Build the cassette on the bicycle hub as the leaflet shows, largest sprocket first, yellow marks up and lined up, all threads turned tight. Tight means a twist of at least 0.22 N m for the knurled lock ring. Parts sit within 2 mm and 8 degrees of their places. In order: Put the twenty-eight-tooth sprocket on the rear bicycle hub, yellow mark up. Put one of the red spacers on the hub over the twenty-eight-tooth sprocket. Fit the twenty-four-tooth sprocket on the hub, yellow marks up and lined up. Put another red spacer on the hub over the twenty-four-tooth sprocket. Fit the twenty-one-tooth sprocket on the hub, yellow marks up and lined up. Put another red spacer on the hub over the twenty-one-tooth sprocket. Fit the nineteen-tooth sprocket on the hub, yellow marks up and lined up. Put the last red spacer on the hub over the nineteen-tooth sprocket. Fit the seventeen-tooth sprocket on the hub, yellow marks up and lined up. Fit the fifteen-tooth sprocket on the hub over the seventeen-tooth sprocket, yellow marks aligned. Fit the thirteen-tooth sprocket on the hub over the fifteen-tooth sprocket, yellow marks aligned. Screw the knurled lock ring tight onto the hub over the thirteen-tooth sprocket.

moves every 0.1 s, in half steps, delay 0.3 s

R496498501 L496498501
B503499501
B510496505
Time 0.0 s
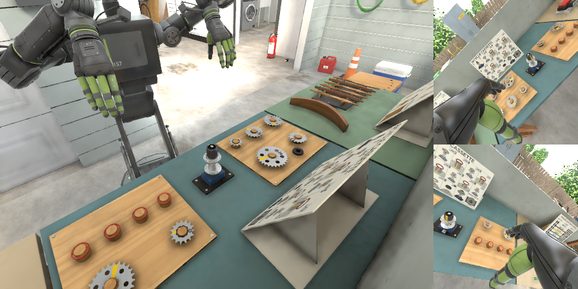C538 R434561372499600500547501412096t515488623i521606624m504606625r487607622l472604602e356549402 L499566461500600500453500588096t515512623i521394624m504394625r487393622l472396602e508520557

B520491511
B530487516
L499500490 B539483519
B546481522
B551479525
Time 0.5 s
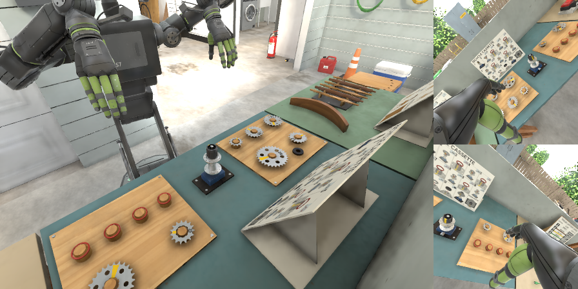C538 R438560368499600500549500413096t515488623i521606624m504606625r487607622l472604602e358549397 L500566458500600500451500587096t515512623i521394624m504394625r487393622l472396602e508520554

B554478527
B555478528
B554478528
B551479526
B546481523
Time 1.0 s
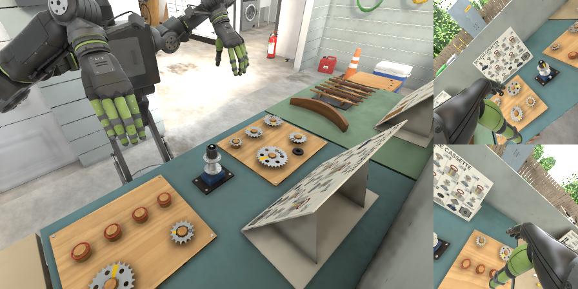C538 R455561342499600500557501418096t515488623i521606624m504606625r487607622l472604602e372549367 L509566439500600500443500582096t515512623i521394624m504394625r487393622l472396602e507520537

B539483520
B531487516
B523491512
B513495506
hold
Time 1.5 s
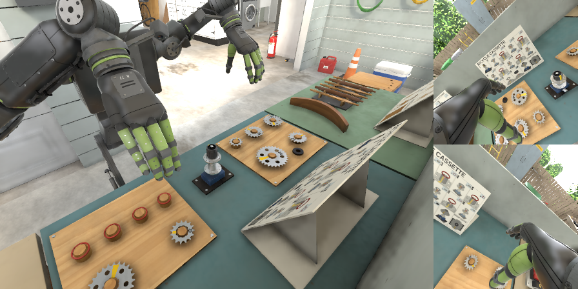C538 R472561323499600500564501423096t515488623i521606624m504606625r487607622l472604602e389549338 L518566423500600501436499577096t515512623i521394624m504394625r487393622l472396602e508520520

hold
hold
hold
hold
hold
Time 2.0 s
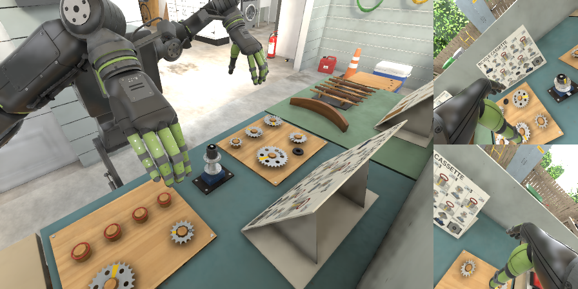C538 R477561319499600500565500424096t515488623i521606624m504606625r487607622l472604602e394549331 L520566420500600500435500576096t515512623i521394624m504394625r487393622l472396602e509520516

hold
hold
hold
hold
hold
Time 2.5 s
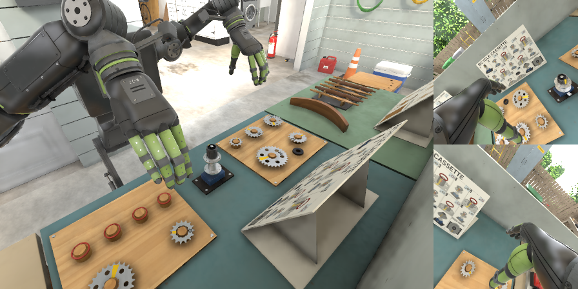C538 R477561318499600500565501424096t515488623i521606624m504606625r487607622l472604602e394549331 L520566420500600501435499576096t515512623i521394624m504394625r487393622l472396602e509520515

L501498502
L504496505500498500500
L509494510498494499500e497504509
L515492514498494499500e494506514
L518492519496492501500e495512516
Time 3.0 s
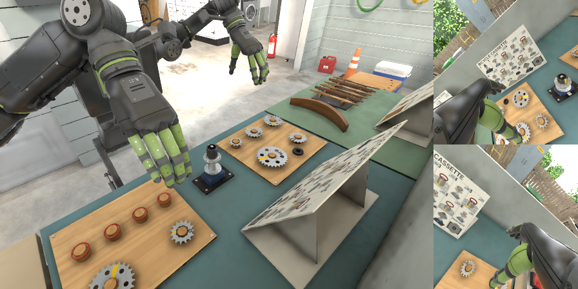C538 R477561319499600500565501424096t515488623i521606624m504606625r487607622l472604602e394549331 L521566420500600501435499576096t515512623i521394624m504394625r487393622l472396602e509520516

L523494522496490501500e494514521
L527494525496490499500e494516521
L529494527496490499500e492520523
L530496529494488502500e492524523
L530500531495488504500e494528523
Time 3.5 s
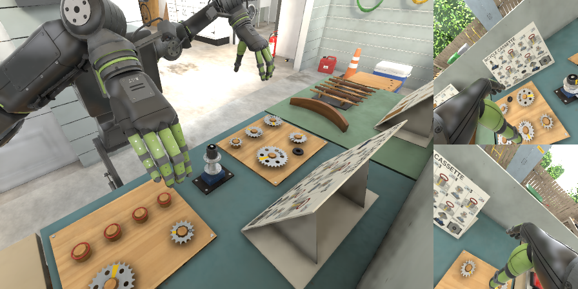C538 R477561319499600500565501424096t515488623i521606624m504606625r487607622l472604602e394549331 L527565425499600497429502571096t515512623i521394624m504394625r487393622l472396602e507523520

L530502529495490504500e496532522
L527506527493490504500e498538520
L527508525493492504500e500540515
L525510520495494506500e504542513
L521514514495494506500e507542504
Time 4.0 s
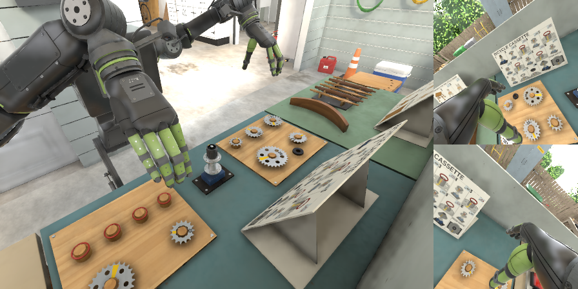C538 R477561319499600500565501424096t515488623i521606624m504606625r487607622l472604602e394549331 L535565432497600491422503563096t515512623i521394624m504394625r487393622l472396602e506531526

L517518507495496506500e509544501
L515518500495498506500e513546496
L512518492495502506500e517542488
L508518485497504505500e520536483
L504516480499506504500e522536477
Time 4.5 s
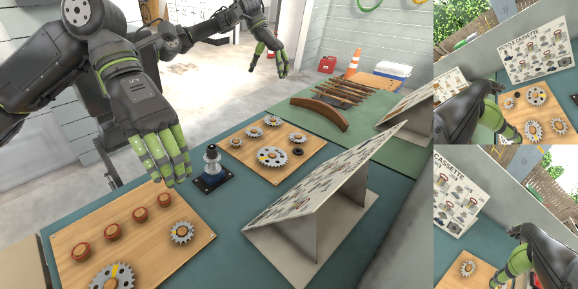C538 R477561319499600500565501424096t515488623i521606624m504606625r487607622l472604602e394549331 L542570436492599485419502559096t515512623i521394624m504394625r487393622l472396602e507543529

L503512474501506502500e523532472
L501508470502508499500
L498506467502510499500
L496504468503510497500e526522463
L498498467505510494500
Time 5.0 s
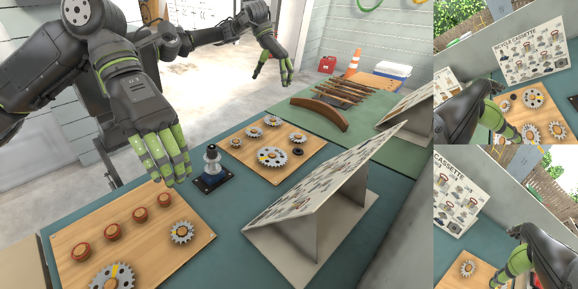C538 R477561319499600500565501424096t515488623i521606624m504606625r487607622l472604602e394549331 L544574430487598484422500562096t515512623i521394624m504394625r487393622l472396602e512553524

L496494468506510494500
L495496468506508494500e519490467
L496492472506508494500
L497486478506508492500
L496490478508506491500
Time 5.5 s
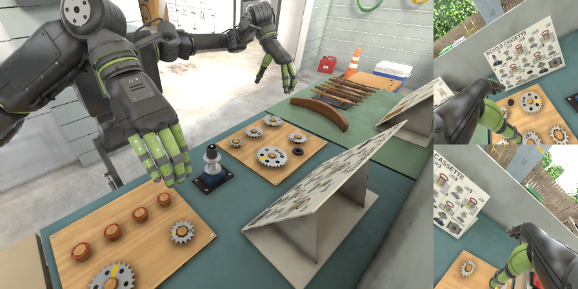C538 R477561319499600500565501424096t515488623i521606624m504606625r487607622l472604602e394549331 L544576421489599490428499570096t515512623i521394624m504394625r487393622l472396602e519560512

L499488482506504492500
L497488484506504492500
L498488488505504494500
L498490492505504494500
L498492494
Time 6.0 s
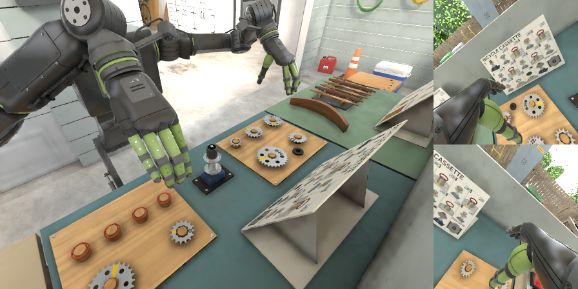C538 R477561319499600500565501424096t515488623i521606624m504606625r487607622l472604602e394549331 L545573416496600497432500574096t515512623i521394624m504394625r487393622l472396602e523559504

L497494497503502497500
L498496499
hold
hold
hold
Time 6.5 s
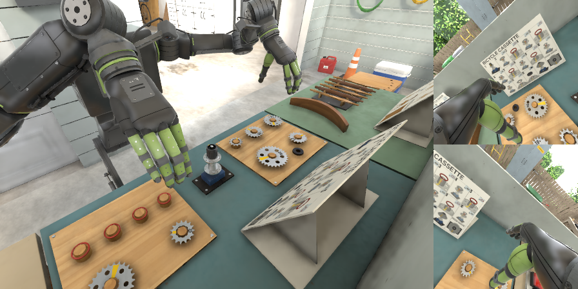C538 R477561319499600500565501424096t515488623i521606624m504606625r487607622l472604602e394549331 L545571414500600500434500575096t515512623i521394624m504394625r487393622l472396602e525559500

hold
Le494462523
L494496502
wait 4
R499500502501500498500
R502504508505500496500
R508506514510500493500e496502499
R513508521515500489500e493500498
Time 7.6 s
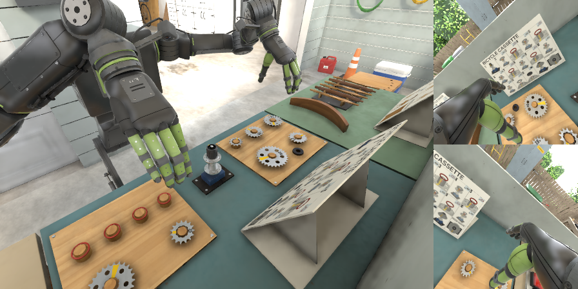C538 R477561319499600500565501424096t515488623i521606624m504606625r487607622l472604602e394549331 L545571414500600500434500575096t515512623i521394624m504394625r487393622l472396602e525558499

R514510527521500485500e491502497
R519514536526502484500e491506497
R521516542532504482500e491506497
R523514549538504480500e486508496
R523510556545506478500e488508495
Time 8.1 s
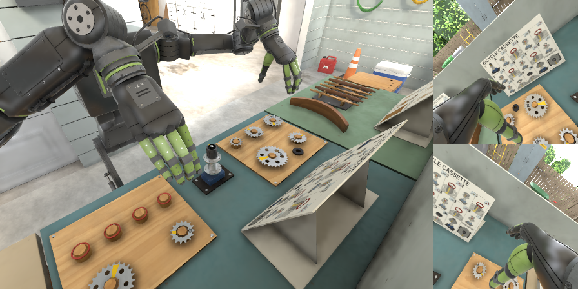C538 R481563324507599512565504424096t515488623i521606624m504606625r487607622l472604602e392550330 L545571414500600500434500575096t515512623i521394624m504394625r487393622l472396602e525559499

R521506561554510479500e484506495
R519502563563514479500e479508494
R518498566569518481500e481512493 Le501498502
R515490564577520485500e481514493
R514480559586524488500e479510492 Le501506498
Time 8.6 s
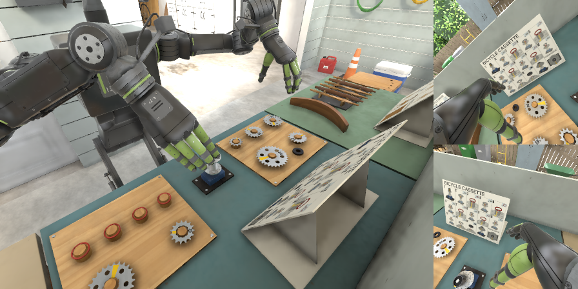C538 R488567337524587543564519425096t515488623i521606624m504606625r487607622l472604602e389551329 L545571414500600500434500575096t515512623i521394624m504394625r487393622l472396602e525558499

R511472549594530492500e475510493
R509466535599532497500e473514494
R510452518606536499500e475510495
R511438501611538502500e475506495
R510424484616538502500e478502496
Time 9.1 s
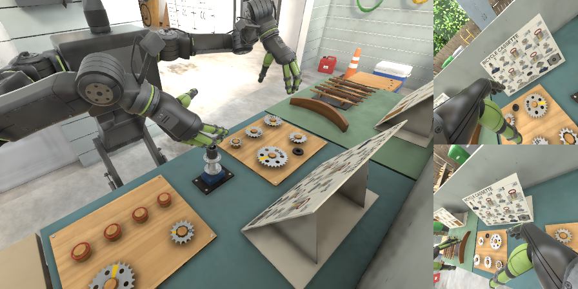C538 R495561357550527582554565446096t515488623i521606624m504606625r487607622l472604602e383554327 L545572414500600501434499575096t515512623i521394624m504394625r487393622l472396602e525559499

R509412468621536501500e482498497
R504402453623536500500e484490496
R498408440625534499500e485486498 Le501500498
R491420430628532501500
R487442422628528503500
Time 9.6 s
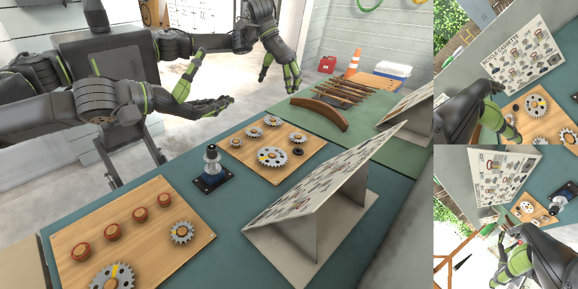C538 R499540354575451544546587518096t515488623i521606624m504606625r487607622l472604602e376554326 L545571414500600500434500575096t515512623i521394624m504394625r487393622l472396602e525558500

R481466424628526501500
R477494425626528501500
R471518433625528504500e487488500
R467536445620528503500e485482500
R462552457614532505500e490482501
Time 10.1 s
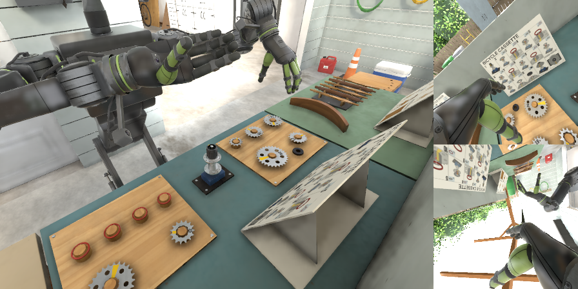C538 R498523331576455453560523576096t515488623i521606624m504606625r487607622l472604602e372550326 L545571414500600500434500575096t515512623i521394624m504394625r487393622l472396602e525558500

R456562472607534507500e490486501
R452566485600536507500e488482502
R446570495592538507500e488486502
R444570507585538510500e488486502
R440564516577538512500e488486502
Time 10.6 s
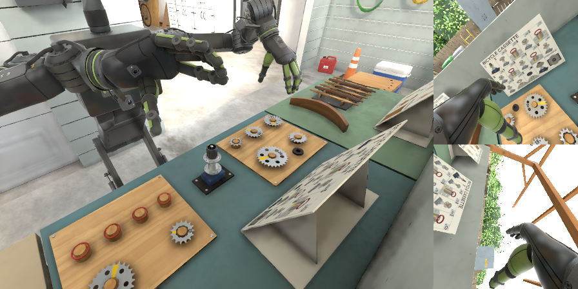C538 R488537316556534425580453539096t515488623i521606624m504606625r487607622l472604602e369546326 L545571414500600500434500575096t515512623i521394624m504394625r487393622l472396602e525558500

R440558522569540514500e494486502
R439554527559538515500e494490502
R442546528551536516500e494490502
R444538528543534516500e494488502
R447530526536530514500
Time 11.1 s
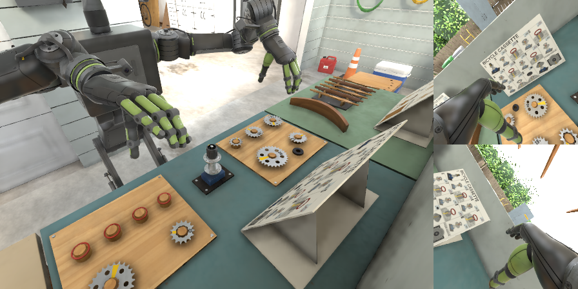C538 R472558320528586458585457469096t515488623i521606624m504606625r487607622l472604602e365542326 L545571414500600500434500575096t515512623i521394624m504394625r487393622l472396602e525558500

R453524525529526514500
R458520521523522514500
R467512516518518511500
R474508512513512509500
R482504510508508506500
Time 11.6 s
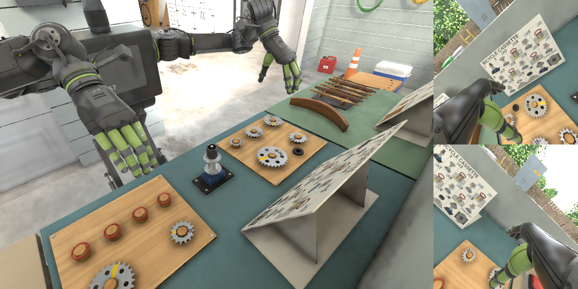C538 R457569328507599490573488433096t515488623i521606624m504606625r487607622l472604602e363540327 L545571414500600500434500575096t515512623i521394624m504394625r487393622l472396602e525558500

R489502505
hold
hold
hold
hold
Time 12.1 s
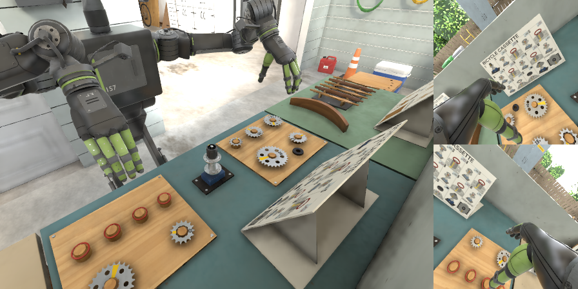C538 R451572332500600500566500425096t515488623i521606624m504606625r487607622l472604602e363540327 L545571414500600500434500575096t515512623i521394624m504394625r487393622l472396602e525558500

hold
R496496501
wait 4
Li498500500m500512501r500507501l500501500
Li496500500m500543488r500533498l502518507
Li495500500m501559464r502561474l505549500
Lm502544454r502555453l507563475
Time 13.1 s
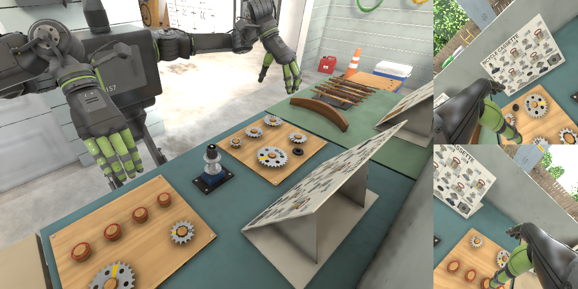C538 R451572332500600500566500425096t515488623i521606624m504606625r487607622l472604602e363540327 L545571414500600500434500575096t515512623i521394624m504394625r487393622l472396602e525558500

Li498500500m502520465r504531452l505544455
Lr502506471l503516461
Lm500502493r500501491l501501482
Lr500500494l501500493
Rm500499500 Lm500500497l501500495
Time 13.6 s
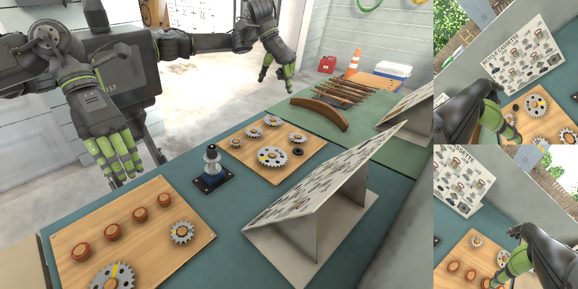C538 R451572332500600500566500425096t515488623i521606624m504606625r487607622l472604602e362540327 L545571414500600500434500575072t515512623i516396624m506455582r490459579l478461582e525558500

Ri498500500m500488501r500493501l500499501 Lr500500498l500499497
Ri496500500m500457488r500467498l502482507 Lr500500499
Ri495500500m501442464r502439474l505451500
Rm502456455r502445453l507437474
Ri498500500m502480465r504469452l505456454
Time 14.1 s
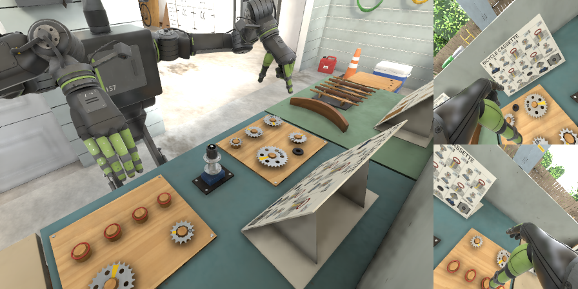C538 R451572332500600500566500425096t515488623i520606624m504599626r488602622l472603603e362540327 L545571414500600500434500575072t515512623i516395624m506456575r490460566l479461560e525558500

Rm501495485r502494471
Rm500498493r500499488l501499482
Rm500499495r500500494l501500493
R496502501l501500496 L496502501e501510496
R496514501l500501497e498510501 L496514501e501524496
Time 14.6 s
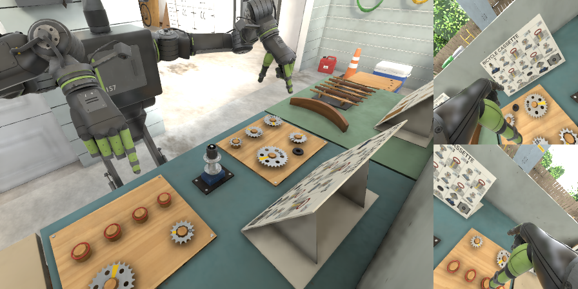C538 R451572332500600500566500425072t515488623i516605624m506544579r490541570l478539565e362540327 L545571414500600500434500575072t515512623i516395624m506456575r490460566l478461560e525558500

R498530499e498526501 L498530499e500532500
R498540501e500538500 L498540499e500538500
R498542501e500542500 L498538501e500542500
R498530501e501538502 L496530501e501540498
R496514501 L496514501e501524498
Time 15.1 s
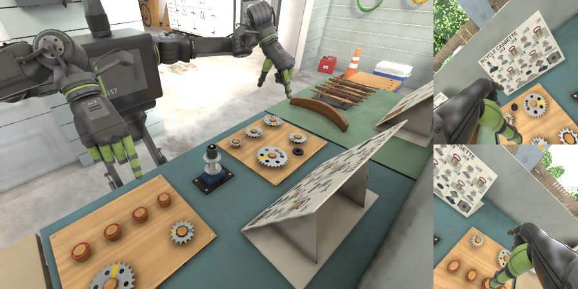C538 R451577332500600500566500425071t515488623i516606624m506543574r490540566l479539560e362543327 L545577414500600500434500576072t515512623i516395624m506456575r490460566l478461560e525562500

hold
hold
hold
hold
hold
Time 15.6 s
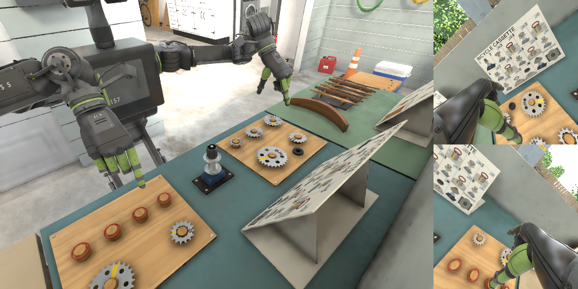C538 R451582332500600500566500425071t515488623i516606624m506543574r490540566l479539560e362550327 L545582414500600500434500575072t515512623i516395624m506456575r490460566l478461560e525569499

L498498501
hold
hold
R498498499
hold
hold
L498496499
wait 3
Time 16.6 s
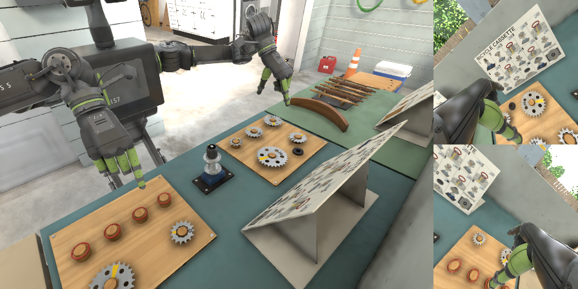C538 R451582332500600500566500425071t515488623i516606624m506543574r490540566l479539560e362550327 L545582414500600500434500575072t515512623i516395624m506456575r490460566l478461560e525569499

R531514520504498499500t500511501i500489501 L506528500492494502500t500489501i500511501
R564530539505496496500 L515558500487488506500
R582538548507494496500t500513501i500486501 L521568502484486509500t500487501i500514501
R584538550507492496500t500512500i500487500 L519562500483484512500t500488500i500513500
R584536550508492493500t500513500i500486500e578518510 L515556502481482512500t500487500i500514500
R582532548510492491500t500508500i500495500e576516515 L513554500481482512500t500492500i500505500
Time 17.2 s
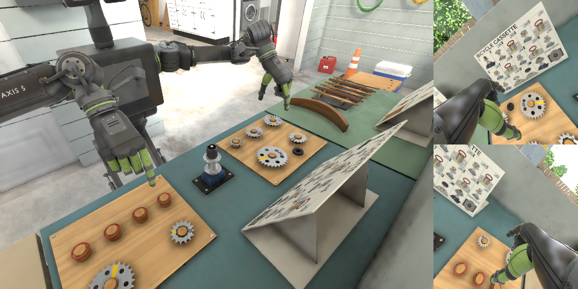C538 R458586336501600502567501426058t515496624i516596625m506543574r490540566l479539560e369551327 L546588413498600496431502573059t515504624i516404625m506456575r490460566l478461560e523571503

R584526550512490490500t500511500i500491500m500500499r500500499l500500499e572518518 L513552500483484512500t500489500i500509500m500500499r500500499l500500499
R587518551512490490500t500503500i500498500m500501500r500500501l501500500e572516522 L515554500483484513500t500497500i500502500r500500501
R589508550512490490500t500502500i500496500r500500501 L515556500483484513500t500498500i500504500r500500501
R589502550512488490500t501515498i501484498m500500498r500500498l500500498 L515558500485486513500t501485498i501516498m500500498r500500498l501500498
R589500552511488488500t500501500i500501500m500499500r500501500l499500500 L515556500487488512500t500499500i500499500m500500501r500500499l501500500
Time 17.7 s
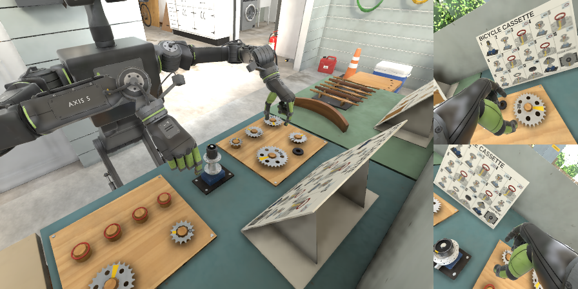C538 R482596350506599511573504432036t515512624i516581625m506543574r490540566l478539560e390556330 L551605412488597478421504561036t515488624i516419625m506456574r490460566l478461560e520573512

R589498552511490488500t500498500m500500501r500500501l500500501 L513552500489490512500t500502500m500500501
R589502550511490488500r500500501l501500501 L510546499492492507500i499490501r500500501
R588508548511490488500i499503500l501500500e568516550 L508540498l500500501
R584526548511490488500e559522551 L504522499
R576544544511492488500e553518549 L500504500500500500500
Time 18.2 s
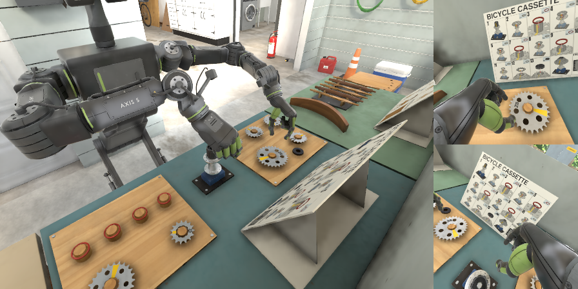C538 R508598365512597523580505440026t515518624i516576625m506543574r490541566l478539559e410561339 L555621412480591464413501550027t515482624i516424625m506456574r490460565l479461559e518575514

R566566538509494489500e546530549
R557572531507494489500e542546550
R548578527505494490500e534554548
R542574523503496491500
R532562517503498495500
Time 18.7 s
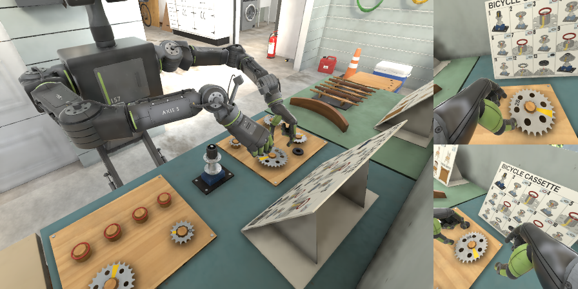C538 R530608378518592534585503448032t515515624i515579625m506544575r490540566l479539559e426566353 L557627412479590462413500548032t515485624i515420626m506456574r490460566l479461560e518577513

R522542512
R510520505
R501504502499500498500
hold
hold
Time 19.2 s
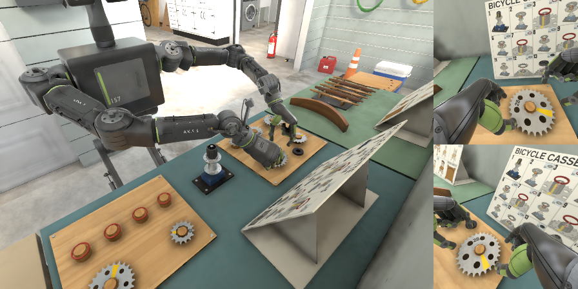C538 R542626384521590539587501451032t515515624i515579625m506544575r490540566l479539559e433578366 L557627412479590462413500549032t515485624i515420626m506456574r490460566l479461560e518577513

hold
hold
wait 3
R493510504 L493510504
R490522509 L488524508
R492526509 L490528507
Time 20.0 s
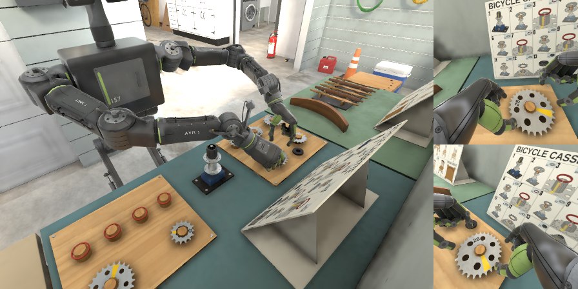C538 R542627384521590538587500451032t515515624i515579625m506544575r490540566l479539559e434579366 L557626412479590462413500549032t515485624i515420626m506456574r490460566l479461560e518577513

R497524503 L495526504
R496522499 L498520501
R496516499 L498516501
R499510502 L495510497
R500506508 L492506494
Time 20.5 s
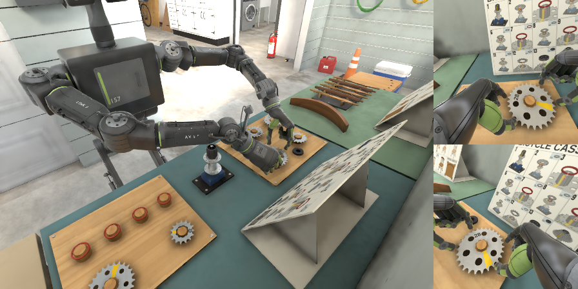C538 R541632385521590538587500451032t515515624i515579625m506544575r490540566l479539559e433582367 L555632413479590462413500549032t515485624i515420626m506456574r490460566l479461560e517578514

R499502511 L491502492
R500498508 L493500492
hold
hold
R497494503 L496492499
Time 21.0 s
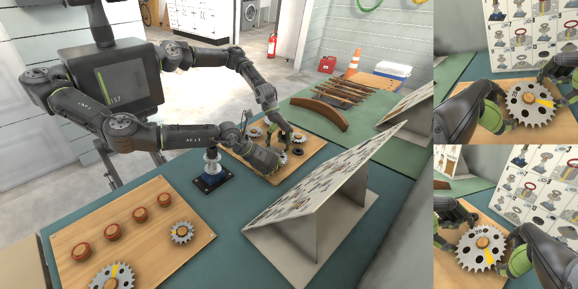C538 R542636387521590538587500451032t515514624i515579625m506544575r490540566l479539559e434584369 L555636412479590462413500549032t515486624i515420626m506456574r490460566l479461560e518579513

R497490503 L496490499
R496486501i501500500 L496486499i500501499
R496484501 L496482499t502500500
R496480501t502501500 L498478499
R496472501 L498474499
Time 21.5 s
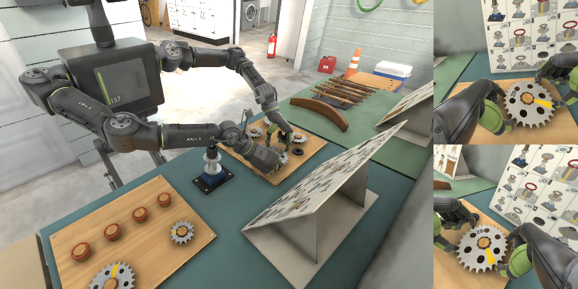C538 R542635387521590538587500451032t514514624i515579625m506544575r490540566l479539559e434583369 L554635411479590462413500549033t514486624i515420626m506456574r490460566l479461560e518579513

R496458501 L496460499
R497444503t502501500e502466493 L496444501
R493432504500508500500t503501500e501458489 L499430498500508500500i501501501
R489424505500516500500e496456487 L503422495500516500500t503499501
R483422507500522500500e496454487 L503422491500522500500
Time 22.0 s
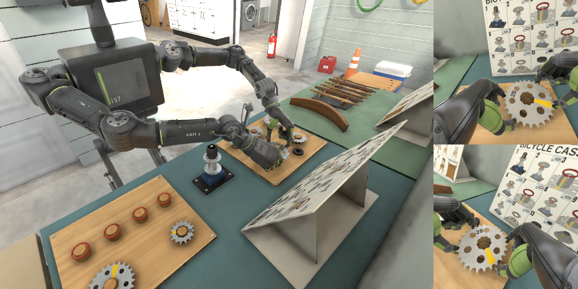C538 R542629387521590538587500451032t514514624i515580625m506544575r490540566l479539559e434580367 L554629411479590462413500549033t514486624i515421625m506456574r490460566l479461560e518577514

R477424507500526500500e496448487 L498424488500528500500
R468430505500528500500t502500501 L488430483500530500500t502498500e513502473
R458438500500530500500i500499501 L478438477500530500500e514496471
R447452497500532500500 L468450472498532501500e514504464
R438468496501532502500 L461466468500532500500e514512462
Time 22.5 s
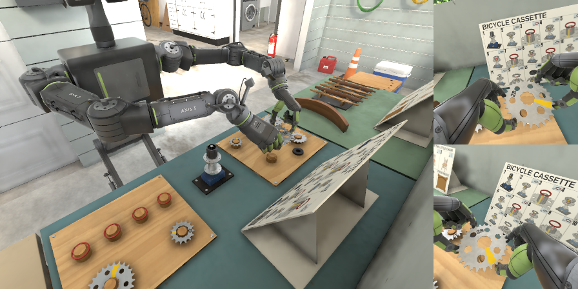C538 R539609388527590534579500438032t515514624i515580625m506544575r490540566l479539559e432567362 L556609410474590466421500561033t515486625i515420626m506456574r490460566l479461560e519575512

R437476492501530502500t502502500i500498500 L457478467500530500500t501499499
R437486492500530500500 L454484466500530500500
R438490494500532500500i500498499 L452490465500530500500
R438492494501532502500t501502499 L452492465500530500500
R438494494501530502500 L452494465500532500500i500502500
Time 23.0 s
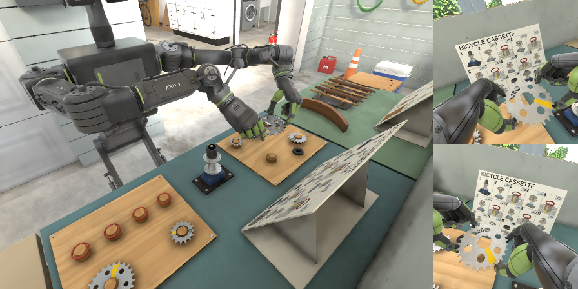C538 R526598387536590525558500418033t516513625i515580626m506544575r490540566l479539559e427558355 L548598403465590474442500582032t515486625i515420626m506456574r490460566l479461560e523576502

R438494494500530500500 L451494463498532501500
R439496493500532500500 L449494463498530501500
R439498491501532502500i501499500 L445496464500530500500
R437500492501532502500t500501500e495488497 L443498463500530500500t501499501
R437500492500532500500e494470500 L442498459500530500500
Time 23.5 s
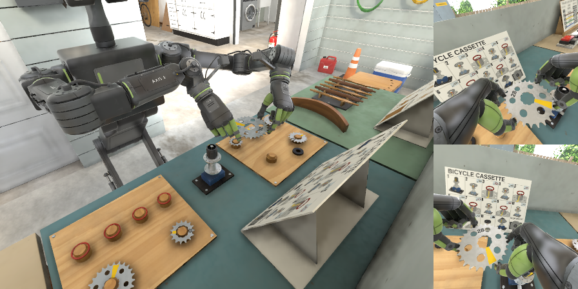C538 R510596385542590514532500405032t516515624i515579625m506544575r490540566l479539559e423555351 L535597393458590486469500595032t515486624i515421626m506456574r490460566l479461560e526579490

R439500491498530501500e496476501 L440500462500528500500
R440502489499526502500t500500501e493480498 L441500464499526498500i500500499
R443506490501524502500e488474495 L444504467499522498500
R449510490501522502500e489470497 L447508470500520500500
R458520492501518502500e494478502 L457518475500516500500
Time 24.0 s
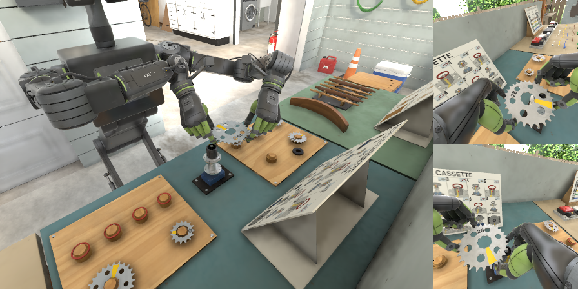C538 R494596382545589501504500400031t516515624i515579625m506544575r490540566l479539559e421551350 L520597383456590498496500600032t515486625i515421626m506456574r490460566l479461560e526582476

R469528495500514500500t499501499e501496502 L467526481500512500500
R482528497500508500500 L483530491500508500500i500500501
R492524500501504502500t500500499 L493524498t500499500
R497514503 L498512501t500499499
L496502501
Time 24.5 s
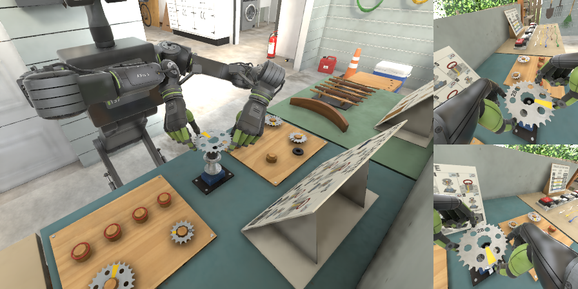C538 R482601380544589494486500401032t515514625i515579625m506544575r490540566l479539559e419546350 L508601376457590506514500599032t515486625i515421625m506456574r490460566l479461560e525585466

hold
Ri500500501
R498498499
hold
Ri500499500
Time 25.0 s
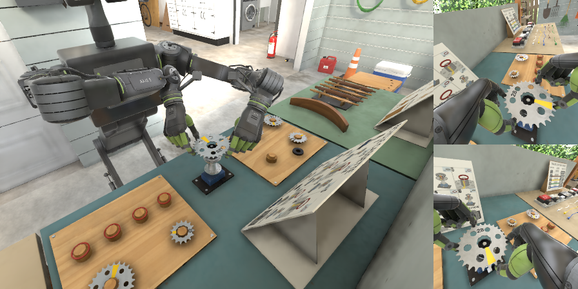C538 R481605380543590493484500401032t515515624i515579625m506544575r490540566l479539559e420548350 L507605375457590507516500599032t515485624i515421626m506456574r490460566l479461560e525586466

Lt501500500
Ri500499499
hold
hold
Lt500501501
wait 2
R496500499498496501500 L497502503499496502500
R496502499495494504500t500500501i500501500 L498508507495494506500t501499500
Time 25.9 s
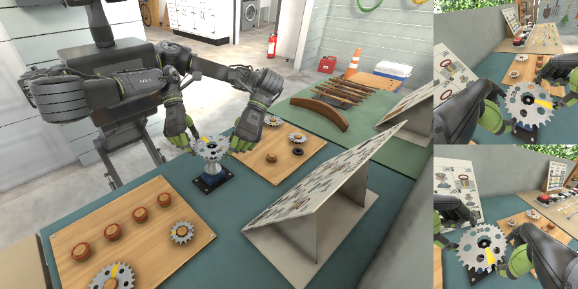C538 R481605380543590493484500401032t515514624i515579625m506544575r490540566l479539559e420548350 L507605375457590507516500599032t515486624i515421626m506456574r490460566l479461560e525586466

R498502501495494506500 L498506507495494506500
R498500501497494505500 L497504505497494503500
R496500499 L497502503
R496500499 L496502501
R498502499 L496502501
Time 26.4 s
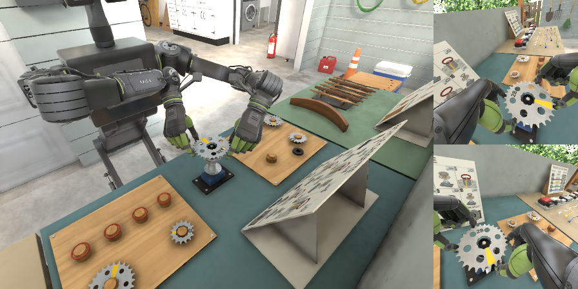C538 R481606380541591492487497401033t515514625i515579625m506544575r490540566l479539559e420548350 L507606376454589503512503599033t515486625i515421626m506456574r490460566l479461560e524588469

R498502501 L498502501t501499499
R498502501i500499500 L498500501
R498502501t501500499 L496500499
R496502501 L496502499
R496502501
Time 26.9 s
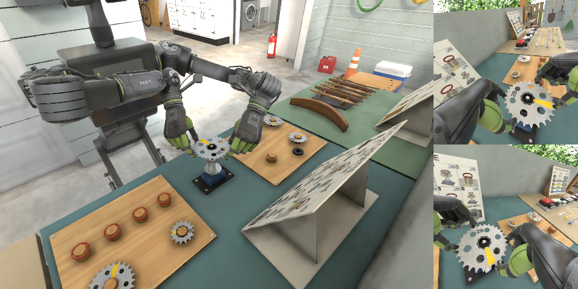C538 R481606380540591493489497401033t514514625i515580625m506544575r490540566l479539559e420548350 L507607377454589502511504599032t515486625i515421626m506456574r490460566l479461560e524589470

R498502499i501499501 L498502501
R498502499 L498502501
Lt500500501
hold
hold
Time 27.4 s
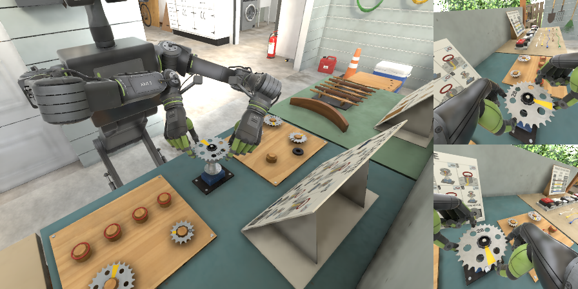C538 R481608380540591493489497401032t515514624i515579625m506544575r490540566l479539559e420549350 L507608376454589502511504599032t515486624i515421626m506456574r490460566l479461560e524589470

Ri500500499 Lt500499500
Rt500501501
hold
hold
hold
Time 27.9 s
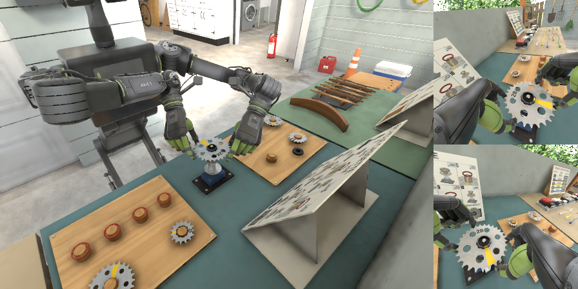C538 R481608379540591493489497401033t515514624i515579626m506544575r490540566l479539559e420549350 L507609377454589502511504599033t515486625i515421626m506456574r490460566l479461560e524589471

R498502501 L496502501
R498506501 L496506501
R498510501 L498508499
R496510501 L498510499
R496512501 L496512501
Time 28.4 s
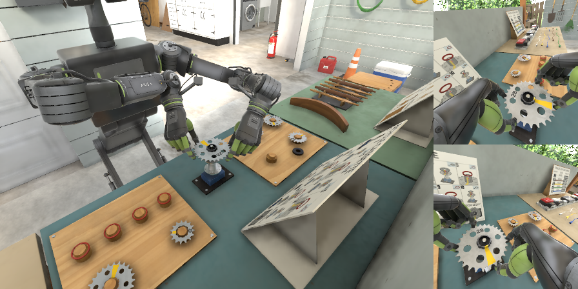C538 R481609380540591493489497401032t515514625i515579625m506544575r490540566l479539559e420549350 L507609377454589502511504599032t515486625i515421626m506456574r490460566l479461560e524590471

R498512501t501501499i500499500 L496512501
R498512501t500500499i499499500 L498512501
R498512499 L498512499t501499500
R498510499t501500500 L496510499t501499499
R496506501e504496505 L496506501
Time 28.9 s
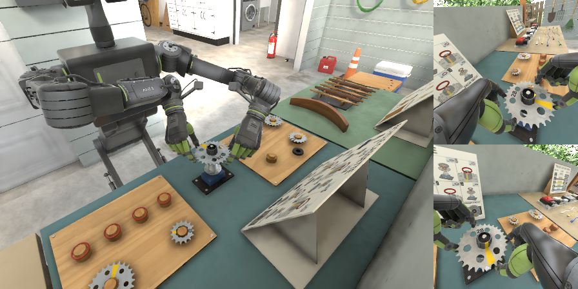C538 R481612380540591493489497401032t515515624i515579625m506544575r490540566l479539559e421551350 L507613377453589502511504599032t515486625i515421626m506456574r490460566l479461560e524591471

R496502501e504498505 L498502501i500500499
Re500500500 Lt501500500
R494498500i501500500 L500498500
R492498500 L502498499e502494501
R490498501 L506496498i500500501
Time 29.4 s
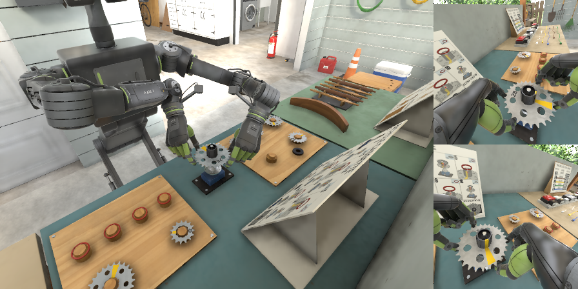C538 R481615380540591493489497401032t515514624i514579625m506544575r490540566l479539559e422552350 L507615377453588502511504599031t515485624i515421625m506456574r490460566l479461560e523592471

R488496502 L506496500t499500501
R488496502t499500500 L506494500
R490494501 L506492500
R490486501 L504486499
R492478500 L502478499500500500500
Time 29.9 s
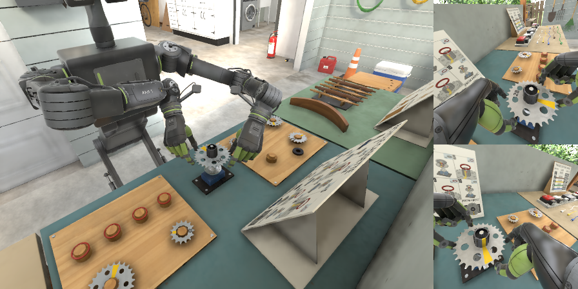C538 R479614380540591493489497401032t516515624i515579625m506544575r490540566l479539559e421552350 L509615376454589502511504599032t515485624i515421626m506456574r490460566l479461560e524591471

R494468500 L502468499
R494460500 L502460499
R494460500 L500460500
R494466502 L498464501
R494480502 L498478501
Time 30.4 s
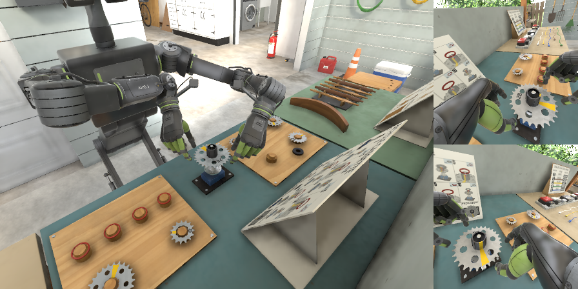C538 R477609380540591493489497401032t515515624i515579625m506544575r490540566l479539559e420550349 L511610376453588502511504599032t515485625i515421626m506456574r490460566l479461560e524590470

L498490501
R498496501
hold
R498498501
hold
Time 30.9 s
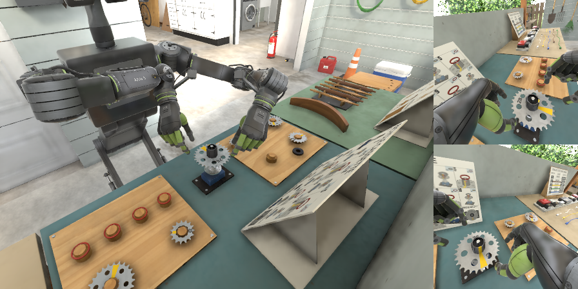C538 R477603380540591493489497401032t515515624i515579625m506544575r490540566l479539559e418547348 L511604376453588502511504599032t515485625i515421626m506456574r490460566l479461560e525587469

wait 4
R489476491497494503500e486478494 L499478504503492497500
R481458479496488507500e465448490 L501460510506484494500
R469466466495484512500e450442482 L504460522508480491500
R462486459496480514500e443466471 L510474533507478489500
R462500457496480514500e446488468 L515484537509478487500
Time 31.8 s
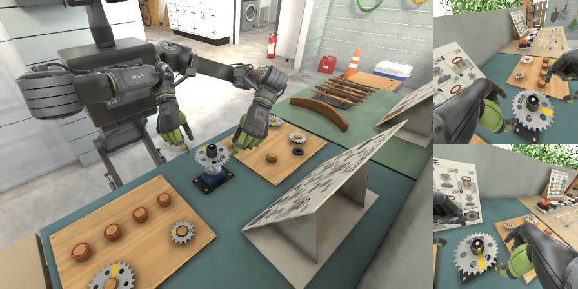C538 R476600379539592493492495400032t515515624i515579625m506544575r490540566l479539559e417545348 L512601377454589501507502600032t515485625i515421626m506456574r490460566l479461560e525586469

R467512460496480516500 L515494537509478489500
R471520465496480516500 L515496537509476487500
R472526469496482516500 L513496536509476487500
R475532472496482516500 L512494534507476488500
R478536475498480515500 L512496534506476486500
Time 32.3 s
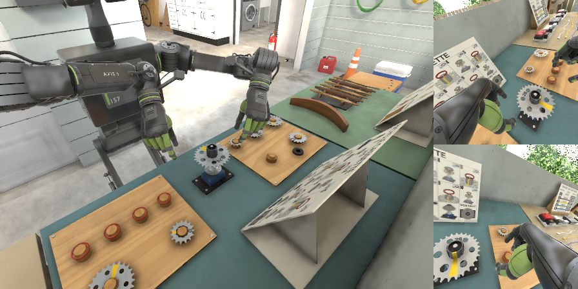C538 R467599368527596495511492401032t515515624i515579625m506544575r490540566l479539559e403537341 L516597386464593499485495599032t515485625i515421626m506456574r490460566l479461560e527580479

R480538477498480515500 L512496534506478486500
R480542477498482515500 L512494534506478486500
R481544479500484515500 L512494534505478484500
R481542479500484513500 L512494534505478484500
R481542479499486511500 L513494536505478484500
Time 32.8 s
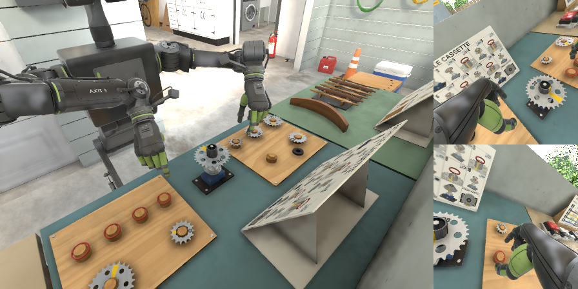C538 R460610361513599497531493405032t515515624i515579625m506544575r490540566l479539559e395541335 L520596395476597498463493593032t515485625i515421626m506456574r490460566l479461560e526576489

R484538482500490508500 L513494536504478484500
R484536482500494506500 L513494536504480486500
R485532484 L513494536504484486500
R489518491 L512494532503486489500
R495504497500500500500 L512494532501488491500
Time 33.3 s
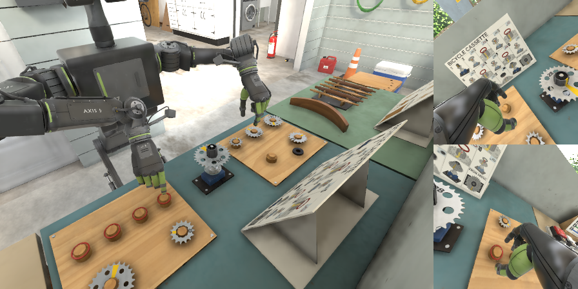C538 R456622355502600498543497410032t515515624i515579625m506544575r490540566l479539559e390547331 L525595405491600498443496582032t515485625i515421626m506456574r490460566l479461560e525573496

L512494534500492494500
L512494532501496496500
L508494519
L502496506
hold
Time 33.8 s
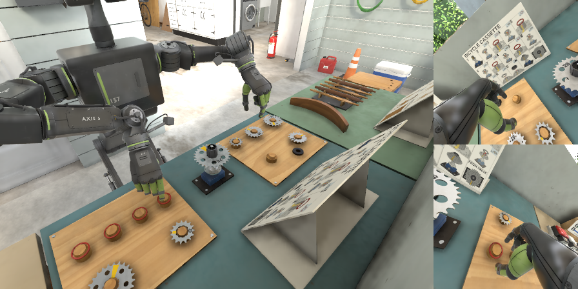C538 R454625353501600497544497410032t515515624i515579625m506544575r490540566l479539559e388550330 L530594414500600499435500576032t515485625i515421626m506456574r490460566l479461560e523571504

hold
hold
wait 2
R504502499
R511508497
R511514495
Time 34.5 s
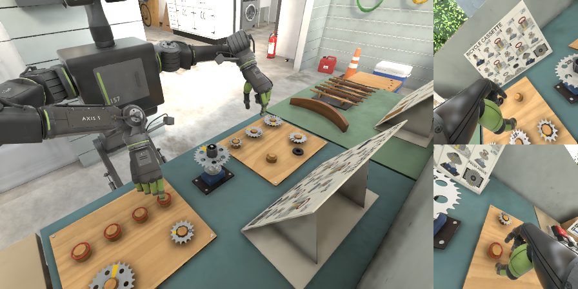C538 R454625353501600497543497410032t515515624i515579625m506544575r490540566l479539559e388550330 L531594415500600500434500576032t515485625i515421626m506456574r490460566l479461560e522570507

R507518496
R504518499
R500518500
R498516501
R496512501
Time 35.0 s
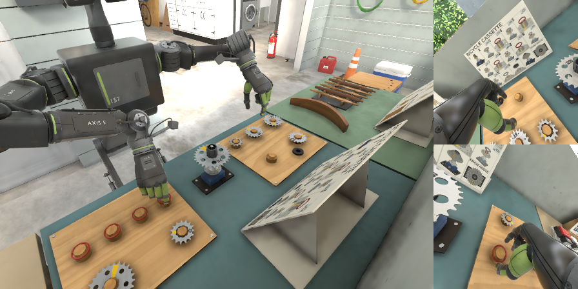C538 R457629352501600497543497410032t515515624i515579625m506544575r490540566l479539559e390552331 L531594415500600500434500576032t515485625i515421626m506456574r490460566l479461560e522570507

R498508499
R498504499
hold
hold
hold
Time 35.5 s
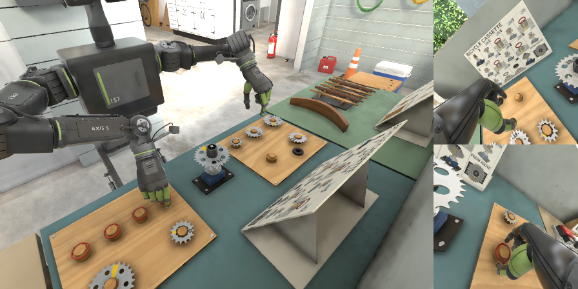C538 R457633352501600497543497410032t515515624i515579625m506544575r490540566l479539559e391555330 L531594415500600500434500576032t515485625i515421626m506456574r490460566l479461560e522570507

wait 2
Rt500505500i500495500
hold
Ri500495500
Rt500504500i500496500
Rt500499500i500501500
Rt500503500i500497500m500500498r500500499l500500499
Rm500500497r500500497l500500498
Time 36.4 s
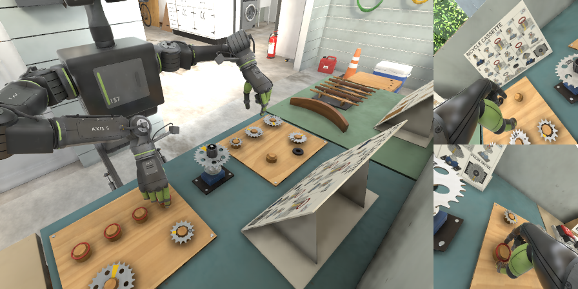C538 R457633352501600497543497410026t515518624i515575625m506544575r490540566l479539559e391555330 L531594415500600500434500576032t515485625i515421626m506456574r490460566l479461560e522570507

Rt500504500i500495500m500500497l500500497
Rt500505499i500495499m500500497r500500497
Rm500500497r500501498l500501498
Rm500500497r500501498
hold
hold
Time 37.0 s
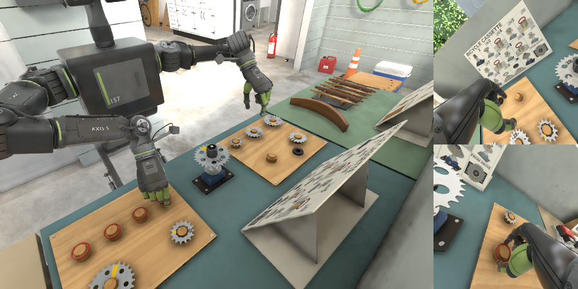C538 R457633352501600497543497410024t515519624i515574625m506544571r490540562l479539556e391555330 L531594415500600500434500576032t515485625i515421626m506456574r490460566l479461560e522570507

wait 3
R498496501
R498492501
R498488501
R496484501
R496480501
R498476499
R498462501502498499500e490472503
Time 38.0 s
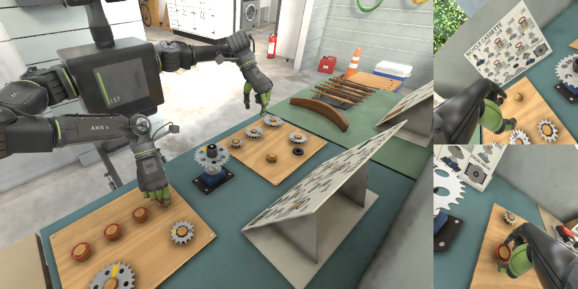C538 R457632352501600497544497410024t515519624i515574625m506544568r490541561l478540556e391554330 L531594415500600500434500576032t515485625i515421626m506456574r490460566l479461560e522570507

R501446504502494499500e487462504
R514428510500490500500e494456508
R527418519500486500500e502454512
R538416528500482500500e512456517
R546422534500480500500e521460521
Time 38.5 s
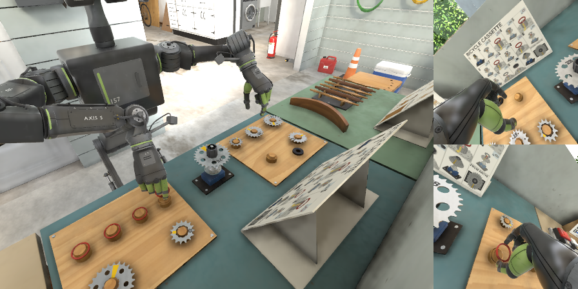C538 R458623352502600498545497411024t515519624i515574625m506544568r490541561l478540556e388548331 L531594415500600500434500576032t515485625i515421626m506456574r490460566l479461560e522570507

R556432539502478499500e532468524
R561444544502478499500e541476525
R569460548500480500500e553486530
R574476551499480498500e560496532
R572492551501482498500e562506533
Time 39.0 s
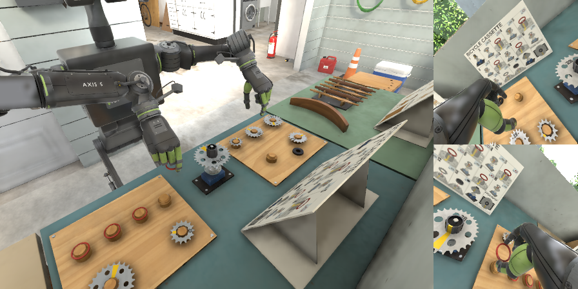C538 R469602361502600499560498420024t515519624i515574625m506544568r490541561l478540556e393537336 L531594416500600500434500575032t515485625i515421626m506456574r490460566l479461560e522570507

R567502549501484498500e560510534
R552510539501488498500e549512529
R535516525
R516520512499498498500
R503520503
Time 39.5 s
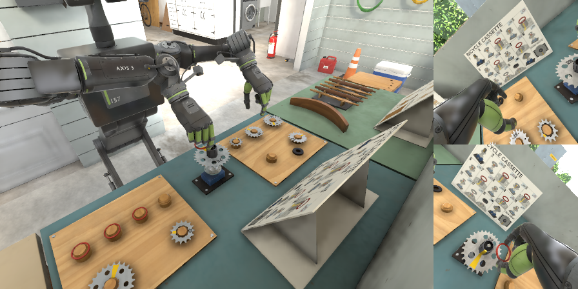C538 R487597373502600500572499431024t515519624i515574625m506544568r490541561l478540556e409536345 L531594416500600500434500575032t515485625i515421626m506456574r490460566l479461560e522570506

R496512501
hold
hold
R498498499
hold
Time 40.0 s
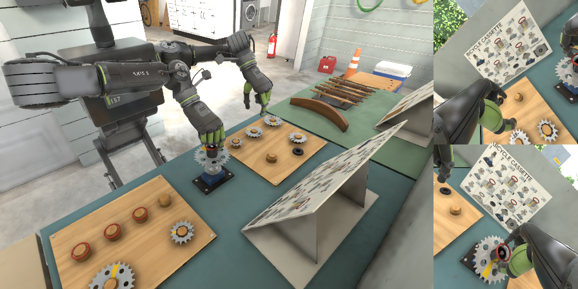C538 R494602378503600500575498434024t515519624i515574625m506544568r490541561l478540556e414539347 L531594415500600500434500576032t515485625i515421626m506456574r490460566l479461560e522570506

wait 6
R497500505497500503500
R499504509493500504500
R500504506
R499504502
hold
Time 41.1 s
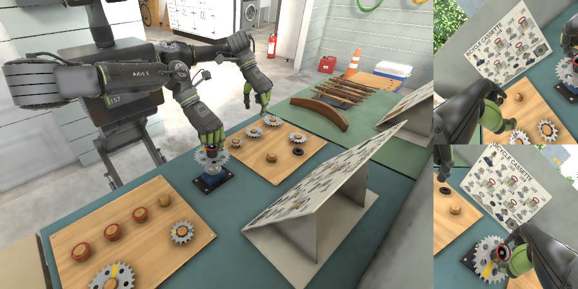C538 R494602378502600499575498434024t515519624i515574625m506544568r490541561l478540556e414539348 L531594415500600500434500576032t515485625i515421626m506456574r490460566l479461560e522570506

R496502499
R498502499
R498502501
R496500499t499505500i501495500
R495500497
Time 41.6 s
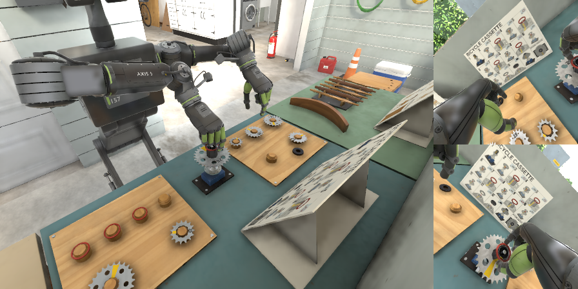C538 R495604379501600497575497434024t515519624i515574625m506544568r490541561l478540556e416539349 L531594415500600500434500576032t515485625i515421626m506456574r490460566l479461560e522570506

hold
R498500499
R498502501
R498502501
R496500501
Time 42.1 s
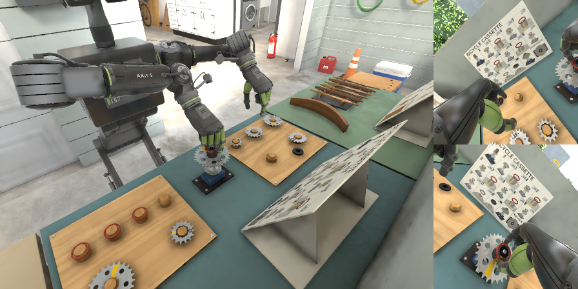C538 R494604378501600497575497434024t514519625i515574626m506544568r490541561l478540556e416540349 L531594415500600500434500576032t515485625i515421626m506456574r490460566l479461560e522570506

hold
hold
hold
R498498501
hold
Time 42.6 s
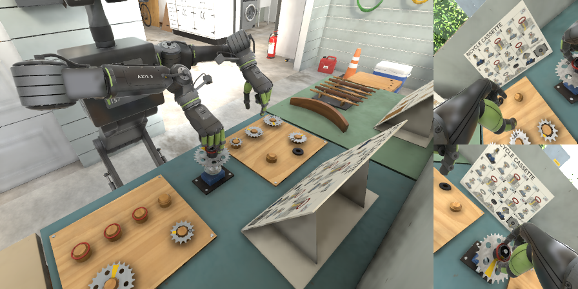C538 R494605378501600497575497434024t514519625i515574626m506544568r490541561l478540556e416540349 L531594415500600500434500576032t515485625i515421626m506456574r490460566l479461560e522570506

Rt501505499
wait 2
R498502499
R498504499
R496506501
R496508501
R496510501
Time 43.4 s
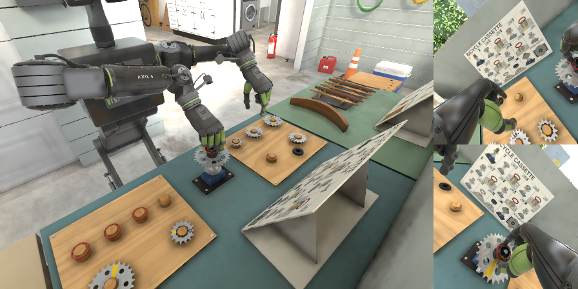C538 R495606378501600497575497434024t514519624i515574626m506544568r490541561l478540556e416541349 L531594415500600500434500576032t515485625i515421626m506456574r490460566l479461560e522570506

R498510501
R498508501
R498506499
hold
hold
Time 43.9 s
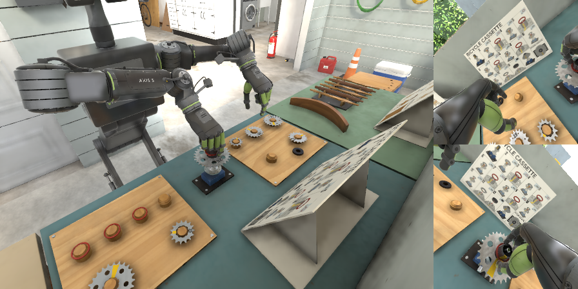C538 R494608378501600497575497434024t514519624i515574626m506544568r490541561l478540556e417542349 L531594415500600500434500576032t515485625i515421626m506456574r490460566l479461560e522570506

Rt502505499
hold
Rt501504500i500496500
Rt499501500i500499500
Rt499499500i500501500
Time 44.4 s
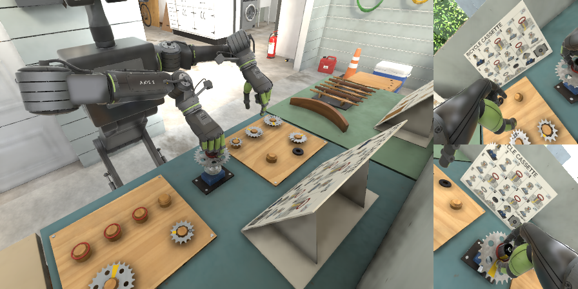C538 R494609378501600497575497434024t514519624i515574626m506544568r490541561l478540556e417543348 L531594415500600500434500576032t515485625i515421626m506456574r490460566l479461560e522570506

Rt499497500i500503500
Rt499495500i500505500
Rt500494500i500505500m500500503r500500502l500500502
Rm500500504
Rt501498500m500500505
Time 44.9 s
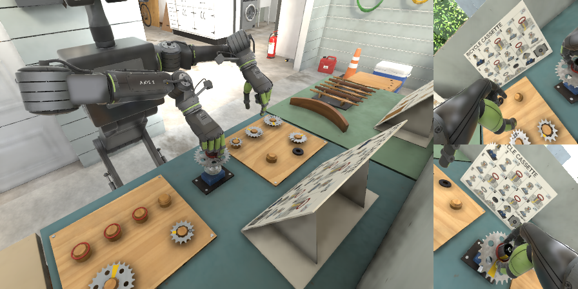C538 R494609378501600497575497434026t515518624i515575626m506544568r490541561l478540556e417543348 L531594415500600500434500576032t515485625i515421626m506456574r490460566l479461560e522570506

Rt501501500i500500499r500500502l500500502
hold
Rt500501500r500500502
R498492501l501499501
R498484501r500499501
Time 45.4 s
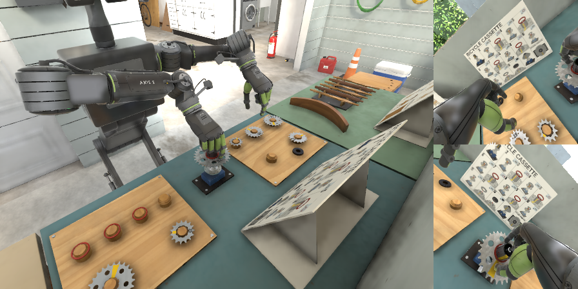C538 R494609378501600497575497434033t515513624i515580625m506544574r490541564l478540558e417543348 L531594415500600500434500576032t515485625i515421626m506456574r490460566l479461560e522570506

R496474501r500499501
R496466499e495478506
R496462499
R498464501
R498476501
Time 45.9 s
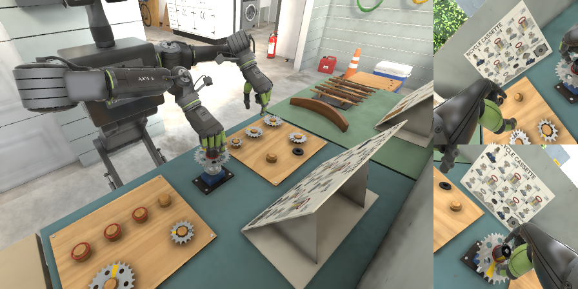C538 R494606378501600497575497434033t515514624i515580625m506544574r490540566l479539559e416542348 L531594415500600500434500576032t515485625i515421626m506456574r490460566l479461560e522570506

R498486499
R498492499
hold
hold
hold
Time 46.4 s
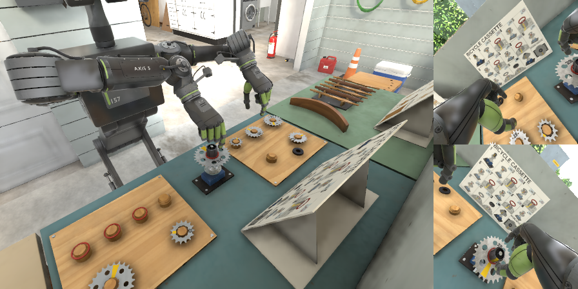C538 R494599378501600497575497434033t515514624i515580625m506544574r490540566l479539560e415537349 L531594415500600500434500576032t515485625i515421626m506456574r490460566l479461560e522570506

hold
R496498501
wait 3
R474490470501502498500 L474502468498500501500
R452484437503504495500 L451506435497502503500e522514428
R437488417506504492500 L437506417497502505500e524512413
R431498412506506492500 L436506415497502505500
R431504412508508491500e403514450 L437504417496504507500
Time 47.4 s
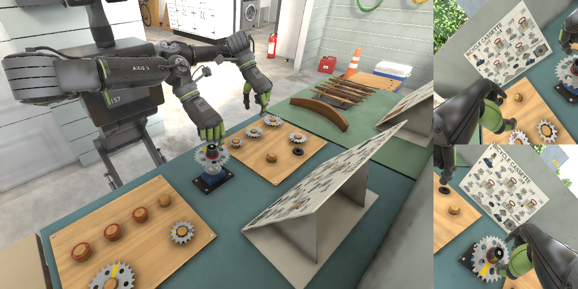C538 R493598376501600497575497433033t515514624i515580625m506544574r490540566l479539560e412537347 L529595413500600499434501576032t515485625i515421626m506456574r490460566l479461560e523571504

R434508413508508491500e399520458 L440504420496504507500
R435512415507508489500e395528463 L440500420494502508500
R433520416509510489500e393534470 L438500419494502508500
R432522414511510488500 L437498417494504508500
R434524413511510488500 L437496417494504508500
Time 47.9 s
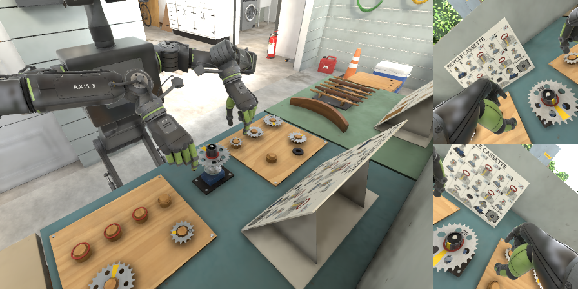C538 R476598352509600503570495429033t515514624i515580625m506544574r490540566l479539560e386540332 L513597390494600496437499578032t515485625i515421626m506456574r490460566l479461560e528575478

R436526415511510488500 L438498419492504509500
R437526417511510488500 L440500418492504509500
R437524417509510489500e417530510 L440502420493504511500
R436524415509510489500e423526515 L442504419493504511500
R436522415509508489500e430526517 L443512421492504509500
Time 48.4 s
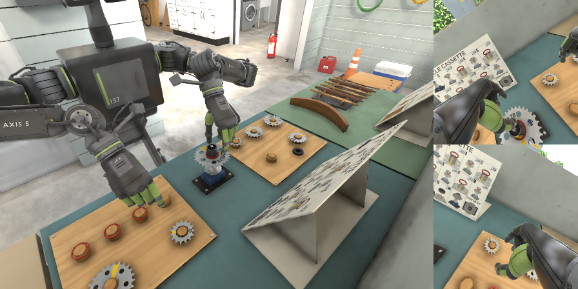C538 R458605329521597511563496422033t515514624i515580625m506544574r490540566l479539560e357551327 L496597367486599491439498580032t515485625i515421626m506456574r490460566l479461560e524577453

R437526417510508491500e443522517 L443520421490504509500
R437526417510508491500e458518515 L443528423490504509500
R440526418510508491500 L446532425492504509500
R446530425506506494500 L446532425492504509500
R451540435505504496500 L446536426492502509500
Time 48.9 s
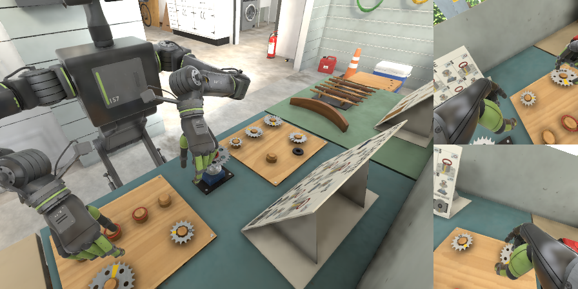C538 R441613305532593518556497417033t515514624i515580625m506544574r490540566l479539560e337559331 L479599343477596486443498582032t515485625i515421626m506456574r490460566l479461560e514580433

R469542461 L446534425492502509500
R488538487499502498500 L444536425494502506500e441506449
R500522500e506504498 L444538427494502506500e443488450
L445536429494502506500e442474453
R501494504500500500500 L450538434494502506500e441464457
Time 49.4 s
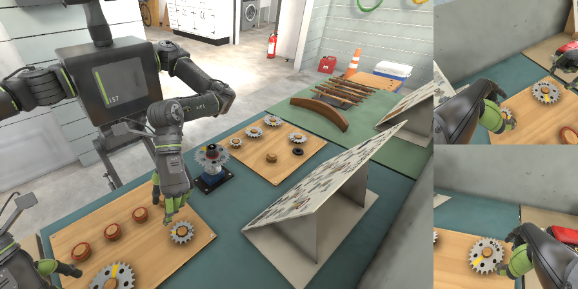C538 R428622287537590523552500414033t515514624i515580625m506544574r490540566l479539560e331563333 L465608324469593482446499584032t515485625i515421626m506456574r490460566l479461560e499585418

R499498504 L460546445493502504500e443474463
L477544467e458494479
L493538490
L502522501
L503506503
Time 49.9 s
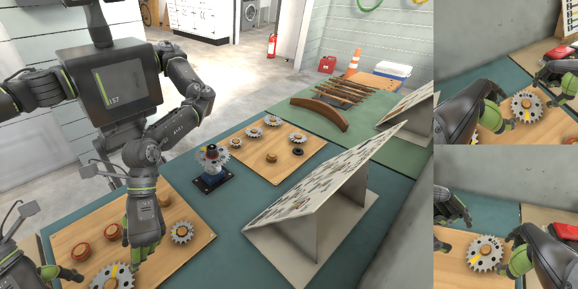C538 R427626286538590523551500414033t515514624i515580625m506544574r490540566l479539560e332564333 L449621302463590478449500586032t515485625i515421626m506456574r490460566l479461560e483579406

hold
hold
hold
hold
R501498504 L502496506
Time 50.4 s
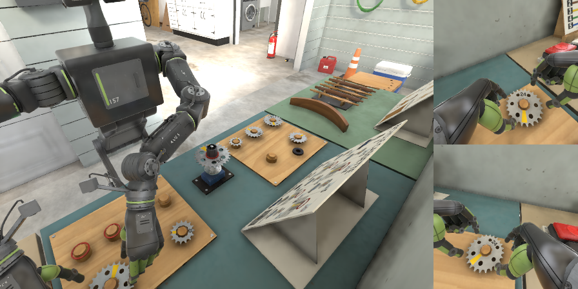C538 R427626286538590523551500414033t515514624i515580625m506544574r490540566l479539560e332564333 L449626300463590477449501586032t515485625i515421626m506456574r490460566l479461560e481580405

R502496506 L504496507
hold
R501496504
hold
hold
hold
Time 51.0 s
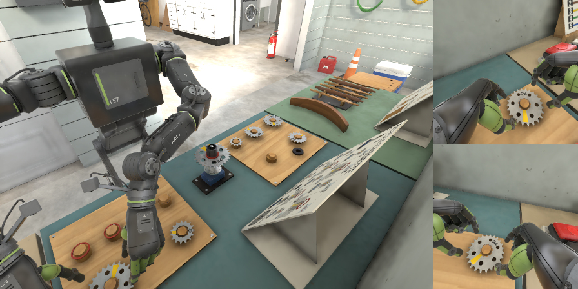C538 R427626286538590523551500414033t515514624i515580625m506544574r490540566l479539560e332564333 L449626301463590477449501586032t515485625i515421626m506456574r490460566l479461560e481580406

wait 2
R500512500 L504510501
R499526498 L510522497
R498530501 L508528498
R499526502 L502524501
R499520504 L499520504
R501516504 L499516504
R504510505 L496512501
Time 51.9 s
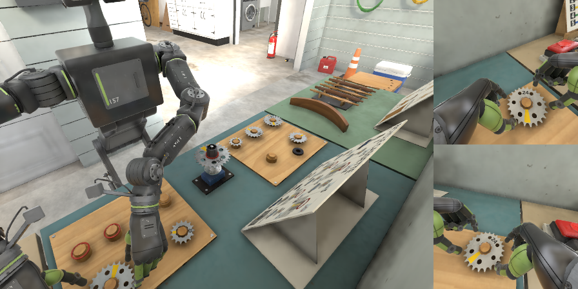C538 R427631286538590523551500414033t515514624i515580625m506544574r490540566l479539560e333565333 L450630300463590477449500586032t515485625i515421626m506456574r490460566l479461560e480582405

R507506508 L494506500
R507502510 L491502499
R507500510 L492498500
L494498502
R504496505t501501500 L499496502t501501500
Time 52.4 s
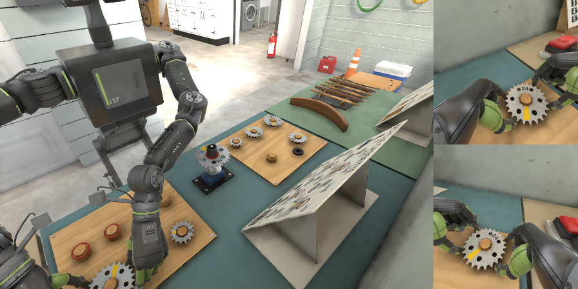C538 R428635286538590523551500414033t515514624i515580625m506544574r490540566l479539560e334567332 L449635299463590477449500586032t515485625i515421626m506456574r490460566l479461560e478585405

R503492503 L499494502
R503490503i500499501 L499490502t502500499
R501486504 L499486502i500500499
R499484504 L499482504
R501480504i500498500 L499478504t502500500
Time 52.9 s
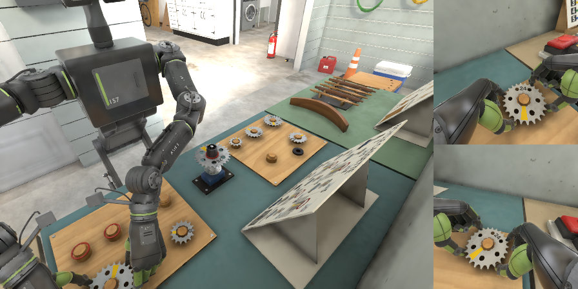C538 R429636287538590523551500414033t514514624i515580625m506544574r490540566l479539560e335567332 L449635299463590477449501586033t514486625i515421626m506456574r490460566l479461560e477585405

R501474504t502501500 L501474504i501500500
R501458504 L499460502
R502444506i501498500 L502446506
R513436521500496500500e496478501 L511434524500496500500t501499500e534466508
R526434538500494500500t501502500 L524432543500494500500e556466520
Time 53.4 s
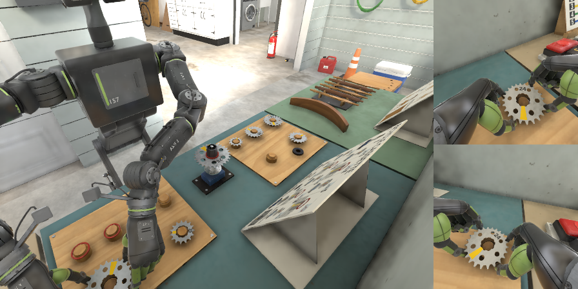C538 R429631287538590523551500414033t515514624i515580626m506544574r490540566l479539560e334566332 L448631299463590477449501586033t515486624i515420625m506456574r490460566l479461560e478583405

R539442553500492500500 L535442558500492500500t501499501i500501501e566474532
R544454562500488500500 L540454569500490500500e569482540
R548464567500486500500i500499499 L541462573500488500500t501499501e566488545
R548470567500486500500 L542468575501486502500t501498500e563486548
R550470566500486500500 L542470575500486500500e556486548
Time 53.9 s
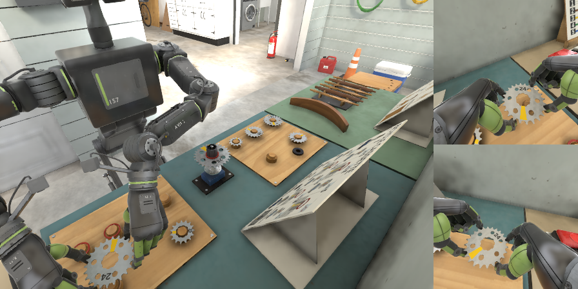C538 R434616294537590524554500416032t515514624i515579626m506544574r490540566l479539560e333561333 L453615307464590475445501583033t515486624i515420625m506456574r490460566l479461560e490575409

R550468566500486500500 L542470577502486499500
R550470566500484500500 L542468577502484499500
R550470566500482500500 L542470577502484499500
R550470566500482500500 L540470578500484500500i500501499
R550468566500484500500t500500501i501499501e545478490 L540470578500482500500t500499499e539484551
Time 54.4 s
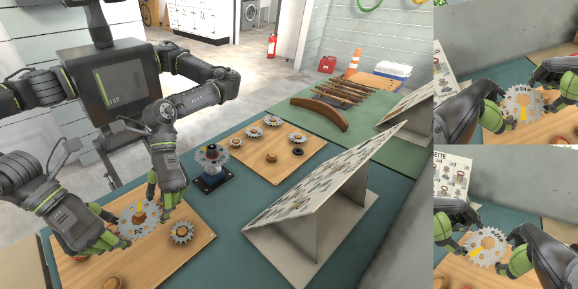C538 R447607311534590529565500424032t515515624i515579625m506544574r490540566l479539560e339557330 L464607326467590471435501576032t515486625i515420626m506456574r490460566l479461560e507572423

R550470568500484500500e550476493 L542472577502482499500e533480555
R550474568500482500500e553480494 L542476577502482499500t500499500e531484560
R552480568500482500500i500498500 L543482579502484501500
R553484570500484500500t500500499 L543484579502484501500
R553490572500484500500 L543490579500484500500i500499500
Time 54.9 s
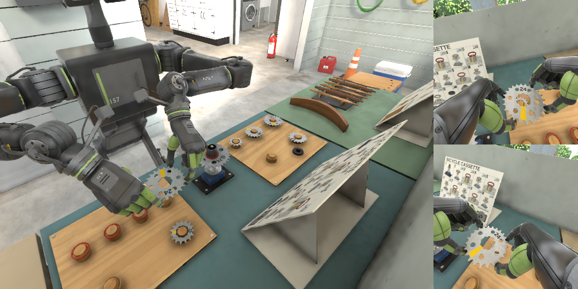C538 R461600329528590534576500435032t515514625i515580626m506544574r490540566l479539560e351552328 L475599347473590466423501564032t515485624i515421625m506456574r490460566l479461560e518568438

R551494572499484498500 L543494579500484500500
R551496572499486498500e566488505 L545498578502484499500e519494576
R551498570500488500500e569488508 L544500576502486499500t501500500e514494579
R551502570500488500500e570492510 L542504577502488499500e513500584
R548510567500488500500e566500511 L541512573500488500500e507506586
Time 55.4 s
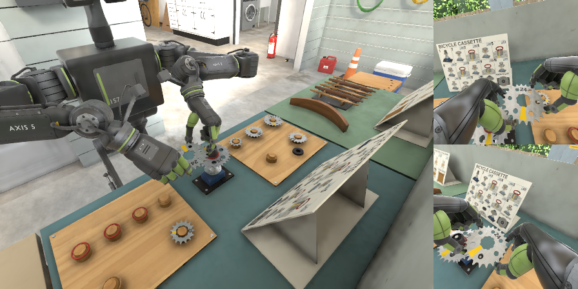C538 R475597348523590538586500448032t515515624i515579626m506544574r490540566l479539560e368549327 L487596368478590462414501552032t515485624i515421625m506456574r490460566l479461560e526567456

R535522552499492498500e551508510 L531524555500490500500
R521530533499494498500 L519532536502494499500
R507528515 L507530517
R501522502 L501524502
R498512499i500500499 L498512499
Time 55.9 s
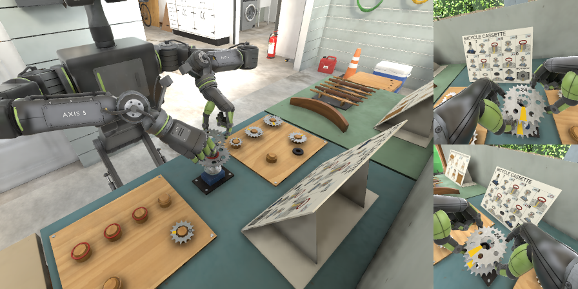C538 R488599366518590540591500458032t515515624i515579626m506544574r490540566l479539560e385548330 L498599387482590459409501542033t515486624i515421625m506456574r490460566l479461560e528568478

hold
hold
hold
hold
hold
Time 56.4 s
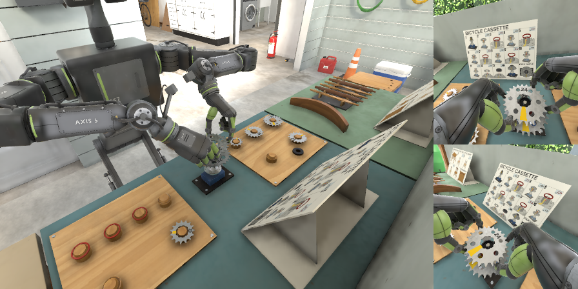C538 R490605368518590540591500459032t515515624i515579625m506544574r490540566l479539560e387551330 L499604389482590460409500541033t515486624i515421625m506456574r490460566l479461560e528570481

R496498499i500499501 L495498497
R495498497 L495498497
hold
L498498499
hold
Lt502499500
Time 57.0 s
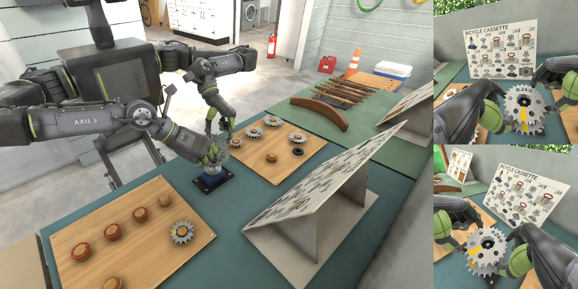C538 R489605367518590540591500459032t515515624i515579626m506544574r490540566l479539560e387551330 L499604388482590460409500541033t515486624i515421625m506456574r490460566l479461560e528570480

hold
Ri501500500
hold
Lt501499500
hold
hold
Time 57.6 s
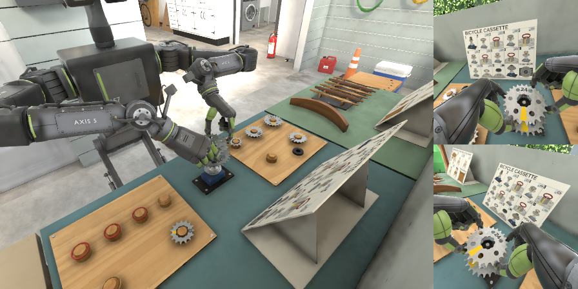C538 R489605367518590540591500459032t515515624i515579626m506544574r490540566l479539560e387551330 L499604388482590460409500541033t516486624i515421625m506456574r490460566l479461560e528570480

Ri500498499 Lt500498500
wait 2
Ri500499500
R498500501498498499500 L496502501498496499500
R498502501493494498500 L495508504493494498500t501499500
R496504501491492497500 L492510502491492497500
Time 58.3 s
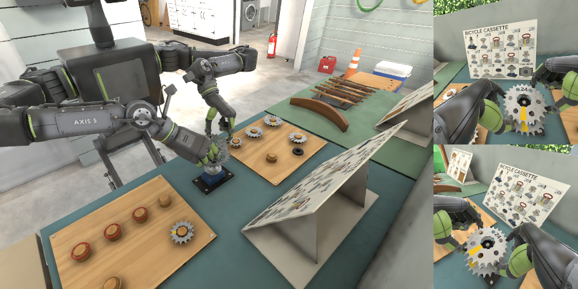C538 R489605367518590540591500459032t515515624i515579625m506544574r490540566l479539560e387551330 L499604388482590460409500541032t515485624i515421625m506456574r490460566l479461560e528570480

R497502503491492497500 L492506502491492497500t501500500
Ri501500501 L492502502493494498500
R498500501498498499500 L496504501
R498502501 L498504501
R498502501 L498502501
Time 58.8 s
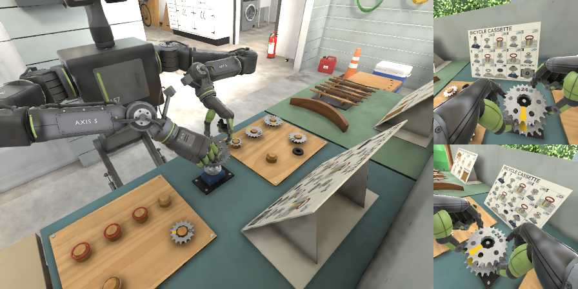C538 R489606367518592536593496463032t515515624i515579625m506544574r490540566l479539560e387551330 L498606389486588454407505536032t515485624i515421625m506456574r490460566l479461560e528573480

R498502501 L498502501
Ri500498500
R496502501 L498500499
L498500499
R498502501 L498502501
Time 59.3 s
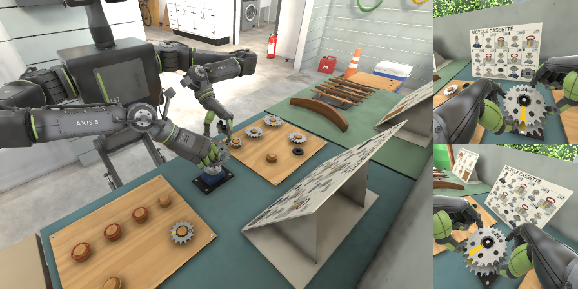C538 R490607367518592535593495464032t515515624i515580626m506544574r490540566l479539560e387552330 L498607389487587453406505535032t515486624i515421625m506456574r490460566l479461560e528574480

R498502501i500499499 L498504501
R496502501
hold
hold
R498498501
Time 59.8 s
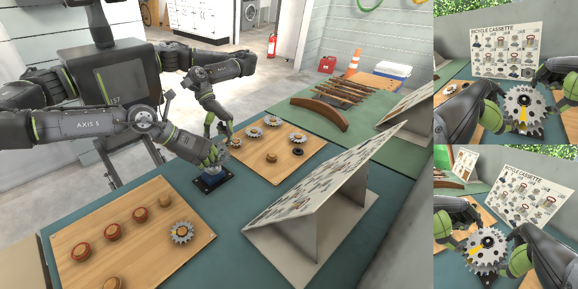C538 R490608367518592535593495464032t515515624i515579626m506544574r490540566l479539560e387552330 L498609389487587453406505535032t515486624i515421625m506456574r490460566l479461560e528575480

hold
hold
hold
Ri500499501
hold
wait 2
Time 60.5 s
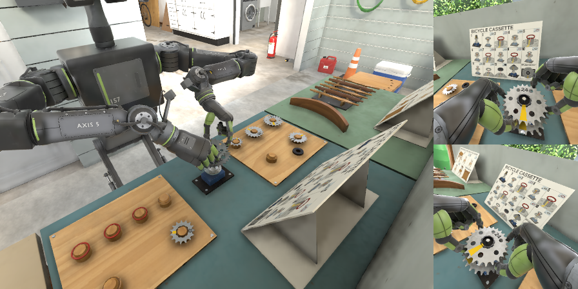C538 R489608367518592535593495464032t515515624i515579625m506544574r490540566l479539560e387552330 L498609389487587453406505535032t515486624i515421625m506456574r490460566l479461560e528575480

R498500501 L496502501
R498504501i501499500 L498506501
R497506503 L498506501
R496506501 L498504501
L498502501
R498500501i500499499
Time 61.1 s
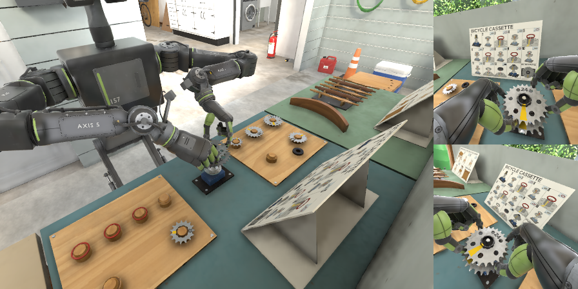C538 R489609367518592535593495464032t515515624i515579626m506544574r490540566l479539560e387553330 L498610389487587453406505535032t515486624i515420625m506456574r490460566l479461560e527575480

R498500499t499499500 L499502502
R496500495 L499502504
R496500493 L500500508t499500500
R495498491 L501500510t498500500
R493496492 L501498510t497500500
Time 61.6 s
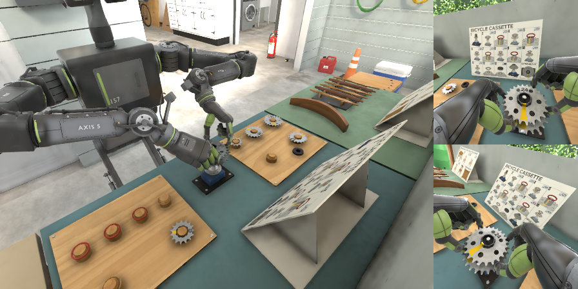C538 R489610367518592535593495464032t516514624i515579625m506544574r490540566l479539560e387553330 L498610389487587453406505535032t516486624i515420625m506456574r490460566l479461560e527576480

R494492494 L500494508t496500500
R496484495e496486501 L500486506
R496476495i500501500 L500476506
R495468497 L499466504t501500500
R495462497 L499460504e503476503
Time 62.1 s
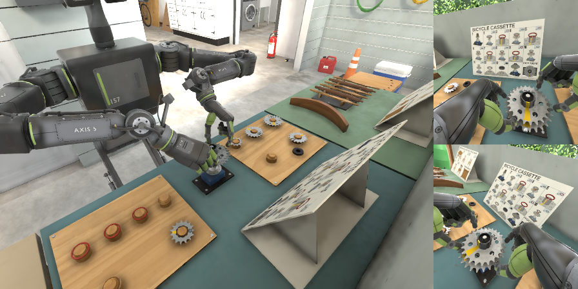C538 R488610365518592535593495464032t515514624i515579625m506544574r490540566l479539560e386554329 L498610391487587453406505535032t516486624i515420625m506456574r490460566l479461560e527575483

R497460497 L499460504e503474503
R497464497 L497466503
R496478499 L496478501
L498490501
R498498501
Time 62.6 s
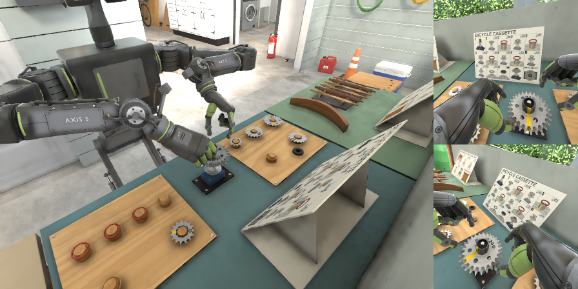C538 R488601364518592535593495464033t515514624i515579625m506544574r490540566l479539560e384549330 L499602392487587453406505535032t515486624i515420625m506456574r490460566l479461560e528570484

hold
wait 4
R499500502
hold
hold
hold
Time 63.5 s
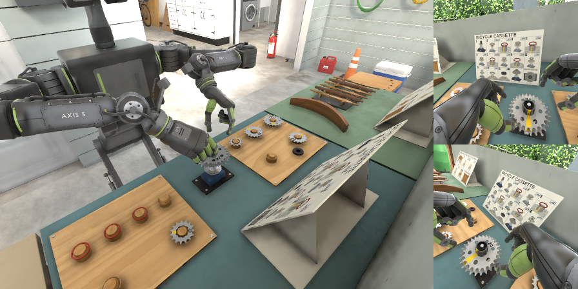C538 R488598364518592535593495464033t515514624i515580625m506544574r490540566l479539560e384548330 L499599392487587453406505535032t515485624i515420625m506456574r490460566l479461560e528569484

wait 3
R466492485497506503500 L518488526504496499500t500512500i500488500
R434488470494512508500e446480494 L544480554508492500500t500521500i500480501
R421496468490518509500e438474496 L555488571511488501500t500521500
R424512469489520512500 L559506576513486502500t500514499i500488499
R432524468489520512500 L563518577516484504500
R439532471487520512500 L564522574518482503500
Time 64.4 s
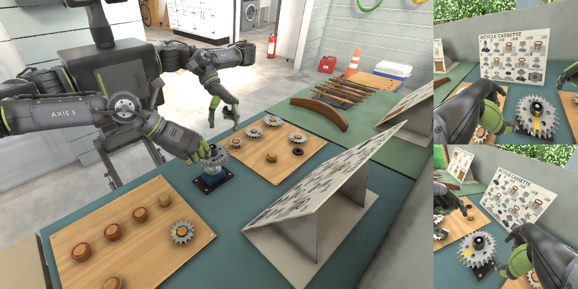C538 R481598360517593532592497460033t515514624i515580625m506544574r490540566l479539560e378546329 L504597398489589455405504532048t515496625i515409626m506456574r490460566l479461560e527567491

R444536475487520512500 L559524572519480500500
R447538476487522512500 L557524570519480500500
R445540477486522510500 L556524569519480500500
R445542477486520510500e483502499 L554524567518480499500
R444544475486518510500 L554524567518480497500
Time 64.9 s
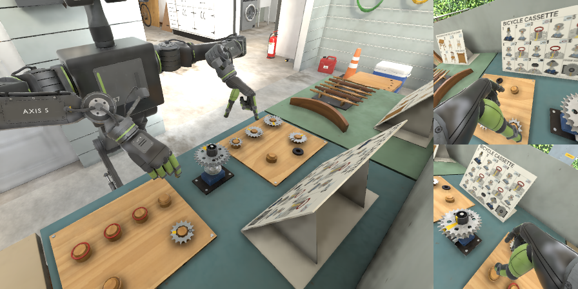C538 R463605352512598518582500443033t515514624i515580625m506544574r490540566l479539560e366545328 L521602419493594467401498517067t515509624i515399625m506456574r490460566l479461560e519566513

R444544475486518508500 L556524569518482499500
R445544477488516508500 L559524572520482498500
R449540478490512507500 L559526572520482496500
R456534480493508504500 L559526570517484495500
R464528484 L556528569513486496500
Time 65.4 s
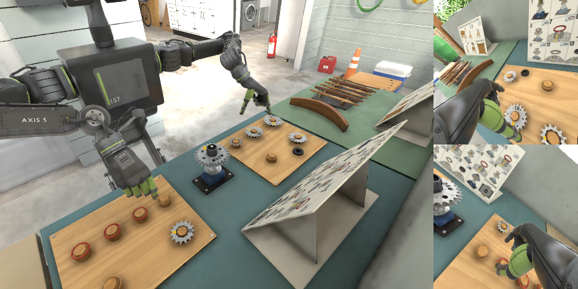C538 R448617344505600504570499429033t515514624i515580625m506544574r490540566l479539560e361547328 L538610438498598482400497498067t515510624i515399625m506456574r490460566l479461560e513565523

R481514491 L550532562511488497500
R493504498 L543538552510490497500
L526540532508494498500
L510538512
L500522500
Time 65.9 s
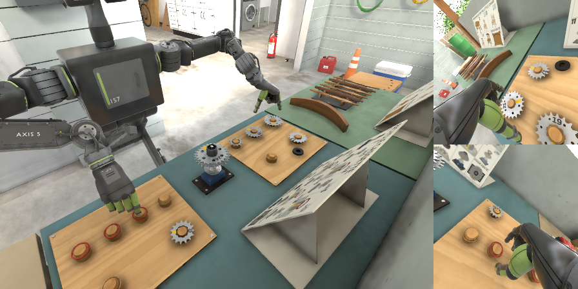C538 R438625339502600498565497424033t515514624i515580625m506544574r490540566l479539560e354553327 L554618458502600497401501484067t515510624i515399625m506456574r490460566l479461560e508564529

hold
hold
hold
L498498501
hold
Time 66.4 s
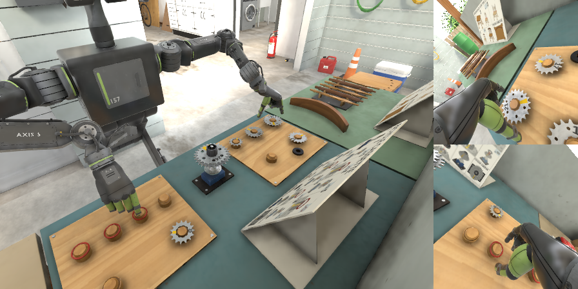C538 R438625339502600498565497424033t515514624i515580625m506544574r490540566l479539560e354553327 L558626462502600501402502481067t515510624i515399625m506456574r490460566l479461560e508564529

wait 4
R498498499
hold
hold
hold
R505504496 L505504496
R513510496 L512512492
R515514495e522500497 L514518492
R511518497 L510518493
R506518498 L505518496
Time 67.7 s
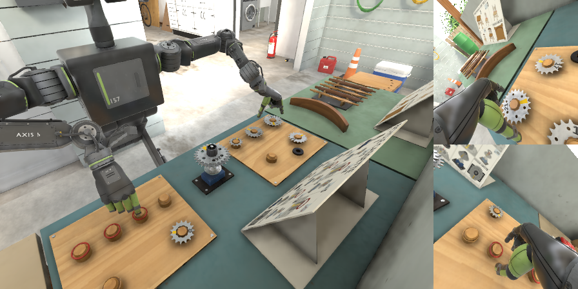C538 R439626339502600498565497424033t515514624i515580625m506544574r490540566l479539560e355553327 L558627462503600501402503481067t515510624i515399625m506456574r490460566l479461560e508564529

R500518500 L501516498
R498516501 L498514499
R498512501 L498512501
R498508499 L498508501
R498504499
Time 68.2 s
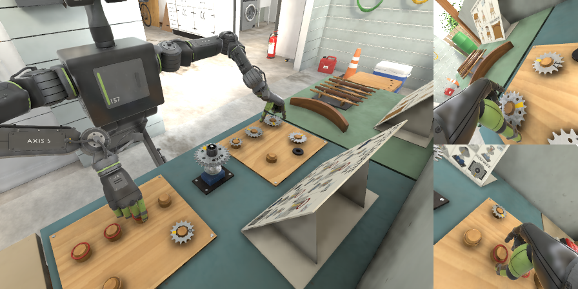C538 R442631338502600498566498425033t515514624i515580625m506544574r490540566l479539560e359555326 L561633461502600501402502481067t515510624i515399625m506456574r490460566l479461560e511565526

hold
L498498501
hold
hold
hold
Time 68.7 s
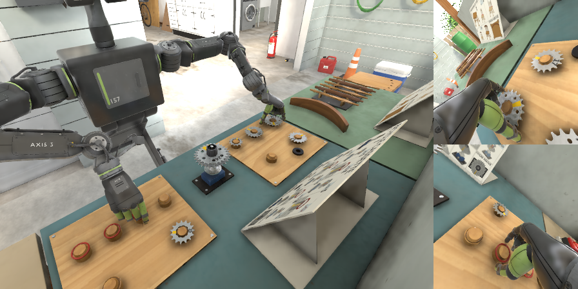C538 R442633338502600498565497424033t515514624i515580625m506544574r490540566l479539560e360556326 L561635461502600501402503481067t515510624i515399625m506456574r490460566l479461560e511566526

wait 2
Rt500505500i500496500
hold
Rt500505500i500496500
Rt500504500i500496500
Rt500504500i500496500
Rt500499500
Rt500502500i500499500
Rt500504499i500498500m500500498r500501498l500500498
Rt500506499i500497500m500500497r500500497
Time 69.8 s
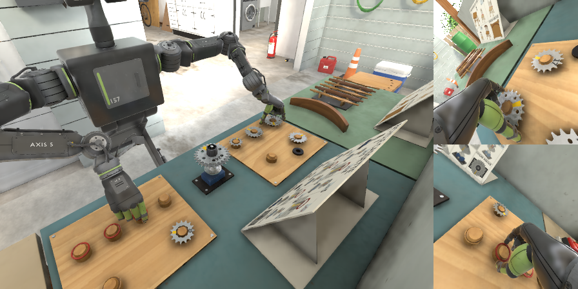C538 R442633338502600498566497424025t515519624i515575625m506544574r490540566l479539560e360556326 L561635461502600501402503481067t515510624i515399625m506456574r490460566l479461560e511566526

Rm500500497l500500497
Ri500496500m500500497r500500497
Rl500501498
Rm500500498
Rr499501499
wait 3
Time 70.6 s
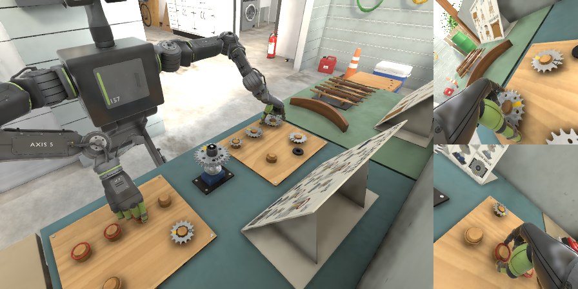C538 R442633338502600498566497424024t515519624i515574626m506544568r490541561l478540555e360556326 L561635461502600501402503481067t515510624i515399625m506456574r490460566l479461560e511566526

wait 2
R498496501
R498494501
R498490499
R498486499
R498480501
R498474501
R501460502e497472505
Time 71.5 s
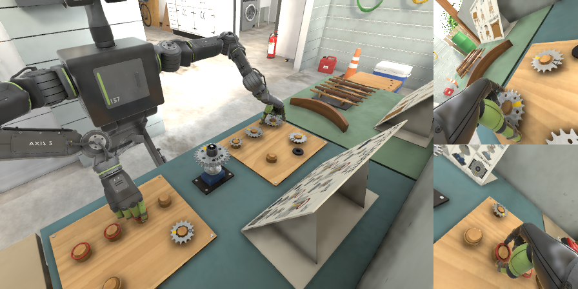C538 R442632338502600498566497424024t515520624i515574626m506544568r490541561l478540555e359556326 L561635461502600501402503481067t515510624i515399625m506456574r490460566l479461560e511566526

R506444506500498500500
R523432520500496500500
R544428535500494500500
R560434545499492502500
R566442551501492502500e577454514
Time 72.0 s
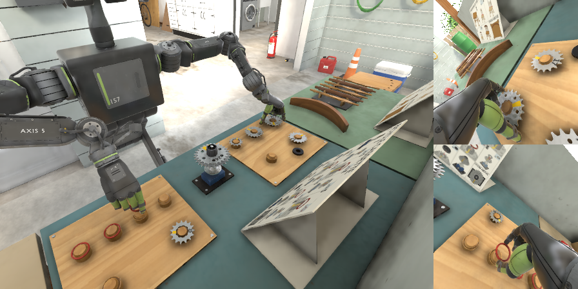C538 R443621339502600498566497425024t515520624i515574626m506544568r490541561l478540555e358550327 L561635461502600501402503481067t515510624i515399625m506456574r490460566l479461560e511566526

R569448554500492500500e579456520
R568448552499490498500e574464523
R569454554500490500500e575472527
R573458555500492500500e578476531
R576470558501492498500e584484535
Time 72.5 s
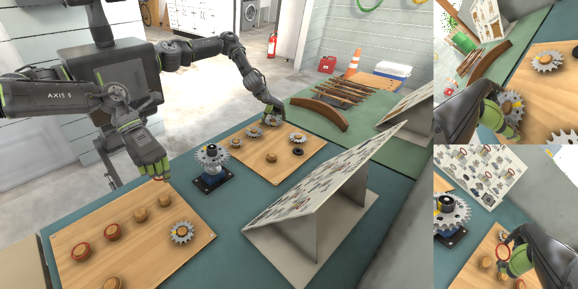C538 R459606351502600498571498429024t515520624i515574626m506544568r490541561l478540555e376538331 L561635461502600501402503481067t515510624i515399625m506456574r490460566l479461560e511566526

R577482560501492498500e583490538
R577494560500492500500e584500541
R571502556499492498500e578508543
R556510546e561510536
R538516530501498498500
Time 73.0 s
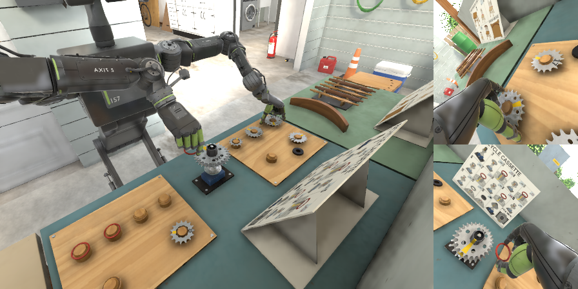C538 R482597369502600499577498436024t515520624i515574626m506544568r490541561l478540555e398533340 L561635461502600501402503481067t515510624i515399625m506456574r490460566l479461560e511565526

R519520515
R503520503500498500500
R496512499
R496502499499500498500
hold
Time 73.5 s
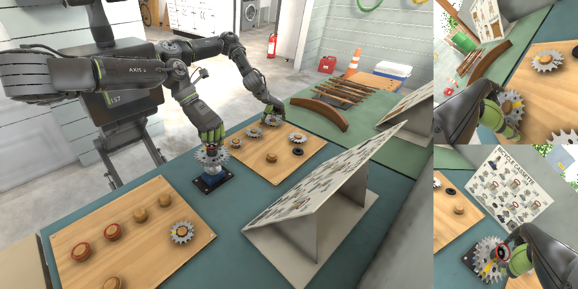C538 R494600378502600499579498438024t515520624i515574626m506544568r490541561l478540555e412536348 L561635461502600501402503481067t515510624i515399625m506456574r490460566l479461560e511566526

hold
R498498501
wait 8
R497500503498500501500
R497502505
R497504505498500501500
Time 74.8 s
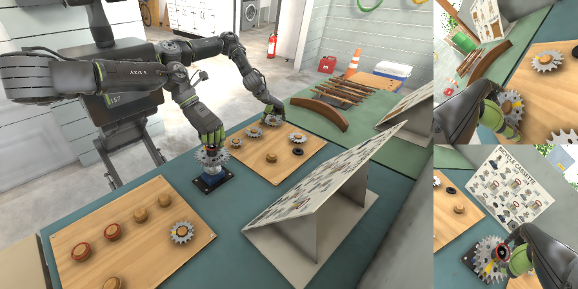C538 R494602378503600499579497439024t515520624i515574626m506544568r490541561l478540555e413537347 L561635461502600501402503481067t515510624i515399625m506456574r490460566l479461560e511566526

R496504501
R498502499
R498502499
R498502501
R498502501
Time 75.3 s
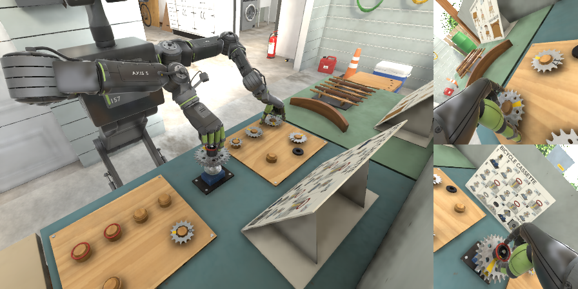C538 R494603378502600498579497439024t515520624i515574626m506544568r490541561l478540555e414537348 L561635461502600501402503481067t515510624i515399625m506456574r490460566l479461560e511566526

R498500499
R495500497
R495500497
R496500499
R496502501
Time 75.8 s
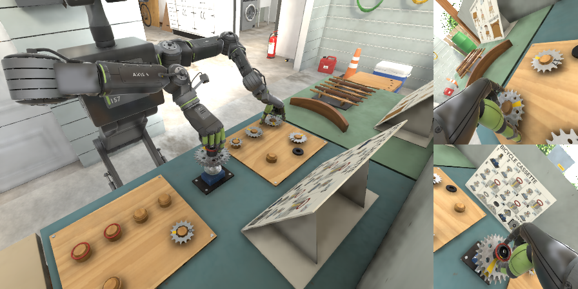C538 R494604378502600498579497439024t515520624i515574626m506544568r490541561l478540555e414538348 L561635461502600501402503481067t515510624i515399625m506456574r490460566l479461560e511566526

R498502501
R498502501
hold
hold
hold
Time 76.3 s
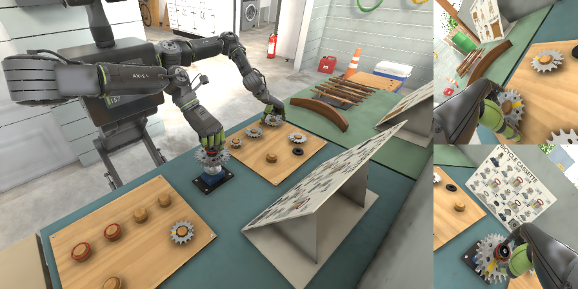C538 R494605378502600498579497439024t515520624i515574626m506544568r490541561l478540555e414538348 L561635461502600501402503481067t515510624i515399625m506456574r490460566l479461560e511566526

hold
hold
R496496501
hold
hold
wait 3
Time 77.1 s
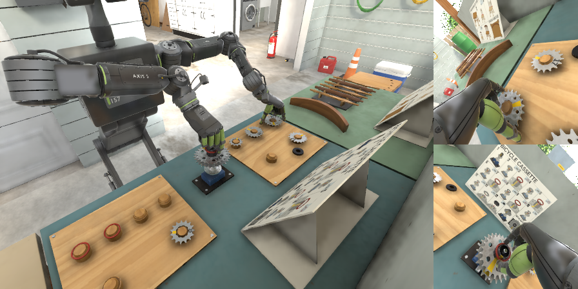C538 R494605378502600498579497439024t515520624i515574626m506544568r490541561l478540555e414538348 L561635461502600501402503481067t515510624i515399625m506456574r490460566l479461560e511566526

hold
R498500501
R498504501
R496508501
R496508499
R498508499
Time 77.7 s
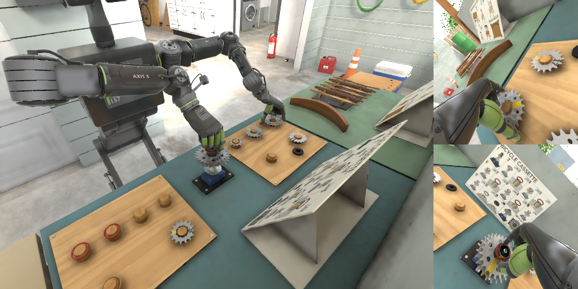C538 R494606378502600498579497439024t515520624i515574626m506544568r490541561l478540555e414538348 L561635461502600501402503481067t515510624i515399625m506456574r490460566l479461560e511566526

R498506501
hold
hold
hold
hold
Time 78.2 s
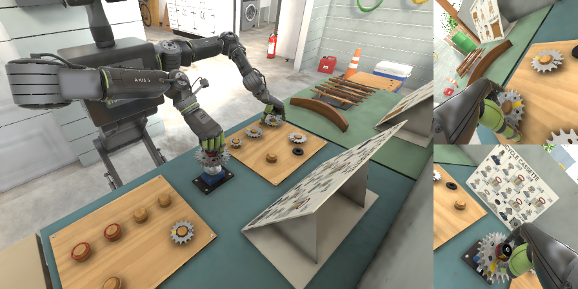C538 R494608378502600498579497439024t515520624i515574626m506544568r490541561l478540555e414540348 L561635461502600501402503481067t515510624i515399625m506456574r490460566l479461560e511566526

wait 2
Rt500502500i500498500 Lt500494500i500504500
Rt499500500i500499500
Rt500498500i500502500 Lt500494500i500503500
Rt500496500i500504500 Lt500497501i500498499
Rt500494500i500506500m500500502r500500501l500500501 Lt500492502i500502500m500500498r500500498l500500498
Rt500496500i500504500m500500504r500500502l500500502 Lt500491502m500500497r500500497
Rm500500504 Li500503501m500500497l501500497
Rt501500500m500500503r500500502l500500502 Lm500500497r500500497
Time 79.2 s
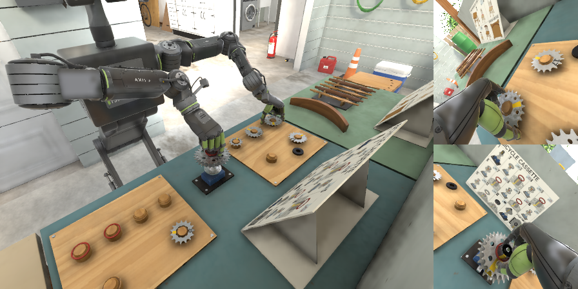C538 R494608378502600498579497439027t514518624i515576626m506544568r490541561l478540555e414540348 L561635461503600501402503481062t515506624i515403626m506456574r490460566l479461560e511566526

Rm500500502r500500502 Lm500500497r500500497l501499498
Rr500500502 Li500504501m500500497l500500498
R496496501r500500502 Lm500500497r500500497l500500498
R496492501m500500501l501499501
R498482499r500499501 Lm500500497r500499498l500499498
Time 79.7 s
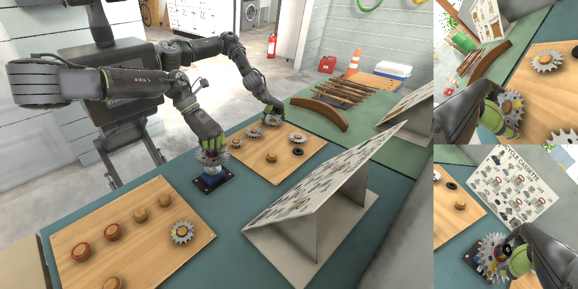C538 R494608378502600498579497439033t515514624i515580626m506544573r490541564l478540558e414540348 L561635461503600501402503481060t515504625i515402626m506456569r490460561l479460556e511566526

R498472499
R498468499e496478507
R498468501 Lm500499499r499499499l500499499
R496472501
R496482499
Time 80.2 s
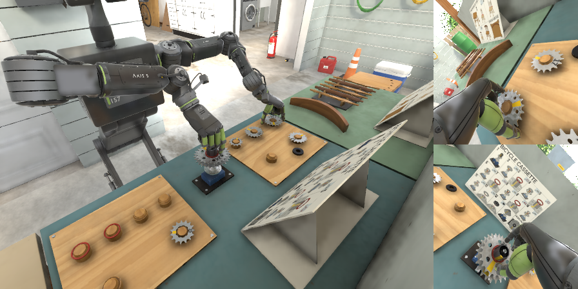C538 R494604378502600498579497439033t515514624i515580626m506544574r490540566l479539559e414538348 L561635461503600501402503481060t515504625i515402626m506456565r490459559l479460553e511566526

R498490499
hold
hold
hold
hold
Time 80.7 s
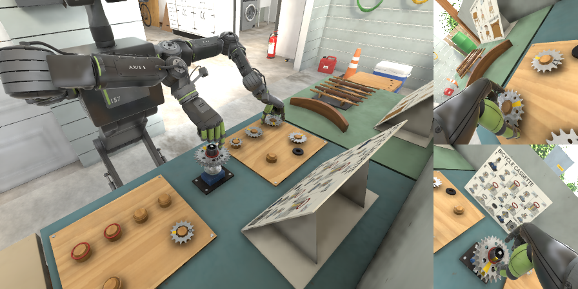C538 R494599378502600498579497439033t515514624i515580626m506544574r490540566l479539559e412535348 L561635461503600501402503481060t515504625i515402626m506455564r490459558l478459552e511566526

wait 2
R466490479500502500500 L498494499
R434484455500504500500 L498492499
R417488442499504498500e421488455 L496486499
R412496439500506500500e414492457 L496482501
R410504439501508502500e412502460 L496480501t501495501r500499499
R410512439501508502500e409510463 L498476501t500496500
R414518438500508500500e408516467 L498458499500506500500t500498500
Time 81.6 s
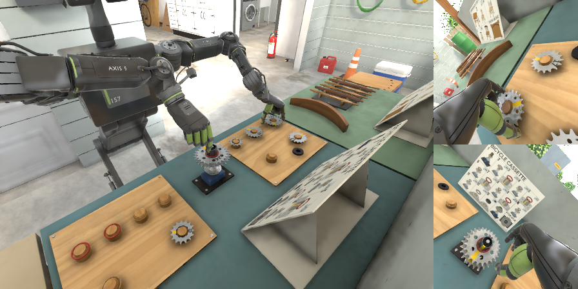C538 R483597370502600497578496437033t515514624i515580626m506544574r490540566l479539559e401533341 L561634461503600501402503482059t515503625i515403626m506455565r490459558l478459552e511565526

R415524440500508500500e408524472 L492444494500514500500i500501500
R413530441500508500500e406528479 L480444481500522500500t500502499i500496498m500501510r500502509l501502507
R415532440502508499500e401532484 L469452468500528500500
R417534442502508499500e399532491 L464464457500530500500i500498498
R417536442500506500500 L460472452500532500500i500501500
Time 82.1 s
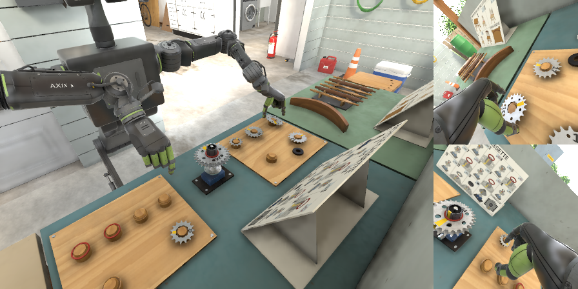C538 R459601353502600498573497432033t515514624i515580626m506544574r490540566l479539559e375537331 L560625460503600501401503486051t515497625i515407627m506455565r490458557l478459552e509564528

R439526458499504502500 L470482463500526500500t500495500i500505501m500500499r500500499
R474510483 Lt500498500i500503500m500501500r501500500
L498498499t500494500i500506500m500500498r500500498l500500499
Lt500503500i500499499m500500501r500500501l500500501
hold
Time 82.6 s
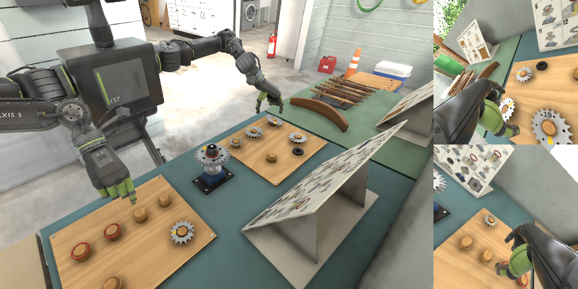C538 R438611338502600498569497427033t515514624i515580626m506544574r490540566l479539559e350546330 L552616450503600500401503513053t515498624i515406626m506456574r490460566l479461559e509564528

Ll500500501
Li500499500
hold
hold
hold
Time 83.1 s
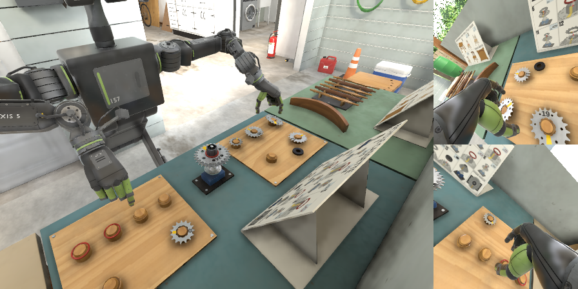C538 R438611337501600498568497427033t515514624i515580626m506544574r490540566l479539559e349546330 L552616449503600500401503514051t515498625i515407625m506456574r490460566l479461560e509564528

L510508514t500490500i500512500
L523518527500496500500t500489500i500513500
L523518527500486500500t500489500i500512500
L518512519501478502500t500497500
L515510516499472502500t500497500i500503500
R498500499 L515510514499472502500
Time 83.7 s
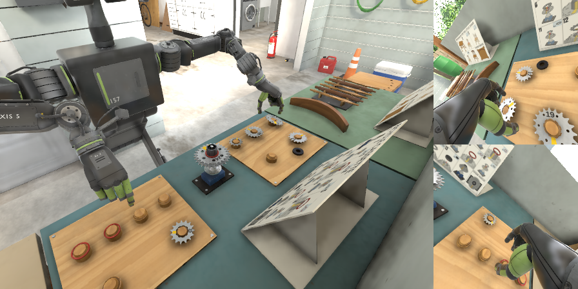C538 R438611337502600498568497427033t515514624i515580626m506544574r490540566l479539559e349546330 L554618452502600500401502512041t515492625i515416625m506456575r490460566l479461560e508563529

L513510515501476502500t500497500
L513510517501480502500t500499500i500503500
L514512519500488500500t500494499i500507499m500500497r500500497l500500498
L516512518t500498500i500502500m500500499r500500499l500500499
Li500497500m500500501r500500501
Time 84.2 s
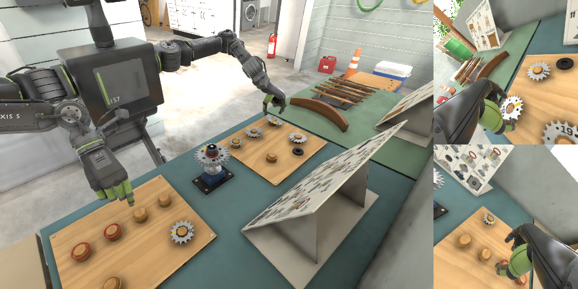C538 R438611337502600498568497427033t515514624i515580626m506544574r490540566l479539559e349546330 L559622457500600500401500489032t515486625i515422625m506456575r490460566l479461560e510564527

L501500504m500500502r500500502l501500501
Lm500500501r500500501
hold
hold
hold
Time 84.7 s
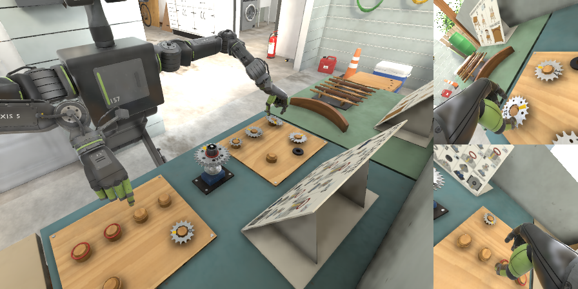C538 R438611337501600498568497427033t515514624i515580626m506544574r490540566l479539559e349546330 L562625461500600500401500484029t515484625i515423625m506457574r490460566l479461559e510564527

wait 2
L498506501501500498500
L500514500502500493500
L499516498
L498512499
L498510501
L498508501
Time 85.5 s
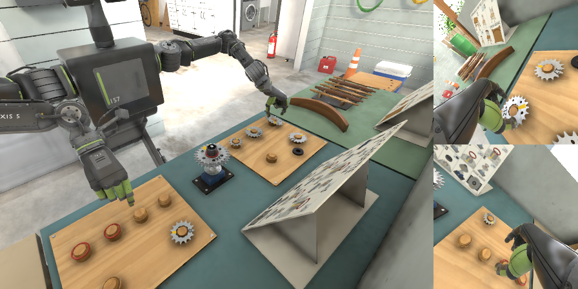C538 R438611337502600498568497427033t515514624i515580626m506544574r490540566l479539559e349546330 L563626461502600501401502484030t515484625i515422625m506456575r490460566l479461560e510564527

L498504501t500501500
L498502501
L498502501
L498504501
L496504499
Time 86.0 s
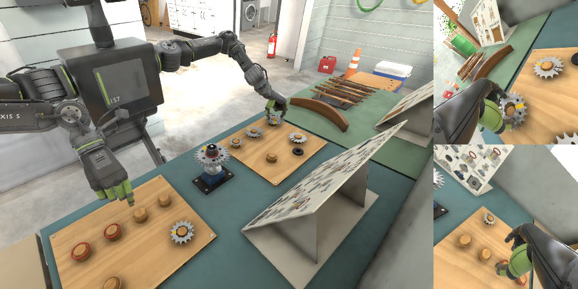C538 R438611337502600498568497427033t515514624i515580626m506544574r490540566l479539559e349546330 L563629461503600501401503484030t515484625i515422625m506456575r490460566l479461560e510565527

L494504500
L491504499t499501500
L491504499i500501501
L491506499
L489506499t500503500i500502500
L491508499
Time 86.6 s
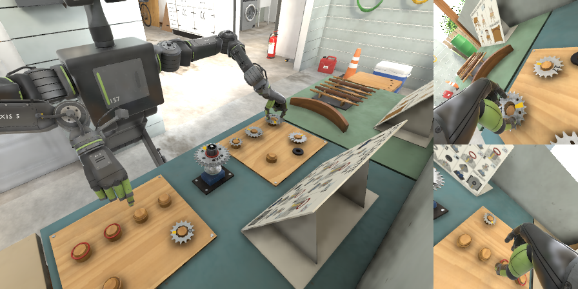C538 R438611337502600498568497427033t515514624i515580626m506544574r490540566l479539559e349546330 L562630460503600500401503484029t515483624i515421625m506456575r490460566l479461560e510565527

L494510500t500505500i500503499
L496512501
Li500502500
L496514501t500505501
hold
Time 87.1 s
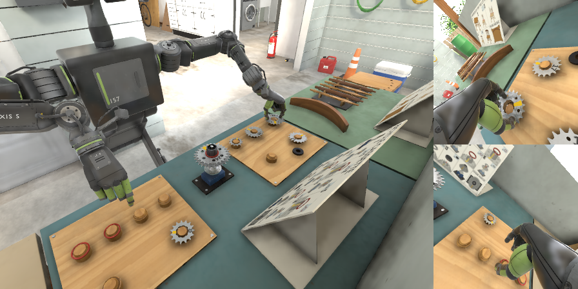C538 R438611337502600498568497427033t515514624i515580626m506544574r490540566l479539559e349546330 L561630460504600500401504484028t515483624i515422625m506456575r490460566l479461560e510565527

hold
Lt500505501
L496510501
L496502501
L496492501t500506501
L496482501
L498474499t500501500i500499500
L498476499t500497499
L498486501t500496499
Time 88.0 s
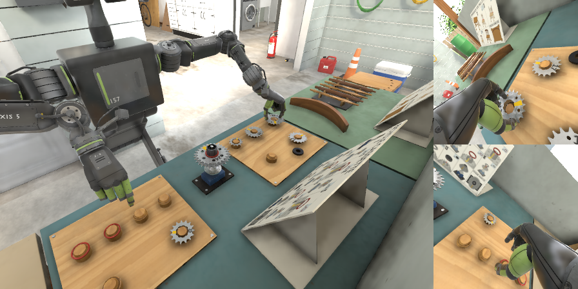C538 R438611337502600498568497427033t515514624i515580626m506544574r490540566l479539559e349546330 L561629460503600500401503484031t515486625i515423625m506457574r490460566l479461560e510565527

L498494501
Lt500498500
hold
hold
hold
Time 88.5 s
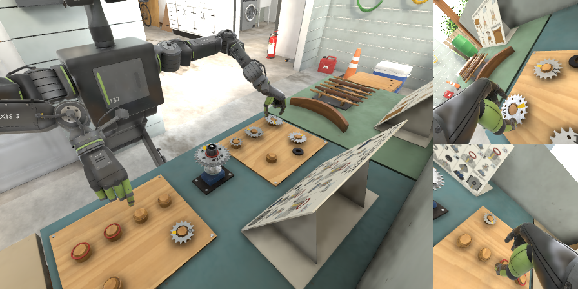C538 R438611337502600498568497427033t515514624i515580626m506544574r490540566l479539559e349546330 L561625460503600501401503484031t515485624i515422625m506457574r490460566l479461560e509564528

hold
hold
hold
L504508501
L509518501
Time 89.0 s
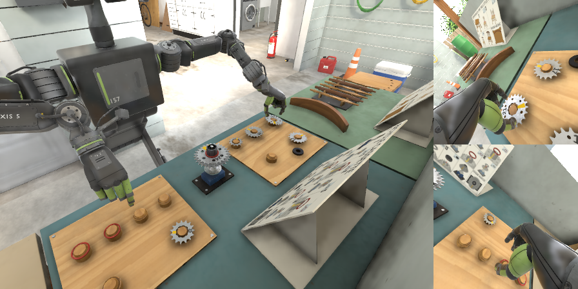C538 R438611337502600498568497427033t515514624i515580626m506544574r490540566l479539559e349546330 L561625460503600501401503484030t515484624i515422625m506457574r490460566l479461560e509564528

L507520502
L502514501
L500508500
L498506499
L498504499
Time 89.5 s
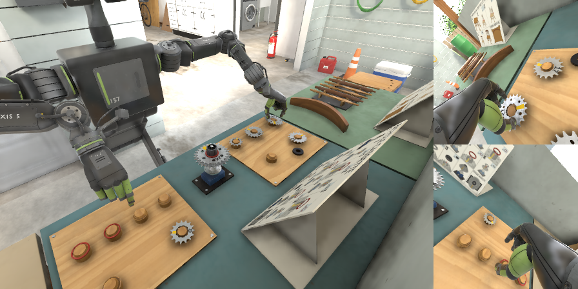C538 R438611337502600498568497427033t515514624i515580626m506544574r490540566l479539559e349546330 L562629461503600501401503484030t515484624i515422625m506457574r490460566l479461560e510565527

L498502499
L496500499
L494498500
L492498500
L492498500
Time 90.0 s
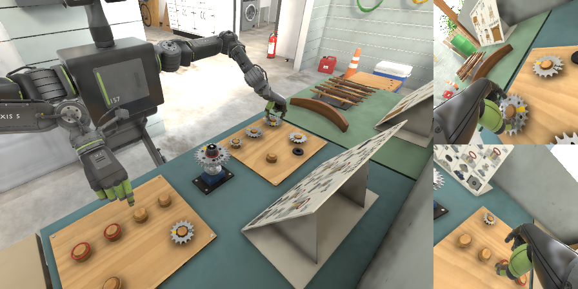C538 R438611337502600498568497427033t515514624i515580626m506544574r490540566l479539559e349546330 L563631460503600501401503484030t515484624i515422625m506457574r490460566l479461560e510565526

L492498500
L491498499
L491498499
L493500498
hold
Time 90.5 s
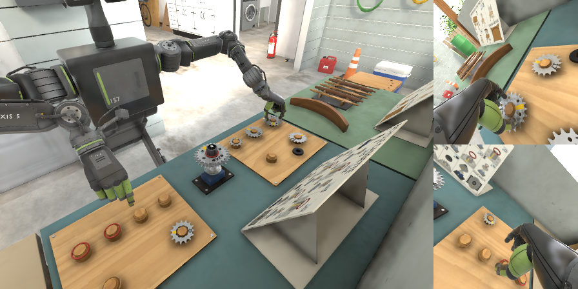C538 R438611337502600498568497427033t515514624i515580626m506544574r490540566l479539559e349546330 L561631460503600501401503484030t515484624i515422625m506457574r490460566l479461560e510565527

L498502501t500501500
hold
L498504501
hold
L500502500
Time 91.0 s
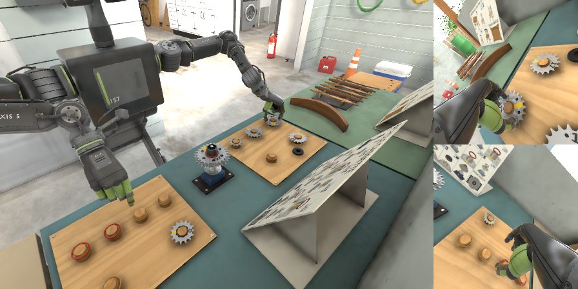C538 R438611337502600498568497427033t515514624i515580626m506544574r490540566l479539559e349546330 L560631460503600500401503484029t515484624i515422625m506457574r490460566l479461560e510565527

L500498500
L501490502
L502480501
L502472501
L500472500
L498478499
L498486501
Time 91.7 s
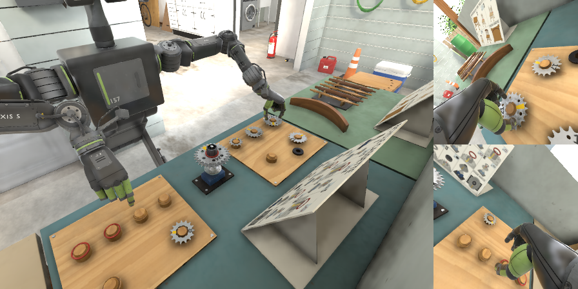C538 R438611337501600498568497427033t515514624i515580626m506544574r490540566l479539559e349546330 L561629460503600501401503484030t515485624i515422625m506457574r490460566l479461560e510565527

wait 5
L498498499
hold
hold
R468512478500502500500 L485486507500496500500t500506500i500494500
R439526458500504500500 L474480512t500518500i500482500
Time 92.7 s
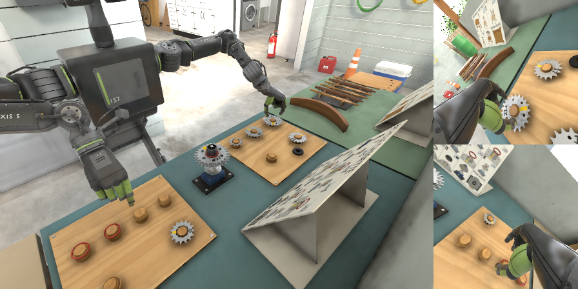C538 R438611337502600498568497427033t515514624i515580626m506544574r490540566l479539559e349546330 L561625460503600501401503484030t515485624i515422625m506457574r490460566l479461560e509564528

R429538451501504498500 L478496509500496500500t500524499i500476499
R437546459501504498500 L490518503
R463546474 L498520501t500509499
R486542490500502500500e492510502
R498524499e506502498
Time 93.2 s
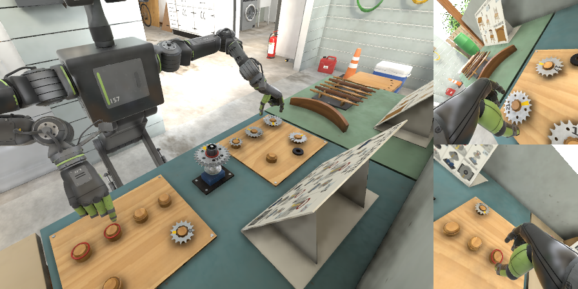C538 R428616330502600498567497426033t515514624i515580626m506544574r490540566l479539559e336552332 L558624462503600500402503481054t515500625i515406626m506457574r490460566l479461560e508563529

hold
hold
hold
hold
hold
hold
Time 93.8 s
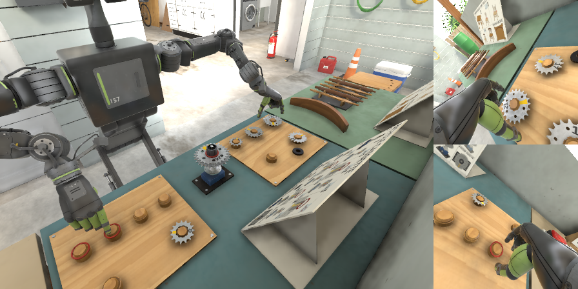C538 R423625327502600498566497424033t515514624i515580626m506544574r490540566l479539559e332556334 L557627462503600501402503481067t515509624i515397624m506457574r490460566l479461560e508563529

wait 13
R507506496 L507506496
R515514493 L515514493
R517518493 L515518493
R513518494 L511518495
R505520496 L505518496
R500518500 L501518498
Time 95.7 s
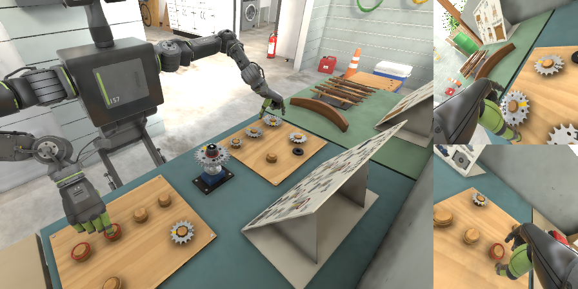C538 R425627326502600498566497425033t515514624i515580626m506544574r490540566l479539559e334556333 L560629461503600501402503481067t515509624i515397624m506457574r490460566l479461560e509564528

R498516501 L500514500
R499512498 L498512501
R498508501 L498508501
R498504501 L498504501
hold
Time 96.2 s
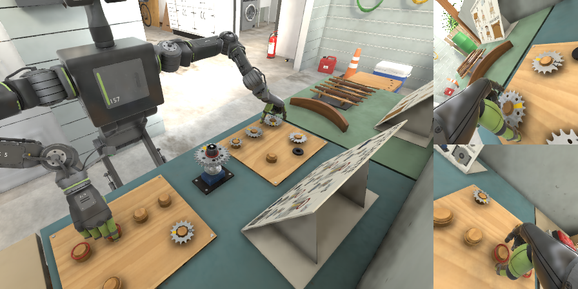C538 R427632325502600498566497425033t515514624i515580626m506544574r490540566l479539559e337558331 L561634461503600501402503481067t515509624i515397624m506457574r490460566l479461560e511566526

hold
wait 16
Lt500492501i500508501
hold
Li500507501
Lt500498501i500502501
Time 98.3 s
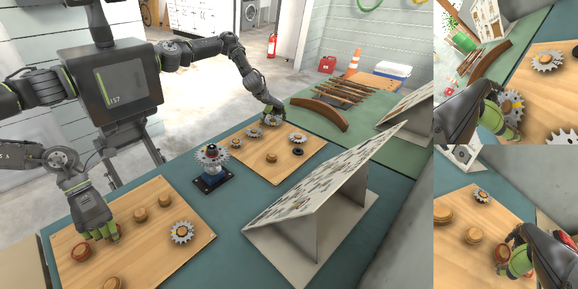C538 R426633325502600498566497425033t515514624i515580626m506544574r490540566l479539559e338559331 L561635461503600501402503481067t515509624i515398624m506457574r490460566l479461560e511566526

Lt500494501i500507501m500500498r500500498l500500498
Lt500493501i500508501m500500497r500500497
Lm500500497l500500497
Lt500493501m500500497r500500497
Lm500500497r500500497l501500498
Lm500500497r500500497l501499498
hold
Lm500500497r500500497l500500498
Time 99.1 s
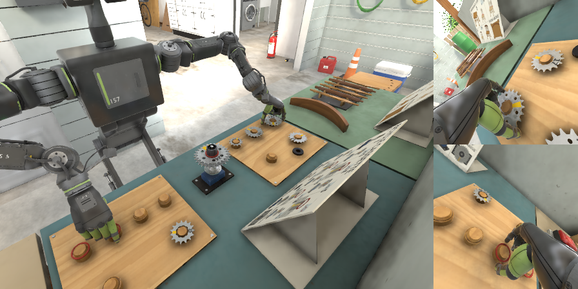C538 R427633325502600498566497425033t515514624i515580626m506544574r490540566l479539559e338559331 L561635461503600501402503481058t515504624i515404625m506456571r490460563l479461557e511566526

hold
Lm500500497r500499498l500499498
hold
hold
Lm500499499r499499499
hold
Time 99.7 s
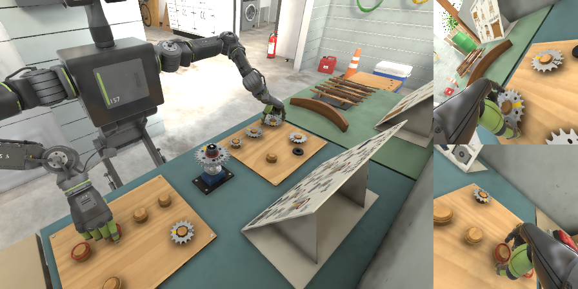C538 R426633325502600498566497425033t515514624i515580626m506544574r490540566l479539559e338559331 L561635461503600501402503481058t515504624i515404625m506456565r490459558l479459553e511566526

hold
L500494500
L500492500
L498488501
L498484499
L498478499
L498472501
L496458499500508500500
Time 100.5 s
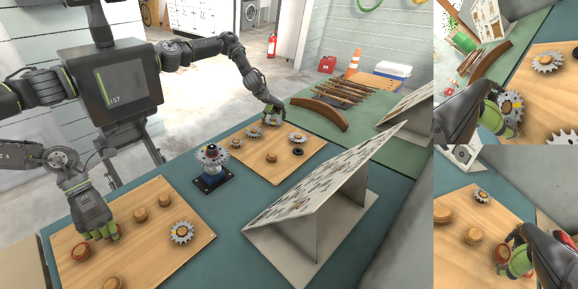C538 R427633325502600498566497425033t515514624i515580626m506544574r490540566l479539559e338559331 L561634461503600501402503481059t515504624i515404625m506455564r490459558l479459552e511566526

L492446494501516502500
L482444481500520500500
L471452467500524500500
L462464457500530500500
L460470452500532500500
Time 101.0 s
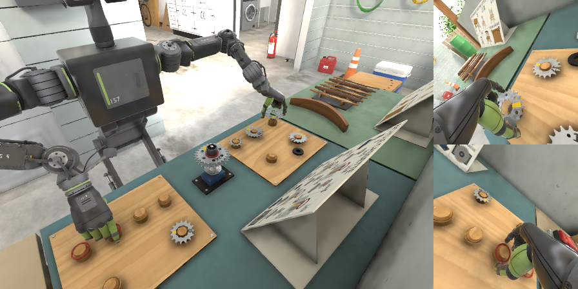C538 R427633325502600498566497425033t515514624i515580626m506544574r490540566l479539559e338559331 L561627460503600501401503485059t515504624i515404625m506455564r490459558l479459552e509564528

L458476450500534500500
L458480452500536500500
L461480453500536500500
L461480455498536501500
L462482457498538501500
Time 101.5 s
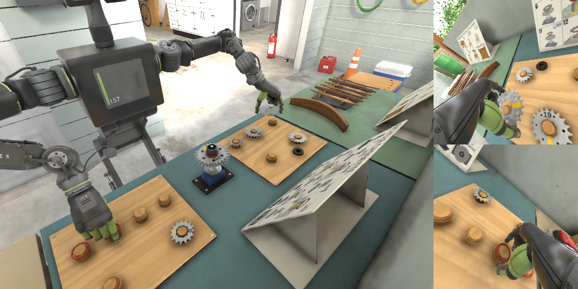C538 R426633325502600498566497425033t515514624i515580626m506544574r490540566l479539559e338559331 L551616449503600500401503515059t515504624i515404625m506455564r490459558l479459552e509564528

L464482457500538500500
L466482458500536500500
L465484460500536500500
L465484460500536500500
L465484460500536500500
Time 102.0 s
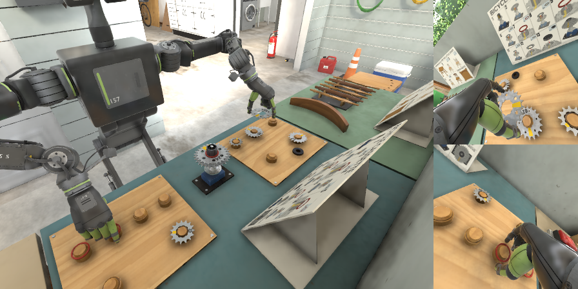C538 R426633325502600498566497425033t515514624i515580626m506544574r490540566l479539559e338559331 L541611436503600499412503548059t515504624i515404625m506455564r490459558l479459552e511564525

L467484462501536502500
L467482462499536502500
Re501500502 L467482462498536501500e513498479
L466484462500536500500
L466484462500536500500
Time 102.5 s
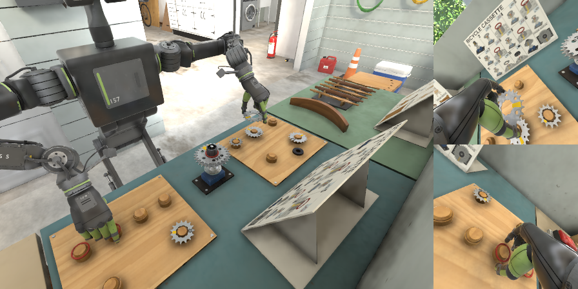C538 R426633325502600498566497425033t515514624i515580626m506544574r490540566l479539559e338559331 L532607425502600499434502575059t515504624i515404625m506455564r490459558l479459552e515566521

R498500501 L466484462500536500500
L467482462498536501500
L467482460498536501500
L465484460500536500500
L462486459500536500500
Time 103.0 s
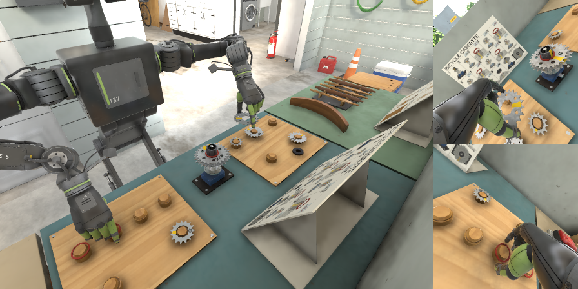C538 R426633325502600498566497425033t515514624i515580626m506544574r490540566l479539559e338559331 L523603414501600498463502593059t515504624i515404625m506455564r490459558l479459552e519567513

L462486457498536501500e517498453
L462486457498536501500
L462488457500536500500
L460492458500534500500
L462494457498530501500
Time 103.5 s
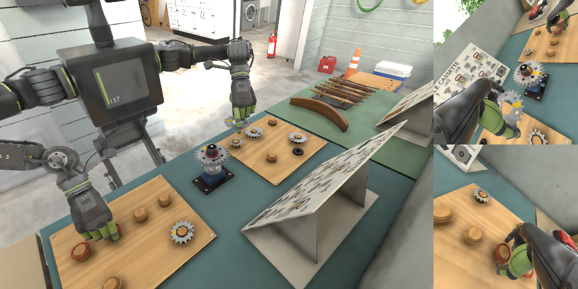C538 R426633325502600498566497425033t515514624i515580626m506544574r490540566l479539559e338559331 L514600403500600498497502600059t515504624i515404625m506455564r490459558l479459552e524568501

L464494459498528501500
L466498462500526500500
L466500462500524500500
L466502464500520500500
L469504466500518500500
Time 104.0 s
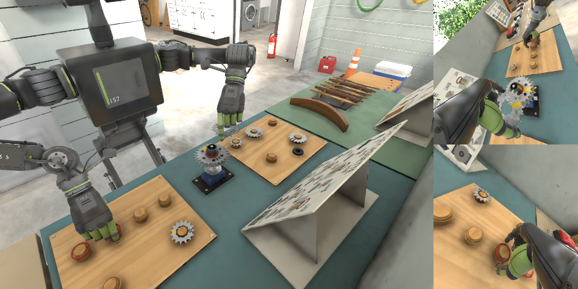C538 R426633325502600498566497425033t515514624i515580626m506544574r490540566l479539559e338559331 L504598391499600498527503596059t515504624i515404625m506455564r490459558l479459552e528569485

L471508467498518501500
L473514473498514501500
L485520484500508500500e499506482
L494520495500504500500e500500492
Re504496499 L499510502e501506502
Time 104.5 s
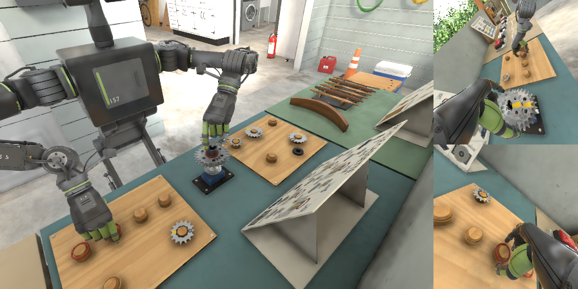C538 R426633325502600498566497425033t515514624i515580626m506544574r490540566l479539559e338559331 L496599381499600498544502590059t515504624i515404625m506455564r490459558l479459552e528571471

Le499504498
L501498502
hold
hold
hold
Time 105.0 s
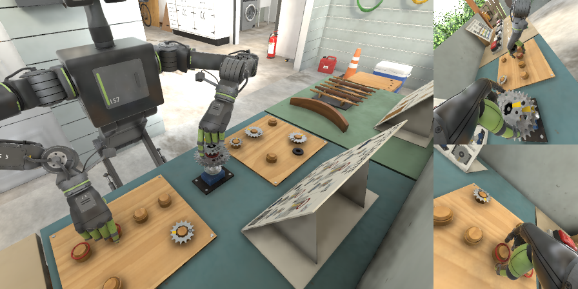C538 R426633325502600498566497425033t515514624i515580626m506544574r490540566l479539559e338558331 L493603378499600498549502587059t515504624i515404625m506455564r490459558l479459552e528573469

hold
L501498504
hold
hold
L499498502
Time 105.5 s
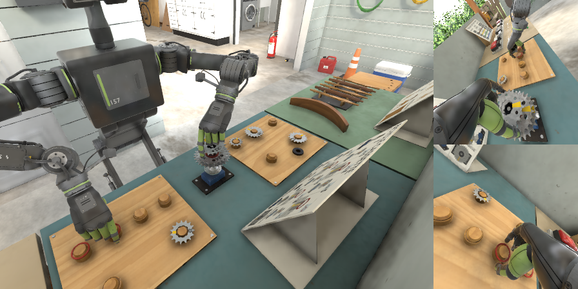C538 R426633325502600498566497425033t515514624i515580626m506544574r490540566l479539559e338559331 L493604378499600498549502587059t515504624i515404625m506455564r490459558l479459552e528573469

hold
hold
hold
Lt499493501i501507501r500499499
hold
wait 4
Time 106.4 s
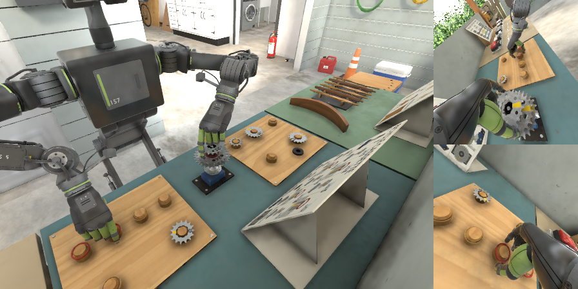C538 R426633325502600498566497425033t515514624i515580626m506544574r490540566l479539559e338559331 L493604378499600498549502587059t514504624i515404625m506455564r490458557l479459552e528573469

L499504504497500497500
L498510507494498495500
L500508506
L501504502t501493501
L500502500
L498502501
L499502502
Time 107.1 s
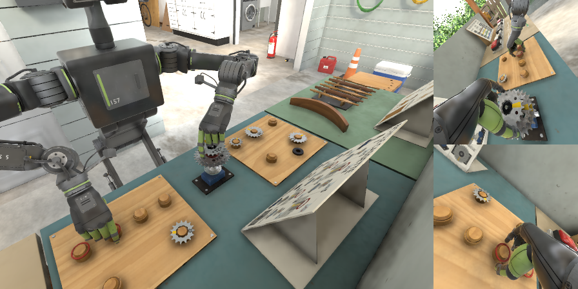C538 R426633325502600498566497425033t515514624i515580626m506544574r490540566l479539559e338559331 L494605379501600496549503587059t514504624i516404625m506455564r490458557l479459552e528574471

L499502502
hold
L501500502
hold
L499500502
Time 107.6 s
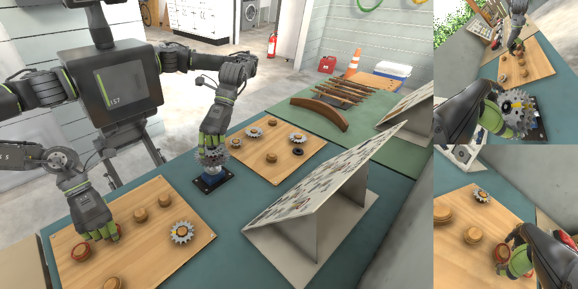C538 R426633325502600498566497425033t515514624i515580626m506544574r490540566l479539559e338559331 L494607379501600496549503587059t515504624i516404625m506455564r490458557l479459552e528574471

L499502502
L499504502
hold
Lt501493501i499506501
hold
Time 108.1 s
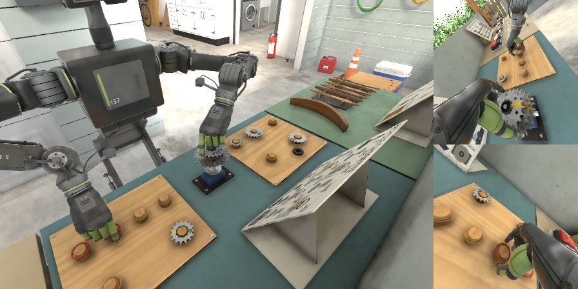C538 R426633325502600498566497425033t515514624i515580626m506544574r490540566l479539559e338559331 L494607379501600496549503587059t515503624i516404625m506455564r490458557l479459552e528574471

hold
hold
hold
hold
L501502502
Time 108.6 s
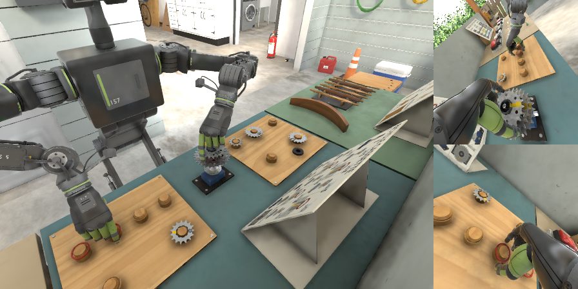C538 R426633325502600498566497425033t515514624i515580626m506544574r490540566l479539559e338559331 L494608379501600496549503587059t516503625i514404625m506455564r490458557l479459552e528575471

L501506502
L499508502
L498508501
hold
hold
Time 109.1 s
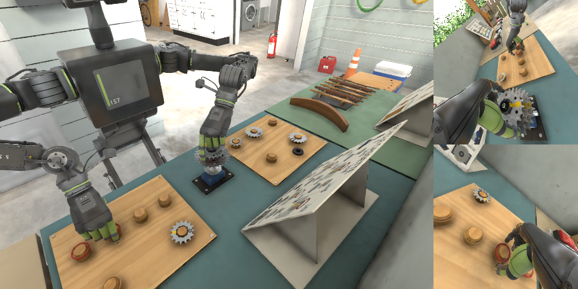C538 R426633325502600498566497425033t515514624i515580626m506544574r490540566l479539559e338559331 L494609379501600496549503587059t516503625i514404625m506455564r490458557l479459552e528575471

hold
hold
hold
hold
hold
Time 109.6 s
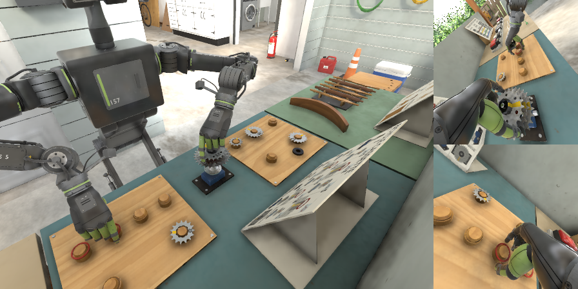C538 R426633325502600498566497425033t515514624i515580626m506544574r490540566l479539559e338559331 L494610379501600496549503587059t516503624i514404625m506455564r490458557l479459552e527576471

Lt499493501i501507501
R501498502
hold
R501498502
hold
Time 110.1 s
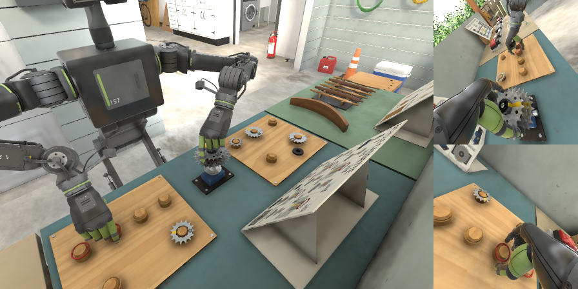C538 R426633325502600498566497425033t515514624i515580626m506544574r490540566l479539559e338559331 L494610379501600496549503587059t516503624i515404625m506455564r490458557l479459552e527576471

R501498502
hold
Lt499495501i500505501
R499496504 Lt500498500i500502500
R500496506 Lt500501500i500499500
Lt500503500i500497500
Lt500505500i500495500
L501496502t500506499i500494499m500501504r500501504l500502502
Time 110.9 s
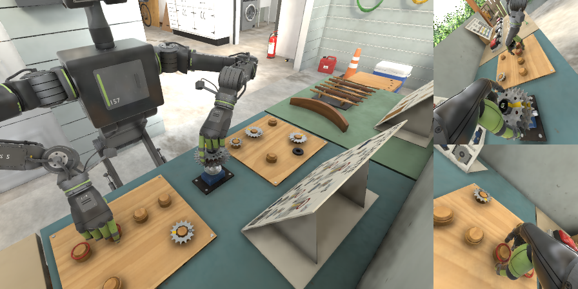C538 R427633326502600498566497425033t515514624i515580626m506544574r490540566l479539559e338559331 L494610379501600496549503587060t515504624i515404625m506455564r490458557l479459552e527576471

L501488504t500504499m500500506l501502503
L499474502t500501500i500499500m500500506l500501505
L499464502t500499500m500500506r500500502l500500504
L499462502r500500502l500500503
L499466502r500500502
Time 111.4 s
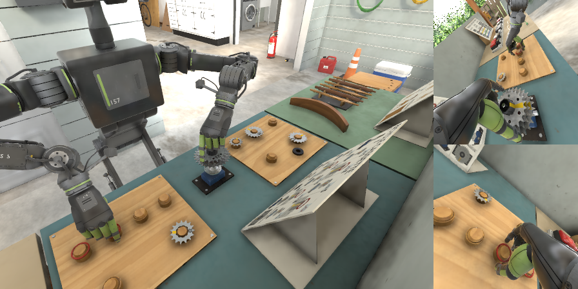C538 R427633326502600498566497425033t515514624i515580626m506544574r490540566l479539559e338559331 L494608379501600496549503587069t515511623i515397624m506456569r490459561l479461555e528575471

L499474502m500500501r500500502l500500502
L499484502m500500501r500500502
Lr500500502
Ll501500500
Lr500501501
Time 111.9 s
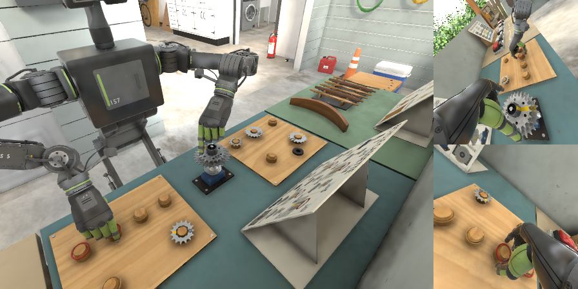C538 R427633326502600498566497425033t515514624i515580626m506544574r490540566l479539559e338559331 L494600379501600496549503587068t515509624i515397625m506456574r490459564l478461559e528572470

Lr500501501
hold
hold
hold
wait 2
Rt500505500i500494499 L516486526500490500500
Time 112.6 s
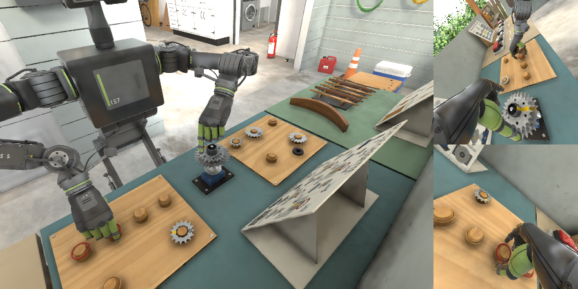C538 R427633326502600498566497425033t515514624i515580626m506544574r490540566l479539559e338559331 L494600379501600496549503587067t515509624i515397625m506456574r490460566l479461559e528572470

L535478554500480500500
L545482572500472500500
Rt500504500i500495500 L548494575500468500500e494484596
L547502573500466500500e487486594
R500498500t500499500i501500500 L546506568501464502500
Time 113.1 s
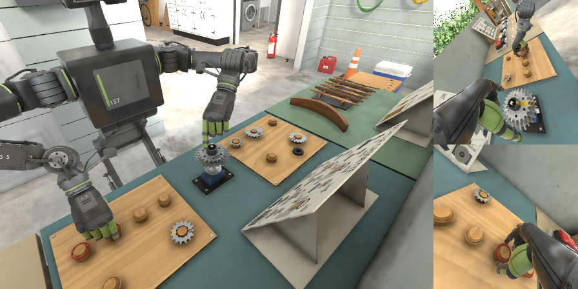C538 R427633326502600498566497425027t515517624i515576625m506544574r490540566l479539559e338559331 L497598384501600496542503591068t515509624i515397625m506456574r490460566l479461559e528571477

Rt500503500i501497500m500500498r500500499l500500499 L542512562501464502500
Rm500500497r500500497l500500498 L539514559502464499500
Rt500505500m500500497l501500497 L536518558502464499500
Rt500505499i500496499m500500497r500500497 L536522556501464502500
Rt500505499i500495499m500500497r500501498l501501498 L536526556501464502500
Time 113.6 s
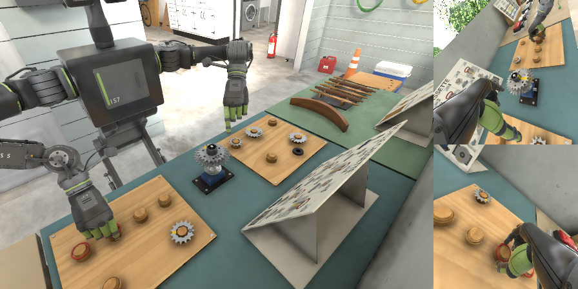C538 R427633326502600498566497425026t515518624i515574625m506544574r490540566l479539559e338558331 L510599403501600496510504599068t515509624i515397625m506456574r490460566l479461559e524568502

Rr500501498 L535526554500466500500
Rl500501499 L535528554502466499500
L536530556502464499500
L536530558501464502500
L537532560501466502500e465492542
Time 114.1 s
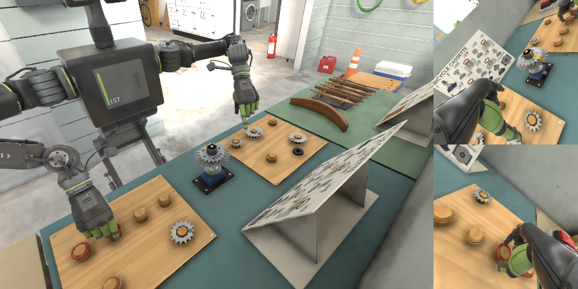C538 R427633326502600498566497425024t515519624i515574625m506544569r490541562l479540556e338558331 L520605418501600497477504597068t515509624i515397625m506456574r490460566l479461559e516566519

L538532557502470499500e467494537
L535532552502474499500
L531534547500476500500
L527542540500480500500
L516542524500488500500
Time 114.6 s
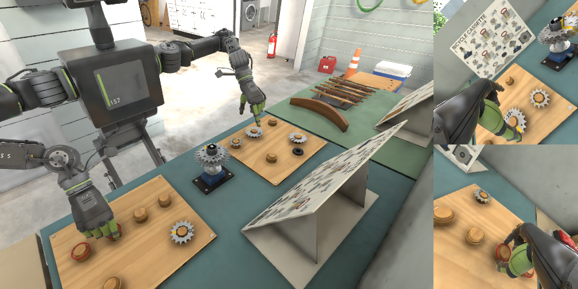C538 R427633326502600498566497425024t515519624i515574625m506544569r490541561l479540555e338559331 L531614434501600498447502585068t515509624i515397625m506456574r490460566l479461559e506563531

L507540508502494499500
L502524501
hold
L498498501
hold
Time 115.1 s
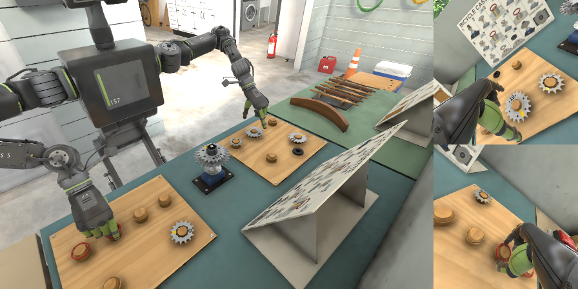C538 R427633326502600498566497425024t515520624i515574625m506544569r490541561l479540555e338559331 L536624443501600498435502576068t515509624i515397625m506456574r490460566l479461559e502561535

hold
hold
L499498498
R499500498 L499498496
hold
Rt501505500m500500499
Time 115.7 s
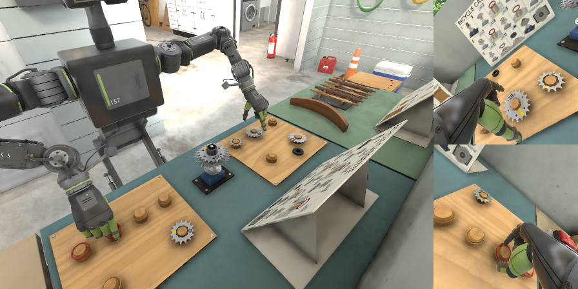C538 R427633326502600498566497425024t515519624i515574625m506544569r490541561l479540555e338559331 L536626443501600499435501576068t515509624i515397625m506456574r490460566l479461559e503562535

hold
hold
hold
hold
hold
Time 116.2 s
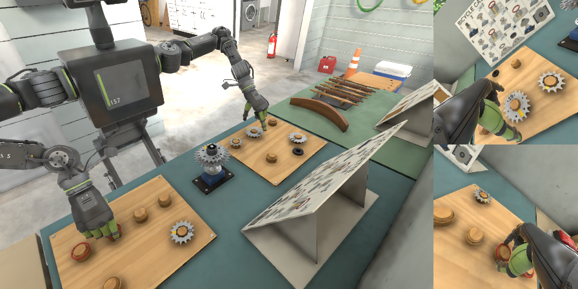C538 R427633326502600498566497425024t515519625i515574625m506544568r490541561l479540555e338559331 L536626443501600499435501576068t515509624i515397625m506456574r490460566l479461559e503562534

R498496501 L498504492
R498492501 L498512486
R499488498 L498516486
R499486498 L498518488
R498482501 L498520492
R498476501 L499518496
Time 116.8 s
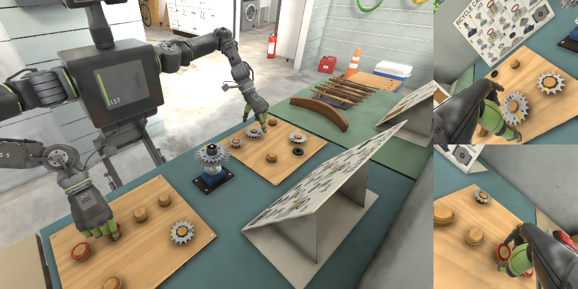C538 R427632326502600498566497425024t516520625i515574625m506544568r490541561l479540555e338559331 L536628441501600499435501576068t515509624i515397625m506456574r490460566l479461559e504562533

R501462502 L499514498
R506446506500498500500 L498512501
R525438522500496500500e522464497 L499508502
R547440538501496502500 L500504500
R563448550501496502500
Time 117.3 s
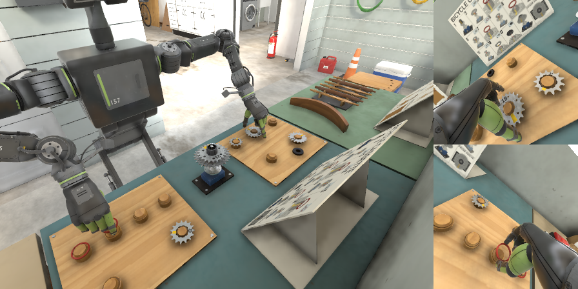C538 R427625326502600498566497425024t516520625i515574625m506544568r490541561l479540555e336557332 L536633439501600499435501576068t515509624i515397625m506456574r490460566l479461559e507564531

R571458554500494500500
R571462556500492500500e588460494
R569464556500492500500e590460502 L498498501
R569464556500494500500e590464506
R571466556502494499500e587468511
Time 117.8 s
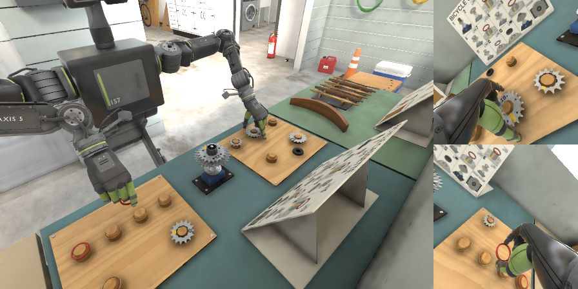C538 R443611338502600498569498428024t516520625i515574625m506544568r490541561l479540555e351547329 L536635439501600499435501576068t515509624i515397625m506456574r490460566l479461559e507564530

R571464556501492498500
R571466556499492498500
R572470558500494500500
R572474558502494499500e583480533
R574482559501492498500e583484538
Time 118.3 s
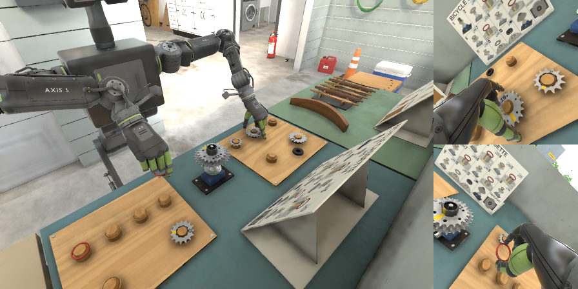C538 R463601353502600499574498433024t516520625i515574625m506544568r490541561l479540555e375537332 L536635439501600499435501576068t515509624i515397625m506456574r490460566l479461559e507564530

R574488559499494498500
R572498558500494500500
R566504553
R550512541499498498500
R533516527499498498500
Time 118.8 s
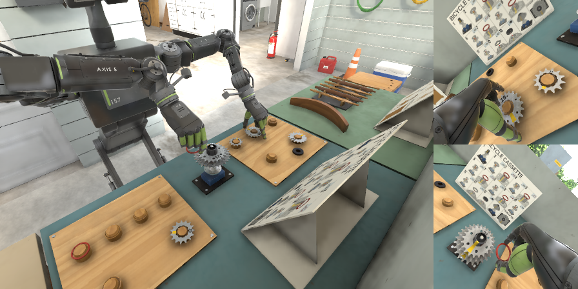C538 R484596370502600499578498437024t516520625i515574625m506544568r490541561l479540555e399533341 L536635439501600499435501576068t515509624i515397625m506456574r490460566l479461559e507564530

R515520514e523508514
R501520504e510506505
R498510499e502504501
hold
hold
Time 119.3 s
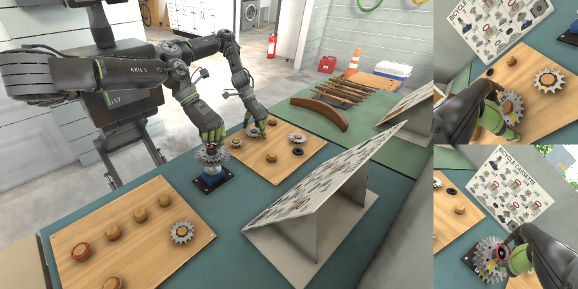C538 R495601378502600499579498439024t516520625i515574625m506544568r490541561l479540555e412536348 L536635439501600499435501576068t515509624i515397625m506456574r490460566l479461559e507564530

hold
hold
hold
L496498501
hold
hold
R496498501
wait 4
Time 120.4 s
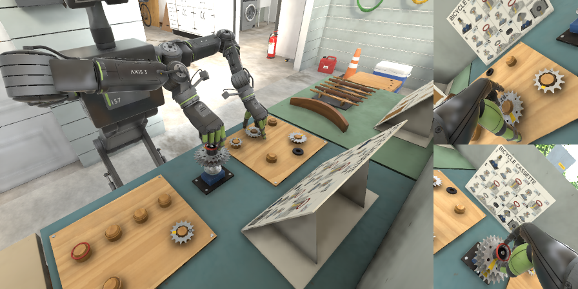C538 R495602378502600499579498439024t516520625i515574625m506544568r490541561l479540555e413536348 L536635440501600499435501576068t515509624i515397625m506456574r490460566l479461559e507564530

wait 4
R496500501
R497502503498500501500
R497504503
R498504501
R498504501
R498502499
R498502499
hold
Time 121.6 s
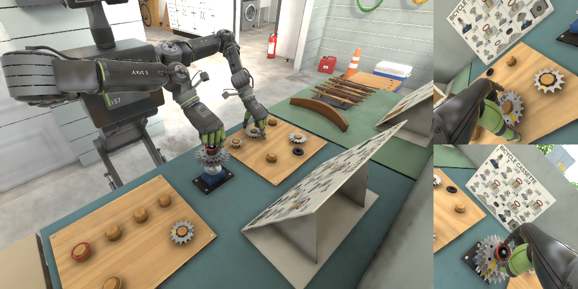C538 R494603379502600498579498439024t516520625i515574625m506544568r490541561l479540555e413537349 L536635440501600499435501576068t515509624i515397625m506456574r490460566l479461559e507564530

R496500499
R495500497
R495502497
R498502499
R498502501t499505499
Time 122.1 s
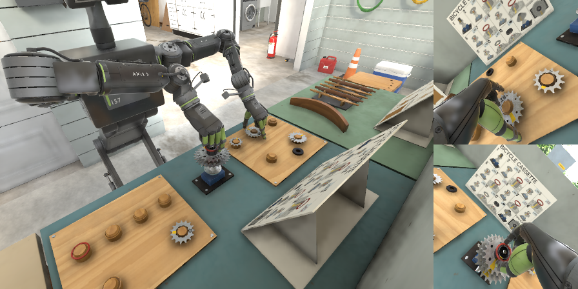C538 R495604378502600498579498439024t516520625i515574625m506544568r490541561l479540555e413537349 L536635439501600499435501576068t515509624i515397625m506456574r490460566l479461559e507564530

R498502501
hold
hold
hold
hold
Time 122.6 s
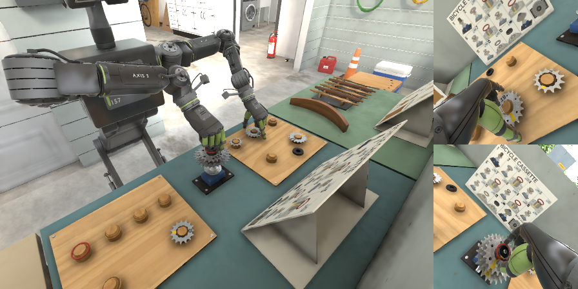C538 R494605378502600498579498439024t516519625i515573625m506544568r490541561l479540555e414538348 L536635440501600499435501576068t515509624i515397625m506456574r490460566l479461559e507564530

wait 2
R496502501
R496504501
R498506501
R498506501
hold
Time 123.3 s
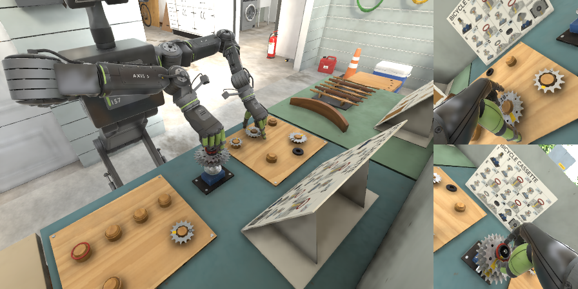C538 R494605378502600498579498439024t515519625i515573625m506544568r490541561l479540555e414538348 L536635440501600499435501576068t515509624i515397625m506456574r490460566l479461559e507564530

hold
hold
hold
hold
Rt500503500i500498500 Lt500486501i500513501
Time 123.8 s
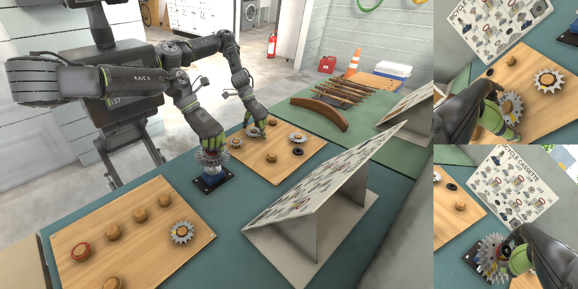C538 R494607378502600498579498439024t515520624i515573625m506544568r490541561l479540555e414539348 L536635439501600499435501576068t515509624i515397625m506456574r490460566l479461559e507564530

Rt501500500i500499500
Rt500498500i500502500 Lt500493501i500508501
Rt500495500i500504500 Lt500498501m500500499r500500499l500500499
Rt500495500i500505500 Lt500497501i500503501m500500497r500500497l500500497
Ri500503500 Lt500495500i500504500
Rt500497500 Lm500500497r500500497
Lm500500497r500500497l501499498
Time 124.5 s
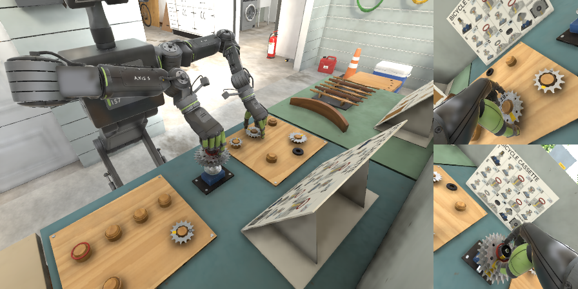C538 R494607378502600498579498439028t515517625i515577625m506544568r490541561l479540555e414539348 L536635439501600499435501576054t515500625i515407626m506456574r490460565l479461559e507564530

Rt500498500 Lt500495500i500505500m500500497l501499498
Lt500494500i501506500m500500497r500499497l500499498
R496496499 Lm500500497l500500498
R496492499
R498484501 Lt500493501i500506501m500500498r500499499l500500499
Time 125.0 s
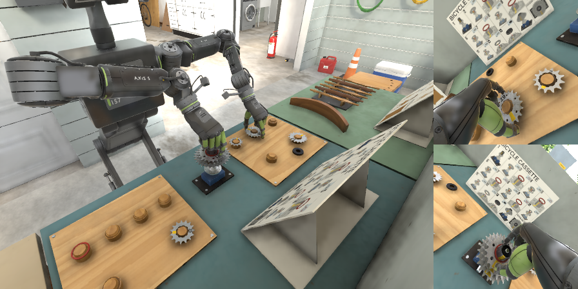C538 R494607378502600498579498439032t515514624i515579625m506544568r490541561l479540555e414539348 L536635440501600499435501576052t515499624i515408626m506456569r490460561l479460555e507564530

R498476501t500501500m500500503r500500502l500500502
R498472499i500501500m500500505
R496472499m500500505r500499503
R498476501r500500502l500500502
R498484499m500500502r500500502
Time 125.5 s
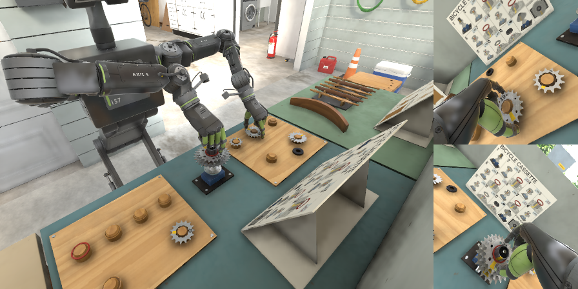C538 R494604378502600498579498439033t515513625i515579625m506544568r490541562l479540555e413538348 L536635439501600499435501576051t515498625i515408626m506456566r490459559l478460553e507564530

R498492499r500500502
Rl500499501
R498496501
hold
R496498501l501499501
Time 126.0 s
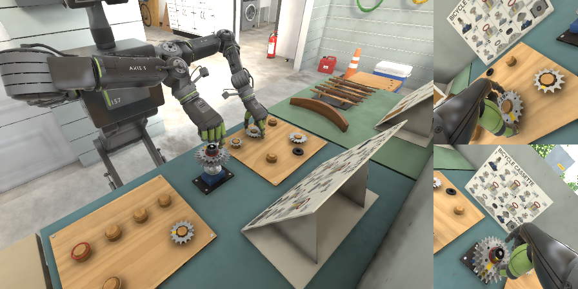C538 R494599378502600498579498439033t515514625i515580625m506544574r490540566l478540558e412536348 L536635440501600499435501576051t515498625i515408626m506456565r490459559l478460553e507564530

hold
hold
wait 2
R468490478e473486485 L496494501
R439484456499502498500e442480467 L496490501
R420486443499504498500e425486458 L496486499
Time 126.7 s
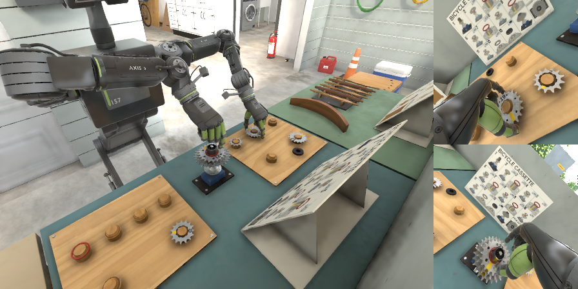C538 R494599378502600498579498439033t515514625i515580625m506544574r490540566l479539560e412536349 L536635440501600499435501576051t515498625i515408626m506456565r490459559l478460553e507564530

R415496440500504500500 L496484499
R416502438501504502500 L498480499
R417506440501506502500 L498474501t501494500r500499499
R417512440500506500500e410508471 L498460499
R417516440500506500500 L492444494
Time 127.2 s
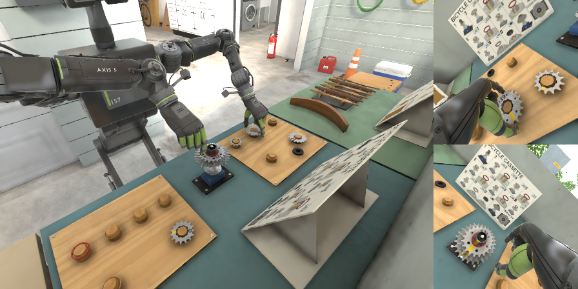C538 R479597367503600498578497437033t515514625i515580625m506544574r490540566l479539560e396533339 L536633440501600499435501576051t515498625i515408626m506456565r490459559l478460553e507564531

R417520440500506500500 L478434475500502500500
R417524440501506502500 L463434453500504500500
R417526440501506502500e402528492 L453442435500506500500
R419526439500508500500 L449450428500506500500
R419524441500508500500 L446454426500506500500
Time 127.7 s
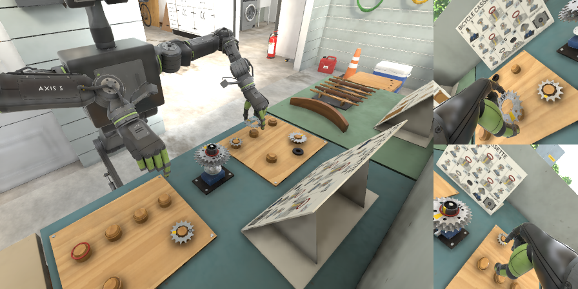C538 R457601350503600498574497433033t515514625i515580625m506544574r490540566l479539560e370538331 L534621437501600499435502576051t516498624i515408626m506456565r490458558l478460553e506563531

R419524441500506500500 L444456427500506500500
R419524441500506500500 L444456427500508500500e548504410
R419524441500506500500 L444458427500508500500e542496404
R419524441498504501500 L444464425500506500500e536496393
R420528443498504501500 L443472423500506500500
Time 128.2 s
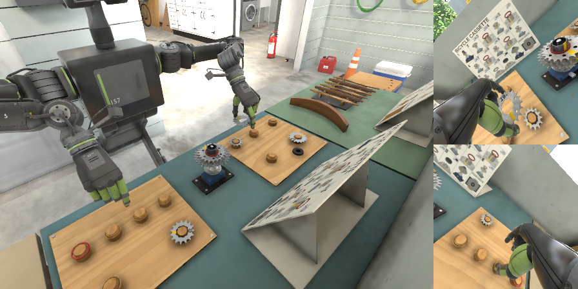C538 R437608335502600498570497429033t515514625i515580625m506544574r490540566l479539560e342548331 L522609420501600499439502579051t516498624i515408626m506456565r490458558l478460553e519569513

R429532446500504500500 L443478421500508500500
R440538455500504500500 L443486421498506501500
R463542474 L444496425498504501500
R484538490 L447504430500504500500
R498522501 L461512447500504500500
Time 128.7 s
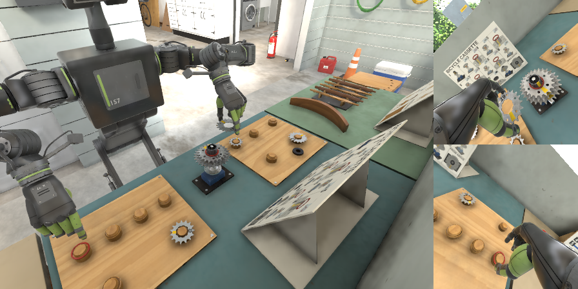C538 R413617317502600498566497425033t515514625i515580625m506544574r490540566l479539560e319560341 L506599397502600499445502584051t516498624i515408626m506456565r490458558l478460553e528568484

L474518464
L487520485
L496518499
L499512502
hold
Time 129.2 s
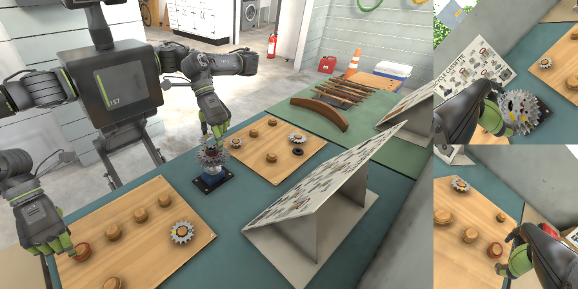C538 R408625313502600498566498425033t515514625i515580625m506544574r490540566l479539560e316564343 L494601380502600499448502585051t516498624i515408626m506456565r490458558l478460553e527569461

hold
hold
hold
L501496504
R501496504 L504496505
L504498505
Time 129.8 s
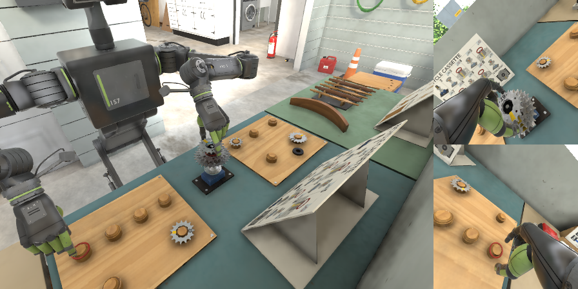C538 R408625313502600498566497425033t515514625i515580625m506544574r490540566l479539560e316564343 L493604379502600499448502585051t516498624i515408626m506456565r490458558l478460553e526571460

R503498503
R501498504
hold
hold
hold
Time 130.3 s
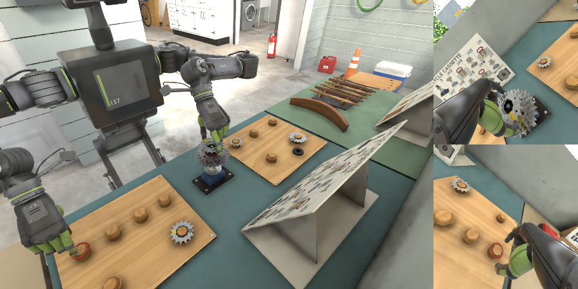C538 R408625313502600498566497425033t515514625i515580625m506544574r490540566l479539560e316563343 L494604379502600499448502585051t516498624i515408626m506456565r490458558l478460553e527571461

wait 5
R506506500 L500500500500502500500
R514514498 L499504498499504498500
R513518496 L500506500
R510516497 L501504502
R504516501 L499502504
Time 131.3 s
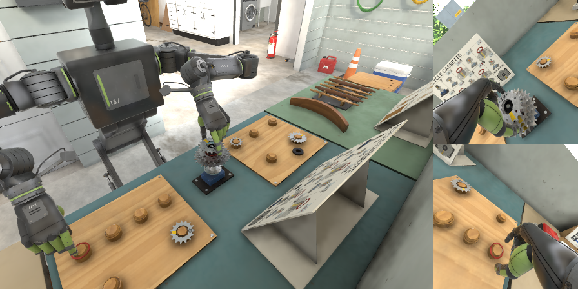C538 R409625313502600498566497425033t515514625i515580625m506544574r490540566l479539560e317563342 L494604379502600499449502586051t516498624i515408626m506456565r490458558l478460553e527571461

R502516501 L499502504
R501516502 L501502502
R501512502 L501502502
R501508502
L501500504
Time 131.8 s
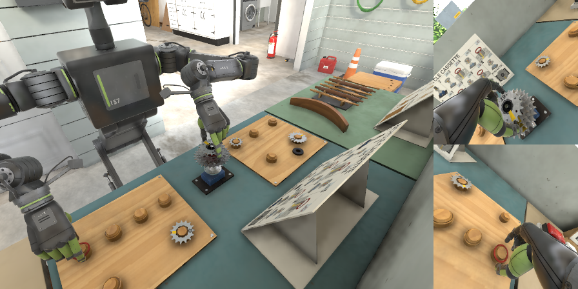C538 R411631312502600498566497425033t515514625i515580625m506544574r490540566l479539560e320563340 L494606379503600499450503586051t516498624i515408626m506456565r490458558l478460553e527572461

R499500502 L501500504
L499502502e500494500
L499502502
L501502502
hold
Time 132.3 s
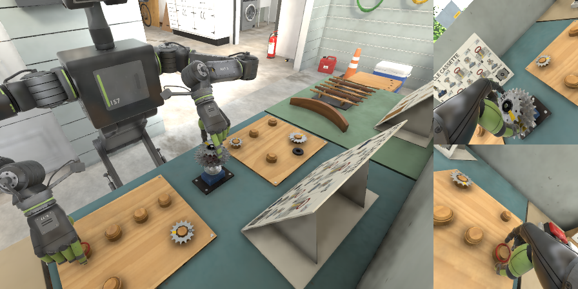C538 R411633312502600498566497425033t515514625i515580625m506544574r490540566l479539560e321564340 L494607379502600499450502586051t516498624i515408626m506456565r490458558l478460553e527572461

hold
R501496502 Lt499494501i500507501
hold
hold
hold
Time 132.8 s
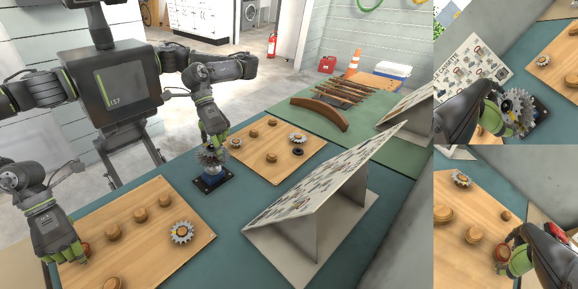C538 R411633312502600498566497425033t515514625i515580625m506544574r490540566l479539560e320564340 L494608379502600499450502586051t516498624i515408626m506456565r490458558l478460553e527572462

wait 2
L499500502
L499502502
L501504502
L501504502
hold
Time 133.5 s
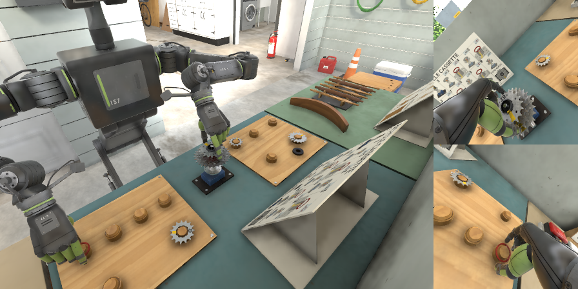C538 R411633312502600498566497425033t515514625i515580625m506544574r490540566l479539560e321564340 L494608379502600499450503586052t515499625i515408626m506456565r490458558l478460553e527572461

hold
L501502504
hold
hold
hold
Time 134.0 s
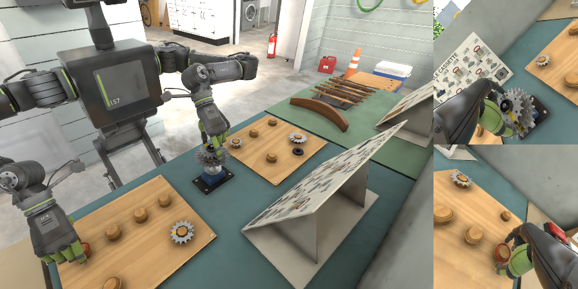C538 R411633312502600498566497425033t515514625i515580625m506544574r490540566l479539560e321564340 L494608379502600499450503586052t515499625i515408626m506456565r490458558l478460553e527572461

hold
Rt500505500i500495500 Lt501495500i500505500
Lt500499500i500501500
Rt500505500i500495500 Lt500501500i500499500
Rt500504500i500495500 Lt500503500i500496500
Rt500504500i500495500 Lt500504500
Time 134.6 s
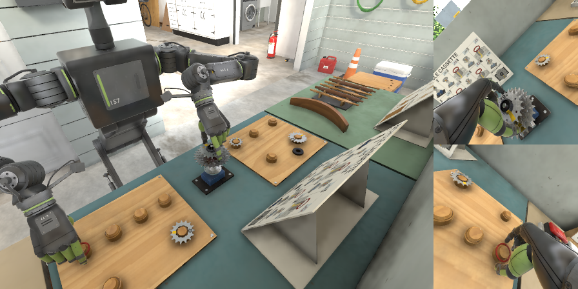C538 R411633312502600498566497425032t515514625i515579625m506544574r490540566l479539560e321564340 L494608379502600499450502586052t515499625i515408626m506456565r490458558l478460553e527572462

Rt500502500i500498500
Rt500504499i501497499m500500498r500500498l500501498 L499500502
Rt500506499i501494499m500500497r500500497l501500497
Rm500500497
Rm500500497r500500497l500500498 Li500500501
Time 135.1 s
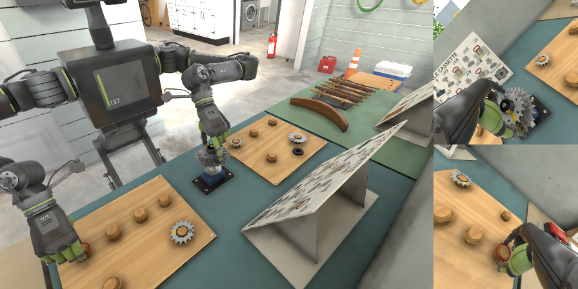C538 R411633312502600498566497425025t515519625i515574626m506544574r490540566l479539560e321564340 L494609379502600499450502586059t515503624i515404626m506456565r490458558l478460553e527573462

Rm500500497l500501498
Rr500501498 L501492502
L501484502
L501474502m500500501r500500501l500500501
L499468504t500501500i500499499m500500505r500500502l500500502
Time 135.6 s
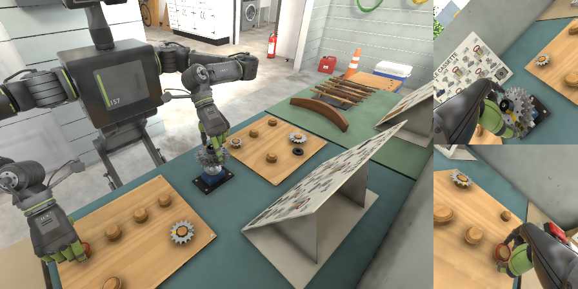C538 R411633312502600498566497425024t515519624i515573625m506544570r490540562l479539556e321564340 L494609379503600499450503586060t515504624i515403626m506456565r490458558l478460553e527573462

L499468504i500498499m500500506
L501470502m500500506r500503504
L501478502m500500504r500502504l500500502
L501486502
Lr500500502
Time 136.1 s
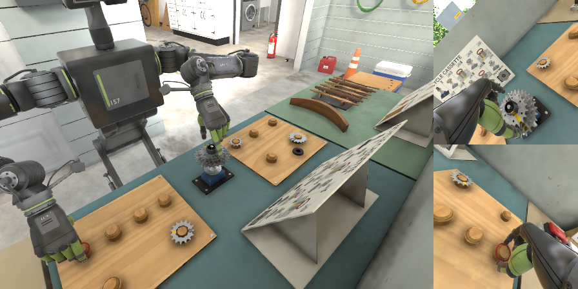C538 R411633312502600498566497425024t515519624i515573625m506544569r490541561l479540555e321564340 L494603379503600498450503586060t515505624i515403626m506456570r490458560l478460555e527570461

Lm500500501r500500502l500500502
Lr500500502
Ll501501503
hold
hold
hold
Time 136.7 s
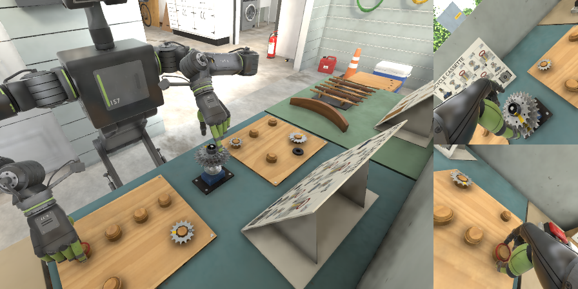C538 R411633312502600498566497425024t515519624i515573625m506544569r490541561l479540555e321564340 L494600379503600499450503586061t515505624i515402626m506456574r490460565l478460558e527568460

hold
R501494502 L527488519500504500500t500498500i500502500
R501492502 L557478537500508500500t500495501i500504501m500500499r500500499l500500499
R501486504t502506499i500495499r500501499 L577482548500510500500t500497500i500503500m500500501r500500501l500501500
R501484504 L585494552500514500500t500497500i500503500m500500499r499500500l500500499e505498599
R499480502 L587502553500516500500t500500499i500500499m500500501r500500501l500500501
R499474502 L587504553500516500500t500497500i500502500m500500499r500500499l500500499
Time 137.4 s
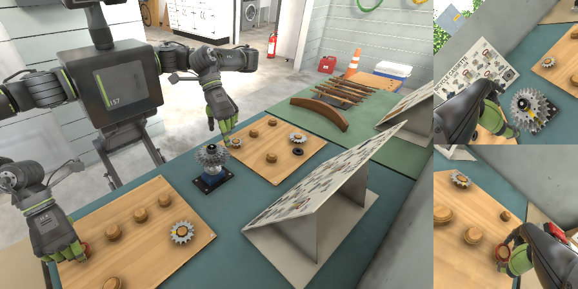C538 R411633312502600498566497425024t515519625i515573625m506544569r490541561l479540555e320564340 L502597383503600499453502588057t515502625i515404626m506456574r490460565l479461559e528568468

R503456503t499505499 L585510552498518501500t500501500i500499500m500500501r500499500l500500501
R509444510 L585516552498518501500
R532440528500498500500 L585522552500518500500r500500501e483500562
R556444548500496500500 L584524550500520500500
R572454558500494500500 L584526548500520500500l501500500
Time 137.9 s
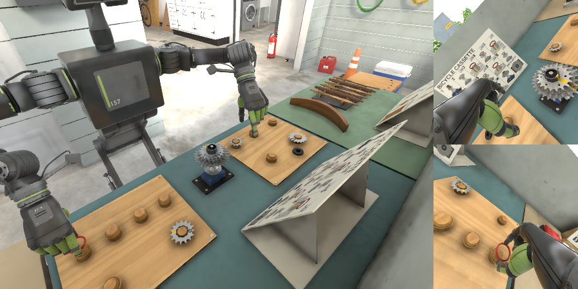C538 R412624313502600498566497425024t516519624i515573625m506544569r490541561l479540555e319563341 L525599397502600498467502594054t515500624i515406626m506456574r490460566l478461560e526569493

R577466562502494501500 L582530550500520500500
R578470564502494501500 L582526548500520500500
R578470564500494500500 L582526548500520500500
R578470564500494500500e596458479 L580526549500520500500
R577470562500494500500e601456488 L580526549498518499500
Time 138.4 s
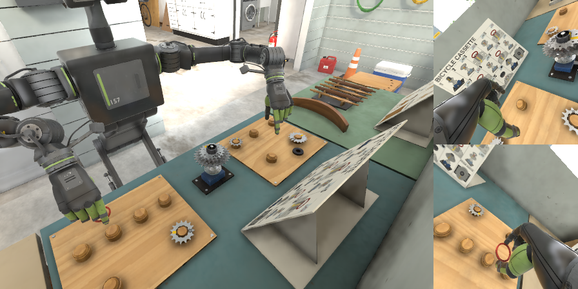C538 R429612326502600499569498428024t516519624i515573625m506544569r490541561l479540555e333555333 L549606411500600498484502599056t515501624i515405626m506456575r490460566l479461560e523570505

R576470563500494500500e599462495 L579528547498516499500
R576468563501494498500e599468503 L577530548500514500500
R576470563501494498500e597470510 L569536542500512500500
R576470563500494500500 L556540533499510498500
R577474562500494500500 L531540520501506498500
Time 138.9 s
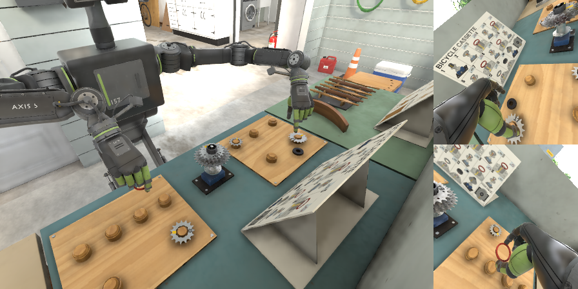C538 R451604344501600499573498432024t516519624i515573625m506544569r490541561l479540555e360544329 L572615424499600497501503600056t515501624i515405626m506456575r490460566l479461560e523573504

R578478564501494498500 L511536509
R576484565501494498500e595484536 L499520502
R578488564500494500500e593484543
R577494562500494500500
R572502559 L498498501
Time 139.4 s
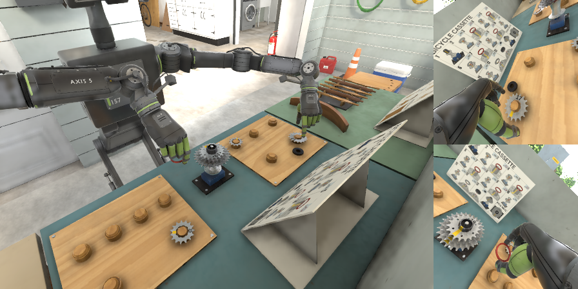C538 R471598360502600500576498435024t516519624i515573625m506544569r490541561l479540555e387538334 L582625430499600498507502600056t515501624i515405626m506456575r490460566l479461560e525577496

R558510547501498498500
R540516534499498498500
R518520518499498498500
R504520505
R498512499
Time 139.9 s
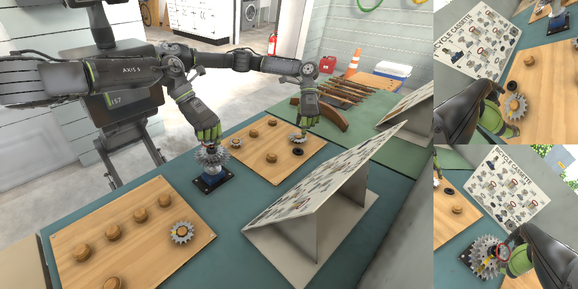C538 R493598377502600500579499438024t516519624i515573625m506544569r490541561l479540555e409538345 L582626431500600498507502600056t515501624i515405626m506456575r490460566l479461560e525577496

hold
R496498501
hold
hold
hold
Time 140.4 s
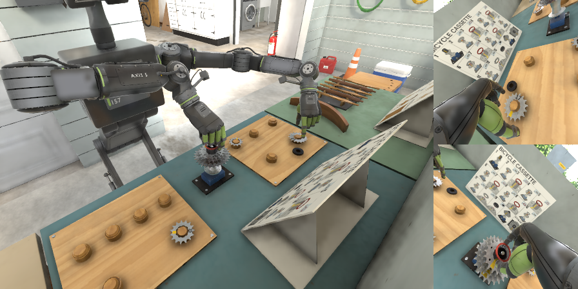C538 R495602378502600500579498439024t516519624i515573625m506544569r490541561l479540555e413540347 L582626430500600498507502600056t515501624i515405626m506456575r490460566l479461560e525577496

R495498497 L495496497
L493496498
R495498497
Rt499505500
hold
L498496499
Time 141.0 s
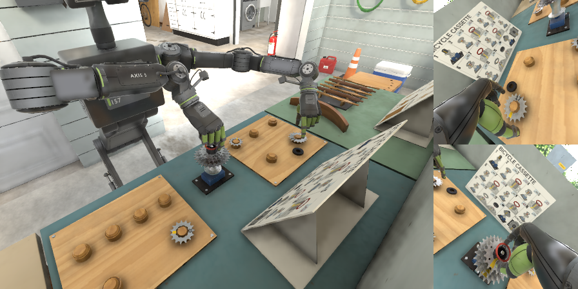C538 R495602378502600500579498439024t516519624i515573625m506544569r490541561l479540555e412540346 L582626430500600498507502600056t515501624i515405626m506456575r490460566l479461560e525577496

hold
hold
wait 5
R499500502498500501500e507494508 L495504497
R498504507 L491512492
R497504505499500502500 L491516492
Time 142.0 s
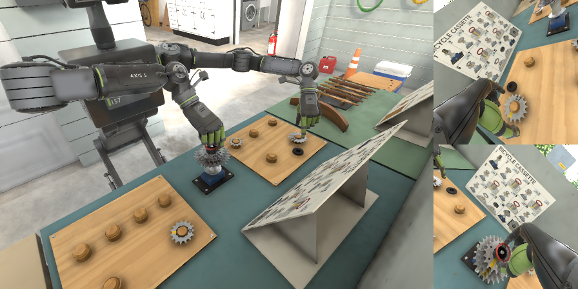C538 R494602378502600500579498439024t515519625i515573625m506544569r490541561l479540555e412540346 L582625430500600498507502600056t515501624i515405626m506456575r490460566l479461560e525577496

R498504501 L494516494
R498502499 L494516495e501502496
R498502499 L495516497e501502496
R498502499 L498514499e499504496
R498502499 L498512501
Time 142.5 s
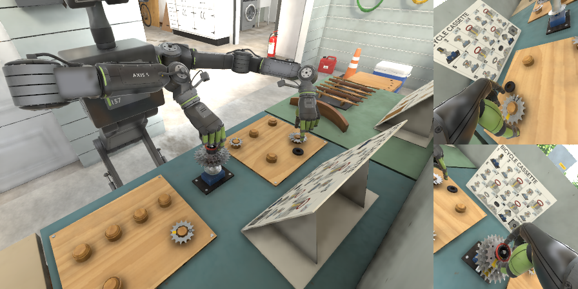C538 R495603379501600499579499439024t515519625i515573625m506544569r490541561l479540555e414540347 L581629428500600498507502600056t515501624i515405626m506456575r490460566l479461560e525578496

L496506501
R495500497 L496502499
hold
R496500499
R498504501
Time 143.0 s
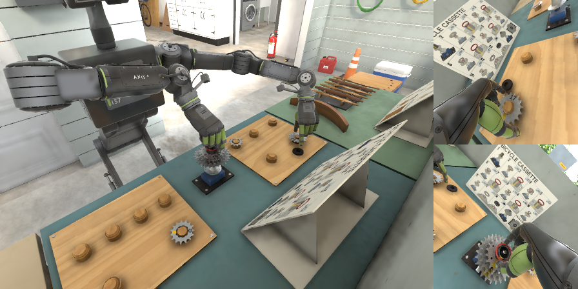C538 R495604378501600499579499439024t515519625i515573625m506544569r490541561l479540555e414540347 L581633428500600498507502600056t515501624i515405626m506456575r490460566l479461560e525579495

R498506501
hold
R496500501t501506499
hold
hold
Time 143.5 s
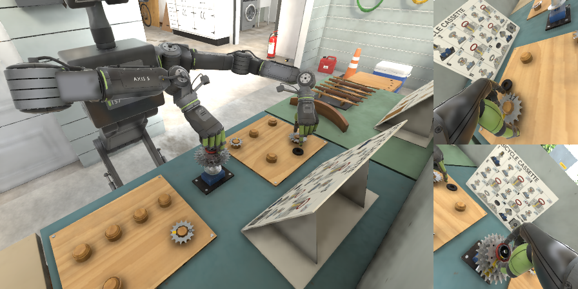C538 R494606378501600499579499439024t515519625i515573625m506544569r490541561l479540555e414541347 L581634428500600498507502600056t515501624i515405626m506456575r490460566l479461560e525579495

L498498501
hold
hold
hold
Rt501503500i501497500 Lt500495500i500509500
Rt500499500i500499500
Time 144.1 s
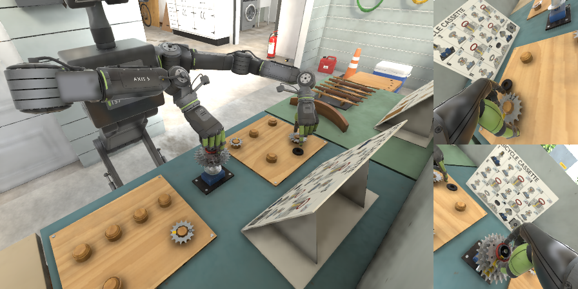C538 R494606378501600499579499439024t515519624i515573625m506544569r490541561l479540555e414541347 L581634428500600498507502600056t515501624i515405626m506456575r490460566l479461560e525579495

Rt500498500i500502500 Li500503500
Rt500495500i500504500 Lt500496500i500498500
Rt500495500i500505500 Li500503500m500500499r500500499l500500499
Lt501495500i501506500m500500497r500500497l500500497
Ri500503500
Rt500497500 Lt500494500i500506500m500500497r500500497l500500497
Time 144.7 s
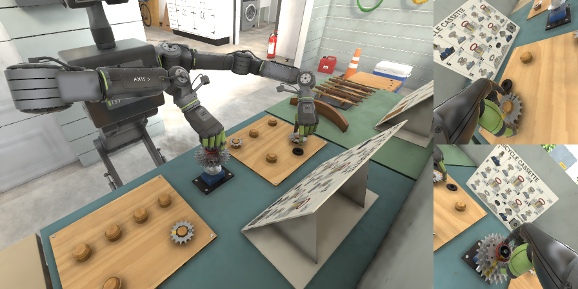C538 R494606378501600499579499439028t515517624i515576625m506544569r490541561l479540555e414541347 L581634428500600498507502600048t515496624i515410626m506456575r490460566l479461560e525579495

Li500506500m500500497r500500497l500500498
Lm500500497r500500497l500500498
R498496501t500498500 Lm500500497l500499498
R498492501
R498486501 Lm500500497r500499498l500499498
R496478499t500501500m500500502r500500502l500500502
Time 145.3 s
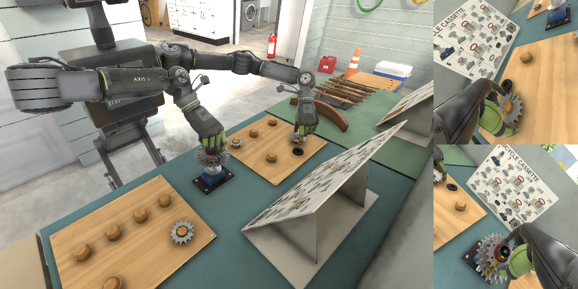C538 R494606378501600499579499439033t515514624i515579625m506544569r490541561l479540555e414541347 L581634428500600498507502600047t515496624i515412625m506456570r490460561l479461556e525579495

R496474499m500500504r500499503l500499502
R498476501m500500504r500498503l500499503
R498482501m500500503r500499503l500500502
R498486501m500500502l500500502
hold
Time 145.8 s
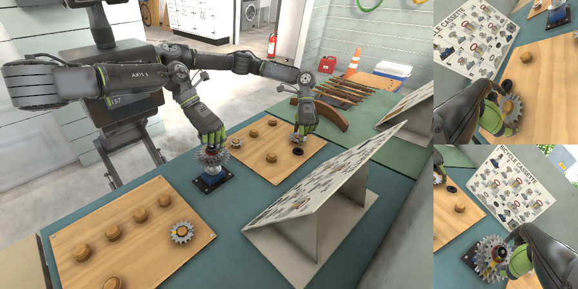C538 R494602378501600499579499439033t515513624i515580625m506544571r490541562l479540557e413539347 L581634428500600498507502600047t515496624i515412625m506456566r490459559l478459553e525579495

Rr500500501
hold
hold
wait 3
R482490468499496498500t500489500i500511500 L496494501
R468482435499492498500e444496461 L496490501
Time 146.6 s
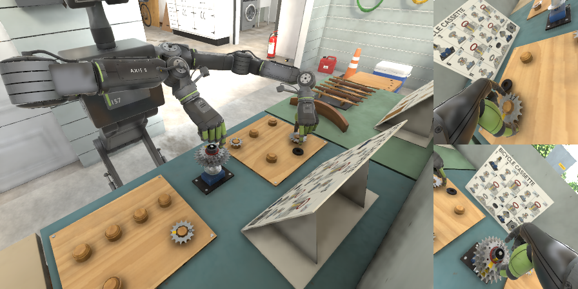C538 R495599378501600499579499439033t515513624i515580625m506544574r490540566l478539559e413538347 L581634428500600498507502600047t515496624i515412625m506456566r490459559l478459553e525579495

R459486414502488499500e427500453 L496484499
R457496408502486499500 L496482499
R457510408500484500500 L498480501
R458520410500484500500 L499472502
R461536414500484500500e434534468 L496456501500494500500
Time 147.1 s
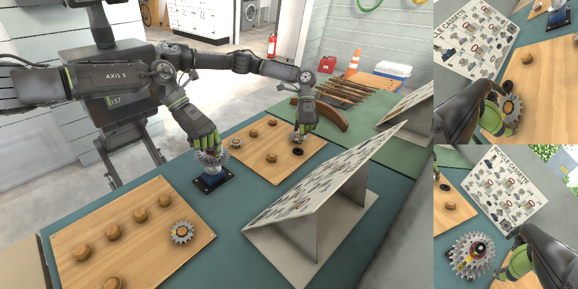C538 R488597364502600499583498445049t514503624i515590625m506544574r490540566l479539559e402538340 L581632428500600498507502600047t515496624i515412625m506456566r490459559l478459553e525579496

R463548419500482500500e442538474 L489442497500488500500
R465558425499482498500e449544478 L470440484500480500500
R466564431499486498500e455544482 L450446473500474500500
R468564437500488500500 L436458467502470499500
R474558441500490500500 L431466465500466500500
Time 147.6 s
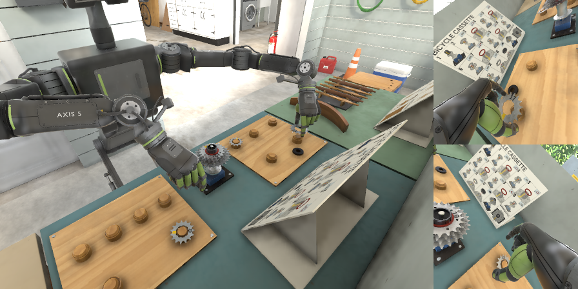C538 R478607340501600499591499459050t515502624i515590625m506544574r490540566l479539559e382547330 L579622427500600498501502600047t515496624i515412625m506456566r490459559l478459553e525576498

R479546452499494498500 L433472464500464500500
R484532467 L435474465500464500500
R491516484 L438476467500464500500
L440478468500462500500
R498498501 L443478469498462501500
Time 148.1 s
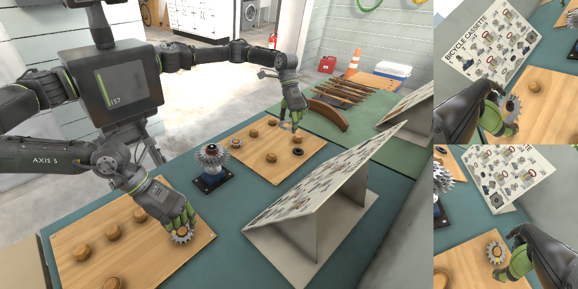C538 R471623324502600499595498467050t515502624i515590625m506544574r490540566l478539559e373558326 L562612418501600498471502596047t515496624i515412625m506456566r490459559l478459553e521571508

L443480469500464500500
L443480469500464500500
L443478469500464500500
L443478469500464500500
L443480469500464500500e518494434
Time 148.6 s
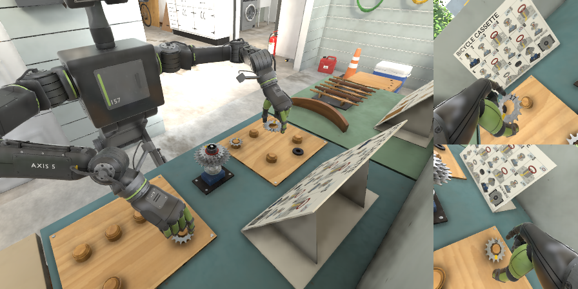C538 R471624323502600499595498467050t515502624i515590625m506544574r490540566l478539559e372559326 L547607409502600499440503580047t515496624i515412625m506456566r490459559l478459553e522570506

L443480469500464500500
L443478471500464500500
L443480469500464500500
L440482468501464502500
L438484467501464502500e499474402
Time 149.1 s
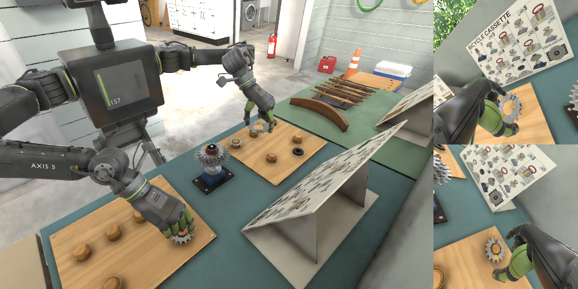C538 R471624323502600499594498467050t515502624i515590625m506544574r490540566l478539559e372559326 L533603401503600499419504558047t515496624i515412625m506456566r490459559l478459553e527570491

Re502502499 L435486465500464500500e492456404
L435488465500466500500e484448405
Re502496501 L435490465500468500500e479452410
L438494469500472500500e471446417
L441496470500474500500e467446424
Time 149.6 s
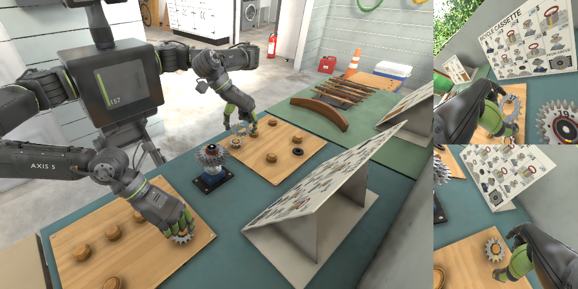C538 R471624323502600499594498467050t515502624i515590625m506544574r490540566l479539559e372559326 L516598391504600499403504524047t515496624i515412625m506456566r490459559l478459553e527564466

L443500471500476500500e462450430
L446504473500480500500e460456437
L451510475500484500500e462466445
L458516479501486502500e467478454
L476520489e479488473
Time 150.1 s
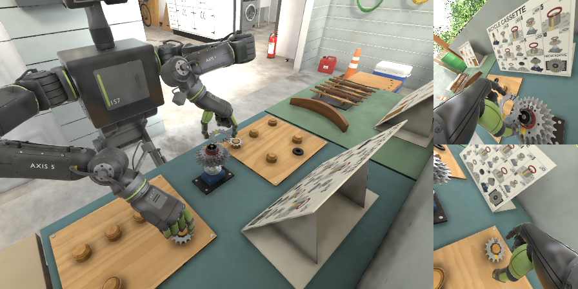C538 R470624323502600499594498467050t515502624i515590625m506544574r490540566l478539559e372559326 L500598383505600500400505499047t515496624i515412625m506456566r490459559l478459553e519550444

L491520499498498501500e490496488
L501512504e498498499
L501502504
L499498502500500500500
L499496502
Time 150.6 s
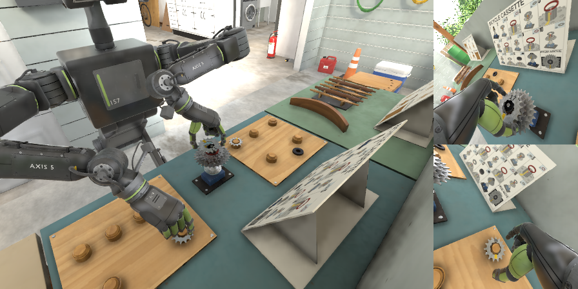C538 R470624323502600499594498467050t515502624i515590625m506544574r490540566l479539559e372559326 L493603379505600500401505490047t515496624i515412625m506456566r490459559l478459553e512544434

hold
hold
R501498504 L501498504
L503498503
R501498504 L503498503
hold
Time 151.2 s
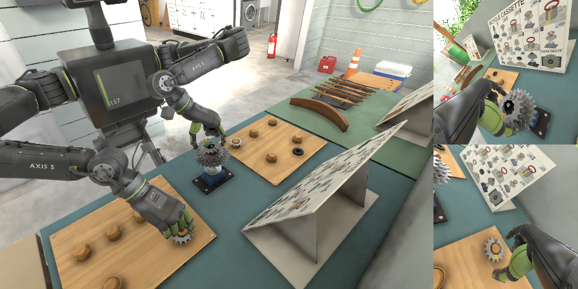C538 R470624323502600499594498467050t515502624i515590625m506544574r490540566l478539559e372559326 L493603379505600500401505490047t515496624i515412625m506456566r490459559l478459553e512544434

Lt501494500r499499500
hold
hold
hold
hold
hold
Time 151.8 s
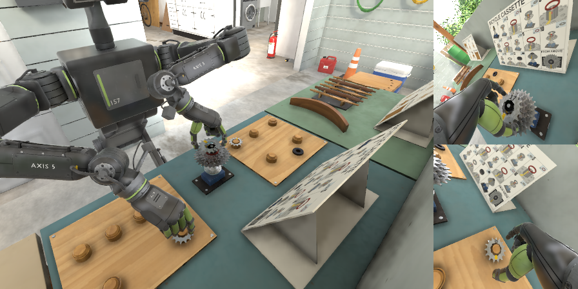C538 R471624323502600499594498467050t515502624i515590625m506544574r490540566l478539559e372559326 L493603379505600500401505490046t515496624i515412625m506456566r490459559l478459553e513544434

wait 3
R507506504 L505500503
R517514507 L509502503498498499500e502492506
R517518507 L507502504e502492506
R512518505 L503500503498500501500e501496504
R505518503 L499498502
R503516503
R501514504
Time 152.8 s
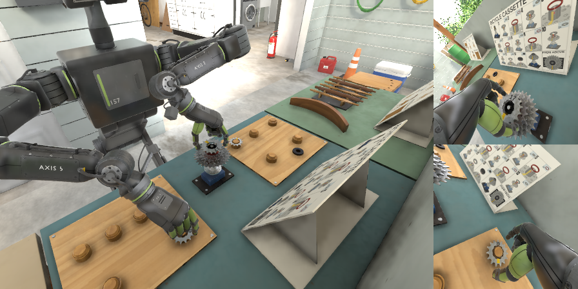C538 R473627324502600499595498467050t515502624i515590625m506544574r490540566l478539559e375560326 L495604379505600499401505489046t515496624i515412625m506456566r490458559l478459553e513543435

R501512502
R499508502
R499504502
hold
hold
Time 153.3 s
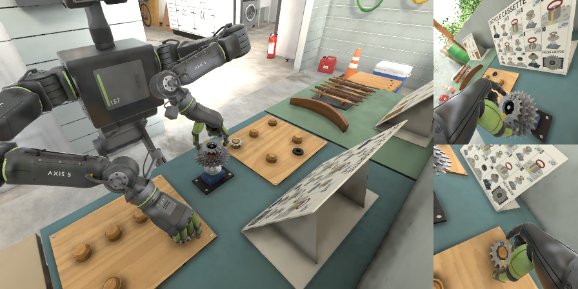C538 R474632324502600499594498467050t515502624i515590625m506544574r490540566l478539559e377563326 L495604379505600499401504490046t515496624i515412625m506456566r490458559l478459553e513543436

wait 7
L499500502499502498500
L499502502e493486498
L499502502499500498500e491482497
L499502502t499494500e493486498
L499504502e493490496
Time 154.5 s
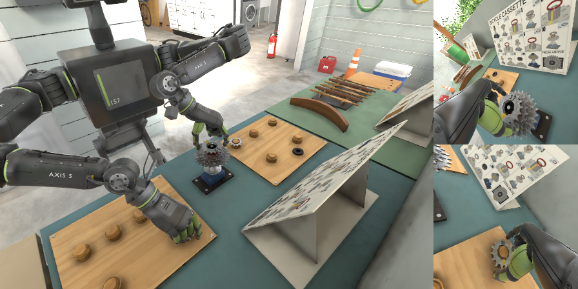C538 R474633324502600499594498467050t515502624i515590625m506544574r490540566l478539559e377563326 L495604379505600499401505490046t515496624i515412625m506456566r490458559l478459553e513543436

Le493488498
L500500500e494486500
L499502502e494486500
Le494486500
hold
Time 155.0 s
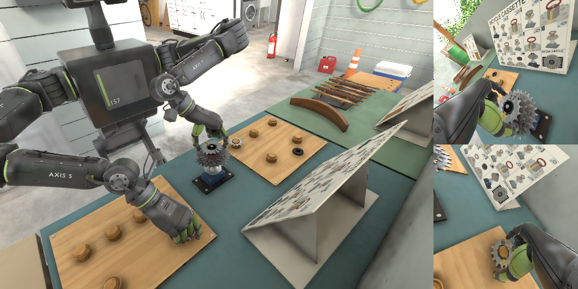C538 R474633324502600499594498467050t515502624i515590625m506544574r490540566l478539559e377563326 L495605379506600499401506490046t515495624i515412625m506456566r490458559l478459553e511539435

L499500502e494488500
L499502502e491484499
L499500502
L499500502
hold
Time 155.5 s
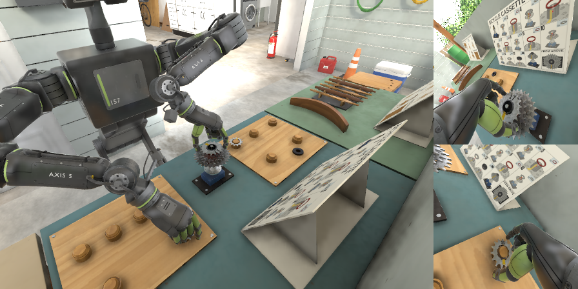C538 R474633324502600499594498467050t515502624i515590625m506544574r490540566l478539559e377563326 L495606379506600499401506490046t515495624i515412625m506456566r490458559l478459553e509535435

hold
hold
hold
Lt501495501i500507500
hold
hold
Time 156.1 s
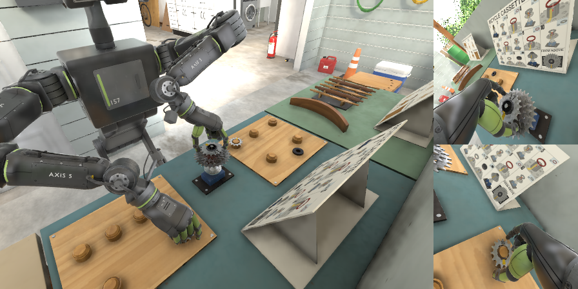C538 R474633324502600499594498467050t515502624i515590625m506544574r490540566l479539559e377563326 L495606379506600499401506490046t515495624i515412625m506456566r490458559l478459553e508534435

hold
hold
Rt500505500i500495500 Lt500497500i500503500
L501500502t499500500i500501500
Rt500505500i500495500 Lt500502500i500498500
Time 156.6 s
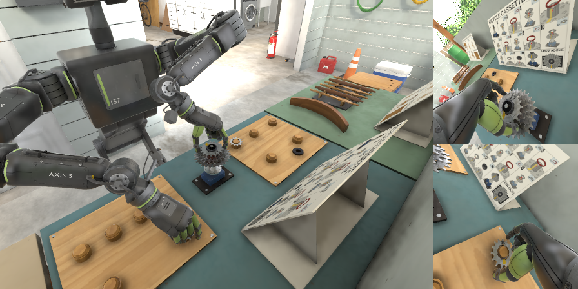C538 R474633324502600499594498467050t515502624i515590625m506544574r490540566l478539559e377563326 L495606379506600499401506490046t515495625i515412625m506456566r490458559l478459553e508534435

Rt500505500i500495500 Lt500504500i500496500
Lt500505500i500495500
Rt500502500i500498500
Rt501504500i501496500m500500498r500501498l500500498 Lt500502500i500497500m500500501r500500501l500500501
Rm500500497r500500497 Lm500500504r500501503l501501502
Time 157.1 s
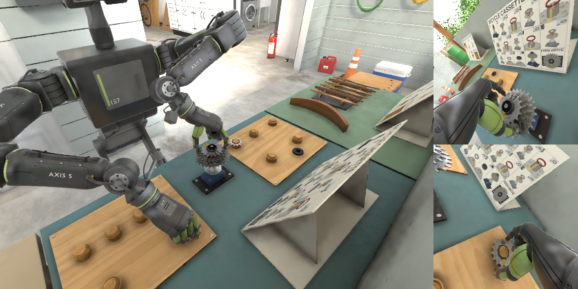C538 R474633324502600499594498467042t515507624i515585625m506544574r490540566l479539559e377563326 L495606379506600499401506490050t515498625i515410625m506456566r490458559l478459553e509534435

Ri500495500m500500497l501500497 Lm500500506r501502503l501502503
Rt500504500m500500497r500500497l501501498 Lm500500506r500502503l501501503
Rm500500497 L499494502m500500504r500501503l500501503
Rl500501499 L499492502
L499486502m500500501r500500502l500500502
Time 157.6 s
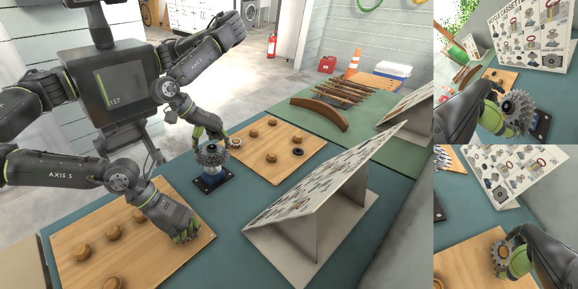C538 R474633324502600499594498467041t515508624i515584625m506544571r491540563l479539557e377563326 L495606379506600499401506490056t515501625i514405625m506456570r490460561l479461555e509534435

L499478502m500500501
L501474502r500499501
L501474502r500499501
L499480502e495486506
L499486502e490482503
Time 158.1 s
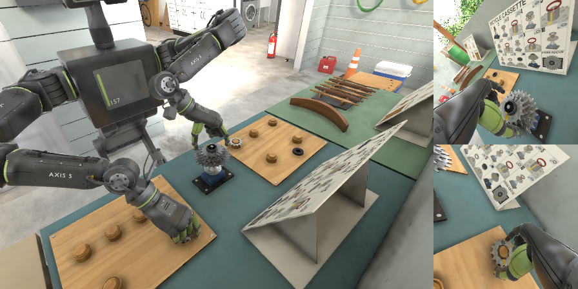C538 R474633324502600499594498467041t515508624i515584625m506544568r491541561l479540556e377563326 L495604379506600499401506490056t515501625i514405625m506457574r490461565l478461559e508533436

Le492486502
hold
hold
hold
hold
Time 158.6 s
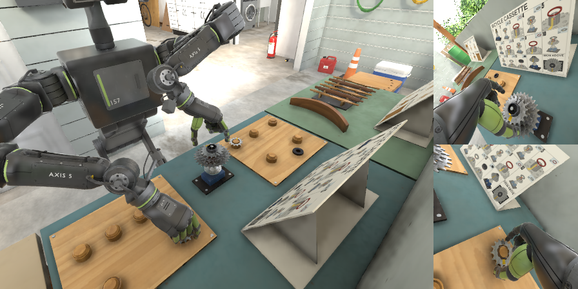C538 R474633324502600499594498467041t515508624i515584625m506544568r491540561l479540556e377563326 L495600379506600499401506490056t515501625i514405625m506457574r490460566l478461559e507529437

hold
R499496502 L509488522500512500500t500496500i501506500
R499492502 L520480544499524498500
R501486504 L528482556499528498500t500496500i500506500
R501482504 L528490558500532500500t500496500i500504500
R501480502 L530498556502534499500t500496500
R499474502 L526500553502534499500t500499500i500503500e531510589
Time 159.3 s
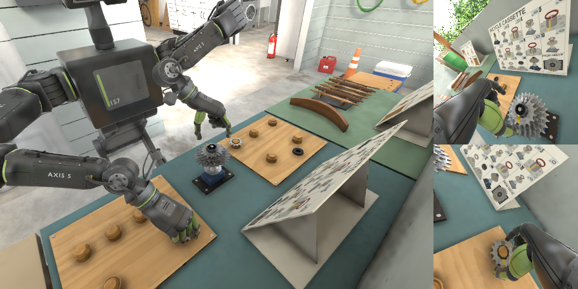C538 R474632324502600499594498467041t515508624i515584625m506544568r491541561l479540556e377563326 L497597385506600498400506502050t515498625i515410625m506457574r490460566l479461559e510528443

R499460502500504500500t499505500i501495500r499501499l500500499 L523504549502534499500t500497500i500505500m500500498r500500498l500500499e527516590
R500444508500510500500 L523508547502534499500t500499500i500502500m499500500r500500501l501500500e526526592
R508432527500520500500 L522512545502534499500i500498500m500500501r500500501e522534592
R516428545500528500500 L522516544500534500500i500497500m500500501l500500501e516540593
R519434557500532500500 L519522542501534502500
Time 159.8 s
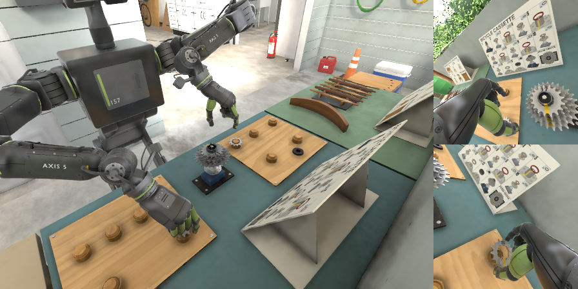C538 R474624324502600499594498465041t514508624i515584625m506544568r490541561l479540555e376560326 L504598399505600498406506534043t515494625i515416625m506456573r490460565l478461559e519530468

R521442561501534502500 L519526540502534501500
R521450561501534502500e558456524 L517530537502536499500
R521454561500534500500 L516532533500536500500
R519458561500534500500 L514538533500534500500
R519462561500534500500 L514540533502532499500
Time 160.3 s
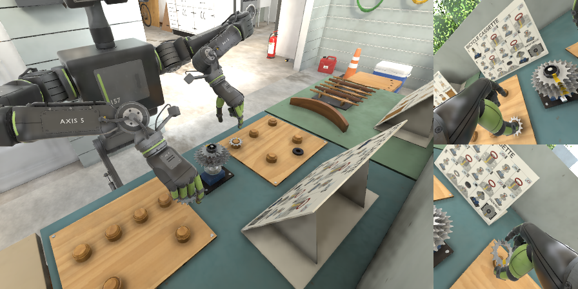C538 R480607337502600499580498441041t514508624i515584625m506544568r490541560l478540555e383549329 L510604410503600498422504563044t515493625i515413625m506456574r490460566l478461560e523542493

R521470563498534501500 L514540531502530499500
R522476566500534500500 L513538529502526501500
R524484572500534500500t501505500e576478556 L513536528501522502500
R525490574500532500500e576482563 L510534526500520500500
R525496574500528500500e572492564 L510532526500514500500
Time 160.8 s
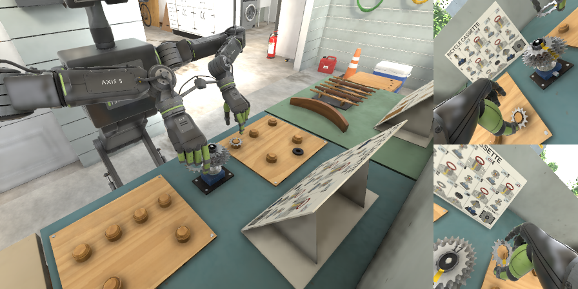C538 R486597355502600498557497418041t514508624i515584625m506544568r490541560l478540555e400540339 L514615419502600498445503584044t515493625i515413625m506456574r490460566l478461560e519558513

R521502569500524500500e564514554 L509530522500506500500
R517510555500518500500e554532540 L504516513
R512520540500512500500e540532530
R506520521500506500500e524526516 L496498499502500499500
R500518506e512520505
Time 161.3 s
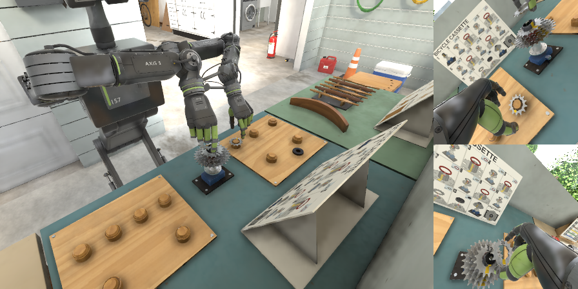C538 R493597375501600498533497406041t514508624i515584625m506544568r490541560l478540555e419538354 L517624426501600497456503590044t515493625i515413625m506456574r490460566l478461560e513566524

R496512501e506516500
hold
hold
hold
hold
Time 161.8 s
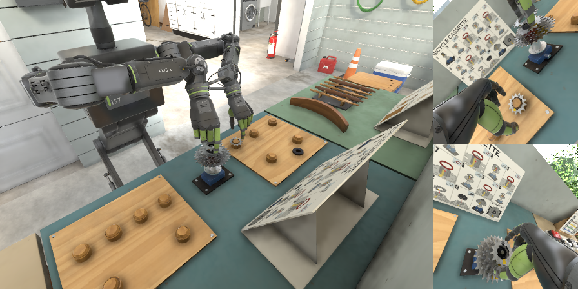C538 R494602378501600498529497404041t514508624i515584625m506544568r490541560l478540555e425544357 L517624426501600498456502590044t515493625i515413625m506456574r490460566l478461560e512567524

R498498499
R495498497 L497498497
R495498497500502500500
Rt502505500i500495500 L496498499
hold
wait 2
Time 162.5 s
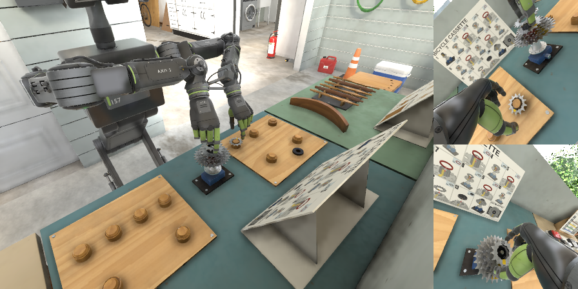C538 R494602378501600498529497404041t514508624i515584625m506544568r490541560l478540555e425545357 L517624425501600498456502590044t515493625i515413625m506456574r490460566l478461560e513566524

hold
Rt499504500
hold
hold
hold
hold
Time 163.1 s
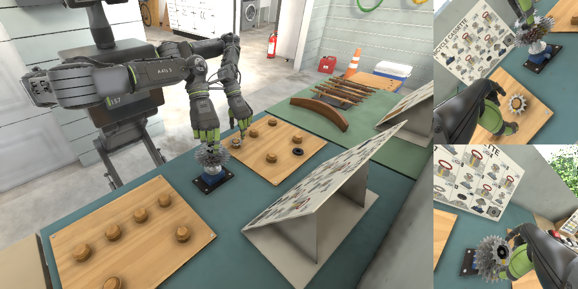C538 R494602378501600498528497404041t516508624i515584625m506544568r490541560l478540555e425545357 L517625425501600498456502590044t515493625i515413625m506456574r490460566l478461560e513566524

hold
R496500499499500496500 L495504489
R493502498498500494500 L492512480
R495504497e499500498 L492516480e516496476
R498504499e504514499 L491516484
Re503522495 L493518492
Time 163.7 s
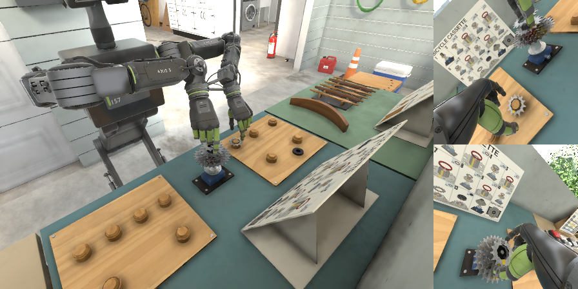C538 R494602378502600497528496404041t515508624i515584625m506544568r490541560l478540555e425545357 L516626424501600498456502590044t515493625i515413625m506456574r490460566l478461560e513566523

R496502501 L496516495
L498516499
R496502501 L498512501
L498506501
L496504501
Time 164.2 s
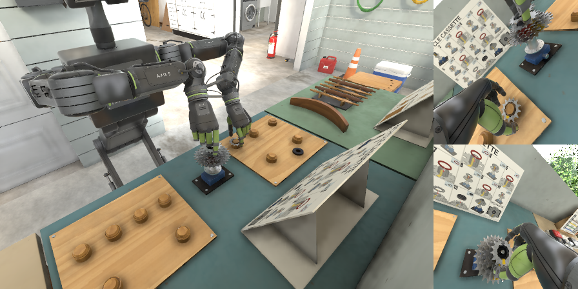C538 R494603378503600497528496404041t515508624i515584625m506544568r490541560l478540555e425548356 L515631421501600499456502590044t515493625i515413625m506456574r490460566l478461560e517565517

R496500499
hold
R498502499
hold
hold
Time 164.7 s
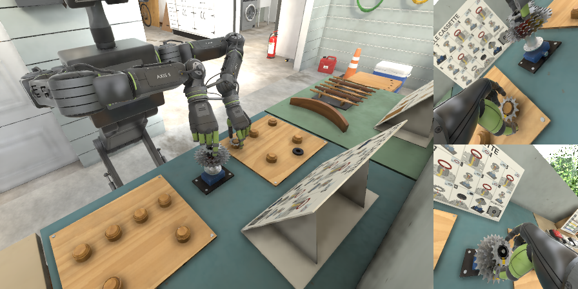C538 R494604378503600497528496404041t515508624i515584625m506544568r490541560l478540555e425548355 L515633421501600498456502590044t515493625i515413625m506456574r490460566l478461560e517565517

hold
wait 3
R498498501
hold
R501498502498500507500
R501498502498500513500
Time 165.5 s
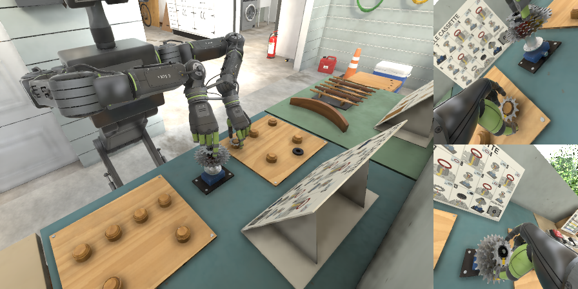C538 R494604378503600497528496404041t515508624i515584625m506544568r490541560l478540555e425548355 L515633421501600498456502590044t515493625i515413625m506456574r490460566l478461560e517565517

R501498502498500513500
R500496500496498514500
R500496500496500516500
R500496500498500513500
R498498501499500509500 L498498499
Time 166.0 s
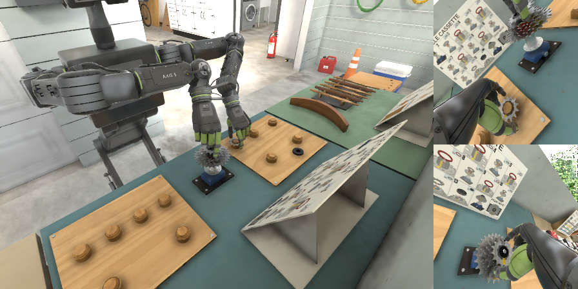C538 R494605378494600495529497404041t515508624i515584625m506544568r490541560l478540555e427548358 L515633421501600498456502590044t515493625i515413625m506456574r490460566l478461560e517565517

hold
hold
hold
hold
hold
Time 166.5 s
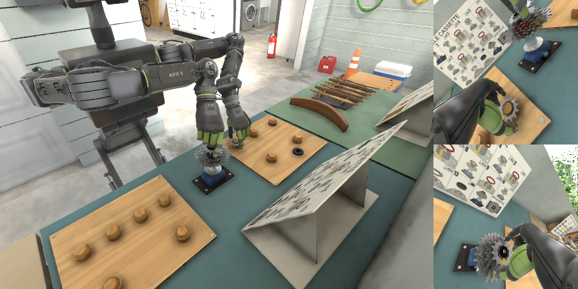C538 R494604378485599494529498404041t515508624i515584625m506544568r490541560l478540555e430548362 L515633421501600498456502590044t515493625i515413625m506456574r490460566l478461560e517565517

hold
Rt499502500i500498500 Lt500491500i500506500
Rt500501500i500500501
Rt500498500i500502500 Lt500497500
Rt500495500i500504500 Lt500501500i500501500
Rt500494500i500506499m500500502r500500501l500500501 Lt500498500i500504500m500500498r500500498l501500499
Rt500497500m500500504r500500502l500499502 Lm500500497r500500497l501500497
Rm500500504r500500503l501498503 Lt500496500i500504500m500500497
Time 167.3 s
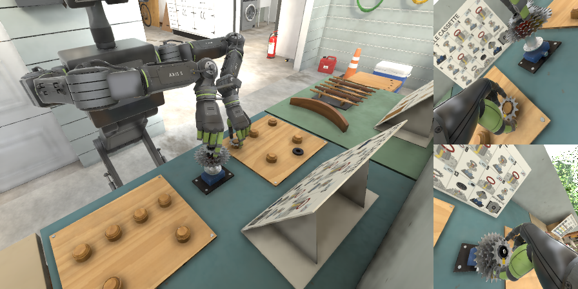C538 R494604378485599493529498404043t515506624i515586626m506544568r490541560l478540555e430548362 L515633421501600498456502590036t515489625i515418625m506456574r490460566l478461560e517565517

Rm500500503l501499503 Lt500496500i500504500m500500497r500500497
Rm500500502r500500502 Lm500500497l500499498
Rr500500502 Lr500499498
R498496499m500500501l500500501 Lt501495500
R498492499l500500501
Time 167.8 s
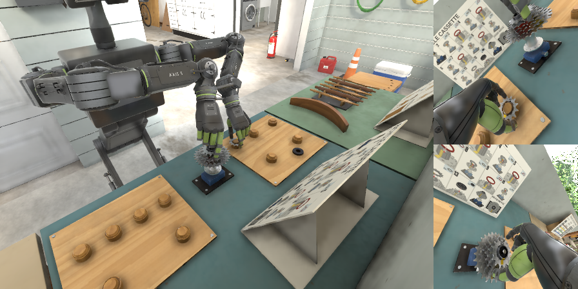C538 R494604378485599494529498404050t515502624i515591625m506543573r490541563l479539558e430548362 L515633421501600498456502590036t515489625i515420625m506456570r490460563l479461557e517565517

R498488501r500499501
R496484501
R496480501
R496480499
R498484499 Lt500496499r500500499
R498488501
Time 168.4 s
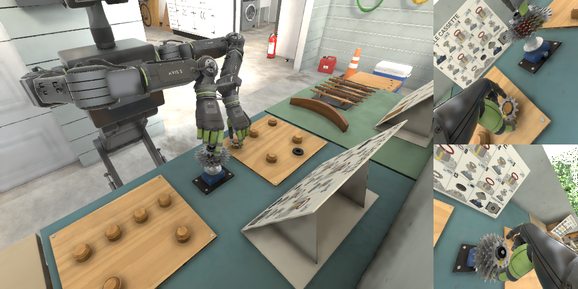C538 R494602378486599494529498404050t515502624i515591625m506543574r490540566l478539559e430547362 L515633421501600498456502590035t515488625i515420625m506456569r490459561l479460555e517565517

hold
hold
hold
hold
hold
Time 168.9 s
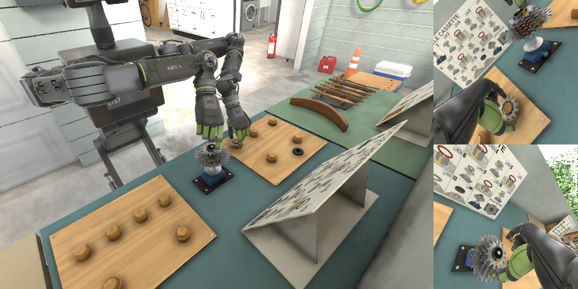C538 R494599378485599494529498404050t515502624i515591625m506543574r490540566l478539559e429546362 L515633421501600498456502590035t515488624i515420625m506456569r490459561l479460555e517565517

hold
R469490480501492498500 L498494501
R440484460503486497500 L498490501
R421486447506480494500e415466421 L496486499
R418494443506476494500e403468423 L496484499
R419494447506476494500e398488426 L498480501t499496500i501505500
R424496450506476494500e396504433 L498474501
R424494450506474492500e388512440 L498458499500494500500
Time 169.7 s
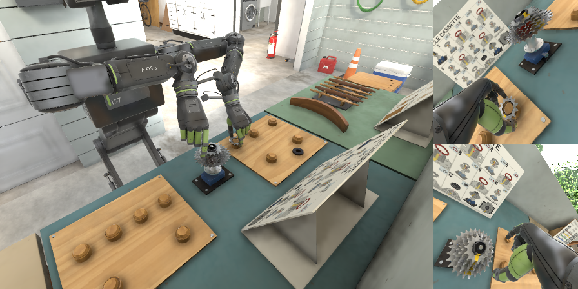C538 R482597369490599495540499409050t515502624i515591625m506543574r490540566l478539559e418542350 L515631421501600498456502590035t515488624i515420625m506456569r490459561l479460555e517565517

R422492449506476492500e379524445 L494442495500486500500
R424490450504480493500e383526458 L488432483500476500500
R432490454505484494500 L483428472500470500500
R447492462503490497500 L478434463499466498500
R460494472 L478442461499464498500
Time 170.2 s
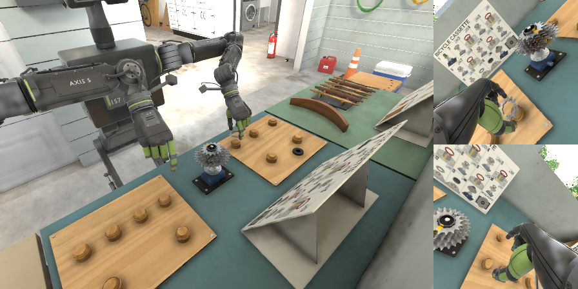C538 R461596355498600499560500420050t515502624i515591625m506543574r490540566l478539559e387543332 L515620420501600498450502586036t514489624i515420626m506456569r490459561l479460555e517564518

R478496488500498500500 L477448459500464500500e523442405
L476452457500464500500e516438401
R498498501 L474458456502464499500e508442395
L473464452502464499500e499446394
L470472449500466500500e491454394
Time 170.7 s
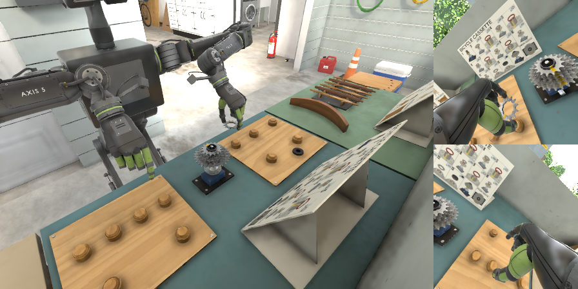C538 R451595347500600500566500425050t515502624i515591625m506543574r490540566l478539559e367547328 L510604410502600498424503565035t514489624i515420626m506456569r490459561l479460555e524552498

L469478445500466500500e482460393
L468486443500464500500t502495500i500504499
L467492441499466498500
L467498441500470500500
L469504445500474500500
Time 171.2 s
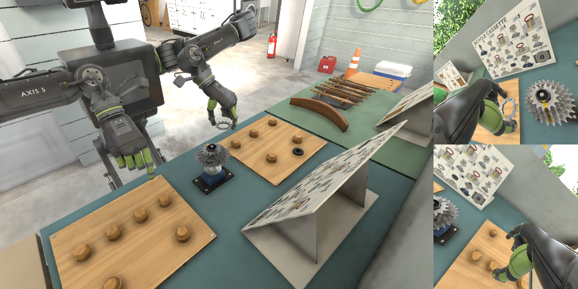C538 R451595347500600500566500425050t515502624i515591625m506543574r490540566l478539559e367547328 L503597396503600500407503536035t514489624i515420626m506456569r490459561l479460555e523538469

L473512452500478500500e463488426
L478516461500484500500e462480443
L487518477498490499500t499496500e477492465
L496520495e493506483
L501514502
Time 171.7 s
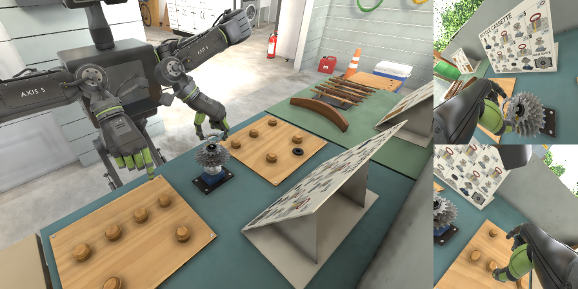C538 R451595347500600500566500425050t515502624i515591625m506543574r490540566l478539559e367547328 L496598381504600501401503513035t516489624i515420625m506456569r490459561l479460555e514534444

L501504504501500502500
hold
hold
hold
hold
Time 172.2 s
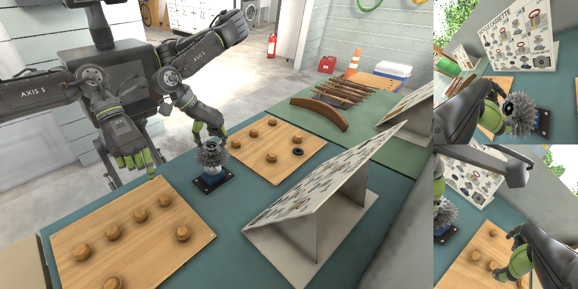C538 R451595347500600500566500425050t515502624i515591625m506543574r490540566l478539559e367547328 L495602378504600501400504508036t515489624i515420625m506456569r490459561l479460555e511534439

hold
R501498504 L501498504
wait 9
L498498501502498499500
L498498501504498501500
L498500501507498502500
L500500500505498503500
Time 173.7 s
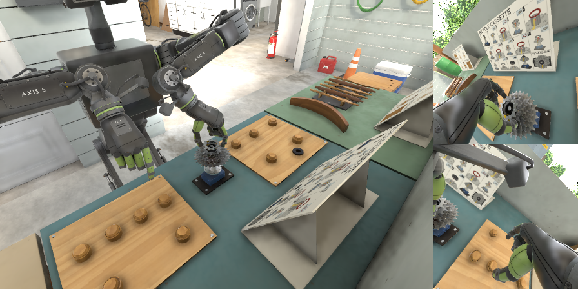C538 R451595347500600500566500425050t515502624i515591625m506543574r490540566l478539559e367547328 L495602379504600501400504508036t515489624i515420625m506456569r490459561l479460555e511534439

L500502500502498501500
hold
L499502502
L501504502
hold
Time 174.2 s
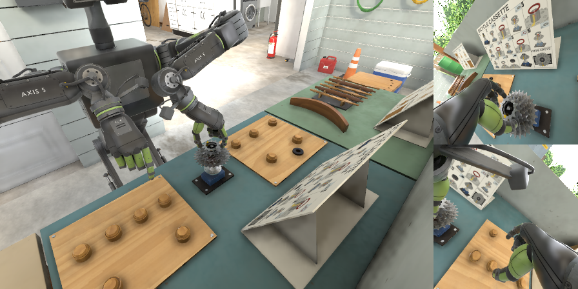C538 R451595347500600500566500425050t515502624i515591625m506543574r490540566l478539559e367547328 L495603378502600506400502506036t515489624i515420625m506456569r490459561l479460555e510534437

L501502502
hold
L499500504
L499500504
L499500502
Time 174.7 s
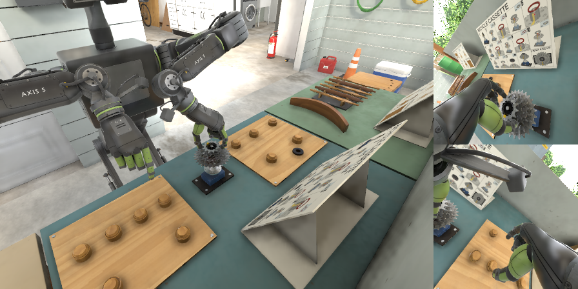C538 R451595347500600500566500425050t515502624i515591625m506543574r490540566l478539559e367547328 L495604378502600506400502506036t515489624i515421625m506456569r490459561l479460555e510535437

hold
Lt501495500i500503500
hold
hold
hold
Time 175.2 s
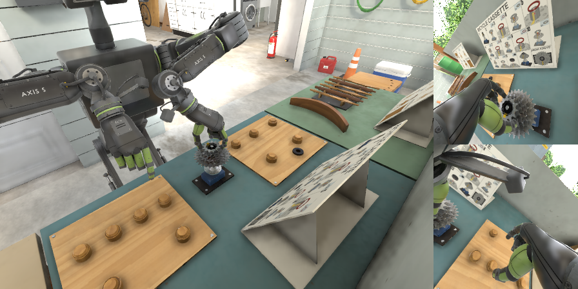C538 R451595347500600500566500425050t515502624i515591625m506543574r490540566l478539559e367547328 L495604378502600506400502506035t515489624i515421625m506456569r490459561l479460555e510535437

hold
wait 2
Lt500498500i500502500
Lt499500500i500501500
Lt500502500i500498500
Lt500504500i500496500
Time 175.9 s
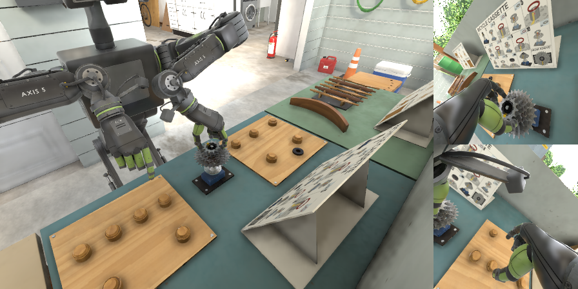C538 R451595347500600500566500425050t515502624i515591625m506543574r490540566l478539559e367547328 L495604378502600506400502506035t515488625i515420625m506456569r490459561l479460555e510535437

Lt500505500i500495500
Li500496500
Lt500502500i500497500m500500503r500500502l500500502
Lm500500504
Lm500500504
Lm500500503r500500502l500500502
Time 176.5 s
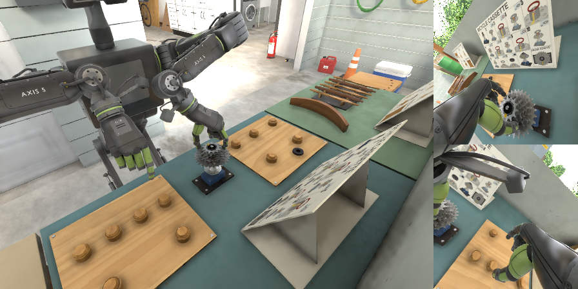C538 R451595347500600500566500425050t515502624i515591625m506543574r490540566l478539559e367547328 L495604378502600506400502506042t515493625i515415625m506456569r490459561l479460555e510535437

hold
L501494502r500500502
L501488502r500500502l500500501
L499484502
L499482502r500501501
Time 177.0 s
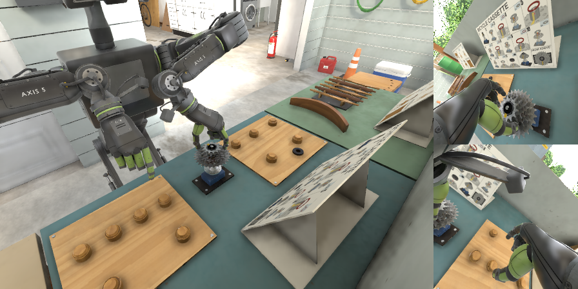C538 R451595347500600500566500425050t515502624i515591625m506543574r490540566l478539559e367547328 L495604378502600506400502506044t515494625i515413625m506457574r490459564l478460558e510535437

L499482502l501501501
L501486502
L501490502
hold
hold
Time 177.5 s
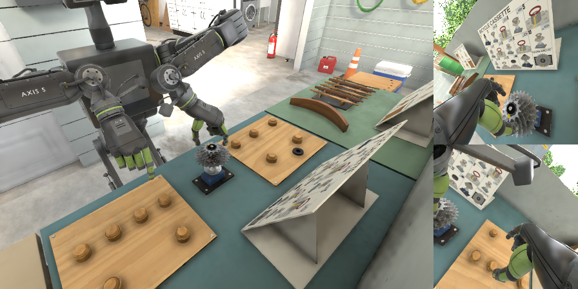C538 R451595347500600500566500425050t515502624i515591625m506543574r490540566l478539559e367547328 L495600378502600506400502506044t515494625i515413625m506457574r490460566l479461560e510534438

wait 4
Li501499500m500500501
Lt500504500i502494501m499499512
Lt500511500i505491501m499487534
Lt500516499i506485499m499456547
Lt500514498i506490499m501442537
Li504492498m501451516
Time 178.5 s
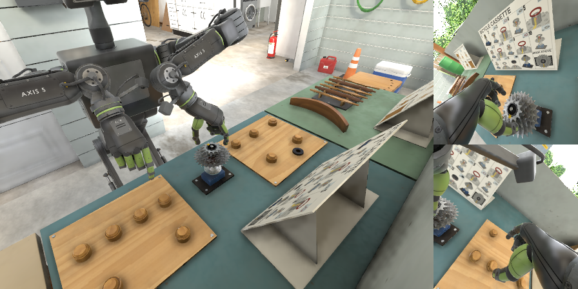C538 R451595347500600500566500425050t515502624i515591625m506543574r490540566l478539559e367547328 L495600378502600506400502506048t515496625i516409626m505457581r490460566l479461560e510533438

Li502496499m501475502
Lm501491500
hold
hold
L532488517500504500500t500487502i501510502m500507500
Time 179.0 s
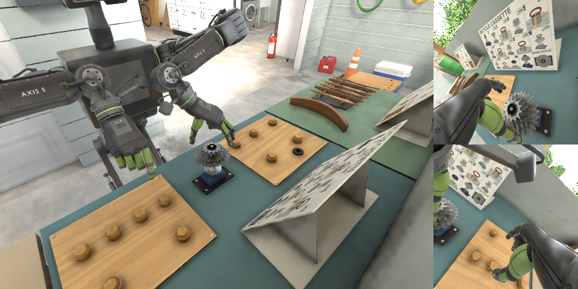C538 R451595347500600500566500425050t515502624i515591625m506543574r490540566l478539559e367547328 L495600378502600506400502506096t515512623i523396624m506397625r490460566l479461560e510533438

L568478532500508500500t500483502i501516502m500512500
L590484542498512501500t500484501i500514501e541500586
L598496546498516501500t500489500i500510500m500511500e541510594
L598504546498518501500t500490500i500509500m500511500e538522597
L597514544498520501500t500493500i500509500m500512500e533530594
L596522542498520501500t500496500i500499500m500500499e528538592
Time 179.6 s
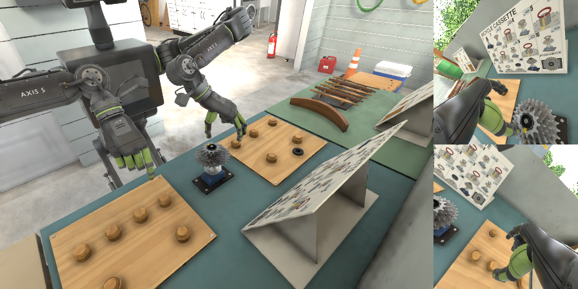C538 R451595347500600500566500425050t515502624i515591625m506543574r490540566l478539559e367547328 L507597383502600505401502511075t515497625i524409626m507404626r490460566l479461560e516533450

L594530540498520501500t500494499i500499499m500500499r500499498l500499498e520538588
L592536541496522501500t500501500i500501500m500502500r500499500l500500499e514544581
L590538542496522501500t500498500i500505500m500505500r500500499l500500499e508542575
L590540542498520499500t500501500i500504500r500500501l500500501e504540568
L589540540498520499500t500497500i500500499m499500500e501538558
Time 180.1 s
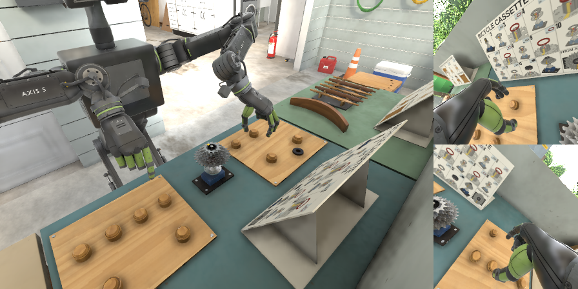C538 R451595348500600500566500425050t515502624i515591625m506543574r490540566l478539559e367547328 L533602395501600504405500530058t515487624i524415626m507413625r490460566l479461559e524541475

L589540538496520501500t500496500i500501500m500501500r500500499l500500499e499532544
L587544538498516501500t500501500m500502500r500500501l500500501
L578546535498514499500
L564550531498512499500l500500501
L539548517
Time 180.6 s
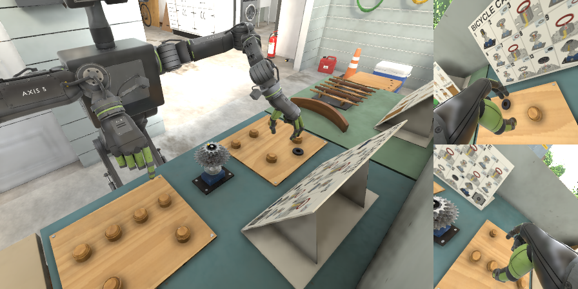C538 R451595348500600500566500425050t515502624i515591625m506543574r490540566l478539559e367547328 L556613405500600502412500547052t515485624i524419625m506417625r490460566l479461559e525552492

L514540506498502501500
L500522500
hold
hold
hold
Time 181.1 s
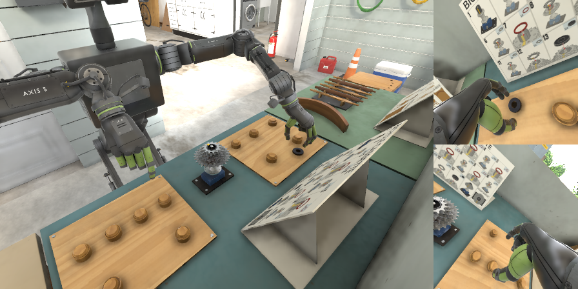C538 R451595348500600500566500425050t515502624i515591625m506543574r490540566l478539559e367547328 L573627412500600500417500556051t515486624i524420626m506420625r490460566l478461560e526558495

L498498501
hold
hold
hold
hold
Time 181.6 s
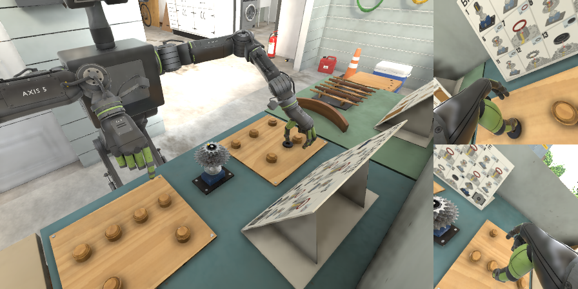C538 R451595348500600500566500425050t515502624i515591625m506543574r490540566l478539559e367547328 L573628412500600500417500556051t515486624i524420626m506420625r490460566l478461560e526559495

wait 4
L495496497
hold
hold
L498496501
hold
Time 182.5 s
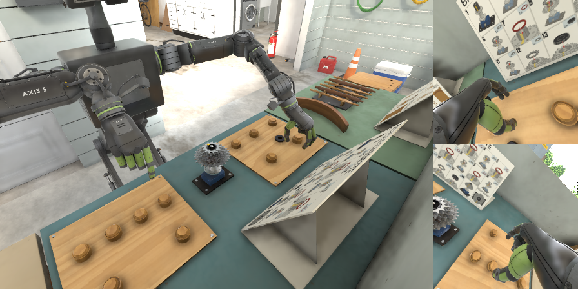C538 R451595348500600500566500425050t515502624i515591625m506543574r490540566l478539559e367547328 L573629412500600500417500556051t515486624i524420626m506420625r490460566l478461560e526559495

L495494506499502498500
L483486528499508498500
L473478554500516500500
L466474573500524500500
L463476576502528499500
L465488569502524499500
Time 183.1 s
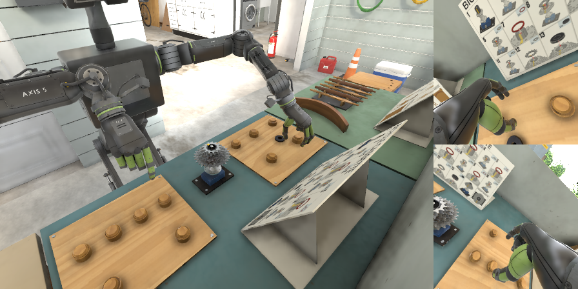C538 R451595347500600500566500425050t515502624i515591625m506543574r490540566l478539559e367547328 L571627416500600500420500560051t515486624i524420626m506420625r490460566l478461560e525559498

L471504557501520502500
L483518532501512502500
L493526511
L498518501
R498498499 L498504501500500500500
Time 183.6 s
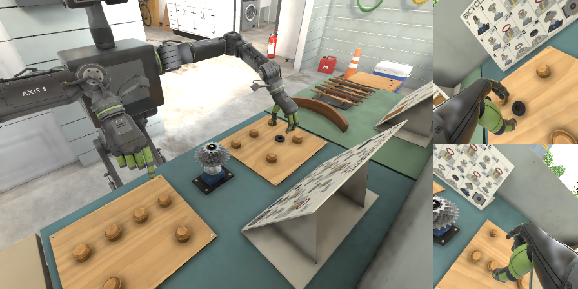C538 R451595348500600500566500425050t515502624i515591625m506543574r490540566l478539559e367547328 L562625434500600500434500575051t515486624i524420626m506420625r490460566l478461560e515565520

hold
hold
hold
R498498501
hold
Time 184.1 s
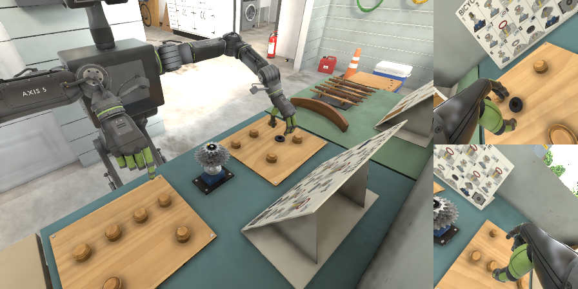C538 R451595347500600500566500425050t515502624i515591625m506543574r490540566l478539559e367547328 L562628434500600500435500576051t515486624i524420626m506420625r490460566l478461560e515566521

hold
L497506490
L497514482
L499516482
L498516486
L497518490
L497518497
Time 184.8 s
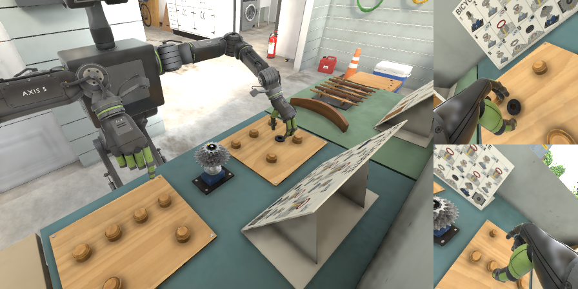C538 R451595348500600500566500425050t515502624i515591625m506543574r490540566l478539559e367547328 L562630432500600500435500576051t515486624i524420626m506420625r490460566l478461560e516565519

L498514499
L498512501
L498506501
L498502501
hold
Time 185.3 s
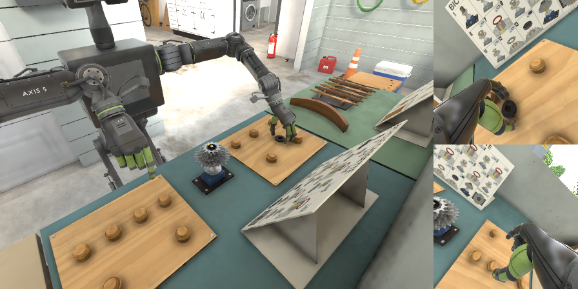C538 R451595348500600500566500425050t515502624i515591625m506543574r490540566l478539559e367547328 L562636430500600500435500576051t515486624i524420626m506420625r490460566l478461560e518565516

hold
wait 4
Lt500490500i500505500m500511500
hold
Lt500495500i500506500m500505500
Lt500502500i500506500
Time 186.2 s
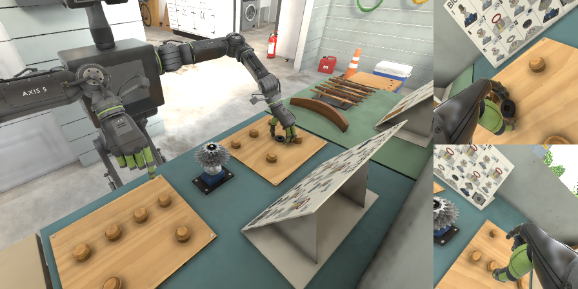C538 R451595348500600500566500425050t515502624i515591625m506543574r490540566l478539559e367547328 L562637430500600500435500576051t515486624i524420626m506420625r490460566l478461560e518565515

Lt500499500i500501500m500502500
Lt500494499i500502499m500505499r500500498l500500498
Lt501491499i500502499m500505499r500500497l501500497
Lm500505499
Lt500493499m500506499r500500497l501499497
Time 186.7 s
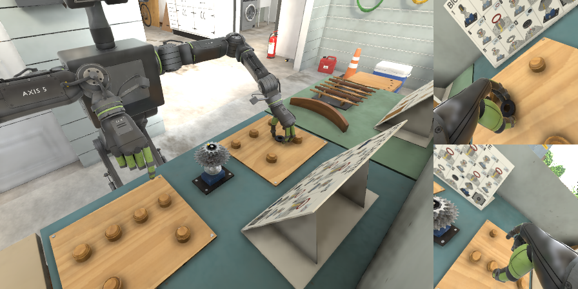C538 R451595348500600500566500425050t515502624i515591625m506543574r490540566l478539559e367547328 L562637430500600500435500576038t515481625i524428626m506427626r490460566l478461560e518565516

Lr500500497
Ll500500498
Lr500500497l500500498
hold
hold
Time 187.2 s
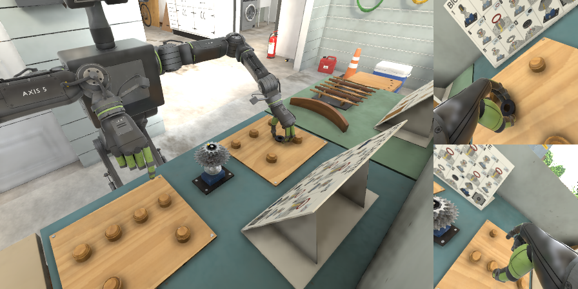C538 R451595348500600500566500425050t515502624i515591625m506543574r490540566l478539559e367547328 L562637430500600500435500576035t516479624i524429625m506428626r491460561l479460555e518565516

Lt499493499r499499498l500499498
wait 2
L498494501r500499499
L498492501
L498488499
L498482499
L498478501
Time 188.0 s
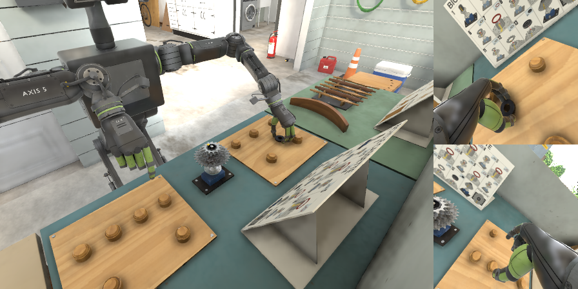C538 R451595348500600500566500425050t515502624i515591625m506543574r490540566l478539559e367547328 L562637430500600500435500576036t515479624i524429625m507428626r490459558l478459552e518565516

L496472501
L496458499
L490444495500502500500
L471434480500504500500
L449432463500504500500
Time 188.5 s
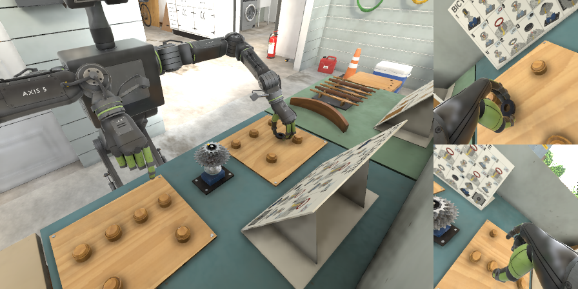C538 R451595348500600500566500425050t515502624i515591625m506543574r490540566l478539559e367547328 L562632430500600500435500576036t515479624i524429625m507428626r490458557l479459552e517565517

L433438451500506500500
L427446447502506499500e514476471
L427452445500506500500e516470464
L427454445500506500500
L425454446500508500500
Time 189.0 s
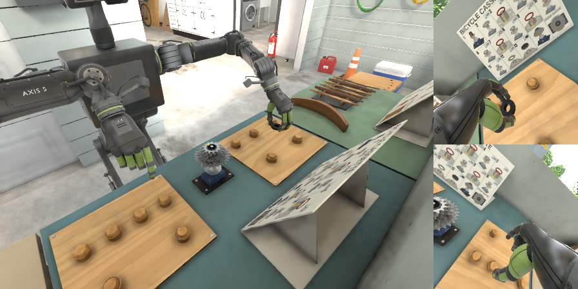C538 R451595348500600500566500425050t515502624i515591625m506543574r490540566l478539559e367547328 L553616423500600499437500578036t515479624i524429625m507428626r490458557l479459552e518563516

L422452444500508500500
L422454444501508502500
L422456444501508502500e512460438
L422460444500508500500e509458434
L420466443500506500500e506456429
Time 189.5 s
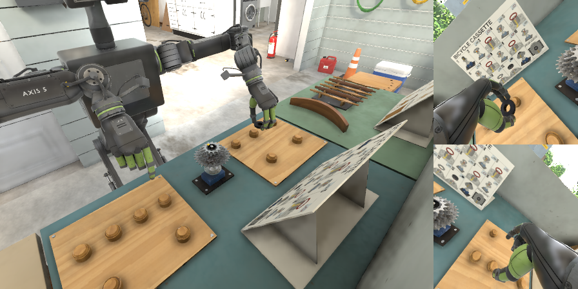C538 R451595348500600500566500425050t515502624i515591625m506543574r490540566l478539559e367547328 L533604408501600500442500582036t515479624i524429625m507428626r490458557l479459552e522555505

L419476441498506501500e501460422
L419486439498506501500
L419496441500506500500
L425502446500506500500
L441510457
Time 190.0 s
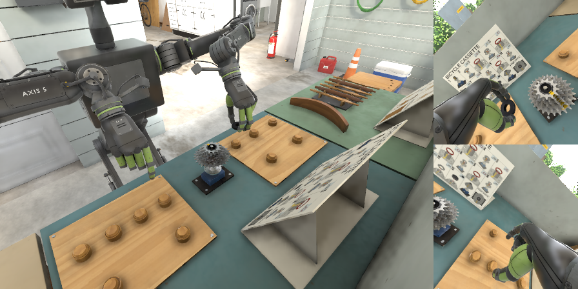C538 R451595347500600500566500425050t515502624i515591625m506543574r490540566l478539559e367547328 L512595392500600500448500585036t515479624i524429625m507428626r490458557l479459552e524544486

L460516472e492492452
L479520487
L493520498
L499514502
hold
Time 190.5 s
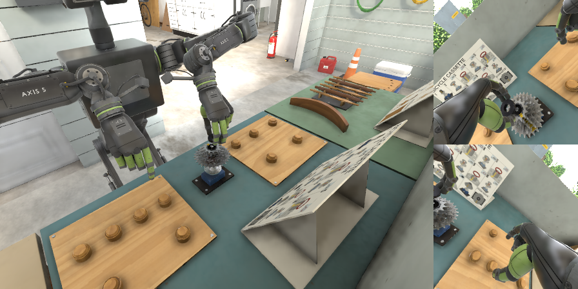C538 R451595347500600500566500425050t515502624i515591625m506543574r490540566l478539559e367547328 L495597379500600500451500587036t515479624i524429625m507428626r490458557l479459552e523539466

hold
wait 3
L501498502
hold
hold
hold
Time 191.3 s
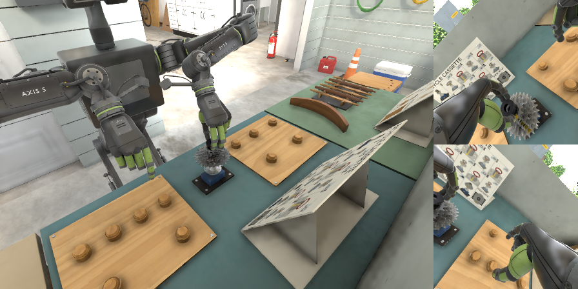C538 R451595347500600500566500425050t515502624i515591625m506543574r490540566l478539559e367547328 L495600378500600500451500587036t515479624i524429625m507428626r490458557l479459552e523540464

Lm500507498r500499500
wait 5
L497500503
L495502504
L493502504
L492502502
L496502501
L498504501
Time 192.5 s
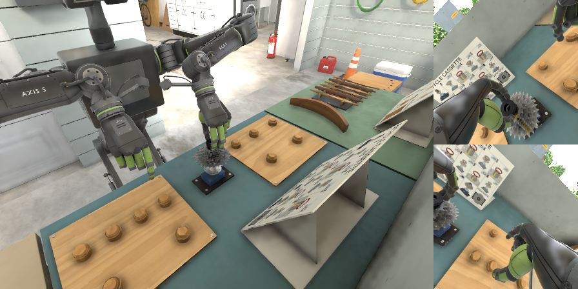C538 R451595347500600500566500425050t515502624i515591625m506543574r490540566l478539559e367547328 L494600378500600500451500587035t515479625i524429625m507428626r490457557l479459552e523540465

L499504502
L499504502
L499504502
L498504501
hold
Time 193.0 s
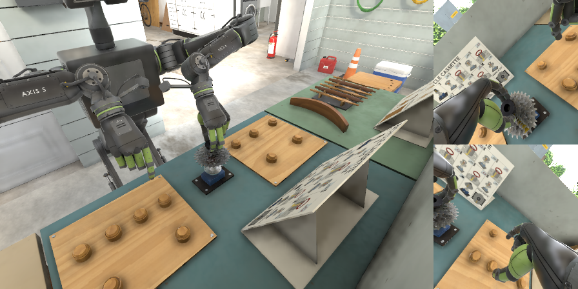C538 R451595347500600500566500425050t515502624i515591625m506543574r490540566l478539559e367547328 L494602379500600500451500587035t515479625i524429625m507428626r490457557l479459552e523541464

L501500502
hold
hold
hold
hold
hold
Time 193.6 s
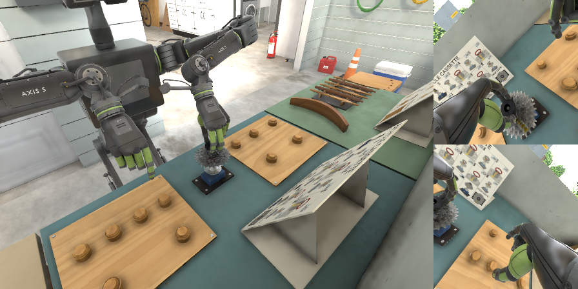C538 R451595347500600500566500425050t515502624i515591625m506543574r490540566l478539559e367547328 L494603379500600500451500587035t515479625i524429625m507428626r490457557l479459552e523541464

L499500502500536500500t499492499m499507498r500500499
L499500502500574500500e511512549
L501500502500584500500l500499499
L501500502498580501500t498492498
L501498502498576501500
L500498500498576501500
L500498500498580501500e512566484
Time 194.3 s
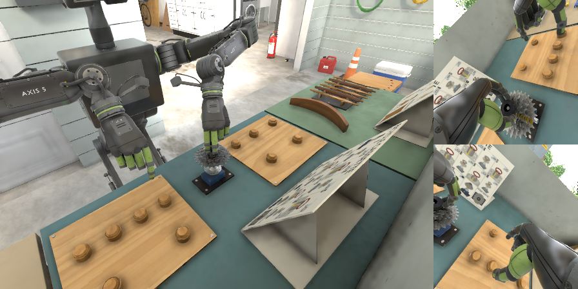C538 R451595348500600500566500425050t515502624i515591625m506543574r490540566l478539559e367547328 L493603379500600501498499600035t516479625i524429625m506429625r490458557l478458551e525543471

L500498500498582501500e510588465
L500498500499592502500
L500498500499602502500t496491499i499502500m500505498r499499499
L498498501498608501500
L498498499498610501500
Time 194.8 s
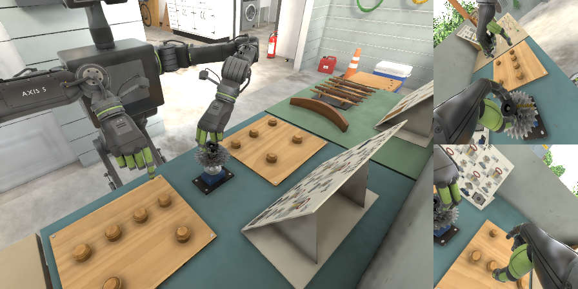C538 R451595348500600500566500425050t515502624i515591625m506543574r490540566l478539559e367547328 L494603379500600500566499575035t517479624i524430625m506429625r490458557l478458551e527558469

L497500497498610501500e465500398
L495500497498608501500
L493500498498608501500e454478410
L493502496500610500500e448454418
L491502497500610500500e444438427
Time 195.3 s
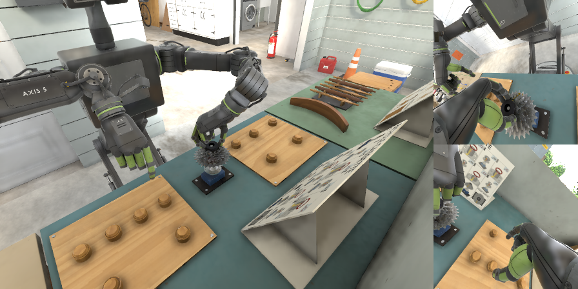C538 R451595348500600500566500425050t515502624i515591625m506543574r490540566l478539559e367547328 L494603379500600500600500495035t517479625i523430625m506429625r489457556l478458551e522564447

L489502497499610502500e443424442
L489502497499610502500e444428454
L489502497500604500500e452444466
L489502499500570500500t493491498i500502500m501504499e471470482
hold
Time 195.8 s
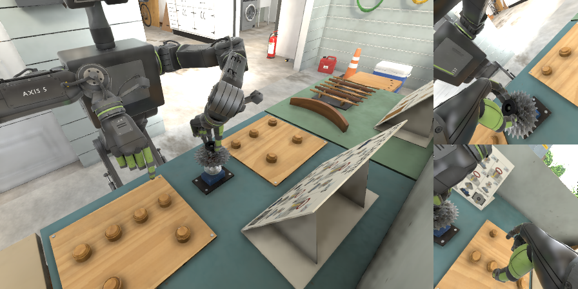C538 R451595347500600500566500425050t515502624i515591625m506543574r490540566l478539559e367547328 L495602379500600499540499409035t519479625i523429625m506429625r489457556l478458551e510550428

L494502500500506500500
hold
Lt499495499i500503499m499503499
Lt500498500i500501500m500501500
Lt500501500i500499500m500499500
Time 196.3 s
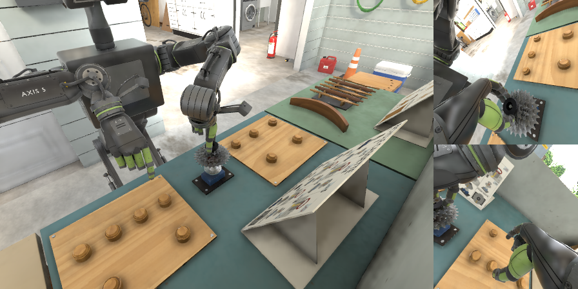C538 R451595347500600500566500425050t515502624i515591625m506543574r490540566l478539559e367547328 L494602379500600501501501400035t513478624i524427626m507430625r489457556l478458551e503542424

L496502501t500503500i500497500m500497500
Lt500505500i500495500m500495500
hold
hold
hold
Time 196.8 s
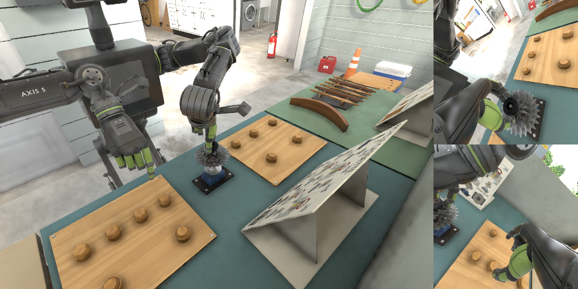C538 R451595347500600500566500425050t515502624i515591625m506543574r490540566l478539559e367547328 L494602379500600501500501400038t513480624i524426625m507427625r489457556l478458551e503542424

hold
L499498502
L499494502m500498500
L501484502
L503474503i500501500m500499500r500501502l500501501
L501478504t501500500r500502503l501502503
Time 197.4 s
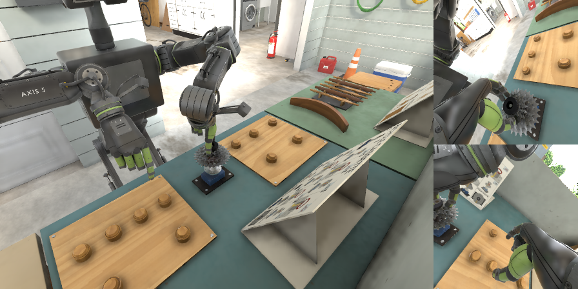C538 R451595347500600500566500425050t515502624i515591625m506543574r490540566l478539559e367547328 L493603378500600501500501400045t513483624i524422625m507425625r489457556l478458551e503543424

Lr500502507l501502506
Lt501500500r500500505l500501504
Lt501500500m499500501r500500503
Li499500500r500500502l500500502
Lr500500502
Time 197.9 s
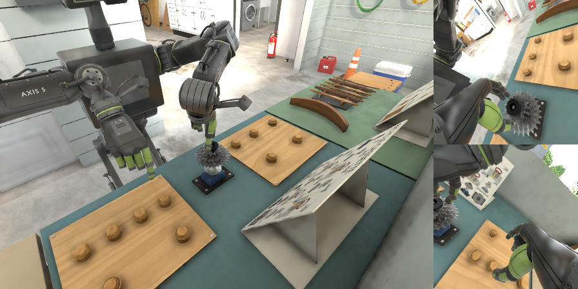C538 R451595347500600500566500425050t515502624i515591625m506543574r490540566l478539559e367547328 L494599379500600500501500400046t514484624i524423625m507423625r490459560l478460554e502539424

hold
Lr500500502l501500501
Ll501500501
Lr500501501
Ll500501501
Lr500501501
L501498504500482500500t500489500i500511500m500506500e500498500
L501498504500442500500
L501498502500412500500t500495500i500505500m500506500e519510515
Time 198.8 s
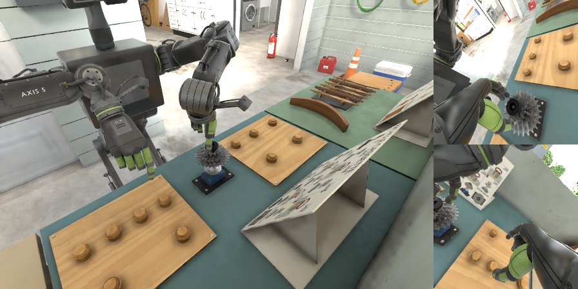C538 R451595347500600500566500425050t515502624i515591625m506543574r490540566l478539559e367547328 L494599379500600500501500400046t515484624i523423625m506423626r490459566l478461559e502539424

L501498502501404502500t500497500i500503500m500506500
L501496504501402502500t501495499i500503499m500504499r500500499e534500542
L501498504500402500500t500498500i500502500r501500500e544506554
L501496504500402500500m500501500e556526567
L501496504501400502500e559538578
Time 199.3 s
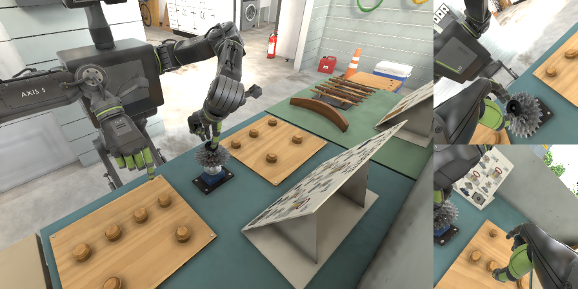C538 R451595347500600500566500425050t515502624i515591625m506543574r490540566l478539559e367547328 L494599378500600500562500421028t515475625i523432626m506432626r490460566l478461560e506541428

L503498503501400502500e553534586
L501496502500400500500r499500500
L499496502499400498500
L499498502499402498500
L499498502500402500500e507468577
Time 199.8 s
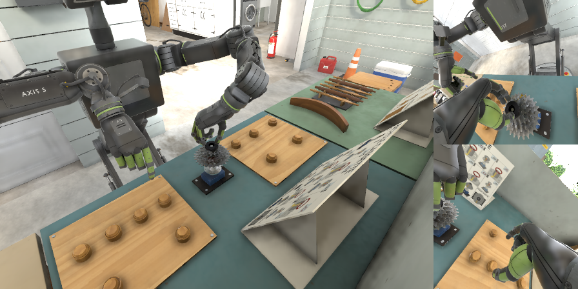C538 R451595347500600500566500425050t515502624i515591625m506543574r490540566l478539559e367547328 L494599379500600501600500504025t515473625i523433626m506433626r491460566l478461560e520546446

L498498501500404500500
L498498501498410499500e480434546
L496498501498420499500
L494498500499428498500
L496500499500434500500e437402484
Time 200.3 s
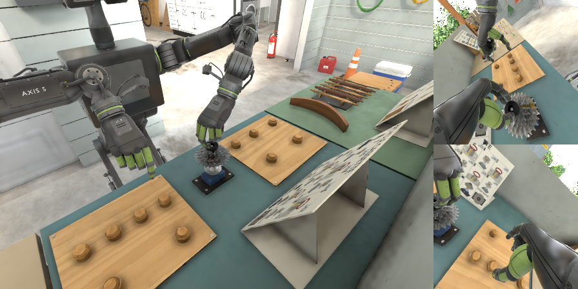C538 R451595348500600500566500425050t515502624i515591625m506543574r490540566l478539559e367547328 L494599379500600501558499582025t515473625i523433626m506433626r490460566l478461560e523539468

L498498499500442500500
L498498501500448500500e435426472
L499498502500450500500e455456476
L499500502500446500500e473478479
L499498502500438500500e493500477
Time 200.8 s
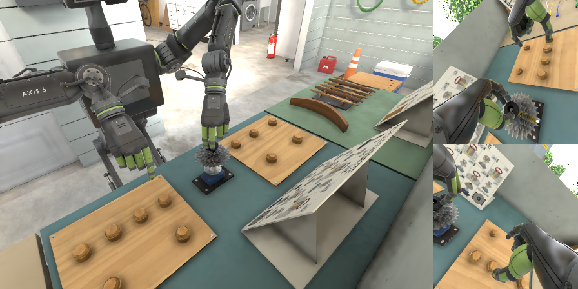C538 R451595347500600500566500425050t515502624i515591625m506543574r490540566l478539559e367547328 L494599379500600500499500600025t515473625i523433626m506433626r490460566l478461560e509515468

L500496500500430500500e511518474
L500504500498446501500e519524473
L498514501e519526482
L499514502500518500500e541544511
L499508504502556499500e561564542
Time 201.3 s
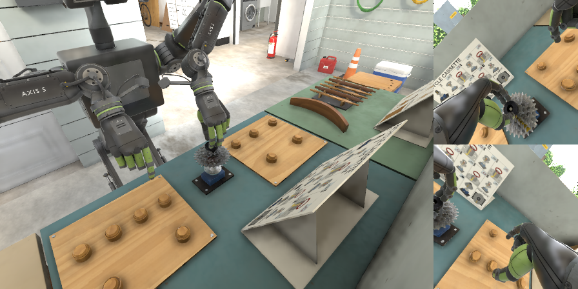C538 R451595347500600500566500425050t515502624i515591625m506543574r490540566l478539559e367547328 L494599379500600500447500585025t515473625i523433626m506433626r490460566l478461560e504511462

L502508506502576499500e553558549
L501508504501576502500m501499501e539552540
L501506502501572502500e543570533
L501506502501570502500m501498502e549594525
L501506504501570502500m501497502e546606515
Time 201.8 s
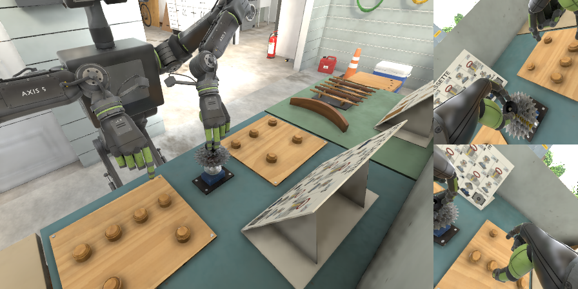C538 R451595348500600500566500425050t515502624i515591625m506543574r490540566l478539559e367547328 L494601379501600500480500598024t516473625i523433626m506435624r490460566l478461560e514522467

L501506504499572502500m500496502e535602500
L501506504499580502500t498499499e526602482
L499506504500590500500m500495502
L499504502501598502500m500494503
L496504501501602502500
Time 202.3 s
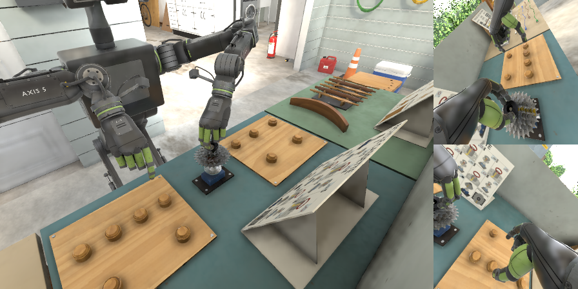C538 R451595347500600500566500425050t515502624i515591625m506543574r490540566l478539559e367547328 L494601379500600500544500590023t516473625i523433626m506436624r490460566l478461560e525545472

L494506502499602502500t501501501
L494506502499602502500m501494503
L494506502500602500500e467502406
L494506502500602500500m501493503e460488410
L496506501500602500500t501500500m501492503
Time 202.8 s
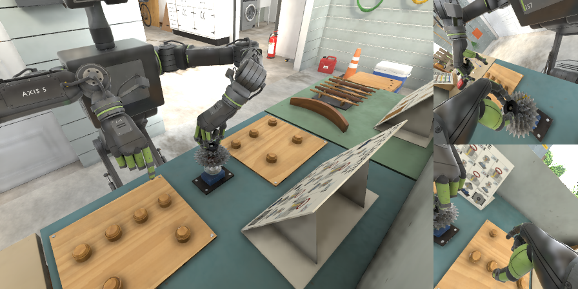C538 R451595347500600500566500425050t515502624i515591625m506543574r490540566l478539559e367547328 L494601379500600500596500529023t514473624i523433626m506435625r490460566l478461560e525559456

L494508502500602500500m501491503e452482425
L494508502500602500500m501490503e449454434
L494508500500600500500e446440445
L494508500498600501500t500499500m500489503e447436456
L494508500498602501500e455448468
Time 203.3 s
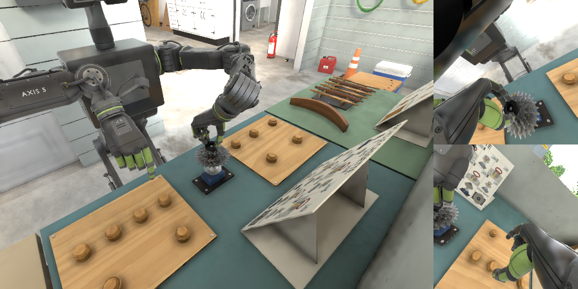C538 R451595347500600500566500425050t515502624i515591625m506543574r490540566l478539559e367547328 L494601379500600500574500433024t515474625i523434625m507436624r490460566l478461560e515556434

L494508502500580500500t498499500m500489504e471470480
L497508503501538502500e487488491
L501508502501510502500e495498497
Lt499500499i500502499m500490503e499504498
Lt499501499
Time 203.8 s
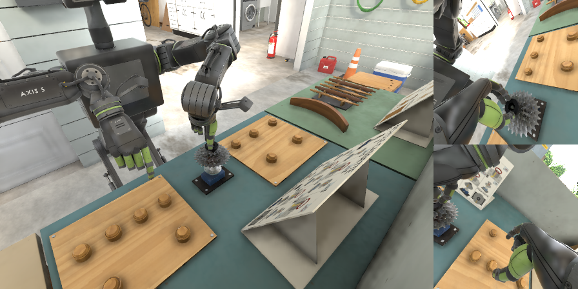C538 R451595347500600500566500425050t515502624i515591625m506543574r490540566l478539559e367547328 L494600379501600500502500400025t516472625i524432626m506434625r490460566l478461560e503541424

hold
L499502502t500501501i501502500
L499492502m500491504
L499488502498480501500i500503500e497488503
L499490502498440501500t501500500i499501500m500505499e507498508
L501496502498410501500i499499500m500508497e520508517
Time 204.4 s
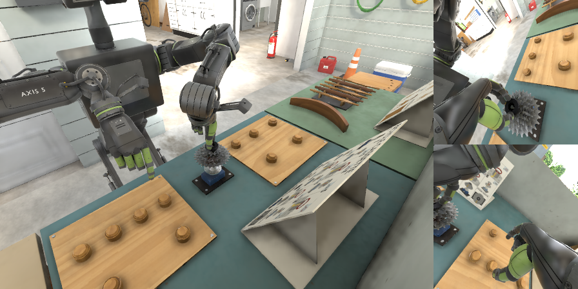C538 R451595347500600500566500425050t515502624i515591625m506543574r490540566l478539559e367547328 L494600379501600501501501400026t514473624i524433625m506432625r490460566l478461560e503541424

L502498501501402502500m500508497
L501496504501402502500e536502541
L501496504500402500500e546506555
L501496504500400500500e556524569
L501498504500400500500e560540580
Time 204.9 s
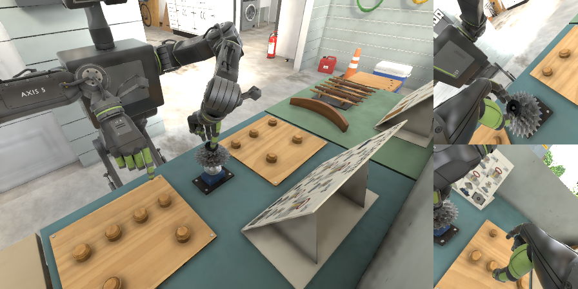C538 R451595347500600500566500425050t515502624i515591625m506543574r490540566l478539559e367547328 L494599378500600500556500417026t515473624i523434625m506432626r490460566l478461560e506541428

L501498504500400500500e554536588
L501496502498400501500
L500496500498402501500
L498496501500402500500e514476581
L498496501500402500500
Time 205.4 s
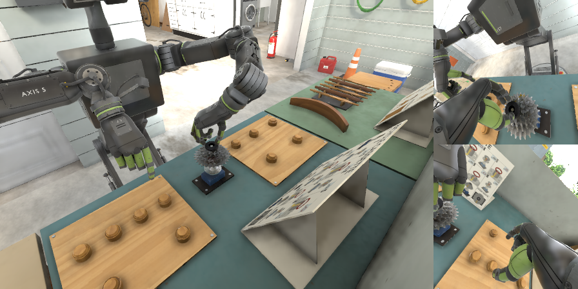C538 R451595347500600500566500425050t515502624i515591625m506543574r490540566l478539559e367547328 L494599379501600501600499496025t515473624i523434625m506433625r490460566l478461560e520547447

L498498501498404499500e493448565
L498498501498410499500
L496498501500420500500e468422524
L496498499500428500500
L496498499499436498500
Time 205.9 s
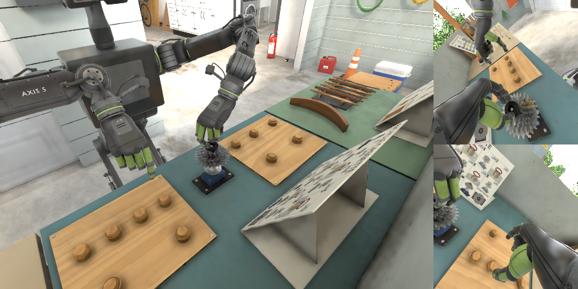C538 R451595347500600500566500425050t515502624i515591625m506543574r490540566l478539559e367547328 L494599379500600501563499577025t515473624i523434625m506433625r490460566l478461560e523539468

L496500501499444498500e427404472
L498500501500448500500e432422468
L498498501500448500500e450452473
L499498502500444500500e475478478
L501498502500436500500e498502480
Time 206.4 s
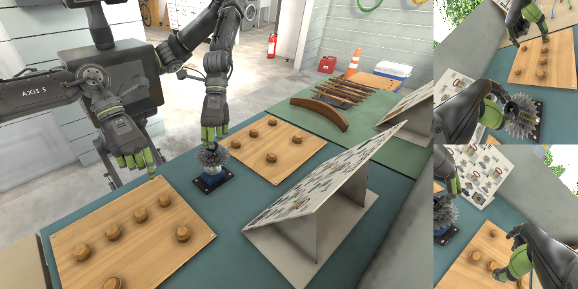C538 R451595347500600500566500425050t515502624i515591625m506543574r490540566l478539559e367547328 L494599379500600500504500600025t515473624i523434625m506433625r490460566l478461560e509515468

L500496500498432501500e513518473
L498506501498450501500e517526474
L498514501e520526483
L499514502500522500500e544548514
L501508504502560499500e560564545
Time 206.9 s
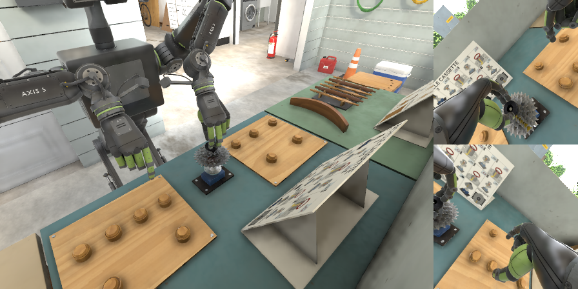C538 R451595347500600500566500425050t515502624i515591625m506543574r490540566l478539559e367547328 L494599379500600500450500587025t515473624i523434625m506433625r490460566l478461560e504511462

L504506505502578501500e549556550
L503506503501576502500e539552540
L501506502498570501500t498500500m500498502e545572532
L501504502498568501500t497499500m500497502e549594525
L503504503501570502500m500496502e546606513
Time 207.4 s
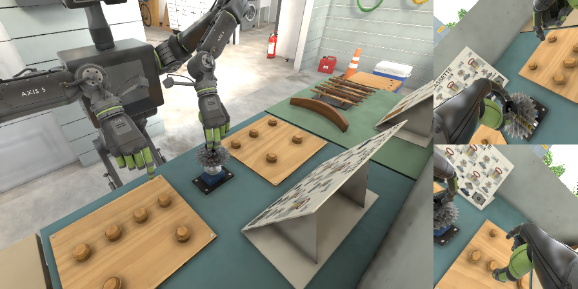C538 R451595347500600500566500425050t515502624i515591625m506543574r490540566l478539559e367547328 L494601379500600500468500595024t517473624i523434625m506435624r490460566l478461560e514522467

L503504503501572502500e535604498
L501504502498580501500t498499500m501494503e525604478
L499504502498592501500
L499504502499600502500m501493503
L496504501499602502500t500501500
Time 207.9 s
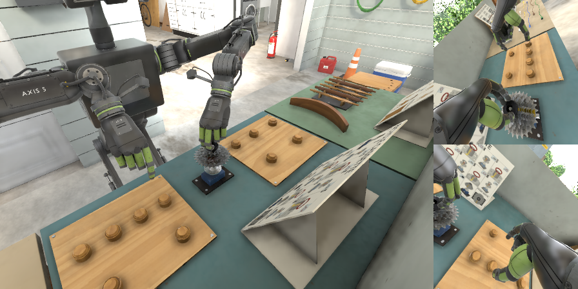C538 R451595347500600500566500425050t515502624i515591625m506543574r490540566l478539559e367547328 L494601379500600501539499592023t515473624i523433625m506436624r490460566l478461560e525545472

L494504502501602502500t501501500m500493503e482520413
L494506502501602502500
L494506502500602500500m501492503e466498408
L494506502498602501500t501500500
L494506502500602500500m501491503e455494415
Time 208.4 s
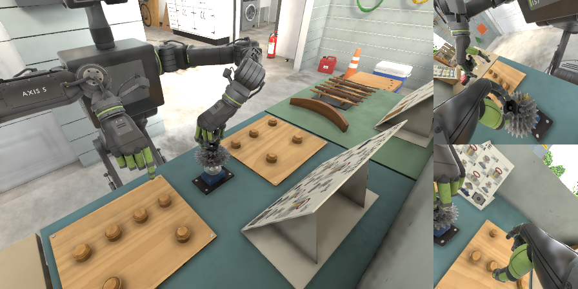C538 R451595347500600500566500425050t515502624i515591625m506543574r490540566l478539559e367547328 L494601379500600500596500528023t514473624i523433625m506435625r490460566l478461560e525559455

L494506500500602500500t502500500m501490503e451476423
L494506500500602500500e449454434
L494508500500600500500m500490503e446440445
L494508500500600500500m500490503e447440458
L494508500498600501500t498499500m500489504e455448470
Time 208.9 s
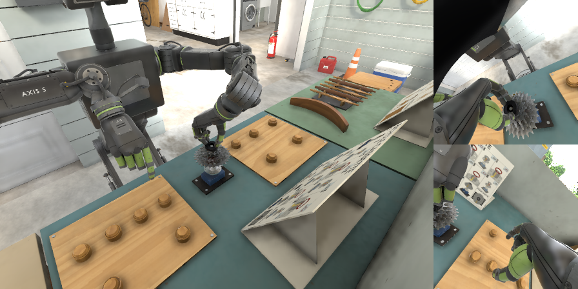C538 R451594347500600500566500425050t515502624i515591625m506543574r490540566l478539559e367547328 L494601379500600500579500438024t516474625i523433625m507436625r490460566l478461560e515556433

L494508502500576500500t497500500e472468483
L497508503500536500500e489492491
Lt498500500m500489504e497500497
L501508502i500502500
hold
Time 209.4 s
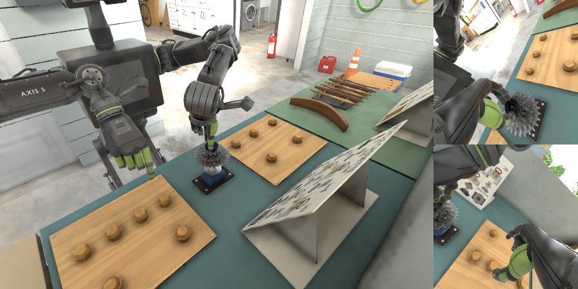C538 R451595347500600500566500425050t515502624i515591625m506543574r490540566l478539559e367547328 L494600379501600500504500400024t516473624i523432625m507434625r490460566l478461560e503541424

Lm500489504
L499502502t501500500
L499492502
L499490504499474502500i500503499e499488502
L501492504499434502500i500501500m500503499e509498508
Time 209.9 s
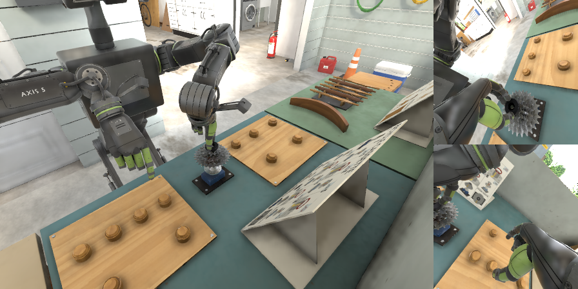C538 R451595347500600500566500425050t515502624i515591625m506543574r490540566l478539559e367547328 L494600379501600501500501400025t514473624i524432626m506434625r490460566l478461560e503541424

L501494502500410500500i500499500m500508497e520508519
L501498502500402500500m500509497
L501498502500400500500e536502543
L501496504501402502500
L501496504501402502500e555526571
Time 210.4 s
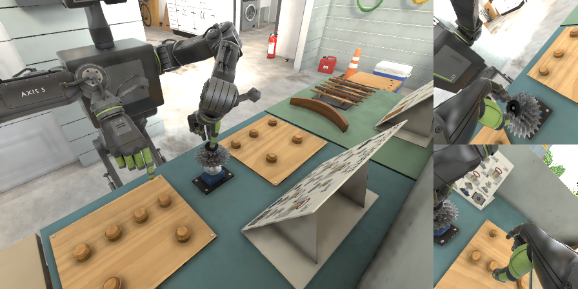C538 R451595347500600500566500425050t515502624i515591625m506543574r490540566l478539559e367547328 L494599379501600500549500413026t515473624i524434625m506430627r490460566l478461560e505540426

L501496502500400500500e561542584
L503496503500400500500e554538588
L501496502498400501500
L499496502498400501500
L498496501499402498500e513470584
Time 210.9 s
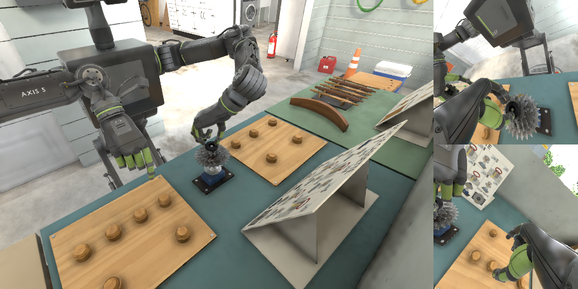C538 R451595347500600500566500425050t515502624i515591625m506543574r490540566l478539559e367547328 L494599379500600501599500488024t515473624i524433625m506433625r490460566l478461560e517545442

L498498501499402498500
L498498501499404498500e491446561
L498498501498412501500
L498496499498422501500e467424523
L496498499499430498500
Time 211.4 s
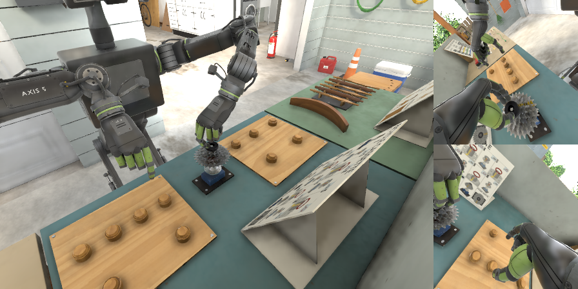C538 R451594347500600500566500425050t515502624i515591625m506543574r490540566l478539559e367547328 L494599379500600501575499567024t515473624i524433625m506433625r490460566l478461560e524542465

L496498499499436498500
L496500501500442500500
L498500501500448500500e432424468
L498498501500448500500e449450471
L499498502500442500500e477480478
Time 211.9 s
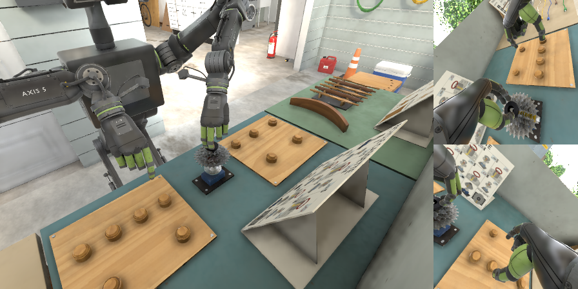C538 R451595347500600500566500425050t515502624i515591625m506543574r490540566l478539559e367547328 L494599379500600500507500600024t515473624i524433625m506433625r490460566l478461560e513520470

L501498502500434500500e502506479
L500498500498432501500e515522473
L498506501498454501500e518526476
L498516501500488500500e523528487
L499512502500530500500e551552522
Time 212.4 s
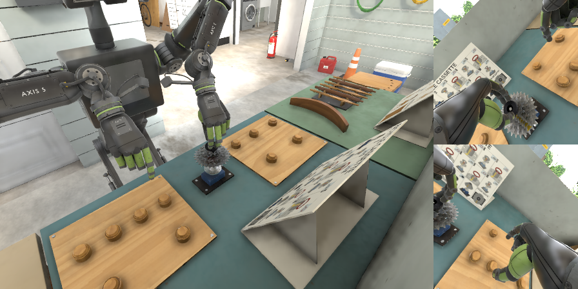C538 R451595347500600500566500425050t515502624i515591625m506543574r490540566l478539559e367547328 L494599379500600500454500589024t515473624i524433625m506433625r490460566l478461560e503510463

L499508504500566500500e561564548
L502506506500578500500
L503506503500574500500m500498501e539556538
L502506501500570500500t498500500e547578530
L502506501501570502500m500497502e548596521
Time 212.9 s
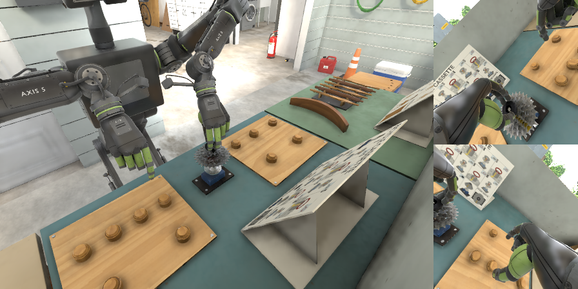C538 R451595348500600500566500425050t515502624i515591625m506543574r490540566l478539559e367547328 L494601379500600500471501596024t516473624i524433625m506435624r490460566l478461560e513521465

L503504503501572502500t497499500e542604508
L503504503498572501500e534608494
L502504501499582502500t497499500m501495502e523598478
L501504502501594502500
L497504503501600502500m501494503
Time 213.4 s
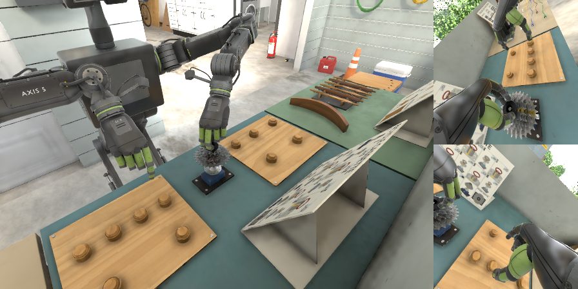C538 R451595347500600500566500425050t515502624i515591625m506543574r490540566l478539559e367547328 L494601379501600500535500594023t515473624i524433625m506436624r490460566l478461560e524541472

L494504502499602502500m500494503
L494504502499602502500t500501500
L496506501498602501500t501501500e473512406
L496506501498602501500m501493503e465496406
L494506500500602500500t502501500
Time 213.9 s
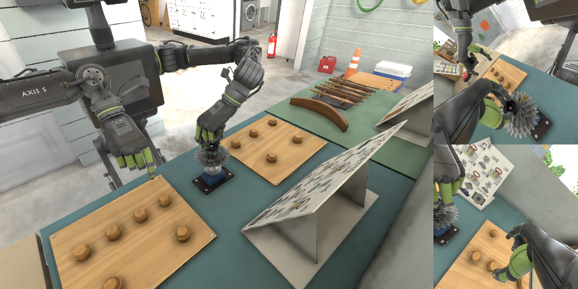C538 R451595347500600500566500425050t515502624i515591625m506543574r490540566l478539559e367547328 L494601379500600500594500533023t513472624i524433625m506435625r490460566l478461560e526558459

L494506502500600500500m501492503e455496415
L494506502500600500500m501491503e453472427
L494506500500602500500e445442437
L494506500500602500500m500490503e444436448
L494508500498600501500t499499500m500489503
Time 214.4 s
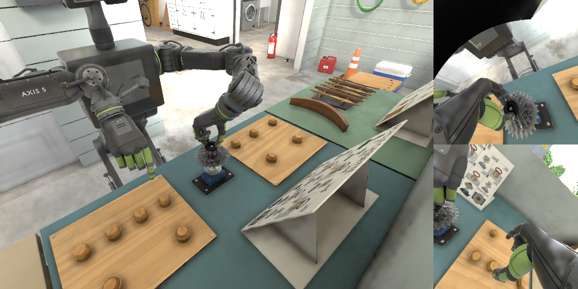C538 R451595347500600500566500425050t515502624i515591625m506543574r490540566l478539559e367547328 L494601379500600500582500443024t515474624i524433625m506436625r490460566l478461560e517558436

L494508502498598501500
L497508503500568500500m500489504
L499508502500528500500
Lt499500500
Li500502500m500490504
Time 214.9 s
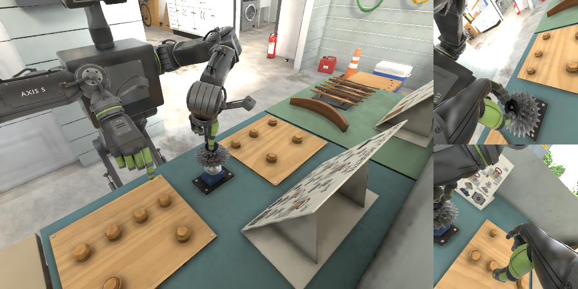C538 R451595347500600500566500425050t515502624i515591625m506543574r490540566l478539559e367547328 L494601379500600500506500400025t516473624i524432625m506434625r490460566l478461560e504543425

Lt499501500
Lt499501500
L499500502
L499490502499498502500m500489504
L499490502498468501500e497486503
L499492502500428500500m500505498e507498510
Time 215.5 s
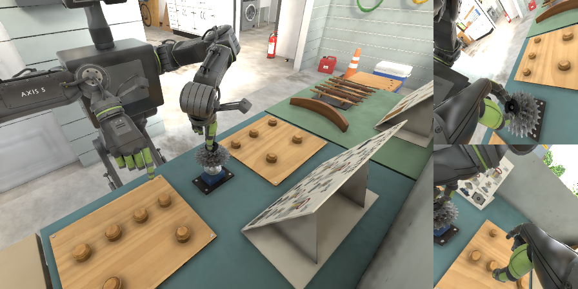C538 R451595347500600500566500425050t515502624i515591625m506543574r490540566l478539559e367547328 L494601379501600501501501400025t515473624i524433626m506434625r490460566l478461560e503542424

L501496502500406500500i500499500m500509497e523508520
L501498502501402502500t501500500m500509497
L501498502501402502500e537502545
L501496502500402500500e545508557
L501494504500400500500e558530574
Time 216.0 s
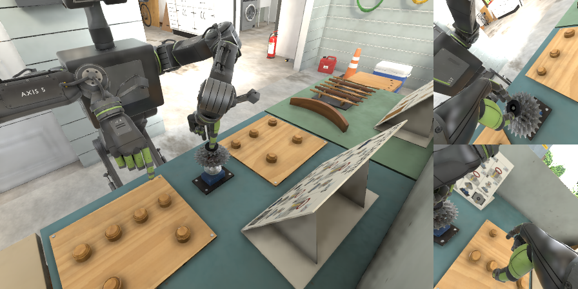C538 R451595347500600500566500425050t515502624i515591625m506543574r490540566l478539559e367547328 L494599379501600500544500410027t514473624i524434625m506429627r490460566l478461560e505541426

L501496504500400500500e560540586
L503498503500400500500e550530589
L501496502498400501500
L501496502498402501500
L498496501499402498500e512472582
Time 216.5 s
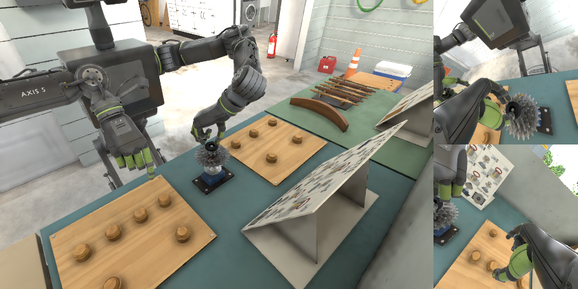C538 R451595347500600500566500425050t515502624i515591625m506543574r490540566l478539559e367547328 L494599379500600501598500483025t515473624i524433626m506433625r490460566l478461560e518546443

L498498501499402498500
L498498501498404499500e488442558
L498498501498414501500
L496496499498424501500
L496500499499430498500e448406495
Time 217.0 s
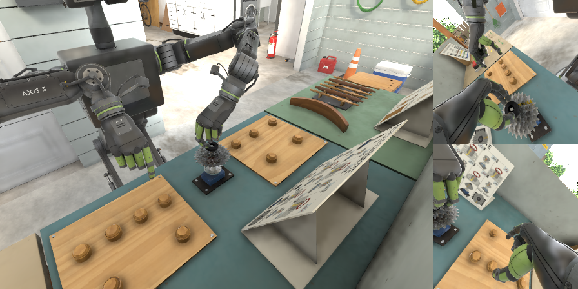C538 R451594347500600500566500425050t515502624i515591625m506543574r490540566l478539559e367547328 L494599379500600501572499569025t515473624i524433626m506433625r490460566l478461560e524542466

L496500499501438498500
L496498501500444500500
L498498501500448500500e434430470
L499498502500448500500e454458472
L501498502500440500500e483486478
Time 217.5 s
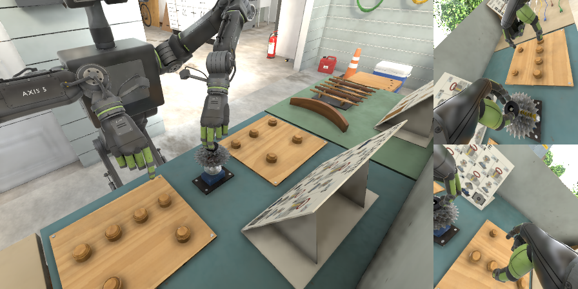C538 R451595347500600500566500425050t515502624i515591625m506543574r490540566l478539559e367547328 L494599379500600500515500599025t515473624i524433626m506433625r490460566l478461560e513519469

L500498500498432501500e505510475
L500500500498436501500e515524473
L500508500500460500500e518526478
L498516501500494500500e527532492
L499510502500538500500e555556529
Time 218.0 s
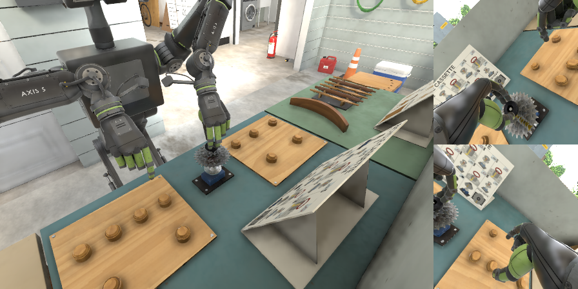C538 R451595347500600500566500425050t515502624i515591625m506543574r490540566l478539559e367547328 L494599379500600500457500590025t515473624i524433626m506433625r490460566l478461560e504510463

L499506504500570500500t500499500e559562551
L502506506500578500500
L501506504500572500500m500497502
L501506502501568502500t497499500e542570527
L502504501501568502500t497499500e551600522
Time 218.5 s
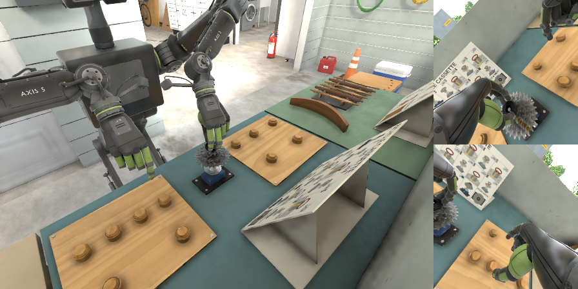C538 R451594347500600500566500425050t515502624i515591625m506543574r490540566l478539559e367547328 L494601379500600500466500594025t516474624i524433626m506435624r490460566l478461560e514521466

L503504503501570502500m501496502e545610509
L503504503498574501500t497498500m501495502e533608492
L501504502498584501500e523604474
L501504502501594502500m501494503
L499504502501600502500m500494503
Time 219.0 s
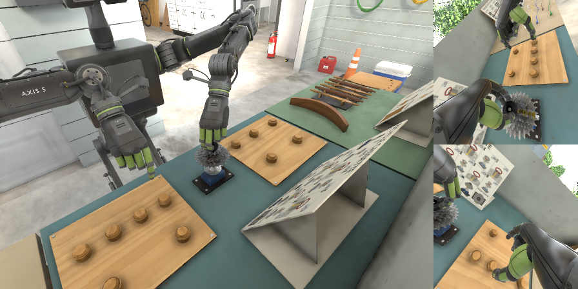C538 R451595348500600500566500425050t515502624i515591625m506543574r490540566l478539559e367547328 L494601379500600501530499595024t515473625i524433626m506436624r490460566l478461560e524541472

L496504501499602502500t499501500i500501500m500494503
L494506502499602502500t501501500m500493503
L494506502499602502500e471508406
L494506502500602500500
L494506502500602500500t502501500m501492503e458494410
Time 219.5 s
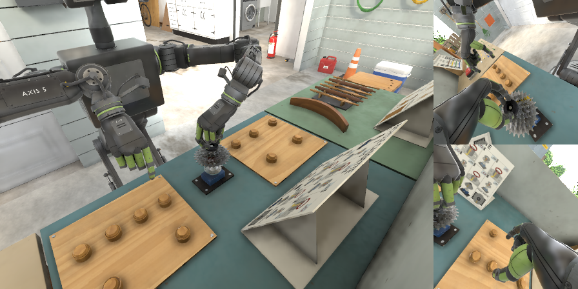C538 R451595347500600500566500425050t515502624i515591625m506543574r490540566l478539559e367547328 L494601379501600500592499540023t514472625i524433626m506435625r490460566l478461560e526558459

L494506502500602500500m501491503
L494506500500600500500e451468427
L494508500500600500500m501490503e446440439
L494508500498602501500t500499499e445432450
L494508500498602501500t499499499e450444461
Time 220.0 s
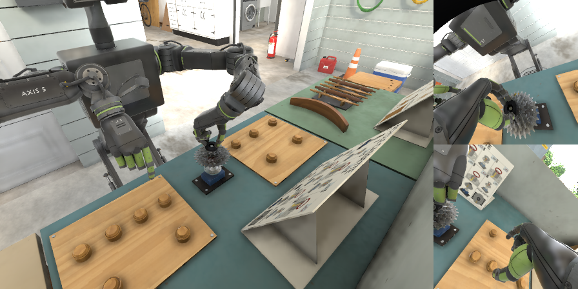C538 R451594347500600500566500425050t515502624i515591625m506543574r490540566l478539559e367547328 L494601379500600500586500449024t515474625i524434626m506435625r490460566l478461560e517558436

L494508502500596500500m500489504e461456474
L499508502500562500500t499500500m500489503e477476486
L501508502500524500500
Li500502499m500489503
hold
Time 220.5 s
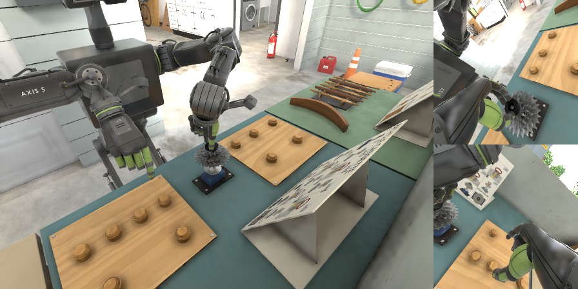C538 R451594347500600500566500425050t515502624i515591625m506543574r490540566l478539559e367547328 L494601379500600500519500402024t516473624i524432626m507435625r490460566l478461560e504543424

hold
L499498502m500494502
L499488502498494501500t500495499i499503499m500500501r500500499l501499499
L499488502498460501500t500489498i499506499m500507498r500500497l501500497e502490506
L499494502499422502500t501485496i499507498m499512496l501499497e514502512
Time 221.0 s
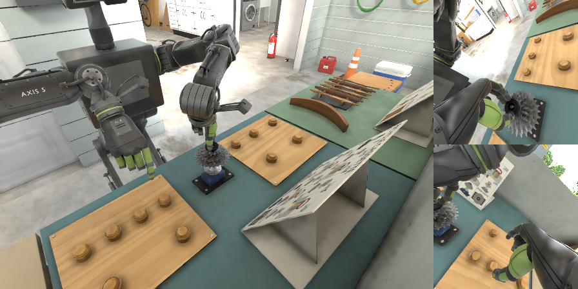C538 R451595347500600500566500425050t515502624i515591625m506543574r490540566l478539559e367547328 L494601379501600501501501400025t515473624i524433625m506433625r490460566l478461560e503541424

L501498502499404502500t500504501i501497501m500501500r500500501l500500501
L503498503500402500500i501495501l500500502e534506536
L503496503500402500500t499511503
L501496502500402500500l500500501e548512561
L499496504501400502500e556528575
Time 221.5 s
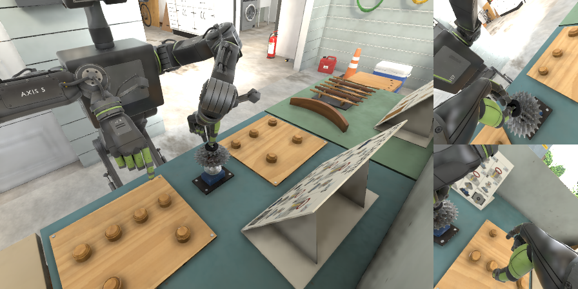C538 R451595347500600500566500425050t515502624i515591625m506543574r490540566l478539559e367547328 L494599379500600500539500408008t516461621i523439624m506438623r490460564l479461557e506541427

L501496504501400502500e557540585
L503496503500400500500
L501496502500400500500
L498496501498402499500
L498498501498402499500
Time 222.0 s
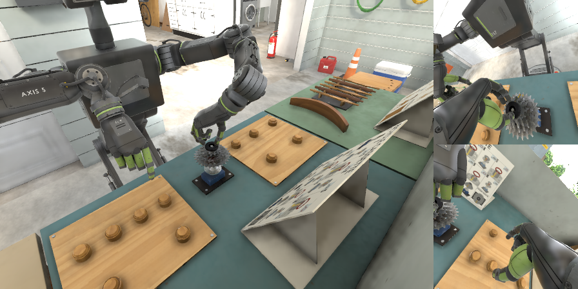C538 R451595347500600500566500425050t515502624i515591625m506543574r490540566l478539559e367547328 L494599379500600501599500487025t515473624i524433625m506433625r490460566l478461559e519546445

L498498501500402500500e500460569
L498498501500406500500
L498498501498416499500e475428535
L496498501498426499500
L496498499500432500500e446404494
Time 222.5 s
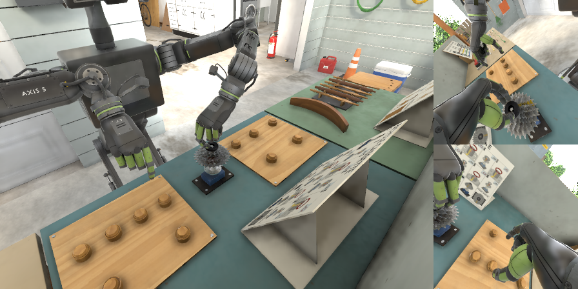C538 R451594348500600500566500425050t515502624i515591625m506543574r490540566l478539559e367547328 L494600379500600501570499572025t515473624i524433625m506433625r490460566l478461559e524541467

L496500499500438500500
L498498499500444500500
L498498501500448500500e441440472
L499498502500446500500e466470477
L501498502500438500500e489494478
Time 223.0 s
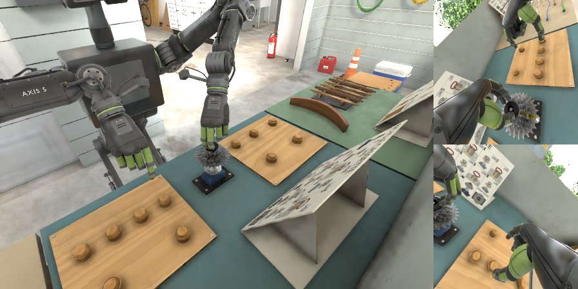C538 R451595347500600500566500425050t515502624i515591625m506543574r490540566l478539559e367547328 L494600379500600500508500600025t515473624i524433625m506433625r490460566l478461559e511518469

L500496500500432500500e507514475
L498502501500440500500e517524472
L498510501498468501500e518526478
L499520502500490500500e519524486
L501522504500498500500e518524490
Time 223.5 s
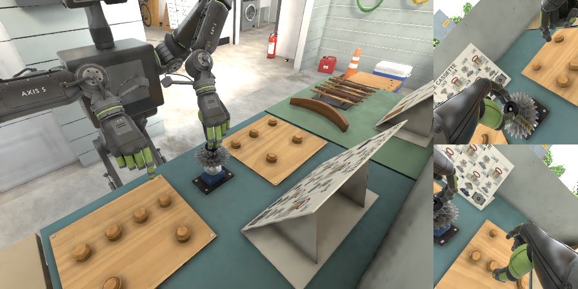C538 R451595347500600500566500425050t515502624i515591625m506543574r490540566l478539559e367547328 L494599379500600500455500589025t515473624i524433625m506433625r490460566l478461559e504511462

L499526504500514500500e533538505
L502526506502548501500e549556531
L502526506505574503500
L504526505502576501500m500498502
L504524505502568501500e538556530
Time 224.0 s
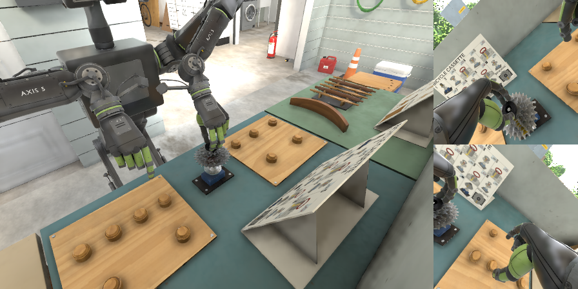C538 R451594348500600500566500425050t515502624i515591625m506543574r490540566l478539559e367547328 L494601378501600498445502584025t514474624i524433625m506434624r490460566l478461559e509517460

L504524505502564501500t500498500m500497503e547580525
L505524503501564502500e548598519
L506524505501566502500m501496503e543608510
L506524505501568502500t499496500m501494504e533604498
L506522505501578502500e523600478
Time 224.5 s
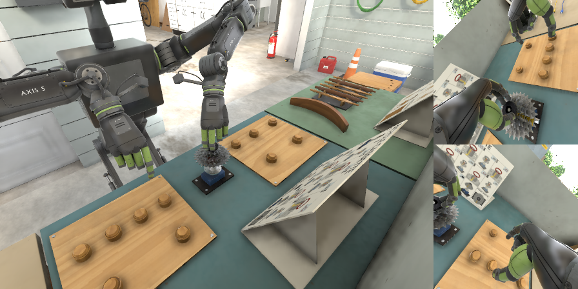C538 R451594348500600500566500425050t515502624i515591625m506543574r490540566l478539559e367547328 L493601378501600500500500600025t515474624i524433625m506435624r490460566l478461559e520531471

L505524503501590502500t497496500m500494504e512584457
L504524501501598502500m500493504e500556439
L504524501501600502500t496497499e491538421
L502524499501600502500t495497499e483526415
L501524498500602500500m500493503e475520409
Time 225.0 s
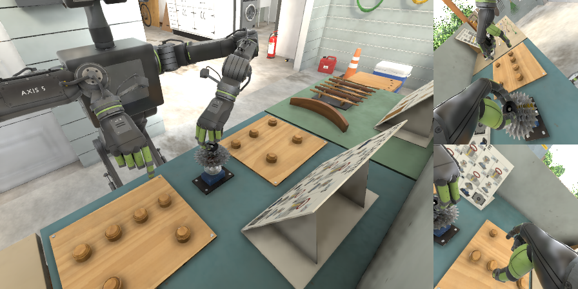C538 R451594348500600500566500425050t515502624i515591625m506543574r490540566l478539559e367547328 L493601379501600499569500573024t517474625i524433625m507435624r490460566l478461559e527554467

L499524496500602500500t495497499m500492504e466512404
L498524494502602499500t495497499e459504406
L496524495500602500500t494497499e455500415
L494526495500600500500m500492504e454490424
L492526494500600500500t493497499m500491504e450468432
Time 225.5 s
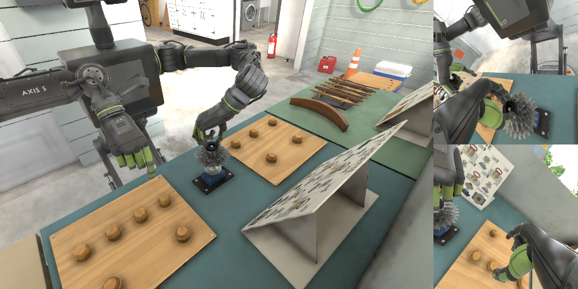C538 R451594348500600500566500425050t515502624i515591625m506543574r490540566l478539559e367547328 L494601380500600499600500497024t517473624i524433625m506435624r490460566l478461559e522559446

L490526495500602500500m500491505e449454442
L488526495500602500500m500490505e453458456
L486526496500600500500t492496499e459462469
L486526496501572502500t491496500m500489506e473478481
L487526498501534502500t489496500
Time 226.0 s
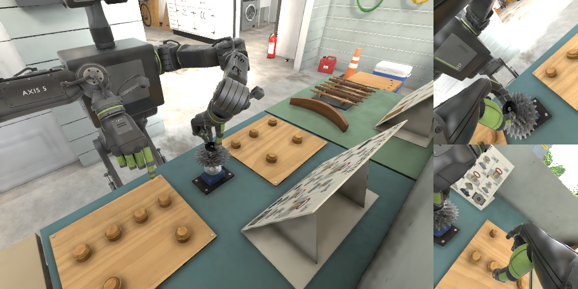C538 R451594348500600500566500425050t515502624i515591625m506543574r490540566l478539559e367547328 L495601379500600500550500413025t517474624i524433625m506435624r490460566l478461559e510550428

Lm500488506
Lm500487506
Lt494499499i500501501
Lt494500499
Lm500486506
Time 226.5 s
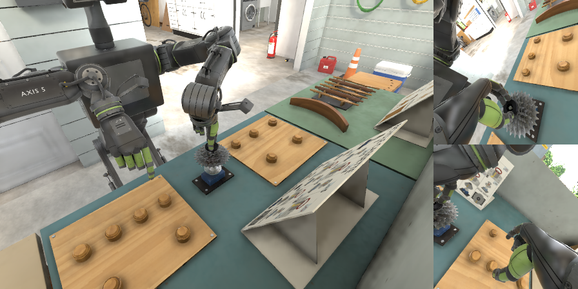C538 R451595347500600500566500425050t515502624i515591625m506543574r490540566l478539559e367547328 L495601379501600501501501400022t514471625i524433625m506435624r490460566l478461559e504543424

Lt497501499
Lt500501500i499500500m500485507
Lt502502500m499484507
Lt505502501
Lt505503500i499499499m499481506
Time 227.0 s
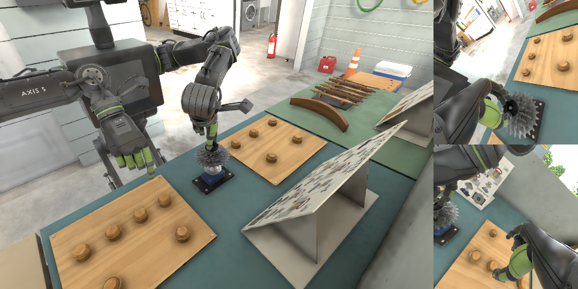C538 R451594348500600500566500425050t515502624i515591625m506543574r490540566l478539559e367547328 L495601379501600501501501400021t509471624i524434626m506436624r490460566l478461559e503543424

L490518503t504515501i499486500m499467504
L490506503t504517500i499483499m499464503
L491496505t502513500m499462502
L497484505t500504500i501497500m500488499
L499466504496498501500t499499500m501513498
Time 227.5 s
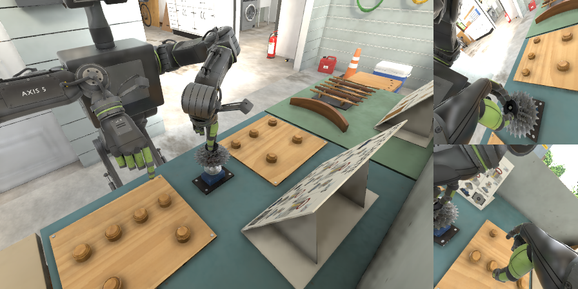C538 R451595347500600500566500425050t515502624i515591625m506543574r490540566l478539559e367547328 L495601379501600501501501400028t514476624i523430625m506434624r490460566l478461559e503543424

L501458504498494501500i501503501m501519499
L512458513500486500500t500499500m500514498
L527464527500476500500i500501500
L536474537500470500500e520478538
L540484542500468500500e525486541
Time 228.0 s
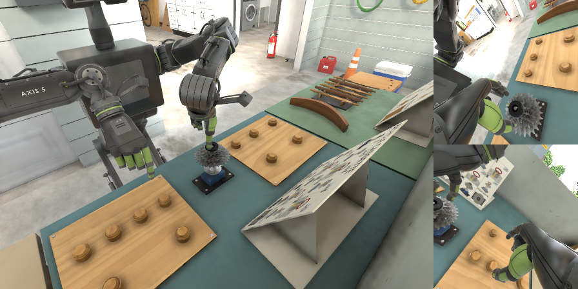C538 R451594347500600500566500425050t515502624i515591625m506543574r490540566l478539559e367547328 L494595379500600500503500400056t515487624i524419625m506413626r490460566l478461559e501536425

L538490541501466502500e527494540
L534492538500464500500
L534494536500464500500
L533496534500466500500
L531496534500466500500
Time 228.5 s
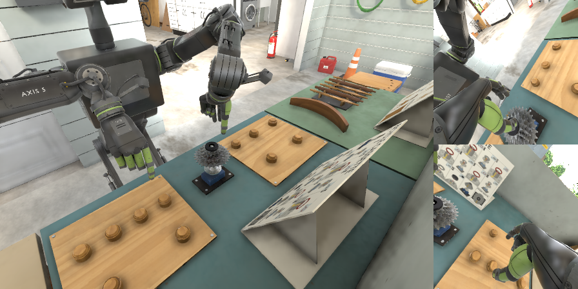C538 R451595347500600500566500425050t515502624i515591625m506543574r490540566l478539559e367547328 L503589388500600500530500405052t515487624i524420625m506419625r490460566l478461559e506530435

L531494534500466500500
L531494534500466500500
L533494534500464500500
L534496536500464500500
L534496536500466500500
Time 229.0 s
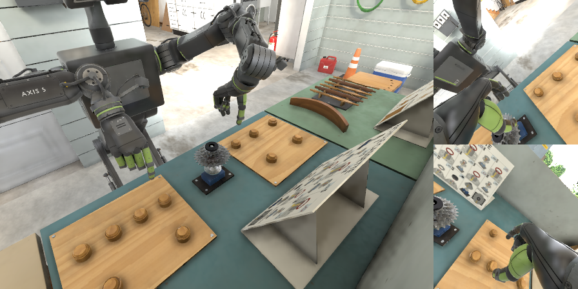C538 R451595347500600500566500425050t515502624i515591625m506543574r490540566l478539559e367547328 L511589396500600500557500418052t515487624i524420625m506419625r490460566l478461559e513531446

L534496536502468499500
L534494536502468499500
L532494536500472500500
L531494534500476500500e515518537
L528494531500480500500e514518531
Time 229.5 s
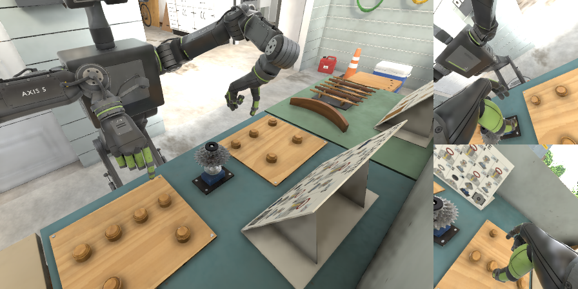C538 R451595347500600500566500425050t515502624i515591625m506543574r490540566l478539559e367547328 L522588407500600500582500443052t515487624i524420625m506419625r490460566l478461559e519533458

L525496526500484500500
L514498519
L504498507
L498496501499500498500
hold
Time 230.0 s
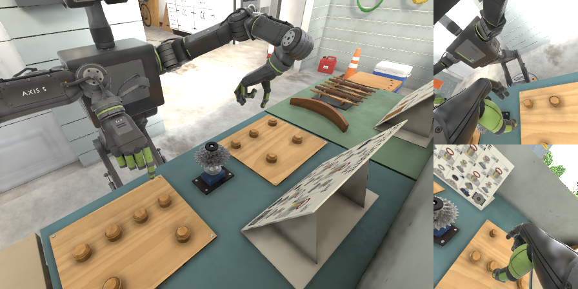C538 R451595348500600500566500425050t515502624i515591625m506543574r490540566l478539559e367547328 L529587414499600500592501462052t515487624i524420625m506419625r490460566l478461559e522537468

hold
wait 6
R496498499
hold
hold
hold
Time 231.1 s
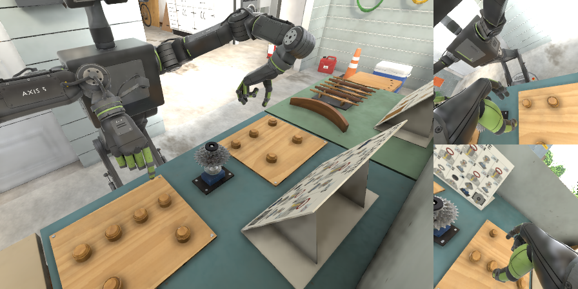C538 R451595347500600500566500425050t515502624i515591625m506543574r490540566l478539559e367547328 L531587416500600500593500464052t515487624i524420625m506419625r490460566l478461559e522537469

hold
hold
hold
hold
hold
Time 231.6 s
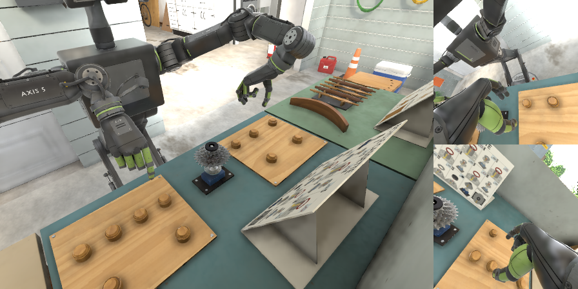C538 R451595347500600500566500425050t515502624i515591625m506543574r490540566l478539559e367547328 L531587416500600500593500464052t515487624i524420625m506419625r490460566l478461559e522537469

hold
hold
hold
hold
hold
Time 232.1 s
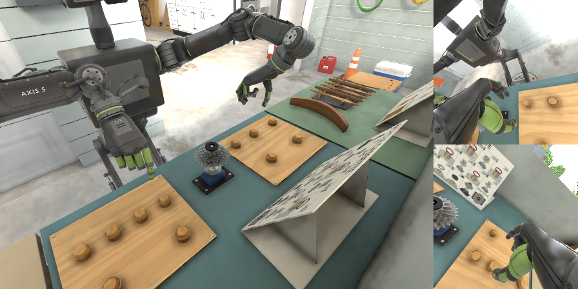C538 R451595347500600500566500425050t515502624i515591625m506543574r490540566l478539559e367547328 L531587416500600500593500464052t515487624i524420625m506419625r490460566l478461559e522537469

done
